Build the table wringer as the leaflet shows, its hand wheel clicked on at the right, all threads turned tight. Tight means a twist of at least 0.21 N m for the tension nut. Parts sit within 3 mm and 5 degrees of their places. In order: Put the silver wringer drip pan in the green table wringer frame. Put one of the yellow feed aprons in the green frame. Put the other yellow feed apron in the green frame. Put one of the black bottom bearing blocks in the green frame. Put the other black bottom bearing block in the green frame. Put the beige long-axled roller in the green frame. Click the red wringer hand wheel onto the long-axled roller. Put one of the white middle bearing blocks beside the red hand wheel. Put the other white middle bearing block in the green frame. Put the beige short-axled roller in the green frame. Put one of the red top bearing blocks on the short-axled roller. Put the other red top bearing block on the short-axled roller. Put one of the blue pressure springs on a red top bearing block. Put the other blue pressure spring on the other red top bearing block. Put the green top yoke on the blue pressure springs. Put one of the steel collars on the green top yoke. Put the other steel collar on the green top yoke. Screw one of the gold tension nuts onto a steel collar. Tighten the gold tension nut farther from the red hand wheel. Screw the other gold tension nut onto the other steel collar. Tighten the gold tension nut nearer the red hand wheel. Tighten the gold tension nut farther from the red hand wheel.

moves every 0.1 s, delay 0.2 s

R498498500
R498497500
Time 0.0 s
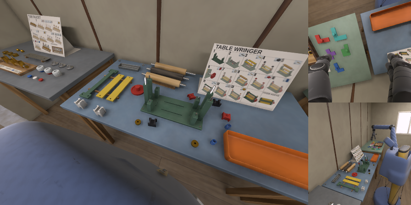C550 R711527275500600500423500564152t500408677i515590678m485590678e638445190 E540549

R498495500e503499502
R498492500e503496502
R498488500e503492502
R498485500e503489502
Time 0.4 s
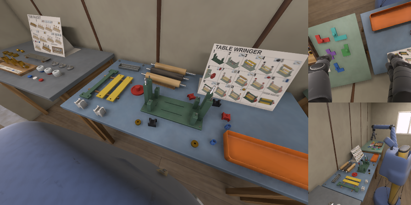C550 R711527275500600500423500564152t500408677i515590678m485590678e637446190 E540549

R498482500e503486502
R498479500e503484502
R498476500e502481503
R498473500e501479504
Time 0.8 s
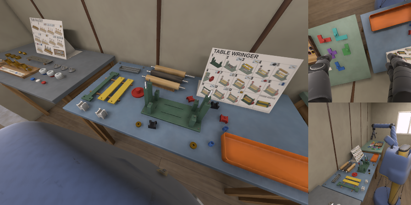C550 R711527275500600500423500564152t500408677i515590678m485590678e637446190 E540549

R498473500e501479505
R499476500e503481503
R499477500e503481502
R499477499e503481503
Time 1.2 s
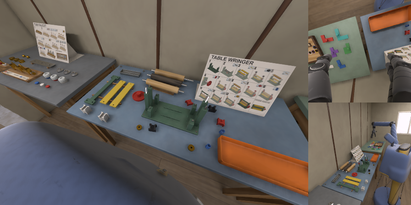C550 R711525275500600500423500564152t500408677i515590678m485590678e637446191 E540549

R498476499e502481503
R498478500e503482502
R498478500e504482502
R498477500e503481502
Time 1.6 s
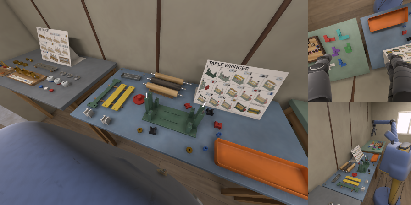C550 R711525275500600500423500564152t500408677i515590678m485590678e636445191 E540549

R498476500e502480503
R498477500e503481502
R498477500e503481502
R498477499e504481502
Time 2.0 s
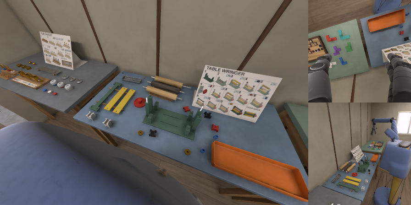C550 R711525275500600500423500564152t500408677i515590678m485590678e636445191 E540549

R498476500e503481503
R498477500e503481503
R498476500e502481503
R498477500e503481503
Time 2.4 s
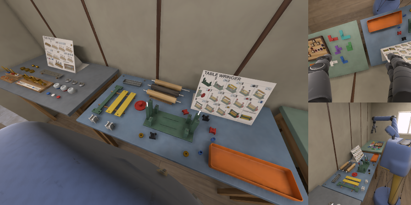C550 R711526275500600500423500564152t500408677i515590678m485590678e636446191 E540549

R498478500e504482502
R498477500e503481503
R498477499e503481503
R497477500e503482502
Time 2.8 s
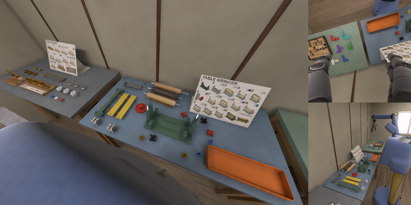C550 R711526275500600500423500564152t500408677i515590678m485590678e636444191 E540549

R497477500e503482503
R498477500e503482503
R498479500e504482502
R498478500e504482502
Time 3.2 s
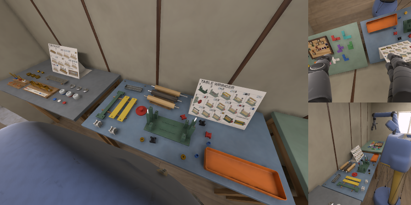C550 R710525275500600500423500564152t500408677i515590678m485590678e636446191 E540549

R498477500e503481503
R498477500e503481503
R497476500e502481503
R497476500e503481503
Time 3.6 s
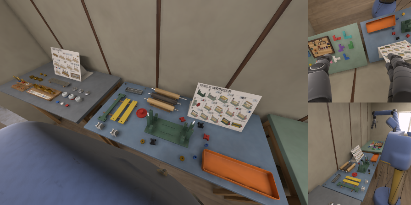C550 R711526275500600500423500564152t500408677i515590678m485590678e636446191 E540549

R498476500e503481503
R498477499e504481503
R498477499e503481503
R498477500e503481503
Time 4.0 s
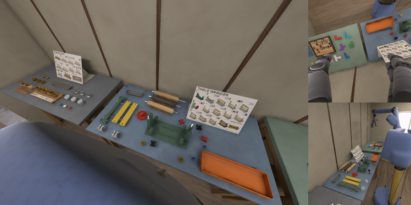C550 R711526275500600500423500564152t500408677i515590678m485590678e636446191 E540549

R498477500e503481503
R497477500e503481503
R497478500e504482502
R498481500e506483501
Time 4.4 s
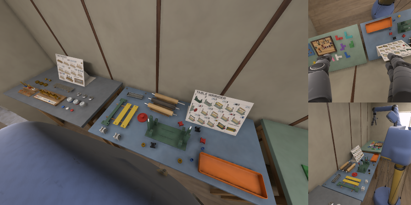C550 R711526275500600500423500564152t500408677i515590678m485590678e636444191 E540549

R498485500e506486501
R498488500e504491502
R498491500e503496503
hold
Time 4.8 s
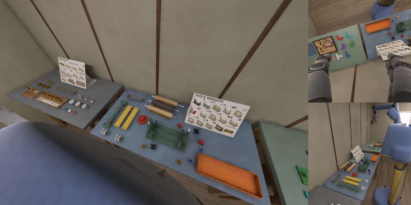C550 R710528275500600500423500564152t500408677i515590678m485590678e637446190 E540549

R497496500
hold
hold
hold
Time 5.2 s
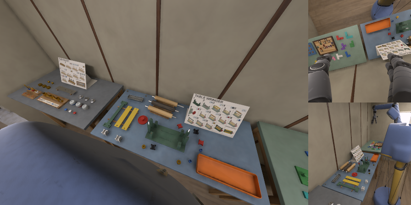C550 R710527275500600500423500564152t500408677i515590678m485590678e637445190 E540549

hold
B498505502
B495513506
B491521509
B488529513
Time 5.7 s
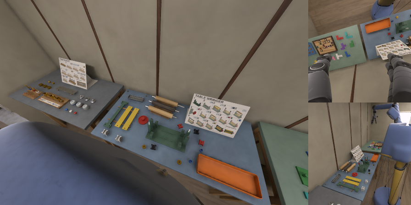C549 R710528275499600500423499564152t500408677i515590678m485590678e636445190 E540549

B485537517
B482545520
B479551522
B476555524
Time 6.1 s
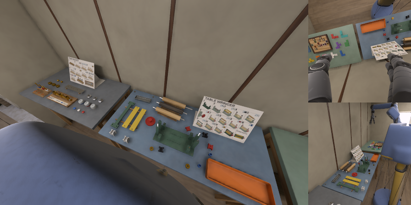C549 R709527276500600500423500564152t500408677i515590678m485590678e635445190 E540549

B474559526
B474563528
B473565529
B472565529
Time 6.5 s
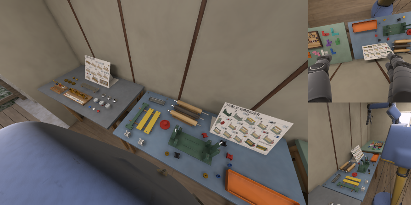C550 R710527275500600500423500564152t500408677i515590678m485590678e639445187 E540549

B472565529
B474563528
B475560527
B476556525
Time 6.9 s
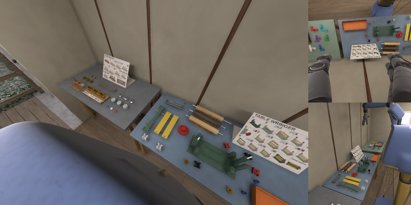C550 R710527275500600500423500564152t500408677i515590678m485590678e640445187 E540549

B478551523
B481545520
B484538517
B487531513
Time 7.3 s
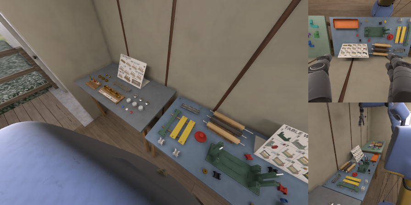C550 R711527274500600500423500564152t500408677i515590678m485590678e640445187 E540549

B491522510
B495514506
hold
hold
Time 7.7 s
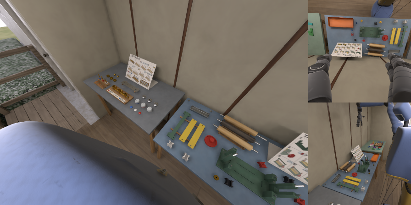C550 R711527274500600500423500564152t500408677i515590678m485590678e639445189 E540549

hold
hold
hold
hold
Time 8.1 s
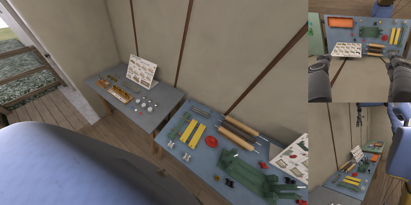C550 R711528275499600500423500564152t500408677i515590678m485590678e637445190 E540549

hold
hold
hold
E497500
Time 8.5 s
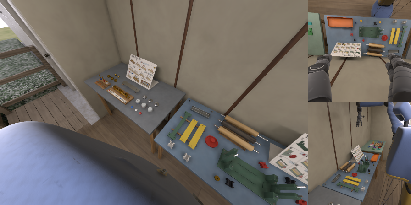C550 R710527275500600500423500564152t500408677i515590678m485590678e637445190 E540549

R497498500 E482502
E454506
E419511
E388515
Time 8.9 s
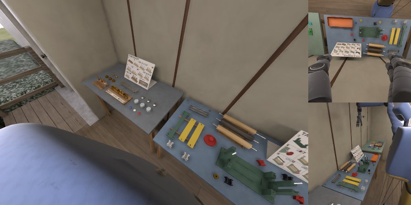C550 R708527283500600500421500561152t500408677i515590678m485590678e638445195 E538549

E367518
E358519
E362518
E379516
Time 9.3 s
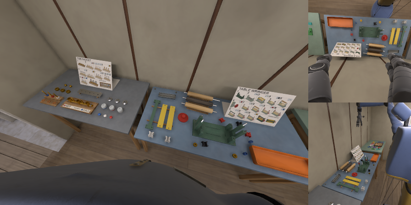C554 R662526372500600500402500519152t500408677i515590678m485590678e639444262 E511553

E408512
E445508
hold
hold
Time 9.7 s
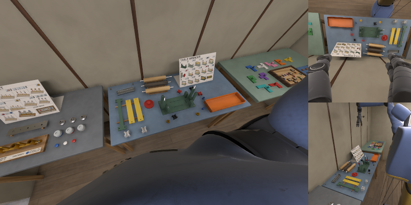C557 R574524434500600500405500470152t500408677i515590678m485590678e607442326 E483557

hold
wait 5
R500498498
R502498498
R503499497
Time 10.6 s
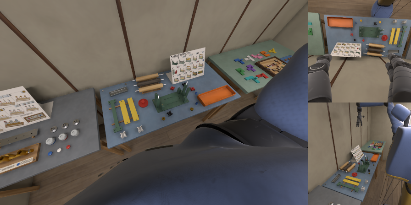C558 R563524438500600500406500465152t500408677i515590678m485590678e601442332 E479557

R504499497501500501500
R505499497
R506498496
R507499496500499501500
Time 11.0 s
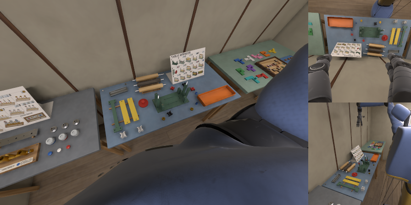C558 R564524437499600500407499464152t500408677i515590678m485590678e603443331 E479557

R508499497501499502500
R509500497
R511500496501500502500
R511501495e510504497
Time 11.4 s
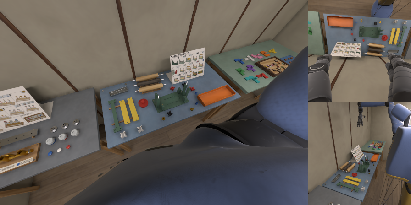C558 R568524437497600501407498464152t500408677i515590678m485590678e607443330 E479557

R512501495501499502500e510503496
R512500495501499502500
R513501495501499503500
R514502495501499503500
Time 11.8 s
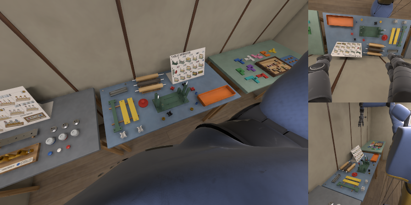C558 R572525436495600502407496463152t500408677i515590678m485590678e612444327 E479557

R515503495501499503500
R514503495502499503500e517508495
R514504494502499503500e518508493
R515504493502499503500e519510494
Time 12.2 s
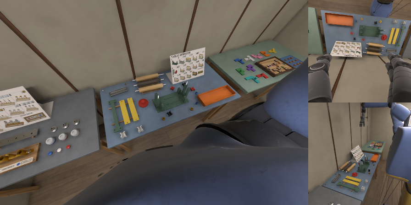C558 R579527435490599503408492462152t500408677i515590678m485590678e619447324 E479557

R515506493502498504500e521512495
R515507493501498504500e521513494
R515508493501498504500e522514494
R514508494502498504500e523515493
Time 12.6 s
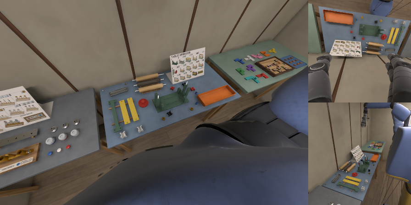C558 R585529433485599506409489459152t500408677i515590678m485590678e628450319 E479557

R513509493502498505500e523516493
R512510492502498505500e523518492
R511511493502498505500e524520493
R511513493502497505500e524520493
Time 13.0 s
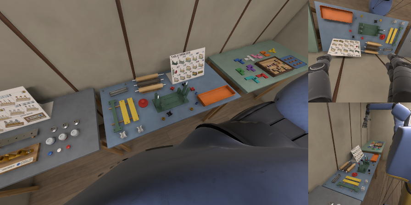C558 R592534431478597507412483456152t500408677i515590678m485590678e638456315 E479557

R509513493503497506500e524521493
R507514492503497506500e524523492
R505515492503497506500e523524493
R504516493503496506500
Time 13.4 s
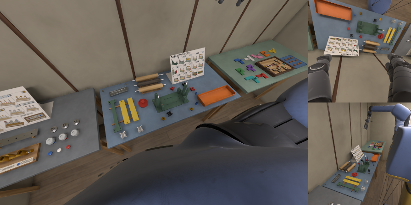C558 R596540429470595509415478452152t500408677i515590678m485590678e648464311 E479557

R502517493503496507500
R500517493503496507500e522529495
R498517494503496507500e520528495
R494517493503495507500e520530496
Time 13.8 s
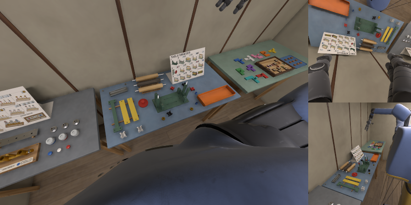C558 R598547427461591511420472447152t500408677i515590678m485590678e658475307 E479557

R491518493503495508500e520534497
R490518494504495508500e519535498
R488519495504495508500e518536499
R485518495504495508500e516537501
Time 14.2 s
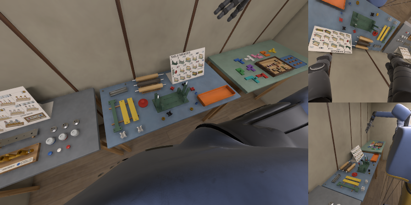C558 R596555425450586512427467440152t500408677i515590678m485590678e667487304 E479557

R482518496503496509500e515539502
R480517496503496509500
R479517497503496509500
R478517497502496509500
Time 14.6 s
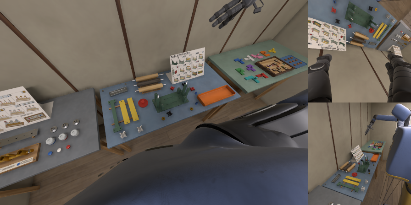C558 R590564424440579513436462433152t500408677i515590678m485590678e674502303 E479557

R476516498501496510500
R475517498500497510500
R474517499500498510500
R473516499500498510500
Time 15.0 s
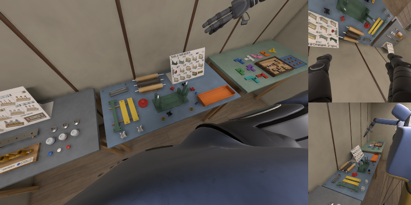C558 R581571424429570511446456429152t500408677i515590678m485590678e678519306 E479557

R472515499499498510500
R471515500498498510500
R470515500498498510500
R469514500498498510500
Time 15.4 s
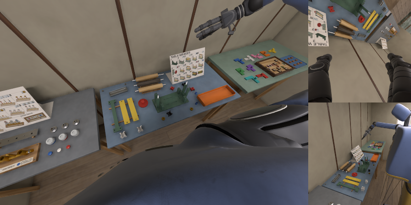C558 R569579424419559508455448427152t500408677i515590678m485590678e679537310 E479557

R468512499498497510500
R466511498498497510500e491543516
R464510498497497510500e489537514
R462508497497497510500
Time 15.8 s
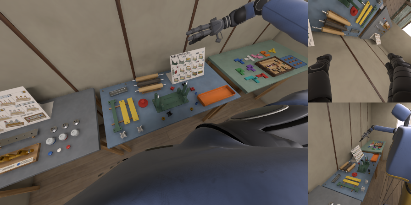C558 R556585424412547502466440428152t500408677i515590678m485590678e677555316 E479557

R461508496498497510500
R460506496498497510500e485537514
R459504495497497510500e483536515
R458503494497496510500e481536515
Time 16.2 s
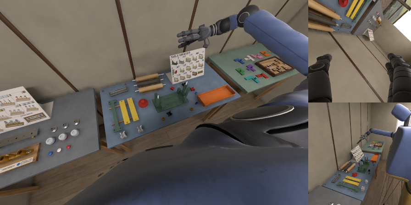C558 R541589423406533496479433429152t500408677i515590678m485590678e671572323 E479557

R457501493498496510500
R456499492498496510500
R455497491497496510500
R454497490497495509500e473532517
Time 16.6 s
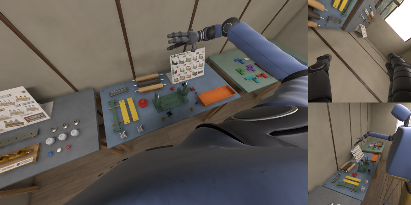C558 R523591421402519490493428431152t500408677i515590678m485590678e663587330 E479557

R453497489498495508500e473528517
R452496489498495508500e471527518
R450497488498495507500e468527519
R448498487499494506500e465524521
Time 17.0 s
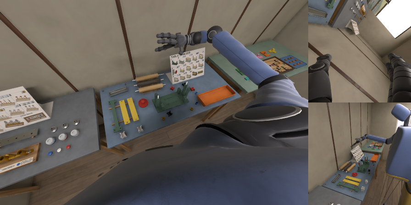C558 R504590418402506482508425434152t500408677i515590678m485590678e651601338 E479557

R445502486500494504500e463520523
R444505486500494501500e463514525
R446507486501494499500e464507526
R450509485503495497500e467501525
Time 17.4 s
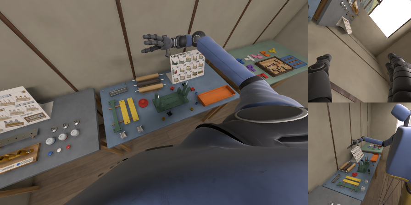C558 R482590413404497473520425437152t500408677i515590678m485590678e636612347 E479557

R454511485504495495500e469497524
R457512485504495494500e470494524
R458513484504495494500e471491524
R460513484505494494500e471488524
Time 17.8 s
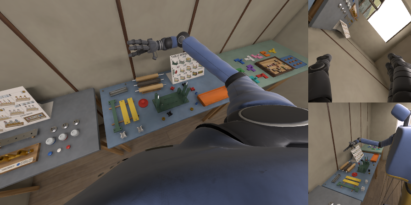C558 R460594407406501465523426437152t500408677i515590678m485590678e621613358 E479557

R462512483506494493500e471487523
R463512483507495493500e471485523
R465512482507494493500e471483522
R467512482507494493500e471482521
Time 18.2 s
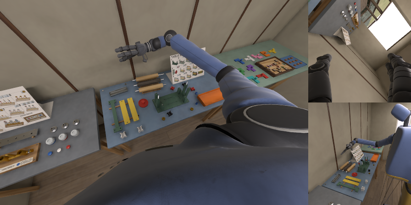C558 R443601400410511457523428434152t500408677i515590678m485590678e608610368 E479557

R469512482507494492500e471481520
R471513483508494492500e471480519
R473513484508494492500e472479518
R475513484508494492500e472478517
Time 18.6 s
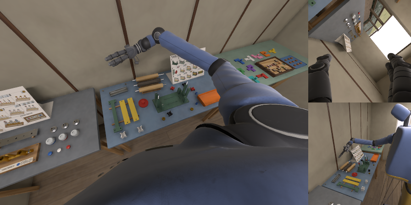C558 R431606394415522452523432430152t500408677i515590678m485590678e596603376 E479557

R478512485509494492500e473476516
R480512486509494492500e473475515
R482512488509494492500e473475514
R484512489509494492500e473475513
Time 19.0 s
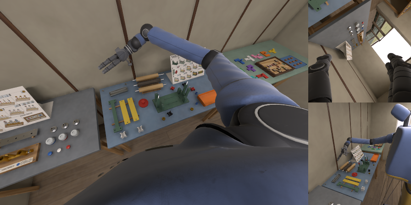C558 R419614387424538447523439424152t500408677i515590678m485590678e584594384 E479557

R486512490509495492500e474474512
R488512492509495492500e475473511
R490511493510494493500e475473510
R492511495510494492500e474472509
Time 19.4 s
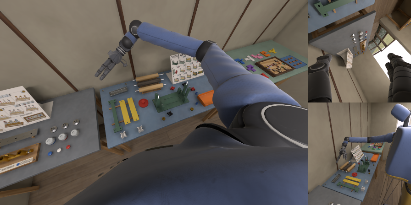C558 R413620383434552447523447419152t500408677i515590678m485590678e573584389 E479557

R493510496510495492500e476474507
R495510498510495492500e477474506
R497510499509495492500e478473505
R498508501509495493500e478473505
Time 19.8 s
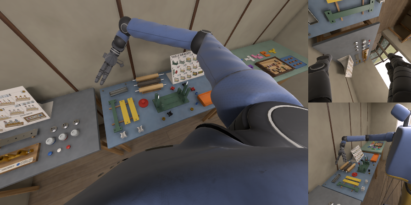C558 R409626381444566450525456414152t500408677i515590678m485590678e563573393 E479557

R499507502510495493500e478475504
R500506503510496493500e479473504
R501505504509496492500
R502504506509496493500
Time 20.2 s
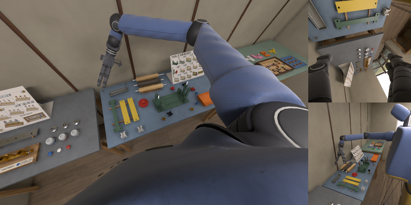C558 R409630382455577455528465411152t500408677i515590678m485590678e554562394 E479557

R503504507509496493500e481477501
R505503507509496493500e483475501
R504501508509496493500e481475499
R504501509508497494500e484480499
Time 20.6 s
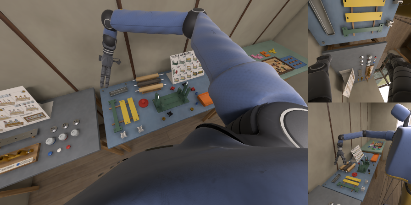C558 R411633385465586463530473408152t500408677i515590678m485590678e547552395 E479557

R504500509508497494500e484478498
R506501510508497494500
R506498510507497494500
R506496509507497494500
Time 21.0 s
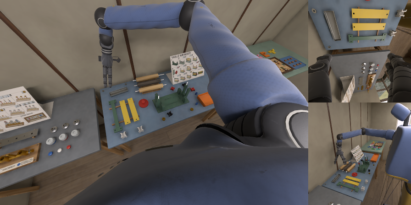C558 R413635390475593472533481407152t500408677i515590678m485590678e541543395 E479557

R506497509507498494500e486481497
R505497509506498495500e488482497
R505496509506498495500e488485497
R506496509506498495500e489487497
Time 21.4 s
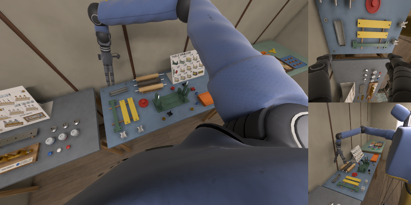C558 R416634395483597481535488407152t500408677i515590678m485590678e536534393 E479557

R506495509506498495500e490487497
R505495509505498496500e489486496
R504496507505498496500
R504495507504499496500
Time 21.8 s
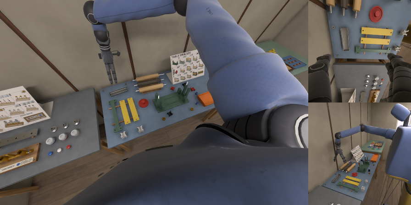C558 R419633400490599489538493408152t500408677i515590678m485590678e533528392 E479557

R504495506504499497500
R504496506504499497500
R503496505503499497500
R502496504503499498500
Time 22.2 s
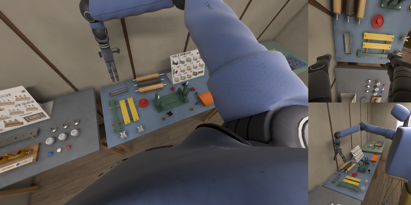C558 R421631404495600494539496408152t500408677i515590678m485590678e530523391 E479557

R502496503503499498500e495494498
R502496502e495494498
R501497501501500499500
R501498500501500499500
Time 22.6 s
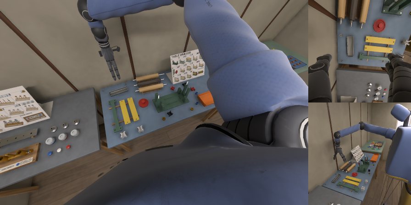C558 R422630406498600498540499409152t500408677i515590678m485590678e528520390 E479557

hold
R500498499
hold
hold
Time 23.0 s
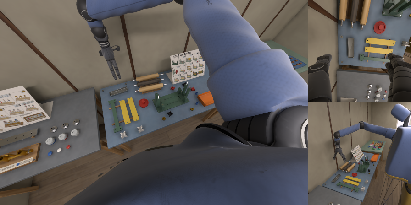C558 R423630407500600500541500409152t500408677i515590678m485590678e527519390 E479557

hold
hold
R499498498
R498498497
hold
R499498497
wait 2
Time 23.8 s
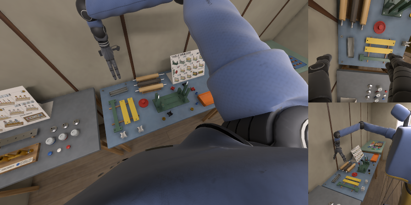C558 R423630407500600500541500409152t500408677i515590678m485590678e527518390 E479557

R499494499t500504500i500496500m500496500e496494498
R499491500t500512500i500488500m500488500e495489497
R497497501
R495508502t500510499i500489499m500489499
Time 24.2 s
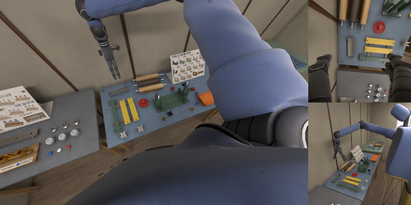C558 R423628407500600500541500409152t500410677i515588678m485588678e527517389 E479557

R495518504t500508499i500490499m500490499
R494523506t500507500i500489500m500489500
R494528506t500506500i500488500m500488500
R492531506501500500500t500506500i500487500m500487500
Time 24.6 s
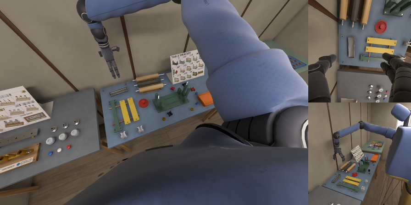C558 R422632409500600499541499409129t500423676i515574678m485574678e525518389 E479557

R492535506t500507500i500488500m500488500
R492536507t500508500i500488500m500488500
R492537508t500508500i500488500m500488500e483524499
R492537508t500509500i500488500m500488500
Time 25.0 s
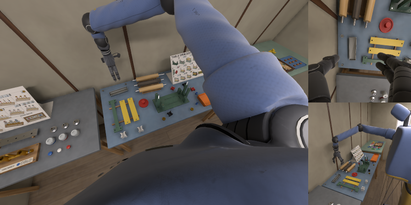C558 R419646412500600499541499409106t500431677i515560678m485560678e520527390 E479557

R492536508t500509500i500495500m500495500
R492536507t500510500i500495500m500495500
R492533507t500510500
R493531506t500510500
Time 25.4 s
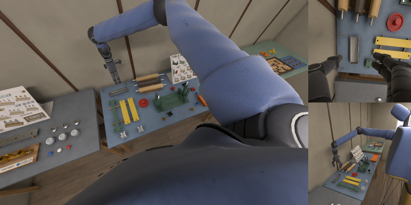C558 R415664416501600499541499409082t500442677i515547678m485547678e513537389 E479557

R494527506t500503500i500496500m500496500
R495525505t500513499i500488499m500488499
R494521504t500503500i500498500m500498500
R495519502i500503500m500503500
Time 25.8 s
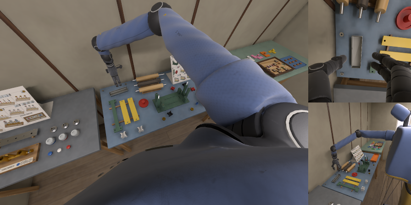C558 R412678420500600499541499409070t500451677i515544678m485544678e507547388 E479557

R497514503502500500500t500497500
R498512501i500504500m500504500
R498508500
R498505500
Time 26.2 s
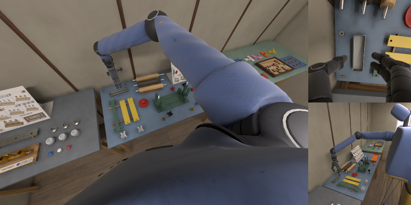C558 R411686421501600500541500409066t500455677i515544678m485544678e504553386 E479557

R499502499
hold
hold
hold
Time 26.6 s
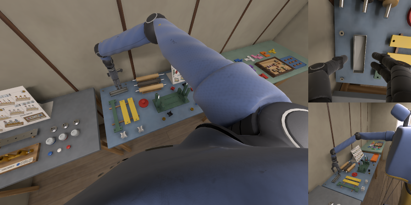C558 R410689422500600501541500409067t500454676i515544678m485544678e503556386 E479557

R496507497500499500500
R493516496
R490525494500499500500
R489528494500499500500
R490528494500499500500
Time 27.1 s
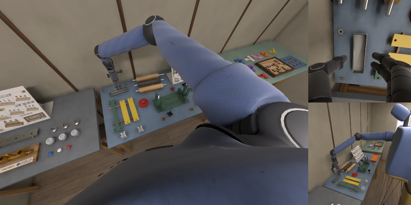C558 R409691421500600500541500409067t500454676i515544678m485544678e500558385 E479557

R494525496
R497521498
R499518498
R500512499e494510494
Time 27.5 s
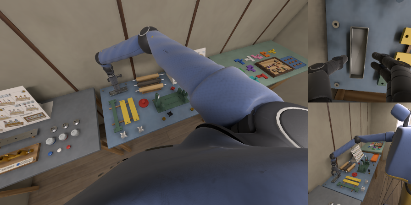C558 R406703420501600499542499409067t500454676i515544678m485544678e494567381 E479557

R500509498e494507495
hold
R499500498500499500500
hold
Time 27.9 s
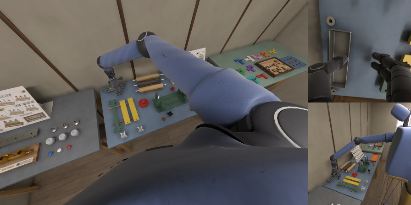C558 R405711420500600500542500409068t500454676i515544678m485544678e492571380 E479557

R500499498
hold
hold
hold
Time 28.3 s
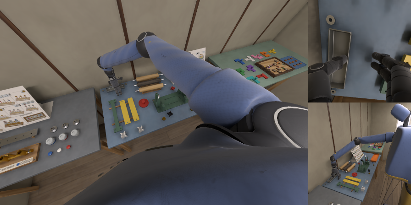C558 R405711419500600500543500410068t500453676i515544678m485544678e492571379 E479557

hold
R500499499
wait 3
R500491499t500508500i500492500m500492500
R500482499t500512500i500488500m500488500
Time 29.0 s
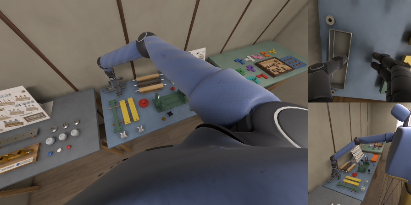C558 R405711419500600500543500410068t500454676i515544678m485544678e492571379 E479557

R500474499t500512500i500488500m500488500
R500470499500501500500t500512500i500488500m500488500
R496470501500502500500t500512500i500488500m500488500
R491474503500504500500t500503499i500497499m500497499
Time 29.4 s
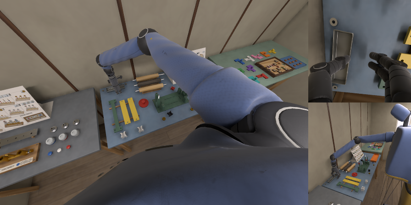C558 R405705419500600500543500410049t500464676i515535678m485535678e494567381 E479557

R486479505500505499500t500514496i500489497m500489497
R484484507500506499500t500501500i500499500m500499500
R486489507500505500500t500513497i500490498m500490498
R490492507501503500500t500498502i500501502m500501502
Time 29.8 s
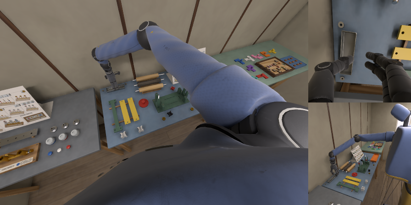C558 R402694421500600500538500408030t500473675i515526677m485526677e492561381 E479557

R494496506501502500500t500506498i500495499m500495499
R496500504t500495503i500503502m500503502
R498502501t500496502
R499500500
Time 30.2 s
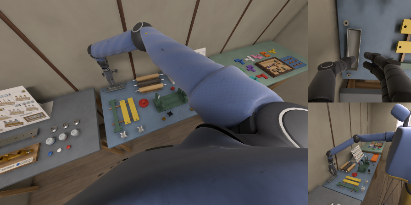C558 R397691425500600500533500406018t500480675i515521677m485521677e487561378 E479557

hold
hold
R500507497
R499515497500501500500
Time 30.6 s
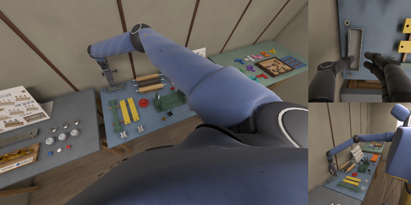C558 R397692426500600500533500406024t500476677i515522678m485522678e486562378 E479557

R499523496
R499525496
R499526495
R499522497
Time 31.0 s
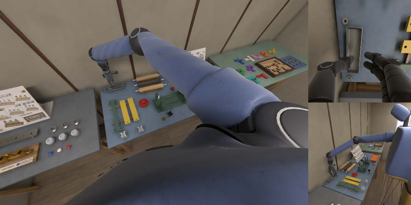C558 R397698425500600500532500405024t500476677i515523678m485523678e484567376 E479557

R500519498
R500515499
R500511499
R500508498
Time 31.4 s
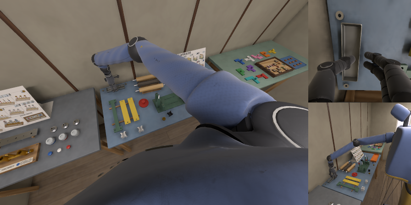C558 R396708424500600500532500405024t500476677i515523678m485523678e481574373 E479557

hold
hold
Rt500504500i500495500m500495500
Rt500505500
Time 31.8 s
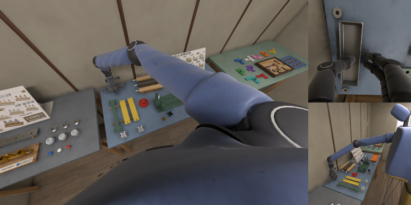C558 R396712425500600500532500405023t500476677i515523678m485523678e480577372 E479557

Rt500505500i500494500m500494500
Rt500505500i500494500m500494500
Rt500505500i500494500m500494500
Rt500505500i500494500m500494500
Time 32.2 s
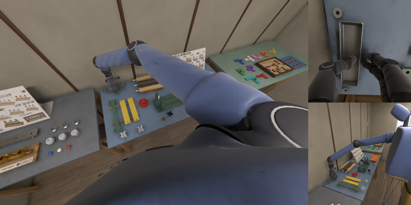C558 R396712425500600501532501405017t500479677i515519678m485519678e480577372 E479557

Rt500505500i500494500m500494500
Rt500505500i500494500m500494500
Rt500505500i500499500
Rt500505500m500499499
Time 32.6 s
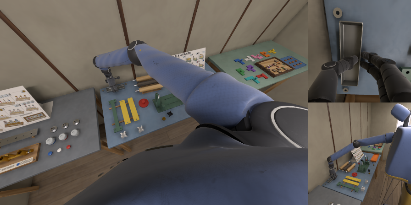C558 R396712425500600501532501405004t500485677i515512679m485512679e480577372 E479557

Rt500502499i500496498m500497498
Rt500504497i500493497m500494497
Rt500506496i500490496m500491496
Rt500507497i500491497
Ri500492497m500493497
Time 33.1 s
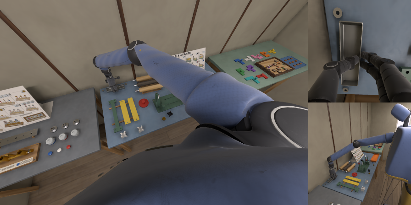C558 R396712425500600501532501405000t500488677i515511679m485510679e480577372 E479557

hold
R500500498i500493497
R502500494
R503500491
R504500489
R504500488
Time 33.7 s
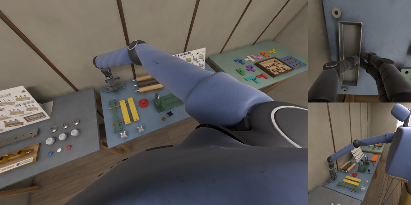C558 R396712424500600501532501405000t500488676i515509678m485509678e481577372 E479557

R503500489
R502500491
hold
hold
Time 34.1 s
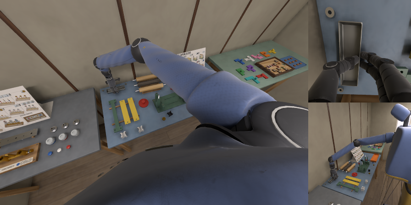C558 R398712420500600501532501405000t500488676i515509678m485509678e485576375 E479557

hold
Rt500504499i500497499m500497499
Rt500499500i500499500m500499500
Rt500498500i500502500m500502500
Rt500497500i500503500m500503500
Rt500496500i500504500m500504500
Rt500491500i500509500m500509500
Rt500480501i500516500m500516500
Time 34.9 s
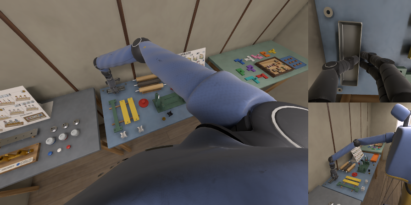C558 R398712420500600501532501405001t500487676i515511678m485511678e485576375 E479557

Rt500469500i500523500m500523500
Rt500461499i500527500m500527500
Rt500466497
R500499498t500476497
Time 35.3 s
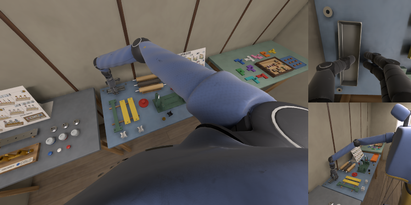C558 R398712420500600501532501405032t500471676i515525678m485525678e485576375 E479557

Rt500500501
R500493498t500511503m500501500
R500485499t500515503
R500474499t500510501
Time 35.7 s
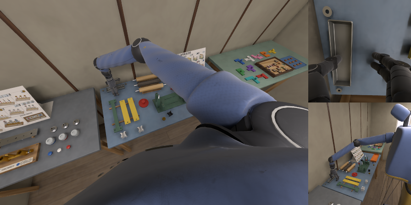C558 R398713419500600500532500405084t500438674i515544678m485544678e485576375 E479557

R501463499e503477506
R500460499e500474506
R499464499t500501500
R499475504t500501500
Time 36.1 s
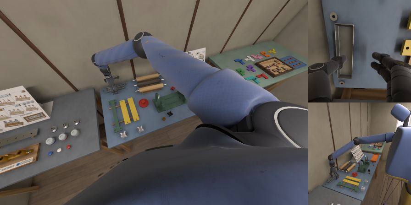C558 R398703419500600501532501405069t500453677i515545678m485544678e489568378 E479557

R497483512
R495492514
R495498512
R498501507
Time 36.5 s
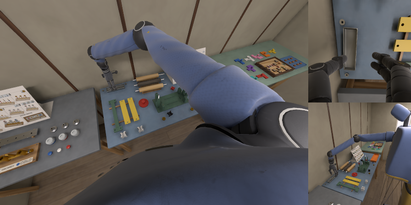C558 R398691421500600501532501405068t500454676i515545678m485544678e489561380 E479557

hold
hold
hold
hold
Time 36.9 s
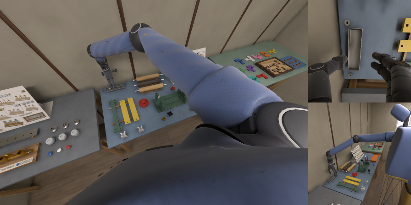C558 R397691426500600500532500405068t500454676i515545678m485544678e486562377 E479557

R504499493
R509499489501500500500
R514499493
R516499500501500501500
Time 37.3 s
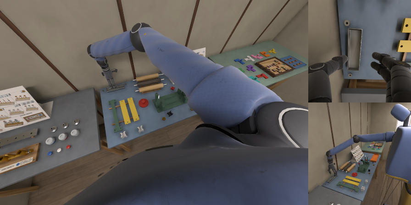C558 R397691425500600500532500405068t500454676i515545678m485544678e487561378 E479557

R515498506502500501500
R513498510
R505498515501500500500
R500498519
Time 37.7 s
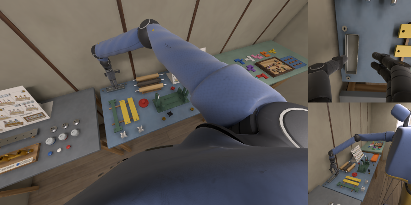C558 R403691425499600503532503405068t500454676i515545678m485544678e496559383 E479557

R497498516
R497498511501500500500
R499499505
hold
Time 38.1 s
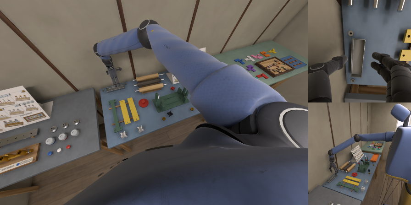C558 R405691432499600503532504405068t500454676i515545678m485544678e494560382 E479557

hold
Rt500499500
R500500500t500501500
R500506500t500503500i500497500m500497500
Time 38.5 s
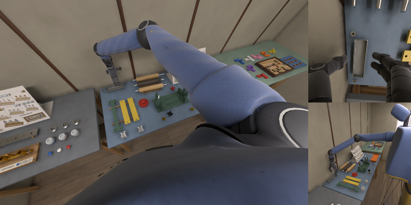C558 R404691434499600505532505406067t500455677i515545678m485544678e493561382 E479557

R499514500t500507499i500495499m500495499
R499523499t500508499i500493499m500493499
R498527499499501500500t500498500i500499500m500499500
R498526499499501500500
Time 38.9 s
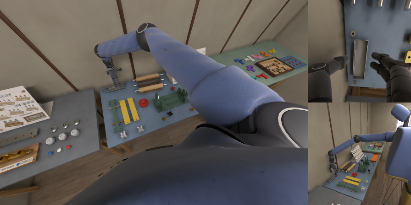C558 R404695434499600505532505405059t500460676i515542678m485541678e492563381 E479557

R499522499t500492501m500503501
R500518500t500493500
R501516500t500494500m500501500
R501512500
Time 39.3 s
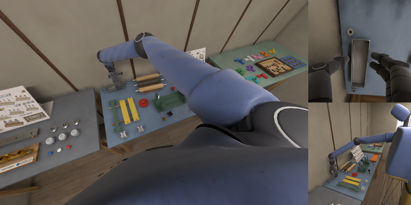C558 R403706434498600505531505405061t500458677i515541678m485541678e489571378 E479557

R501508501
R500504501
hold
Rt500498500
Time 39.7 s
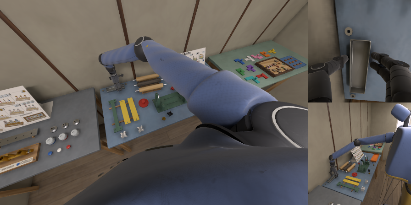C558 R403711434498600506531506405064t500455677i515542678m485542678e488575377 E479557

hold
Rt500503500i500496500m500496500
R501500500t500505500i500495500m500495500
R501500500t500505500i500495500m500495500
Rt500505500i500495500m500495500
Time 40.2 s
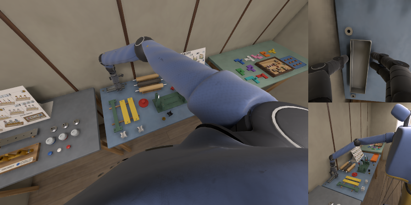C558 R403711435497600506531507405061t500457677i515540678m485541678e489575378 E479557

Rt500506500i500495500m500495500
Rt500504499i500497499m500497499
Rt500509497i500493498m500493498
Rt500514496i500489497m500489497
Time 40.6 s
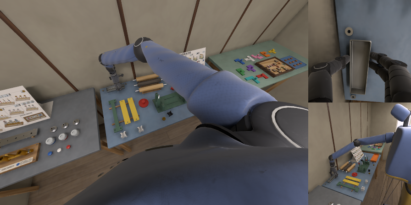C558 R404711435498600505531505405053t500462677i515537679m485537678e488576376 E479557

R500497498t500515496i500488497
R500490499i500488498m500488498
R501482499
R503473498
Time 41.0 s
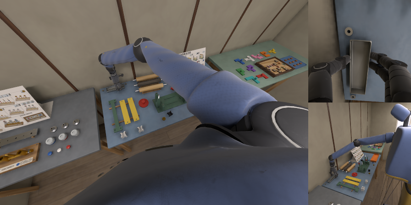C558 R404711434498600504531504405051t500463676i515536678m485537678e487576376 E479557

R506467497
R516468494e519475514
R528473491
R541475488
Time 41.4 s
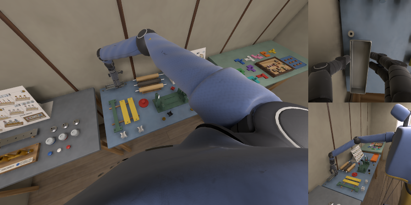C558 R405700434498600504531505405051t500463676i515536678m485536678e492568380 E479557

R549475486
R554474484
R555474483
R555474483
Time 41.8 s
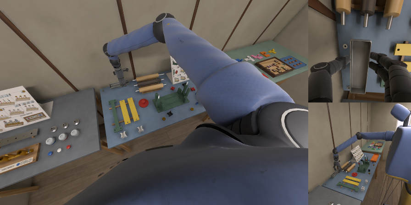C558 R423689429498600505531505405051t500463676i515536678m485536678e513556389 E479557

R554474483499499499500e556478508
R554473484e554478504
R555473484e555479501
R556473484
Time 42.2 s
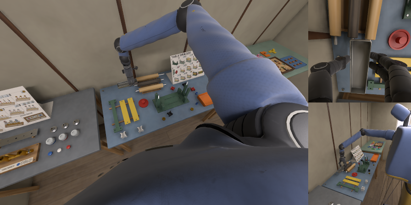C558 R446679423498600506532506405051t500463676i515536678m485536678e539546394 E479557

R556472484
R555473484499499500500
R555474483
R555473483e555484488
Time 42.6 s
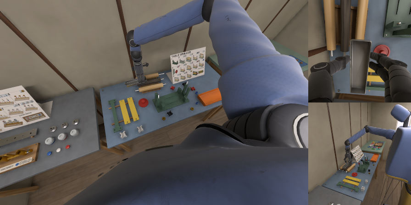C558 R470666417498600506532506406051t500463676i515536678m485536678e565535394 E479557

R555473484e555483485
R554474484e556486482
R556477483e559491478
R557479483e559493475
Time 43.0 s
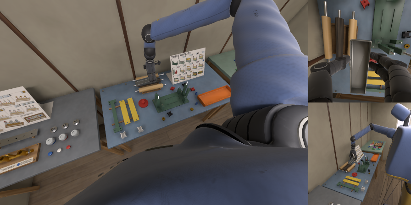C558 R493657411498600506533506406051t500463676i515536678m485536678e589529389 E479557

R558484483e558499473
R559491483500499499500e559504470
R559496483e556506468
R556498483e554508466
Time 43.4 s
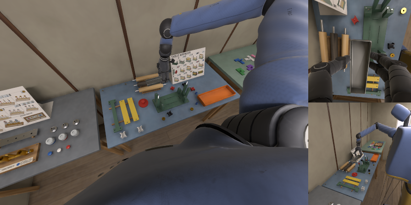C558 R518649404498600506533506406051t500463676i515536678m485536678e615526378 E479557

R550499485e550509466
R542508487e539514472
R533517490e528514479
R523530492e519517487
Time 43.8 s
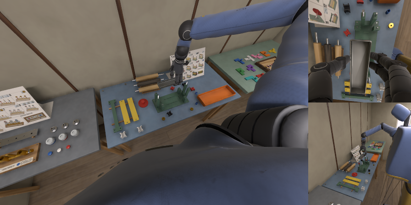C558 R538649399498600506534507406051t500463676i515536678m485536678e637529364 E479557

R517540494e513520492
R513544495500500500500e507521496
R511542495e504520498
R507535496e504524498
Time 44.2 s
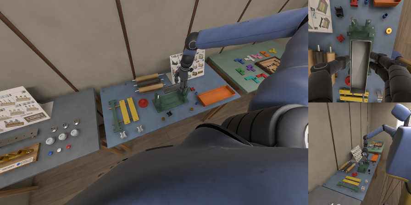C558 R550664396498600506534506406051t500463676i515536678m485536678e645535358 E479557

R504529496e505524497
R502521498
R500513499
R499506498
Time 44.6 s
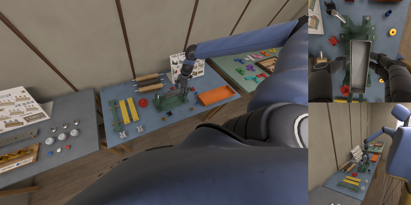C558 R554680395498600505534506406051t500463676i515536678m485536678e646544358 E479557

hold
hold
hold
hold
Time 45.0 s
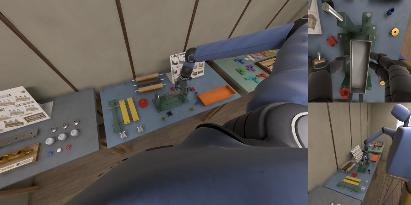C558 R554683395498600506534506406051t500463676i515536678m485536678e646547359 E479557

R499498499
R498498500
hold
hold
hold
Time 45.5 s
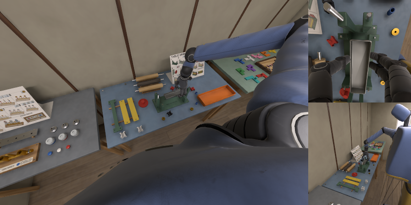C558 R553682395498600506534506406051t500463676i515536678m485536678e645547359 E479557

R497500499
R494502499500499500500
R491504500
R490505501500499500500
R492505501
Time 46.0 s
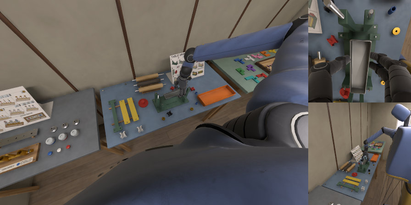C558 R553683395498600506534506406051t500463676i515536678m485536678e644547360 E479557

R494504500501499500500
R496503499
R498503498
R499504498
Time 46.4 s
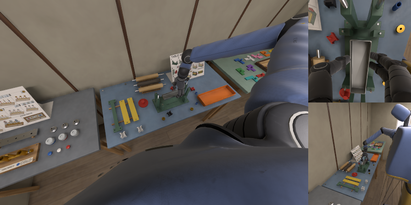C558 R549686396498600506536506407051t500463676i515536678m485536678e641548363 E479557

R500507498
R500510499
R500512499
R499514499
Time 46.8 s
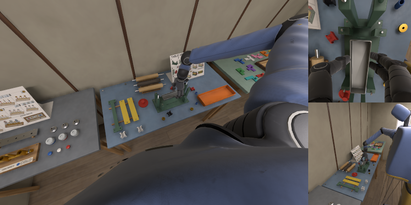C558 R549689396498600506536507407051t500463676i515536678m485536678e640549363 E479557

R499516498e497506503
R499516498
R499514499
R500512499i500487497m500487497
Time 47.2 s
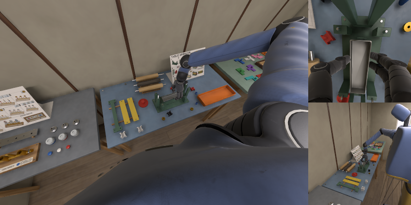C558 R549695396498600506536506407051t500463676i515536678m485536678e638552365 E479557

R500510498
R500507498
R500504499
R499501499
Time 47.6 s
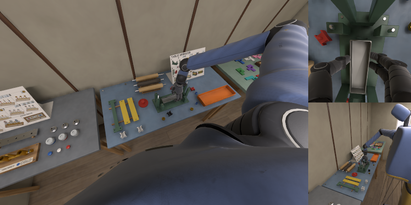C558 R549701396498600506536506407051t500463676i515536678m485536678e637555366 E479557

hold
hold
hold
R500501499
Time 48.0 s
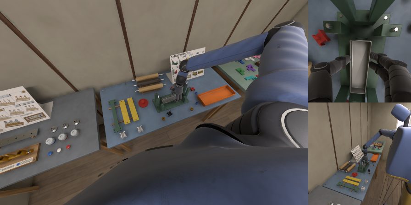C558 R549704396498600506536507407051t500463676i515536678m485536678e636556366 E479557

R499504499
R499505499
R499504499
R499504498
R499503498
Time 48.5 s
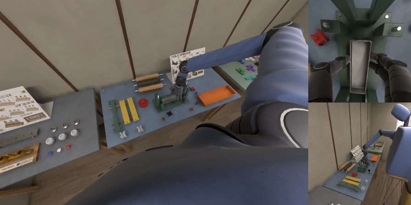C558 R549706396498600506536506407051t500463676i515536678m485536678e636557367 E479557

R500501499
hold
R500499499500501500500
hold
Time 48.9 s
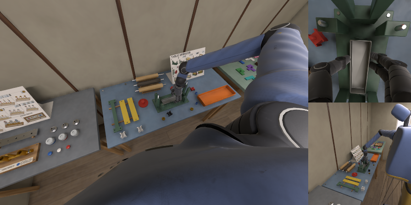C558 R549708396498600506536507407051t500463676i515536678m485536678e635558367 E479557

R499498498
Rt500511498i500491498m500490498
Rt500504499i500497499m500497499
Rt500499500i500501500m500501500
Rt500498500i500502500m500502500
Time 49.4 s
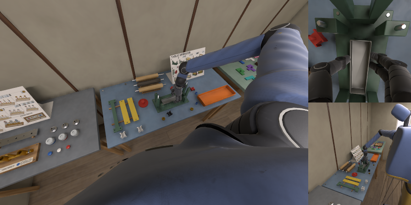C558 R549708396498600506535506407051t500463676i515536678m485536678e635558367 E479557

Rt500497500i500503500m500503500
Rt500496500i500504500m500504500
Rt500493500i500507500m500506500
Rt500495500i500505500
R500499499
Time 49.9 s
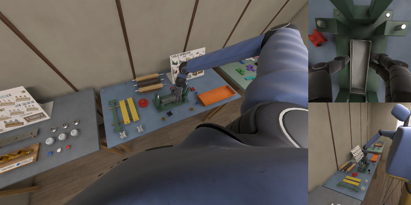C558 R549708396498600506535506407057t500459677i515539678m485540678e635558367 E479557

hold
R499497499
R499489499
R499478499e507490496
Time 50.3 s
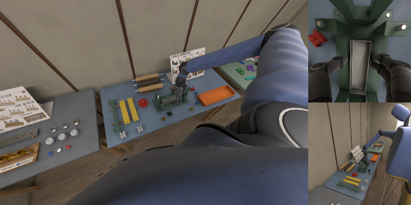C558 R549708396498600506535506407067t500455677i515544678m485544678e635558367 E479557

R499463499e510481494
R498453499
R496449498500499500500
R491451497499497499500
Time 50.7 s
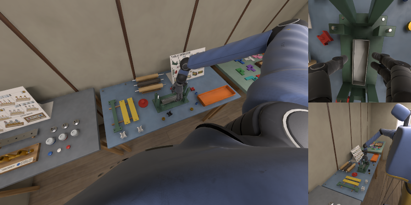C558 R549697396498600507535507407067t500455677i515544678m485544678e638554365 E479557

R479456495499492499500e491482507
R466462493499488499500e479480516
R456463491499484498500
R451462489499482498500
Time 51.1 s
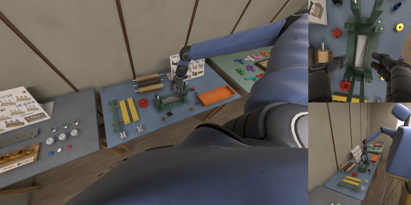C558 R542678395497600506543507410067t500455677i515544678m485544678e639546364 E479557

R449462488499482498500
R450464488500482499500e460479522
R450469487499482499500e459479521
R449477487499481499500e455484521
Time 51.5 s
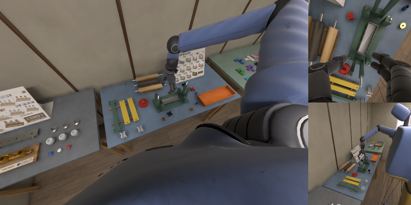C558 R523662390498600505564505424067t500454677i515544678m485544678e625537374 E479557

R445487487499480499500e449491522
R441495487499479499500e443496523
R441501487499479499500e442498520
R443503487500479500500e444499516
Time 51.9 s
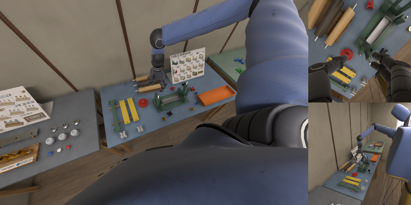C558 R500654385499600504584503445067t500454677i515544678m485544678e604529384 E479557

R448513487500480500500
R451521487500482500500
R452530488500482500500
R451533488500482500500e446522508
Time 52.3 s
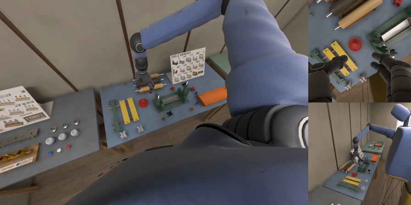C558 R477658380499600503596501473067t500454677i515544678m485544678e578528391 E479557

R450534488499482500500e444522505
R449533488500481500500
R450533487500481501500
R452532488500482501500
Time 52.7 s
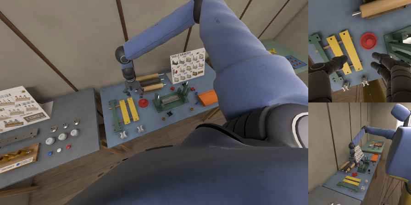C558 R456673375500600501600500500067t500454677i515544678m485544678e553537395 E479557

R457529490500484501500
R463525491500487501500
R470520492500489501500
R476517493501491501500e471510495
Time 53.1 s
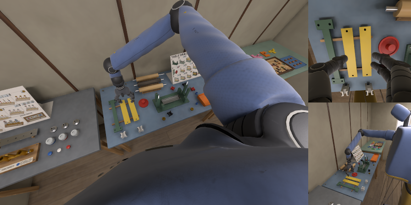C558 R437686371500600500597500526067t500454677i515544678m485544678e530547394 E479557

R483513496501494500500e479507495
R489509497500496500500
R495505498
hold
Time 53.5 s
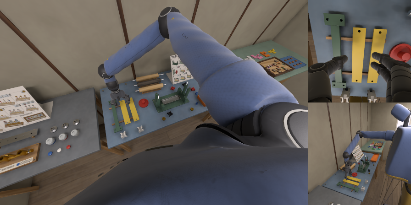C558 R428693369500600500593500537067t500454677i515544678m485544678e518551391 E479557

hold
hold
hold
hold
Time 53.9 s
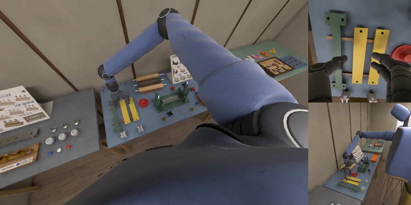C558 R427694369500600500593500538067t500454677i515544678m485544678e517552391 E479557

hold
R500500498
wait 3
R499508499t500501500i500499500m500499500
R499517499501500500500t500505500i500496500m500496500
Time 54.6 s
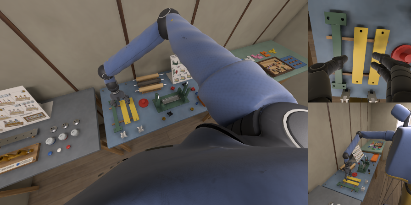C558 R427694368500600500593500538067t500454677i515544678m485544678e517553391 E479557

R499524498t500503500i500497500m500497500
R498525499t500504500i500497500m500497500
R499523499t500509498i500492499m500492499
R500519499t500503500i500498500m500498500
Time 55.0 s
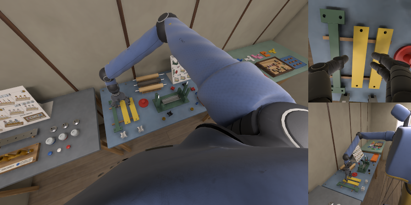C558 R427701368500600500593500538062t500457677i515542678m485542678e515557390 E479557

R500514499t500508499i500494499m500493499
R500509498t500496501i500502500m500502500
R499503499
hold
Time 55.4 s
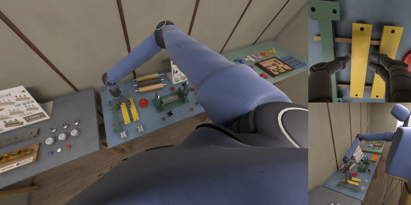C558 R427709368500600500593500538052t500463676i515537678m485537678e514564389 E479557

R500499499500501500500t500498500
R500499499
hold
Rt500504500i500497500m500497500
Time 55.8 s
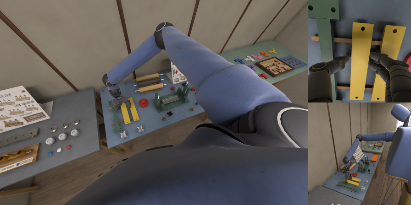C558 R427711368500600500593500537057t500460677i515539677m485539678e514565389 E479557

Rt500505500i500496500m500496500
hold
Rt500505500i500496500m500496500
Rt500505500i500496500m500496500
Rt500499500i500501500
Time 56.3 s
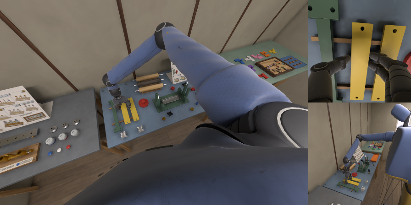C558 R427711368500600500593500537050t500464676i515536677m485536678e514565389 E479557

Rt500508498i500495499m500495499
Rt500517495i500488497m500488497
Rt500526491i500482495m500482495
Rt500524492
R499497499t500524492i500481495m500481495
R499491499
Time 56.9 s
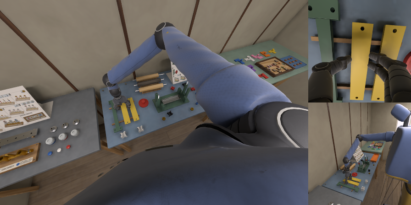C558 R427711368500600500593500537044t500467676i515534677m485534678e514565389 E479557

R500483499
R503474500500501500500
R507468501500503500500
R517466505500507500500e522476507
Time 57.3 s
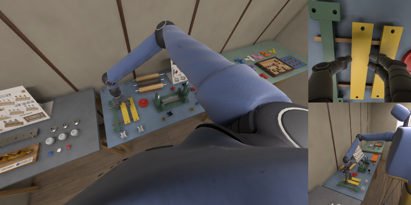C558 R426709368500600500593500537044t500468676i515534677m485534678e515563389 E479557

R527466508500510500500
R537465511500514499500
R542462513499516499500
R544461514499517499500
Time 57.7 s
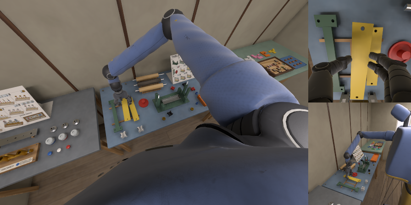C558 R434694371499600501596501528044t500468676i515534677m485534678e524552393 E479557

R545460514499518499500
R545460515500518499500
R545460514500517499500e552475498
R544460514499517499500e551475495
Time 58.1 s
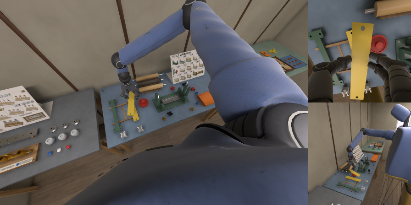C558 R452678377499600501600501503044t500468676i515534677m485534678e546542395 E479557

R543461514499517499500e551477493
R542466514500517499500e550484492
R541472513500516499500e547487491
R543484514499517499500e547493489
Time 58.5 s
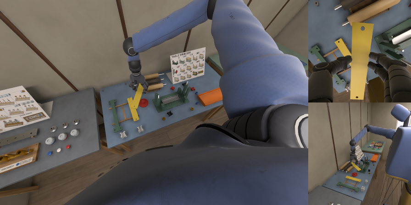C558 R471661384499600501598501478044t500468676i515534677m485534678e569532393 E479557

R548493515499519499500e549500487
R553498517500520499500e552506485
R556499518500521499500e555504482
R557500518500522499500
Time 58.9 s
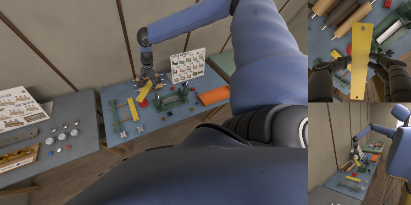C558 R490654390500600501589500454044t500468676i515534677m485534678e590529388 E479557

R557499518500523499500
R556498517500522499500
R555499517500521500500e546507475
R550500516501519500500e540504476
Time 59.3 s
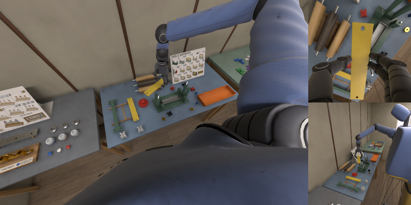C558 R514655399500600500569500428044t500468676i515534677m485534678e613531380 E479557

R543502514501517499500
R532508510500513499500
R521518507500509499500
R511530503
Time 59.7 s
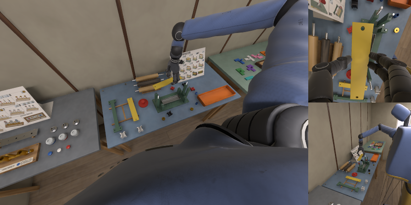C558 R536656406500600500545500411044t500468676i515534677m485534678e630533370 E479557

R503539500e497518504
R500542498501500500500e493519506
R500541498e495519505
R500535498e496516504
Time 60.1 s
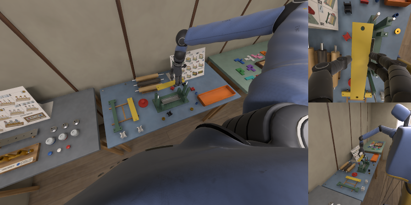C558 R542668409501600500538499407044t500468676i515534677m485534678e632539369 E479557

R500529498
R500521498
R499514498
R499506498
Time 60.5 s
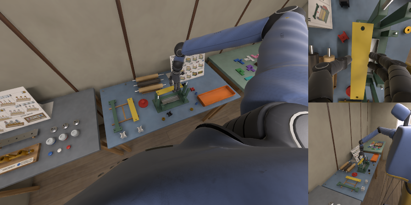C558 R542685408501600500538500407044t500468676i515534677m485534678e629547372 E479557

hold
hold
hold
hold
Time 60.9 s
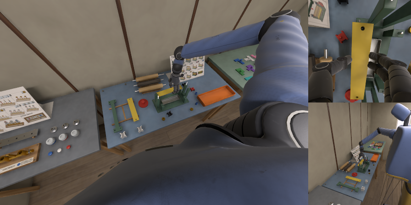C558 R542689408501600500538500408044t500468676i515534677m485534678e628549372 E479557

Rt500522493m500480494
R499499499
R498502500498501500500
R498503500
R499503500
R500504499
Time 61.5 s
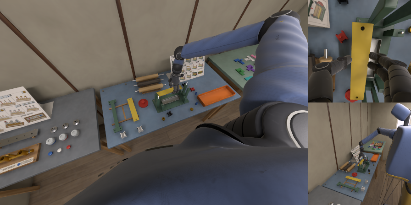C558 R542690409501600499538499407044t500467676i515534677m485534677e628549373 E479557

R500506498
R500506498
R499506499
R499503499
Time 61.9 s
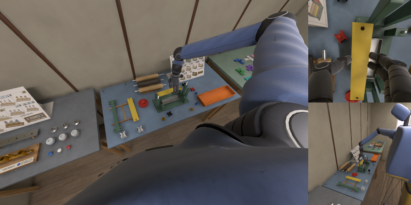C558 R542692409501600499537498407044t500467676i515534677m485534677e627551373 E479557

R499500499
hold
hold
hold
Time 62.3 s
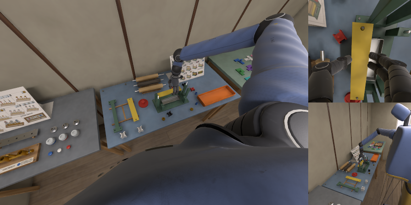C558 R542695409501600499537499407044t500467676i515534677m485534677e626552373 E479557

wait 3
Rt500512497i500490498m500490498
Rt500499500i500499500m500499500
Rt500498500i500501500m500501500
R499498499t500498500i500503500m500503500
Rt500497500i500504500m500504500
hold
Rt500497500
Rt500497500
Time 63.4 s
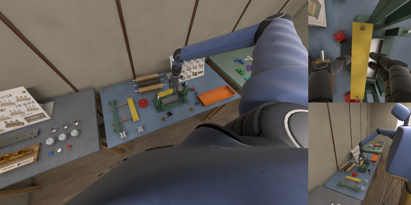C558 R542695409501600499537499407050t500464676i515537678m485537678e626552373 E479557

R500493499
R499485499
R498476499
R495469498500501500500t500499500
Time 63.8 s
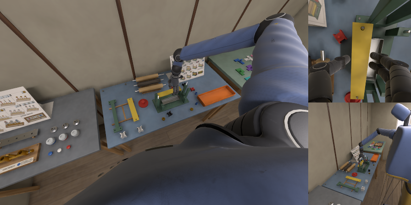C558 R542694409500600499537499407055t500461676i515539678m485539678e627552373 E479557

R486467498500505500500e496485502
R474469498499510499500
R461471498499514499500
R453470499500518499500
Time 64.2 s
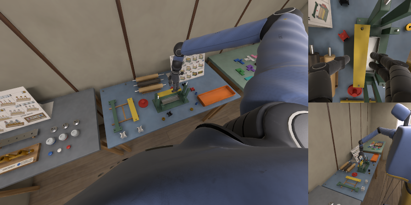C558 R541684409500600499536499407056t500460676i515539678m485539678e628546372 E479557

R449469498500519499500e465488519
R450469496500519500500
R452474494500519500500
R455483490500519500500
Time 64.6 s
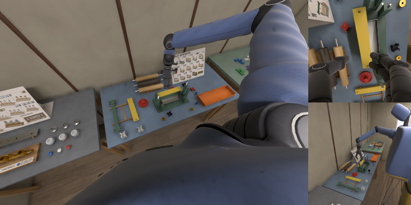C558 R521670408501600499510499401056t500460676i515539678m485539678e615541379 E479557

R456493487500519499500e463501515
R455502484500519499500e461505515
R454510480500520500500e460511514
R454518475501522500500
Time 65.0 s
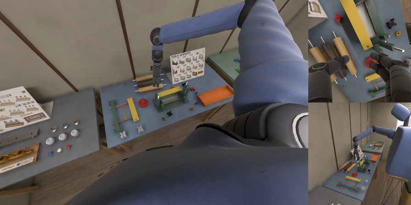C558 R502662405501600499481499402056t500460676i515539678m485539678e600539386 E479557

R456523470501523500500
R457525466501523500500
R458524465501522501500e462527507
R460525462500522501500e462527505
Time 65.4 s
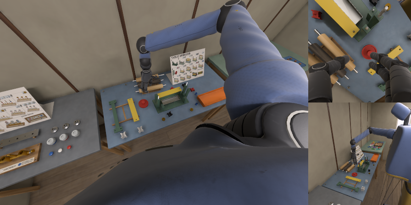C558 R483672395501600499451500413056t500460676i515539678m485539678e582547392 E479557

R464525460500522501500e463528503
R466522460501521500500e464526502
R471523461500519500500e466528500
R474519465500516501500e469520499
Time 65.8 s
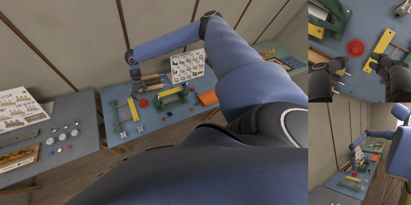C558 R466682380501600499425500433056t500460676i515539678m485539678e564557394 E479557

R479516470501513501500e472505500
R484514474500511501500e473500499
R488511481500508500500
R492509488500505500500
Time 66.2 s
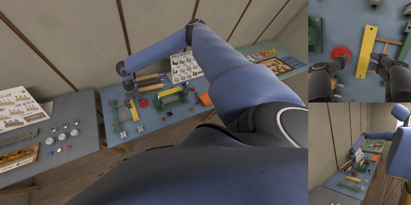C558 R456689367501600500412500452056t500460676i515539678m485539678e549563394 E479557

R496506492500503500500
hold
hold
hold
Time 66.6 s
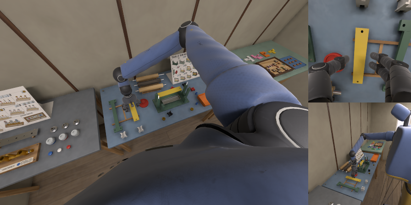C558 R452695360501600500407501462056t500460676i515539678m485539678e543566394 E479557

hold
R498508499
R498518500500500501500
R498525500
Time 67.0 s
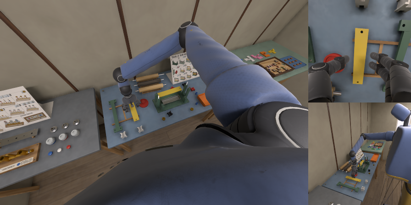C558 R452695360501600500407501462056t500460676i515539678m485539678e543566394 E479557

R499526499
R499524499
R499520498e499512498
R499514499
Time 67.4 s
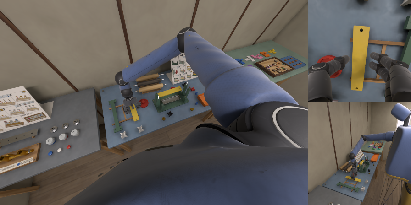C558 R451704360500600499407500462056t500460676i515539678m485539678e543573393 E479557

R500509499
R500504498
R500501498
hold
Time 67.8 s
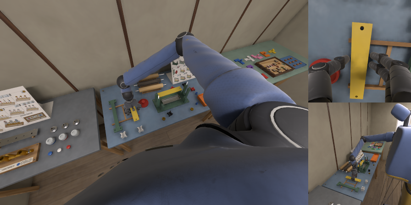C558 R451711360500600500407500462056t500460676i515539678m485539678e542577392 E479557

hold
Rt500504500i500496500m500495500
hold
hold
Rt500504500i500496500m500496500
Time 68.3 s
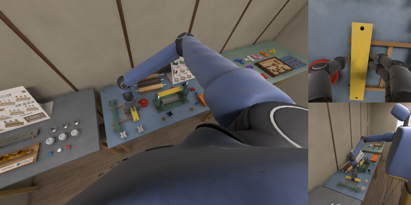C558 R451712360500600500407500462055t500460676i515539678m485538678e542577392 E479557

Rt500504500i500496500m500495500
Rt500499500m500501500
Rt500504499m500497499
Rt500513497i500491498m500490498
Rt500523493i500485496m500483495
Rt500524492i500482495m500482495
Rt500524492i500481495m500481495
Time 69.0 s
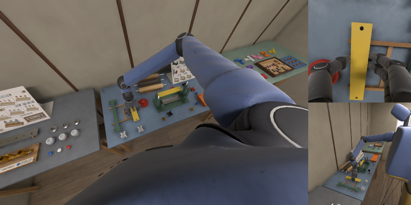C558 R451712360500600500407500462046t500465676i515534678m485533678e542577392 E479557

hold
R499494499m500480495
R499487499
R501478499
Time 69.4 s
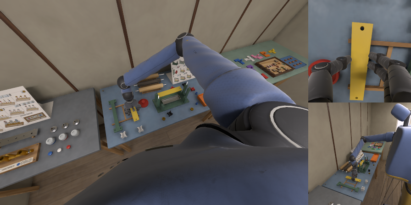C558 R451712360500600500407500462044t500466676i515533678m485533678e542577392 E479557

R505470500500498500500
R513462502500494500500e515472505
R523458504500490500500
R530454506500487499500
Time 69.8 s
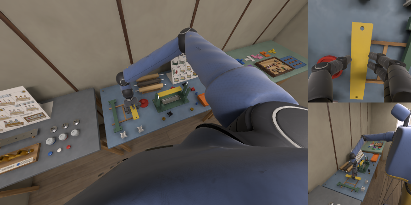C558 R453702360499600500408499460044t500466676i515533678m485533678e544572393 E479557

R535451508500485499500
R536449508500484499500e541460500
R537449507500483499500
R536450506500483499500
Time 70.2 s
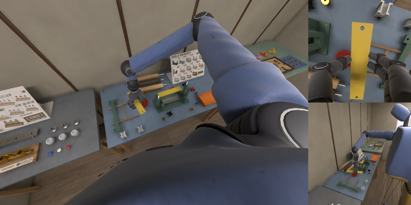C558 R466682363499600500418499443044t500466676i515533678m485533678e558557395 E479557

R534452507499484499500e542463492
R533459507499485499500e537459490
R532468507500486499500e534458489
R535479507500484499500e537471487
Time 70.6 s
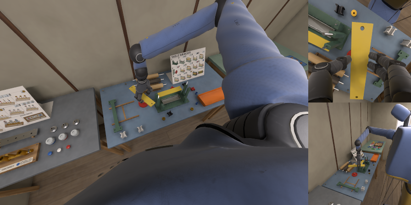C558 R481662367499600500434500425044t500466676i515533678m485533678e576540393 E479557

R541489508500481499500e545487485
R550496510499478499500e555498481
R557498511500476499500e561501477
R560499512500474499500e564503473
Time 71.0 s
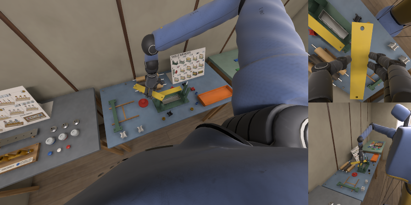C558 R498654370500600500456500410044t500466676i515533678m485533678e593527388 E479557

R560499512500473499500e564504469
R559499511500474499500e561506466
R558499511500474499500e558507464
R554499511500475499500e556514463
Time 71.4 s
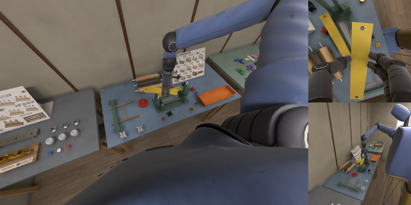C558 R523654376500600500493500400044t500466676i515533678m485533678e619528376 E479557

R549500510501478499500
R540505507501482499500
R529512505501487499500
R517523503500492499500
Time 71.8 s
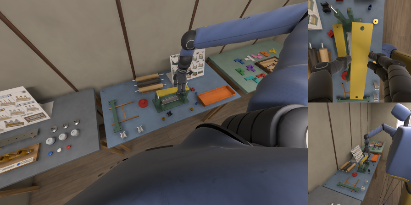C558 R546656381500600500528500404044t500466676i515533678m485533678e642533361 E479557

R507534501500496499500
R502541500e497515505
R500543498e494515507
R500540498e496521505
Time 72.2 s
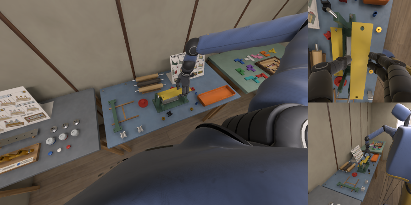C558 R552668383501600500538499407044t500466676i515533678m485533678e647539357 E479557

R500533498
R500525498
R499517498e502515499
R498510498
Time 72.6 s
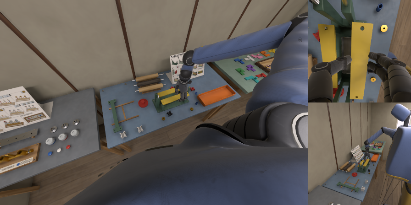C558 R553684383502600500538499407044t500466676i515533678m485533678e643546361 E479557

hold
R499499499
hold
hold
R499500499500500501500
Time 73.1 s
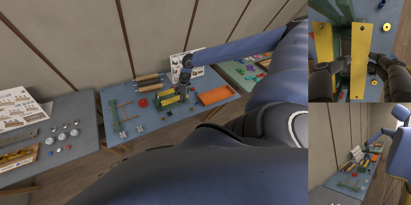C558 R553688383501600500538500407044t500466676i515533678m485533678e643549361 E479557

R499501499499500502500
R499500498
hold
hold
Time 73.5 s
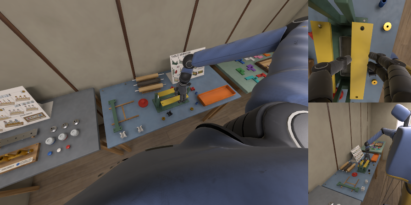C558 R553689383500600499538499407044t500466676i515533678m485533678e644550360 E479557

hold
R499499499
R499500499500501500500
R499502499
R500503499
R500504499
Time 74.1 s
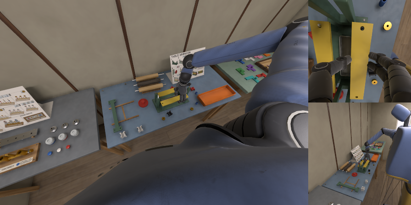C558 R552689383500600499537499407044t500466676i515533678m485533678e644550360 E479557

R499506499
R499506499
R499505499
hold
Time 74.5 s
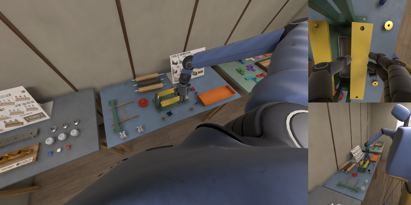C558 R552692383500600499537499407044t500466676i515533678m485533678e643551361 E479557

hold
hold
Rt500512497i500490498m500490498
Rt500501500i500499500m500499500
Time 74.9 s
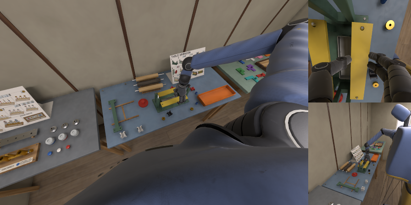C558 R552693383500600499537499407044t500466676i515533678m485533678e643552361 E479557

Rt500498500i500501500m500501500
Rt500497500i500503500m500503500
Rt500497500i500504500m500504500
Rt500497500i500504500m500504500
Rm500504500
Rt500498500i500502500
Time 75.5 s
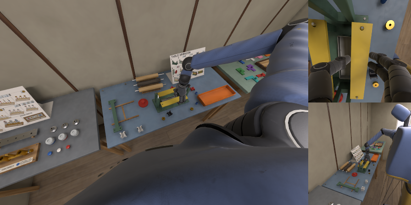C558 R552693383500600499537499407050t500463676i515536678m485536678e643552361 E479557

Rt500498500
Ri500501500
R500494498
R500486498
R499478498
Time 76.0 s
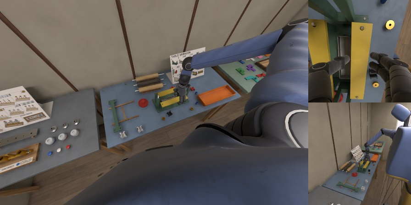C558 R552693383500600499537499407057t500460676i515539678m485539678e643552361 E479557

R498473498500502500500
R496476495500506500500t500499501
R494484490500512499500e500494501
R490492486500519499500e496498504
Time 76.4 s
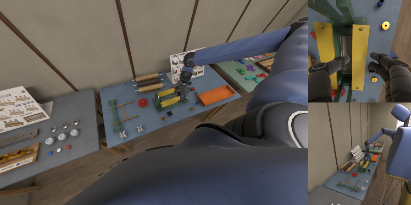C558 R552684382499600500535500406057t500460676i515539678m485539678e645549359 E479557

R487497482500526499500e493501506
R486499479500530499500
R485499477500532500500
R484500475500533500500
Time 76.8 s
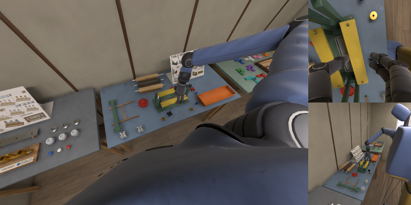C558 R548683376500600500504500400058t500458677i515539678m485539678e643549361 E479557

R484500476500534500500e489504508
R484499477499533500500
R485499478499531499500
R487501480500527499500
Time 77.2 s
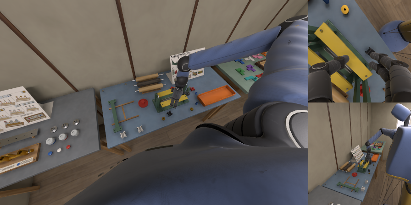C558 R542683368500600500462500408058t500459677i515539678m485539678e639551364 E479557

R490503484500522500500
R492509487500518500500
R493518488500515500500e491512505
R494525490500513500500e491514505
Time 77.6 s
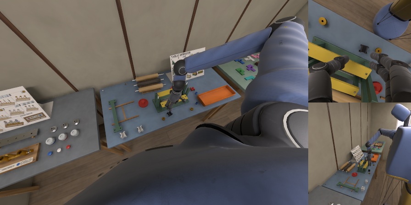C558 R537684359500600500426500433058t500459677i515539678m485539678e634553368 E479557

R494525492500511500500e494514504
R496520493500508500500
R497515494500505500500
R499508496
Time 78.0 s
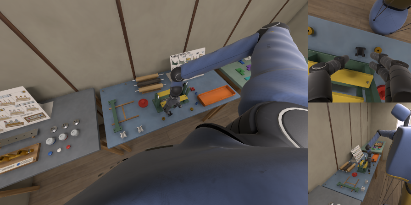C558 R535695356501600499415500448058t500459677i515539678m485539678e629559372 E479557

R499502498501501501500
R499499499
hold
hold
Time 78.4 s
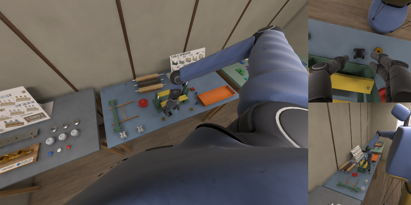C558 R534698355500600500413500451058t500459677i515539678m485539678e627562372 E479557

R498505499500497500500
R498512499500495500500
R499517499
R500518499500499500500
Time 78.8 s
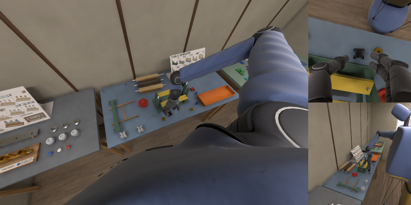C558 R534700355500600500414500448058t500459677i515539678m485539678e627563372 E479557

R499515498
R499512499
R499509499e500503500
R499506499
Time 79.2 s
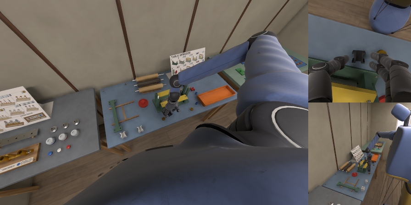C558 R534708355500600500415500447058t500459677i515539678m485539678e626567373 E479557

R499503499
hold
hold
hold
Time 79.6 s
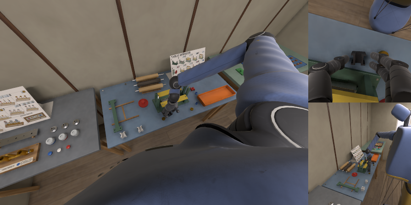C558 R534710355500600500415500447058t500459677i515539678m485539678e625568373 E479557

Rt500506500i500495500m500495500
hold
Rt500506500m500495500
Rt500506500i500495500m500495500
Rt500506500i500495500m500495500
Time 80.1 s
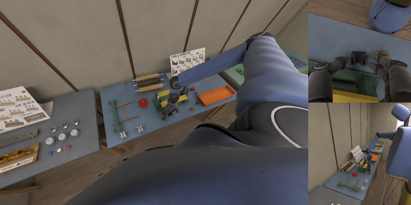C558 R534710355500600500415500447051t500462677i515536678m485537678e625568373 E479557

Rt500506500i500495500m500495500
Rt500506500i500495500m500495500
Rt500506500i500495500m500495500
Rt500506500i500495500m500495500
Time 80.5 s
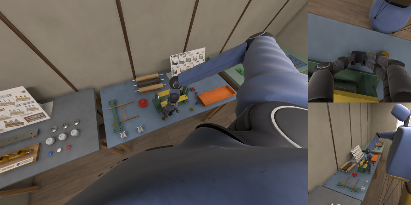C558 R534710355500600500415500447038t500470677i515530678m485530678e625568373 E479557

Rt500501500i500500501m500499500
Rt500505498i500497499m500496499
Rt500510497i500494498m500493498
Rt500513495i500490497m500490497
Ri500491497
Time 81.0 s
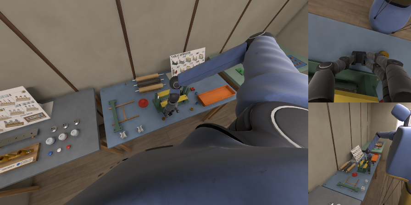C558 R534710355500600500415500447033t500473677i515528679m485528679e625568373 E479557

R500496498t500513496i500490497m500489497
R500492497t500512496
R502490494
R504492489
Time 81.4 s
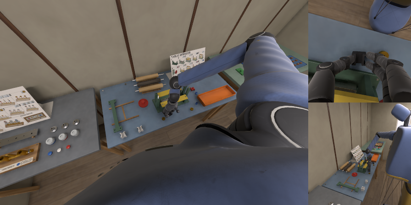C558 R534710355500600500415500447030t500475676i515528678m485527678e625568373 E479557

R505495485
R506498483
R506500484
R505502487
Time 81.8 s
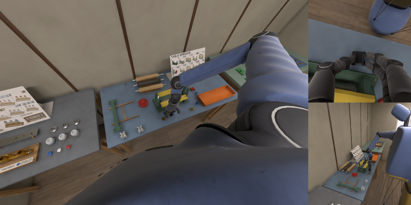C558 R535707352500600500415500447030t500475676i515527678m485527678e627568372 E479557

R503504491
R501506495
R500504498
R500501499
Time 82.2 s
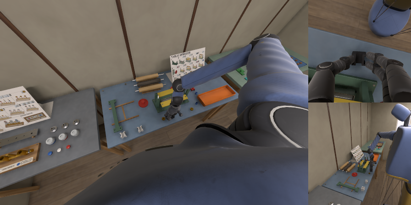C558 R538708346500600500415500447030t500475676i515527678m485527678e629569370 E479557

hold
hold
hold
Rt500506499i500495499m500495499
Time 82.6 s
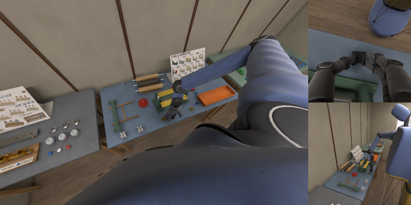C558 R538710346500600500415500447030t500475676i515527678m485527678e629570370 E479557

Rt500501500i500499500m500499500
Rt500499500i500502500m500502500
Rt500498500i500503500m500503500
Rt500496500i500504500m500504500
Rt500490500i500508500m500507500
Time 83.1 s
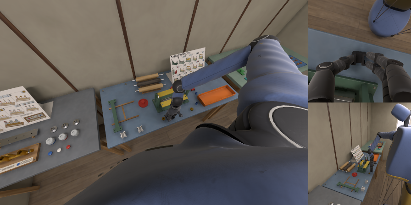C558 R538710346500600500415500447033t500473677i515528678m485528679e629570370 E479557

Rt500487500i500510500m500510500
Ri500507500
hold
hold
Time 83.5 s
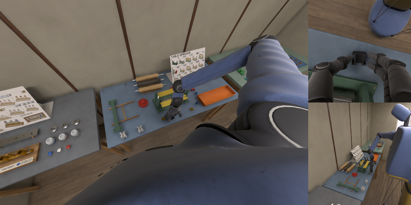C558 R538710346500600500415500447044t500467677i515534678m485533679e629570370 E479557

hold
hold
R499494499
R499484499e504489499
R499473499500499500500
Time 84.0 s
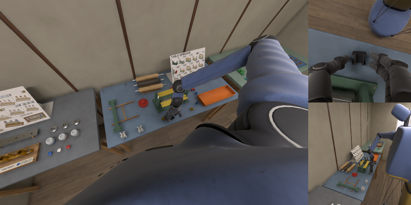C558 R538710346500600500415500447058t500459677i515539678m485540679e629570370 E479557

R499465498
R499469499500495500500
R500481499499488501500
R500492499499480502500e509492493
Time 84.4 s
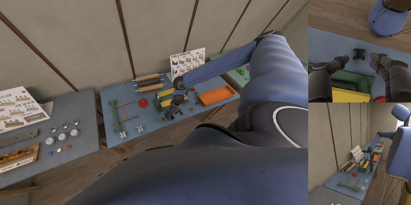C558 R538700346500600500416500446058t500459677i515539678m485540679e631564369 E479557

R500497499499472502500e511496493
R501499499499468503500
R501501499499466504500e516498488
R501501499500464505500
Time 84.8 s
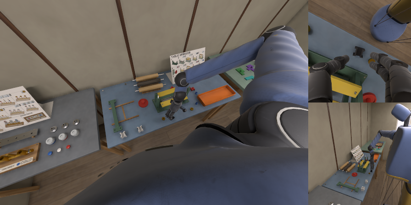C558 R538695346498600499434497425058t500459677i515539678m485540679e634561368 E479557

R500500499501464505500
R501500499501465505500
R501499499501465505500e513497489
R500500499501467506500
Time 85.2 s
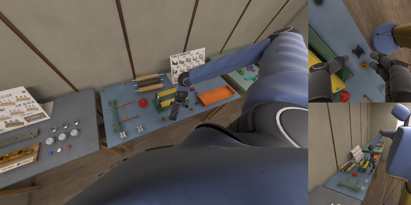C558 R538696346493600496481494402058t500459677i515539678m485540679e639561364 E479557

R500500500502471505500
R501500499502475504500
R500500499502480504500
R500501499501485503500e507498494
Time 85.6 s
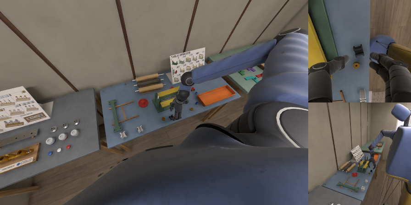C558 R539696346488599493530496405058t500459677i515539678m485540679e643560360 E479557

R500502499501490502500
R499502499501494501500
hold
hold
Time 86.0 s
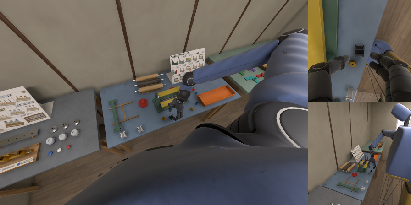C558 R539698347486599492552500414058t500459677i515539678m485540679e645560359 E479557

hold
R500505499t500506500i500495500m500494500
R500512499499500501500
R499517499i500495500
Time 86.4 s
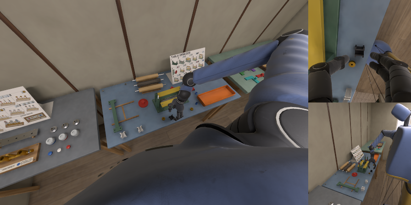C558 R539698346486599492553500415058t500459677i515539678m485540679e645560359 E479557

R500518499t500504499i500497499m500497499
R499516498t500501500i500499500e502515496
R499513498e504515494
R500509498
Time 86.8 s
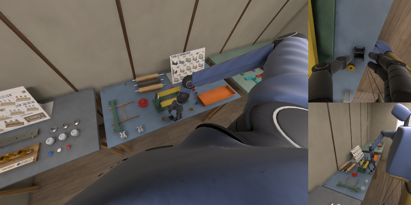C558 R539705346485598490554500416047t500465677i515534678m485535679e644564359 E479557

R500505499
R500503499
hold
hold
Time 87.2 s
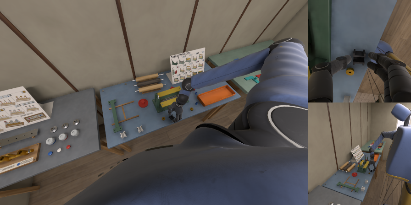C558 R539710346485598490553500416046t500465677i515534678m485534678e644568358 E479557

hold
Rt500506500i500495500m500496501
hold
Rt500506500i500495500m500495501
Rt500506500i500495500m500494500
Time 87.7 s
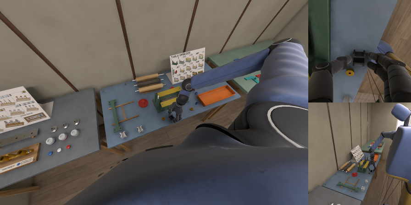C558 R539710346485598491553500415042t500467677i515532678m485532678e644568358 E479557

Rt500506500i500495500m500494500
Rt500506500i500495500m500493500
Rt500501500i500499500m500494500
Rt500504499i500497499m500497499
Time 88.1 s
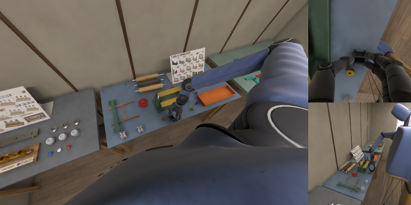C558 R539710346485598491553500415031t500474677i515527678m485527679e644568358 E479557

R499499499t500510496i500493497m500494497
Rt500515494i500490497m500491496
R499495499t500512496i500492498m500492497
R499487499
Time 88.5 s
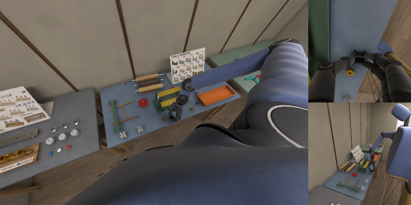C558 R539710346485598491553500415026t500476677i515525678m485524678e644568358 E479557

R499477499
R499469499500499499500t500510497i500492498m500492498
R495461503501495499500t500510496i500491497m500491497
R489454508501489499500t500511496e498478506
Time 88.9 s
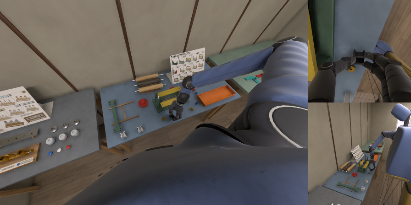C558 R539704346485598491554500416023t500478676i515525678m485523678e645566357 E479557

R484448513501483499500t500512495i500490497m500490497e489475512
R480444516501479498500t500512495i500490497m500490497e485473517
R478443518501477498500t500512496i500490497m500490497
R478444519501476498500
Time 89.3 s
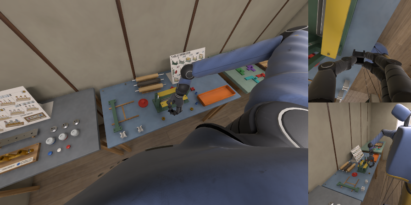C558 R534684351488599490568501427019t500480675i515523677m485521677e644558360 E479557

R476447521500474498500e473466522
R475452523500472498500e467465523
R474462523500471498500e467473522
R475475521499472499500e463473520
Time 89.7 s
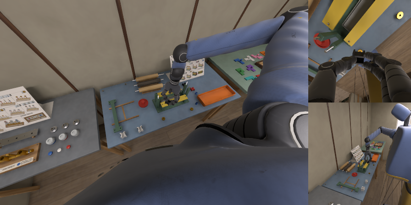C558 R526662359493599488590501456019t500480676i515523677m485521677e634546368 E479557

R475484522499472499500e461470520
R474491525499471499500e459477520
R474498523498471499500e460489519
R476500521498474500500e466493515
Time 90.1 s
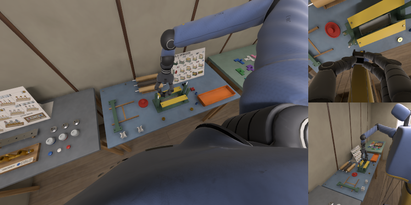C558 R515652369500599486600499497019t500480676i515523677m485521677e618532377 E479557

R482508516499479500500
R488517511500485500500
R493524505500491500500
R496527501
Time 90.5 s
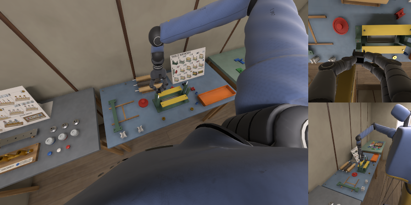C558 R507653378506599484595499532019t500480676i515523677m485521677e602527384 E479557

R498524499
R499517499
R500510498
Rt500507497i500493498m500494498
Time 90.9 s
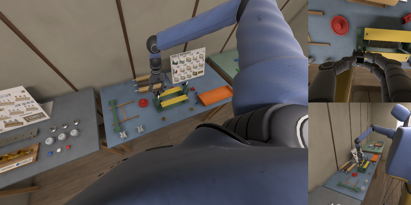C558 R506664379507598484593499537019t500480676i515523677m485521677e597534387 E479557

hold
hold
R500500499500498501500
R500502499500497502500
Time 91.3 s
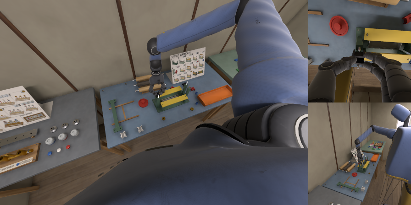C558 R506666379507599484593499537020t500480676i515523677m485521677e597536387 E479557

R500502499501497502500
R500502499501497502500
R500502499
R500502499
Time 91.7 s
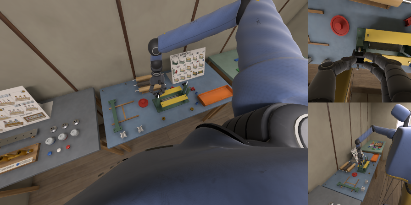C558 R506668379505599485591501541020t500480675i515523677m485521677e598536387 E479557

R499502499
R499503498
R500503498
R500503499
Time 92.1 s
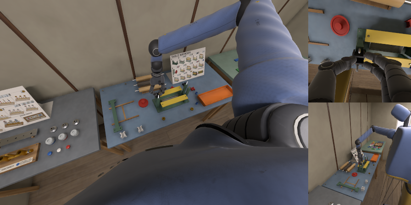C558 R506669379505599485591502542020t500480675i515523677m485521677e599537387 E479557

hold
hold
hold
R499505498e498501501
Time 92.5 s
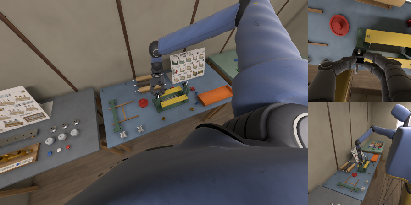C558 R506671379505599485591502542020t500480675i515523677m485521677e598538387 E479557

R499513498
R499521499
R500526499t500509497i500492498m500493498
R500526498t500510496i500491497m500492497
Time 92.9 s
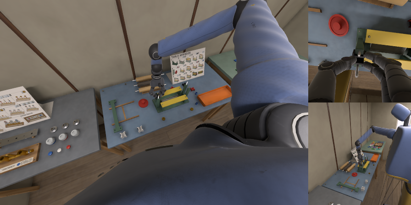C558 R506676379505599485591502542020t500480675i515523677m485521677e597540387 E479557

R500525498t500512495i500490497m500490497
R500522498
R500519498t500512496
R499515499
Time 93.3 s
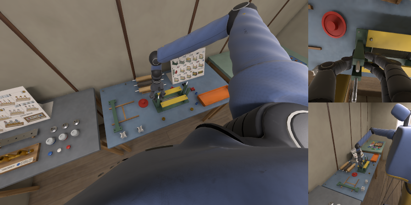C558 R506687379505599485591502542019t500480675i515523677m485521677e595547388 E479557

R500513498
R500509498
R499506498t500507497i500493498m500494498
R499503499t500509497i500492498m500492498e500501500
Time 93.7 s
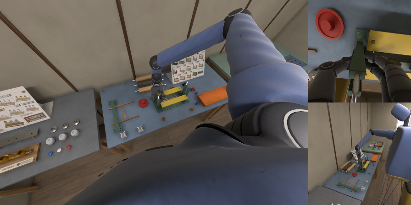C558 R506694379505599485591502541019t500480676i515523677m485521677e594552389 E479557

Rt500508497i500493498m500493498e500500500
Rt500510497i500492498m500492498
Rt500508497i500493498m500494498
Rt500507497
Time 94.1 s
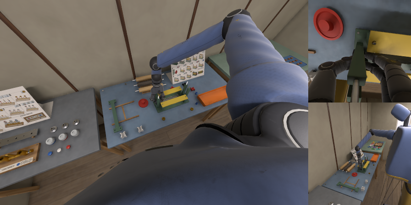C558 R506696379504599485591502542019t500480676i515523678m485521677e593553389 E479557

Rt500502499i500497499m500498499
Rt500492500i500505500m500506500
Rt500486501i500510501m500511501
Rt500485501i500511501m500512501
Rt500484502
Rt500484502i500503500m500504500
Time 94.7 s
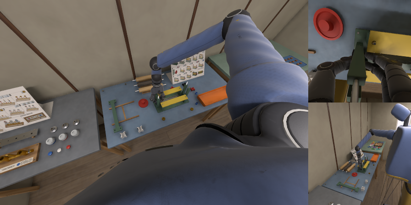C558 R506696379505599485591502542026t500477675i515526678m485526677e593553389 E479557

Rt500483502m500501500
Rt500482503
Rt500481503
R498497497t500494501
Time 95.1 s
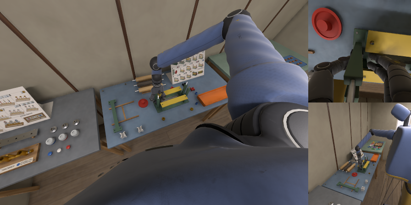C558 R506696379505599485591502541038t500473675i515534678m485534678e593553388 E479557

R500489499t500506500
R500478499t500509499
R500464499
R500453499t500504499e509473496
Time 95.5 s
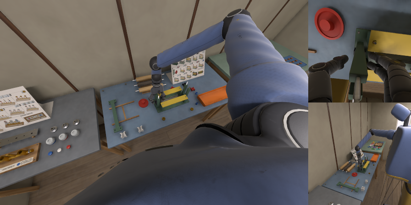C558 R506694379505599485591502542053t500457677i515533678m485534678e594552389 E479557

R499444499e511468495
R499440499e511467494
R499443500e510468494
R501454500499501499500e510475494
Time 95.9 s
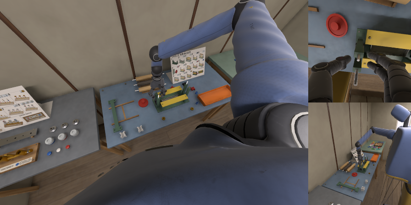C558 R506678379504599486591502542046t500464677i515533678m485534678e598540387 E479557

R508467506499505499500e516482492
R515479513500509499500
R525491521501514499500
R534499527501518500500
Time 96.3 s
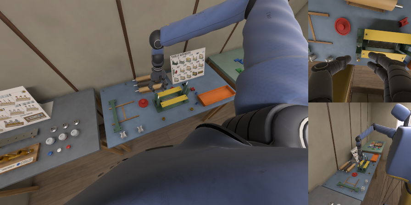C558 R508656381504599486592502539046t500465676i515533678m485534678e603530384 E479557

R541503533501522500500
R545504537502524499500e539508480
R546504538502525499500e535508480
R546504538501526499500e534510480
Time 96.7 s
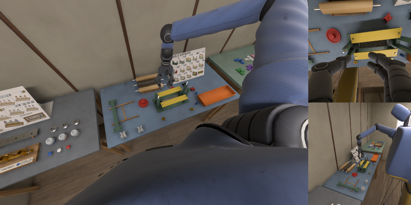C558 R519655390501599486598502519046t500465676i515533678m485534678e618531377 E479557

R547504538501526500500e530509480
R547504538501526500500
R547504538501526500500
R546504538500525499500
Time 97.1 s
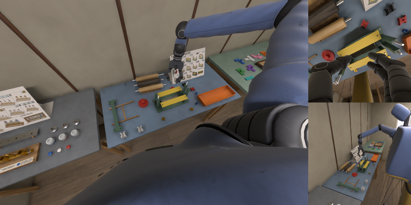C558 R541657409495599487597502476046t500465676i515533678m485534678e632534368 E479557

R543507535500523499500e511508492
R539511532500522500500e508508494
R534522527500519500500
R529534522500515500500
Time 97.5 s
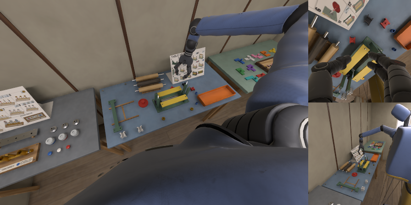C558 R560660426491599489582501442046t500465676i515533678m485534678e640538363 E479557

R524543519501513500500
R521547518501512500500
R519545515501511500500e491520509
R516539512501509500500
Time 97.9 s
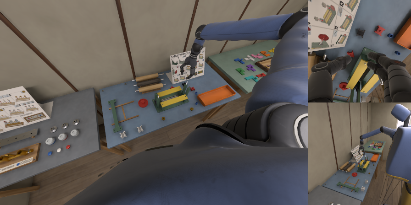C558 R573674437487599490565501424046t500465676i515533678m485534678e641544363 E479557

R512531509501507500500
R509526507501506500500
R506518505501504500500
R503513502501502500500
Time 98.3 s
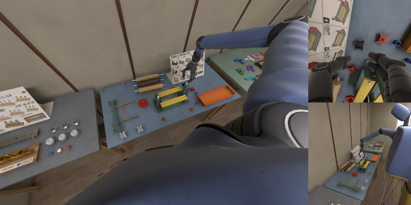C558 R581692443486599491553500416046t500465676i515533678m485534678e637552365 E479557

hold
R499501498
R499498499
hold
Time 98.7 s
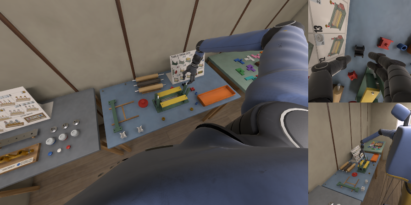C558 R583699445485599492550500413046t500465676i515533678m485534678e636556366 E479557

R499500499500501500500
R499508498500502500500
R498516498500503500500
R499520499500503499500
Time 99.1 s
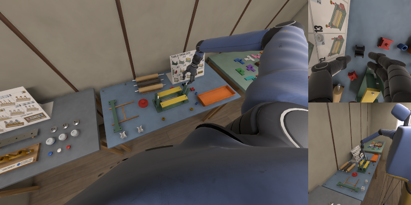C558 R583699445485599492550500413046t500465676i515533678m485534678e636556366 E479557

R499520499
R499515498500501500500
R500510497
R500503499
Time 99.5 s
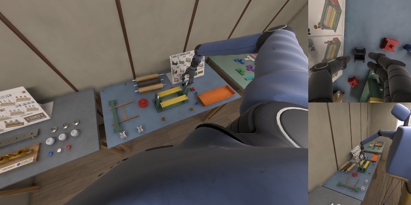C558 R583706445486599492547500411046t500465676i515533678m485534678e633561368 E479557

hold
hold
hold
Rt500505500i500494500m500495500
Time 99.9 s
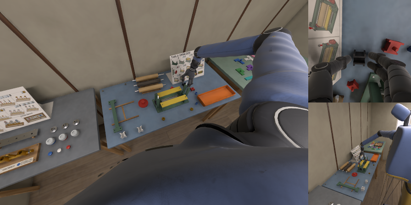C558 R583710445485599492546500411046t500465676i515533678m485534678e632562368 E479557

hold
Rm500495500
Rt500504500i500494500m500495500
Rt500504500i500494500m500495500
Rt500504500i500494500m500495500
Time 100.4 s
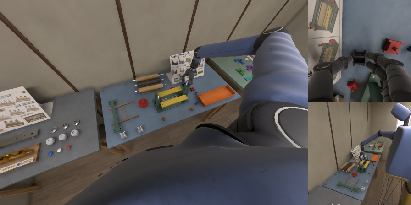C558 R583710445485599492546500411037t500469676i515528678m485529678e632562368 E479557

Rt500504500i500494500m500495500
Rt500499500i500500499m500495500
Rt500501500i500498499m500499500
Rt500506498i500494498m500496499
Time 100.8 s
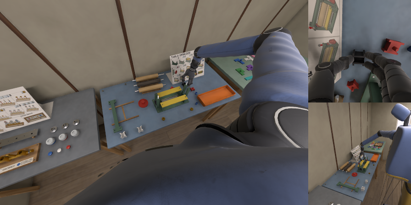C558 R583710445485599492546500411029t500472677i515524679m485525678e632562368 E479557

Rt500513496i500490497m500493497
Rt500512496
R499494498
R499487498
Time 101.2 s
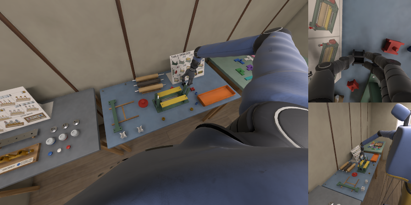C558 R583710445485599492546500411026t500474676i515522678m485522678e632562368 E479557

R499477498
R499467497500502500500e507487496
R499458493500507499500i500491497m500493498e512481493
R497450489500512498500t500509497
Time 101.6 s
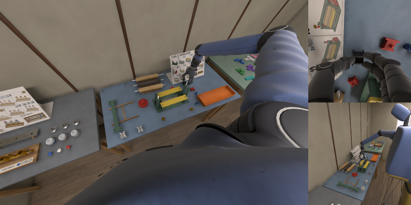C558 R583704445485599492546500411023t500476675i515521678m485521677e634560367 E479557

R497444485499516498500t500511497i500490497m500492498
R496440483499518498500t500512496i500489497m500491497
R495440483499519498500
R495443484499519499500t500512496
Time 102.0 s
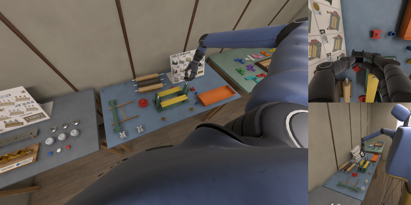C558 R582682440486599496528500404021t500476675i515521678m485520677e643550360 E479557

R495451483499520499500i500489496e514488485
R495462481499522498500e513490487
R494471477499526498500e513495486
R493478473500531499500e515499483
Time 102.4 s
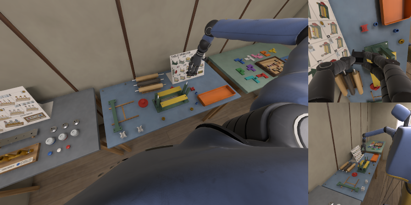C558 R580660434487599500499500400021t500477675i515520678m485520677e653545351 E479557

R493483470500534500500
R492488469500535500500
R492494469500535500500
R492496470501535501500
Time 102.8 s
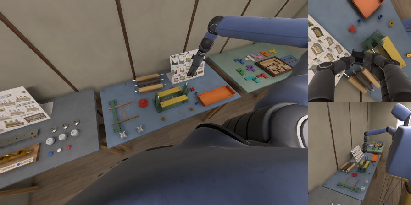C558 R578652423490599506454501411021t500477675i515520678m485520677e660544343 E479557

R493498472501532502500
R494501475501528502500
R495507480501523502500
R496517485501517502500
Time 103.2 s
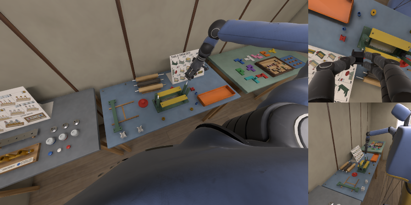C558 R575652411493599512417501444021t500477675i515520678m485520677e664546337 E479557

R497524489500510502500
R499527494500504501500
R500524498e499503503
R499517499e498500503
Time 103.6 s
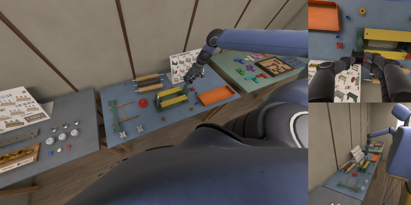C558 R574660406494599515407499463021t500477675i515520678m485520677e666548336 E479557

R499509498
hold
R500499498t500508498i500492498m500494499
hold
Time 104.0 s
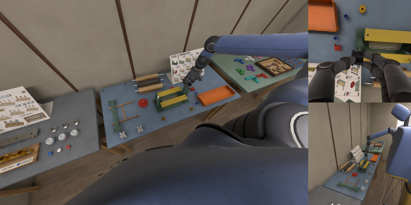C558 R574667406494599515407500463021t500477675i515520678m485520677e665549337 E479557

hold
R497501498500501500500m500494498
R496504497
R497504497
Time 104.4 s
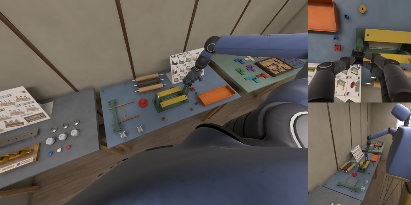C558 R574667406494599515407499463022t500476676i515521678m485520678e665549337 E479557

R498502498
R499502499
R500503499
R500504499t500509497i500492497m500494498
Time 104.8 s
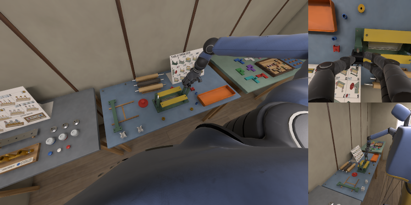C558 R573669405494599515407499464022t500476676i515521678m485520678e664549338 E479557

R499504499
hold
hold
hold
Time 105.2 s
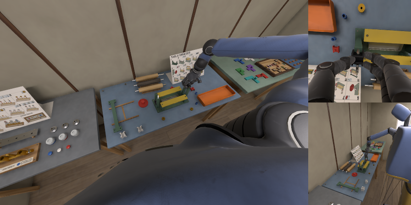C558 R573671406494599515407499464022t500476676i515520678m485520677e664550338 E479557

R499505499
R499513499
R500520499
R500524499
R499526499501500500500
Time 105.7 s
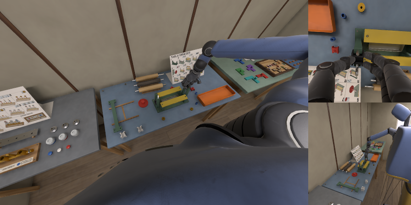C558 R573674406494599515407499464022t500476676i515520678m485520677e663551339 E479557

R499525499
R500522499
R500519498e496502505
R499515499e495503505
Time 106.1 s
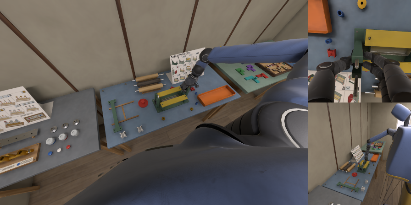C558 R573686406494599515407500464022t500476676i515520678m485520677e661554342 E479557

R499512499e498503503
R500509498t500511497i500491497m500493498e499504501
R500505499t500508497i500492497m500494498
R500502499
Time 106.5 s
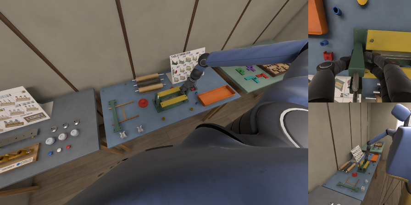C558 R573692406494599515407500464022t500476676i515520678m485520677e659555344 E479557

Rt500508497
hold
hold
Rt500506498i500494498m500496499
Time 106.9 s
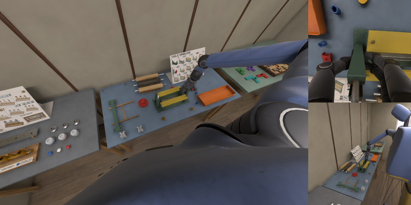C558 R573695406494599515407499464022t500476676i515521678m485521677e659555344 E479557

Rt500498500i500503500m500504500
Rt500489500i500513500m500513500
Rt500486501i500516500m500516501
Rt500484501i500514500
Rm500507500
Rt500497500
Rt500501500
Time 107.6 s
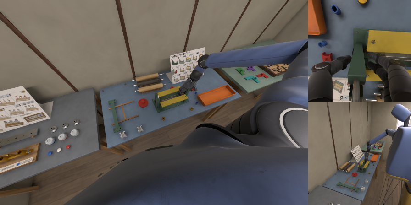C558 R573695406494599515407500464048t500464676i515534678m485534678e659555344 E479557

R499493499
R499485499
R499473499
R499461498
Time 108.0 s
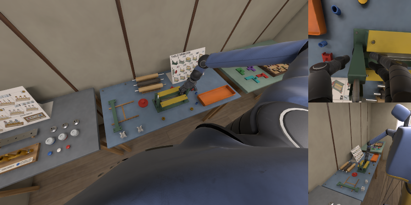C558 R573695406494599515407500464054t500461677i515537678m485537678e659555344 E479557

R498451498
R499444499
R498443500e506487492
R498448500e504487494
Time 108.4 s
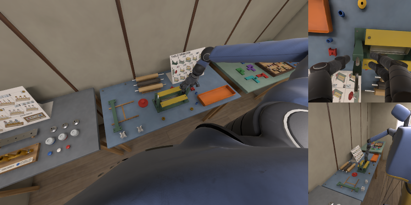C558 R573679405493599516407499464053t500461677i515537678m485537678e663552339 E479557

R494458501499503499500e499490501
R488470502498507500500e493492509
R478482506497512501500
R467493509497517501500
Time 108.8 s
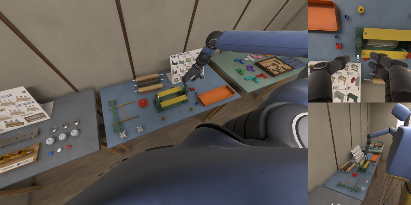C558 R572658406494599516406500466053t500461677i515537678m485537678e665547336 E479557

R457502511496522501500
R449507514496527502500
R446511515496529502500
R446516514496529502500e453503543
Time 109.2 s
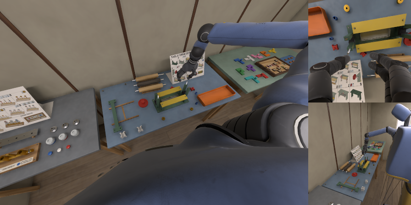C558 R560655410495599513401496489053t500461677i515537678m485537678e655544349 E479557

R446519514496529502500e449505541
R447519514497530502500e449509537
R447519515497530501500e449513535
R446519515497529501500e447516531
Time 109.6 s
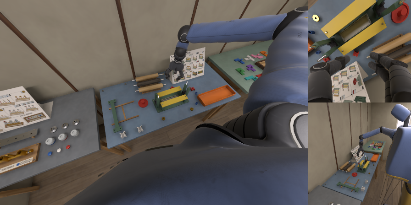C558 R537661416497600508406495532053t500461677i515537678m485537678e634545368 E479557

R447521514498529501500e448518527
R449519514498528501500e448518524
R453517513498526500500
R458515511499523500500
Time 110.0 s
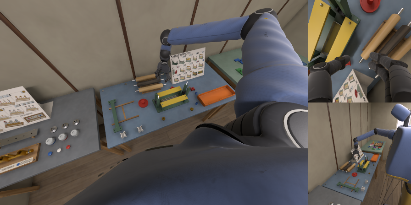C558 R517670422498600504425497566053t500461677i515537678m485537678e610551382 E479557

R465512509500519500500
R472510507500516500500
R479509504500512500500
R486507503500507500500
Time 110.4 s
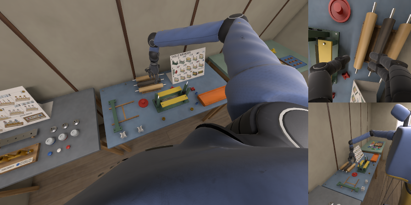C558 R497678428500600500457500590053t500461677i515537678m485537678e591557389 E479557

R491504501500504500500
R496501500
hold
hold
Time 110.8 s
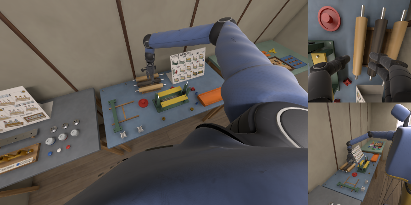C558 R490682430500600499469501595053t500461677i515537678m485537678e584561391 E479557

hold
R499507497e500504499
R499517496501501500500e498510499
R500527495e496516499
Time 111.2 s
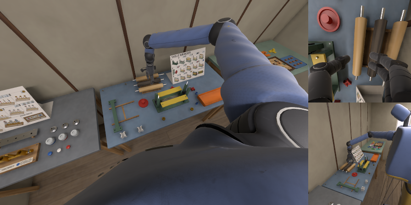C558 R490682430500600499469501595053t500461677i515537678m485537678e584561391 E479557

R500531496501501501500e496519499
R500531497e495519499
R500527498
R499522498
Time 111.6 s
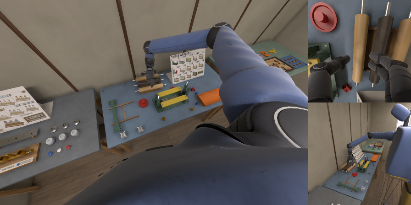C558 R490693429500600500471500596053t500461677i515537678m485537678e582567391 E479557

R500518498
R499512498
R499508498
R499504499
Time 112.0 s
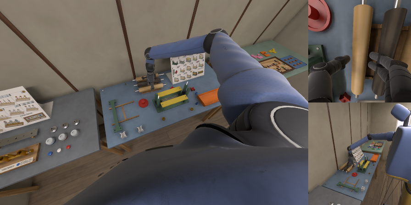C558 R490704429499600500471500596053t500461677i515537678m485537678e581573390 E479557

hold
hold
hold
Rt500505500i500495500m500496500
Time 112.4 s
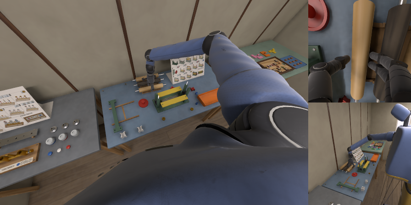C558 R490707429499600500471499596053t500461677i515537678m485537678e580574390 E479557

hold
Rt500505500m500496500
Rt500505500i500495500m500496500
Rt500505499i500496500
Rt500516495i500488497m500488497
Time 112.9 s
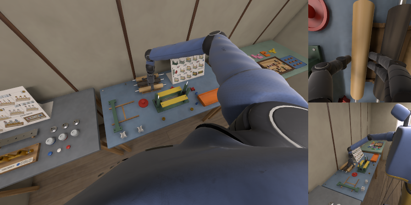C558 R490707429499600500471499596045t500466677i515534678m485534678e580574390 E479557

Rt500526490i500480494m500480494
Rt500529489i500477493m500477493
Rt500530489i500476493m500476493
Rt500529489
Rm500477493
hold
R501498497
R502498493
R503498489
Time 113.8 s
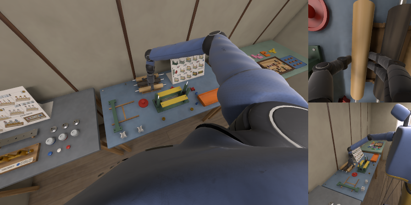C558 R490707429499600500471499596041t500468676i515532678m485532678e580575390 E479557

R504499487
R504499487i500474491m500474492
R504499488
R503499490
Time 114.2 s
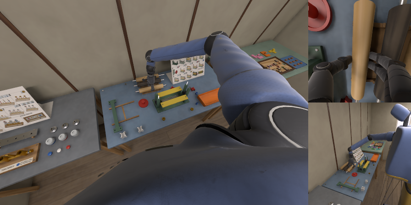C558 R491707426499600501471499596041t500470676i515534678m485533678e583575389 E479557

hold
hold
Rt500520493i500480495m500480495
Rt500507498i500493499m500493499
Rt500499500i500501500m500501500
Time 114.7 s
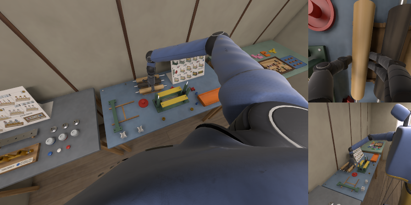C558 R492707424499600501471499596041t500470676i515534678m485533678e584575388 E479557

Rt500498500i500502500m500502500
Rt500496500i500502500m500502500
Rt500496500i500501500m500501500
hold
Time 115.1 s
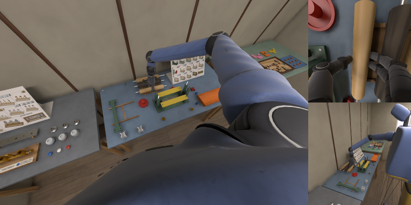C558 R492707424499600501471499596046t500469676i515538679m485537678e584575389 E479557

Ri500500499
R500497498
R500489498m500499499e498494502
R500480499
R499469499i500498500
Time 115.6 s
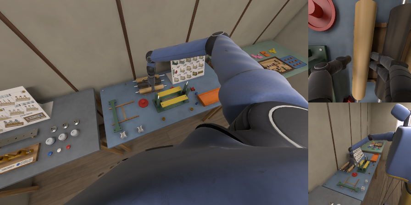C558 R492707424499600500471499596051t500465676i515539678m485539678e584575389 E479557

R499465499t500498500i500498500m500499500
R498469505t500497500
R496478512
R492484525e482490506
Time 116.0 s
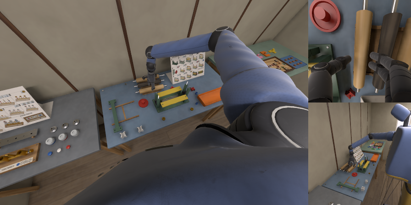C558 R492695424499600501471499596051t500465676i515538678m485538678e587569389 E479557

R487485537
R484486545
R484486549
R486486546e460495508
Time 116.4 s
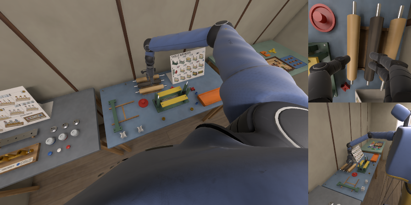C558 R489689432499600500471499596053t500462676i515537678m485537678e581564391 E479557

R487487541e462495506
R489490533e467498504
R492493526
R494496518
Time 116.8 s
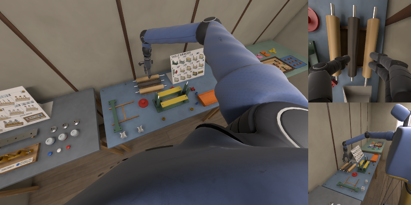C558 R483683454499600499471501596053t500462676i515537678m485537678e566561393 E479557

R496498512
R498499505
hold
hold
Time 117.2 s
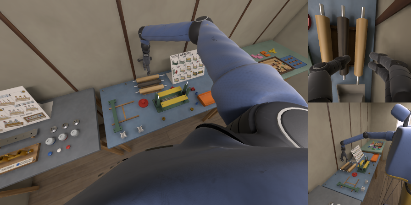C558 R480682463499600499471500596053t500462676i515537678m485537678e558561394 E479557

hold
R498508498501501499500
R498518497
R497528496
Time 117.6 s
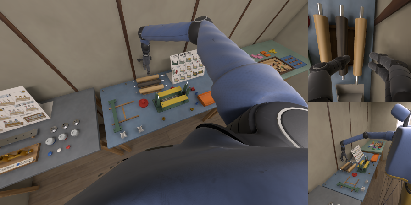C558 R480682463499600500471500596053t500462676i515537678m485537678e558561394 E479557

R498531497
R499531497e487519497
R499527497
R499521497
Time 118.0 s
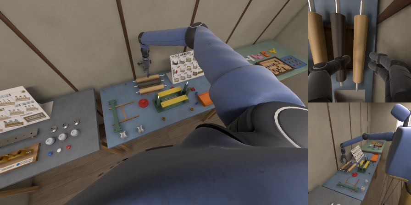C558 R479693463500600500472500596053t500462676i515537678m485537678e554568393 E479557

R500518498
R501513499
R500508499
R499503498
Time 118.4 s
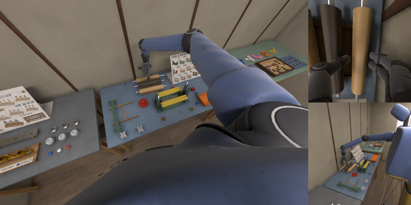C558 R479704462500600500472500596053t500462676i515537678m485537678e551574393 E479557

hold
hold
hold
Rt500504500i500496500m500496500
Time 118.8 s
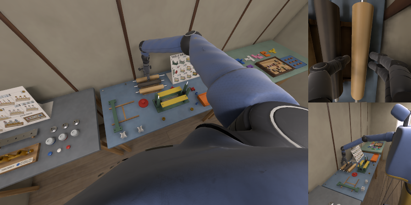C558 R479707462500600501472499596053t500462676i515537678m485537678e551576392 E479557

hold
Ri500496500m500496500
Rt500504500i500496500m500496500
Rt500499500i500496500m500501500
Rt500503500m500497500
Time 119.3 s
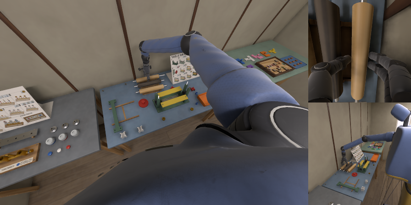C558 R479707462500600501472499596045t500466676i515534678m485534678e551576392 E479557

Rt500515496i500489497m500488497
Rt500526491i500481494m500479494
Rt500529489i500478493m500478493
Rt500529489i500476493m500477493
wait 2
Rm500477493
hold
R500495499
R500489499
R500482499
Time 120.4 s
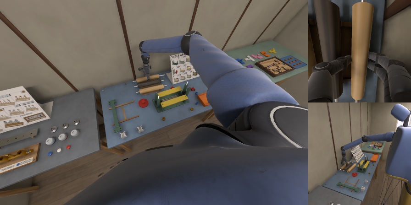C558 R479707462500600501472499596041t500468675i515532678m485532677e551576392 E479557

R499474499
R500467497
R501463497e503482503
R503462493e506481504
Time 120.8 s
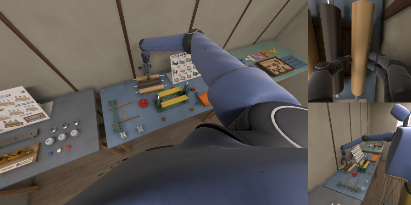C558 R479702462500600501472499596041t500468676i515532678m485531677e553573392 E479557

R509462487500499499500e515481503
R515461481e527480500
R518458477
R522456473499499500500e532463498
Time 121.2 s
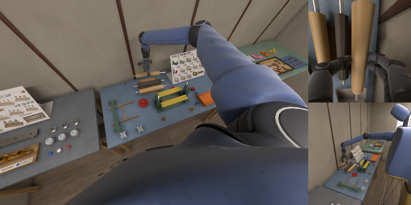C558 R481688459500600501471499596041t500468676i515532678m485531677e561564393 E479557

R525455469e535463497
R528456464499499500500
R532463459
R535469457498499499500
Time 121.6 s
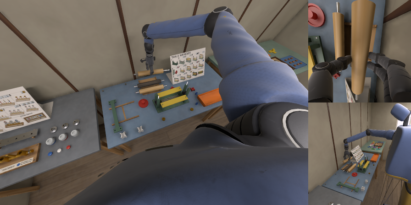C558 R490671449500600502470498595040t500468675i515532678m485531677e577550392 E479557

R537477455498498499500e540474486
R537481454e540474484
R538482453498499500500e546485480
R538484453498498500500e543488479
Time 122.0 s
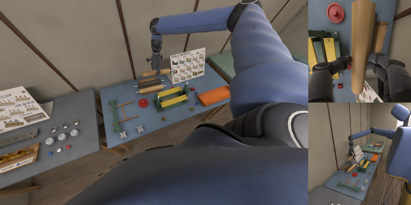C558 R505659432500600502468498595040t500468676i515532678m485531677e598542386 E479557

R538485454e539482478
R534485457e536484478
R532489460499499499500e536497478
R529492463e533502479
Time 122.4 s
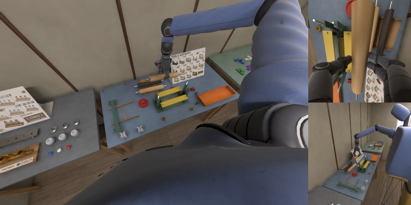C558 R521653413499600502466498594040t500468676i515532678m485531677e618534377 E479557

R526495467498499499500e531502480
R522501472e523506484
R517510478499499499500e518510488
R510520485e511513494
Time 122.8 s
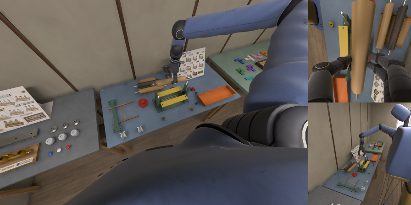C558 R534651398500600501465499594040t500468676i515532678m485531677e632533368 E479557

R504529492e503516500
R501534497e497515504
R500535498e497516504
R499533498e498519503
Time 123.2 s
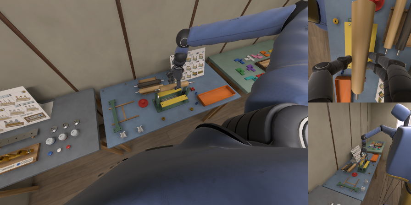C558 R539658392500600501464499593040t500468676i515532678m485531677e636538366 E479557

R500530498e498522502
R500524498e499519502
R499519498e499513501
R499515499e499508501
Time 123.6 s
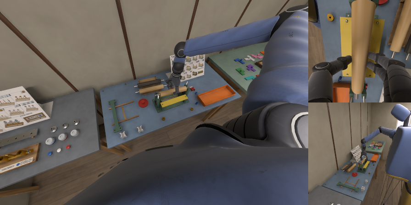C558 R539675391501600500464500593040t500468675i515532678m485531677e634546368 E479557

R500512499e501507500
R499505498
R500500498
hold
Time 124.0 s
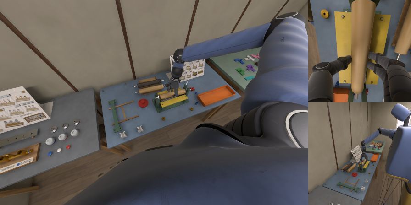C558 R539685392500600500464500593040t500468675i515532678m485531677e632551369 E479557

hold
hold
R498496499501500498500
R497497498502500496500
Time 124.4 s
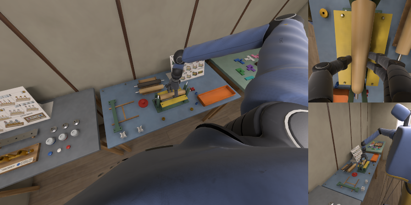C558 R539687391500600500464500593040t500468675i515532678m485531677e632551369 E479557

R496498498503500494500
R496499498503500492500
R496498499503500492500
R496497498502500494500
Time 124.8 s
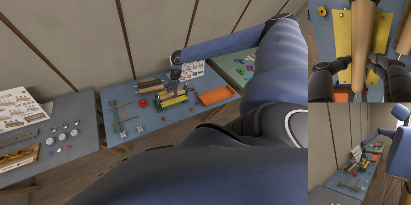C558 R539687391505600502464499593040t500468675i515532678m485531677e628551372 E479557

R498498498
R499500498
R500501498
R499501499e499500501
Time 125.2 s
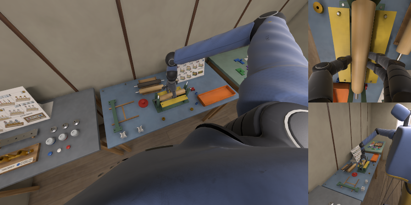C558 R538688391513599505464500593040t500468675i515532678m485531677e621551377 E479557

R499499499
hold
hold
hold
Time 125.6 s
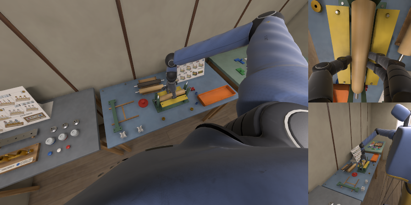C558 R538690391513599505464500593040t500468676i515532678m485531677e619551377 E479557

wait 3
R500496499
hold
hold
R499496498
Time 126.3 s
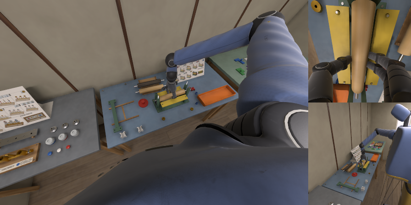C558 R538689391513599505464500593040t500468676i515532678m485531677e620551377 E479557

R499499498t500521493i500482494m500484496
Rt500507498i500494498m500494499
Rt500499500i500501500m500501500
Rt500497500i500503500m500504500
Rt500489502i500510502m500510501
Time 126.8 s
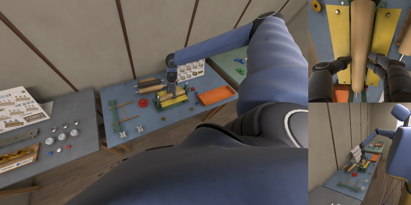C558 R538690391513599505464500593039t500469676i515531677m485530677e620552377 E479557

Ri500507501
R500498499t500495501
Ri500505501
R500497499i500506501
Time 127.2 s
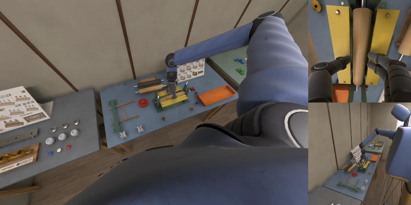C558 R538690392513599505464500593047t500464676i515533677m485535678e620552377 E479557

R499490499
R499480499i500502500
R497469498500499499500i500499500
R493464497501498499500
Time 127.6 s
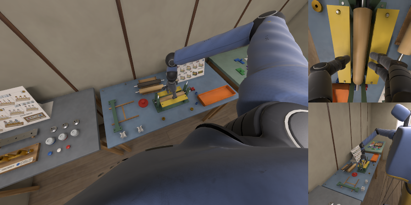C558 R538689392513599505464500593052t500462676i515537678m485536678e620551377 E479557

R481463497501496499500e489479506
R469465496501494498500
R459462496502491497500
R454461495502490497500e458476518
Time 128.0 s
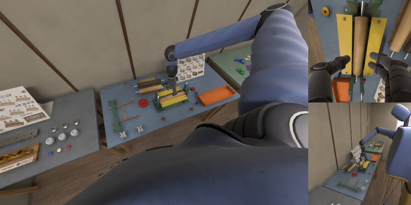C558 R536676391513599507462499593052t500462676i515538678m485536678e619544377 E479557

R456463495502490497500e452459516
R460469494502491497500e446448513
R460480494502491497500e446462512
R458491495501491497500e448484512
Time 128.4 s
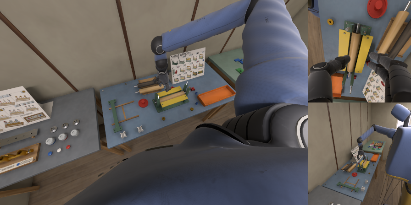C558 R517659390515598512449498586052t500462676i515537678m485536678e601531385 E479557

R455499495501490497500e446496511
R454500495502490497500e445496509
R462504495502491498500e451493505
R473510495501494498500e460493503
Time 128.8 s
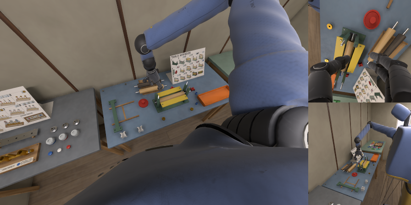C558 R500655388518597517437498578052t500462676i515537678m485536678e577520390 E479557

R480523496501495499500e467506504
R481534497501495499500e469522506
R480545497501495499500e466532506
R478550497502495499500
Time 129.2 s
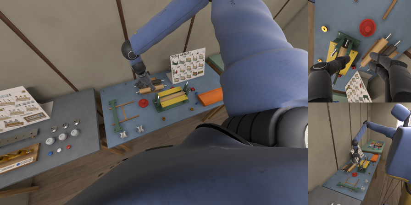C558 R487660387519596520429499571052t500462676i515537678m485536678e557518392 E479557

R478548496502496499500
R481541496501496499500
R485534496501496500500e484535501
R489527497501497500500e491531501
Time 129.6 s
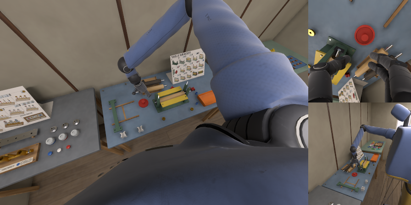C558 R478680386520595523425500566052t500462676i515537678m485536678e541533394 E479557

R493520498501498500500
R495512499
R498508497
hold
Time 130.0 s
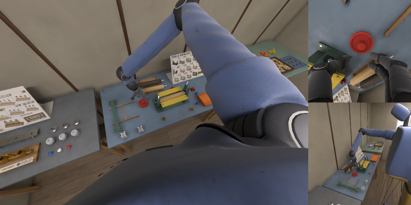C558 R473693386521595524422501563052t500462676i515537678m485536678e534545394 E479557

R499498499
hold
hold
hold
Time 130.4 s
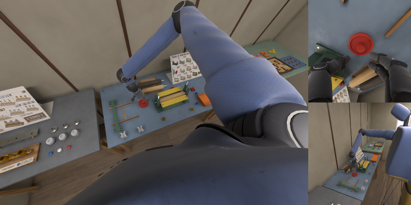C558 R473696385520595525422500562052t500462676i515537678m485536678e534547394 E479557

R498507498t500505500i500495499m500496500
R498515497i500495499
R498520496i500495500
R498521496t500503500i500498500e492516498
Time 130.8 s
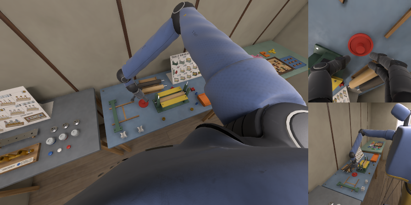C558 R472698385520595525422500562048t500464676i515535678m485535678e533548394 E479557

R499520497t500511498i500492499m500492499e493516498
R500516498501500500500t500504500i500498500m500498500
R500512498t500510497i500492498m500492498
R499507499t500494501i500502501m500503501
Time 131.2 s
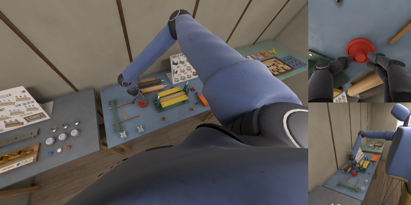C558 R472706384521595525422501562035t500472676i515530677m485530677e530554394 E479557

Rm500503501
hold
Rt500497501
Ri500501500
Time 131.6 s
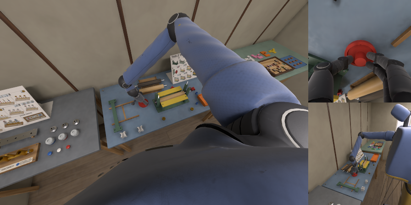C558 R472709384520595525422500562038t500469676i515529678m485530678e530557393 E479557

Rt500504500i500496500m500496500
Rt500505500i500495500m500495500
Rt500505500i500495500
Rt500505500i500495500m500495500
Rt500505500i500495500m500495500
Rt500505500i500495500m500495500
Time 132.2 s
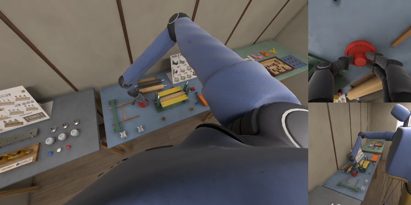C558 R472709384520595525422500562032t500472677i515526678m485527678e530557393 E479557

Rt500505500i500495500m500495500
Rt500501500i500499500m500499500
Rt500511496i500492497m500492497
Rt500521491i500483494m500484494
Rt500529485i500477490m500477490
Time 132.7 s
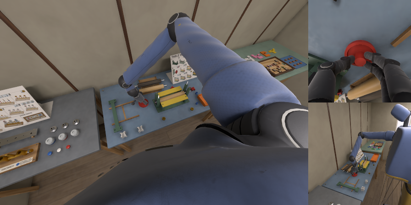C558 R472709384520595525422500562022t500477677i515521678m485522678e530557393 E479557

Rt500528486m500478491
R500497499t500528487i500477491m500477491
R500491499
R499483499
R500473499e507482502
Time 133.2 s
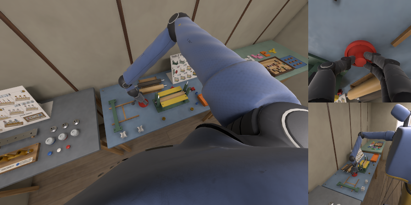C558 R472709384520595525422500562020t500479676i515520678m485521677e530557393 E479557

R501465499
R505457500499500502500e520469503
R508451501498501503500e531464503
R511444502498501503500e535460501
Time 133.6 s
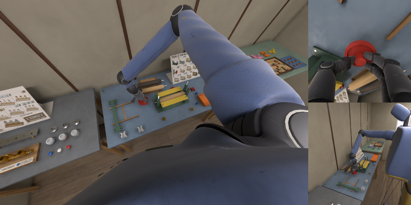C558 R472697384520595525422499562020t500479676i515520678m485521677e532550394 E479557

R512441502498501503500e540459499
R512441501498501504500e541460496
R511439502498502504500e542460494
R512446502498502503500e540467493
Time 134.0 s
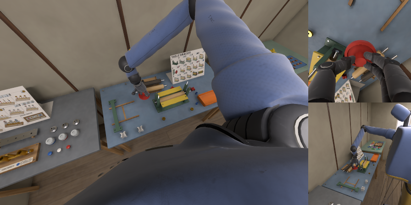C558 R477674385514596523422496563020t500479676i515520678m485521677e546533394 E479557

R513452503497501503500e542474492
R517463503497502505500e550483491
R522474505496503507500e559490489
R529485506495503509500e567494485
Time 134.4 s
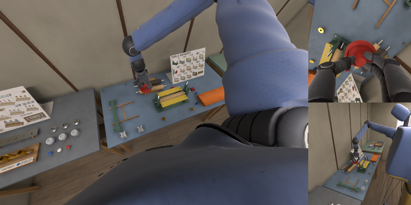C558 R483652387509598520424494565020t500479676i515520678m485521677e564518392 E479557

R533492507494503510500e575504482
R535495507494503511500e578514478
R535496507494503511500e578518474
R535497507494503511500e575520470
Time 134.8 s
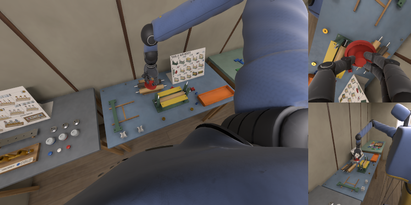C558 R495647390496599513428488569019t500479676i515520678m485521677e591515385 E479557

R536497508494504512500e573523465
R537497508493504512500e572524461
R539497508493503512500e567524458
R541497509493503512500e561525456
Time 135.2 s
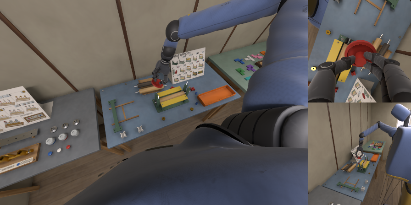C558 R510646394480598504434483573019t500479676i515520678m485521677e622522373 E479557

R544497510491504514500e559526452
R548497511490505515500e555526450
R553496512489505515500e549524451
R557497513488504516500e540525455
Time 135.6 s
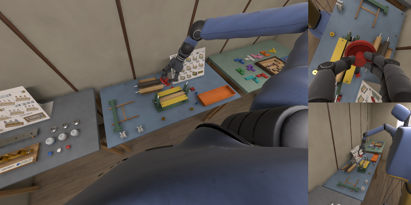C558 R528645398461592494442481579019t500479676i515520678m485521677e648532355 E479557

R559498514487504517500e530522462
R560498514487504517500e522517470
R560498514487504517500e513511480
R559499513486504516500
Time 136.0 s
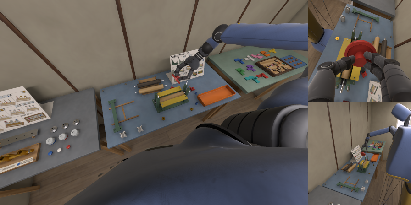C558 R551645404440578482452483586019t500479676i515520678m485521677e665543336 E479557

R556500512486503515500
R553503512487502514500
R544507510489502512500
R535513507491501510500
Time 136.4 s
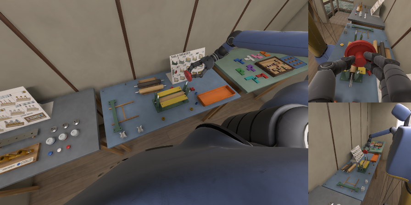C558 R576644410422556472460490591019t500479676i515520678m485521677e669546329 E479557

R525524505493500507500
R518534504494500505500
R513540501495500503500
R511542500497500503500e479520526
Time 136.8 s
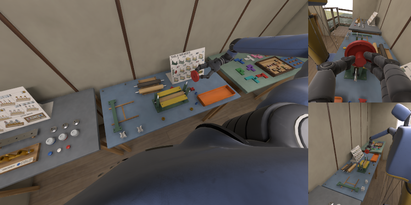C558 R591652414415541467462495593019t500479676i515520678m485521677e664549337 E479557

R509541500498500503500
R508541500498500502500
R507542500498501501500e482534517
R505543499498501501500e483537512
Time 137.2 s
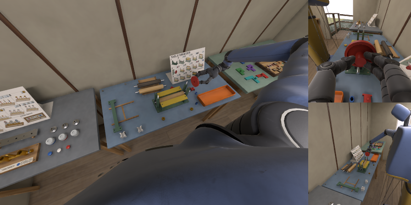C558 R596670415413534465462498593019t500479676i515520678m485521677e656556347 E479557

R503542498e483538510
R500539498
R498533498
R498526498
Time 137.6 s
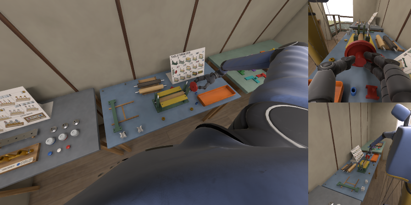C558 R599688415412532464462500593019t500479676i515520678m485521677e649569352 E479557

R498518498
R498511498
hold
hold
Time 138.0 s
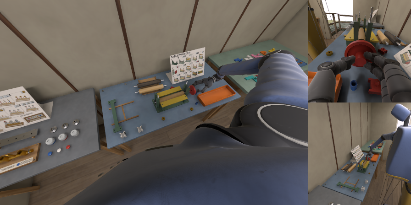C558 R599699415412532465463500593019t500479676i515520678m485521677e645579354 E479557

hold
Rt500527488i500476490
hold
R499497500
hold
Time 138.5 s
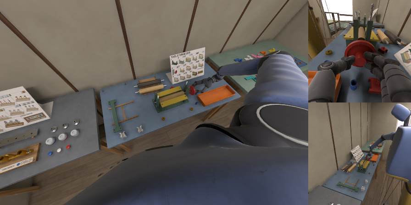C558 R599700415412532465463500593019t500479676i515520678m485521677e644580354 E479557

hold
hold
R496498497500500501500
R493499496
R493499496499501501500
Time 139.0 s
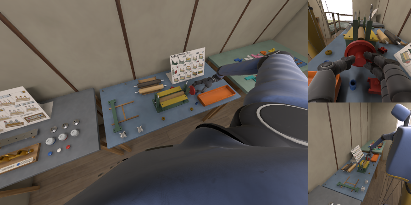C558 R599699415412532465463500593019t500478676i515520678m485521677e644580354 E479557

R495498496499501502500
R497498497
hold
hold
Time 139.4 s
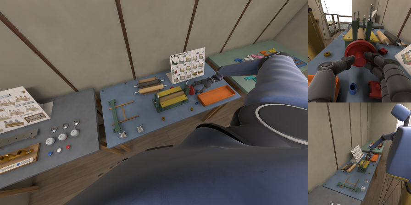C558 R596700414411530465464500593019t500478676i515520678m485521677e645581354 E479557

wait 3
R500498498
hold
hold
R499498498
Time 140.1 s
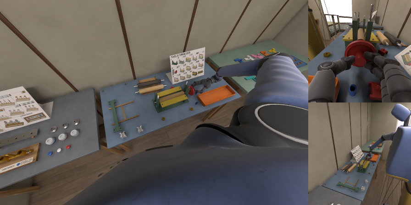C558 R596700414411530465464500593019t500478676i515520678m485521677e645582353 E479557

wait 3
R498497499
R496497498
R496498498
R495498497
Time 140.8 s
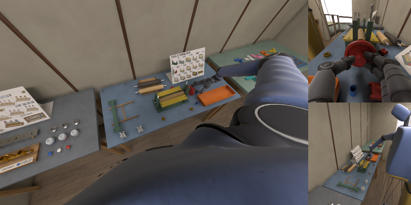C558 R596700414411530465464500593019t500478676i515520678m485521677e645582353 E479557

R494498497
R494498496
R495498497
hold
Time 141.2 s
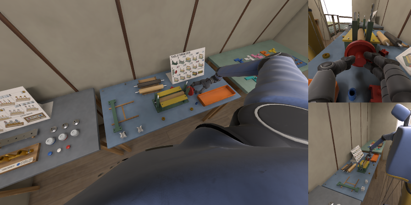C558 R594700413411530465464500593019t500478676i515520678m485521677e645581353 E479557

hold
hold
R495498496
R490497495
R489497494
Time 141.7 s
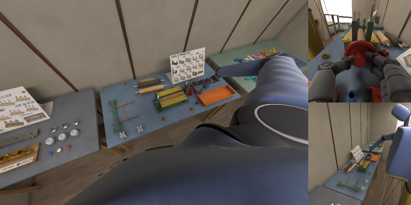C558 R593700413411530465464500593019t500478676i515520678m485521677e646581353 E479557

R491498495
R493498496
R494498497
hold
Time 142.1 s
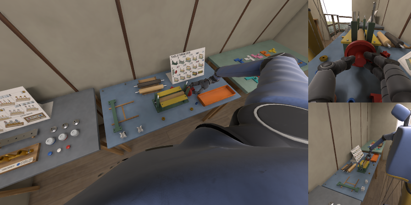C558 R589700411411530465464500593019t500478676i515520678m485521677e647581351 E479557

R496498497
hold
hold
R500498499
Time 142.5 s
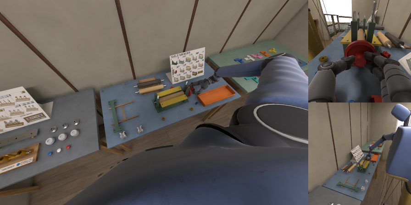C558 R588700411411530466464500593019t500479676i515520678m485521677e647581351 E479557

R503498500
R504498501
R505498501
hold
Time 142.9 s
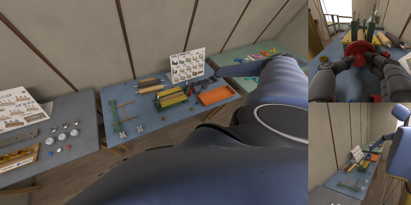C558 R589700411411530465464500593019t500478676i515520678m485521677e647581351 E479557

hold
R501498499
R499498498
R497498497
R497498497
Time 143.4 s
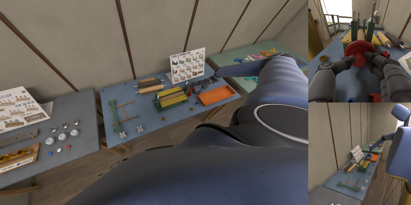C558 R590700412411530465464500593019t500478676i515520678m485521677e647581352 E479557

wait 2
Rt500514495i500488496m500489497
Rt500501500i500499500m500499500
Rt500499500i500501500m500501500
Rt500497500i500503500m500503500
Rt500497500i500503500m500503500
Rt500492500i500509500m500508500
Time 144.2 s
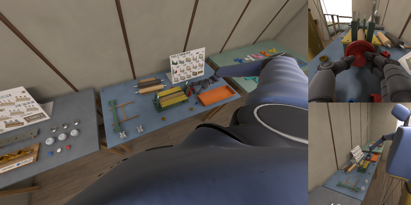C558 R589700411411530465464500593023t500477676i515521678m485522678e647581351 E479557

Rt500489500i500513500m500510500
Rt500492500i500514500m500508500
Ri500512500
Ri500508500
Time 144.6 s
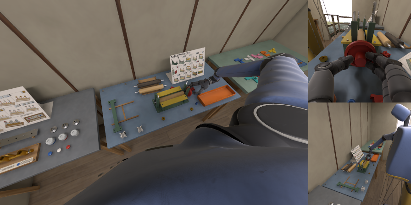C558 R589700411411530465464500593036t500469677i515527678m485529678e647581351 E479557

R503496501i500507500
R512493504t500499500i500506501
R517485506i500501501
R518475506i500496500
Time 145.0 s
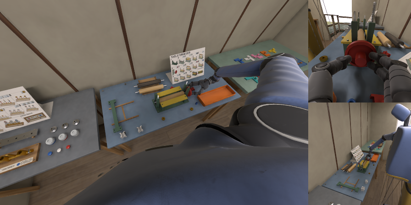C558 R589700411411530465464500593046t500466676i515535677m485533678e647581352 E479557

R513465503i500494500
R505455500
R499449498502499500500
R494449495504498500500e510469496
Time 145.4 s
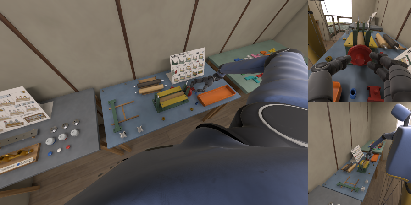C558 R597690414411530466464500593047t500465676i515537678m485533678e649574351 E479557

R490449493506498500500e509476495
R487450491508497500500e512479490
R485453488510495500500e513480485
R478464482514493500500e516484481
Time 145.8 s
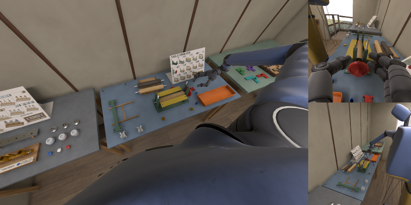C558 R595669413411532467463494593046t500465676i515534678m485533678e657560345 E479557

R471476477518492500500
R463487472523489500500
R456493468529486499500
R452498465531484498500
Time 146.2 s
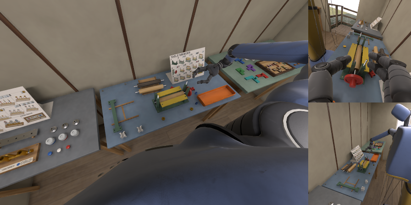C558 R587654406415540467456476586046t500465676i515534678m485533678e667553333 E479557

R451502463532482498500
R451507463531480498500
R451512463530479498500
R451515463529479497500
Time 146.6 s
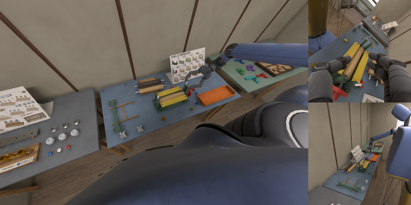C558 R568654393423556469438445556046t500465676i515534678m485533678e673552323 E479557

R451516463528478497500e494497512
R451515462527476496500
R450515462527474495500
R450516461525473495500
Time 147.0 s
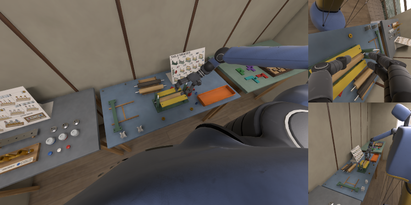C558 R548661378435571474425434507046t500465676i515534678m485533678e672552325 E479557

R451516462523472495500e469500543
R454516464521473495500e462499549
R456514466519474494500e454499552
R459513467516475494500
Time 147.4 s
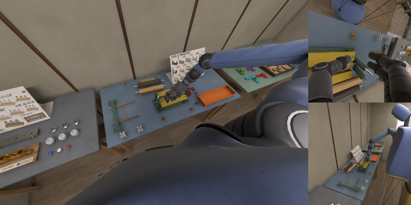C558 R530668364448583479427444460046t500465676i515534678m485534678e661551342 E479557

R462512470514476495500e450512545
R465512472513478495500e451524538
R467510474511479494500
R469509476509480494500
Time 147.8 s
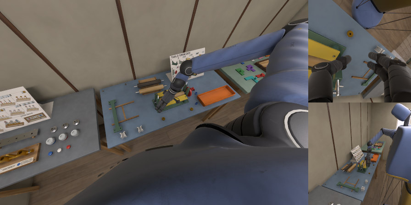C558 R510676349464592485450468420046t500465676i515534678m485534678e640553364 E479557

R470509477508481495500
R471510477508481495500
R472509478508481494500e429505530
R473508479507482494500e428502526
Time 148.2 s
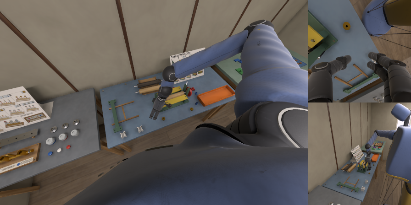C558 R498681339475596490475483405046t500465676i515534678m485534678e614560380 E479557

R473508479506482494500e427504520
R473509478505482494500e425505515
R472509478505481494500
R472509479505481493500
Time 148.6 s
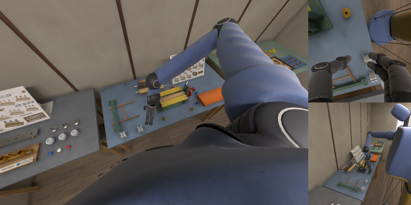C558 R486685330485599494501494400046t500465676i515534678m485534678e582562391 E479557

R474509480504483493500
R477509481503485494500
R484508486503488496500
R490506490502492497500
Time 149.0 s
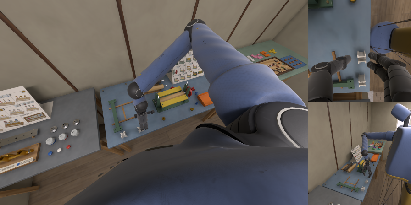C558 R476690321496600498528499404046t500465676i515534678m485534678e548564395 E479557

R495503495
hold
hold
hold
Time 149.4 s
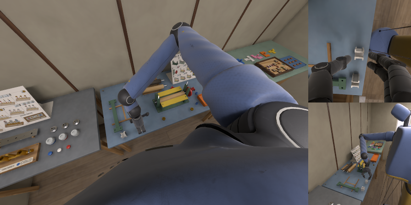C558 R471693318500600500540500408046t500465676i515534678m485534678e534566393 E479557

R498506498e503503501
R497513497e502509500
R498517497e503514499
R498518499e505515499
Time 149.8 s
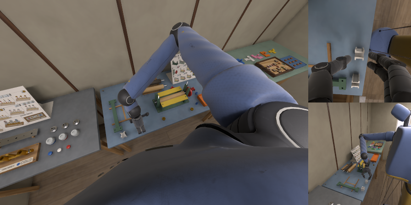C558 R471693318500600500540500408046t500465676i515534678m485534678e533567393 E479557

R499516499e506514499
R500513498e507512500
R500510499500500501500e507508499
R500507499
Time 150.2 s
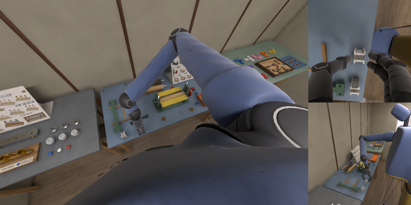C558 R470701317500600500540500408046t500465676i515534678m485534678e533573392 E479557

hold
R499500498
hold
hold
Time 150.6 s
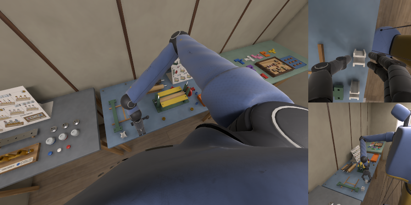C558 R470705317500600500540500408046t500465676i515534678m485534678e534575392 E479557

Rt500504500i500496500m500496500
Ri500495500m500495500
Rt500504500m500495500
Rt500504500i500495500m500495500
Rt500504500i500495500m500495500
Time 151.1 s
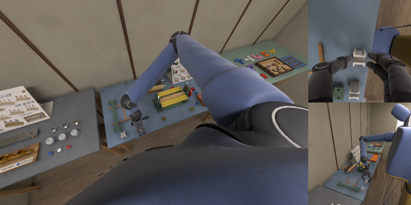C558 R470705317500600500540500408041t500468676i515531678m485531678e534575392 E479557

Rt500504500m500495500
Rt500504500i500495500m500495500
Rt500504500i500495500m500495500
Rt500499500m500500499
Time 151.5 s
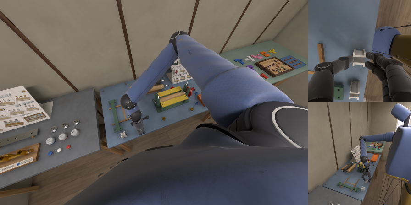C558 R470705317500600500540500408032t500472676i515527678m485526678e534575392 E479557

Rt500503499i500498499m500497499
Rt500509497i500495498m500493498
Rt500515495i500492497m500489497
R500498499t500515495i500490497
R500491499i500490497m500489497
R500484499
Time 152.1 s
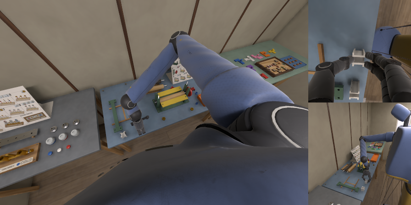C558 R470705317500600500540500408026t500474676i515523678m485523678e534575392 E479557

R502476501500499500500
R506472505500497499500i500490497
R515472512500494499500
R523474519500490500500
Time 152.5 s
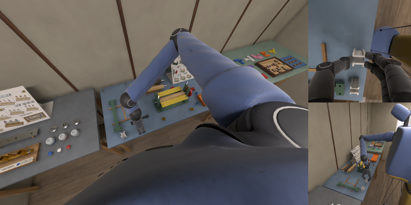C558 R471699318499600500540500408025t500475676i515523678m485523678e535571393 E479557

R531473525500487500500e553469505
R536471529500485500500e560465501
R538469531500484500500e567465498
R538469531500484499500e570466494
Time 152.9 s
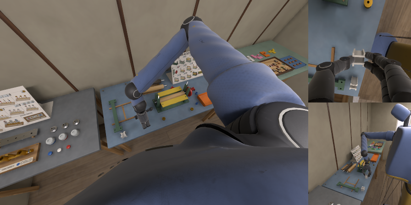C558 R480688326500600500552500415025t500475676i515523678m485523678e550559395 E479557

R539469531500483499500e572467489
R538467532500483500500
R539470531500484499500
R539468532500484499500
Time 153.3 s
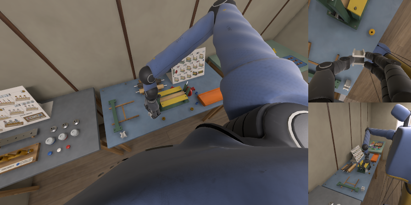C558 R494676338499600500569501428025t500475676i515523678m485523678e578543393 E479557

R539471533500483499500e568478472
R540474533501483500500e565482468
R542479534501482500500e563488465
R543483536501481499500
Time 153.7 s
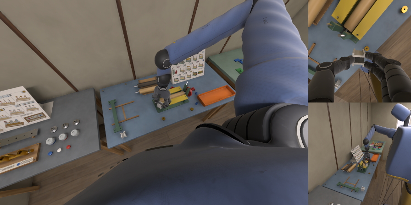C558 R514662354499600500587500450025t500475676i515523678m485523678e607533383 E479557

R544486537500481499500
R544487537500481499500
R545487537501481499500e543501466
R545487536501481499500e537501468
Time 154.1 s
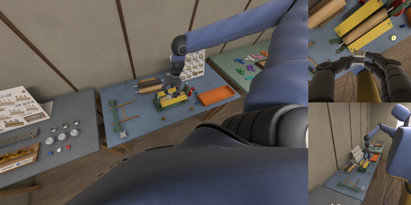C558 R532654370499600500597501475025t500475676i515523678m485523678e632530368 E479557

R544487537501481499500e533502470
R544488537501481499500e528505473
R542489535501482499500e523506477
R540491533501483499500e518505481
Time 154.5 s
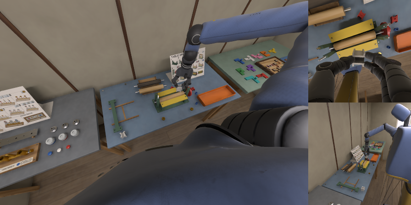C558 R551650386499600500600501504025t500475676i515523678m485523678e649530354 E479557

R535496529501485499500
R528501523501488499500
R519511515501492499500
R511521509501495499500
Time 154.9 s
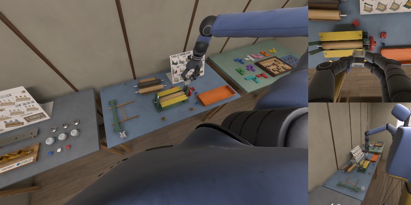C558 R567647399499600500597501526025t500475676i515523678m485523678e657533346 E479557

R504526504
R501525500501499499500
R500519498e498504503
R499513498e499502502
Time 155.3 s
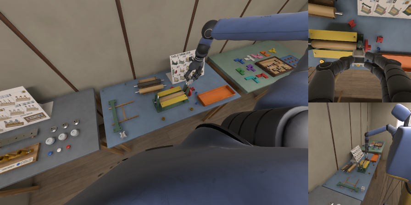C558 R575655406499600500593501537025t500475676i515523678m485523678e657536346 E479557

R499505498
hold
hold
hold
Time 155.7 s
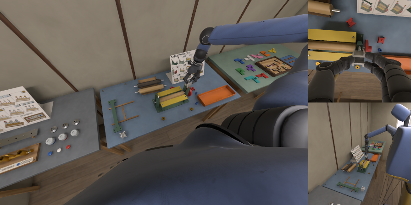C558 R575662406500600500593500537025t500475676i515523678m485523678e656537347 E479557

R499501500
R500504500
R500504500500501500500
R499502499
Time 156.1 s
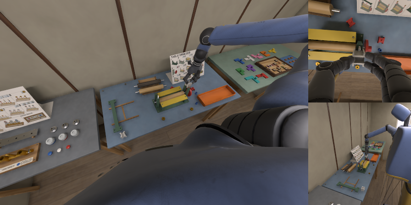C558 R575662406500600500593500537025t500475676i515523678m485523678e656537347 E479557

R499502499
R499503498
R499503498
R499502499
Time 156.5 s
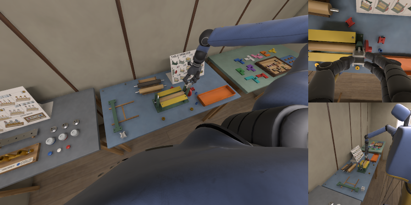C558 R575665406500600500593500536025t500475676i515523678m485523678e656538348 E479557

hold
hold
hold
R500505498
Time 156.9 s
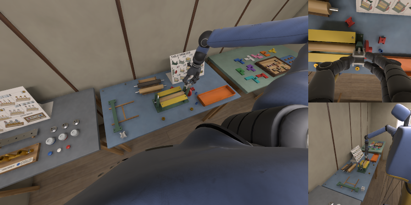C558 R575666406500600500593500536025t500475676i515523678m485523678e655538348 E479557

R500512498e500511501
R499519498e501515501
R499521499e498517503
R499520499
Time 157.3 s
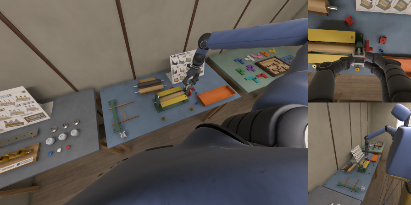C558 R575670406500600500593500536025t500475676i515523678m485523678e655540349 E479557

R499518498
R499514498
R499511498
R500508498
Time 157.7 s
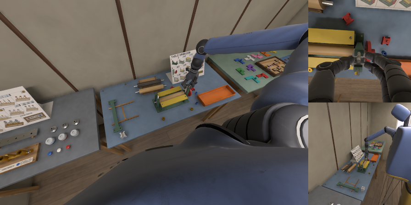C558 R575679406500600500593500536025t500475676i515523678m485523678e654544350 E479557

R500506498
hold
hold
hold
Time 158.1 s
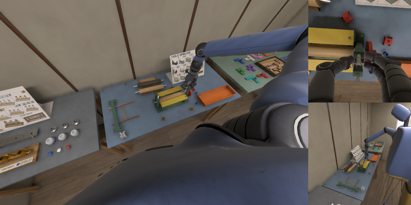C558 R575683406500600500593500536025t500475676i515523678m485523678e653546351 E479557

Rt500511496i500492497m500491497
Rt500503499i500499499m500499499
Rt500493500i500508500m500508500
Rt500490501i500510501m500510500
Rt500489500i500511500m500511500
R499499499t500493501i500508501m500506501
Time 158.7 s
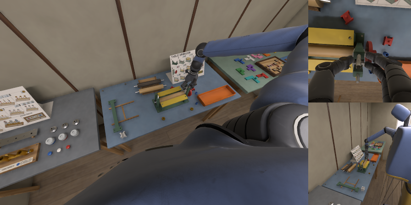C558 R575683406500600500593500536031t500472676i515526678m485526678e653546351 E479557

Rt500498500i500508501m500503500
hold
R500494499i500507501
R500485499t500501500i500507501
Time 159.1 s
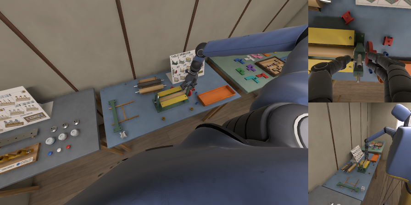C558 R575683406500600500593500536046t500464677i515531677m485533678e653546351 E479557

R499472499i500502500
R499459498i500498500
R498451498e509487490
R498450498i500497500e505486493
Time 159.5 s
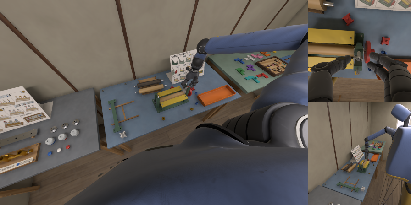C558 R575675406500600501593500536048t500465676i515537678m485534678e655545349 E479557

R493458496499501500500e503488496
R486471490499504500500
R476483483499507499500
R465492475499510499500
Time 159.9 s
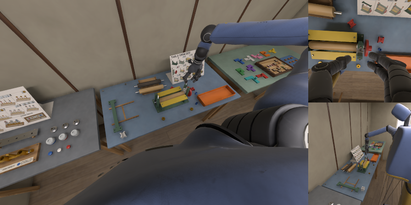C558 R573657405499600501594501535046t500465676i515534678m485534678e658540345 E479557

R457497470500513500500
R453499465500515500500e479495521
R450499463500516500500e475494525
R449499463499516500500e471496528
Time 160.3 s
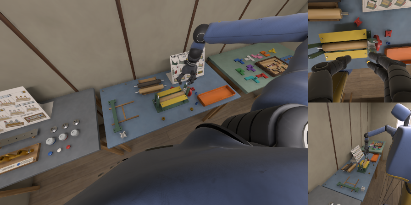C558 R558654394500600501598500519046t500465676i515534678m485534678e653538350 E479557

R450500462499516501500e467497528
R450500463499515501500e465497528
R450499463499515501500e460498529
R449499463500516500500e454499532
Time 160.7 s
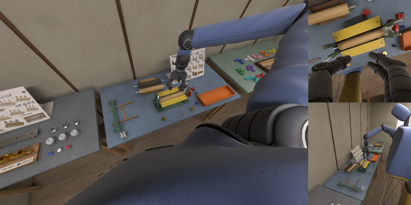C558 R537655379500600501600500495046t500465676i515534678m485534678e639535363 E479557

R449502462500516500500e449501532
R450506462499516501500e446503529
R451510464499515501500
R452514464500515501500
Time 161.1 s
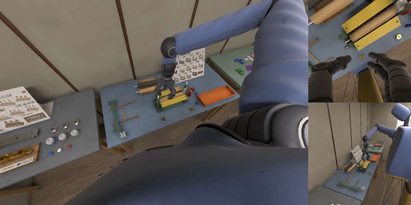C558 R516656363501600501596500472046t500465676i515534678m485534678e617534378 E479557

R453518465500515500500e437518523
R454520465500515500500e437518520
R454521466500515501500e437521515
R453520465500514501500e435524511
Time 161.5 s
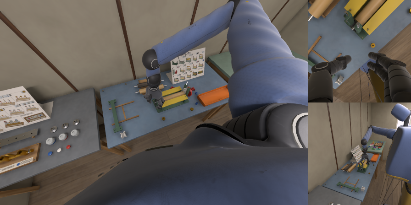C558 R499662350501600501589500454046t500465676i515534678m485534678e589538390 E479557

R454521464500514500500
R454521465500515501500e437525504
R453521466500515501500
R454522465500514500500
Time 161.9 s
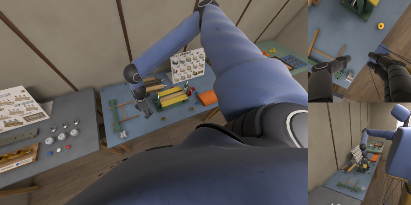C558 R477671334501600501575500433046t500465676i515534678m485534678e558547395 E479557

R454521466500514500500
R455521467500514501500
R458519469500513501500e446512487
R463517472500512501500e445498484
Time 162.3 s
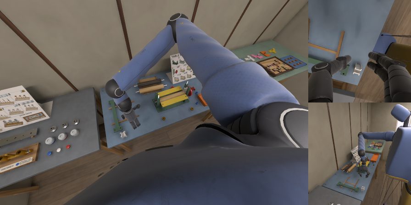C558 R457681320501600500558499419046t500465676i515534678m485534678e529558393 E479557

R469514477501510501500e456499486
R475512480500508501500
R481509485500506501500
R487508491500504501500
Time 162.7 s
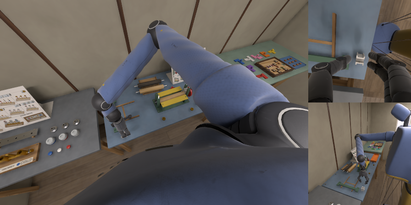C558 R443690309501600501544500410046t500465676i515534678m485534678e505562387 E479557

R493506494
hold
R499500498500500500500
hold
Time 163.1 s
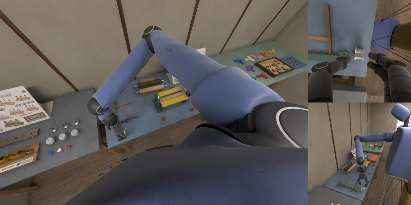C558 R438693306500600500539500408046t500465676i515534678m485534678e499567384 E479557

hold
R499499499
hold
R499500499
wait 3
R499505499
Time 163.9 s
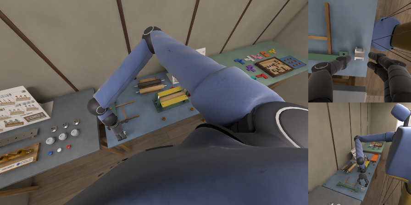C558 R438693306500600500539500408046t500465676i515534678m485534678e499567384 E479557

R498512498500501500500
R498517497
R499518498501501500500
R499516499
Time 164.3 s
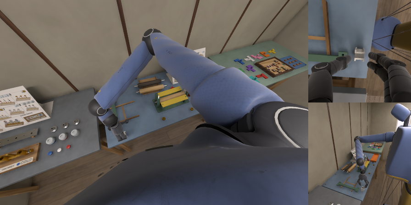C558 R437697306500600500538500408046t500465676i515534678m485534678e498569383 E479557

R500513499
R500509498
R500507498
R499503499
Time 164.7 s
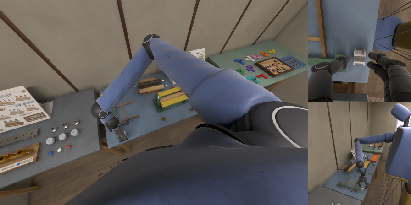C558 R437704305500600501538500407046t500465676i515534678m485534678e498575382 E479557

hold
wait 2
Rt500505500i500495500m500495500
hold
Rt500505500i500495500
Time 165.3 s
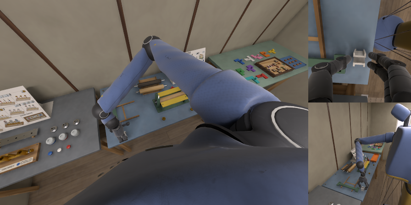C558 R437705305500600501538500407046t500465676i515534678m485534678e498576382 E479557

Rt500505500i500495500m500495500
Rt500505500i500495500m500496500
Rt500505500i500495500m500496500
Rt500505500i500495500m500496500
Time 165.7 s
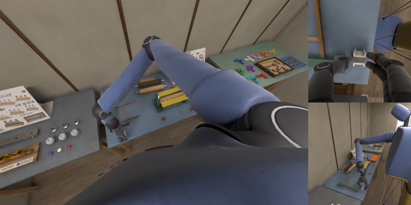C558 R437705305500600501538501407037t500470676i515529678m485529678e498576382 E479557

Rt500499500i500499500m500496500
Rt500502499i500498499m500499500
Rt500508497i500493498m500495498
Rt500514495i500490497m500492497
Rt500511497i500492498m500494498
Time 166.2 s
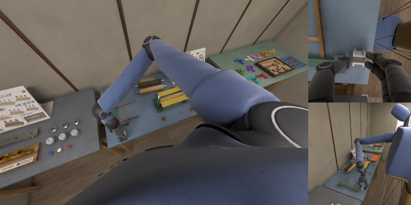C558 R437705305500600501538501407029t500473677i515525679m485525678e498576382 E479557

R500495499m500494498
R500488499
R501479500500499500500
R503473503500497500500i500492497e505477506
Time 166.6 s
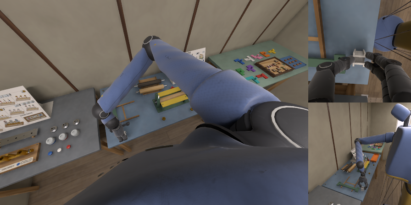C558 R437704305500600501538500407026t500476676i515524678m485524678e498576382 E479557

R510472510500493499500e514472511
R518474519500488499500t500510497i500491497m500493498e527472515
R526474527500483500500e540472517
R532472532500480500500t500511496i500490497m500492498e548466518
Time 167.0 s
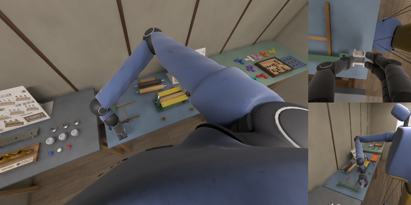C558 R439694308500600501543501410026t500476676i515524678m485524678e501567385 E479557

R535470536500478500500t500513495i500489497m500491497
R536469537500476499500t500514495m500490497
R537468538500476499500
R536468538500476499500
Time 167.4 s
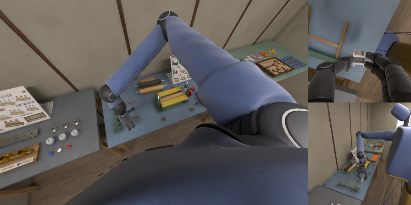C558 R450685319499600501563501422026t500476676i515524678m485524678e520553392 E479557

R536468538500476499500e567465504
R536468538500476499500e565467499
R536468538500476499500e567468496
R536469538500476500500e565470491
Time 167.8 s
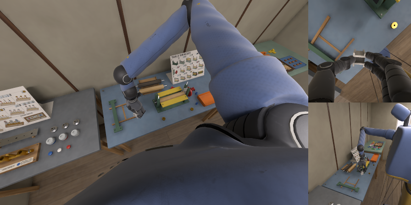C558 R468670338499600501589501454025t500477676i515524678m485524677e546538395 E479557

R536469538500476500500
R536469538500476499500
R536471537501477499500
R535476536501477499500e554484482
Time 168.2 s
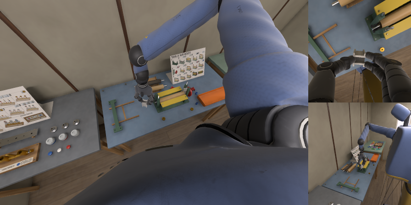C558 R484656355499600500599501488025t500477676i515524678m485524677e574525392 E479557

R532485533500479499500e546491484
R527494529500482499500e537498487
R520505522501486500500e525504491
R513517514501490500500e513513497
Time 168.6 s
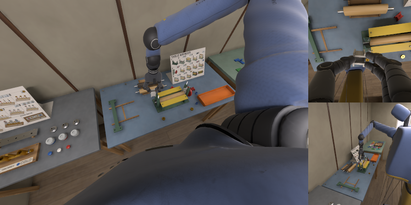C558 R499647371499600500598501522025t500477676i515524678m485524677e596518384 E479557

R507524507501494499500e506518502
R502527502e501518504
R500524498
R500518498
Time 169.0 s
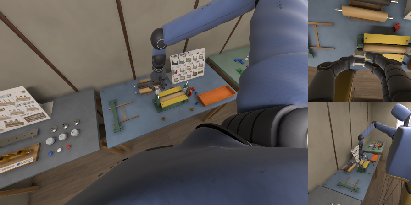C558 R505653379499600500593501537025t500477676i515524678m485524677e602522383 E479557

R500510498
R500503498t500508497i500492498m500494498
hold
hold
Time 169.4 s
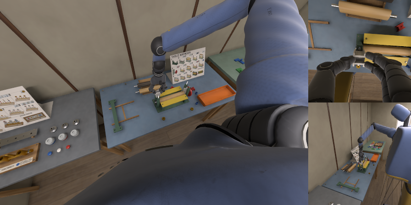C558 R506661379500600501593500537025t500477676i515524678m485524677e601526384 E479557

Rt500509497
hold
R499499499
R499501499
R499503500
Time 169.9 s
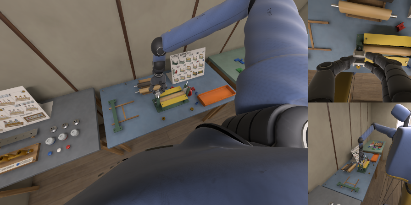C558 R506662379499600501593500537026t500476676i515525678m485524678e601527384 E479557

R499503499
R499502499
R499503498
R499504498
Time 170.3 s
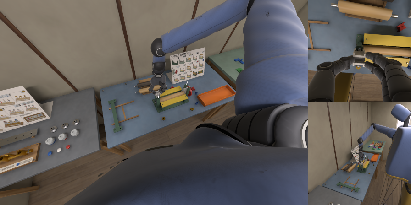C558 R505663379499600501593500537026t500476676i515525678m485524678e601528385 E479557

R500503499
R500502499
hold
hold
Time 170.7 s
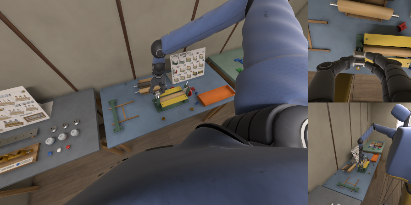C558 R505665379499600501593500537026t500476676i515525678m485524677e600529385 E479557

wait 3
R499498498
hold
hold
R499504498
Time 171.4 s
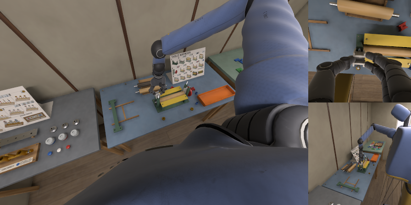C558 R505665379499600501593500537026t500476676i515525678m485524677e600529385 E479557

R500511498
R500517499
R499520499e497513503
R499521499e496512503
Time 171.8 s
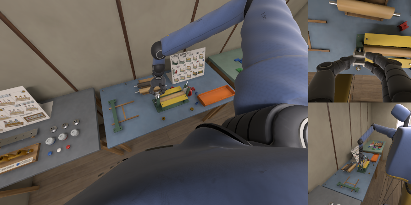C558 R505667379499600501593500537026t500476676i515525678m485524677e600531386 E479557

R499520498t500510497m500493498e499514502
R499517498t500509497e505522500
R500514498t500510497i500491497m500492498e511527498
R500512499t500509497i500492497m500493498e509523498
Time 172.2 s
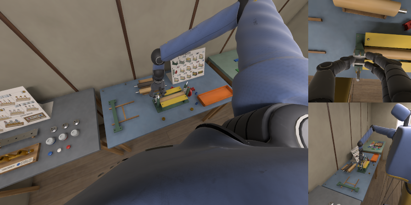C558 R505678379500600501593500537026t500476676i515525678m485524677e598537387 E479557

R500510499e504515499
R499508498i500492498e501508500
R498504499
R499502499
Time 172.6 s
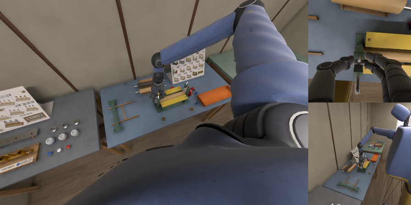C558 R505684379500600501593500537025t500476676i515524678m485524677e599545387 E479557

hold
Rt500510497
Rt500509497
Rm500494498
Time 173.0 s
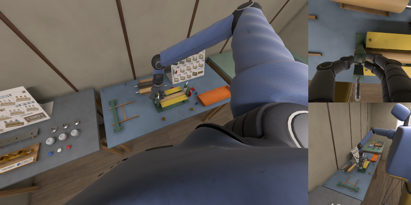C558 R505686379499600501593500537026t500476676i515524678m485524677e599547387 E479557

Rt500503498i500497498m500498499
Rt500493500i500506500m500507500
Rt500487500i500512500m500512500
Rt500486501i500513501m500513501
Ri500509501m500508501
Ri500504500
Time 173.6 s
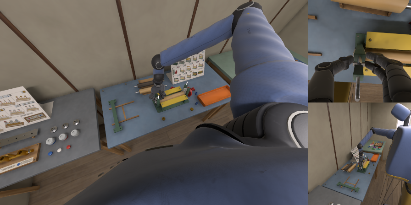C558 R505686379499600501593500537036t500471676i515529678m485529677e599547387 E479557

Rt500499500
R499497499
R499489499
R500479498
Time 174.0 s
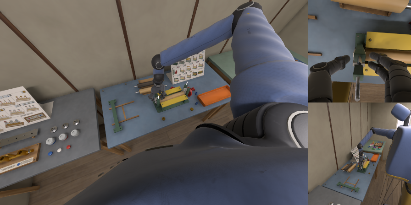C558 R505686379499600501593500537053t500461677i515537678m485537678e599547387 E479557

R499466498
R499455499e509473495
R499450499
R498451499499501500500
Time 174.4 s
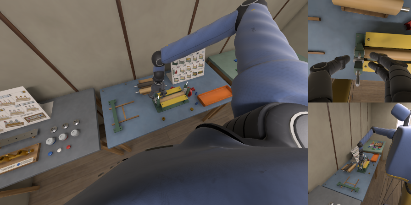C558 R506678379499600501593500537053t500461677i515537678m485537678e601542386 E479557

R497461504499505500500
R496472510500510499500
R494484517500517499500e496493500
R492493522499524499500e494497502
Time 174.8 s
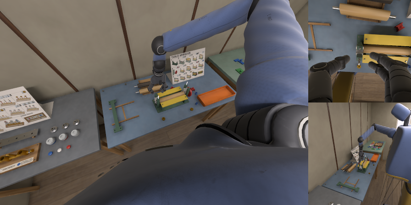C558 R505659380498600501594501534053t500461677i515537678m485537678e605531384 E479557

R491499528499529500500e494503502
R490502531500533500500e491507504
R490506532501535500500e491510505
R489511532501534500500e489513506
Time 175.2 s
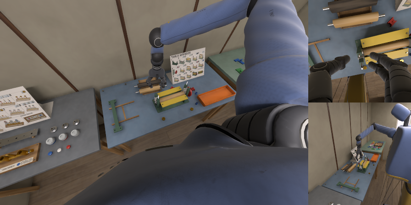C558 R502654389499600500600501502053t500461677i515537678m485537678e602528384 E479557

R489519532500534500500e487517507
R489523533501535500500
R490527532501534500500
R491530531501532500500
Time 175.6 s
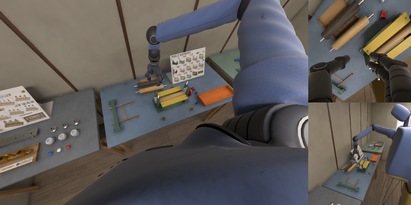C558 R498659404500600500588500452053t500461677i515537678m485537678e596533387 E479557

R491528527501529500500
R492524523502525500500
R493520519502521500500
R495517515501517500500
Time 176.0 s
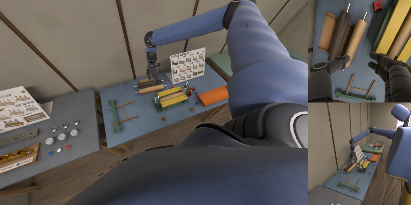C558 R494672417500600499555499417053t500461677i515537678m485537678e589543390 E479557

R496513510501512500500e490511503
R497510505501507500500
R498504502501503500500
hold
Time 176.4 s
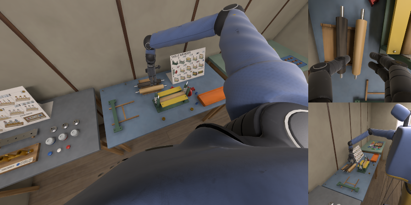C558 R492680424500600499533499406053t500461677i515537678m485537678e584550391 E479557

hold
hold
R499508498
R499518498
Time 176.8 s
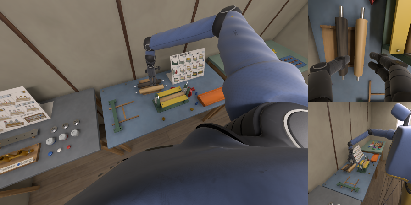C558 R492683425500600500529500404053t500461677i515537678m485537678e584551391 E479557

R499528498
R499531498
R500531498
R499527498
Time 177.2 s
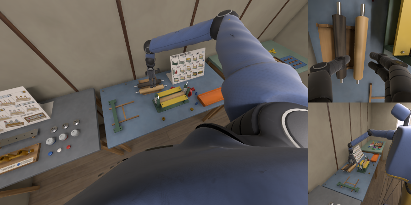C558 R491690425500600500529500404053t500461677i515537678m485537678e582556392 E479557

R499522498e494515500
R499518498e495511500
R499513498e496508500
R500509499
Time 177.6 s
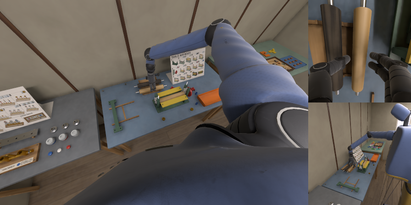C558 R491702425501600500529499404053t500461677i515537678m485537678e579563392 E479557

hold
R500500499
hold
hold
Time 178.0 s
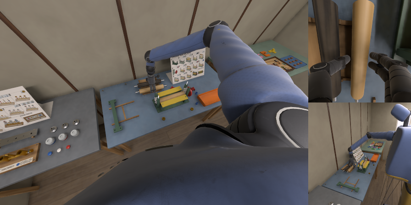C558 R491707425500600500529500404053t500461677i515537678m485537678e578564392 E479557

Rt500505500i500495500m500495500
hold
Rt500505500i500495500m500495500
Rt500505500i500495500m500494500
Rt500505499i500497499m500496499
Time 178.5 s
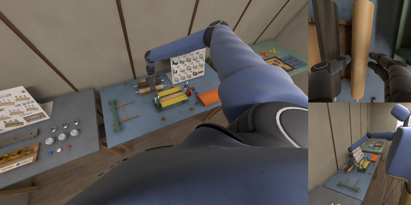C558 R491706425500600500529500404047t500464677i515534678m485534678e578564392 E479557

Rt500516495i500488497m500487496
Rt500527490i500480494m500479493
Rt500530488i500477493m500476492
Rt500530489i500477493
Rm500476492
Ri500477493
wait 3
R500495498
R500489498
R499482499
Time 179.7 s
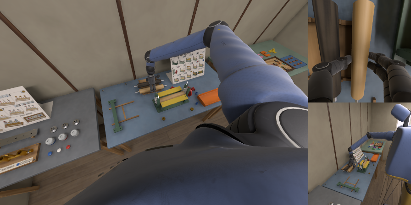C558 R491707425500600500529500404041t500468676i515532678m485532678e578564392 E479557

R499475499
R500468498
R501464497
R505464494
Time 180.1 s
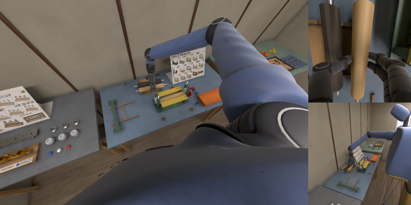C558 R492700424500600500529500404041t500468676i515532678m485532678e580561391 E479557

R514465489500499500500
R521463485
R526461481500499500500
R529459478499498500500
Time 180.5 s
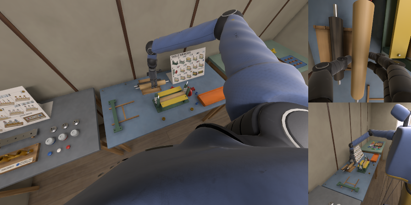C558 R496686421500600501530501405041t500468676i515532678m485532678e587554390 E479557

R531456477499498499500
R532454476499498499500
R533453475e537474482
R534457475499498499500e538476480
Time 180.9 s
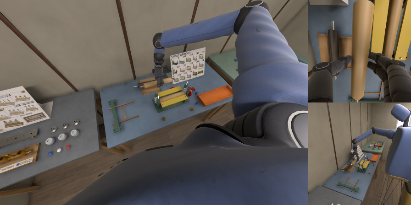C558 R509669413500600501532501405041t500468676i515532678m485532678e603545385 E479557

R534462475e539483478
R534471475499498499500e536485478
R533480476e530482479
R531490477499499499500e528488480
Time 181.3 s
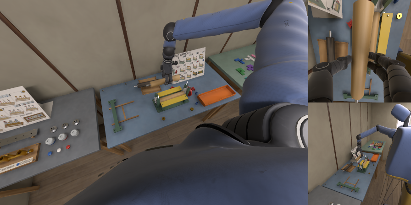C558 R524654403500600502534501406041t500468676i515532678m485532678e620536376 E479557

R528498479499499499500e527498481
R522507483e520507486
R514517488499499500500e512512492
R507525493e504514498
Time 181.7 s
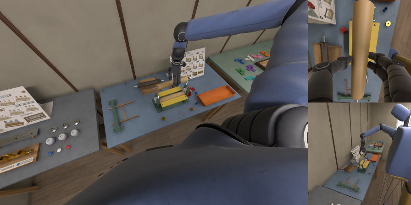C558 R537652394501600501536501407041t500468676i515532678m485532678e633531368 E479557

R502531497e500516502
R500531498e498520503
R500527498e499520502
R500523498
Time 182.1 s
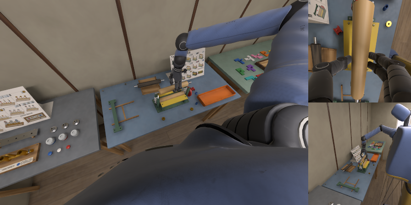C558 R539665392501600500537500407041t500468676i515532678m485532678e635537367 E479557

R500519498
R500514498
R499510498
R499505498
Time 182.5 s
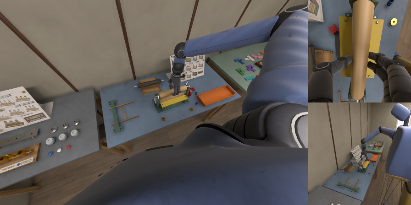C558 R540677392501600500537500407041t500468676i515532678m485532678e633545368 E479557

hold
hold
hold
hold
R500498500
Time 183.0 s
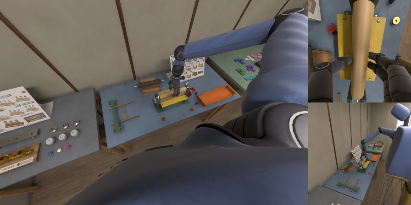C558 R540680392501600500537500407041t500468676i515532678m485532678e633547369 E479557

R500500500
R499501500
R499500499
R499501498
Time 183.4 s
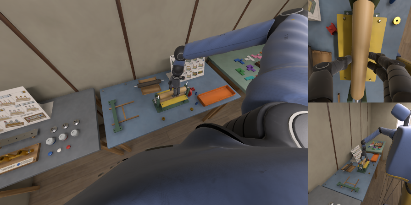C558 R540681392500600500537500407041t500468676i515532678m485532678e633547369 E479557

R499502498
R500503498
R500504498
R499503498
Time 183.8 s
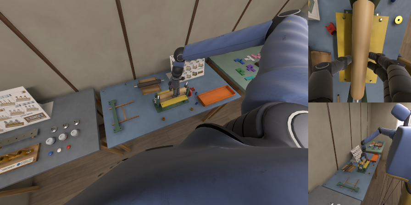C558 R539683392500600500537500407041t500468676i515532678m485532678e632548369 E479557

R499501499
hold
hold
hold
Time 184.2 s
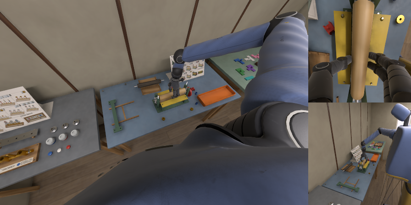C558 R540686392501600500537500407041t500468676i515532678m485532678e632550370 E479557

R499498499t500515496i500488497m500487497
Rt500499500i500499500m500499500
Rt500498500i500501500m500501500
Rt500498500i500503500m500503500
Rt500497500i500504500m500504500
Rt500494500i500506500m500506500
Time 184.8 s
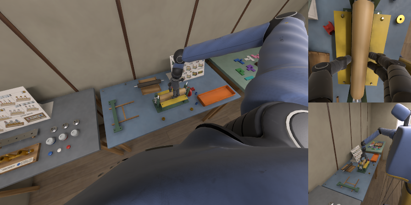C558 R540686393500600500537500407045t500465676i515533678m485533678e632550370 E479557

hold
hold
hold
hold
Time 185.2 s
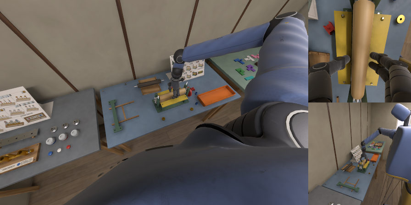C558 R540686393500600500537500407056t500460676i515539678m485539678e632550370 E479557

R499494498
R499485498
R499475499
R500468499
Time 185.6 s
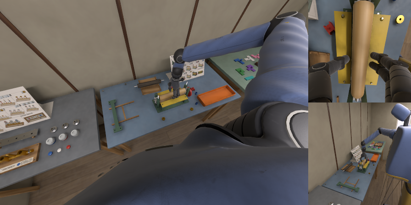C558 R540685392500600500537500407057t500459676i515540678m485539678e632550370 E479557

R500469502499502499500e502483498
R501476510499507497500
R502486520498513495500
R505495529496520492500
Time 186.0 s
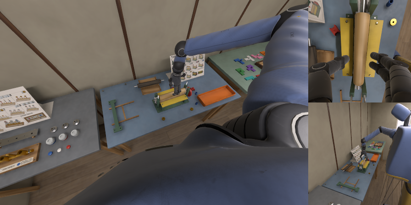C558 R540673394501600500534500406058t500459676i515540678m485540678e634544368 E479557

R506500537496525490500
R507502541497528489500e459491524
R507506541499528488500e454489525
R507512539501526488500e455498523
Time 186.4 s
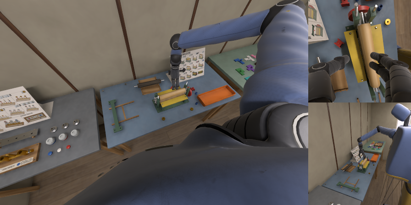C558 R542671407511599493503492400058t500459676i515540678m485540678e625542374 E479557

R507522537501525488500
R507529536501524488500e447516523
R506533531502521489500e448514520
R503535522503514492500e459518515
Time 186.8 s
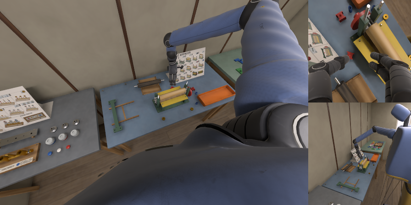C558 R546678424523596484463494407058t500459676i515540678m485540678e607540384 E479557

R503534510502507495500
R501527503
R501524498
R500516498
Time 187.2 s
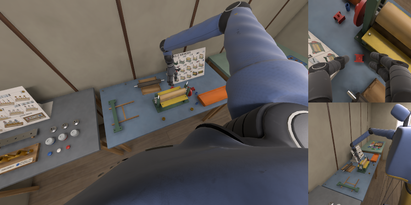C558 R548693432529594480446499416058t500459676i515540678m485540678e590547389 E479557

R499509498
hold
R499499499
hold
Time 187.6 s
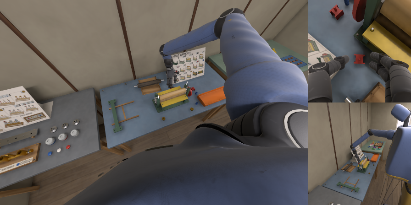C558 R548700432530594481447500415058t500459676i515540678m485540678e587553390 E479557

hold
R499505497
R497512496501501501500
R497517497
R499517498
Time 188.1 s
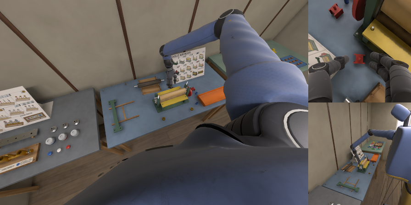C558 R548701432529594481447500415058t500459676i515540678m485540678e587553390 E479557

R499515499
R499513498
R500509498
R500506499
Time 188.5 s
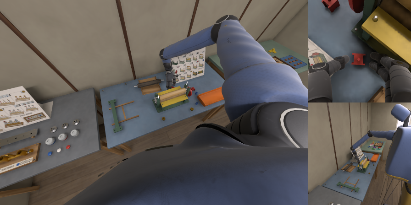C558 R547708432528594482446500416058t500459676i515540678m485540678e585558390 E479557

hold
hold
Rt500504500i500496500m500496500
Ri500495500m500495500
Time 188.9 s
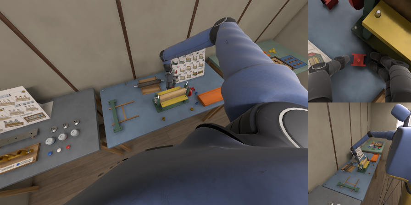C558 R547711432528594482446500416058t500459676i515540678m485540678e585561391 E479557

Rt500504500i500495500
Rt500504500i500495500
Rt500504500i500495500m500495500
Rt500504500i500495500
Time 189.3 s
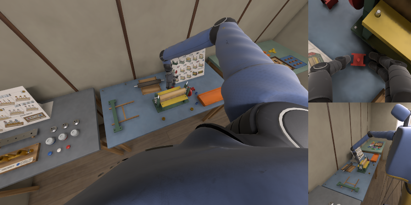C558 R547711432528594481446499416052t500463676i515536678m485538678e585561391 E479557

Rt500504500i500495500m500500501
Rt500504500i500495500m500501500
Rt500504500i500495500
Rt500504500i500495500
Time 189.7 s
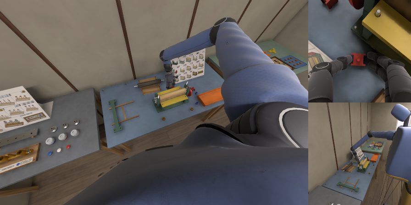C558 R547711432528594481446499416044t500467676i515530678m485537678e585561391 E479557

Rt500504500i500495500
Rt500499500i500499500
Rt500503499i500497499m500497500
Rt500508497i500494497m500493499
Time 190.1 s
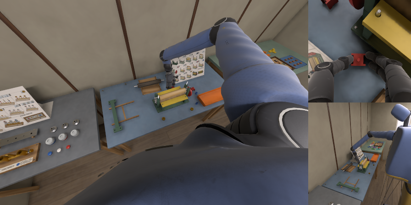C558 R547711432528594481446499416038t500471676i515526678m485538678e585561391 E479557

Rt500512497i500491497m500491499
R499496499t500510497m500491499
R499492501t500509497i500489497
R499491505t500507498e493498502
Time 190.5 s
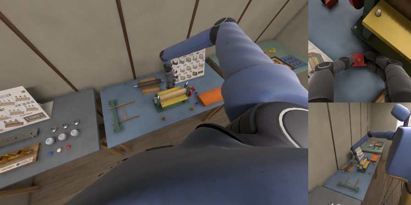C558 R547712432528594482446500416032t500474675i515526678m485532677e585561391 E479557

R499493508t500504499i500494499m500496499e489499503
R499498509t500504500m500495499
R499503508
R499505504t500505499
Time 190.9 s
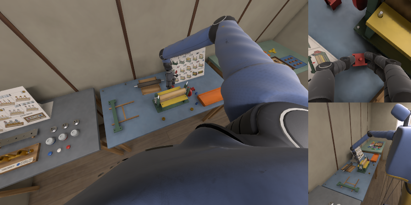C558 R547710435528594482446500416028t500476675i515521677m485532677e583559391 E479557

R500504501
R500504499t500508498i500494500m500494499
Rt500509497i500493499
Rt500510497m500493498
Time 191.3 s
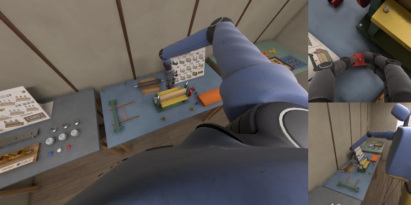C558 R547711437528594481446499416028t500476676i515521676m485531677e581561392 E479557

hold
Rt500507498i500494500m500494499
Rt500502499i500498500m500498500
R501504498t500499500i500501500m500501500
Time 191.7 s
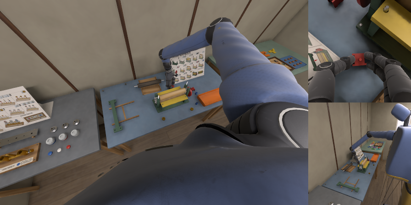C558 R547711437529594481446499416027t500476676i515521677m485531677e580561392 E479557

Rt500498500i500502500m500502500
Rt500497500i500504501m500504500
Rt500496500i500506501m500505500
Rt500485500i500519503m500512500
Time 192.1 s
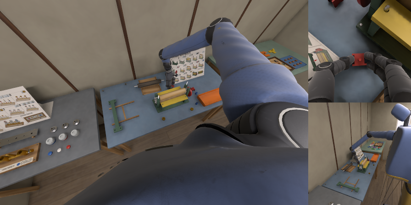C558 R547711437529594481446499416030t500474676i515521675m485532678e580561392 E479557

Ri500523503m500509500
Rt500490500i500524503m500504500
Ri500508501m500499501
R499498498i500499500
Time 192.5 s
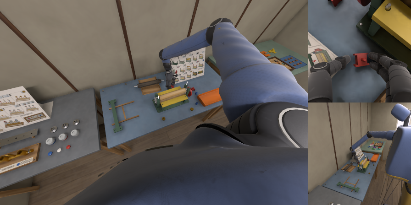C558 R547712437528594481446499416056t500461676i515539678m485541677e580561391 E479557

R499491498i500495500m500498501
R500482498
R500470499
R500464499500501499500
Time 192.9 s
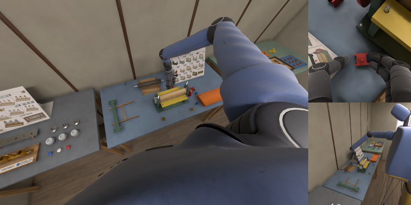C558 R547710436528594482446500416059t500459676i515541678m485540678e582561391 E479557

R500470498502506499500i500499500
R499481498504511500500
R501491498506518500500e513500496
R501496499509523501500e518502495
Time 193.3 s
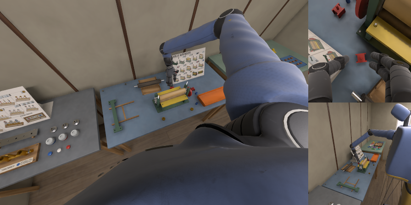C558 R547698437528595483441502419058t500459676i515540678m485539678e587553391 E479557

R501498499510527501500
R501498499510530502500
R501500498510532502500
R501500498510532502500
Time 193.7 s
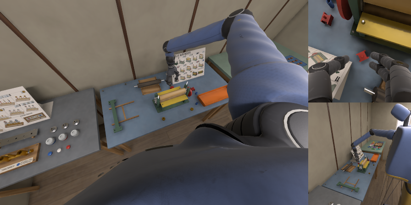C558 R547697437521597486417510445058t500459676i515540678m485539678e595553388 E479557

R501499498509532503500e524509490
R501499499508532504500
R501499498507531504500
R502499498506530504500
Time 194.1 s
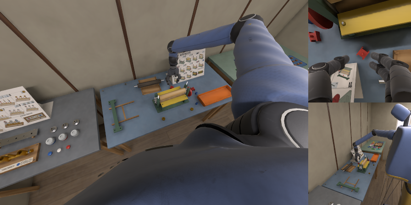C558 R548697437513599492401512492058t500459676i515540678m485539678e606556384 E479557

R501499499506527505500e520508490
R500500498504523504500
R500500498503518503500
R500501499503515503500
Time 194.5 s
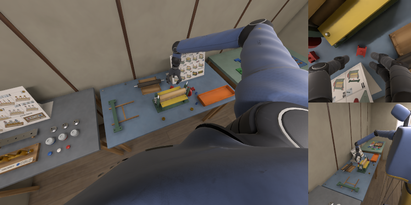C558 R548697437504600497406505534058t500459676i515540678m485539678e616558379 E479557

R500504499502511502500
R500505498501506502500
hold
R500499499500501500500
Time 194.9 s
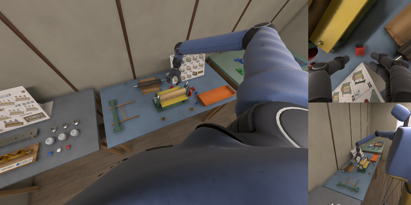C558 R548698437501600499415501552058t500459676i515540678m485539678e621561376 E479557

hold
hold
R497503496501494500500t500504500i500496500m500496500
R496508493501488501500i500495500m500495500
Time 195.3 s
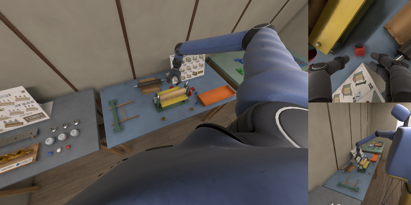C558 R548699437500600499416501554058t500459676i515540678m485539678e621561376 E479557

R496514493501489501500t500504500i500495500e494506503
R497518495500493500500t500503500
R498518497t500501500
R499516498
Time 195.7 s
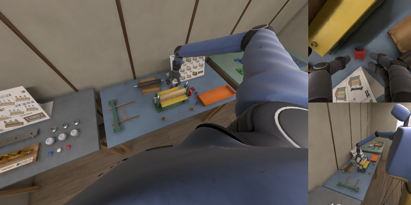C558 R547704435500600500409500542050t500463676i515536678m485535678e620563376 E479557

R500510499
R500507498
hold
hold
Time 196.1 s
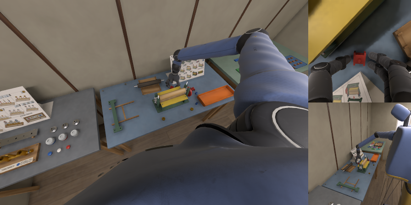C558 R547711435500600500409500541048t500464676i515535678m485535678e618566377 E479557

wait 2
Rt500504500i500496500m500495500
Ri500495500
Rt500504500i500495500m500495500
Rt500504500i500495500m500495500
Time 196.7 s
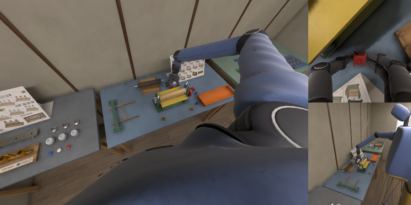C558 R547712435500600500409500541048t500464676i515535678m485534678e618567377 E479557

Rt500504500i500495500m500495500
Rt500504500i500495500m500495500
Rt500504500i500495500m500495500
Rt500499500i500499500m500499500
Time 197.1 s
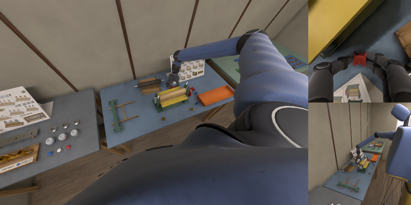C558 R547712435500600500409500541035t500470676i515528678m485527678e618567377 E479557

Rt500505499i500496499m500496499
Rt500511496i500492497m500492497
R500498499t500516495i500489496m500489496
R499491499t500514495
R499482499t500514496i500489497m500489497
R499472499
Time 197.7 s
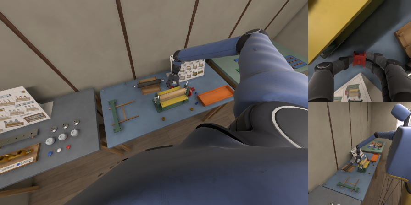C558 R547712435500600500409500541030t500472676i515525678m485525678e618567377 E479557

R500465498e507483498
R497459496500498500500e507480498
R493457490500496500500e508481497
R486457481500493500500e507482497
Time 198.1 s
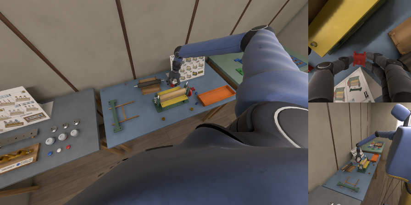C558 R547701435500600500409499541030t500472676i515525678m485525678e621562376 E479557

R480458472499490499500
R474458466499487499500
R471460462499485499500
R469460460499484499500e496482504
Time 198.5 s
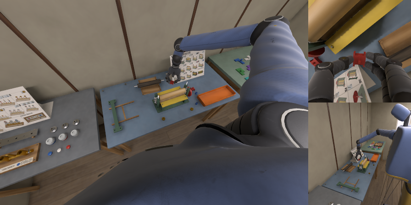C558 R541684428499600501405499532030t500473676i515525678m485525678e625553374 E479557

R469460460499484500500e492481504
R471462461498484500500
R472465462498485499500
R473471464499486499500e483477508
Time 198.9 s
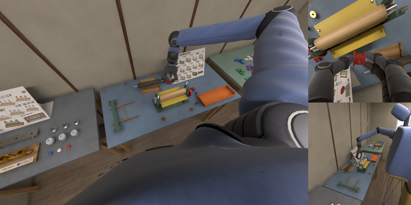C558 R530667412500600501400500509030t500473676i515525678m485525678e624546375 E479557

R474479465499486499500e481475509
R472486464499485500500e479475509
R471492461498485500500e473478511
R473498463498486500500e473487511
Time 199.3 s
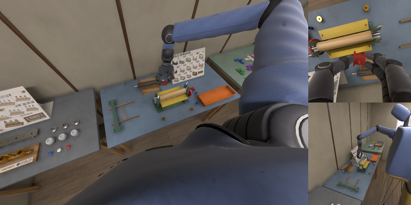C558 R519655397501600501401501488030t500473676i515525678m485525678e618536378 E479557

R477502468499488500500e479497509
R484512476499491500500
R490520485499494500500
R495525492
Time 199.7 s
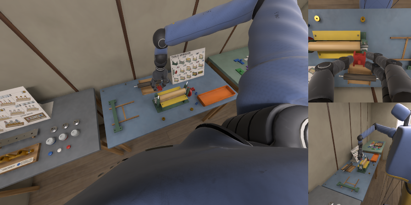C558 R508654382501600500405501468030t500473676i515525678m485525678e607529383 E479557

R498526497
R500521498
R500514499e499507501
R499506498e501503500
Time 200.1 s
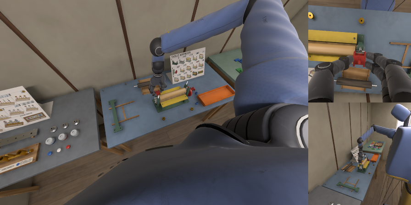C558 R505664379501600499407501463030t500473676i515525678m485525678e602536385 E479557

hold
hold
R500498499
hold
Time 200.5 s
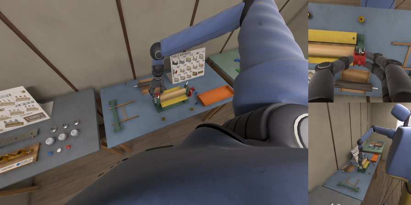C558 R505669378501600499407501463030t500473676i515525678m485525678e602538386 E479557

hold
R498502498
R497505498500499500500
R498505498
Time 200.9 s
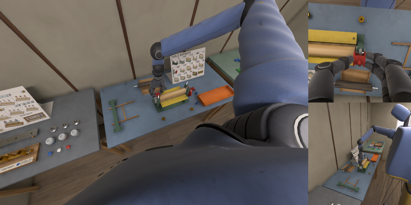C558 R505669379501600499407500463030t500473676i515525678m485525678e602538385 E479557

R499503499
R500503498
R500504498
R500505499
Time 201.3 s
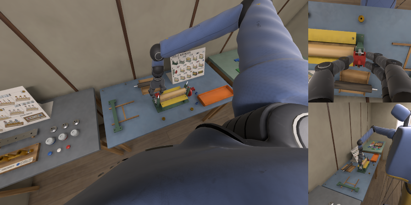C558 R505671378501600499407500462030t500473676i515525678m485525678e601539386 E479557

R499503499
hold
hold
hold
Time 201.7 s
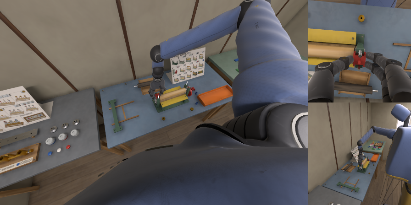C558 R505673378501600499407500462030t500473676i515525678m485525678e601541386 E479557

R500502499
R500506499
R499506499
R499504499
R499501499501500500500
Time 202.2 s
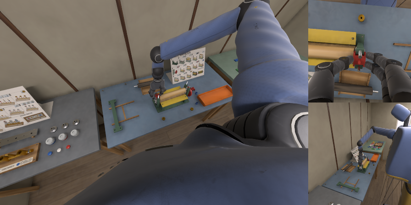C558 R505674378501600499407500462030t500473676i515525678m485525678e601542386 E479557

R499500499
hold
hold
Rt500510497i500492498m500491498
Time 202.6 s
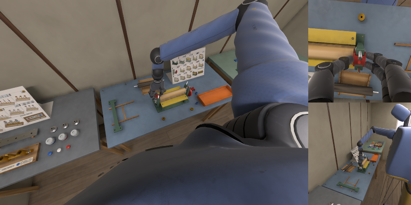C558 R505676379501600500407501462030t500473676i515525678m485525678e600543387 E479557

Rt500504499i500497499m500497499
Rt500499500i500501500m500501500
Rt500498500i500502500m500502500
Rt500497500i500503500m500503500
Rt500496500i500504500m500504500
Rt500488500i500512500m500513500
Rt500487500i500514500m500515500
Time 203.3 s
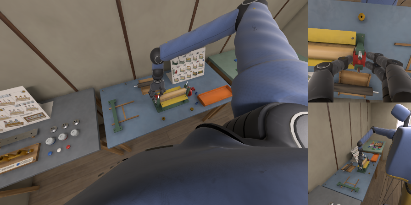C558 R505676379501600500407501462035t500470676i515527678m485527678e600543387 E479557

Ri500512500
hold
hold
hold
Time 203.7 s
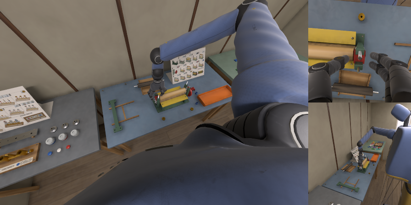C558 R505676379501600500407501462060t500458676i515540678m485541678e600543386 E479557

R500497498
R500489498
R499478499e506487497
R499465499e506478496
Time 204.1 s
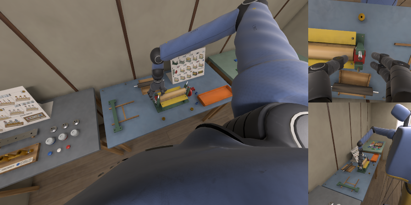C558 R505675378501600500407501462064t500456676i515543678m485543678e600543386 E479557

R500456499e510475494
R503458501500503500500e514478492
R509468504499507499500e516485492
R520480511499512499500e526493488
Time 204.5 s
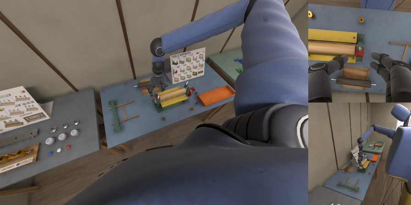C558 R505660379500600500407500463064t500456676i515543678m485543678e603534385 E479557

R531491516500518500500e535500483
R543498521500525500500e543506478
R550497526500530499500e547507475
R553499527500533499500e548509472
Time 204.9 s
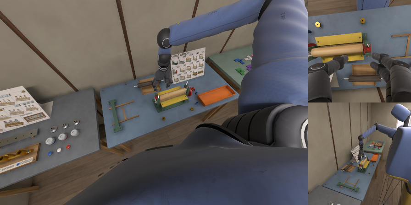C558 R516654384500600500401500484064t500456676i515543678m485543678e614530380 E479557

R554499528501533500500e545509470
R554499528501533499500e542509471
R554499528501533499500e537509472
R554500528501533499500e533509473
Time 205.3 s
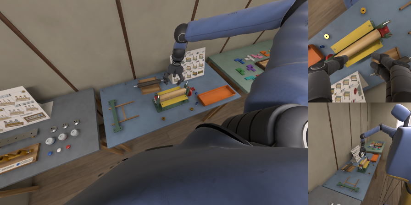C558 R539654397500600499405500532064t500456676i515543678m485543678e633533368 E479557

R555500528501532499500e528509475
R554499528501532499500e526507476
R554501528501533499500
R552510527501532499500
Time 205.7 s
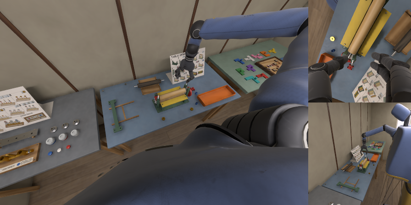C558 R562655410500600499431500573064t500456676i515543678m485543678e647537356 E479557

R549520526501530499500
R544532523501526499500e505513495
R538542519501522499500e501511500
R531547516501519499500
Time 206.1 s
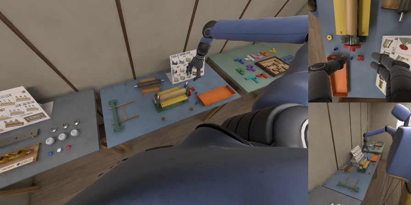C558 R582659420499600499467501594064t500456676i515543678m485543678e655541349 E479557

R527549514502517500500
R521547510502513500500
R516542507502509500500
R509535505502506499500e490512511
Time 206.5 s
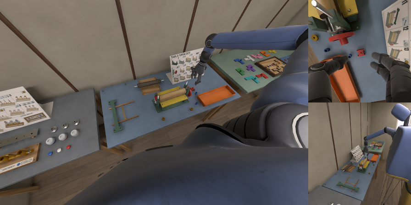C558 R598682429499600498499502600064t500456676i515543678m485543678e654547349 E479557

R506529502501504499500
R502521501501502500500
R501514499
R500506499
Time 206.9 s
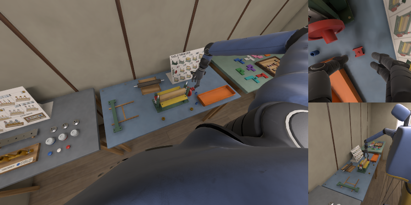C558 R602697431500600499508501600064t500456676i515543678m485543678e651552353 E479557

hold
R499499498
hold
hold
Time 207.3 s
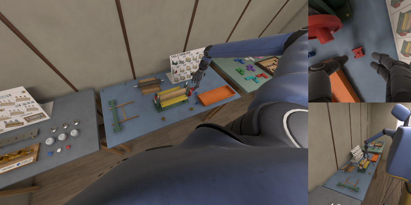C558 R603700431500600499508501600064t500456676i515543678m485543678e650554353 E479557

hold
R498504499
R496511498
R496516498
R498516499501500500500
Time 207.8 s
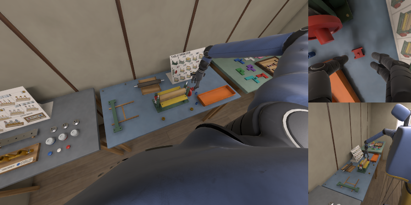C558 R603700431500600500508500600064t500456676i515543678m485543678e650554354 E479557

R499515498
R499512498
R500508498e493505507
R500505499
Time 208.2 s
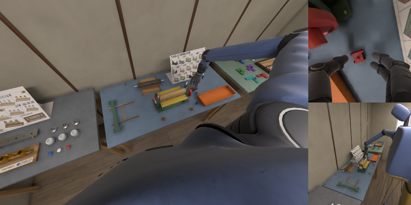C558 R602708431500600500508500600064t500456676i515543678m485543678e648557355 E479557

hold
R500500498
hold
hold
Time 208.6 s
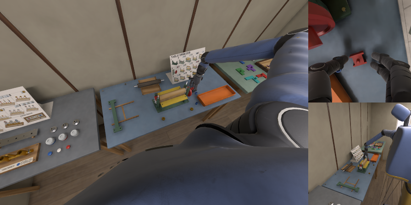C558 R602712431500600500508500600064t500456676i515543678m485543678e647558357 E479557

Rt500505500i500495500m500495500
hold
Ri500495500m500495500
Rt500505500i500495500m500494500
Rt500505500i500495500m500494500
Ri500495500m500494500
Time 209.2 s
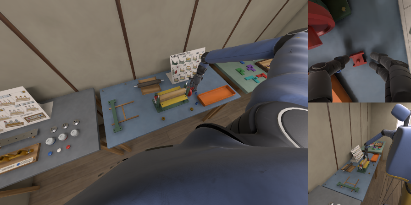C558 R602712431500600500508500600056t500460676i515539678m485539678e647558357 E479557

Rt500505500i500495500m500494500
Rt500505500i500495500m500494500
Ri500495500m500494500
Rt500504500i500495500m500494500
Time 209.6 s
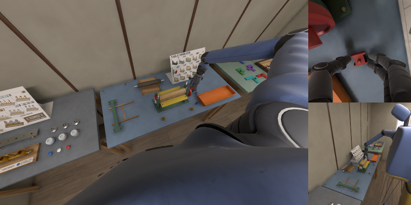C558 R602712431500600500508500600045t500465676i515533678m485533678e647558357 E479557

Rt500504500i500495500m500494500
Rt500504500i500495500m500494500
Rt500499500i500495500m500499499
Ri500495500
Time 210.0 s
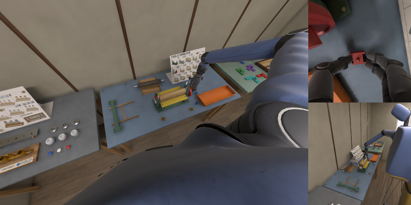C558 R602712431500600500508500600034t500470676i515527678m485527679e647558357 E479557

Ri500495500
Ri500495500
Ri500495500
Ri500495500
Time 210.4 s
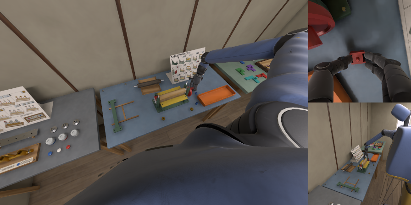C558 R602712431500600500508500600032t500469677i515522678m485526678e647558357 E479557

Ri500495500
Ri500494500
Ri500498500
Rt500503499i500498499m500498500
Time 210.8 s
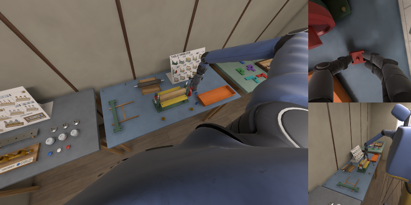C558 R602712431500600500508500600030t500469677i515517678m485526678e647558357 E479557

Rt500507498i500497498m500496499
hold
Ri500495498m500497499
Ri500494498
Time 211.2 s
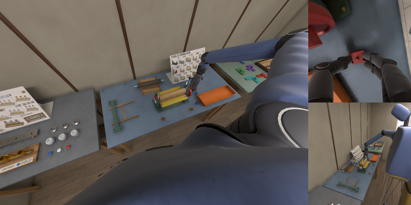C558 R602712431500600500508500600028t500469676i515515678m485524678e647558357 E479557

hold
Rm500499500
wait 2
Rt500507499i500491497m500497500
R499497499t500510498i500489496m500495499
R499494500
R499490501t500511497i500487496m500496499
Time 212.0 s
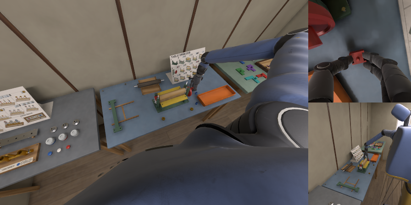C558 R602712431500600500508500600024t500471676i515516678m485521677e647558357 E479557

R500491505i500486495
R499494509
R499499509
R498503507
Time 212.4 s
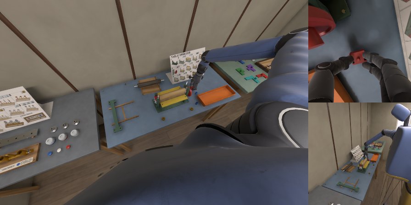C558 R602709432500600500508500600021t500473676i515516679m485518676e647557357 E479557

R499505504
R499503501
R500501499
hold
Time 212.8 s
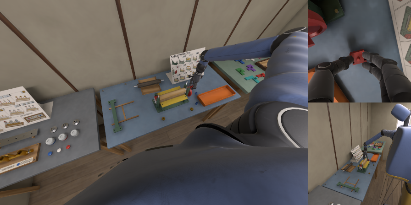C558 R601711436500600500508500600021t500473676i515516679m485517676e644559359 E479557

hold
Rt500508498i500489496
Rt500503499i500496499m500499500
Rt500499500i500501500m500501500
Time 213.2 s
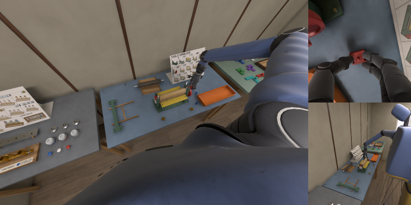C558 R601712436500600500508500600021t500473676i515516679m485517676e644559359 E479557

Rt500498500i500502500m500503500
Rt500497500i500503500m500504500
Rt500496500i500504500m500505500
Rt500488500i500520499m500515501
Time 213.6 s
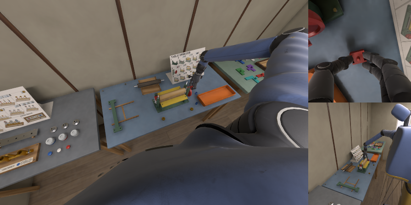C558 R601712436500600500508500600024t500471676i515518679m485518676e644559359 E479557

Rt500482500i500524499m500521501
Rt500487500m500519501
Rt500495500
hold
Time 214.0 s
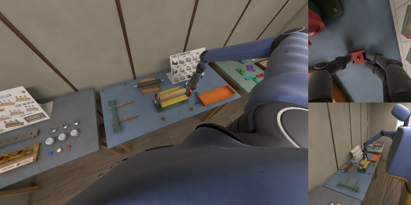C558 R601712436500600500508500600048t500461676i515532679m485531677e644559359 E479557

Ri500501500
R499496499
R499489499
R499479499e502492499
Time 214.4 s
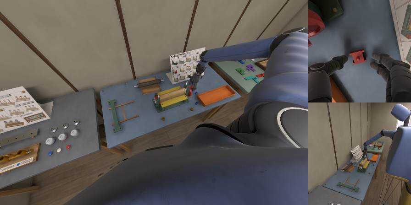C558 R601712436500600500508500600065t500455676i515543678m485542678e644559359 E479557

R499468499e505486496
R499463498500498500500
R500472498500491499500
R500484499499482499500
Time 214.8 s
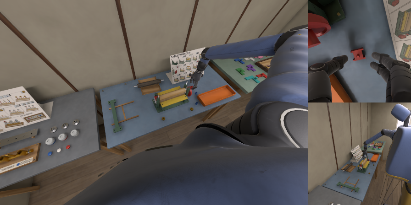C558 R601704436500600501508499600065t500455676i515543678m485542678e646555357 E479557

R499492499499475500500
R499494499499470500500
R500495498500467500500e499502502
R499494499500465500500e498503503
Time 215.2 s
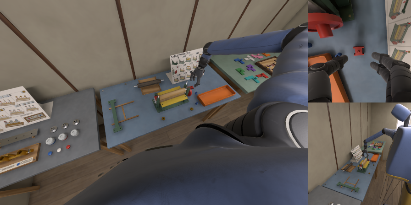C558 R601696436500600500485500599065t500455676i515543678m485542678e648551356 E479557

R500494498500465499500e497501504
R499494498500465499500e496497503
R499495498500465500500e498501503
R499495499500465500500
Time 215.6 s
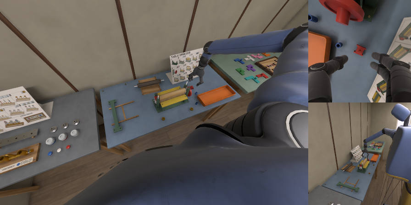C558 R601695436500600500444500583065t500455676i515543678m485542678e649551355 E479557

R501495498500465500500
R500494498500465500500
R500494499500466500500
R500495499500467500500
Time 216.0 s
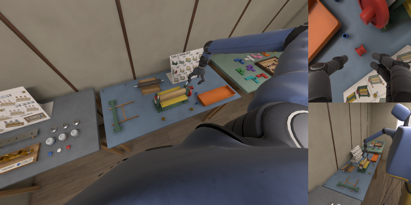C558 R602693435500600500407500537065t500455676i515543678m485542678e649550355 E479557

R500498498500471500500e499506502
R499502498500475499500
R500510498500481499500
R499515499500487500500
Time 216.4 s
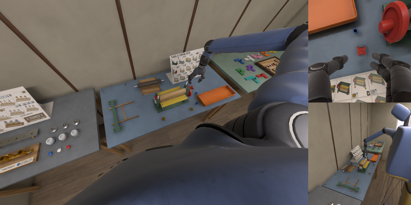C558 R602692436500600500400500494065t500455676i515543678m485542678e650550354 E479557

R499515498500493500500
R499511498
R500505499
R500500499
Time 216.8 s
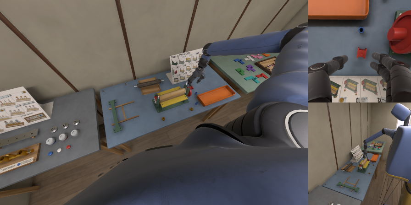C558 R602699435500600500405500468065t500455676i515543678m485542678e647552356 E479557

hold
hold
R496504498500504500500t500504500i500496500m500496500
R493511497500508501500t500511500i500489500m500490500
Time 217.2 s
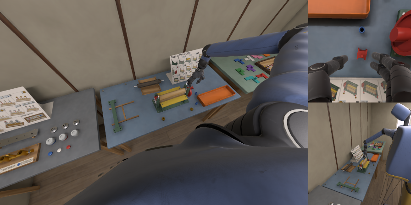C558 R602700435500600500405500468065t500455676i515543678m485542678e647553357 E479557

R494516497500506501500t500503500i500497500m500498500
R497517497500503500500t500502500i500498500m500498500
R498515498t500501500i500499500m500500501
R499512499t500506499i500495499m500496500
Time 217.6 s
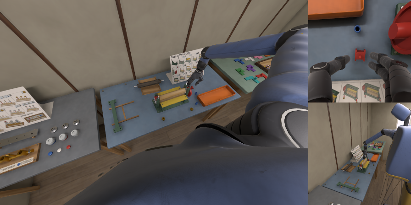C558 R600705435500600499403499476052t500462677i515537678m485536678e646556358 E479557

R500509498501500500500t500503500i500496500m500497500
R500506498i500499500m500499500
Rt500505499i500496499m500495499
R499499499t500502500i500498500m500497500
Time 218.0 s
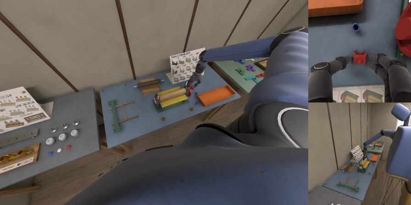C558 R600712435500600499403500477047t500465676i515534678m485535678e644559359 E479557

Rt500503500i500497500
Rt500499501i500500501
Rt500503500i500497500m500497500
Rt500504500i500495500m500495500
Rt500505500
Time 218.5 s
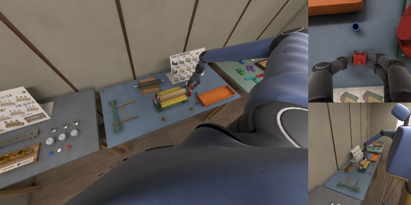C558 R600712435500600500403500477042t500467676i515532678m485532678e644559359 E479557

Rt500504500i500495500m500496500
Rt500504500i500495500m500496500
Rt500499500i500499500m500496500
Rt500503499i500498499m500499499
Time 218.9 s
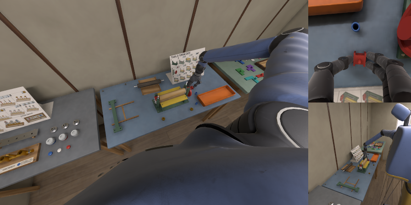C558 R600712435500600500403500477033t500471676i515527678m485527678e644559359 E479557

Rt500508497i500494498m500495498
Rt500515495i500490497m500492497
Rt500515495i500490497m500490497
R500497498i500489497
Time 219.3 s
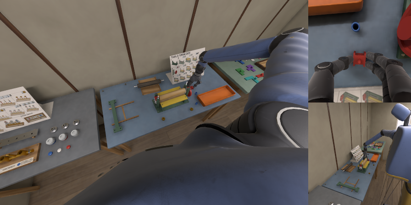C558 R600712435500600500403500477031t500472676i515526678m485526677e644559359 E479557

R500491498t500513496
R499482499
R499472500
R499464499
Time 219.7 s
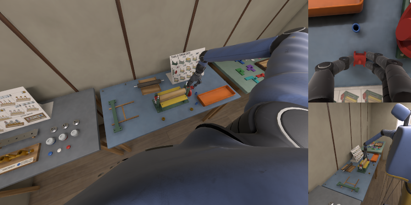C558 R600710434500600500403500476030t500474676i515526678m485526677e644559359 E479557

R499456498
R499449499e509482492
R497446498e508480493
R494447494
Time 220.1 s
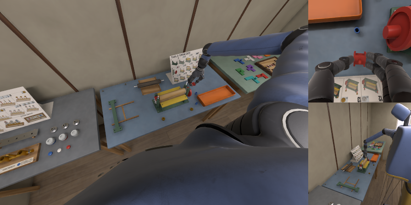C558 R600694434500600501403500476030t500474676i515526678m485526677e649554355 E479557

R488449487499498500500
R483451481499497500500
R481453480499497499500
R482458480499498499500
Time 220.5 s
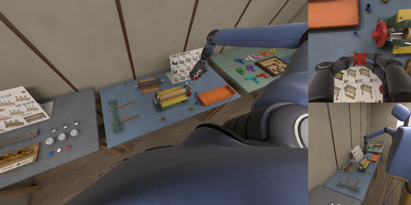C558 R597672431499600501403500475030t500474676i515526678m485526677e655545349 E479557

R481468480499497500500e502491497
R479477478498497500500
R475485473498496500500
R472491469499496500500
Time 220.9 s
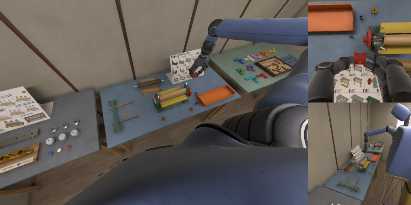C558 R589657423500600501404500471030t500474676i515526678m485526677e658543345 E479557

R473496469499496500500
R476501473499496500500
R482511480
R489521487e497503504
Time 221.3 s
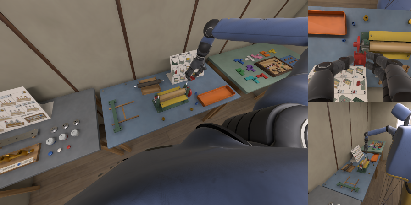C558 R578655411500600500406500465030t500474676i515526678m485526677e658542345 E479557

R495526493500499500500
R498525498
R500520498
R500513498
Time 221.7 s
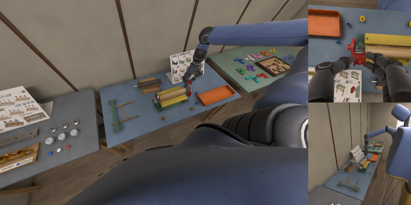C558 R574663407501600500407501463030t500474676i515526678m485526677e656542347 E479557

R499505498
hold
hold
hold
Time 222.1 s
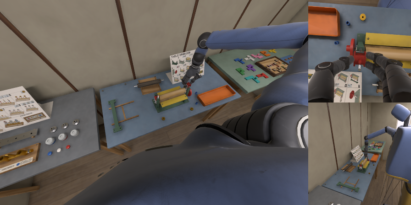C558 R574669407501600500407500463030t500474676i515526678m485526677e655544348 E479557

R500501497500501500500
R500503496
R500503497500501500500
R499502498
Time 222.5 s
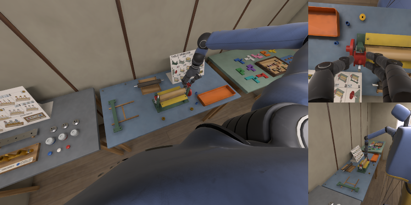C558 R574669406500600500407500464030t500474676i515526678m485526677e656544348 E479557

R499502499
R499503499
R500503499
R500502498
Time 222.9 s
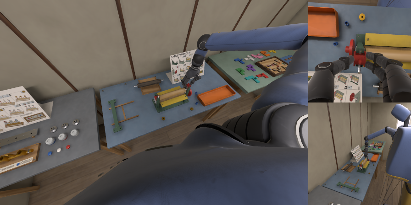C558 R574671406500600500407500464030t500474676i515526678m485526677e655545348 E479557

R499501498
hold
hold
hold
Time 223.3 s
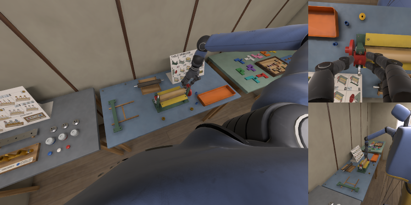C558 R574673406500600500407500464030t500474676i515526678m485526677e655545349 E479557

R499503499
R499507499
R500508499
R500505499
hold
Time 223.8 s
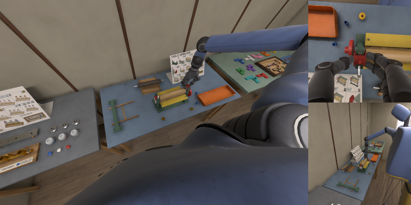C558 R574675406500600500407500464030t500474676i515526678m485526677e655546349 E479557

R499499498
hold
hold
Rt500509497i500491497m500492498
Rt500503499i500497499m500497499
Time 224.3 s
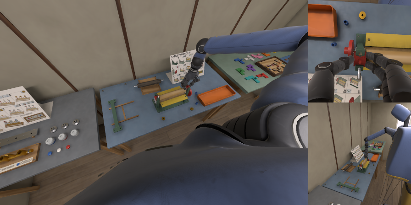C558 R574676406500600500407500464030t500474676i515526678m485526677e655546349 E479557

Rt500499500i500501500m500501500
Rt500498500i500502500m500502500
Rt500497500i500504500m500504500
Rt500496500i500504500m500504500
Rt500494500i500506500m500506500
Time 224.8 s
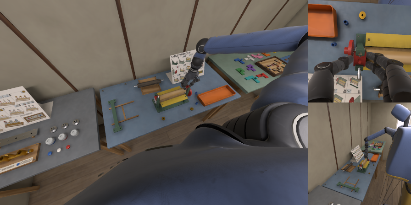C558 R574676406500600500407500464034t500471676i515528678m485528678e655546349 E479557

hold
hold
Rt500498500
R499497499
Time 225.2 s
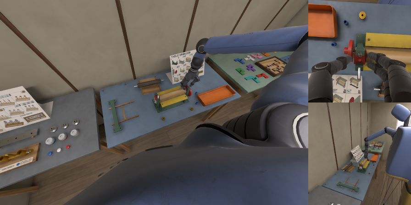C558 R574676406500600500407500464046t500465676i515534678m485534678e655546349 E479557

R499490499
R500480499e502493497
R500468498e505489494
R499460498
R501460497500498500500
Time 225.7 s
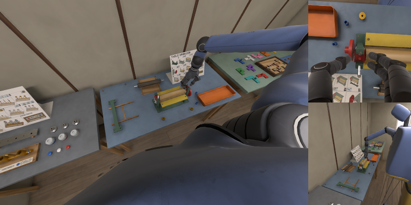C558 R574673406500600500407500464047t500464676i515534678m485534678e655545348 E479557

R504466496499495500500
R509476492499490500500
R514486488500484500500
R520494483500478499500
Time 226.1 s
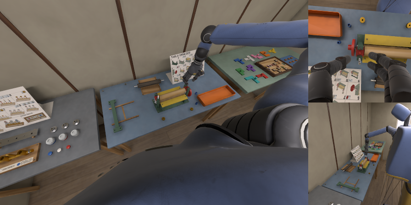C558 R575659406500600501407500462047t500464676i515534678m485534678e659542344 E479557

R523499480500475499500
R522502482500477500500
R518505485500480500500
R514514487499483499500
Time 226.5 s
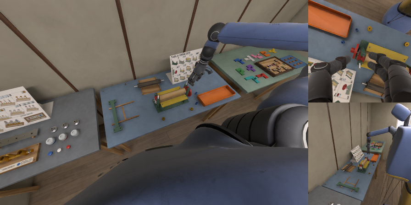C558 R584655399500600500423500436047t500464676i515534678m485534678e666544335 E479557

R513525488499485499500
R515537488500484500500
R518544486501482500500
R518547484501481500500
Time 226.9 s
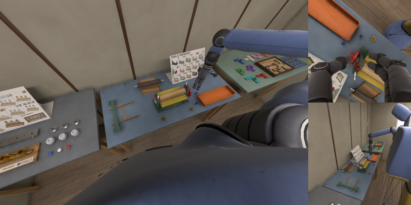C558 R591661394501600499443500418047t500464676i515534678m485534678e670547329 E479557

R517546485501482501500e505507493
R515542487501485501500
R512537490501488500500
R509530491501490500500
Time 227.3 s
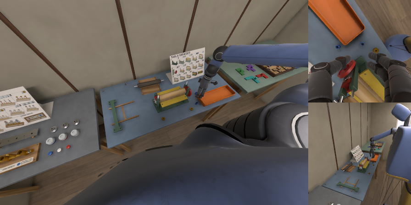C558 R597679389501600499465500406047t500464676i515534678m485534678e672551326 E479557

R507524493501492500500
R505517494501495500500
R503511496500497500500e500508498
R500504498e502505498
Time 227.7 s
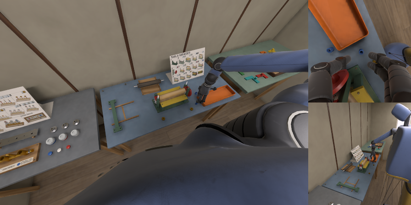C558 R603696385501600500483500401047t500464676i515534678m485534678e672553326 E479557

R500501498
hold
hold
R498507499t500503500i500496500m500497500
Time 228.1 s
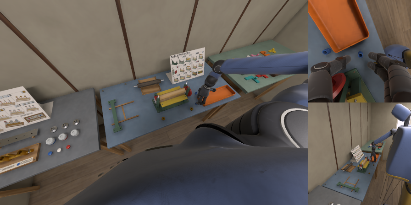C558 R603699385500600500486500401047t500464676i515534678m485534678e672554326 E479557

R497515499501501501500t500511500i500489500m500489500
R498519499t500502500i500498500m500498500
R499517499t500501500i500498500m500499500
R499513498t500504500i500496500m500496500
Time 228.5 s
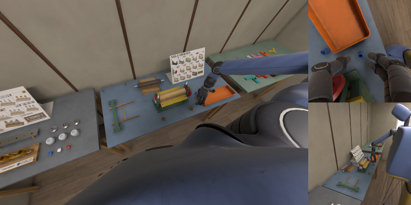C558 R603703385500600500485500401041t500467676i515531678m485532678e671555327 E479557

R500509498t500504500i500495500m500496500
R500504498i500495500
Ri500499500
Rt500506499i500495499m500495499
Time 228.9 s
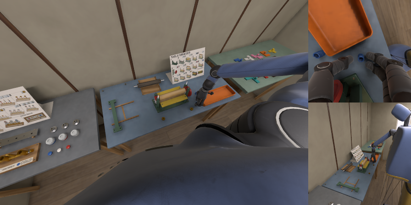C558 R603710385500600500485500401031t500472676i515526678m485527678e669557330 E479557

Rt500502500i500499500m500498500
Rt500502500i500497500m500498500
Rt500503501i500496501m500497501
hold
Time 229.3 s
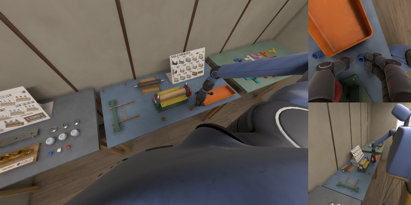C558 R603710385500600500485500401024t500476676i515522678m485523677e669557330 E479557

Ri500495500m500496500
Rt500505500i500494500m500495500
Rt500505500i500494500m500495500
Rt500505500i500494500m500495500
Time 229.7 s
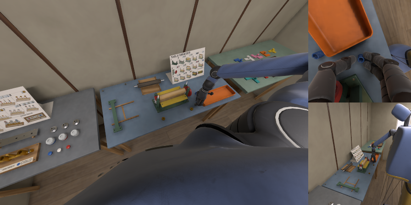C558 R603710385500600500485500401018t500479677i515519678m485521678e669557330 E479557

Rt500505500i500494500m500495500
Rt500500499i500499499m500495500
Rt500502499i500497499m500499499
Rt500506497i500495497m500496498
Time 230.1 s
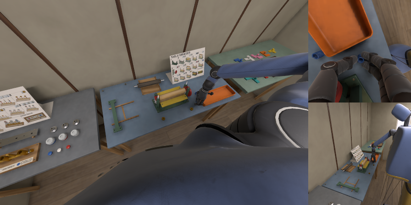C558 R603710385500600500485500401010t500483677i515514679m485516678e669557330 E479557

Rt500509497i500494498
R499497499t500508497m500496498
R499491499
R499483499t500506498i500494498m500495498
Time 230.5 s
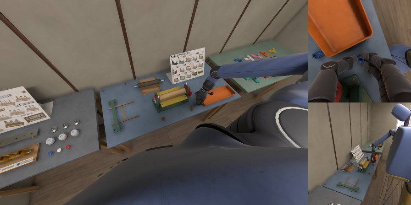C558 R603710385500600500485500401008t500483676i515512678m485515678e669557330 E479557

R498473499
R496465498500501500500
R491457498500502500500
R486451499500504500500t500508497i500493497m500494498
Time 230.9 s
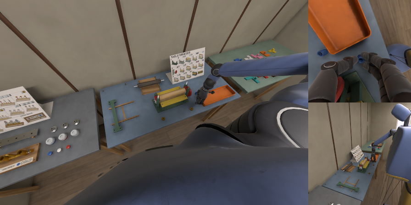C558 R603704385499600501485501401007t500484676i515512678m485515678e671555327 E479557

R478448499499506499500i500492497
R472447498499508499500t500509497m500493498
R468447498499509500500
R466451497499510500500
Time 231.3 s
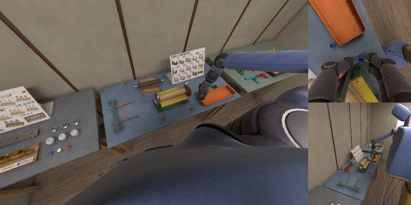C558 R597684385499600501479501402006t500484676i515512678m485515678e674553322 E479557

R462459497499511500500
R458468497499513499500
R450478497499515499500
R443485497499517500500
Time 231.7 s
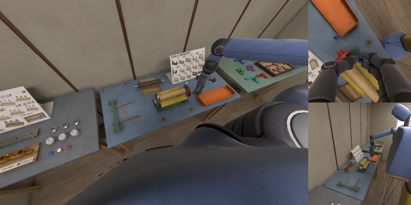C558 R583664384499600502465501406006t500485676i515512678m485515678e671550327 E479557

R439490496499518500500
R439491495499518500500
R439492495499518500500
R439491495500519501500
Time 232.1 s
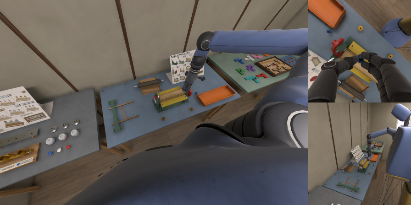C558 R561657383500600501443501418006t500485676i515512678m485515678e658549346 E479557

R439492495500519501500
R440492495500518500500
R443492495500517500500
R447493496500516501500
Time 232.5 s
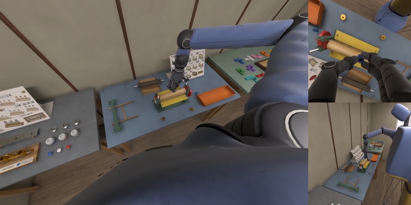C558 R535654381500600501423500437006t500485676i515512678m485515678e638549365 E479557

R455497496500514501500
R465502497500511501500
R477512497500507501500
R487522497500504500500t500507497i500493497m500494497
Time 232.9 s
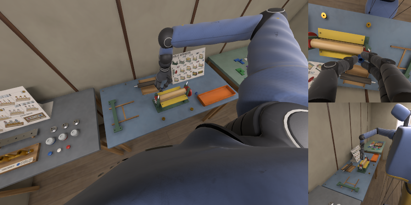C558 R515652380500600500411500454006t500485676i515512678m485515678e618549379 E479557

R494527498500502500500t500506498i500494498m500495498
R498526499t500507497m500494497
R500520499t500508496i500493497
R500514498t500509496i500492497m500493497
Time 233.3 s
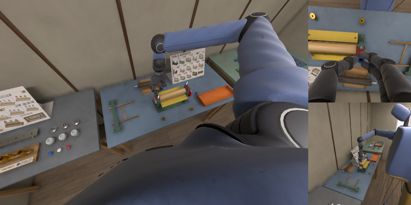C558 R506661379500600500407500464006t500485676i515512678m485515678e610555382 E479557

hold
R499501498
Rt500507497i500493497m500494498e488441506
R500499498t500505498i500494498m500495499e484429508
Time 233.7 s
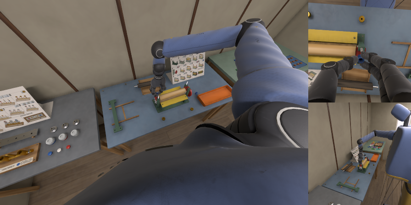C558 R506668379500600500407500464006t500485676i515512678m485515677e610559382 E479557

Rt500506498e488444505
Rt500507497i500493497m500494498
Rt500508497i500492497m500493497
Rt500507497i500493497m500494497
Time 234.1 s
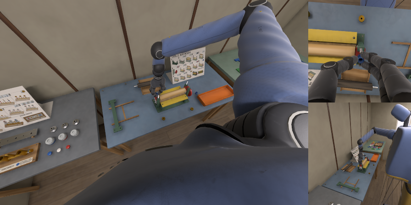C558 R506668379500600500407500463007t500484676i515512678m485515678e605542384 E479557

Rt500506498i500494498m500496498
R499500498m500495498
R499502497t500508497i500492497m500494498
R499503496t500509497m500493498
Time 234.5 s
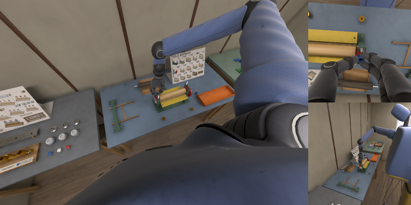C558 R506668379500600500407500464007t500484676i515513678m485515677e605540384 E479557

R499503496
R500503497t500508497
R500503498i500491497
R500504499
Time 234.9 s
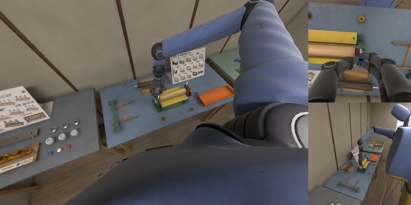C558 R506669378500600500407500464006t500485676i515513678m485515678e604542385 E479557

R500504499
R500502498
hold
R500499498
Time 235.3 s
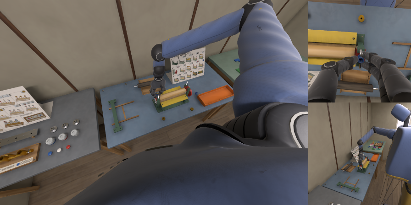C558 R506671379500600500407500464006t500485676i515513679m485515678e604543385 E479557

hold
Rt500506498i500493498m500494498
Rt500502499i500498499m500498499
Rt500499500i500501500m500501500
Rt500498500i500502500m500502500
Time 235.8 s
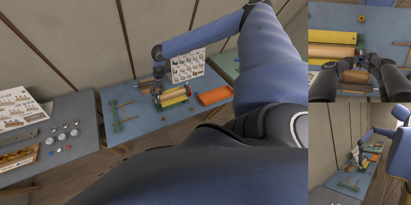C558 R506671378500600500407500464006t500485676i515513679m485515678e604543385 E479557

Rt500497500i500503500m500504500
Rt500496500i500505500m500504500
Rt500492500i500512500m500508500
Rt500494500m500505500
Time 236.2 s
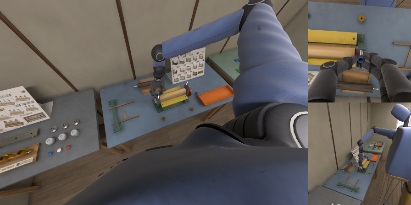C558 R506671378500600500407500464012t500482677i515515678m485518678e604543385 E479557

Ri500506500
hold
R499497499i500499500
R499489499
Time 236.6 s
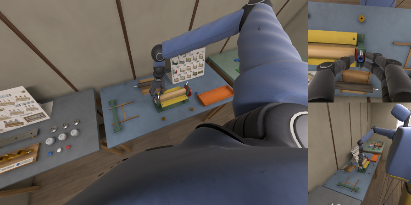C558 R506672378500600500407500463026t500475677i515525679m485523678e604543385 E479557

R499480498
R500469498e506482496
R501463500e508478495
R507467502
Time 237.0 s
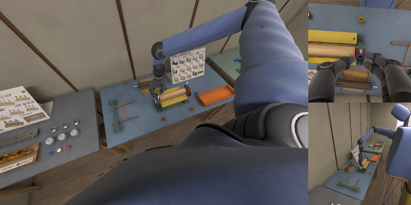C558 R506666378500600500407500464026t500475677i515524679m485523678e605541384 E479557

R516477505
R528488509
R539494513
R548499516e548503473
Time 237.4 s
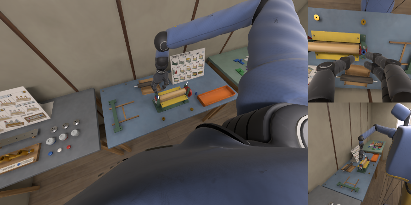C558 R511655380500600500407500463026t500475677i515524679m485523678e611534382 E479557

R553499518e549502469
R555499518e548505467
R556499518e546506466
R556499519
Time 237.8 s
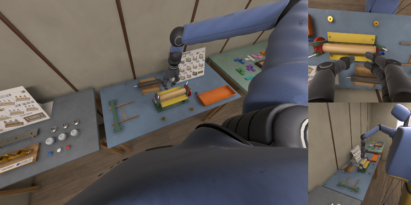C558 R532654388499600500407499463026t500475677i515524678m485523678e629534370 E479557

R556499519
R556500518
R556500519e531508468
R556499519e528506469
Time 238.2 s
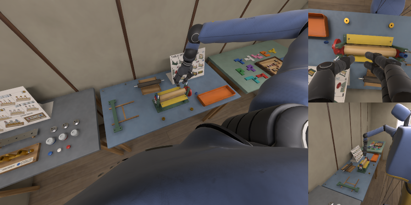C558 R556654397499600500407499463026t500475677i515524678m485523678e648537356 E479557

R555498518e523507472
R552499517e520508475
R547501516
R538509513
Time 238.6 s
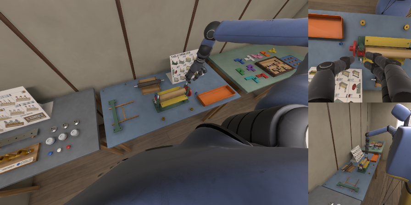C558 R580655405499600499407499463026t500475677i515524678m485523678e660540342 E479557

R530519510
R526532509
R526542508
R524549507e496508504
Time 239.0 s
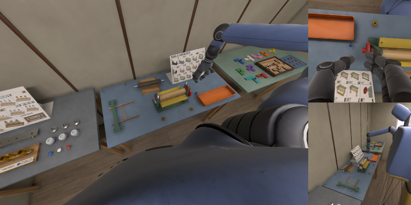C558 R596661411499600499407499463026t500475677i515524678m485523678e666544335 E479557

R521550505
R516545504
R513540502
R508533501
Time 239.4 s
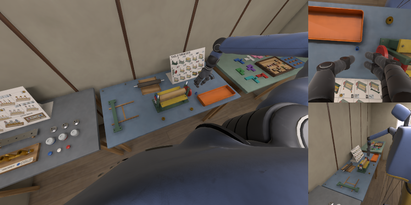C558 R606682415500600499407500463026t500475677i515524678m485523678e664547337 E479557

R504527500e494513508
R501519499e495511507
R500513499e496508505
R499505499
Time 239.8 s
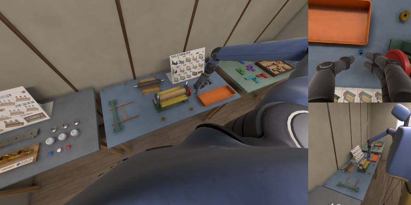C558 R610696416500600499407500463026t500475677i515524678m485523678e662551340 E479557

R499501498
hold
hold
R498506498
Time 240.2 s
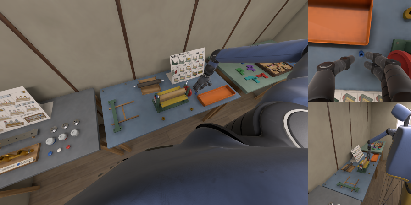C558 R610699416500600500407500464026t500475677i515524678m485523678e661553341 E479557

R497515498500499499500
R498519498
R498517499
R500513498
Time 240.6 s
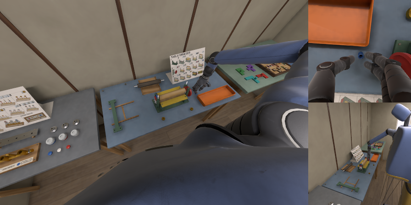C558 R609704416501600500407500463026t500475677i515524678m485523678e660554343 E479557

R500508498
R500504498
hold
R499498499
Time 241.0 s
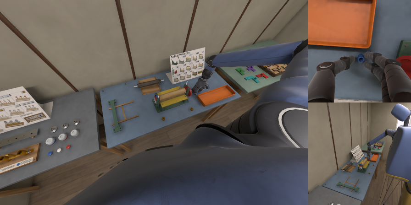C558 R609710415501600500407501463026t500475677i515524678m485523678e658557345 E479557

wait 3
Rt500505500i500494500m500495500
hold
Rt500505500i500494500m500495500
Rt500505500i500494499m500495500
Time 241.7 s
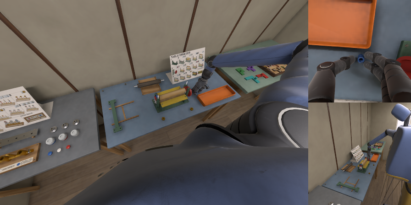C558 R609710415501600500407501463022t500477677i515522679m485522678e658557345 E479557

Rt500505500i500494500m500495500
Rt500505500i500494500m500495500
Rt500499500i500495500m500499500
Rt500499500i500494500
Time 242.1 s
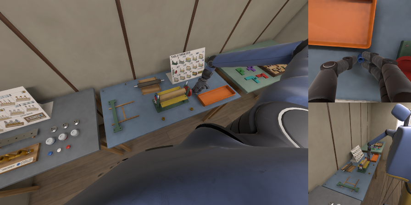C558 R609710415501600500407501463011t500483677i515515678m485517678e658557345 E479557

Ri500493499m500500499
Rt500505499i500498499m500497499
Rt500509497i500497498m500494498
Rt500513495i500496497m500491497
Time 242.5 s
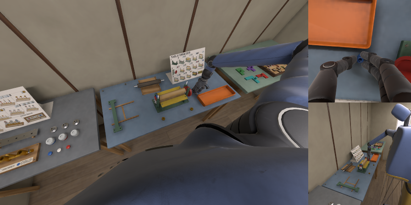C558 R609710415501600500407501463010t500481677i515510679m485516678e658557345 E479557

R499494499t500510496
R499487499t500507497i500497498m500492497
R499477499i500497499
R499468498
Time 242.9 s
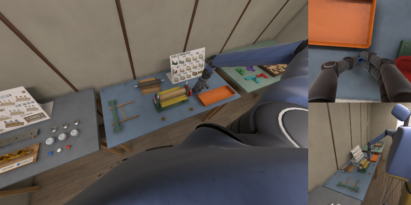C558 R609709416501600500407501463006t500484676i515510678m485516678e658557344 E479557

R498459498
R496451498t500508497i500496498m500491497e509487489
R490445498t500509497i500495498m500490497e507486491
R480443495e504488495
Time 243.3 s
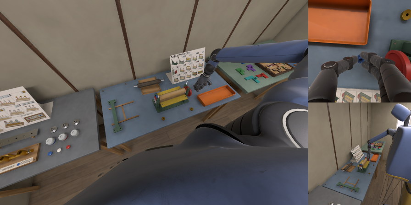C558 R609695415501600500407501463007t500484676i515511678m485516678e662554340 E479557

R474443493e501489498
R471444492t500509496m500490496e500489501
R470448492e495490506
R471456492e493490509
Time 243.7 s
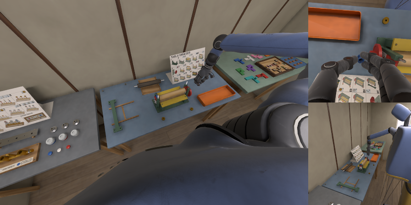C558 R601671413500600501407501463006t500484677i515510678m485516679e666548335 E479557

R470465492
R466475491
R465486490
R467495491
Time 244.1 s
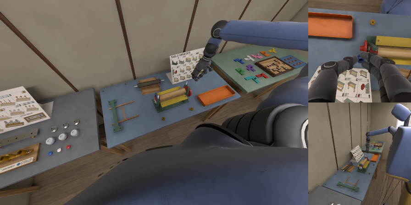C558 R589654410501600501407501463006t500484676i515510678m485516678e664544337 E479557

R474507492t500508497i500497499m500491497
R484518494t500506498i500498499m500492497
R492526496e493505508
R497527497t500507497i500497499e496505505
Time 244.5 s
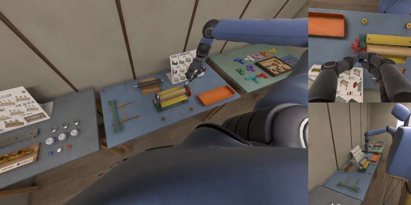C558 R577655407501600500407501463006t500484676i515510678m485516678e659542344 E479557

R499523498t500508497m500491497
R500517498t500509496i500496498m500490496
R499509499i500495498
R499503498t500508497i500496499m500491497
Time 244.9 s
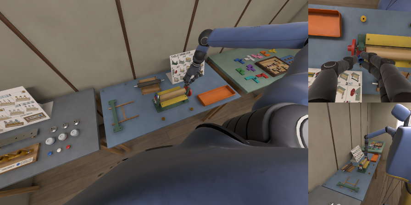C558 R575666406501600499407501463007t500484676i515511678m485516678e657544347 E479557

Rt500506498i500498500m500492497
hold
Ri500498499
R499499499
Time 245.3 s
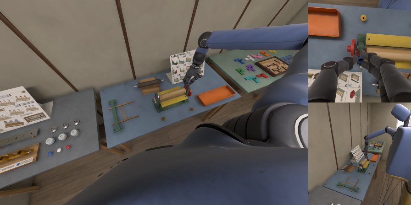C558 R575668406501600500407501463007t500484676i515511678m485516678e656545347 E479557

R498502498
R498504497
R499504497
R500503498
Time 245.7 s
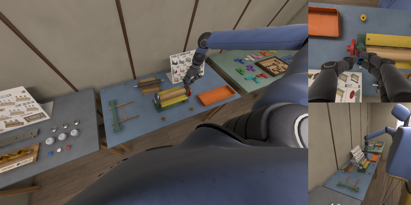C558 R575669406501600500407501463007t500484677i515511678m485516678e656545348 E479557

R500504498t500508497i500496499m500491497
R500503498t500509496i500495498m500490496
Rt500510496m500489496
Rt500509496
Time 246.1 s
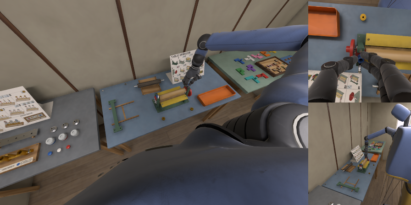C558 R575671406501600500407501463007t500484676i515511678m485516678e656546348 E479557

hold
hold
Rt500504498i500497499m500494498
Rt500500501i500499500m500499500
Rt500498500i500502500m500502500
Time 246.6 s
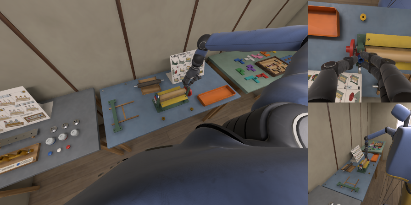C558 R575671406501600500407501463006t500485676i515511678m485516678e656546348 E479557

Rt500497500i500503500m500503500
Rt500497499i500504499m500504499
Rt500492500i500511500m500507500
Rt500485500i500521500m500515500
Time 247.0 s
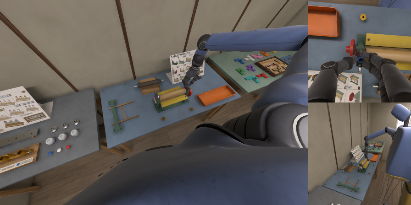C558 R575671406501600500407501463010t500483677i515513678m485518679e656546348 E479557

Rt500486500i500518500m500513500
Ri500511500
Rt500496500m500503499
hold
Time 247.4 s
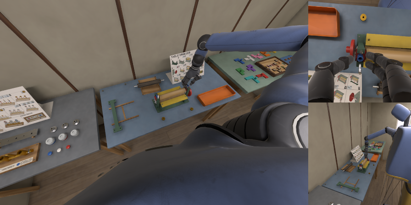C558 R575671406501600500407501463032t500472677i515526678m485528679e656546348 E479557

hold
R500493499
R499484499
R498473498
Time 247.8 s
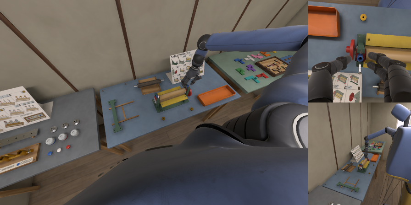C558 R575671406501600500407501463045t500466676i515533678m485533678e656546348 E479557

R498463498
R492464496e500490499
R483473492e495490505
R471485488e487493514
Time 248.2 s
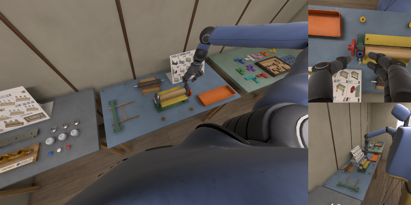C558 R575659406500600501407501463045t500466676i515533678m485533678e658544346 E479557

R458494483e481495521
R449498479e474496527
R445499476e471498529
R442499475e464488532
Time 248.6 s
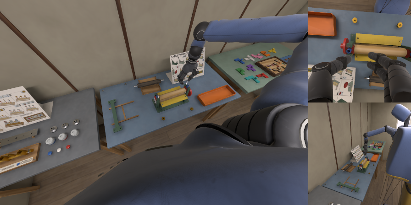C558 R561654400501600500407501463045t500466676i515533678m485533678e653540351 E479557

R442499475e459484533
R442498475e457488532
R442499475e457494530
R443499475e454498529
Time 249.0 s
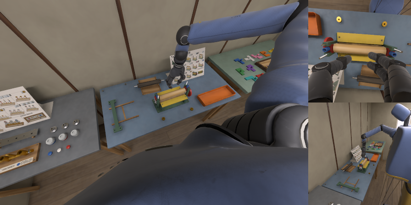C558 R537655390501600500407502463045t500466676i515533678m485533678e636536366 E479557

R442498475e451499528
R441499475e448499527
R442500475e446501524
R442502475e444503522
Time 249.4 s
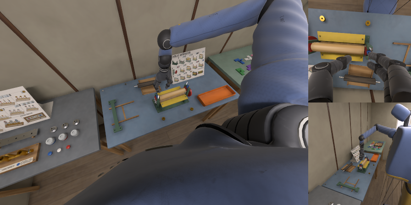C558 R512654380501600500407501463045t500466676i515533678m485533678e614533379 E479557

R443506475e442507520
R444511476e443510518
R445516476e441516514
R446521476e441520511
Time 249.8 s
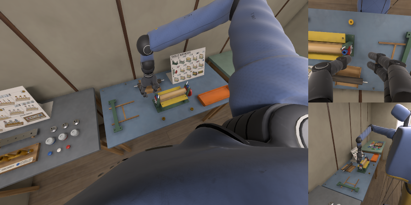C558 R488657370501600500407501463045t500466676i515533678m485533678e588533390 E479557

R447523477500500501500e443522508
R447523478e444522505
R447525477e443522502
R448526477e444524499
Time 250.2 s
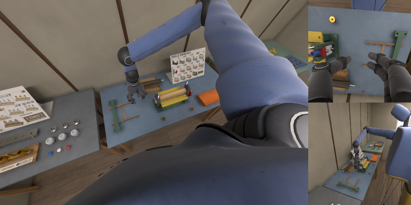C558 R465666360501600500407501463045t500466676i515533678m485533678e560540395 E479557

R448525478
R448524478
R449524478e447523490
R452523479e453521489
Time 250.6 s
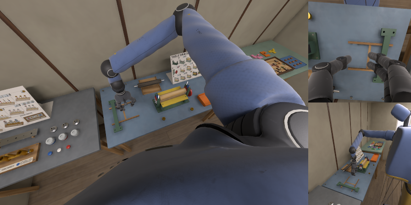C558 R443677351501600499407501463045t500466676i515533678m485533678e534550394 E479557

R457520482e458518488
R464517484
R471514488
R479511491
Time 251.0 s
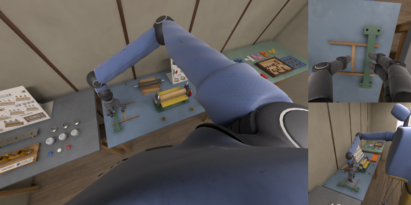C558 R423687343501600499407501463045t500466676i515533678m485533678e512559389 E479557

R486509493
R492506496
R496503497
hold
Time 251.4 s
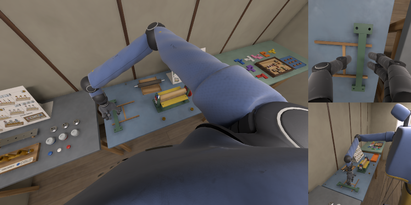C558 R416692340501600499407501463045t500466676i515533678m485533678e503564386 E479557

hold
hold
R497504506
R493511513
R490517520
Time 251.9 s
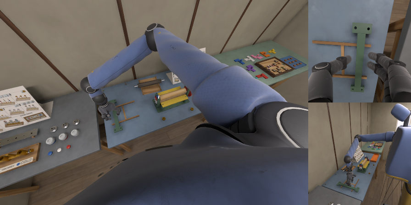C558 R415693339501600500407500463045t500466676i515533678m485533678e502565385 E479557

R489519523501501501500e499511498
R490520521e499510498
R493520515e497511497
R496520507
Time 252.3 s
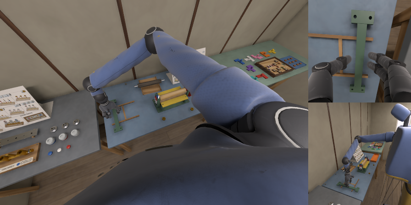C558 R411700348501600500407500463045t500466676i515533678m485533678e501568384 E479557

R498517502
R499513500
R500509498
R500505498
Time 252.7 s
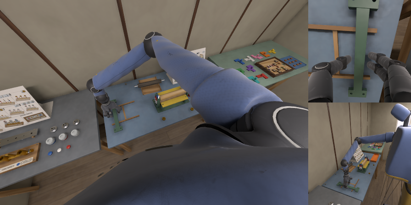C558 R409708352500600500407500464045t500466676i515533678m485533678e500573383 E479557

hold
hold
hold
Rt500505500i500496500m500496500
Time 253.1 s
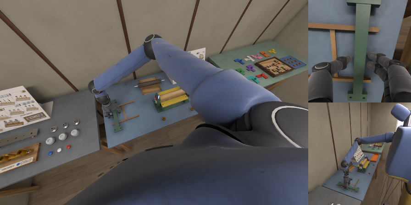C558 R409711352500600500407500464045t500466676i515533678m485533678e500575382 E479557

hold
Ri500496500
Rt500505500i500496500m500496500
Rt500505500i500496500m500496500
Ri500496500
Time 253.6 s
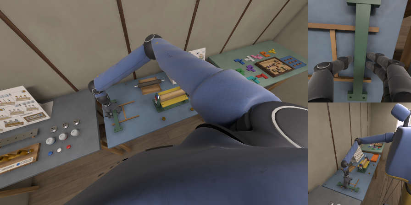C558 R409711352500600500407500464036t500470676i515529678m485529678e500575383 E479557

Rt500505500i500496500m500496500
Rt500499500i500499500m500496500
Rt500506498i500496499m500497499
Rt500517493i500488496m500489496
Rt500528488i500480493m500481493
Rt500529487i500478492m500479492
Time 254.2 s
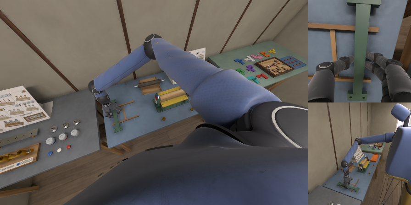C558 R409711352500600500407500464029t500474676i515526678m485526678e500575383 E479557

Ri500478492m500478492
hold
R499494498
R499487499
R502478500500499500500
R507471501500497500500e508478507
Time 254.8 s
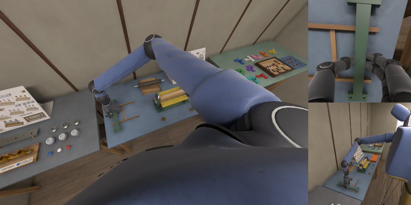C558 R409711352500600500407500464025t500477676i515525677m485525677e500575383 E479557

R516466504500495500500
R527467507500491500500
R538468511500487500500
R545466513500484499500
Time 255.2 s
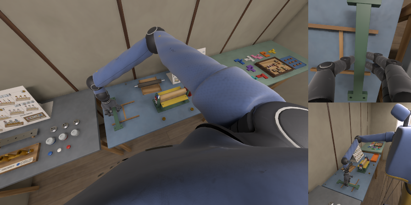C558 R413700353499600500408500460025t500477676i515525677m485525677e504567386 E479557

R548464515500483499500e547464514
R549463514499483499500e549463512
R550463514499483499500e552464509
R550462515500483499500
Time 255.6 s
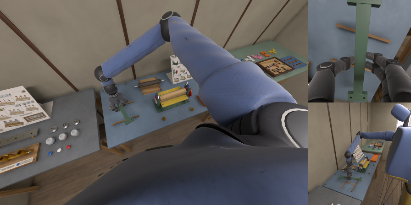C558 R431686358499600501419500441025t500477676i515525677m485525677e522553392 E479557

R551464514500483499500
R551463514500483499500
R551463515500483498500e556469497
R551465515500482498500e557469494
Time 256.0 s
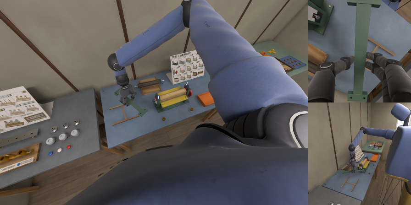C558 R452672365499600501437500423025t500477676i515525677m485525677e545539395 E479557

R552470515499481499500e558475490
R555477516499481499500e563482488
R559486517500480499500e565490486
R560492518500480499500e564493483
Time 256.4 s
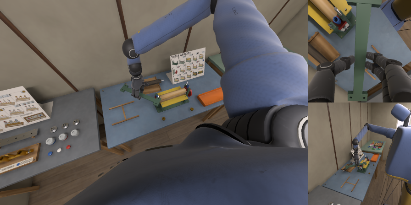C558 R474658372499600501460500409025t500477676i515525677m485525677e569526392 E479557

R560497517500480499500e560498481
R559498517500479499500e562500478
R558497517500479499500e560501476
R558498516500480499500e558502473
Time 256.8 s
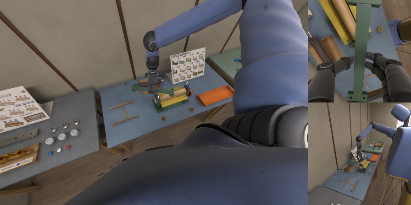C558 R499655380500600500488500401025t500477676i515525677m485525677e596523385 E479557

R554497516501481499500e552504473
R549498513501483499500e546504474
R541500511500486499500e537504478
R532504509500489499500e529511483
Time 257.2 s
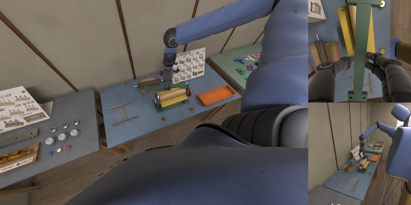C558 R524655388500600500518500402025t500477676i515525677m485525677e621523374 E479557

R521506507500493499500e520518489
R511508503500496499500e513519494
R504507500
hold
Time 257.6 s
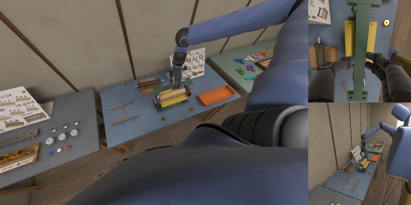C558 R538657392500600500535500406025t500477676i515525677m485525677e633528367 E479557

R499498498501500500500
hold
hold
R499500499
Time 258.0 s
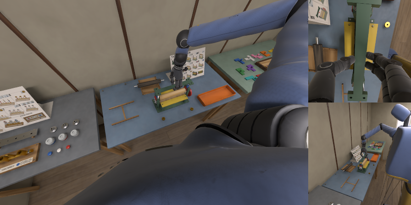C558 R540659392500600500536500407025t500477676i515525677m485525677e634530366 E479557

R498502499
R498502499
R498500499
R499499498
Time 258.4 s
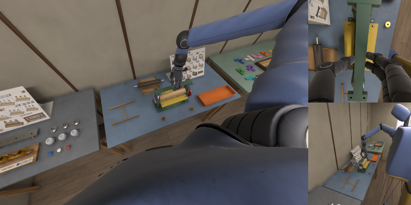C558 R540661393500600500536500407025t500477676i515525677m485525677e634531367 E479557

hold
hold
hold
R499498499499500500500
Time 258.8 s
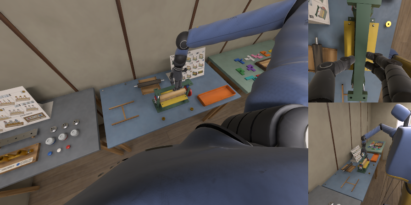C558 R540661393500600500536500407025t500477676i515525677m485525677e634531367 E479557

hold
R499499499499500500500
R499501498
R499502498
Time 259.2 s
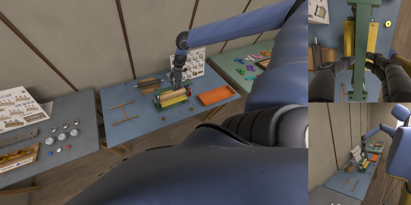C558 R539662393500600499536499407025t500477676i515525677m485525677e634531367 E479557

R499502498
R499502499
R499502499
hold
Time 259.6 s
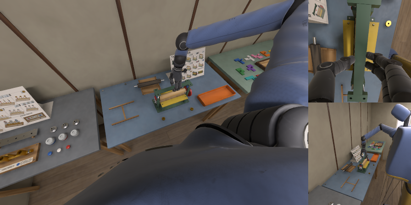C558 R539663393500600499536499407025t500477676i515525678m485525677e633532368 E479557

R499498498
Rt500526489i500477492
hold
R499498498
R499502498
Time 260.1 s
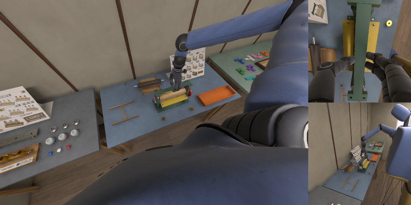C558 R539665393500600499536499407025t500477676i515525678m485525677e633533368 E479557

R499506499
R499508499
R499508498
R499506498
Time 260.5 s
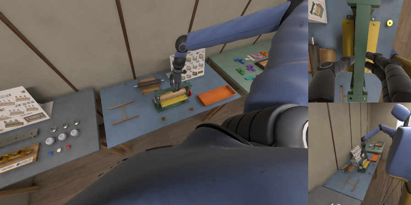C558 R539667393500600499536499407025t500477676i515525678m485525677e633534368 E479557

R499504499e503509499
hold
hold
hold
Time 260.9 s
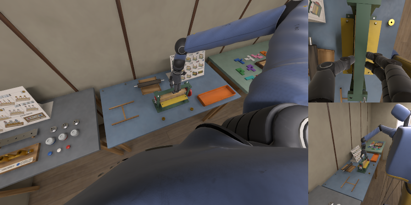C558 R539670393500600499536499407025t500477676i515525678m485525677e632537369 E479557

R499498498t500520492i500483494m500483494
Rt500507498i500494499m500494499
Rt500499500i500501500m500501500
Rt500498500i500502500m500502500
Rt500497500i500503500m500503500
Rt500497500i500504500m500504500
Rt500492500i500506500m500507500
R500499499m500504500
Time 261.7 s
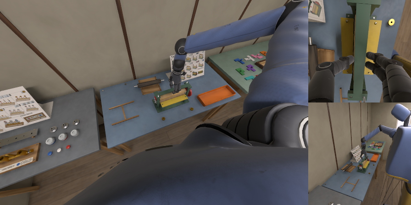C558 R539670393500600499536499407032t500473676i515527678m485528678e632537369 E479557

Rm500503500
hold
R499497498
R499491498
R499484499
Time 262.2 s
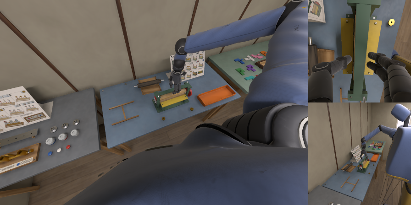C558 R539671393500600499536499407044t500466676i515533678m485533678e632537369 E479557

R499476499
R500472499
R499472499
R500477498
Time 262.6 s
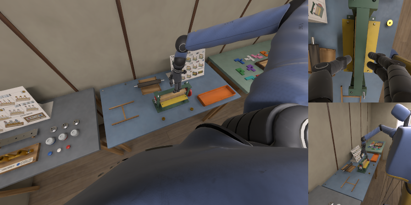C558 R539665393500600499536499407045t500465676i515533678m485533678e634535367 E479557

R499483499
R499488499e499493499
R499493499e498496500
hold
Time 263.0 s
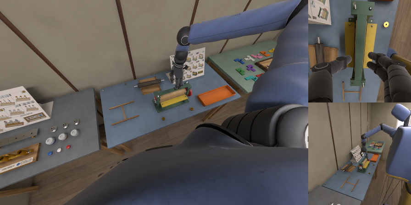C558 R540655393500600499536499407045t500465676i515533678m485533678e636532366 E479557

hold
hold
B500501500
B501507500
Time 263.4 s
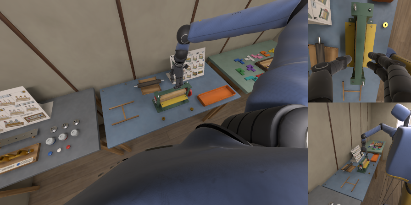C558 R540654393500600499536499407045t500465676i515533678m485533678e635530366 E479557

B502519500
B503533500
B504545500
R495497497 B505553500
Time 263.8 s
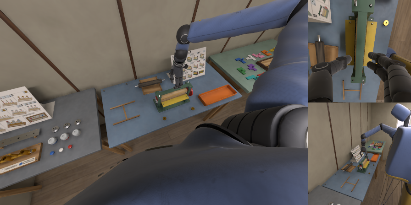C558 R538654392500600499536499407045t500465676i515533678m485533678e634530366 E479557

B506559500
B507562500
B506561500
B505556501
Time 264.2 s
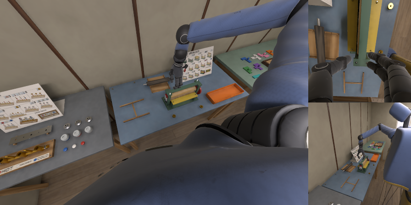C558 R539654393500600499536499407045t500465676i515533678m485533678e638530367 E479557

B505549501
B504538500
B502525500
hold
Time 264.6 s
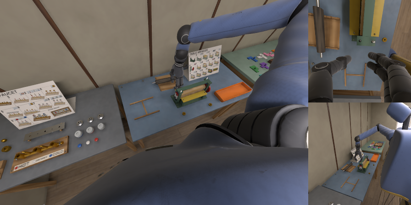C558 R540654393500600499536499407045t500465676i515533678m485533678e639531366 E479557

hold
hold
hold
hold
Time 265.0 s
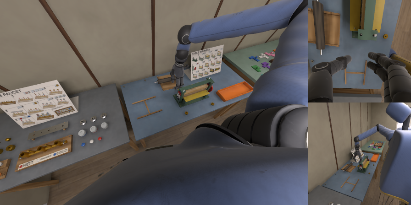C558 R541654393500600499536499407045t500465676i515533678m485533678e637531365 E479557

hold
hold
hold
hold
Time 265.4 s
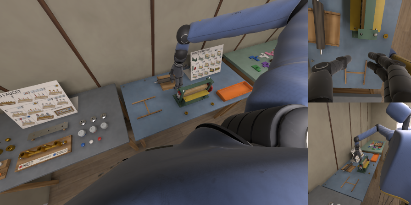C558 R539654393500600499536499407045t500465676i515533678m485533678e635530366 E479557

Rt500497501i500503501m500503501
Rt500483505i500517504m500517504
Rt500467506i500531504m500534505
R498498498t500453501i500548500m500550500
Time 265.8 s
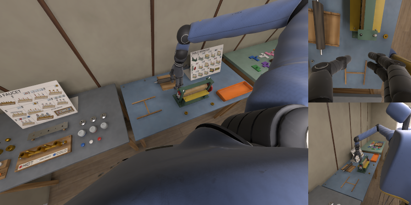C558 R539654393500600499536499407047t500464677i515534679m485534678e635530366 E479557

Rt500460496i500543496m500538497
Rt500475495m500527495
Rt500486496
hold
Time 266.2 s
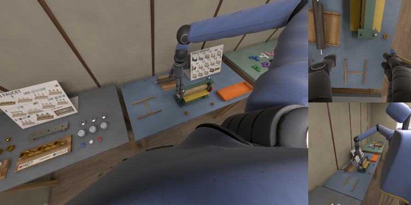C558 R539654393500600499536499407143t500416679i515583680m485582680e635530366 E479557

hold
R498493499t500509500i500492500m500492500
R496489500500501500500t500513500i500488500m500488500
R488491503500503500500i500489500
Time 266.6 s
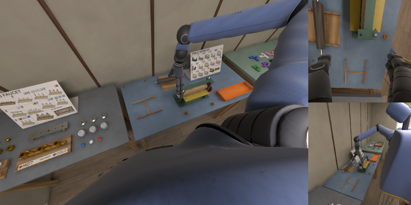C558 R539654393500600499536499407152t500407677i515590678m485590678e635530366 E479557

R481497505501505499500t500509499i500490499m500490499
R474504508501507499500t500507499i500489499m500490499
R470510510501509500500t500507500i500489500m500489500
R466513511501510500500t500506500i500488500m500489500e470503520
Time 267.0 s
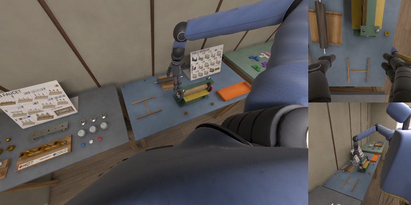C558 R533652395501600500531499405130t500422677i515575678m485575678e631529369 E479557

R464514512501511500500t500507500i500487500m500488500
R463513512502511500500t500507500i500488500m500488500
R463514511502511500500t500508500i500488500m500488500
R464514512502511501500t500508500i500488499m500488500
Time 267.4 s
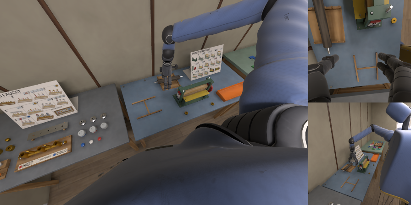C558 R519658400501600500516500401108t500430677i515560678m485562678e617530377 E479557

R464515513502511501500t500509500i500488495m500488497e464511516
R464515513502511500500t500509500i500488490m500488492
R463514512502510500500t500510500i500486483m500488486
R463514512502510501500t500510500i500488487m500488485
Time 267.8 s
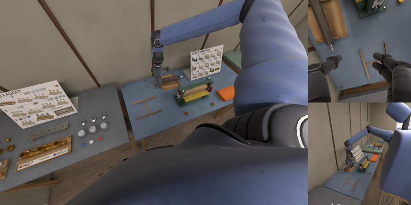C558 R504665406501600502499502400083t500440677i515545675m485547677e601535385 E479557

R463514512502511501500t500511495i500489492m500489489
R464515512502511501500t500512490i500497498m500490495
R463514512502511501500t500512485i500495499m500498498e463513508
R463514512502511500500t500512486m500496500
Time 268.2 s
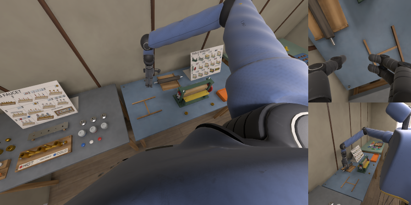C558 R488672412501600503483503401056t500453675i515530661m485532661e585540391 E479557

R463514512502511500500t500510491
R463513513502511501500t500508496m500497500
R463515513502511501500t500503501m500499500
R464515512502510501500t500498503i500496499m500496499
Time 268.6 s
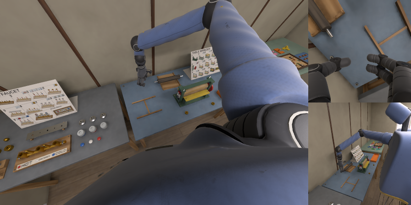C558 R473677418502600504467505406037t500467659i515527660m485528660e568543394 E479557

R463515512502510501500t500502500i500499500m500499500
R463514512502511501500e459516500
R463514513503511501500m500501500
R463514513503511501500m500501500
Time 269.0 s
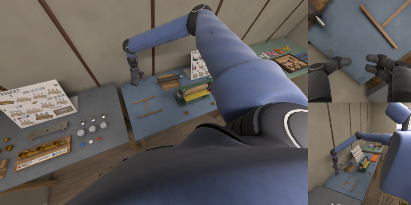C558 R459683423502600505454505411034t500468661i515525660m485525660e553551395 E479557

R464516512502511501500i500501500
R463514512502510501500
R463514513503510501500
R465513512503510501500
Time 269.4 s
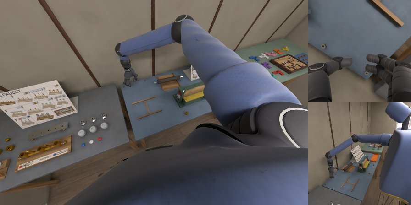C558 R444692429502600506440506420032t500472659i515526660m485526660e535559394 E479557

R467512511503510501500
R471511509502509501500
R474510509502507501500
R478509508502506501500
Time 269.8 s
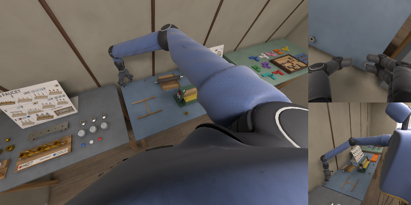C558 R427699435502600508427507432032t500472659i515526660m485526660e519567390 E479557

R481508506502506501500
R485507504502505500500
R488508502501503500500
R493507501
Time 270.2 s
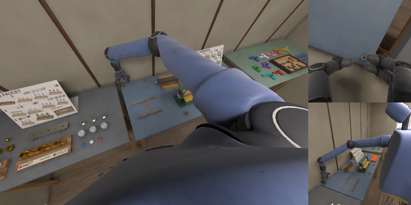C558 R419703439502600509421507439032t500472659i515526660m485526660e506573385 E479557

R497505500
R499502500
R500500499501500500500
hold
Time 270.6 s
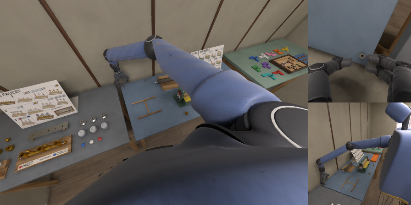C558 R416707439503600509420507441032t500472659i515526660m485526660e501576382 E479557

hold
R497507498501501500500
R496516498
R496521497
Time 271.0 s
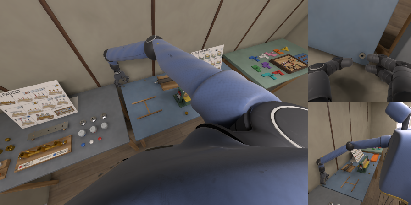C558 R416707440502599510420508441032t500472659i515526660m485526660e501576382 E479557

R498519498e486514490
R500515499e489511492
R500511498e490512491
R498508497m500502501e488511490
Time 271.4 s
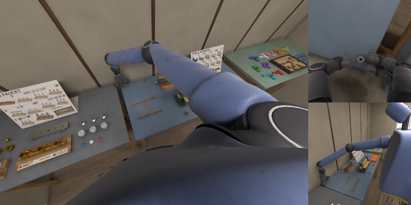C558 R415715440502599510419507442031t500472659i515526660m485525660e497581380 E479557

R498506496501500498500m500503501e487508491
R497504496
hold
Rm500503500
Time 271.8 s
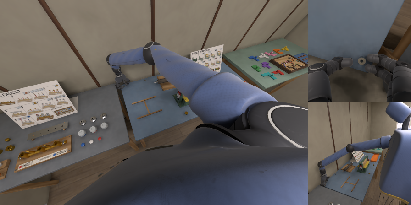C558 R415717440499600509419505441032t500472659i515526660m485525660e498583380 E479557

Rt500505500i500496500m500497500
Ri500495500m500495500
Rt500505500
Rt500503500i500495500m500495500
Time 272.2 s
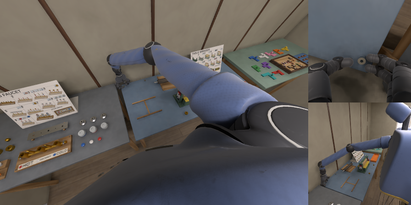C558 R415717440499600509419504441028t500474659i515525660m485524660e499583380 E479557

Rt500503500i500495500m500495500
Rt500503500i500495500m500495500
Rt500503500i500495500m500495500
Rt500504500i500495500m500495500
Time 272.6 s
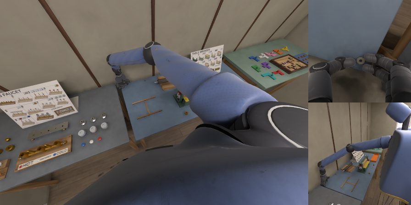C558 R414717440499600509419505441018t500478659i515519660m485518660e498583380 E479557

Rt500504500i500500501m500495500
Rt500504499i500502500m500495500
Rt500500499i500499500m500500499
Rt500502498i500498499m500499499
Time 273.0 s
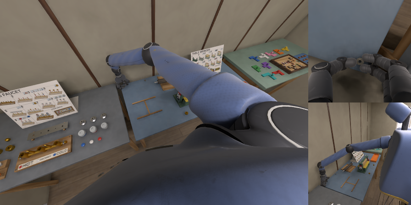C558 R415718440501600510419506441009t500481659i515515660m485511660e497584379 E479557

R500499497m500499498
R500494497t500503498i500497499m500498499
R500487498t500503499
R499480498
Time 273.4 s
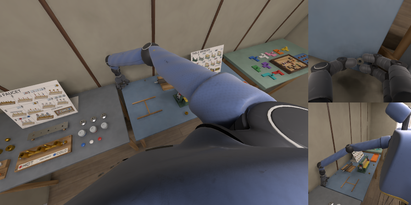C558 R415718440502599510419508442008t500482658i515515660m485510659e496583379 E479557

R501477498i500497499m500499500
R506474497i500496499
R513473495499499500500
R522477490499497500500t500503499m500499500
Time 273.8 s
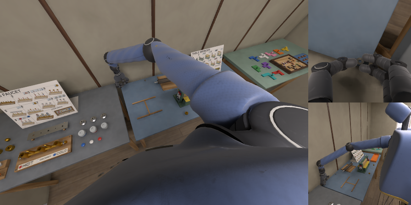C558 R415711439502599511419508441007t500483658i515515660m485510659e499579381 E479557

R531481488499497500500
R538483485498497499500e541485514
R542482484498496499500e545483513
R546481482498495499500e550483512
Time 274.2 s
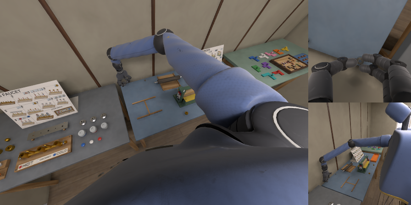C558 R426701435502599510421508439007t500483659i515515661m485509659e514571388 E479557

R550480480498495500500e554484511
R553478480498494500500i500495497
R555478480497494499500
R555478479497494499500
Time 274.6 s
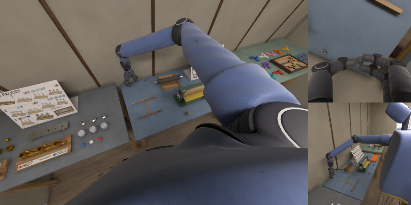C558 R443693429501600510425507434007t500483659i515515661m485509659e537562393 E479557

R555478479497495499500
R555477479498495499500e557484496
R555477479498494499500
R555477479497494499500
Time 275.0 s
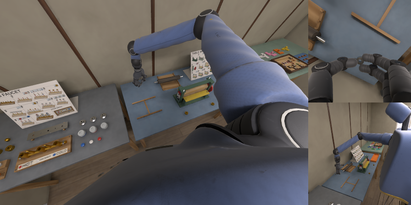C558 R469683420501600508432506427007t500483659i515515660m485509659e562555394 E479557

R555478479497495499500e555484488
R555478480498495499500e556485485
R555477480498494499500e556486482
R555477479497494499500e556489479
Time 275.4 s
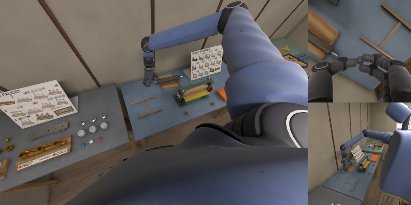C558 R492674412500600506438505421007t500483659i515515660m485509659e587548391 E479557

R554477479497494499500e556489476
R554478479498494499500e555491473
R555477480498495499500e554491470
R553478480498495499500e552492468
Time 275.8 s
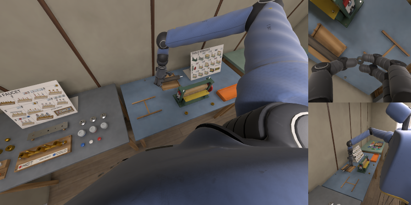C558 R516664403500600504446504416007t500483659i515515660m485509659e611541382 E479557

R552481480498495499500e550496466
R548485481498495499500e546499466
R544487484498495500500e544500465
R541492485498496500500
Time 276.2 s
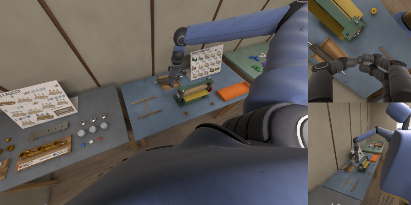C558 R538657396500600503452502412007t500483659i515515660m485509659e634539368 E479557

R537495486499496499500
R530504488499497499500m500500501
R523510490499498499500
R515515493
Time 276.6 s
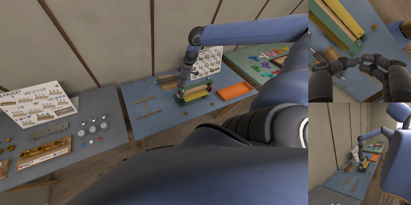C558 R555655390500600501458501409007t500483659i515515660m485509659e650540354 E479557

R507517496500499499500
R502516498
R499512498500500500500
R499505498
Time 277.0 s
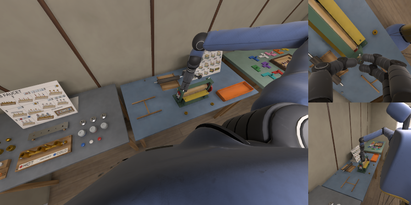C558 R561662388500600500460500408006t500483659i515515660m485509660e655543349 E479557

hold
hold
hold
hold
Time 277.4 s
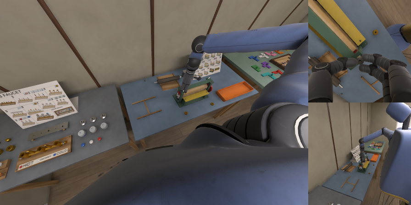C558 R561665388500600500460500408006t500483659i515515660m485509660e654545350 E479557

hold
R499499499
hold
R499498499
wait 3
R498500499
R498501500
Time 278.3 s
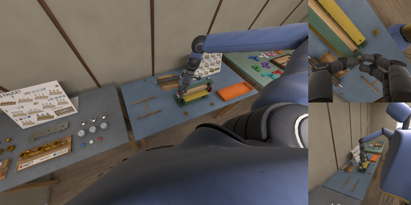C558 R561664388500600500460500408006t500483659i515515660m485509660e654545350 E479557

R498502500
R499503499
R499504498
R499504498
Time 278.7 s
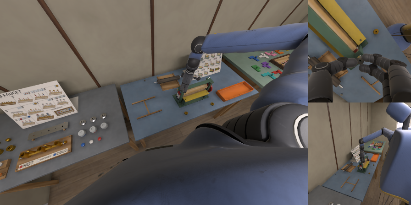C558 R560666388500600500460500408006t500483659i515515660m485509660e654545350 E479557

R499503499
hold
hold
R499502499
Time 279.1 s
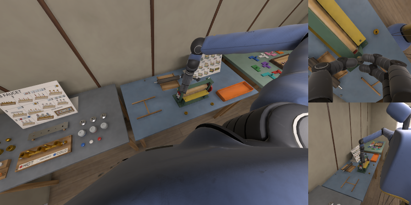C558 R560667388500600500460500408007t500483659i515515660m485509660e653546351 E479557

R499506499
R499506500
R498504500
Re501498499
hold
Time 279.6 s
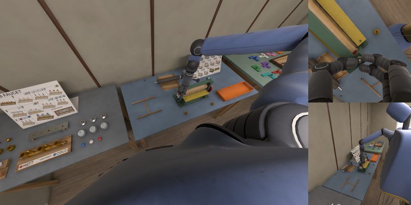C558 R560670388500600500460500408007t500483659i515515660m485509660e653546351 E479557

hold
hold
R499499499t500501500i500497499
Rt500501500i500499500
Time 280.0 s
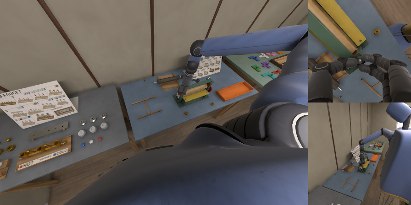C558 R560670388500600500460500408007t500483659i515515660m485509660e653546351 E479557

Rt500498500i500502500m500502500
Rt500497500i500503500m500503500
R499498499t500495500i500505500m500505500
R499498499t500492500i500509500m500513500
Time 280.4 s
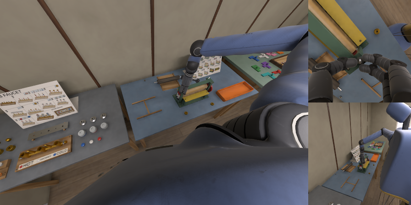C558 R560671388500600500460500408008t500482659i515516660m485510660e653546351 E479557

Rt500491500i500509500m500515500
Rt500494500
hold
hold
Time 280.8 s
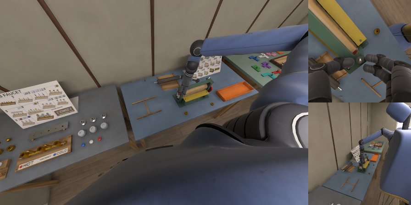C558 R560670388500600500460500408024t500475659i515523660m485520660e653546351 E479557

hold
hold
R499493498
R499484498
R499473499
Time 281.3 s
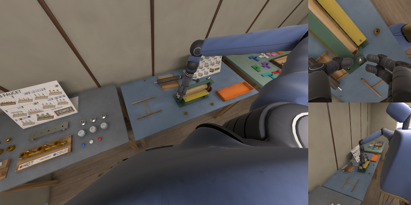C558 R560670388500600500460500408032t500472659i515527660m485527660e653546351 E479557

R499465499e506490493
R495467503e502489498
R488476509500502500500e491489508
R478488517500504499500
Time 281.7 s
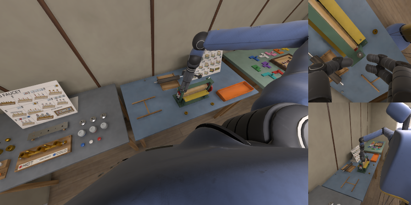C558 R560658389500600501460501408032t500472659i515527660m485527660e655542349 E479557

R468498526501505499500
R461506532501506499500
R458513535502507500500
R456519536502508500500e456504535
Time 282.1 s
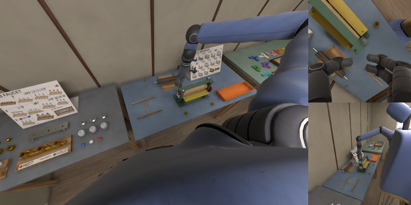C558 R552655396500600501455501411032t500472659i515527660m485527660e646539358 E479557

R457524535502508500500e455507533
R458526535503507500500e455510530
R458527535503507500500e453515528
R458526536503507501500e453515525
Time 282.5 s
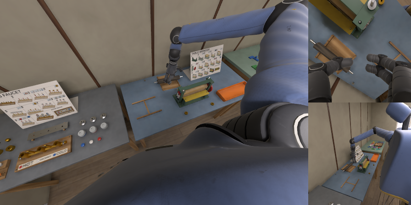C558 R532664413501600502445502417032t500472659i515527660m485527660e627540373 E479557

R458527535503507501500
R458527535504507501500
R458527535504508500500
R459527535503507500500
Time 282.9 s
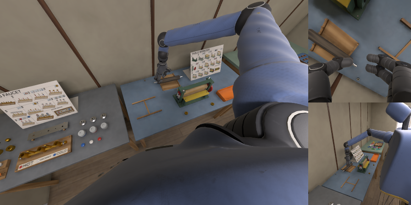C558 R514677429501600504436504423032t500472659i515527660m485527660e605546384 E479557

R458527535503507501500e447523514
R458526536503507501500e446523511
R459525536504507501500e444523509
R462524532504507500500
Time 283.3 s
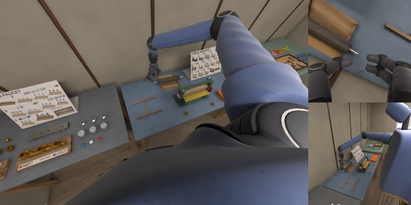C558 R496689444502600506428506431032t500472659i515527660m485527660e583555391 E479557

R466521529503506500500
R472519524503505501500
R479516519503504501500
R487514513
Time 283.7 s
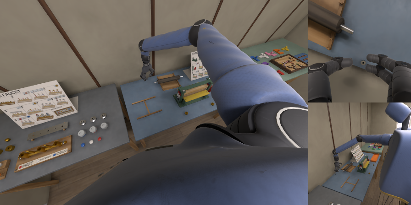C558 R480700458503600508422507438032t500472659i515527660m485527660e560564394 E479557

R492512507502501500500
R497509502
hold
hold
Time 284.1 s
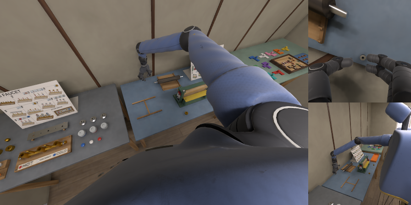C558 R475706463503600509420507441032t500472659i515527660m485527660e549571393 E479557

hold
hold
hold
hold
R500498498
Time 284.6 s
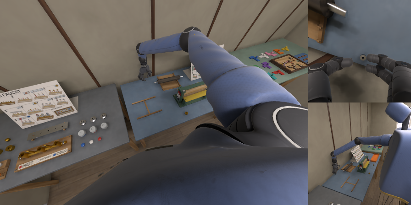C558 R475707463502599510420508441032t500472659i515527660m485527660e548571393 E479557

hold
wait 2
R496504500501500500500
R492509501
R492514500501501501500
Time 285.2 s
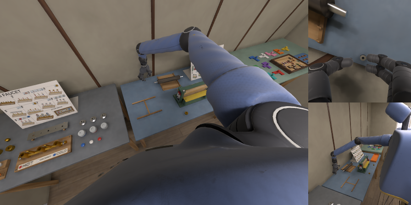C558 R475707463502599510420508441032t500472659i515527660m485527660e549571393 E479557

R495515500
R498515499
R499512499501499500500
R500509498
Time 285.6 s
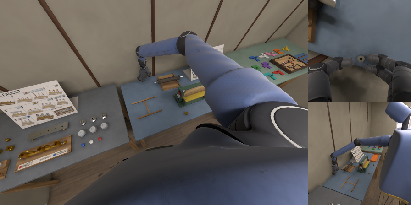C558 R472714464502599511419508442032t500472659i515527660m485527660e545576392 E479557

R500506499501500500500
R500502499
hold
hold
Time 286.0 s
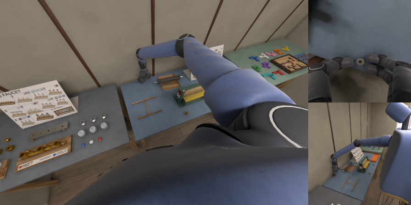C558 R472718464501599511420508441031t500472659i515526659m485527660e543579392 E479557

Rt500508500i500496501m500495500
hold
Rm500495500
Ri500496501m500495500
Rt500502500m500495500
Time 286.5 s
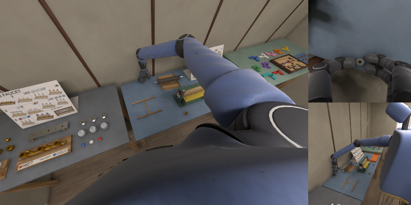C558 R472718464501599511419508441022t500478659i515523659m485523660e543579392 E479557

Ri500496501m500495500
Rt500503500i500497502m500495500
Rt500503499i500497501m500495500
Rt500504499i500496501m500495500
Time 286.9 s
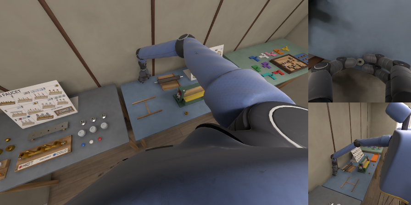C558 R472718464501599511419508441015t500481659i515519659m485517660e543579392 E479557

Rt500504500i500496501m500495500
Rt500499500i500501501m500499500
Rt500501499i500500499m500498499
Rt500502498i500499499m500498498
hold
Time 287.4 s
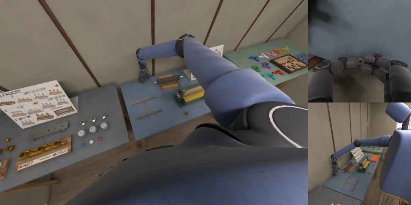C558 R472718464501599511419508441009t500483659i515516660m485514661e544579392 E479557

R500496499i500498500m500497498
R500491499e498495500
R500483499
R500477499t500502499
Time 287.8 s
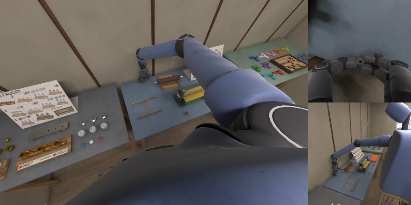C558 R472718464501599511419508441009t500483658i515517659m485514660e544579391 E479557

R503474497
R508472496
R517473495499501500500
R527476493499502500500
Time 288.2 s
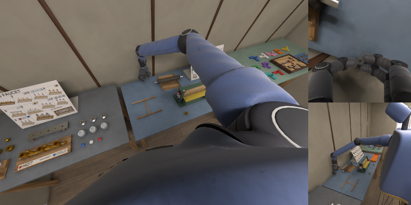C558 R472711464501599512419508441009t500483658i515516659m485513660e547573393 E479557

R535478490499502500500
R542478488498502500500e542484498
R547477487498502501500e546483497
R550476486498503500500
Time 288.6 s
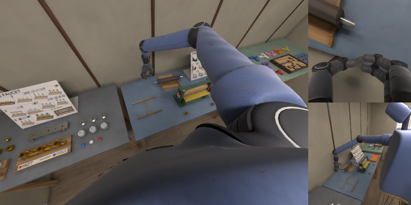C558 R483699461502599512418508443009t500483658i515516659m485513660e562566393 E479557

R554477485498503500500
R555478486498503500500
R558480485498503500500
R558479485498503500500e551489483
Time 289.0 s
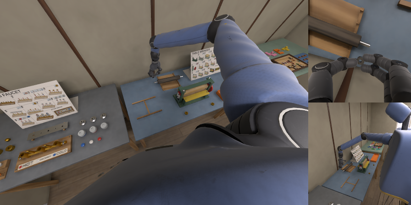C558 R504690456501599510416506446009t500483658i515516659m485513660e584558391 E479557

R558480484498502500500e549486481
R557480484498502500500
R557480485497503500500
R557480485497503500500
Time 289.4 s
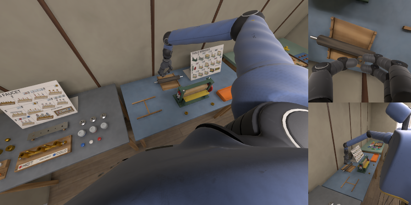C558 R529682450501600509414505449009t500483658i515516659m485513660e608552383 E479557

R558479485498503500500
R558480484498503500500e543491472
R557480485498503500500
R557480485498503500500
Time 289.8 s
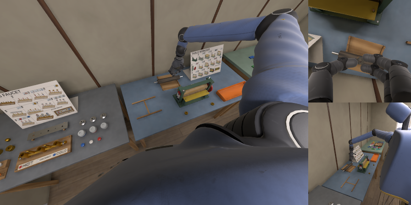C558 R554674444501600506412503452009t500483658i515516659m485513660e629548371 E479557

R557480485498503500500
R557479485499503500500
R557480485499503499500i500497499m500498500
R555480485498503499500
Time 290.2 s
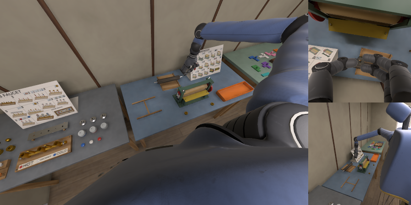C558 R578666438500600504410502456009t500483658i515516659m485513660e646546357 E479557

R551482486498502500500e522497473
R547484487498502500500
R543486489499502499500
R540490489499502499500t500502500i500498499
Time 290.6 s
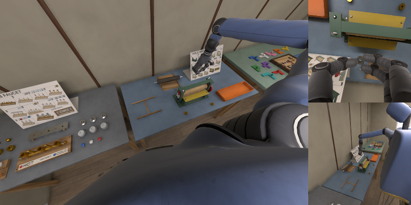C558 R602659432500600502408501460008t500483658i515516659m485513660e660545343 E479557

R535496490499502499500
R530503491499502499500m500499499
R521510494
R511515496
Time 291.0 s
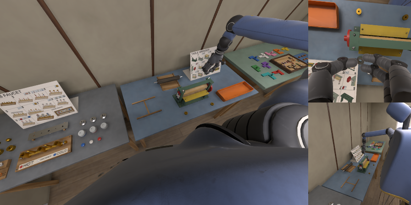C558 R620655428500600501407500462008t500483659i515516659m485513661e667546333 E479557

R504515497500500500500
R501513497
R500508498
hold
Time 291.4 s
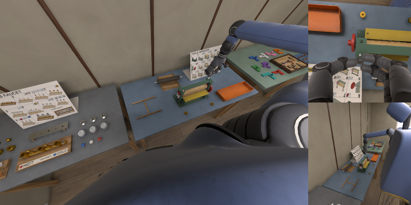C558 R626661427500600500407500463008t500483659i515516659m485513660e668548331 E479557

R499499498
hold
hold
hold
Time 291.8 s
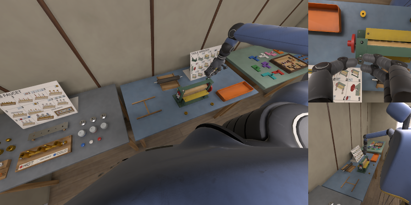C558 R626664426500600500407500463008t500483659i515516659m485513660e668548331 E479557

R499498499
hold
R498498499
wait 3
R500500499
R500503499
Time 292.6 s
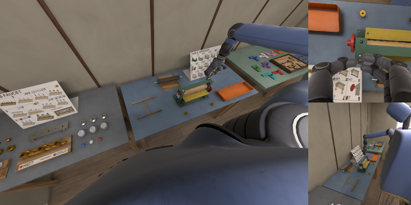C558 R626664427500600500407500463008t500483659i515516659m485513660e668548331 E479557

R500504498
R500504498
R499504498
R499504499
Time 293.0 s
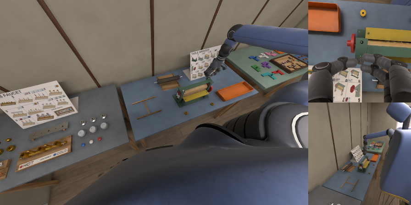C558 R626666426500600500407500463008t500483659i515516659m485513660e668549332 E479557

hold
hold
hold
R500502498
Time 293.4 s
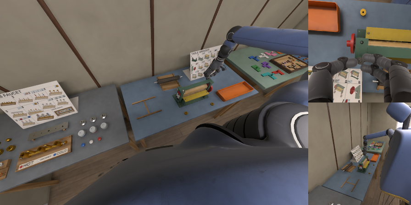C558 R626668427500600500407500463008t500484659i515516659m485513660e668549332 E479557

R500505498
R499506498
R499504499
hold
hold
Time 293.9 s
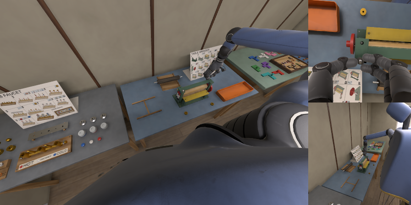C558 R626670427500600500407500463008t500484659i515516659m485513660e668549332 E479557

hold
Rt500501499i500498499m500499500
Ri500499500
Rt500499500i500501500m500501500
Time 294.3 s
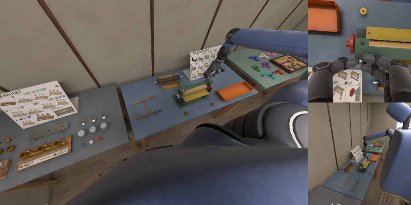C558 R626671427500600500407500463008t500484659i515516660m485513660e667550333 E479557

Rt500498500i500502500m500503500
Rt500496500i500504500m500504500
Rt500492500i500508500m500510500
Rt500487501i500512500m500514500
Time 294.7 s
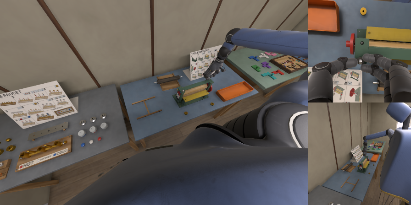C558 R626671427500600500407500463010t500483659i515517660m485514660e667550332 E479557

Ri500509500
Rt500493500
hold
hold
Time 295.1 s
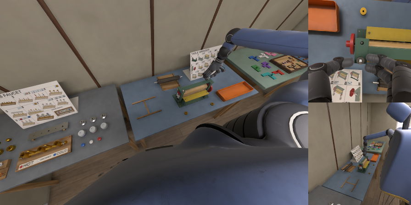C558 R626671427500600500407500463032t500472659i515527660m485526660e667550332 E479557

hold
R499497498
R499489498
R500478498
R500467499
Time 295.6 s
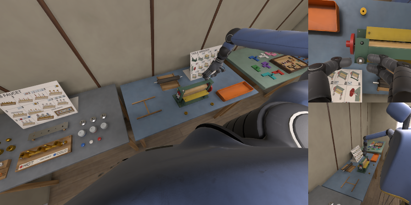C558 R626671427500600500407500463037t500469659i515529660m485529661e667550332 E479557

R500462498500498500500
R500470493500492500500
R502482488499484500500
R505492483499476499500
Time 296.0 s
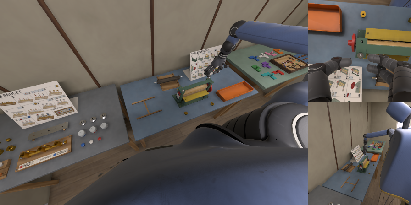C558 R626659426500600501407500462037t500469659i515529660m485529661e669548329 E479557

R507496480500470500500
R507499477500466500500
R507499475500464500500
R507499475499464500500
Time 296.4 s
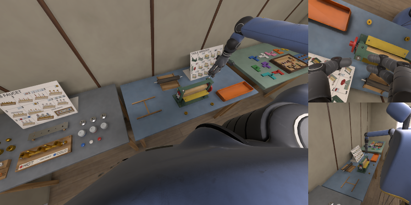C558 R629655420500600501425500434037t500469659i515529660m485529661e673548323 E479557

R508499475499464500500
R507500476500464500500
R508502475500464500500e509507479
R508506475500464500500e508509480
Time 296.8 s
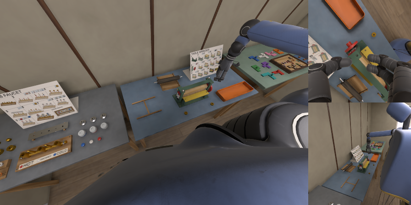C558 R632655411500600500469500405037t500469659i515529660m485529661e677550315 E479557

R508513476500465500500e507509481
R507521476500465500500e506506482
R507529476499465500500
R506536478500468500500
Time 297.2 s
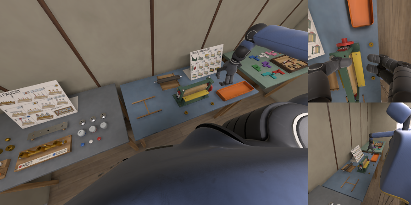C558 R636657401500600501522500403037t500469659i515529660m485529661e681551305 E479557

R506541480500472500500
R506547481500474501500
R506552482501474501500e499504499
R505551483501477500500e498505502
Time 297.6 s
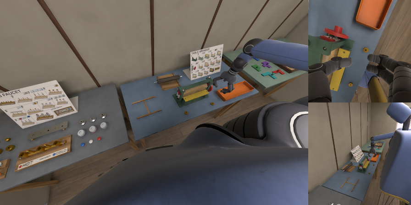C558 R639673392501600500565499424037t500469659i515529660m485529661e683553300 E479557

R504544485501480500500
R503536489501485500500
R502529491501490501500
R501520494501494501500
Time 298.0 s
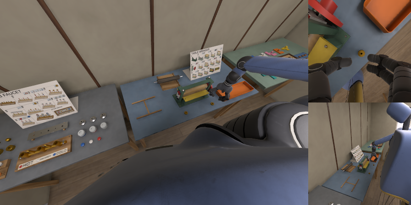C558 R641695386500600499587499451037t500469659i515529660m485529661e682554302 E479557

R500513497
R500506498
hold
hold
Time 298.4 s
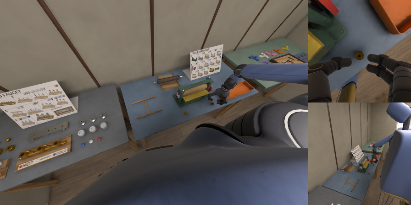C558 R642706383500600499592500460037t500469659i515529660m485529661e681554305 E479557

hold
R498507499
R497516499500499499500
R498520499
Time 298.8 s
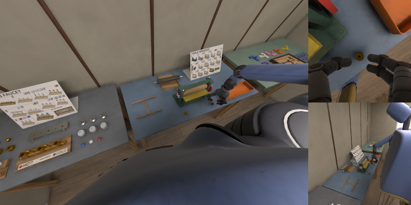C558 R642706383500600500592500460037t500469659i515529660m485529661e681554305 E479557

R498518499
R500513498
R499508498
R499503498
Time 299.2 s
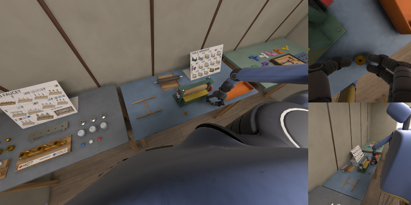C558 R641714383500600499592499461037t500469659i515529660m485529661e679555312 E479557

hold
hold
Rt500506500i500496501m500495500
Rt500507500
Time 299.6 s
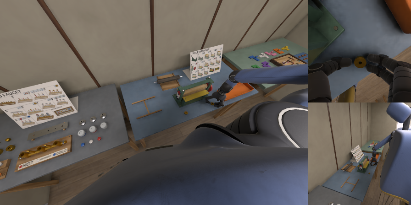C558 R641717383500600500592500461037t500469659i515529660m485529661e678555313 E479557

Ri500495500m500494499
Ri500494500m500494500
Rt500502500i500494500m500495500
Ri500495500m500495500
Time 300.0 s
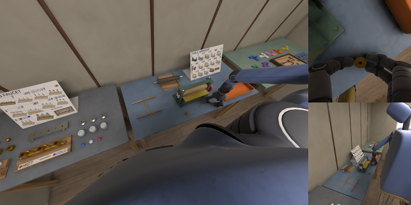C558 R641717383500600500592500461026t500475659i515525660m485524660e678555313 E479557

Rt500498500i500495500m500500499
Rt500500499i500498499m500498499
Rt500504497i500497498m500496498
Rt500508496i500495497m500493498
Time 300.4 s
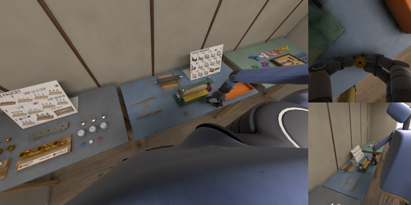C558 R641717383500600500592500461023t500475659i515519661m485521660e678555313 E479557

Rt500506497i500497498m500496498
R499491498t500506498i500495498m500495498
R499482499t500506498m500495498
R498472499
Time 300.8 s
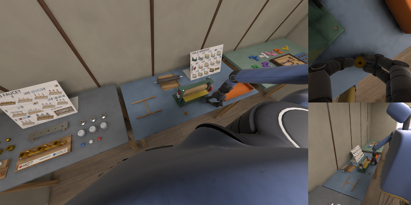C558 R641717383500600500592500461020t500477658i515519660m485519660e678555313 E479557

R495465499500498500500t500507498i500494498m500494498
R485462500500494500500t500507497
R474463501500489500500t500508496i500493497m500493497
R463462502500483500500m500492497
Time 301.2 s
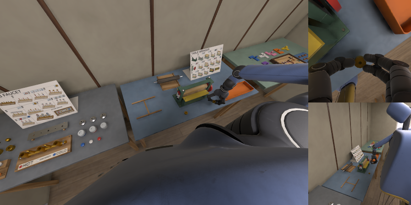C558 R640705383500600501593500463019t500477658i515519660m485519660e681554306 E479557

R455461503499479500500t500508496
R451460502499478500500
R449460502499477500500
R448461502499477500500
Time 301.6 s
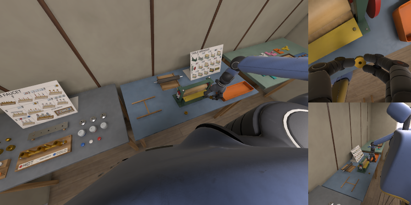C558 R624689384500600501599500487018t500477658i515519660m485519660e681553306 E479557

R447462502499476500500
R447462502499476500500
R447462502499476500500
R446463502499476500500
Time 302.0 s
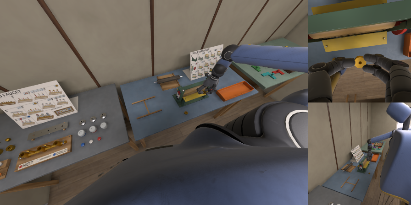C558 R602673385500600501598500522018t500477658i515519660m485519660e678552314 E479557

R446465502499475500500
R446471502499475500500
R448479501499477500500
R454490501499480500500
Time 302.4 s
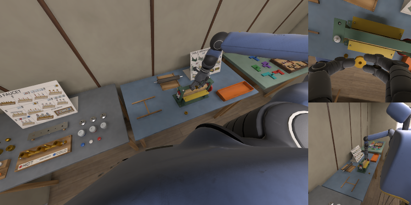C558 R580658386500600501584499555018t500477658i515519660m485519660e670549329 E479557

R463501501499483500500
R475511500500488500500
R485518499500493501500
R493518498
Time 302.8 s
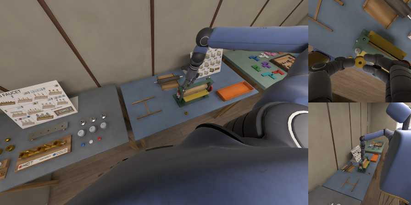C558 R563656387501600500565499576018t500477658i515519660m485519660e659548345 E479557

R499513498
R500506498
Re499486502
Re498485502
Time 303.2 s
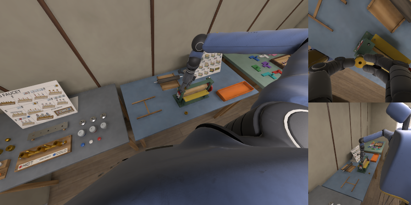C558 R560663387500600500562500579018t500477658i515519660m485519660e655550348 E479557

Re498485502
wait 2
R500501499
R500504499
R499504499
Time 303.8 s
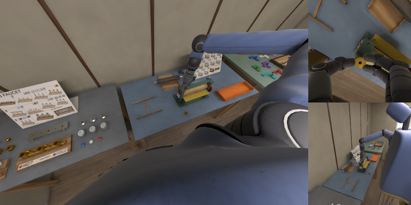C558 R560663387500600500562500579018t500477658i515519660m485519660e656551348 E479557

R499503499
R499503499t500508497i500492496m500492495
R499503499
hold
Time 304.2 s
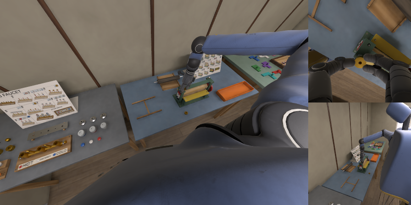C558 R560666388500600500562500579018t500477658i515519660m485519660e655551349 E479557

hold
hold
R500501500500502500500
R501504502500505500500
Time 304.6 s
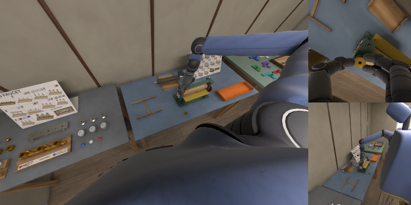C558 R560667388500600500562500579018t500477659i515518660m485518659e655552349 E479557

R500503502500513500500
R500501502500523500500i500495498m500494498
R499501501500535500500
R499501501500545499500e499501501
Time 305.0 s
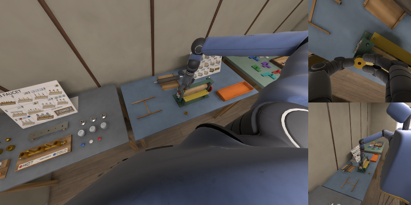C558 R561668389500600500572500569018t500476659i515517659m485517658e655552349 E479557

R500501501500549499500
R499501501500549500500
R499501501500549500500
R500501501500550500500e501500499
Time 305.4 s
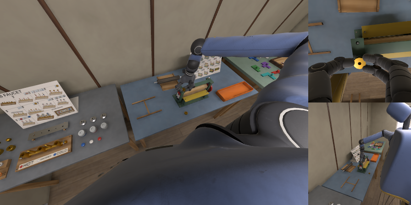C558 R561669389500600500599500512018t500476658i515517659m485518658e655553349 E479557

R500501502500550500500
R500501501500549500500
R500501501500549500500
R500501501500549500500
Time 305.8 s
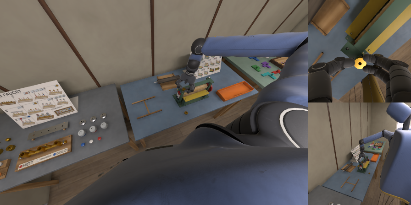C558 R561668389500600500587500451018t500477658i515517659m485519658e656553349 E479557

R500501501499550500500e500499500
R500501501499550500500
R499501501500550499500
R500501501500549499500
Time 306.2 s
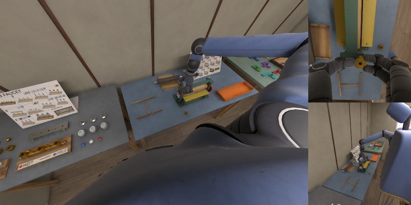C558 R561668389500600500524500403018t500478658i515518659m485520659e656554349 E479557

R499501501500549500500
R499501500500550500500e502501498
R499501500500550500500
R499501501500549500500
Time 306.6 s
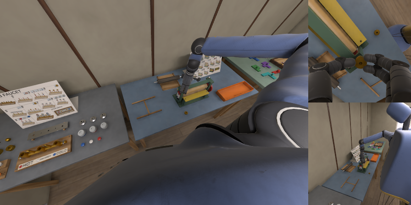C558 R561668389500600500454500411018t500479658i515519659m485520659e656555349 E479557

R499501501500549499500
R499501501500550499500e499501501
R498501501500550500500
R499501501500549500500
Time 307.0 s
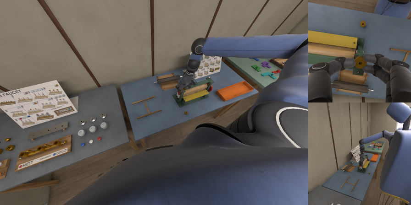C558 R561668389500600500407500464018t500478658i515519659m485519659e656555349 E479557

R499501502500549500500
R499501502500550500500e501500499
R499500502499550500500
R499500502499550500500
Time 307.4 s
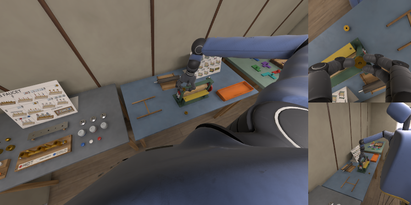C558 R561668389500600500406500535018t500477658i515518659m485518658e656556348 E479557

R499501502500549499500
R500501501500549499500t500509496i500496499e500501500
R500500501500548500500
R500500501500542500500
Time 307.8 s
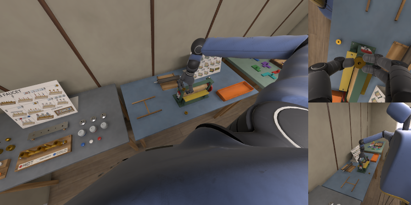C558 R561668389500600500453500588018t500476658i515516658m485517658e656556349 E479557

R500501501500533500500
R500501501500518500500
hold
hold
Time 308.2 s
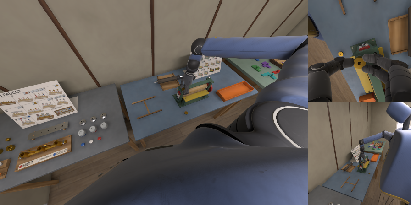C558 R561668388500600500506500600018t500476658i515516659m485517658e656557348 E479557

R500500501500499500500i500497500m500496499
R500500501500497500500t500504498i500499500m500498499
R500501501500492500500t500499500i500501500m500501500
R500501501500485500500t500498500i500502500m500502500
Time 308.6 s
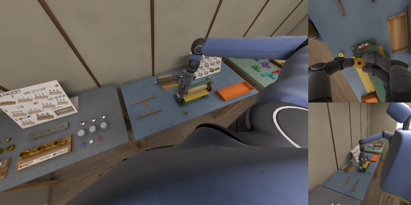C558 R561668388500600500507500600018t500476658i515517659m485517658e656557348 E479557

R500500500500472500500t500498500i500503500m500504500e500496500
R500499500500459500500t500497500i500504500m500504500
R500498499500452500500t500497500i500507500m500507500
R500499499500451500500i500507501m500506501
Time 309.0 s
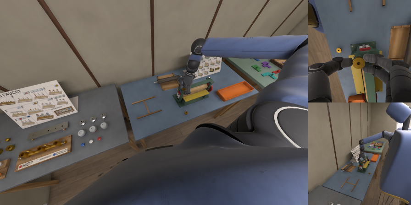C558 R561669388500600500483500599023t500472659i515518659m485518658e656556348 E479557

R500499499500452500500
R500498499500452500500t500502500m500503501e501498499
R499498499500452500500
R499498499500452500500m500501501
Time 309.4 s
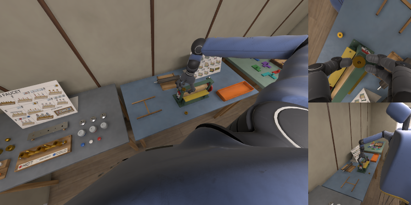C558 R561669389500600500418500557033t500469659i515526660m485525659e656556348 E479557

R499499498500453500500
R500499498500453500500e501497499
R500499499500452500500
R499498500500452500500
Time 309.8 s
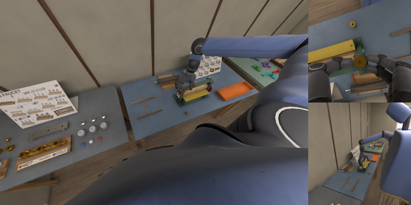C558 R561668389500600500401500489032t500472659i515526660m485527660e656556348 E479557

R498499499500452500500
R499498499501452500500e501497499
R499498498501452500500
R499498498500452500500
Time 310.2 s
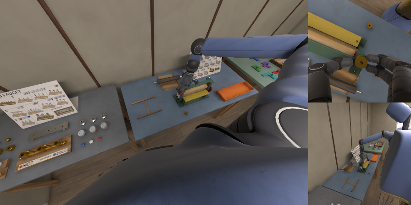C558 R561669389500600500433500426032t500472659i515526660m485527660e655556348 E479557

R499499499500452500500
R499499499500453500500
R499499498500453500500e501499499
R499498498500452500500
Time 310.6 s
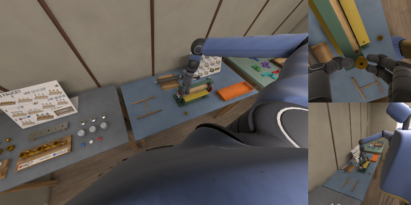C558 R561669389500600500498500400032t500472659i515526660m485527660e655555349 E479557

R499498499500452501500
R499498499500452501500e503498497
R499498498500452500500
R499498498501452500500
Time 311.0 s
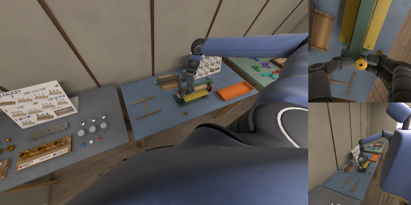C558 R561669389500600500563500423032t500472659i515526660m485527660e655554349 E479557

R499499498500452500500
R500499498500452500500e501498499
R499499499500452500500
R499498498500452500500
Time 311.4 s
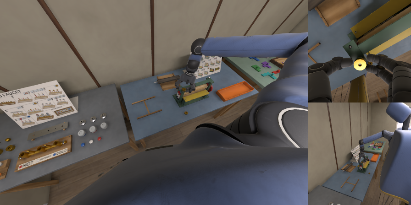C558 R561669389500600500599500484032t500472659i515526660m485527660e655554349 E479557

R499498498500452500500e501498499
R500498498500454500500
R500498499500459500500
R500499498500467500500
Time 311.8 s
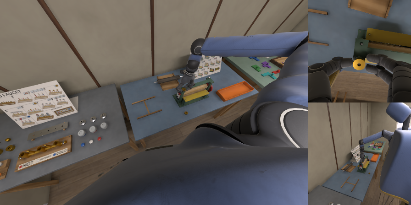C558 R561669389500600500585500552032t500472659i515526660m485527660e655553349 E479557

R499499499500482501500
R499499499500494500500t500501500
hold
hold
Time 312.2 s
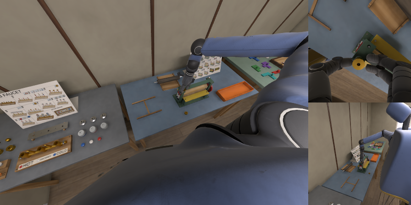C558 R561669389500600500559500581032t500471659i515526660m485527660e655553349 E479557

R501497498500501500500i500495500m500495500
R502497497500502500500
Ri500495500m500495500
R500498498500504500500i500495500m500495500
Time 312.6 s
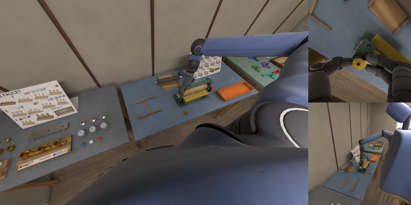C558 R561669388500600500559500581032t500472659i515526660m485526660e655553349 E479557

R500498498500515500500i500495500m500495500
R500499499500528500500i500495500m500495500e502499498
R499499499501539500500i500499500m500495500
R499498499501545500500t500500499i500501500m500495500
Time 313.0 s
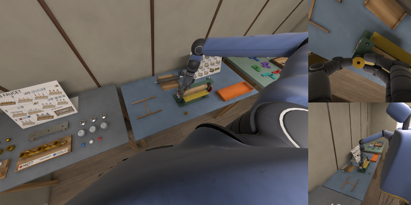C558 R562669388500600499567500574025t500472659i515519660m485520660e656553348 E479557

R499499499500548500500m500498500
R499499499500549500500t500506498i500497499m500498499e501500499
R499498499500549500500t500509497i500494498m500496497
R499498499500549500500t500511496i500493497m500494496
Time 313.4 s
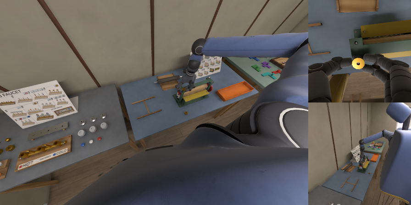C558 R561669388500600500599500510025t500470659i515519660m485517661e656553348 E479557

R499499499500549500500t500509497m500492496
R500499499500549500500t500509497i500495498m500490496e500501499
R500498500500549499500
R500498500500549499500m500490495
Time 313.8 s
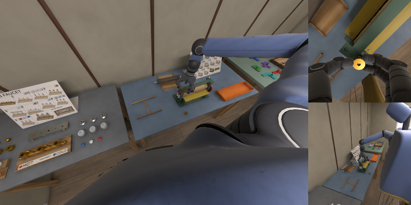C558 R561669388500600500581500442020t500474658i515515659m485519661e656554348 E479557

R500499500500549500500
R500499501500549500500e502501498
R500499501500549500500
R500499501500548500500
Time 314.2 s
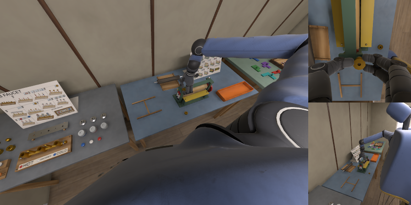C558 R562669388500600500522500402019t500475659i515515659m485519661e656555348 E479557

R500499501500549500500e502499498
R500499501500549500500
R500499501500549499500
R501499501500549499500
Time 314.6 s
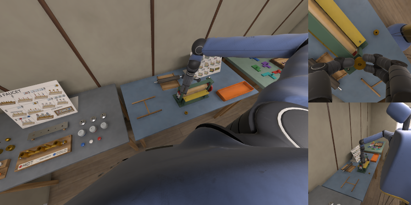C558 R562668388500600500452500412019t500476658i515516659m485520661e656554348 E479557

R501499502500549500500
R502499502500549500500t500505498e503498497
R502499501500549500500
R502499502500549500500
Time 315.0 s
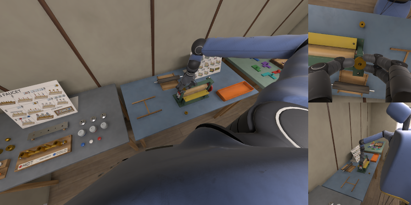C558 R562668388500600500406500466019t500477658i515517660m485520661e657555348 E479557

R502499501500549500500m500487494
R502499500500549500500
R502499500500550500500e501501498
R502499500500549500500
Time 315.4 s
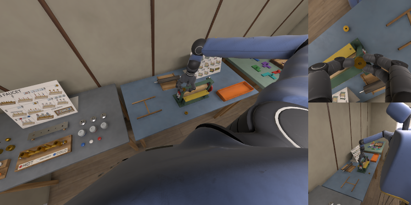C558 R561669388500600500407500537019t500476659i515517660m485518660e657556348 E479557

R502499500500549500500
R502499499500549500500i500493497m500491495e503500497
R502499499500547500500
R502498499500541500500
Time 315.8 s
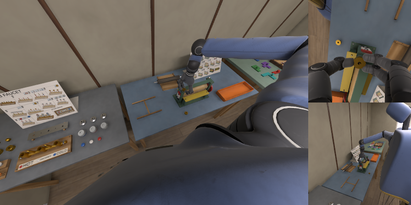C558 R561669388500600500456500590018t500475659i515517660m485516660e657557348 E479557

R502499499500532500500
R502499498500518500500
hold
hold
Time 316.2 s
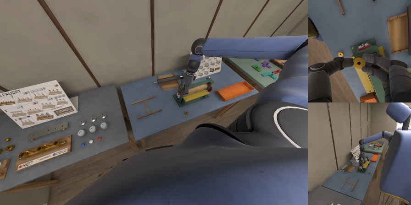C558 R561668388500600500505500600018t500475659i515516660m485515659e657556347 E479557

R502499498500498500500m500494497
R502499498500496500500t500503499i500497499m500497499
R502499498500491500500t500499500i500501500m500501500
R502499498500484500500t500498500i500502500m500502500
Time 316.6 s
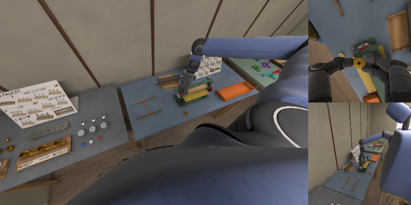C558 R561668388500600500510500600018t500475659i515516660m485515659e657557347 E479557

R502499498500471500500t500497500i500503500m500503500e502497498
R501499499500458500500t500496500i500503500m500504500
R500499499500451500500t500495499i500507499m500510500
R499499498500451500500t500499499i500507499m500508500
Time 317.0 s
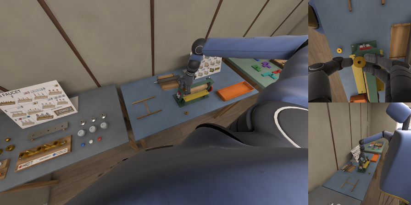C558 R562669388500600500478500598025t500472659i515520660m485518660e656556347 E479557

R499498498500451500500t500502500i500506499e503497498
R500498498500451500500t500503500i500503500
R500498499500452500500i500500501
R499498499500452500500t500501500i500498500
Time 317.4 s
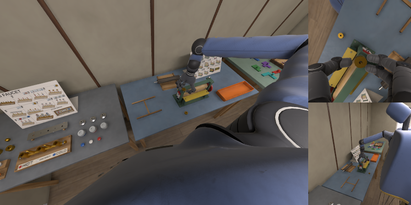C558 R562668388500600500418500558034t500470659i515528660m485526660e656555347 E479557

R499499499500452500500e500498500
R499499499500452500500i500499500
R499498499500452501500
R499498499500452501500
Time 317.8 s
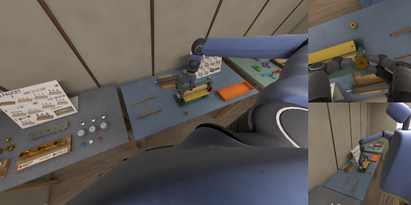C558 R562669388500600500401500490032t500472659i515527660m485526660e656555348 E479557

R499498499501452500500e501498499
R499499499501452500500
R499498499500452500500
R499499498500452500500
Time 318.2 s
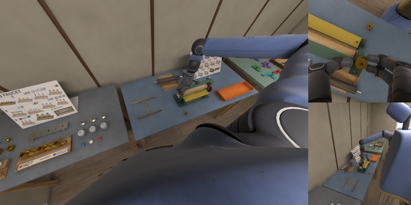C558 R562669388500600500432500427032t500472659i515527660m485526660e656555348 E479557

R499498499500452500500e500498500
R499498499500452500500
R499498499500452500500
R499499498500452501500
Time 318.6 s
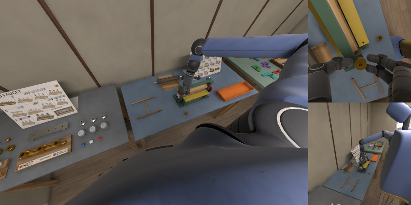C558 R562669388500600500497500400032t500472659i515527660m485526660e656555348 E479557

R499499498500452501500e502497498
R499499498501452500500
R499498499501452500500
R500498498500452500500
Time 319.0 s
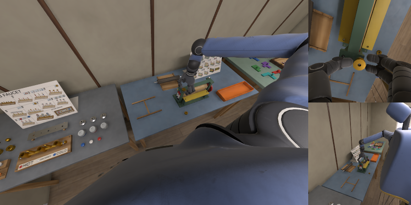C558 R561669388500600500563500423032t500472659i515527660m485526660e656554348 E479557

R500498498500452500500
R499499498500452500500e502496499
R499499498500452500500
R499498499500452500500
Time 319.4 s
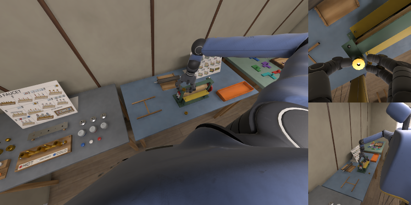C558 R562669388500600500599500483032t500471659i515527660m485526660e656554348 E479557

R500498498500452500500
R500498498500453500500t500501499
R500498498500458500500t500502499e502498498
R500499498500467501500
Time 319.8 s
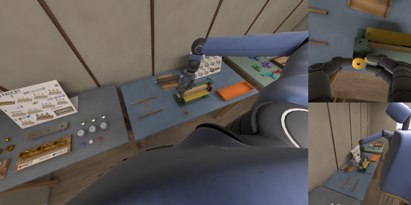C558 R562668388500600500585500552033t500471659i515527660m485526660e656552348 E479557

R499499499500482500500
R500499499500494500500
hold
hold
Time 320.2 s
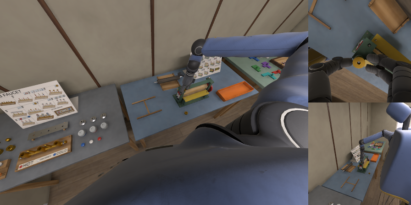C558 R561669388500600500558500581032t500472658i515527660m485526660e656553349 E479557

R499498499500501500500t500501500i500495500m500495500
R498497498500502500500t500501500
R498497498500502500500t500501500i500495500
R499498499500504500500t500500499i500495500m500495500
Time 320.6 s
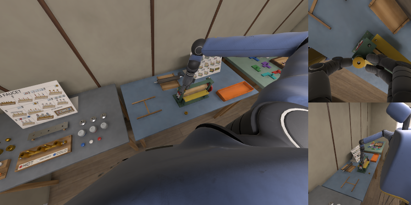C558 R561669388500600500558500581031t500471659i515525660m485524660e656553348 E479557

R499499499500515500500t500500499i500495500m500495500
R499499499500528500500t500500499i500495500
R499498499500539500500t500500501i500495500m500495500
R499498499500546500500t500500501i500495500m500501500e501498499
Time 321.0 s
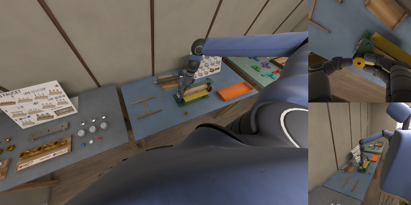C558 R561669388500600500566500575026t500471658i515520660m485520660e656553348 E479557

R499498498500548499500t500503500i500499499m500499499
R499498498500549499500t500507498i500498498m500497498
R499499498500549500500t500509496i500497497m500494497
R500499498501549500500i500495497m500493497
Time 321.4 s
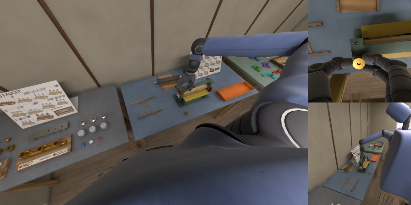C558 R561668388500600500599500511023t500472659i515516660m485519660e655552348 E479557

R500498499501549499500t500508497i500493497m500492497e501501499
R499498499500549499500i500494498
R499498499500549500500
R499498499500549500500e502500498
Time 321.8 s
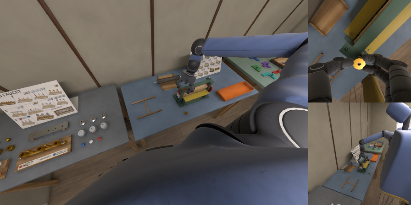C558 R561669388500600500581500442020t500474658i515515659m485518660e656554348 E479557

R500498500500549500500
R499499500500549500500
R499499500500549500500
R500499500500549500500e500500499
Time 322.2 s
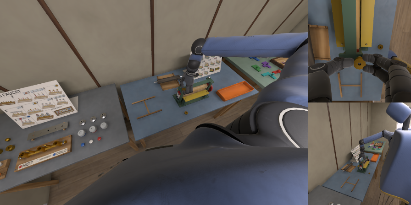C558 R561668388500600500522500402019t500475658i515516660m485518660e656554348 E479557

R500499500500549499500
R500499500500549499500
R500499501500549500500
R500499501501549500500
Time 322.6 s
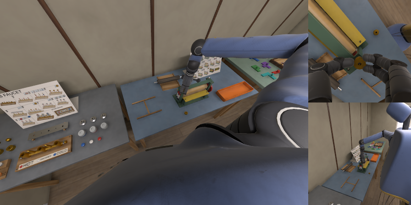C558 R561669388500600500452500412019t500475658i515516660m485518660e656555349 E479557

R501498501501549500500e501501498
R501499500500549500500
R501499501500549500500
R501499501500549500500e500501499
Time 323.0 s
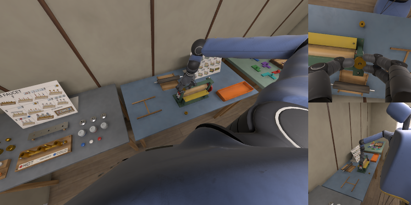C558 R561669388500600500406500467019t500476658i515517660m485519660e656555348 E479557

R501499500500549500500
R501499500500549500500
R502499500500549500500e500501499
R501499500499549500500
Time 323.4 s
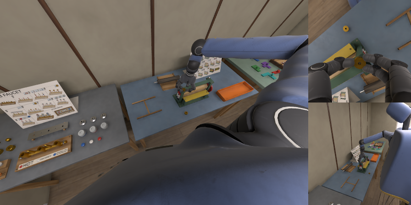C558 R561669388500600500404500529019t500476658i515517660m485518660e656556348 E479557

R501499499500549500500
R502499499500549500500
R502499499500547500500e501500498
R501499499500542500500
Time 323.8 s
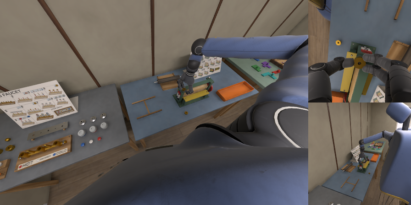C558 R561668388500600500456500590019t500476658i515517660m485517660e657556348 E479557

R501499499500532500500
R501499498500517500500
hold
hold
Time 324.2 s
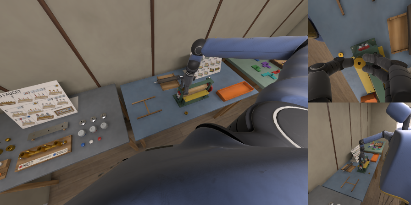C558 R561669388500600500509500600019t500475658i515516660m485517660e656557348 E479557

hold
R501499498500497500500t500503499i500497499m500497499
R502499498500491500500t500499500i500501500m500501500
R502499498500484500500t500498500i500502500m500502500
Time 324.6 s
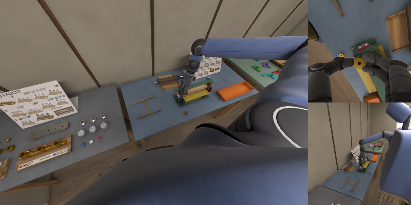C558 R561669388500600500511500599019t500475658i515516660m485517660e656557347 E479557

R501499498500470500500t500497500i500503500m500503500
R501499499500458500500t500496500i500503500m500504500e500496500
R500499499500452500500t500495500i500508500m500509500
R499498499500451500500t500498500i500508499
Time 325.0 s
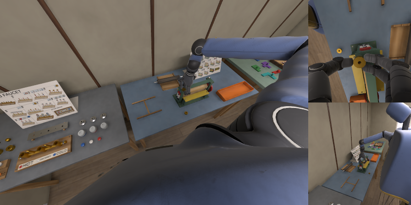C558 R561669388500600500478500597024t500472659i515520661m485519660e657557347 E479557

R499498498500451500500t500501500i500507499m500505500
R499498498500452500500i500502499
R500499499500452500500t500502500i500499500e501499499
R500499499500452500500
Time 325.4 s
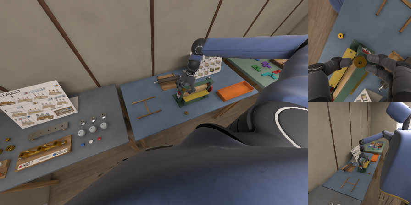C558 R561669388500600500419500558034t500470658i515528660m485527660e656556347 E479557

R499498499500452500500
R499498499500452500500e500498500
R499498499501452500500
R499498499501452500500
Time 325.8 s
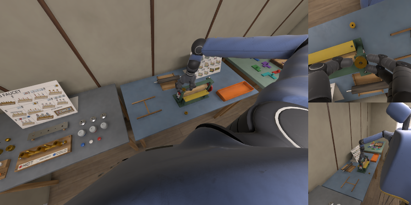C558 R561669388500600500400500490032t500472658i515527660m485527660e656556348 E479557

R499499499500452500500
R499499499500452500500e500498500
R499499499500452500500
R499498499500452500500
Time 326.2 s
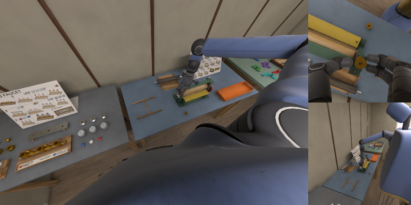C558 R561669388500600500431500427032t500472658i515527660m485527660e656556348 E479557

R499498499500452500500
R499498498500452500500e501498499
R499499498500451500500
R499498499500452501500
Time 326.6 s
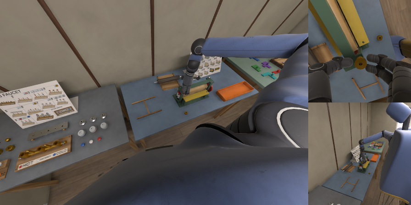C558 R561669388500600500487500401032t500472658i515527660m485527660e656555348 E479557

R499498499500452501500
R499498498500452500500e503497498
R499499498501452500500
R499498499501452500500
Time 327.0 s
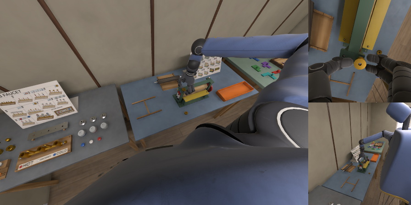C558 R561669388500600500556500417032t500472658i515527660m485527660e656555348 E479557

R500499498500452500500
R500499498500452500500e501497499
R499499498500452500500
R499498498500452500500
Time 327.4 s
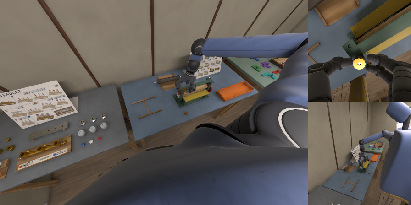C558 R561669388500600500599500483032t500472658i515527660m485527660e656554348 E479557

R499498498500452500500
R500498498500453500500
R500498498500458500500e501497499
R499498499500467500500
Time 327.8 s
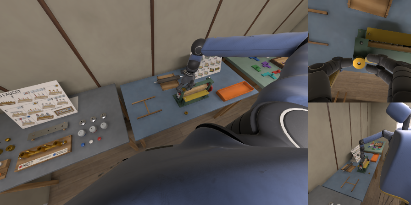C558 R561669388500600500585500552032t500472659i515527660m485527660e656553348 E479557

R499498499500482500500
R499499498500494500500
hold
hold
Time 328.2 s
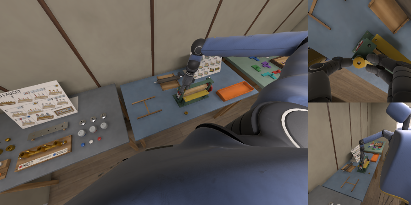C558 R561669388500600500558500581032t500472659i515527660m485527660e655552349 E479557

R499498499500501500500t500505500i500495500m500495500
R499497499
R499497499500502500500t500501500i500495500m500495500
R499498499500504500500t500498500i500495500m500495500
R499499499500515500500i500495500m500495500
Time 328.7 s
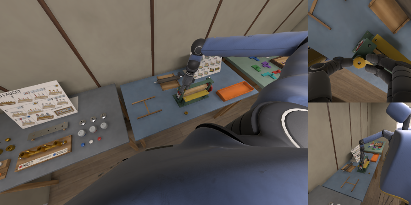C558 R561669388500600500559500581027t500474659i515524660m485524660e655552349 E479557

R499499499500528500500i500495500m500495500
R499498498500539500500i500495500m500495500
R499498498500546500500t500502500i500500501m500499500e502499498
R499498498500548500500t500505498i500499499m500498498
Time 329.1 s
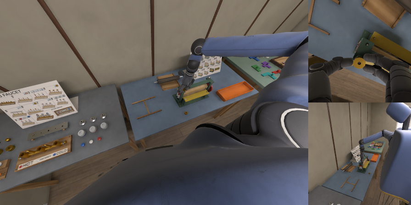C558 R561669388500600500575500566024t500472659i515518660m485519660e655553349 E479557

R499499498500548499500t500508497i500497498m500496497
R499499498500549499500t500509496i500494496m500493496
R499498499501549499500t500507497
R499498499501549500500t500508497i500493497m500492497e503500497
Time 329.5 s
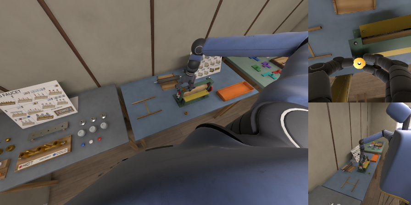C558 R561669388500600500600500502021t500474658i515517660m485518660e655553348 E479557

R499498499500549500500
R500498499500549500500i500494498
R499498499500549500500
R499498499500549500500e500501499
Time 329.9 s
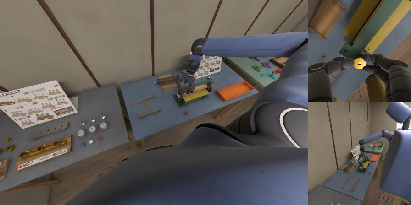C558 R561668388500600500576500435019t500475658i515517659m485518660e656553348 E479557

R500498500500548499500
R499498500500549499500
R499499500500549500500e502501498
R500499500500549500500
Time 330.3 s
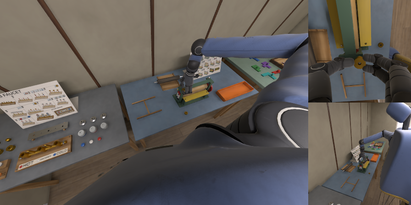C558 R561669388500600500514500401019t500476658i515517660m485518661e656555348 E479557

R500498500500549500500
R500499500500549499500
R500499500500549499500e500500500
R500498500500549500500
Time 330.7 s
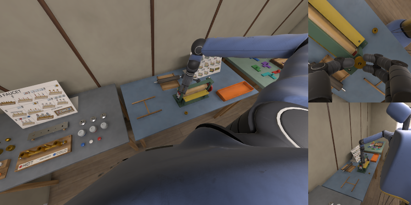C558 R561669388500600500444500417019t500476658i515517660m485518661e656555348 E479557

R500498500500549500500
R500499500500548500500
R500499500500549499500e502499499
R500498500500549499500
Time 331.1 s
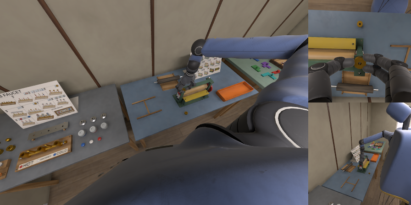C558 R561669388500600500403500475019t500476658i515517660m485518660e656556348 E479557

R500499500500549500500
R501499500500549500500
R501498499500549500500e501501498
R501499499500549499500
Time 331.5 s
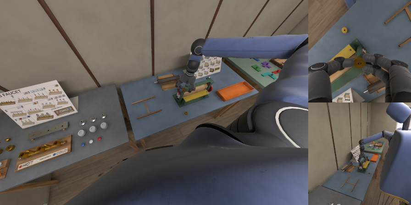C558 R561669388500600500411500546019t500476658i515517660m485518660e656556348 E479557

R501499499500549500500
R501498499500547500500e501501498
R501498499500541500500
R501499499500532500500
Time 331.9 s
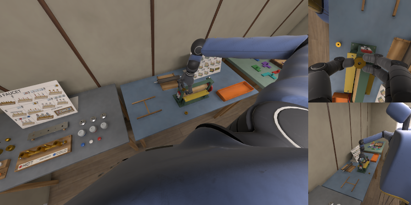C558 R561669388500600500464500593019t500476658i515517660m485518660e656557348 E479557

R501499499500517500500
R501498499500505500500
hold
hold
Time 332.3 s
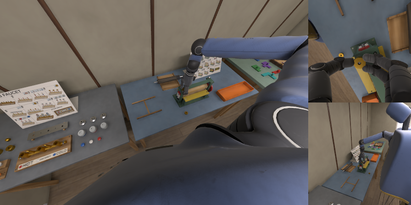C558 R561669388500600500510500600019t500475659i515517660m485517660e656557348 E479557

R501499498500499500500t500505498i500496498m500495498
R501499498500497500500t500501500i500499500m500499500
R501498498500491500500t500499500i500501500m500501500
R501499498500484500500t500497500i500502500m500503500
R500499498500471500500t500496500i500503500m500504500e500496500
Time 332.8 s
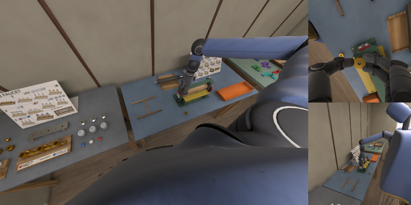C558 R561669388500600500510500600019t500475659i515517660m485517660e656557347 E479557

R500499499500459500500t500495500i500507500m500507500
R500498499500453500500t500497500i500508500m500507500
R500499498500453500500t500500499
R499498499500453500500t500502500i500503500
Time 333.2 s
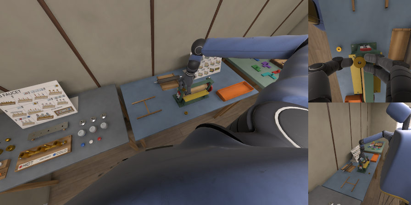C558 R561669388500600500469500595028t500471659i515521660m485522661e656556348 E479557

R499498499501453500500t500502500
R499498499501453500500e501497499
R500499499500453500500
R499498499500453500500
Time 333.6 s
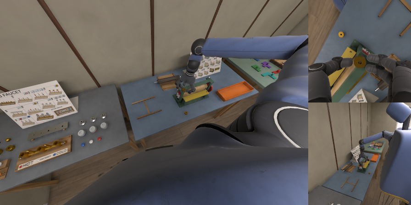C558 R561669388500600500415500552033t500471659i515527660m485527661e656556348 E479557

R499498499500453500500
R500498499500453500500e501499499
R500499499500453500500
R499498499500453500500
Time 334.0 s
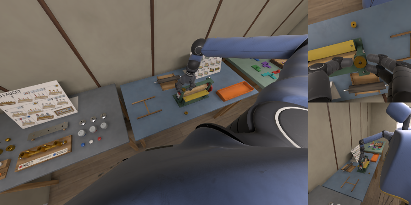C558 R561669388500600500401500485033t500472659i515527660m485527661e656556348 E479557

R499499498500452500500e501499499
R499499499500451500500
R499498499501451500500
R499499498500451500500e503497498
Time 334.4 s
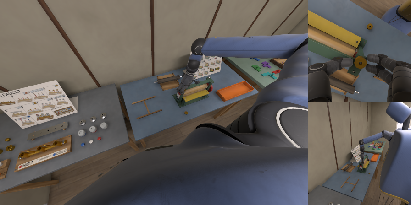C558 R561669388500600500435500424033t500472659i515527660m485527661e656555348 E479557

R499499498500456500500
R498498499500462500500
R499498499500475500500
hold
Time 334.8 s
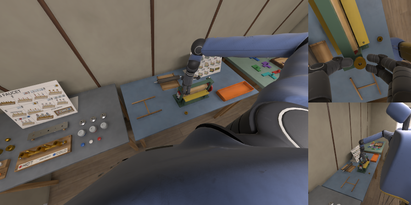C558 R561669388500600500500500400033t500472659i515527660m485527661e655554348 E479557

hold
R499498497t500502500i500498500m500498500
R499498497500501500500t500505500i500494500m500494500
R499498498500502500500
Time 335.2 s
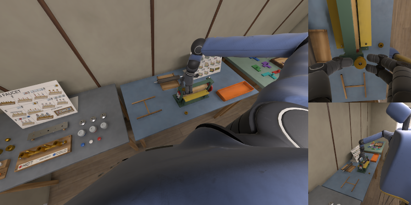C558 R561669388500600500522500402033t500472659i515527660m485527661e655554348 E479557

R499498498500504500500t500504500i500494500m500494500
R499498498500515500500t500498500i500494500m500494500
R499498498500528500500i500494499m500499499
R500498498501539500500i500494499e501500498
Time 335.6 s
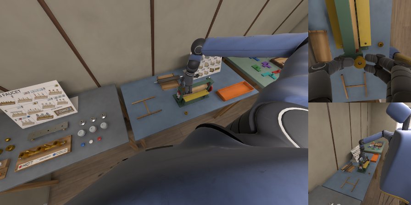C558 R561668388500600500519500402024t500475659i515522660m485522661e656554348 E479557

R500499499501546500500t500502499i500499499m500498499
R499499499500548500500t500506497i500498498m500495498
R499498499500549500500t500509496i500497497m500492497
R499498499500549500500i500496498e499500500
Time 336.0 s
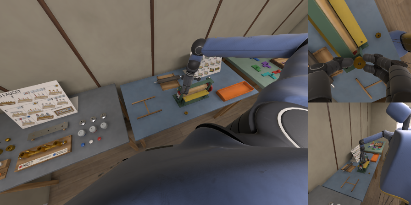C558 R561669388500600500466500406023t500473659i515517660m485521660e656554348 E479557

R499498499500549500500t500508497i500495498m500492497
R499498499500549500500
R499498499500549499500m500492497
R499498499500549499500e499500501
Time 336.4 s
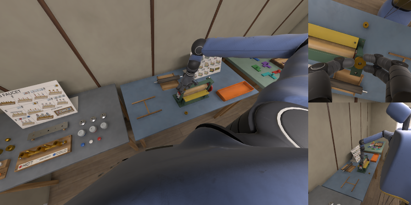C558 R561669388500600500417500444020t500476658i515517659m485519660e656555348 E479557

R499498499500549500500
R500498499500549500500
R500498499500549500500
R500498499500549500500e502499498
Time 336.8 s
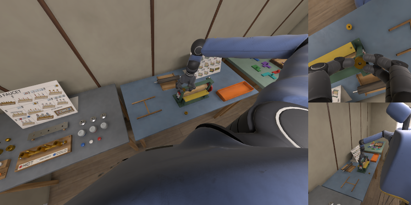C558 R561669387500600500401500514020t500476658i515517660m485519660e656555348 E479557

R500498499500549500500
R500498499500549500500
R501498499500548500500
R501499499500543500500
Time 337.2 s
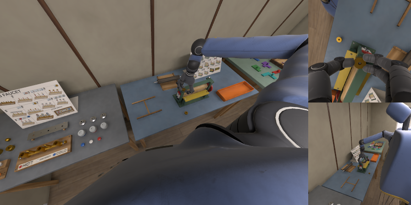C558 R561669387500600500443500582019t500476658i515517660m485519660e656556348 E479557

R501499498500536500500e500499499
R501498498500522500500
R501498498500508500500
hold
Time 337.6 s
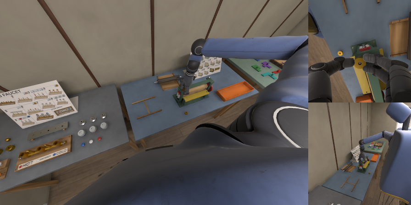C558 R561669388500600500503500600019t500476658i515517660m485519660e656556348 E479557

hold
Rt500504498i500497498m500496498
Rt500501500i500499500m500499500
Rt500499500i500501500m500501500
Rt500497500i500503500m500503500
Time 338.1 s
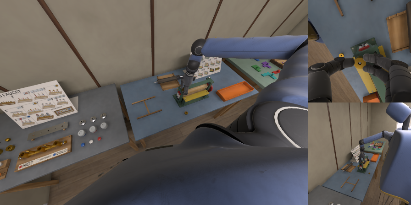C558 R561669388500600500510500599020t500476658i515518660m485519660e656556348 E479557

Rt500496500i500504500m500504500
Rt500492501i500509500m500509500
Rt500495500i500511500
Rt500498499i500510499m500506499
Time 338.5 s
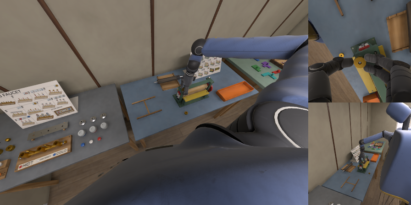C558 R561669388500600500510500599025t500473659i515521660m485521661e656556347 E479557

Rt500501499i500504499
Rt500501500i500499500
Ri500498500
hold
R499494499
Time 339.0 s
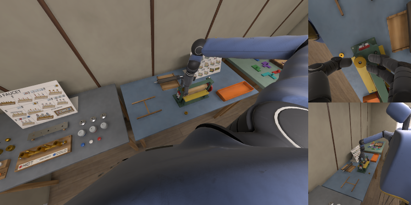C558 R561669387500600500510500600038t500469658i515530660m485529660e656556347 E479557

R499485499
R499475498
R499466497500498500500
R500466496499493499500
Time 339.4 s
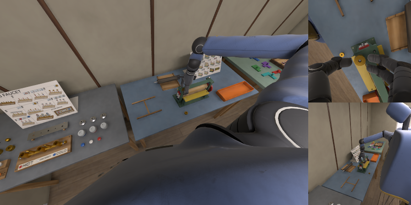C558 R561666387500600500510500600037t500469659i515529660m485529660e657555347 E479557

R501477494499486499500e504484497
R502489492500478500500e505482495
R504495489500470500500e507487492
R505498486500467500500e508494490
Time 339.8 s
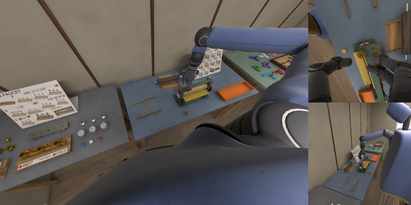C558 R561654386500600500500500600037t500469659i515529660m485529660e658551346 E479557

R505500485500465500500
R504498486500464500500
R504499485499464500500
R504500486499465500500
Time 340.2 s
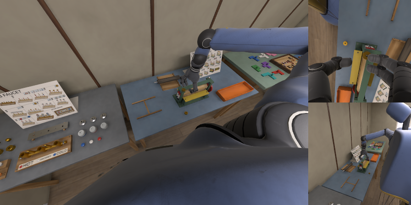C558 R564654381500600500448499585037t500469659i515529660m485529660e661548343 E479557

R504500486500465500500
R504499485500465500500
R505500486500466500500
R505506487500467500500
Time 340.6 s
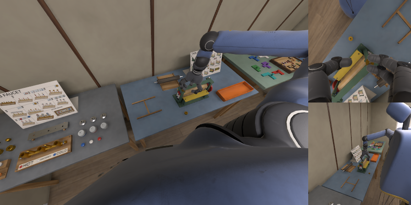C558 R566655375500600500412500547037t500469659i515529660m485529660e663549339 E479557

R504518487500469500500e506503493
R504529487500469500500e503504495
R504537487500467500500
R504542486500465500500
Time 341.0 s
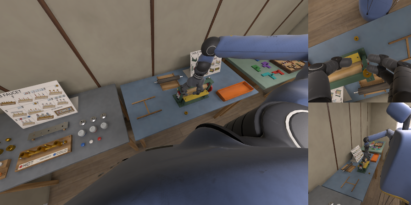C558 R568660370500600500400500501037t500469659i515529660m485529660e665550336 E479557

R505544485501465501500
R505543485501465501500
R505542485501465501500
R504539486501467501500e500509498
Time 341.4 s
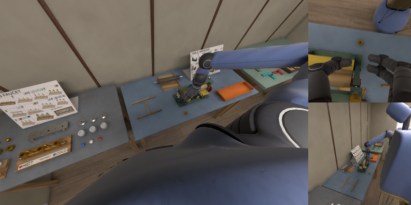C558 R570679365500600499413500451037t500469659i515529660m485529660e665554336 E479557

R504535487501470500500e500507500
R503531490501475500500e501509499
R503528491500481501500e501510497
R502524493500487501500
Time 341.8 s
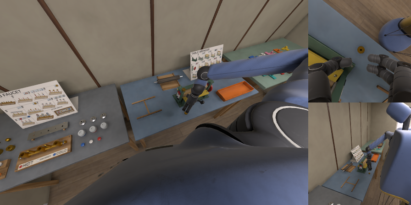C558 R572694361501600500441500419037t500469659i515529660m485529660e664558338 E479557

R501517496501493501500
R499510497501497500500
hold
R499499499
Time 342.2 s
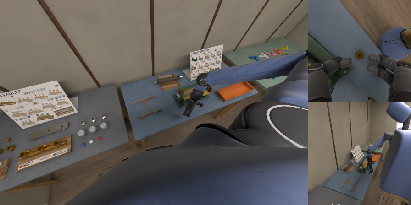C558 R573706358500600500460500408037t500469659i515529660m485529660e663562338 E479557

hold
hold
R500508500
R501516500
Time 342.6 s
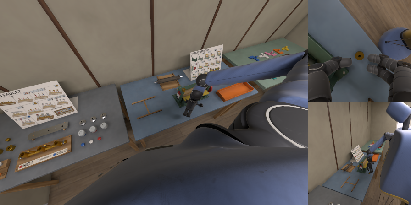C558 R573706358500600500460500408037t500469659i515529660m485529660e663563339 E479557

R501520500
R500518499500500501500
R499514499
R499509499
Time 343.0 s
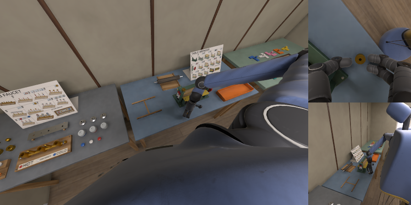C558 R573714358500600500460500408037t500469659i515529660m485529660e661565340 E479557

hold
R500500499
hold
hold
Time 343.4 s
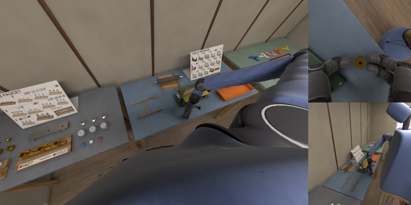C558 R573717358500600500460500408037t500469659i515529660m485529660e660567341 E479557

hold
Rt500504500i500496500m500496500
Rt500505500i500495500m500495500
hold
Rt500503500i500495500m500495500
Rt500502500i500495500m500495500
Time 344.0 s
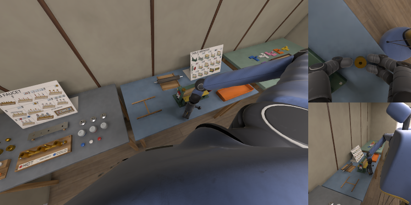C558 R573717358499600500460500408032t500472659i515527660m485527660e660567341 E479557

Rt500502500i500495500
Rt500503499i500495500m500495500
Rt500504499i500495500m500495500
Rt500501499i500499500m500499500
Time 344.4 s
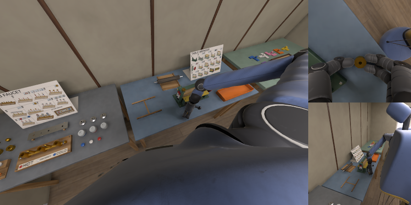C558 R573717358499600500460500408024t500475659i515521660m485522660e660567341 E479557

Rt500504497i500498498m500497498
Rt500507496i500495497m500495497
Rt500508496i500494497m500494497
R499497499t500509497i500493497m500492497
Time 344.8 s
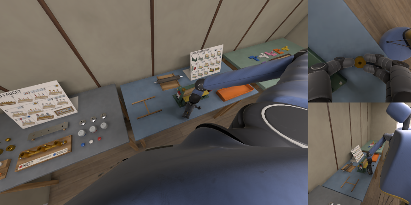C558 R573717358499600500460500408021t500476658i515519660m485520660e660567341 E479557

R499490499
R499482499
R499473498
R499464498
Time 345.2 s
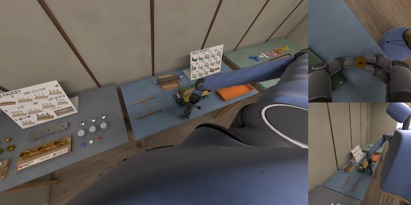C558 R573716358499600500460500408019t500478658i515519659m485520660e661567340 E479557

R501455501500498499500
R503449505500495499500
R507450510499490500500
R512454515499484500500
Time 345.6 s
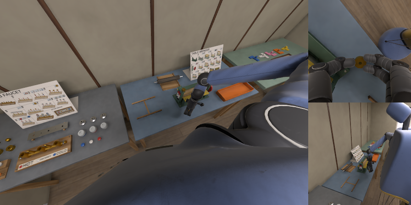C558 R574702359499600500461500408019t500478658i515518659m485519660e665562336 E479557

R518460524500477499500
R523464531500471499500
R526465535500467499500
R528464537500464499500
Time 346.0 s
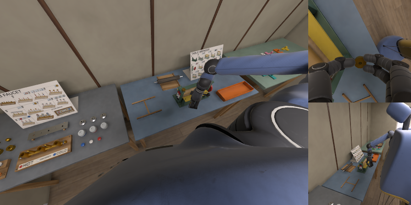C558 R579682366499600500483500401019t500478658i515518659m485519660e671555327 E479557

R528464537500464499500
R528465537500464499500
R528472537500464499500
R528479538500464500500
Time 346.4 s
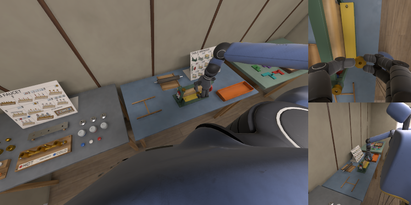C558 R591668381499600500534500406019t500478658i515518659m485519660e674552321 E479557

R528484537501464500500
R529486537501464499500
R528488536501464499500
R527490537501464499500
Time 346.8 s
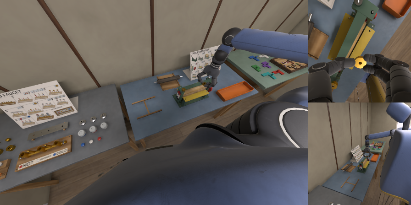C558 R603658398499600499577500437019t500478658i515518659m485519660e675551321 E479557

R527493535501465499500m500492496
R526495533501467499500
R523499529501471499500
R519504524501476499500
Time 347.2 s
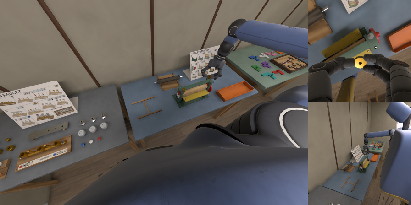C558 R615655414499600499599501485019t500478658i515518659m485519660e672551325 E479557

R513512516501483499500
R507519509501490499500
R502518503501495499500
R500513500
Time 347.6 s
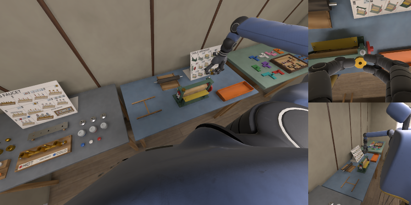C558 R624657424499600499598501520018t500478658i515518659m485519660e669551329 E479557

R500506498
hold
hold
hold
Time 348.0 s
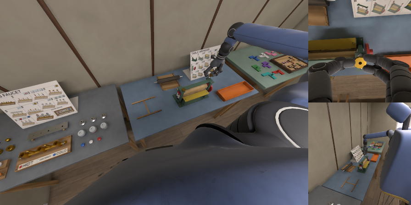C558 R625664426500600499597500525018t500478658i515518659m485519660e668553331 E479557

R499500500
R500502500
R500503500
R499503499
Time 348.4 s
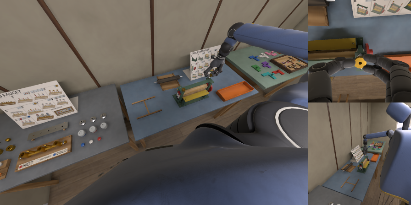C558 R625664426500600500597500525018t500478658i515518659m485519660e669553331 E479557

R499503498
R500502498
R500502498
hold
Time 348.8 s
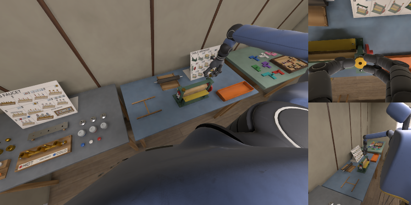C558 R625666426500600500597500525018t500478658i515518659m485519659e668553331 E479557

hold
R500497497
R500493497
R499493498
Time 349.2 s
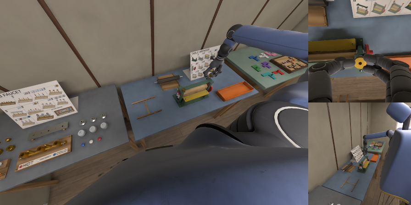C558 R625666427500600500597500525018t500478658i515518659m485519659e668553332 E479557

hold
hold
hold
R501499499
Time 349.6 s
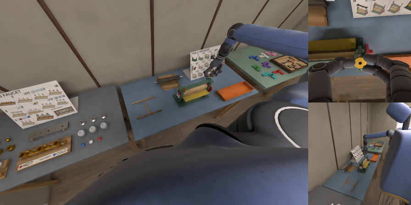C558 R625664426500600500597500524018t500478658i515518659m485519659e668553331 E479557

R502500499
R501501499
R500502499
R499503498
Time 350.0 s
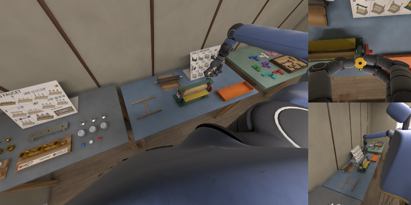C558 R625665426500600500597500525018t500478658i515518659m485519659e669553331 E479557

R499503498
hold
hold
hold
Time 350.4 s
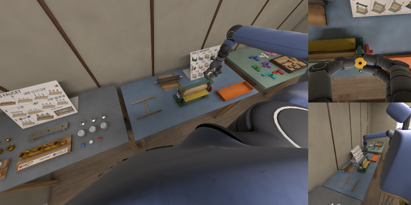C558 R625667426500600500597500525018t500478658i515518659m485519659e668553331 E479557

hold
R500501499500502500500
R501503500500505500500
R501502500500513500500
R501501500501523500500
R501501500501536500500
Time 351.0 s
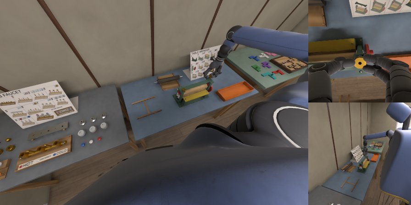C558 R626668426500600499598500521018t500477658i515518659m485519659e668554332 E479557

R501500499500545500500
R501501499500549500500
R501501500500549500500
R501500499500549500500e499500502
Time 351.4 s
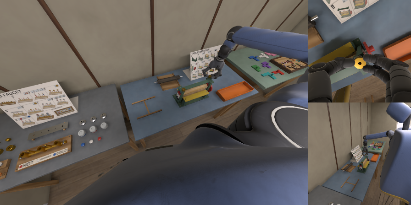C558 R626668427500600500596500473018t500477658i515517659m485519659e669554332 E479557

R501500499500550500500
R500501499500550500500
R500501499500550500500
R500500499500550500500
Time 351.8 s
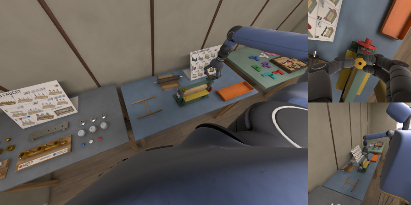C558 R626668427500600500554500416018t500477658i515517659m485519659e669554331 E479557

R500500499500549500500
R500500499500549500500
R500500499500550500500e498500504
R500500499500550500500
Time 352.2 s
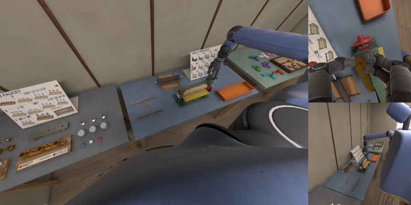C558 R626668427500600500484500401018t500478658i515518659m485519659e669555331 E479557

R500501499500550500500
R500501499500549500500t500506498i500493498m500491496
R500500500500549500500
R499500500500550500500
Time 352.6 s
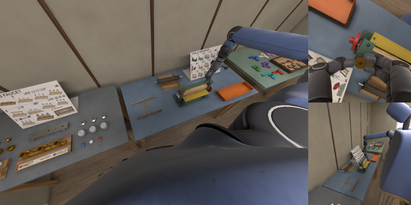C558 R626668427500600500428500430018t500478658i515518659m485520659e669555331 E479557

R499501500500550500500
R500501500500550500500e498501504
R500500500500550500500
R500500500500550500500
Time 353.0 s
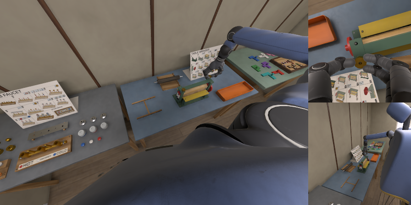C558 R626668427500600500400500505018t500478658i515518659m485519659e669556331 E479557

R500501500500550500500
R500500500500550500500
R500500500500549500500
R500500500500549500500e498499504
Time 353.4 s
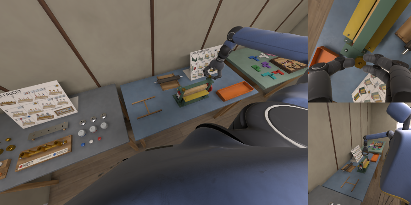C558 R626668427500600500423500564018t500477658i515518659m485518658e669556331 E479557

R500500500500550500500
R500500500500550500500
R501501499500550500500t500509497i500496499m500494498
R501500499500548500500
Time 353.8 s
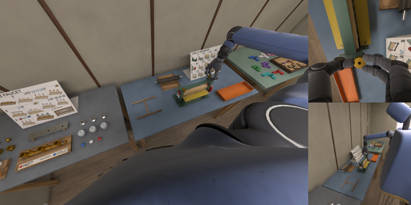C558 R626668427500600500494500600018t500476659i515517659m485517658e669556331 E479557

R500500499500542500500
R500501500500532500500
R500500499500518500500
R500500499
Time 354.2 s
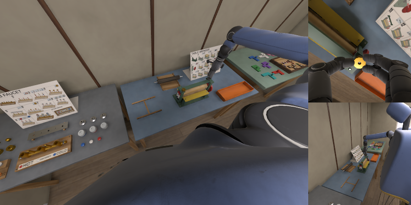C558 R626668427500600500559500581018t500476659i515517659m485517659e669557331 E479557

hold
hold
R500501499500499500500t500506497i500497499m500496498
R500501499500497500500t500501500i500499500m500499500
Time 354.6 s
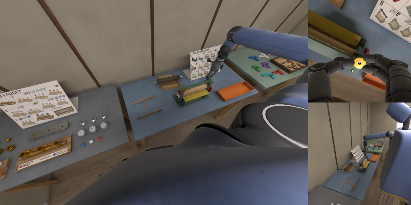C558 R626668427500600500571500571018t500476659i515517659m485517659e669557331 E479557

R500501499500491500500t500499500i500501500m500501500
R500501499500484500500t500498500i500503500m500503500
R500500499500471500500t500497500i500504500m500504500
R500499498500459500500t500495500i500508500m500507500
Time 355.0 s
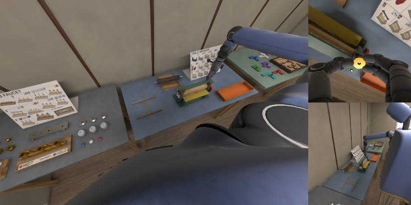C558 R626668427500600500564500577021t500474659i515517659m485518659e669557331 E479557

R500498498500453500500m500507501e498499504
R500497498500452500500m500505501
R499497499500452500500t500502500i500503501
R499498498500452500500
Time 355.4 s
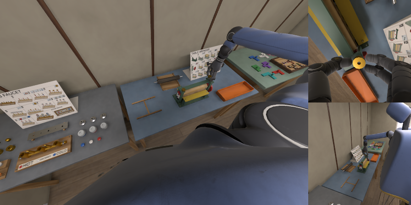C558 R626669426500600500518500598031t500470659i515524659m485524659e668557330 E479557

R499499498500452500500
R500498499500452500500
R500498499500452500500e498498504
R499498499500452500500
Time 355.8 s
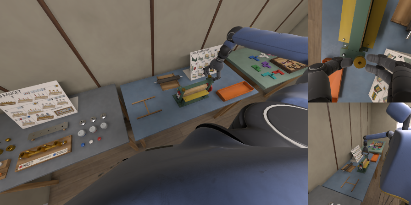C558 R626669426500600500441500581032t500471659i515526660m485526660e668556331 E479557

R499498499500452500500
R499498498500452500500
R499498499500452500500
R499498499500452500500
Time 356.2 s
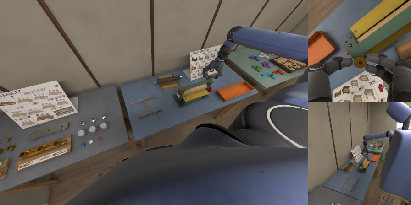C558 R626669427500600500405500531032t500472659i515526660m485526660e668556331 E479557

R499499499500452500500
R499499498500452500500
R499498498500452500500e499499501
R499498499500452500500
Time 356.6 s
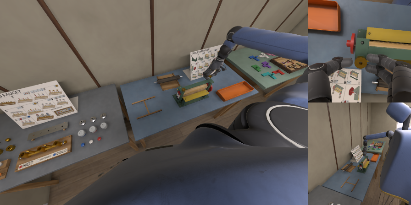C558 R626669427500600500412500453032t500472659i515526660m485526660e668556331 E479557

R499498499500452500500
R499498499500452500500
R499498499501452500500
R499498499500452500500e499498501
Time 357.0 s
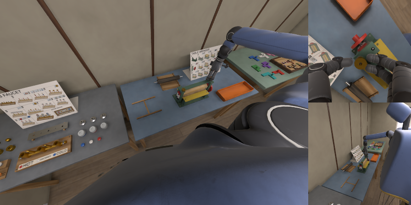C558 R626669427500600499465500406032t500472659i515526660m485526660e668556331 E479557

R499498498500452500500
R499497499500452500500
R499498498500453500500
R499498499500452501500
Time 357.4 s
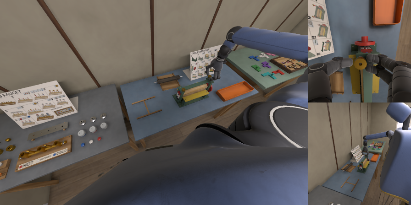C558 R626669427500600500535500406032t500472659i515526660m485526660e668555331 E479557

R499499498500452500500
R499498498500452500500e498499504
R499498498500452500500
R499498499500453500500
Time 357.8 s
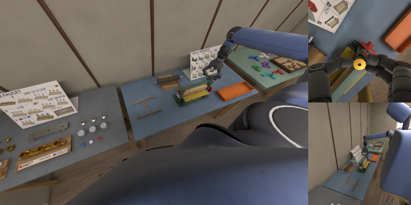C558 R626669426500600500588500452032t500472659i515526660m485526660e668555331 E479557

R499498498500459500500
R499498498500467500500
R500498498500481500500
hold
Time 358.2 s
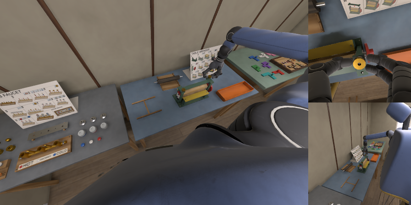C558 R626669427500600500600500509032t500472659i515526660m485526660e668554331 E479557

hold
Rt500502500i500499500
R499498498500501500500t500506500i500495500m500496501
R498497497500502500500
Rt500500499i500495500m500495500
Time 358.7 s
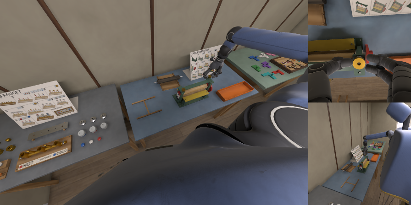C558 R626669426500600500597500525032t500472659i515526660m485526660e668554331 E479557

R500498498500504500500i500495500m500495500
R500498498500515500500t500498499i500495500m500494500
R500498499500528500500i500495500
R499498499500539500500i500500499m500494500e499499501
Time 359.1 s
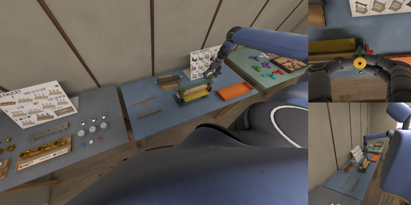C558 R626669426500600500598500522025t500474659i515521660m485521660e668554331 E479557

R499498499501545500500t500503499i500499499m500499499
R499498499501548500500t500506498i500498499m500498498
R499499498500549500500t500509497i500494498m500495496
R499498499500549500500
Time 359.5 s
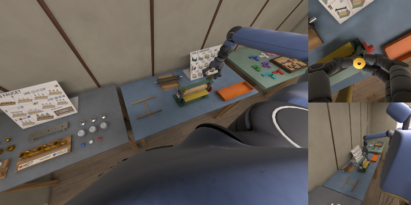C558 R626668426500600500595500469022t500473659i515518660m485518661e668554331 E479557

R499498499500549500500t500508497i500493498m500493497
R500498498500549500500
R500498499500549500500e498500504
R500498499500549499500
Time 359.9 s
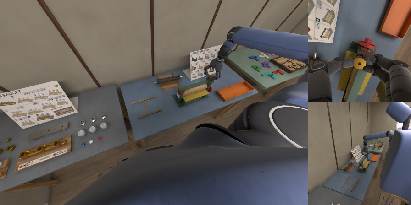C558 R626669426500600500551500414020t500476658i515518660m485518660e669555331 E479557

R499498499500549499500
R499498499500548500500
R500498499500549500500
R500498499500549500500
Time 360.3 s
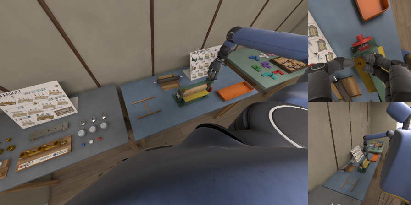C558 R626669426500600500480500402019t500476658i515517660m485518660e668555331 E479557

R500498499501549500500
R500498499501548500500e500499501
R500498499500549500500
R500498499500549500500
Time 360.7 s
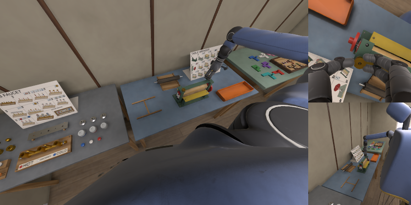C558 R626669426500600500426500433019t500476658i515517660m485518660e669556330 E479557

R500499499500549500500
R500498499500549500500
R500498499500549500500
R501499498500548500500
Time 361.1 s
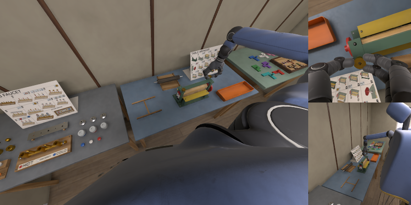C558 R626668426500600500400500508019t500476658i515517660m485518660e669555330 E479557

R501498498500548500500
R500498498500549500500e499499502
R500499498500549500500
R500498498500549500500
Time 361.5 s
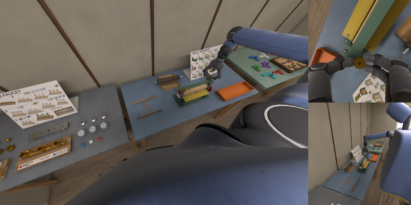C558 R626668426500600500424500565019t500476658i515517660m485518660e669556330 E479557

R500498498500549500500
R500499498500549500500
R500499498500549500500
R500498498500547500500
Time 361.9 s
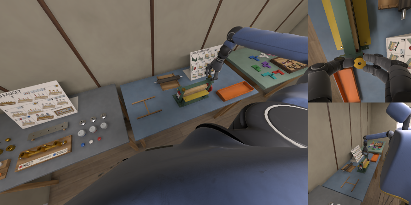C558 R626669426500600500496500600019t500476658i515517660m485518660e669556330 E479557

R500498498500541499500
R500499498500532499500
R500498497500518500500e499498502
hold
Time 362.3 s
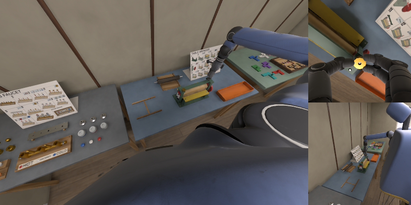C558 R626669426500600500560500580019t500476658i515517660m485518660e669557330 E479557

hold
hold
R500498498500498500500t500505498i500496498m500495498
R500498498500496500500t500501500i500499500m500499500
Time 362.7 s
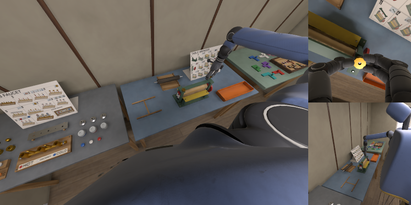C558 R626669426500600500572500569019t500476658i515517660m485518660e669556330 E479557

R500498497500491500500t500499500i500501500m500501500
R500499497500484500500t500498500i500502500m500503500
R500499498500470500500t500496500i500503500m500504500
R500499498500458500500t500494500i500506500m500507500
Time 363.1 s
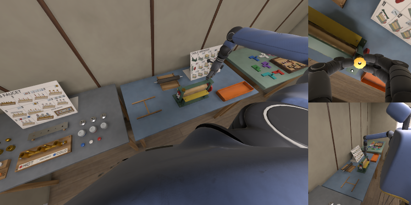C558 R626669426500600500568500574021t500475659i515518661m485518661e669556330 E479557

R499498498500452500500i500508499m500507499
R499498498500451500500t500499500m500505499
R500498499500452500500t500502500i500503500
R500498499500452500500
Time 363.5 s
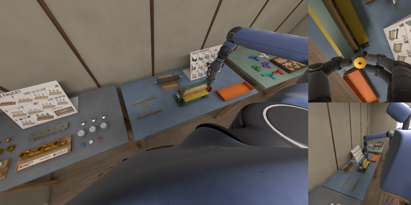C558 R626669426500600500510500600033t500469659i515525660m485525660e669557330 E479557

R500498499500452500500i500499500
R499498499500452500500e498498504
R499498499500452500500
R499497499500452500500
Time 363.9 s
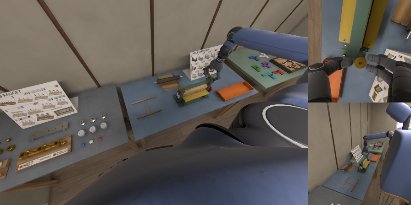C558 R626669426500600500442500581033t500472659i515527660m485527660e669557330 E479557

R500499498500452500500
R499499499500452500500
R499498499500452500500
R499498499500452500500
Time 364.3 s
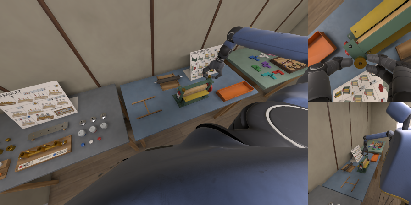C558 R626669426500600500403500523033t500472659i515527660m485527660e669556330 E479557

R499498499500452500500
R499498499500451500500e499497501
R499497499500451500500
R499497499500452500500
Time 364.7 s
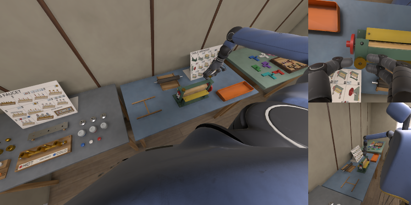C558 R626669426500600500408500462033t500472659i515527660m485527660e668556331 E479557

R499499498500452500500
R499499498500452500500
R499498499500452500500
R499498499500452500500
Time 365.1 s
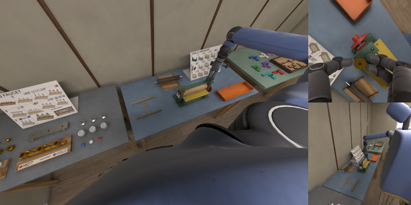C558 R626669426500600500465500406032t500472659i515527660m485527660e668555331 E479557

R499498498500452500500
R499498498500452500500e499498502
R499498498500452501500
R499497499500452501500
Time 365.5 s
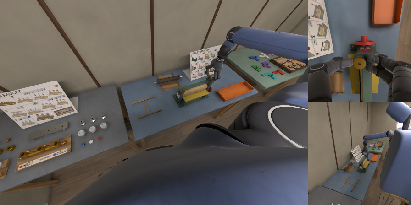C558 R626669426500600500527500404032t500472659i515527660m485527660e668555331 E479557

R499498498500452500500
R499498499501452500500
R499498499500452500500
R499498498500453500500
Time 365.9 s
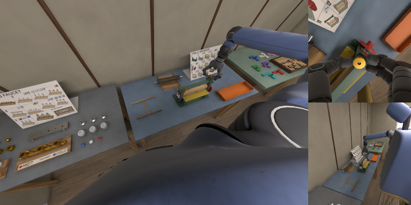C558 R626669426500600500588500453033t500472659i515527660m485527660e668554331 E479557

R499498498500458500500e499498502
R500498498500467500500
R499498499500482500500
hold
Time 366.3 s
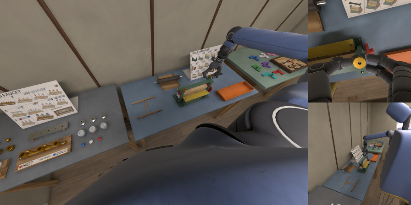C558 R626668426500600500599500516033t500472659i515527660m485527660e668554331 E479557

hold
hold
R499497498t500505500i500495500m500495500
R499496499500501500500
R499496499500502500500i500495500
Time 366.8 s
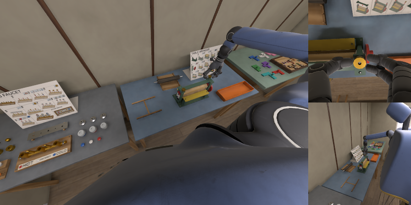C558 R626669426500600500597500526033t500472659i515527660m485527660e668554331 E479557

R499498499500504500500t500498500i500495500m500495500
R500498499500515500500i500495500m500495500
R500498499501528500500i500495500m500495500
R499498499501539500500i500499500m500495500
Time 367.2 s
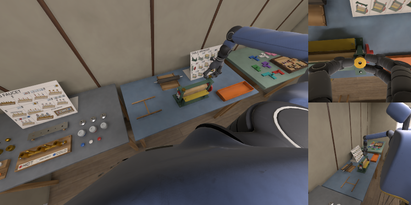C558 R625668426500600500597500523024t500475659i515521660m485522660e668554331 E479557

R499498498500545500500t500503499i500499499m500499499
R499498498500548500500t500506497i500498498m500498498
R498498499500549500500t500509496i500495497m500496497
R499498499500549500500i500494497m500495497e498499504
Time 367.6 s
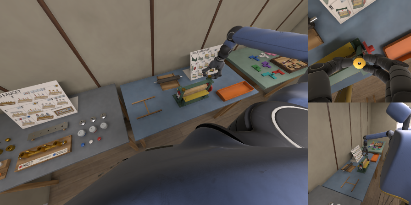C558 R626668426500600500595500470023t500473659i515519660m485518661e668554331 E479557

R499498499500549500500t500508497i500493497m500494497
R499498499500549499500m500494498
R499498498500549499500
R499498499501549500500
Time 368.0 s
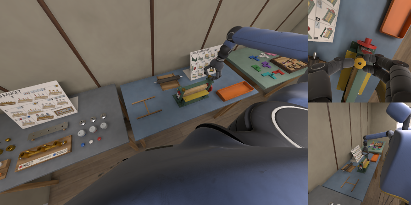C558 R626669426500600500551500414020t500476658i515518660m485519659e668554331 E479557

R500498498501548500500
R500498498500548500500
R499498499500549500500
R499498499500549500500e498500504
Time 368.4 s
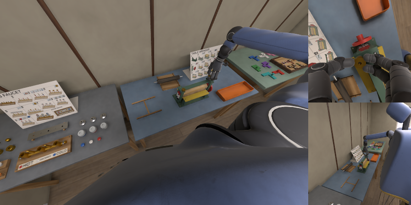C558 R626668426500600500482500402020t500476658i515518660m485518660e669555330 E479557

R499498499500549500500
R499498499500549500500
R500498499500549500500
R500498499500549500500
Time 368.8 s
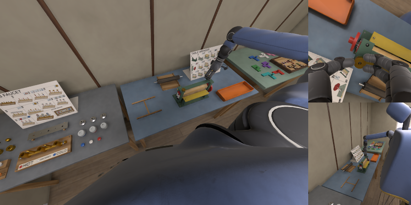C558 R626669426500600500421500439020t500476658i515518660m485518660e668555331 E479557

R500498499500549499500
R500498499500548499500
R499498499500548500500e498500504
R500498498500549500500
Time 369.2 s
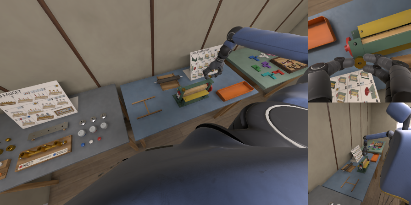C558 R626669426500600500400500507020t500476658i515518660m485518660e669556331 E479557

R500498499500549500500
R500498498500549500500
R500498498500549500500
R500498498500549500500
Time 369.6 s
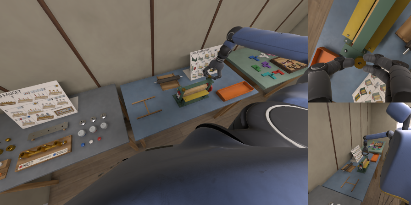C558 R626669426500600500430500571019t500476658i515518660m485518660e669556331 E479557

R500498498500549500500
R500498498500549500500e499500502
R499498498500549500500
R499498499500547500500
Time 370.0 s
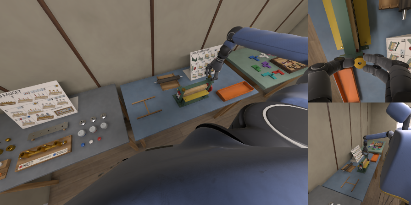C558 R626669426500600500495500600020t500476658i515518660m485518660e669557330 E479557

R500498498500541500500
R500498498500531500500
R500498498500517500500
hold
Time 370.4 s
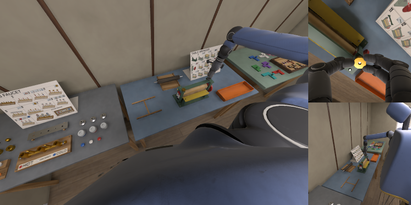C558 R626669426500600500559500581019t500476658i515518660m485518660e669557330 E479557

hold
Rt500506498i500494498
R499498498500497500500t500503499i500497499m500498499
R500498498500491500500t500499500i500501500m500501500
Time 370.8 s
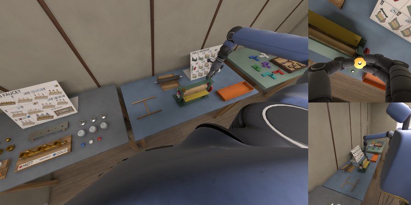C558 R626669426500600500571500570019t500476658i515518660m485518660e669557330 E479557

R500498498500484500500t500498500i500502500m500502500
R499498498500471500500t500497500i500503500m500503500
R499498498500458500500t500496500i500503500m500504500
R499498498500452500500t500496500i500506500m500507500e498498504
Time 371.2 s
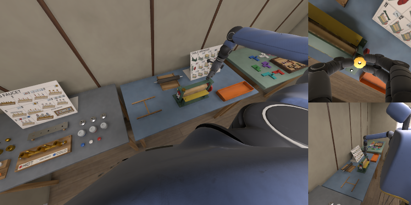C558 R626668426500600500562500579022t500475659i515520660m485519660e669557330 E479557

R499498499500452500500t500499500m500507500
R499498499501452500500m500504500
R500499498500452500500
R500498499500452500500
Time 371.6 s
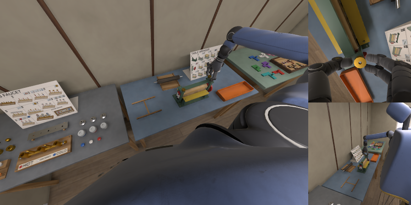C558 R626668426500600500500500600032t500471659i515525660m485525660e668556331 E479557

R500498499500452500500
R500498499500452500500
R499498499500452500500
R499498499500452500500e498498504
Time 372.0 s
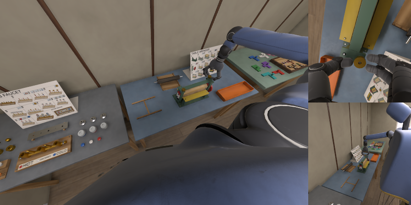C558 R626669426500600500441500581032t500472659i515527660m485527660e669556330 E479557

R499498498500452500500
R499497499500452500500
R499498499500452500500
R499498499500452500500
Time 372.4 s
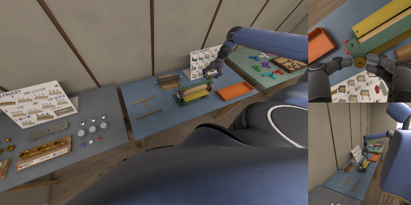C558 R626668426500600500401500514032t500472659i515527660m485527660e668555331 E479557

R499498499500452500500
R499498499500452500500
R499498499500452500500
R499498498500452500500e499497502
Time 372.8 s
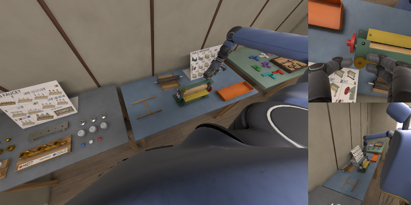C558 R626668426500600500412500453032t500472659i515527660m485527660e668555331 E479557

R499499498500452500500
R499498499501452500500
R499498499500452500500
R499498499500452500500
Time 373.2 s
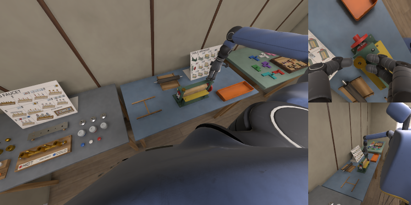C558 R626668426500600500473500404032t500472659i515527660m485527660e668554331 E479557

R499498499500452500500
R499498498500452500500
R499498498500452500500
R499499498500452500500e499499501
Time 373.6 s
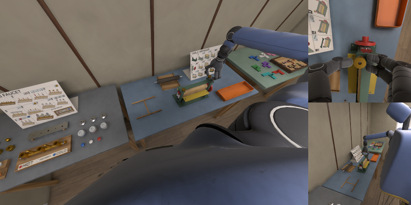C558 R626668426500600500543500410032t500472659i515527660m485527660e668555331 E479557

R499498498500453500500
R499498498500452500500
R499498498500453500500
R500498499500459500500
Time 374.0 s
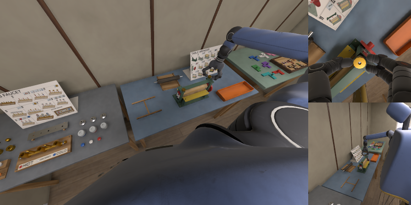C558 R626669426500600500592500460032t500472659i515527660m485527660e668554331 E479557

R500498499500467500500
R499498498500481500500
hold
hold
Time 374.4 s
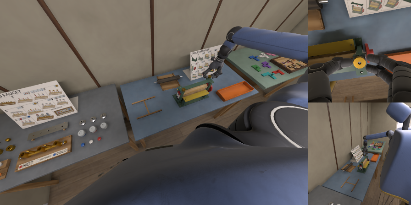C558 R626669426500600500598500520032t500472659i515527660m485527660e668554331 E479557

Rt500503500i500499500m500499500
R499497499500501500500t500507500i500495500m500495500
R499497500500502500500t500506500
Ri500495500m500495500
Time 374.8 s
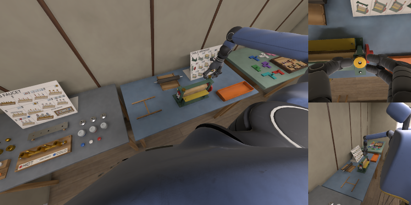C558 R626669426500600500597500525031t500473659i515526660m485527660e668554331 E479557

R500498499500504500500t500498500i500495500m500495500
R500498499500515500500i500495500m500495500e499498501
R500498499500528500500t500498499i500495500m500501500
R499498499500539500500t500502499i500499500m500500499
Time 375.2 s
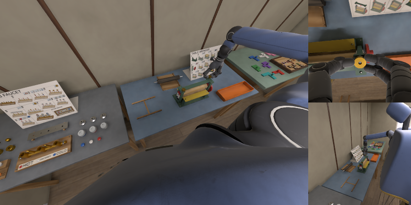C558 R626668426500600500598500519023t500475659i515520660m485521660e668554331 E479557

R499498498500545500500t500505497i500499498m500498498
R499498498500548500500t500508497i500497498m500494498
R499498498501549500500t500508496i500495497m500494498
R499498498501549500500t500508497m500494498
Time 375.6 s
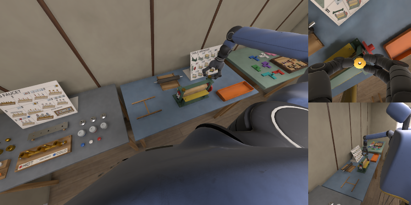C558 R626668426500600500592500461022t500475658i515518660m485520660e668554331 E479557

R499498498500549500500i500494498m500494498e498500504
R499498499500549500500
R499498499500549499500
R499498498500549499500
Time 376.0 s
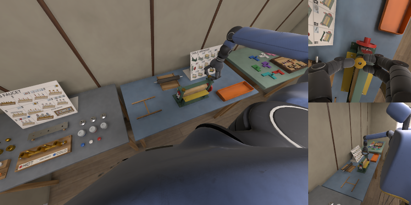C558 R626669426500600500551500414020t500476658i515518660m485519659e668555331 E479557

R499498498500549500500
R499498499501548500500
R499498499500548500500
R499498499500549500500e498499504
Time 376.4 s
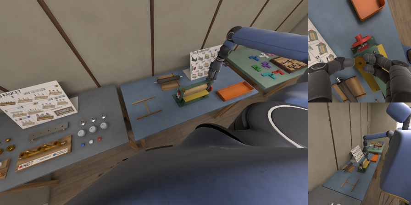C558 R626669426500600500472500404019t500477658i515518660m485519660e668555331 E479557

R498498499500549500500
R498498499500549499500
R499498499500549499500
R499498499500548500500
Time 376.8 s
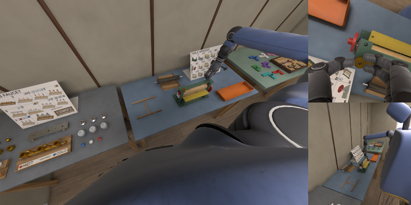C558 R626669426500600500420500440019t500477658i515518660m485519660e668555331 E479557

R499498499501548500500
R499498499500549500500
R499498500500549500500
R499498500500549500500
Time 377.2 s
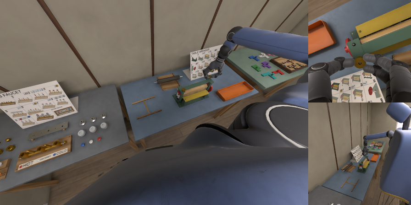C558 R626669426500600500400500507019t500477658i515518660m485519660e669556330 E479557

R499498499500549499500e498498504
R499498499500549499500
R499498500500549500500
R500498499500549500500
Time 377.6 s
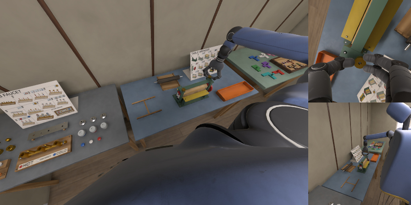C558 R626668426500600500437500578019t500476659i515518660m485519660e668556331 E479557

R500498499500549500500
R500498499500549500500
R500498499500548500500
R500498499500547500500
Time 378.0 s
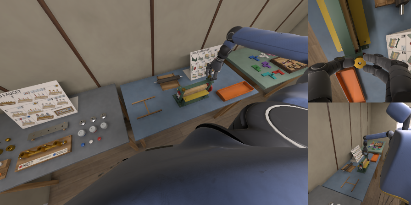C558 R625668426500600500505500600019t500476659i515518660m485519660e669556331 E479557

R500498499500541500500
R500498499500532500500
R500498498500517500500
hold
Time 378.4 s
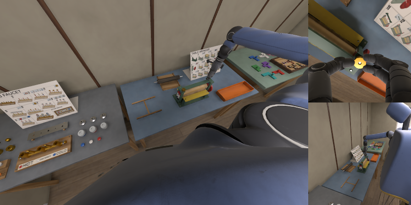C558 R625668426500600500564500577019t500476659i515518660m485519660e669557330 E479557

hold
Rt500506497i500495497
R500498498500497500500t500503499i500498499m500498499
R500498498500491500500t500499500i500501500m500501500
R500498498500484500500t500498500i500502500m500502500
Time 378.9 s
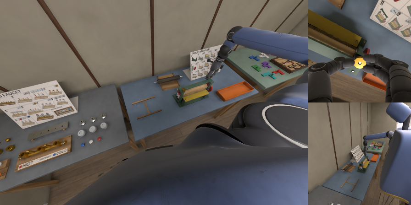C558 R625668426500600500571501571019t500476659i515518660m485519660e669557330 E479557

R500498498500471500500t500497500i500503500m500503500e498498504
R499499498500459500500t500496500i500503500m500504500
R499498499501453500500t500496500i500507500m500506500
R499498498500452500500
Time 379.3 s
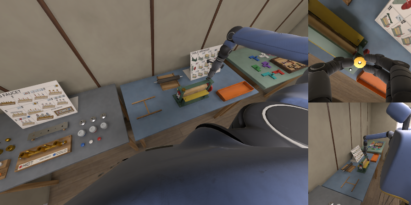C558 R626668426500600499557501582023t500474659i515520660m485520660e668556330 E479557

R500498499500452500500t500500499i500504500
R499498499500452500500t500501500
R500498499500452500500
R500498499500452500500
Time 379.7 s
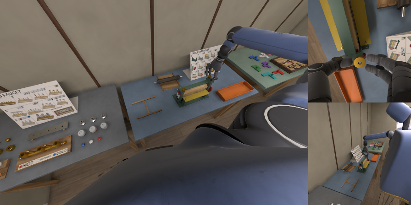C558 R626668426500600500491500600033t500470659i515526660m485526660e669556331 E479557

R499498499500452500500e498497504
R499498499500452500500
R499497499500452500500
R499499498500452500500
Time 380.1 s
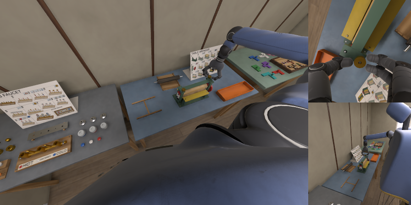C558 R626669426500600500422500563032t500472659i515527660m485526660e668556331 E479557

R499498499500452500500
R500498499500452500500
R499498499500452500500
R499498499500452500500
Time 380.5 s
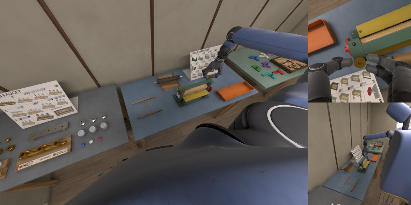C558 R626669426500600500400500496032t500472659i515527660m485526660e668555331 E479557

R499498499500452500500
R499498498500452500500
R499498498500452500500e499497502
R499498499500452500500
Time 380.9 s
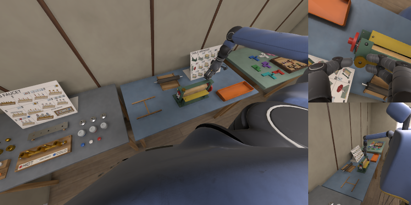C558 R626669426500600500427500431032t500472659i515527660m485526660e668556331 E479557

R499498500500453500500
R499499498500452500500
R499498498500452500500
R499498498500452500500
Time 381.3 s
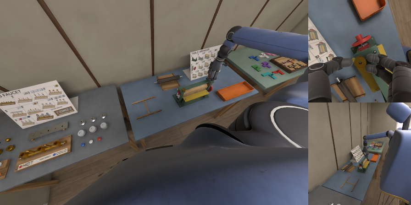C558 R626668427500600500490500400032t500472659i515527660m485526660e668555331 E479557

R499498498500452501500
R499498498500452501500
R499498499500452500500e498498503
R499498499501452500500
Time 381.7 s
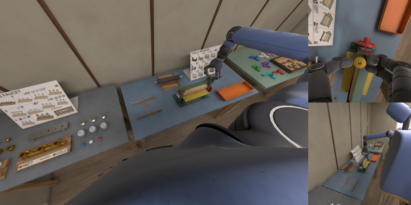C558 R626668426500600500551500414032t500472659i515527660m485526660e668555331 E479557

R499498499500452500500
R499498497500454500500
R499498498500459500500
R499498498500467500500
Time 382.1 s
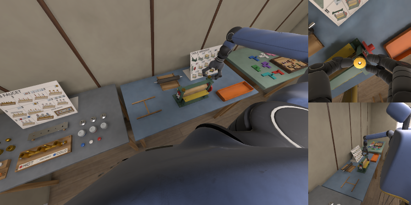C558 R626669426500600500597500477032t500472659i515527660m485526660e668554331 E479557

R499498499500481500500
hold
hold
Rt500502500i500499500m500499500
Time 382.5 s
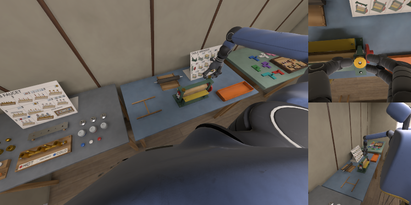C558 R625669426500600500597500524032t500472659i515527660m485526660e668554331 E479557

Rt500506500i500495500m500495500
R499497498500501500500
R500497499500502500500i500495500m500495500
R500498499500502500500t500498499i500495499m500495500
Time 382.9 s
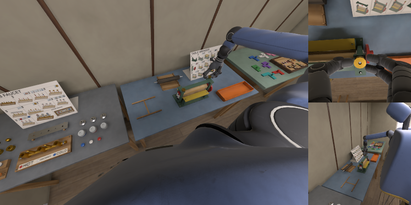C558 R625669426500600500597500525027t500475659i515524660m485524660e668554331 E479557

R500498499500502500500i500495500m500495500
R499498499500505500500t500498499i500495500m500501500
R499498499500516500500i500495500
R498498498501528500500t500504499i500498499m500497499
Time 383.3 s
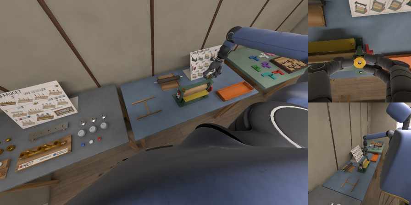C558 R626669426500600500598500521023t500474658i515519660m485520660e668554331 E479557

R499499498501538500500t500509497i500495497m500492497e500499501
R499499498500545500500t500514494i500491494m500487495
R499498498500548500500t500515493i500488494m500487494
R499498498500548500500
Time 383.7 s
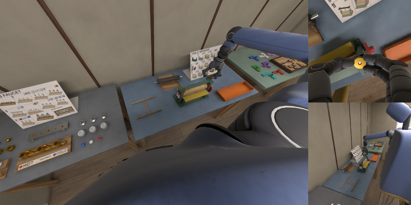C558 R625669426500600500597500476019t500476658i515517660m485519660e668554331 E479557

R499498498500548500500t500514493i500487494m500486494
R499498498500548499500i500488494
R499498498500548499500
R499498498500548500500
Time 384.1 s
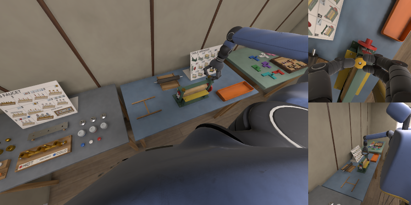C558 R626669426500600500558500418017t500477658i515516659m485518659e668555331 E479557

R499498498500548500500e499498502
R499498499500548500500
R498498499500548499500
R498498499500548499500
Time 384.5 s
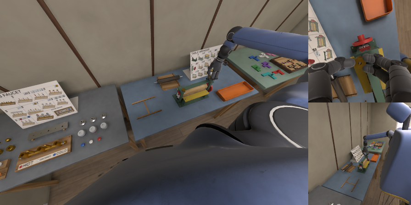C558 R626669426500600500490500400017t500477658i515516659m485518660e668555331 E479557

R498498499500548500500
R499498499501548500500
R499498499500548499500
R499498499500549500500
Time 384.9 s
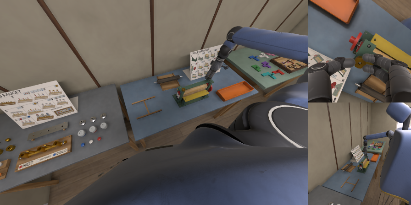C558 R626669426500600500427500431017t500477658i515516660m485518660e668555331 E479557

R498498500500548500500
R499498499500548500500
R499498500500548500500e498499504
R499498500500548500500
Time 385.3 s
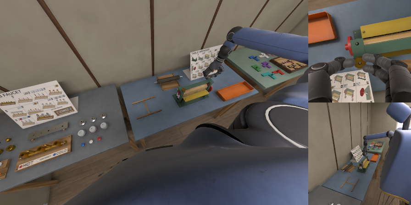C558 R626669426500600500400500496017t500477658i515516659m485518660e668556331 E479557

R499498500500545500500
R499498500500540500500
R499498500500534500500
R500498500500527500500
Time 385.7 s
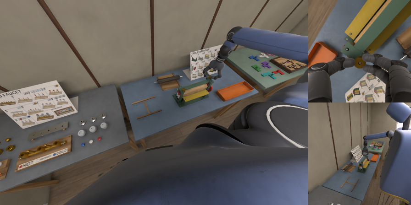C558 R626669426500600500419500559018t500477658i515516659m485518660e669556331 E479557

R500498500500515500500
hold
hold
R500498499500517500500t500515492i500489495
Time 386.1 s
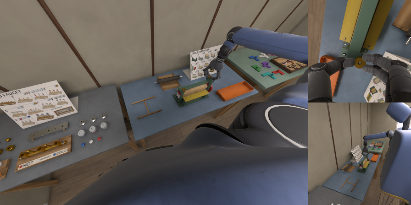C558 R626669426500600500441500581018t500477658i515516659m485518660e669556331 E479557

R500498499500531500500
R500498499500525500500
hold
hold
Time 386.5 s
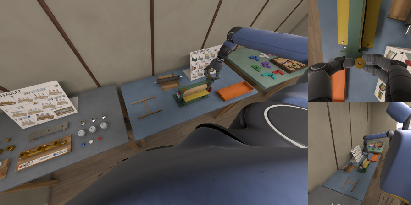C558 R626669426500600500464500593018t500477658i515516660m485519660e669556330 E479557

hold
R500498499500518499500
R500498499500532499500
R500498500500525500500
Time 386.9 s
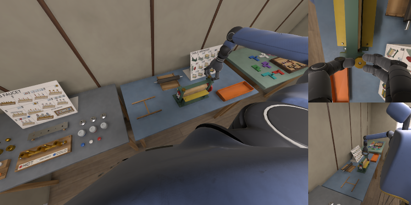C558 R625669426500600500469500595018t500477658i515516660m485519660e669556330 E479557

R502499500i500491496m500484492
hold
Ri500495497
Rt500511494i500496497m500487494
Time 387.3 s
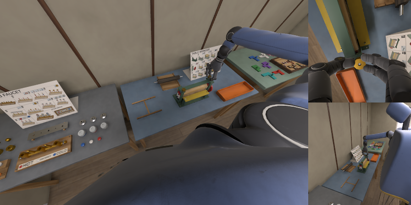C558 R625669426500600500497500600016t500477658i515512659m485520660e669557331 E479557

Rt500504498i500499499m500495498
Rt500499500i500501500m500501500
Rt500498500i500502500m500502500
Rt500497500i500504500m500503500
Rt500496500i500505500m500504500
Rt500491501i500516500m500508500
Rt500491501i500516500m500506500
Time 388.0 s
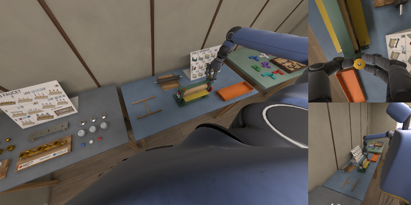C558 R625669426500600500497500600023t500473658i515516660m485523661e669557331 E479557

Rt500495500i500515499
Rt500502500i500504500
Ri500499500
hold
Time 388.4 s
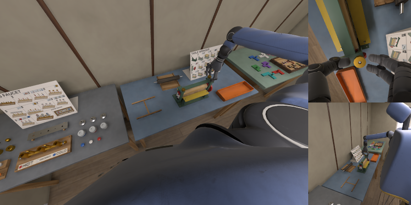C558 R626669426500600500498500600042t500465658i515532660m485529661e668557330 E479557

Ri500498500
hold
R499496498
R499486498
R499475498500499500500
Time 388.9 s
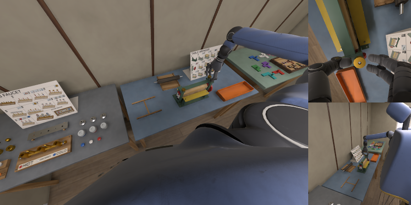C558 R626669426500600500497500600038t500469659i515530660m485529661e668557330 E479557

R498468498500496500500
R496466497500493500500e501491500
R492474495500485500500e500490502
R489485494500476500500e499494503
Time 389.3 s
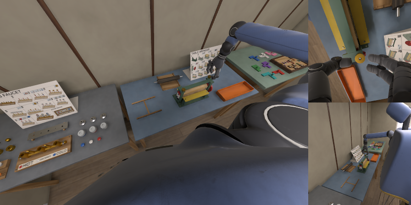C558 R625660426500600500495500600038t500469659i515530660m485529661e669555329 E479557

R486495491499468499500e498498503
R484498490499463500500
R483498490500461500500
R484498489500461500500
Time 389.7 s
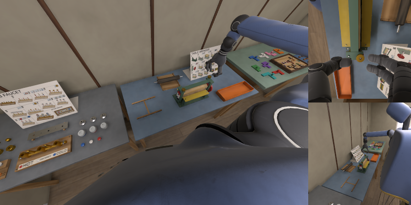C558 R622654424500600500463500593038t500469659i515530660m485529661e670552329 E479557

R484498489500461500500
R483498489500461500500
R483498489499460500500
R483498490499461500500
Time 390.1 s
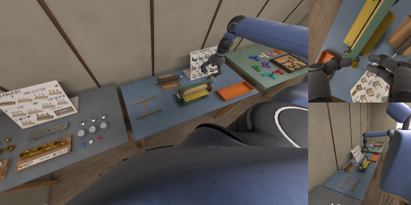C558 R615653420500600500418500557038t500469659i515530660m485529661e670552329 E479557

R483499490500461501500
R483499489500461501500e500497502
R484498489500461500500
R483497490500461500500
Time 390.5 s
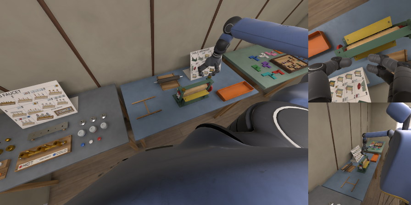C558 R608653416500600500400500501038t500469659i515530660m485529661e670552329 E479557

R483499488499461500500
R484499489500461500500
R484498490500461500500
R484498489500460501500
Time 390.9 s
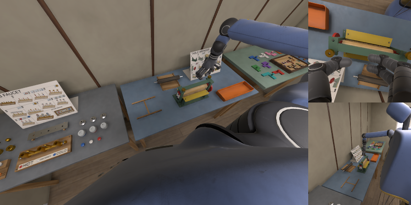C558 R601654412500600500416500446038t500469659i515530660m485529661e669552331 E479557

R483498489500460501500
R484498489500461500500
R483498489500461500500e497498506
R483499490499461500500
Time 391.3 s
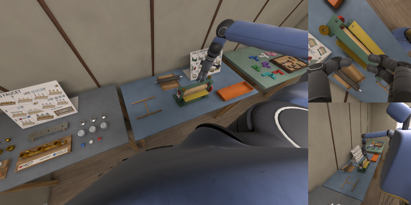C558 R594654408500600500461500408038t500469659i515530660m485529661e668552332 E479557

R483498490500461500500
R483499489500461500500
R484498488500461500500
R484498489500461500500
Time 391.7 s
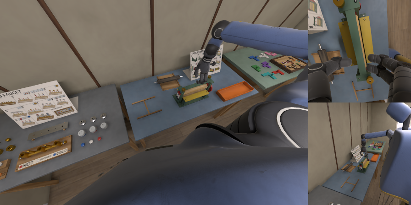C558 R588654404500600500519500402038t500469659i515530660m485529661e667552334 E479557

R483498490500461501500e497499505
R483498490499461501500e496497506
R483498489500461500500
R483499489500461500500
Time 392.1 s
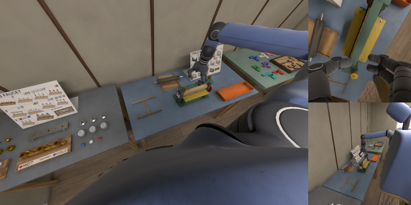C558 R582654400500600500565500424038t500469659i515530660m485529661e665552336 E479557

R484499489500461500500
R484498489500461500500
R483498489500460500500
R483498490500460500500e495498507
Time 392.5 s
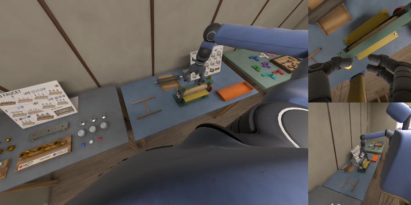C558 R574654396500600500598500479038t500469659i515530660m485529661e663552339 E479557

R483498490499461501500e496497505
R484498489499462501500e496499505
R485500489500464500500e495495507
R486501491500467500500e494487508
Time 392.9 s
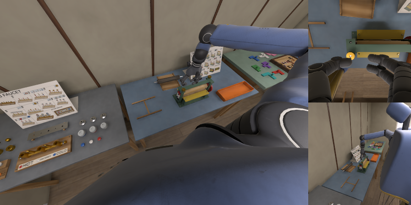C558 R567653392500600500593500538038t500469659i515530660m485529661e660551343 E479557

R488506493500473500500e494486507
R491514493500479500500e496494506
R494518495500486500500e498502504
R498516497
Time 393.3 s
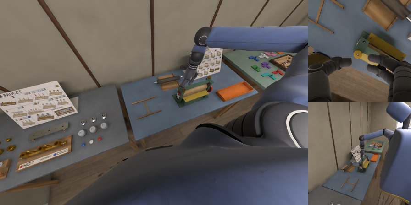C558 R562656388500600500564500577038t500469659i515530660m485529661e657548347 E479557

R499510498500499501500
hold
hold
hold
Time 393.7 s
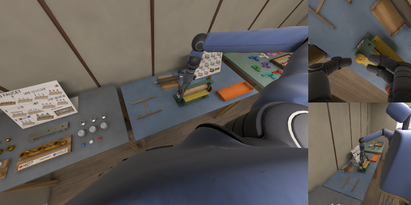C558 R560662387500600500554500584038t500469659i515530660m485529661e655548349 E479557

R500506499500501500500t500501500i500499500m500498499
R500513500500502500500
R500514500t500506498i500495499m500494498
R500510499501501500500t500502499i500499500m500498499
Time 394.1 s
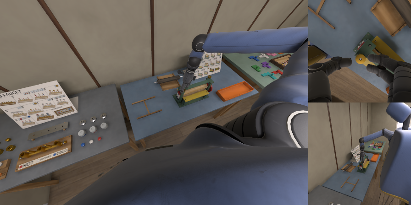C558 R560664388500600500554501584037t500469659i515530660m485529660e655549349 E479557

R500505498t500507497i500494498m500494498
Rt500500501i500499500m500499500
R499498498500500500500t500504499i500495499m500496499
Rt500497502i500502501m500503501
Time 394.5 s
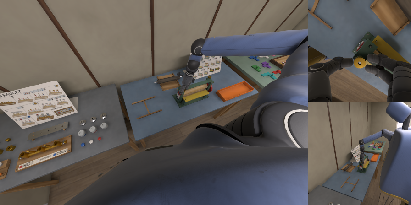C558 R560669388500600500556500583031t500473657i515527659m485525659e655551349 E479557

R499499499t500502501i500498501m500498501
R499499499500501500500t500498501i500497501m500497501
Ri500496501m500496501
R499498498500501500500i500496500m500496500
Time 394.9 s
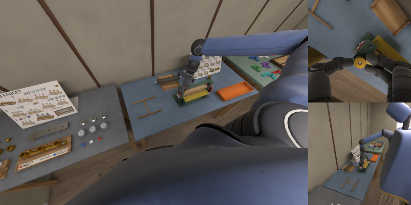C558 R560669388500600500556500583027t500474658i515524659m485524659e655551349 E479557

R499498498500502500500i500495500m500501500
R499498499500502500500i500495500
R499498499500505500500i500495500
R499499498500516499500t500506498i500497498m500495498
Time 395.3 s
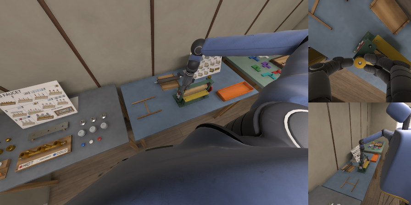C558 R560669388500600500558501581025t500473658i515519660m485522660e655551349 E479557

R499499498500527499500t500512495i500493496m500490496
R499499498501535500500t500516492i500490493m500486494e502500498
R499498498501539500500t500513494
R500498498500540500500t500512495i500490495m500488495
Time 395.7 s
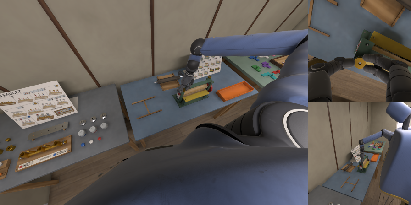C558 R560669388500600499579500562019t500477657i515517659m485520659e655551349 E479557

R500498498500541500500t500513494i500489495m500487495
R499498498500541500500e501499499
R499498498500538500500
R499498498500524499500
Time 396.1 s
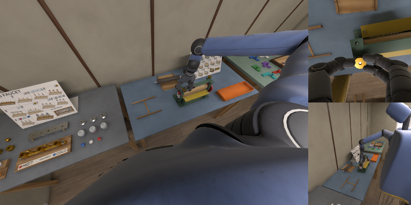C558 R560669388500600500600500507018t500478657i515516659m485519659e655551349 E479557

R499499497500510499500
hold
hold
hold
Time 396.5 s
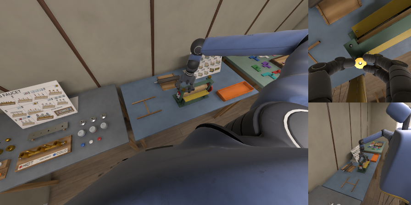C558 R560669388500600499597500478017t500478657i515517659m485519660e655551349 E479557

hold
R499498497501516500500
R499499497501530500500
R499499497500523500500
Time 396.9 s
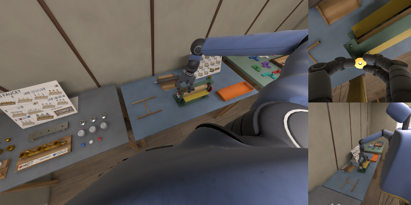C558 R560669388500600500597500475017t500478657i515517659m485519660e655551349 E479557

hold
hold
hold
hold
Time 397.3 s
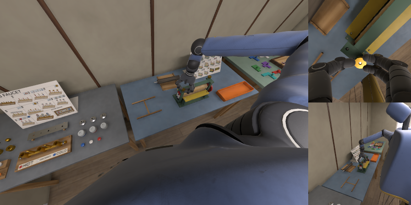C558 R560669388499600500587500451017t500478657i515517659m485519660e655552349 E479557

hold
R499499497500517499500
R499499497500531499500
R498499497500524500500
hold
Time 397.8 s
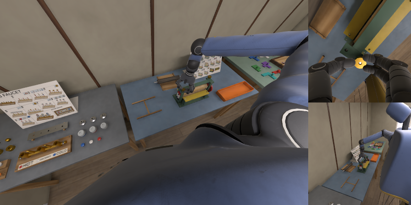C558 R560669388500600500582500443017t500478657i515517659m485519660e655552349 E479557

hold
hold
hold
hold
R498499497500517499500
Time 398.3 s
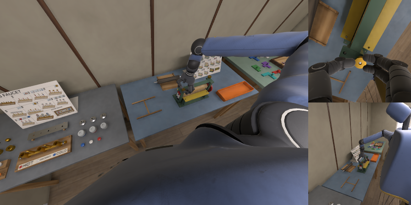C558 R560669388499600500568500427017t500478657i515517659m485519660e655552348 E479557

R498499497500531499500
R498499497500524499500e501497500
hold
hold
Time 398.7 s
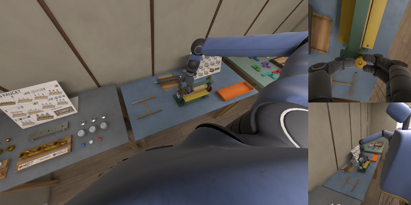C558 R560669388500600500547500412017t500478657i515517659m485519660e655553349 E479557

hold
hold
hold
R498499498500517500500
R498499498500531500500
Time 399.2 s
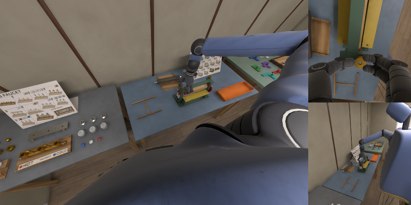C558 R561669388500600500544500410017t500478657i515517659m485519660e655552349 E479557

R498499498500524499500
Ri500490495m500487493
R497499498
hold
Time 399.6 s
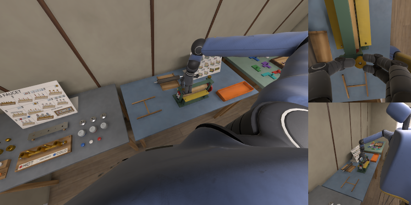C558 R561669388500600500516500401017t500478657i515517659m485519660e655552349 E479557

R497499498500503500500
R497498498500517500500
R498498498500529500500
R497499498500523500500
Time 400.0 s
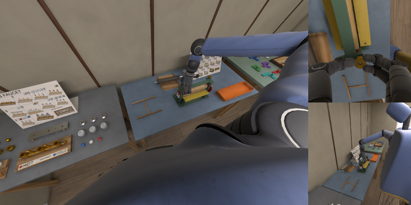C558 R561669388500600500514500401017t500478657i515517659m485519659e655553349 E479557

hold
hold
hold
R497498498500517499500e501498500
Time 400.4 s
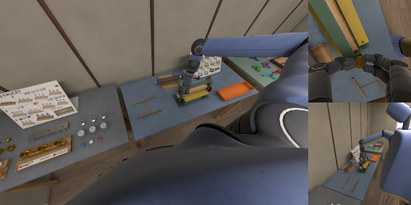C558 R561669388500600500485500401017t500478657i515516659m485519659e655553348 E479557

R497498498500531499500
R497499498500524500500
R497499499500510500500
hold
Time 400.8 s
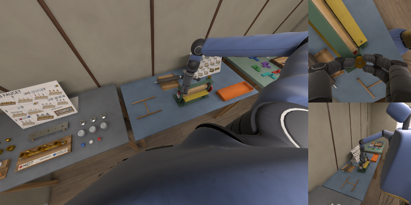C558 R561669388500600500464500407017t500478657i515516659m485519659e655553349 E479557

hold
R497498499500517500500
R497498499500531500500
R497499499500524499500
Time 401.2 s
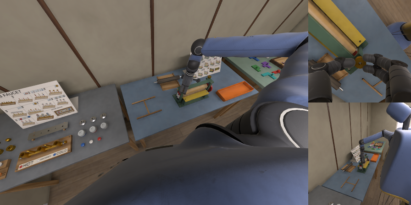C558 R561669388500600500457500410017t500478657i515516659m485519659e655553349 E479557

R497499499500510499500
hold
hold
R497499500500518500500e502497499
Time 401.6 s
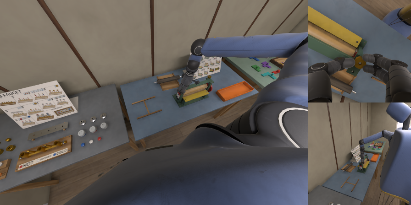C558 R561669388500600500433500426018t500477657i515516659m485519659e655554349 E479557

R497499499500532500500
R496498500500524500500i500493497
R496498502500510500500
Rt500514493i500497498m500485493
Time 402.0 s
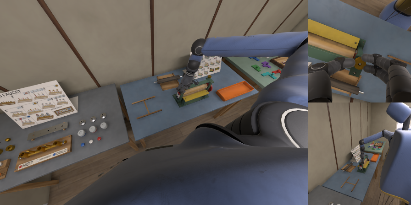C558 R561669387500600500418500443017t500477657i515513658m485521659e655552349 E479557

hold
Rt500511495i500498499m500488495
Rt500504499i500499500m500495499
Rt500499500i500501500m500501500
Rt500498500i500502500m500502500
Rt500497500i500504500m500503500
Rt500496500i500505500m500504500
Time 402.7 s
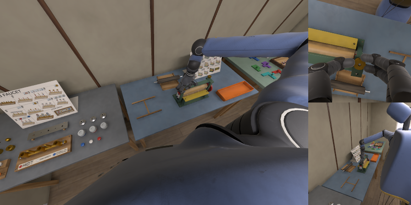C558 R561669387500600500413500450018t500476658i515512659m485522660e656553349 E479557

Rt500488500i500518500m500512501
Rt500483507i500527507m500515510
R500498499t500483512i500529508m500512509
Rt500492509i500516509m500508507
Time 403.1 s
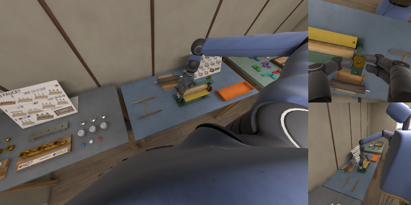C558 R560669388500600500413500451035t500468658i515523659m485529660e655553349 E479557

Rt500499503i500503504
hold
Rt500499500
Rt500502498i500498500
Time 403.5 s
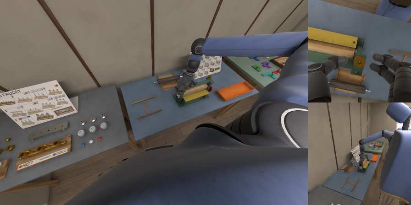C558 R561668388500600500413500451062t500457668i515543669m485540669e655553349 E479557

R499498498t500501497
R500490497
R502480494t500500501
R505472484t500499502
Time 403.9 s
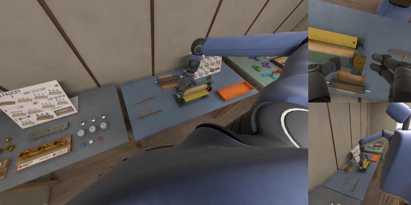C558 R561668388500600500413500451059t500459665i515541669m485540669e655553349 E479557

R508468475
R510468468t500499501
R511472467
R509478473e515493480
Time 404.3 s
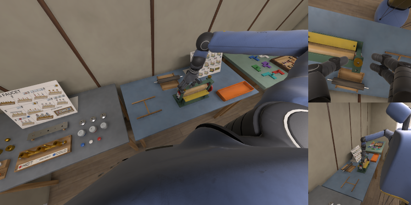C558 R564656380500600500413500450060t500458667i515541669m485540669e660550343 E479557

R507484478
R505487483
R504490487
R502492491
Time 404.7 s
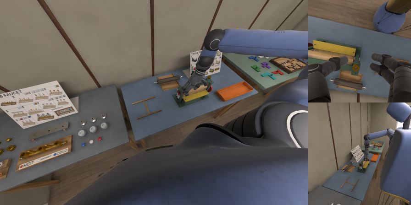C558 R568650370500600500413500451060t500458667i515541669m485540669e666549335 E479557

hold
hold
hold
R499498499
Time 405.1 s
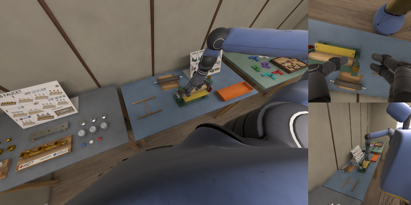C558 R569647367500600500413500451060t500458667i515541669m485540669e668548333 E479557

hold
hold
hold
hold
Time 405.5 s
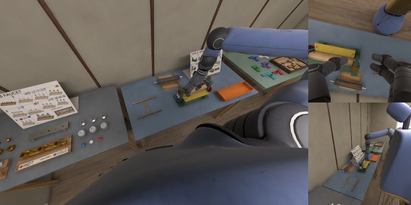C558 R569647367500600500413500451060t500458667i515541669m485540669e668548333 E479557

hold
hold
hold
hold
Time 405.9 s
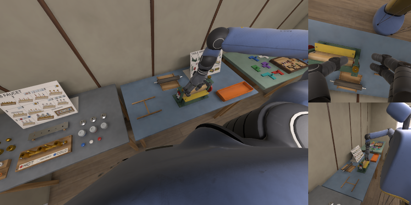C558 R569647367500600500413500451060t500458667i515541669m485540669e668548333 E479557

hold
hold
hold
hold
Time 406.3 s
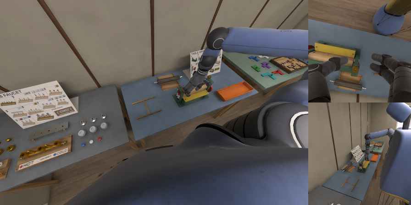C558 R569647367500600500413500451060t500458667i515541669m485540669e668548333 E479557

done
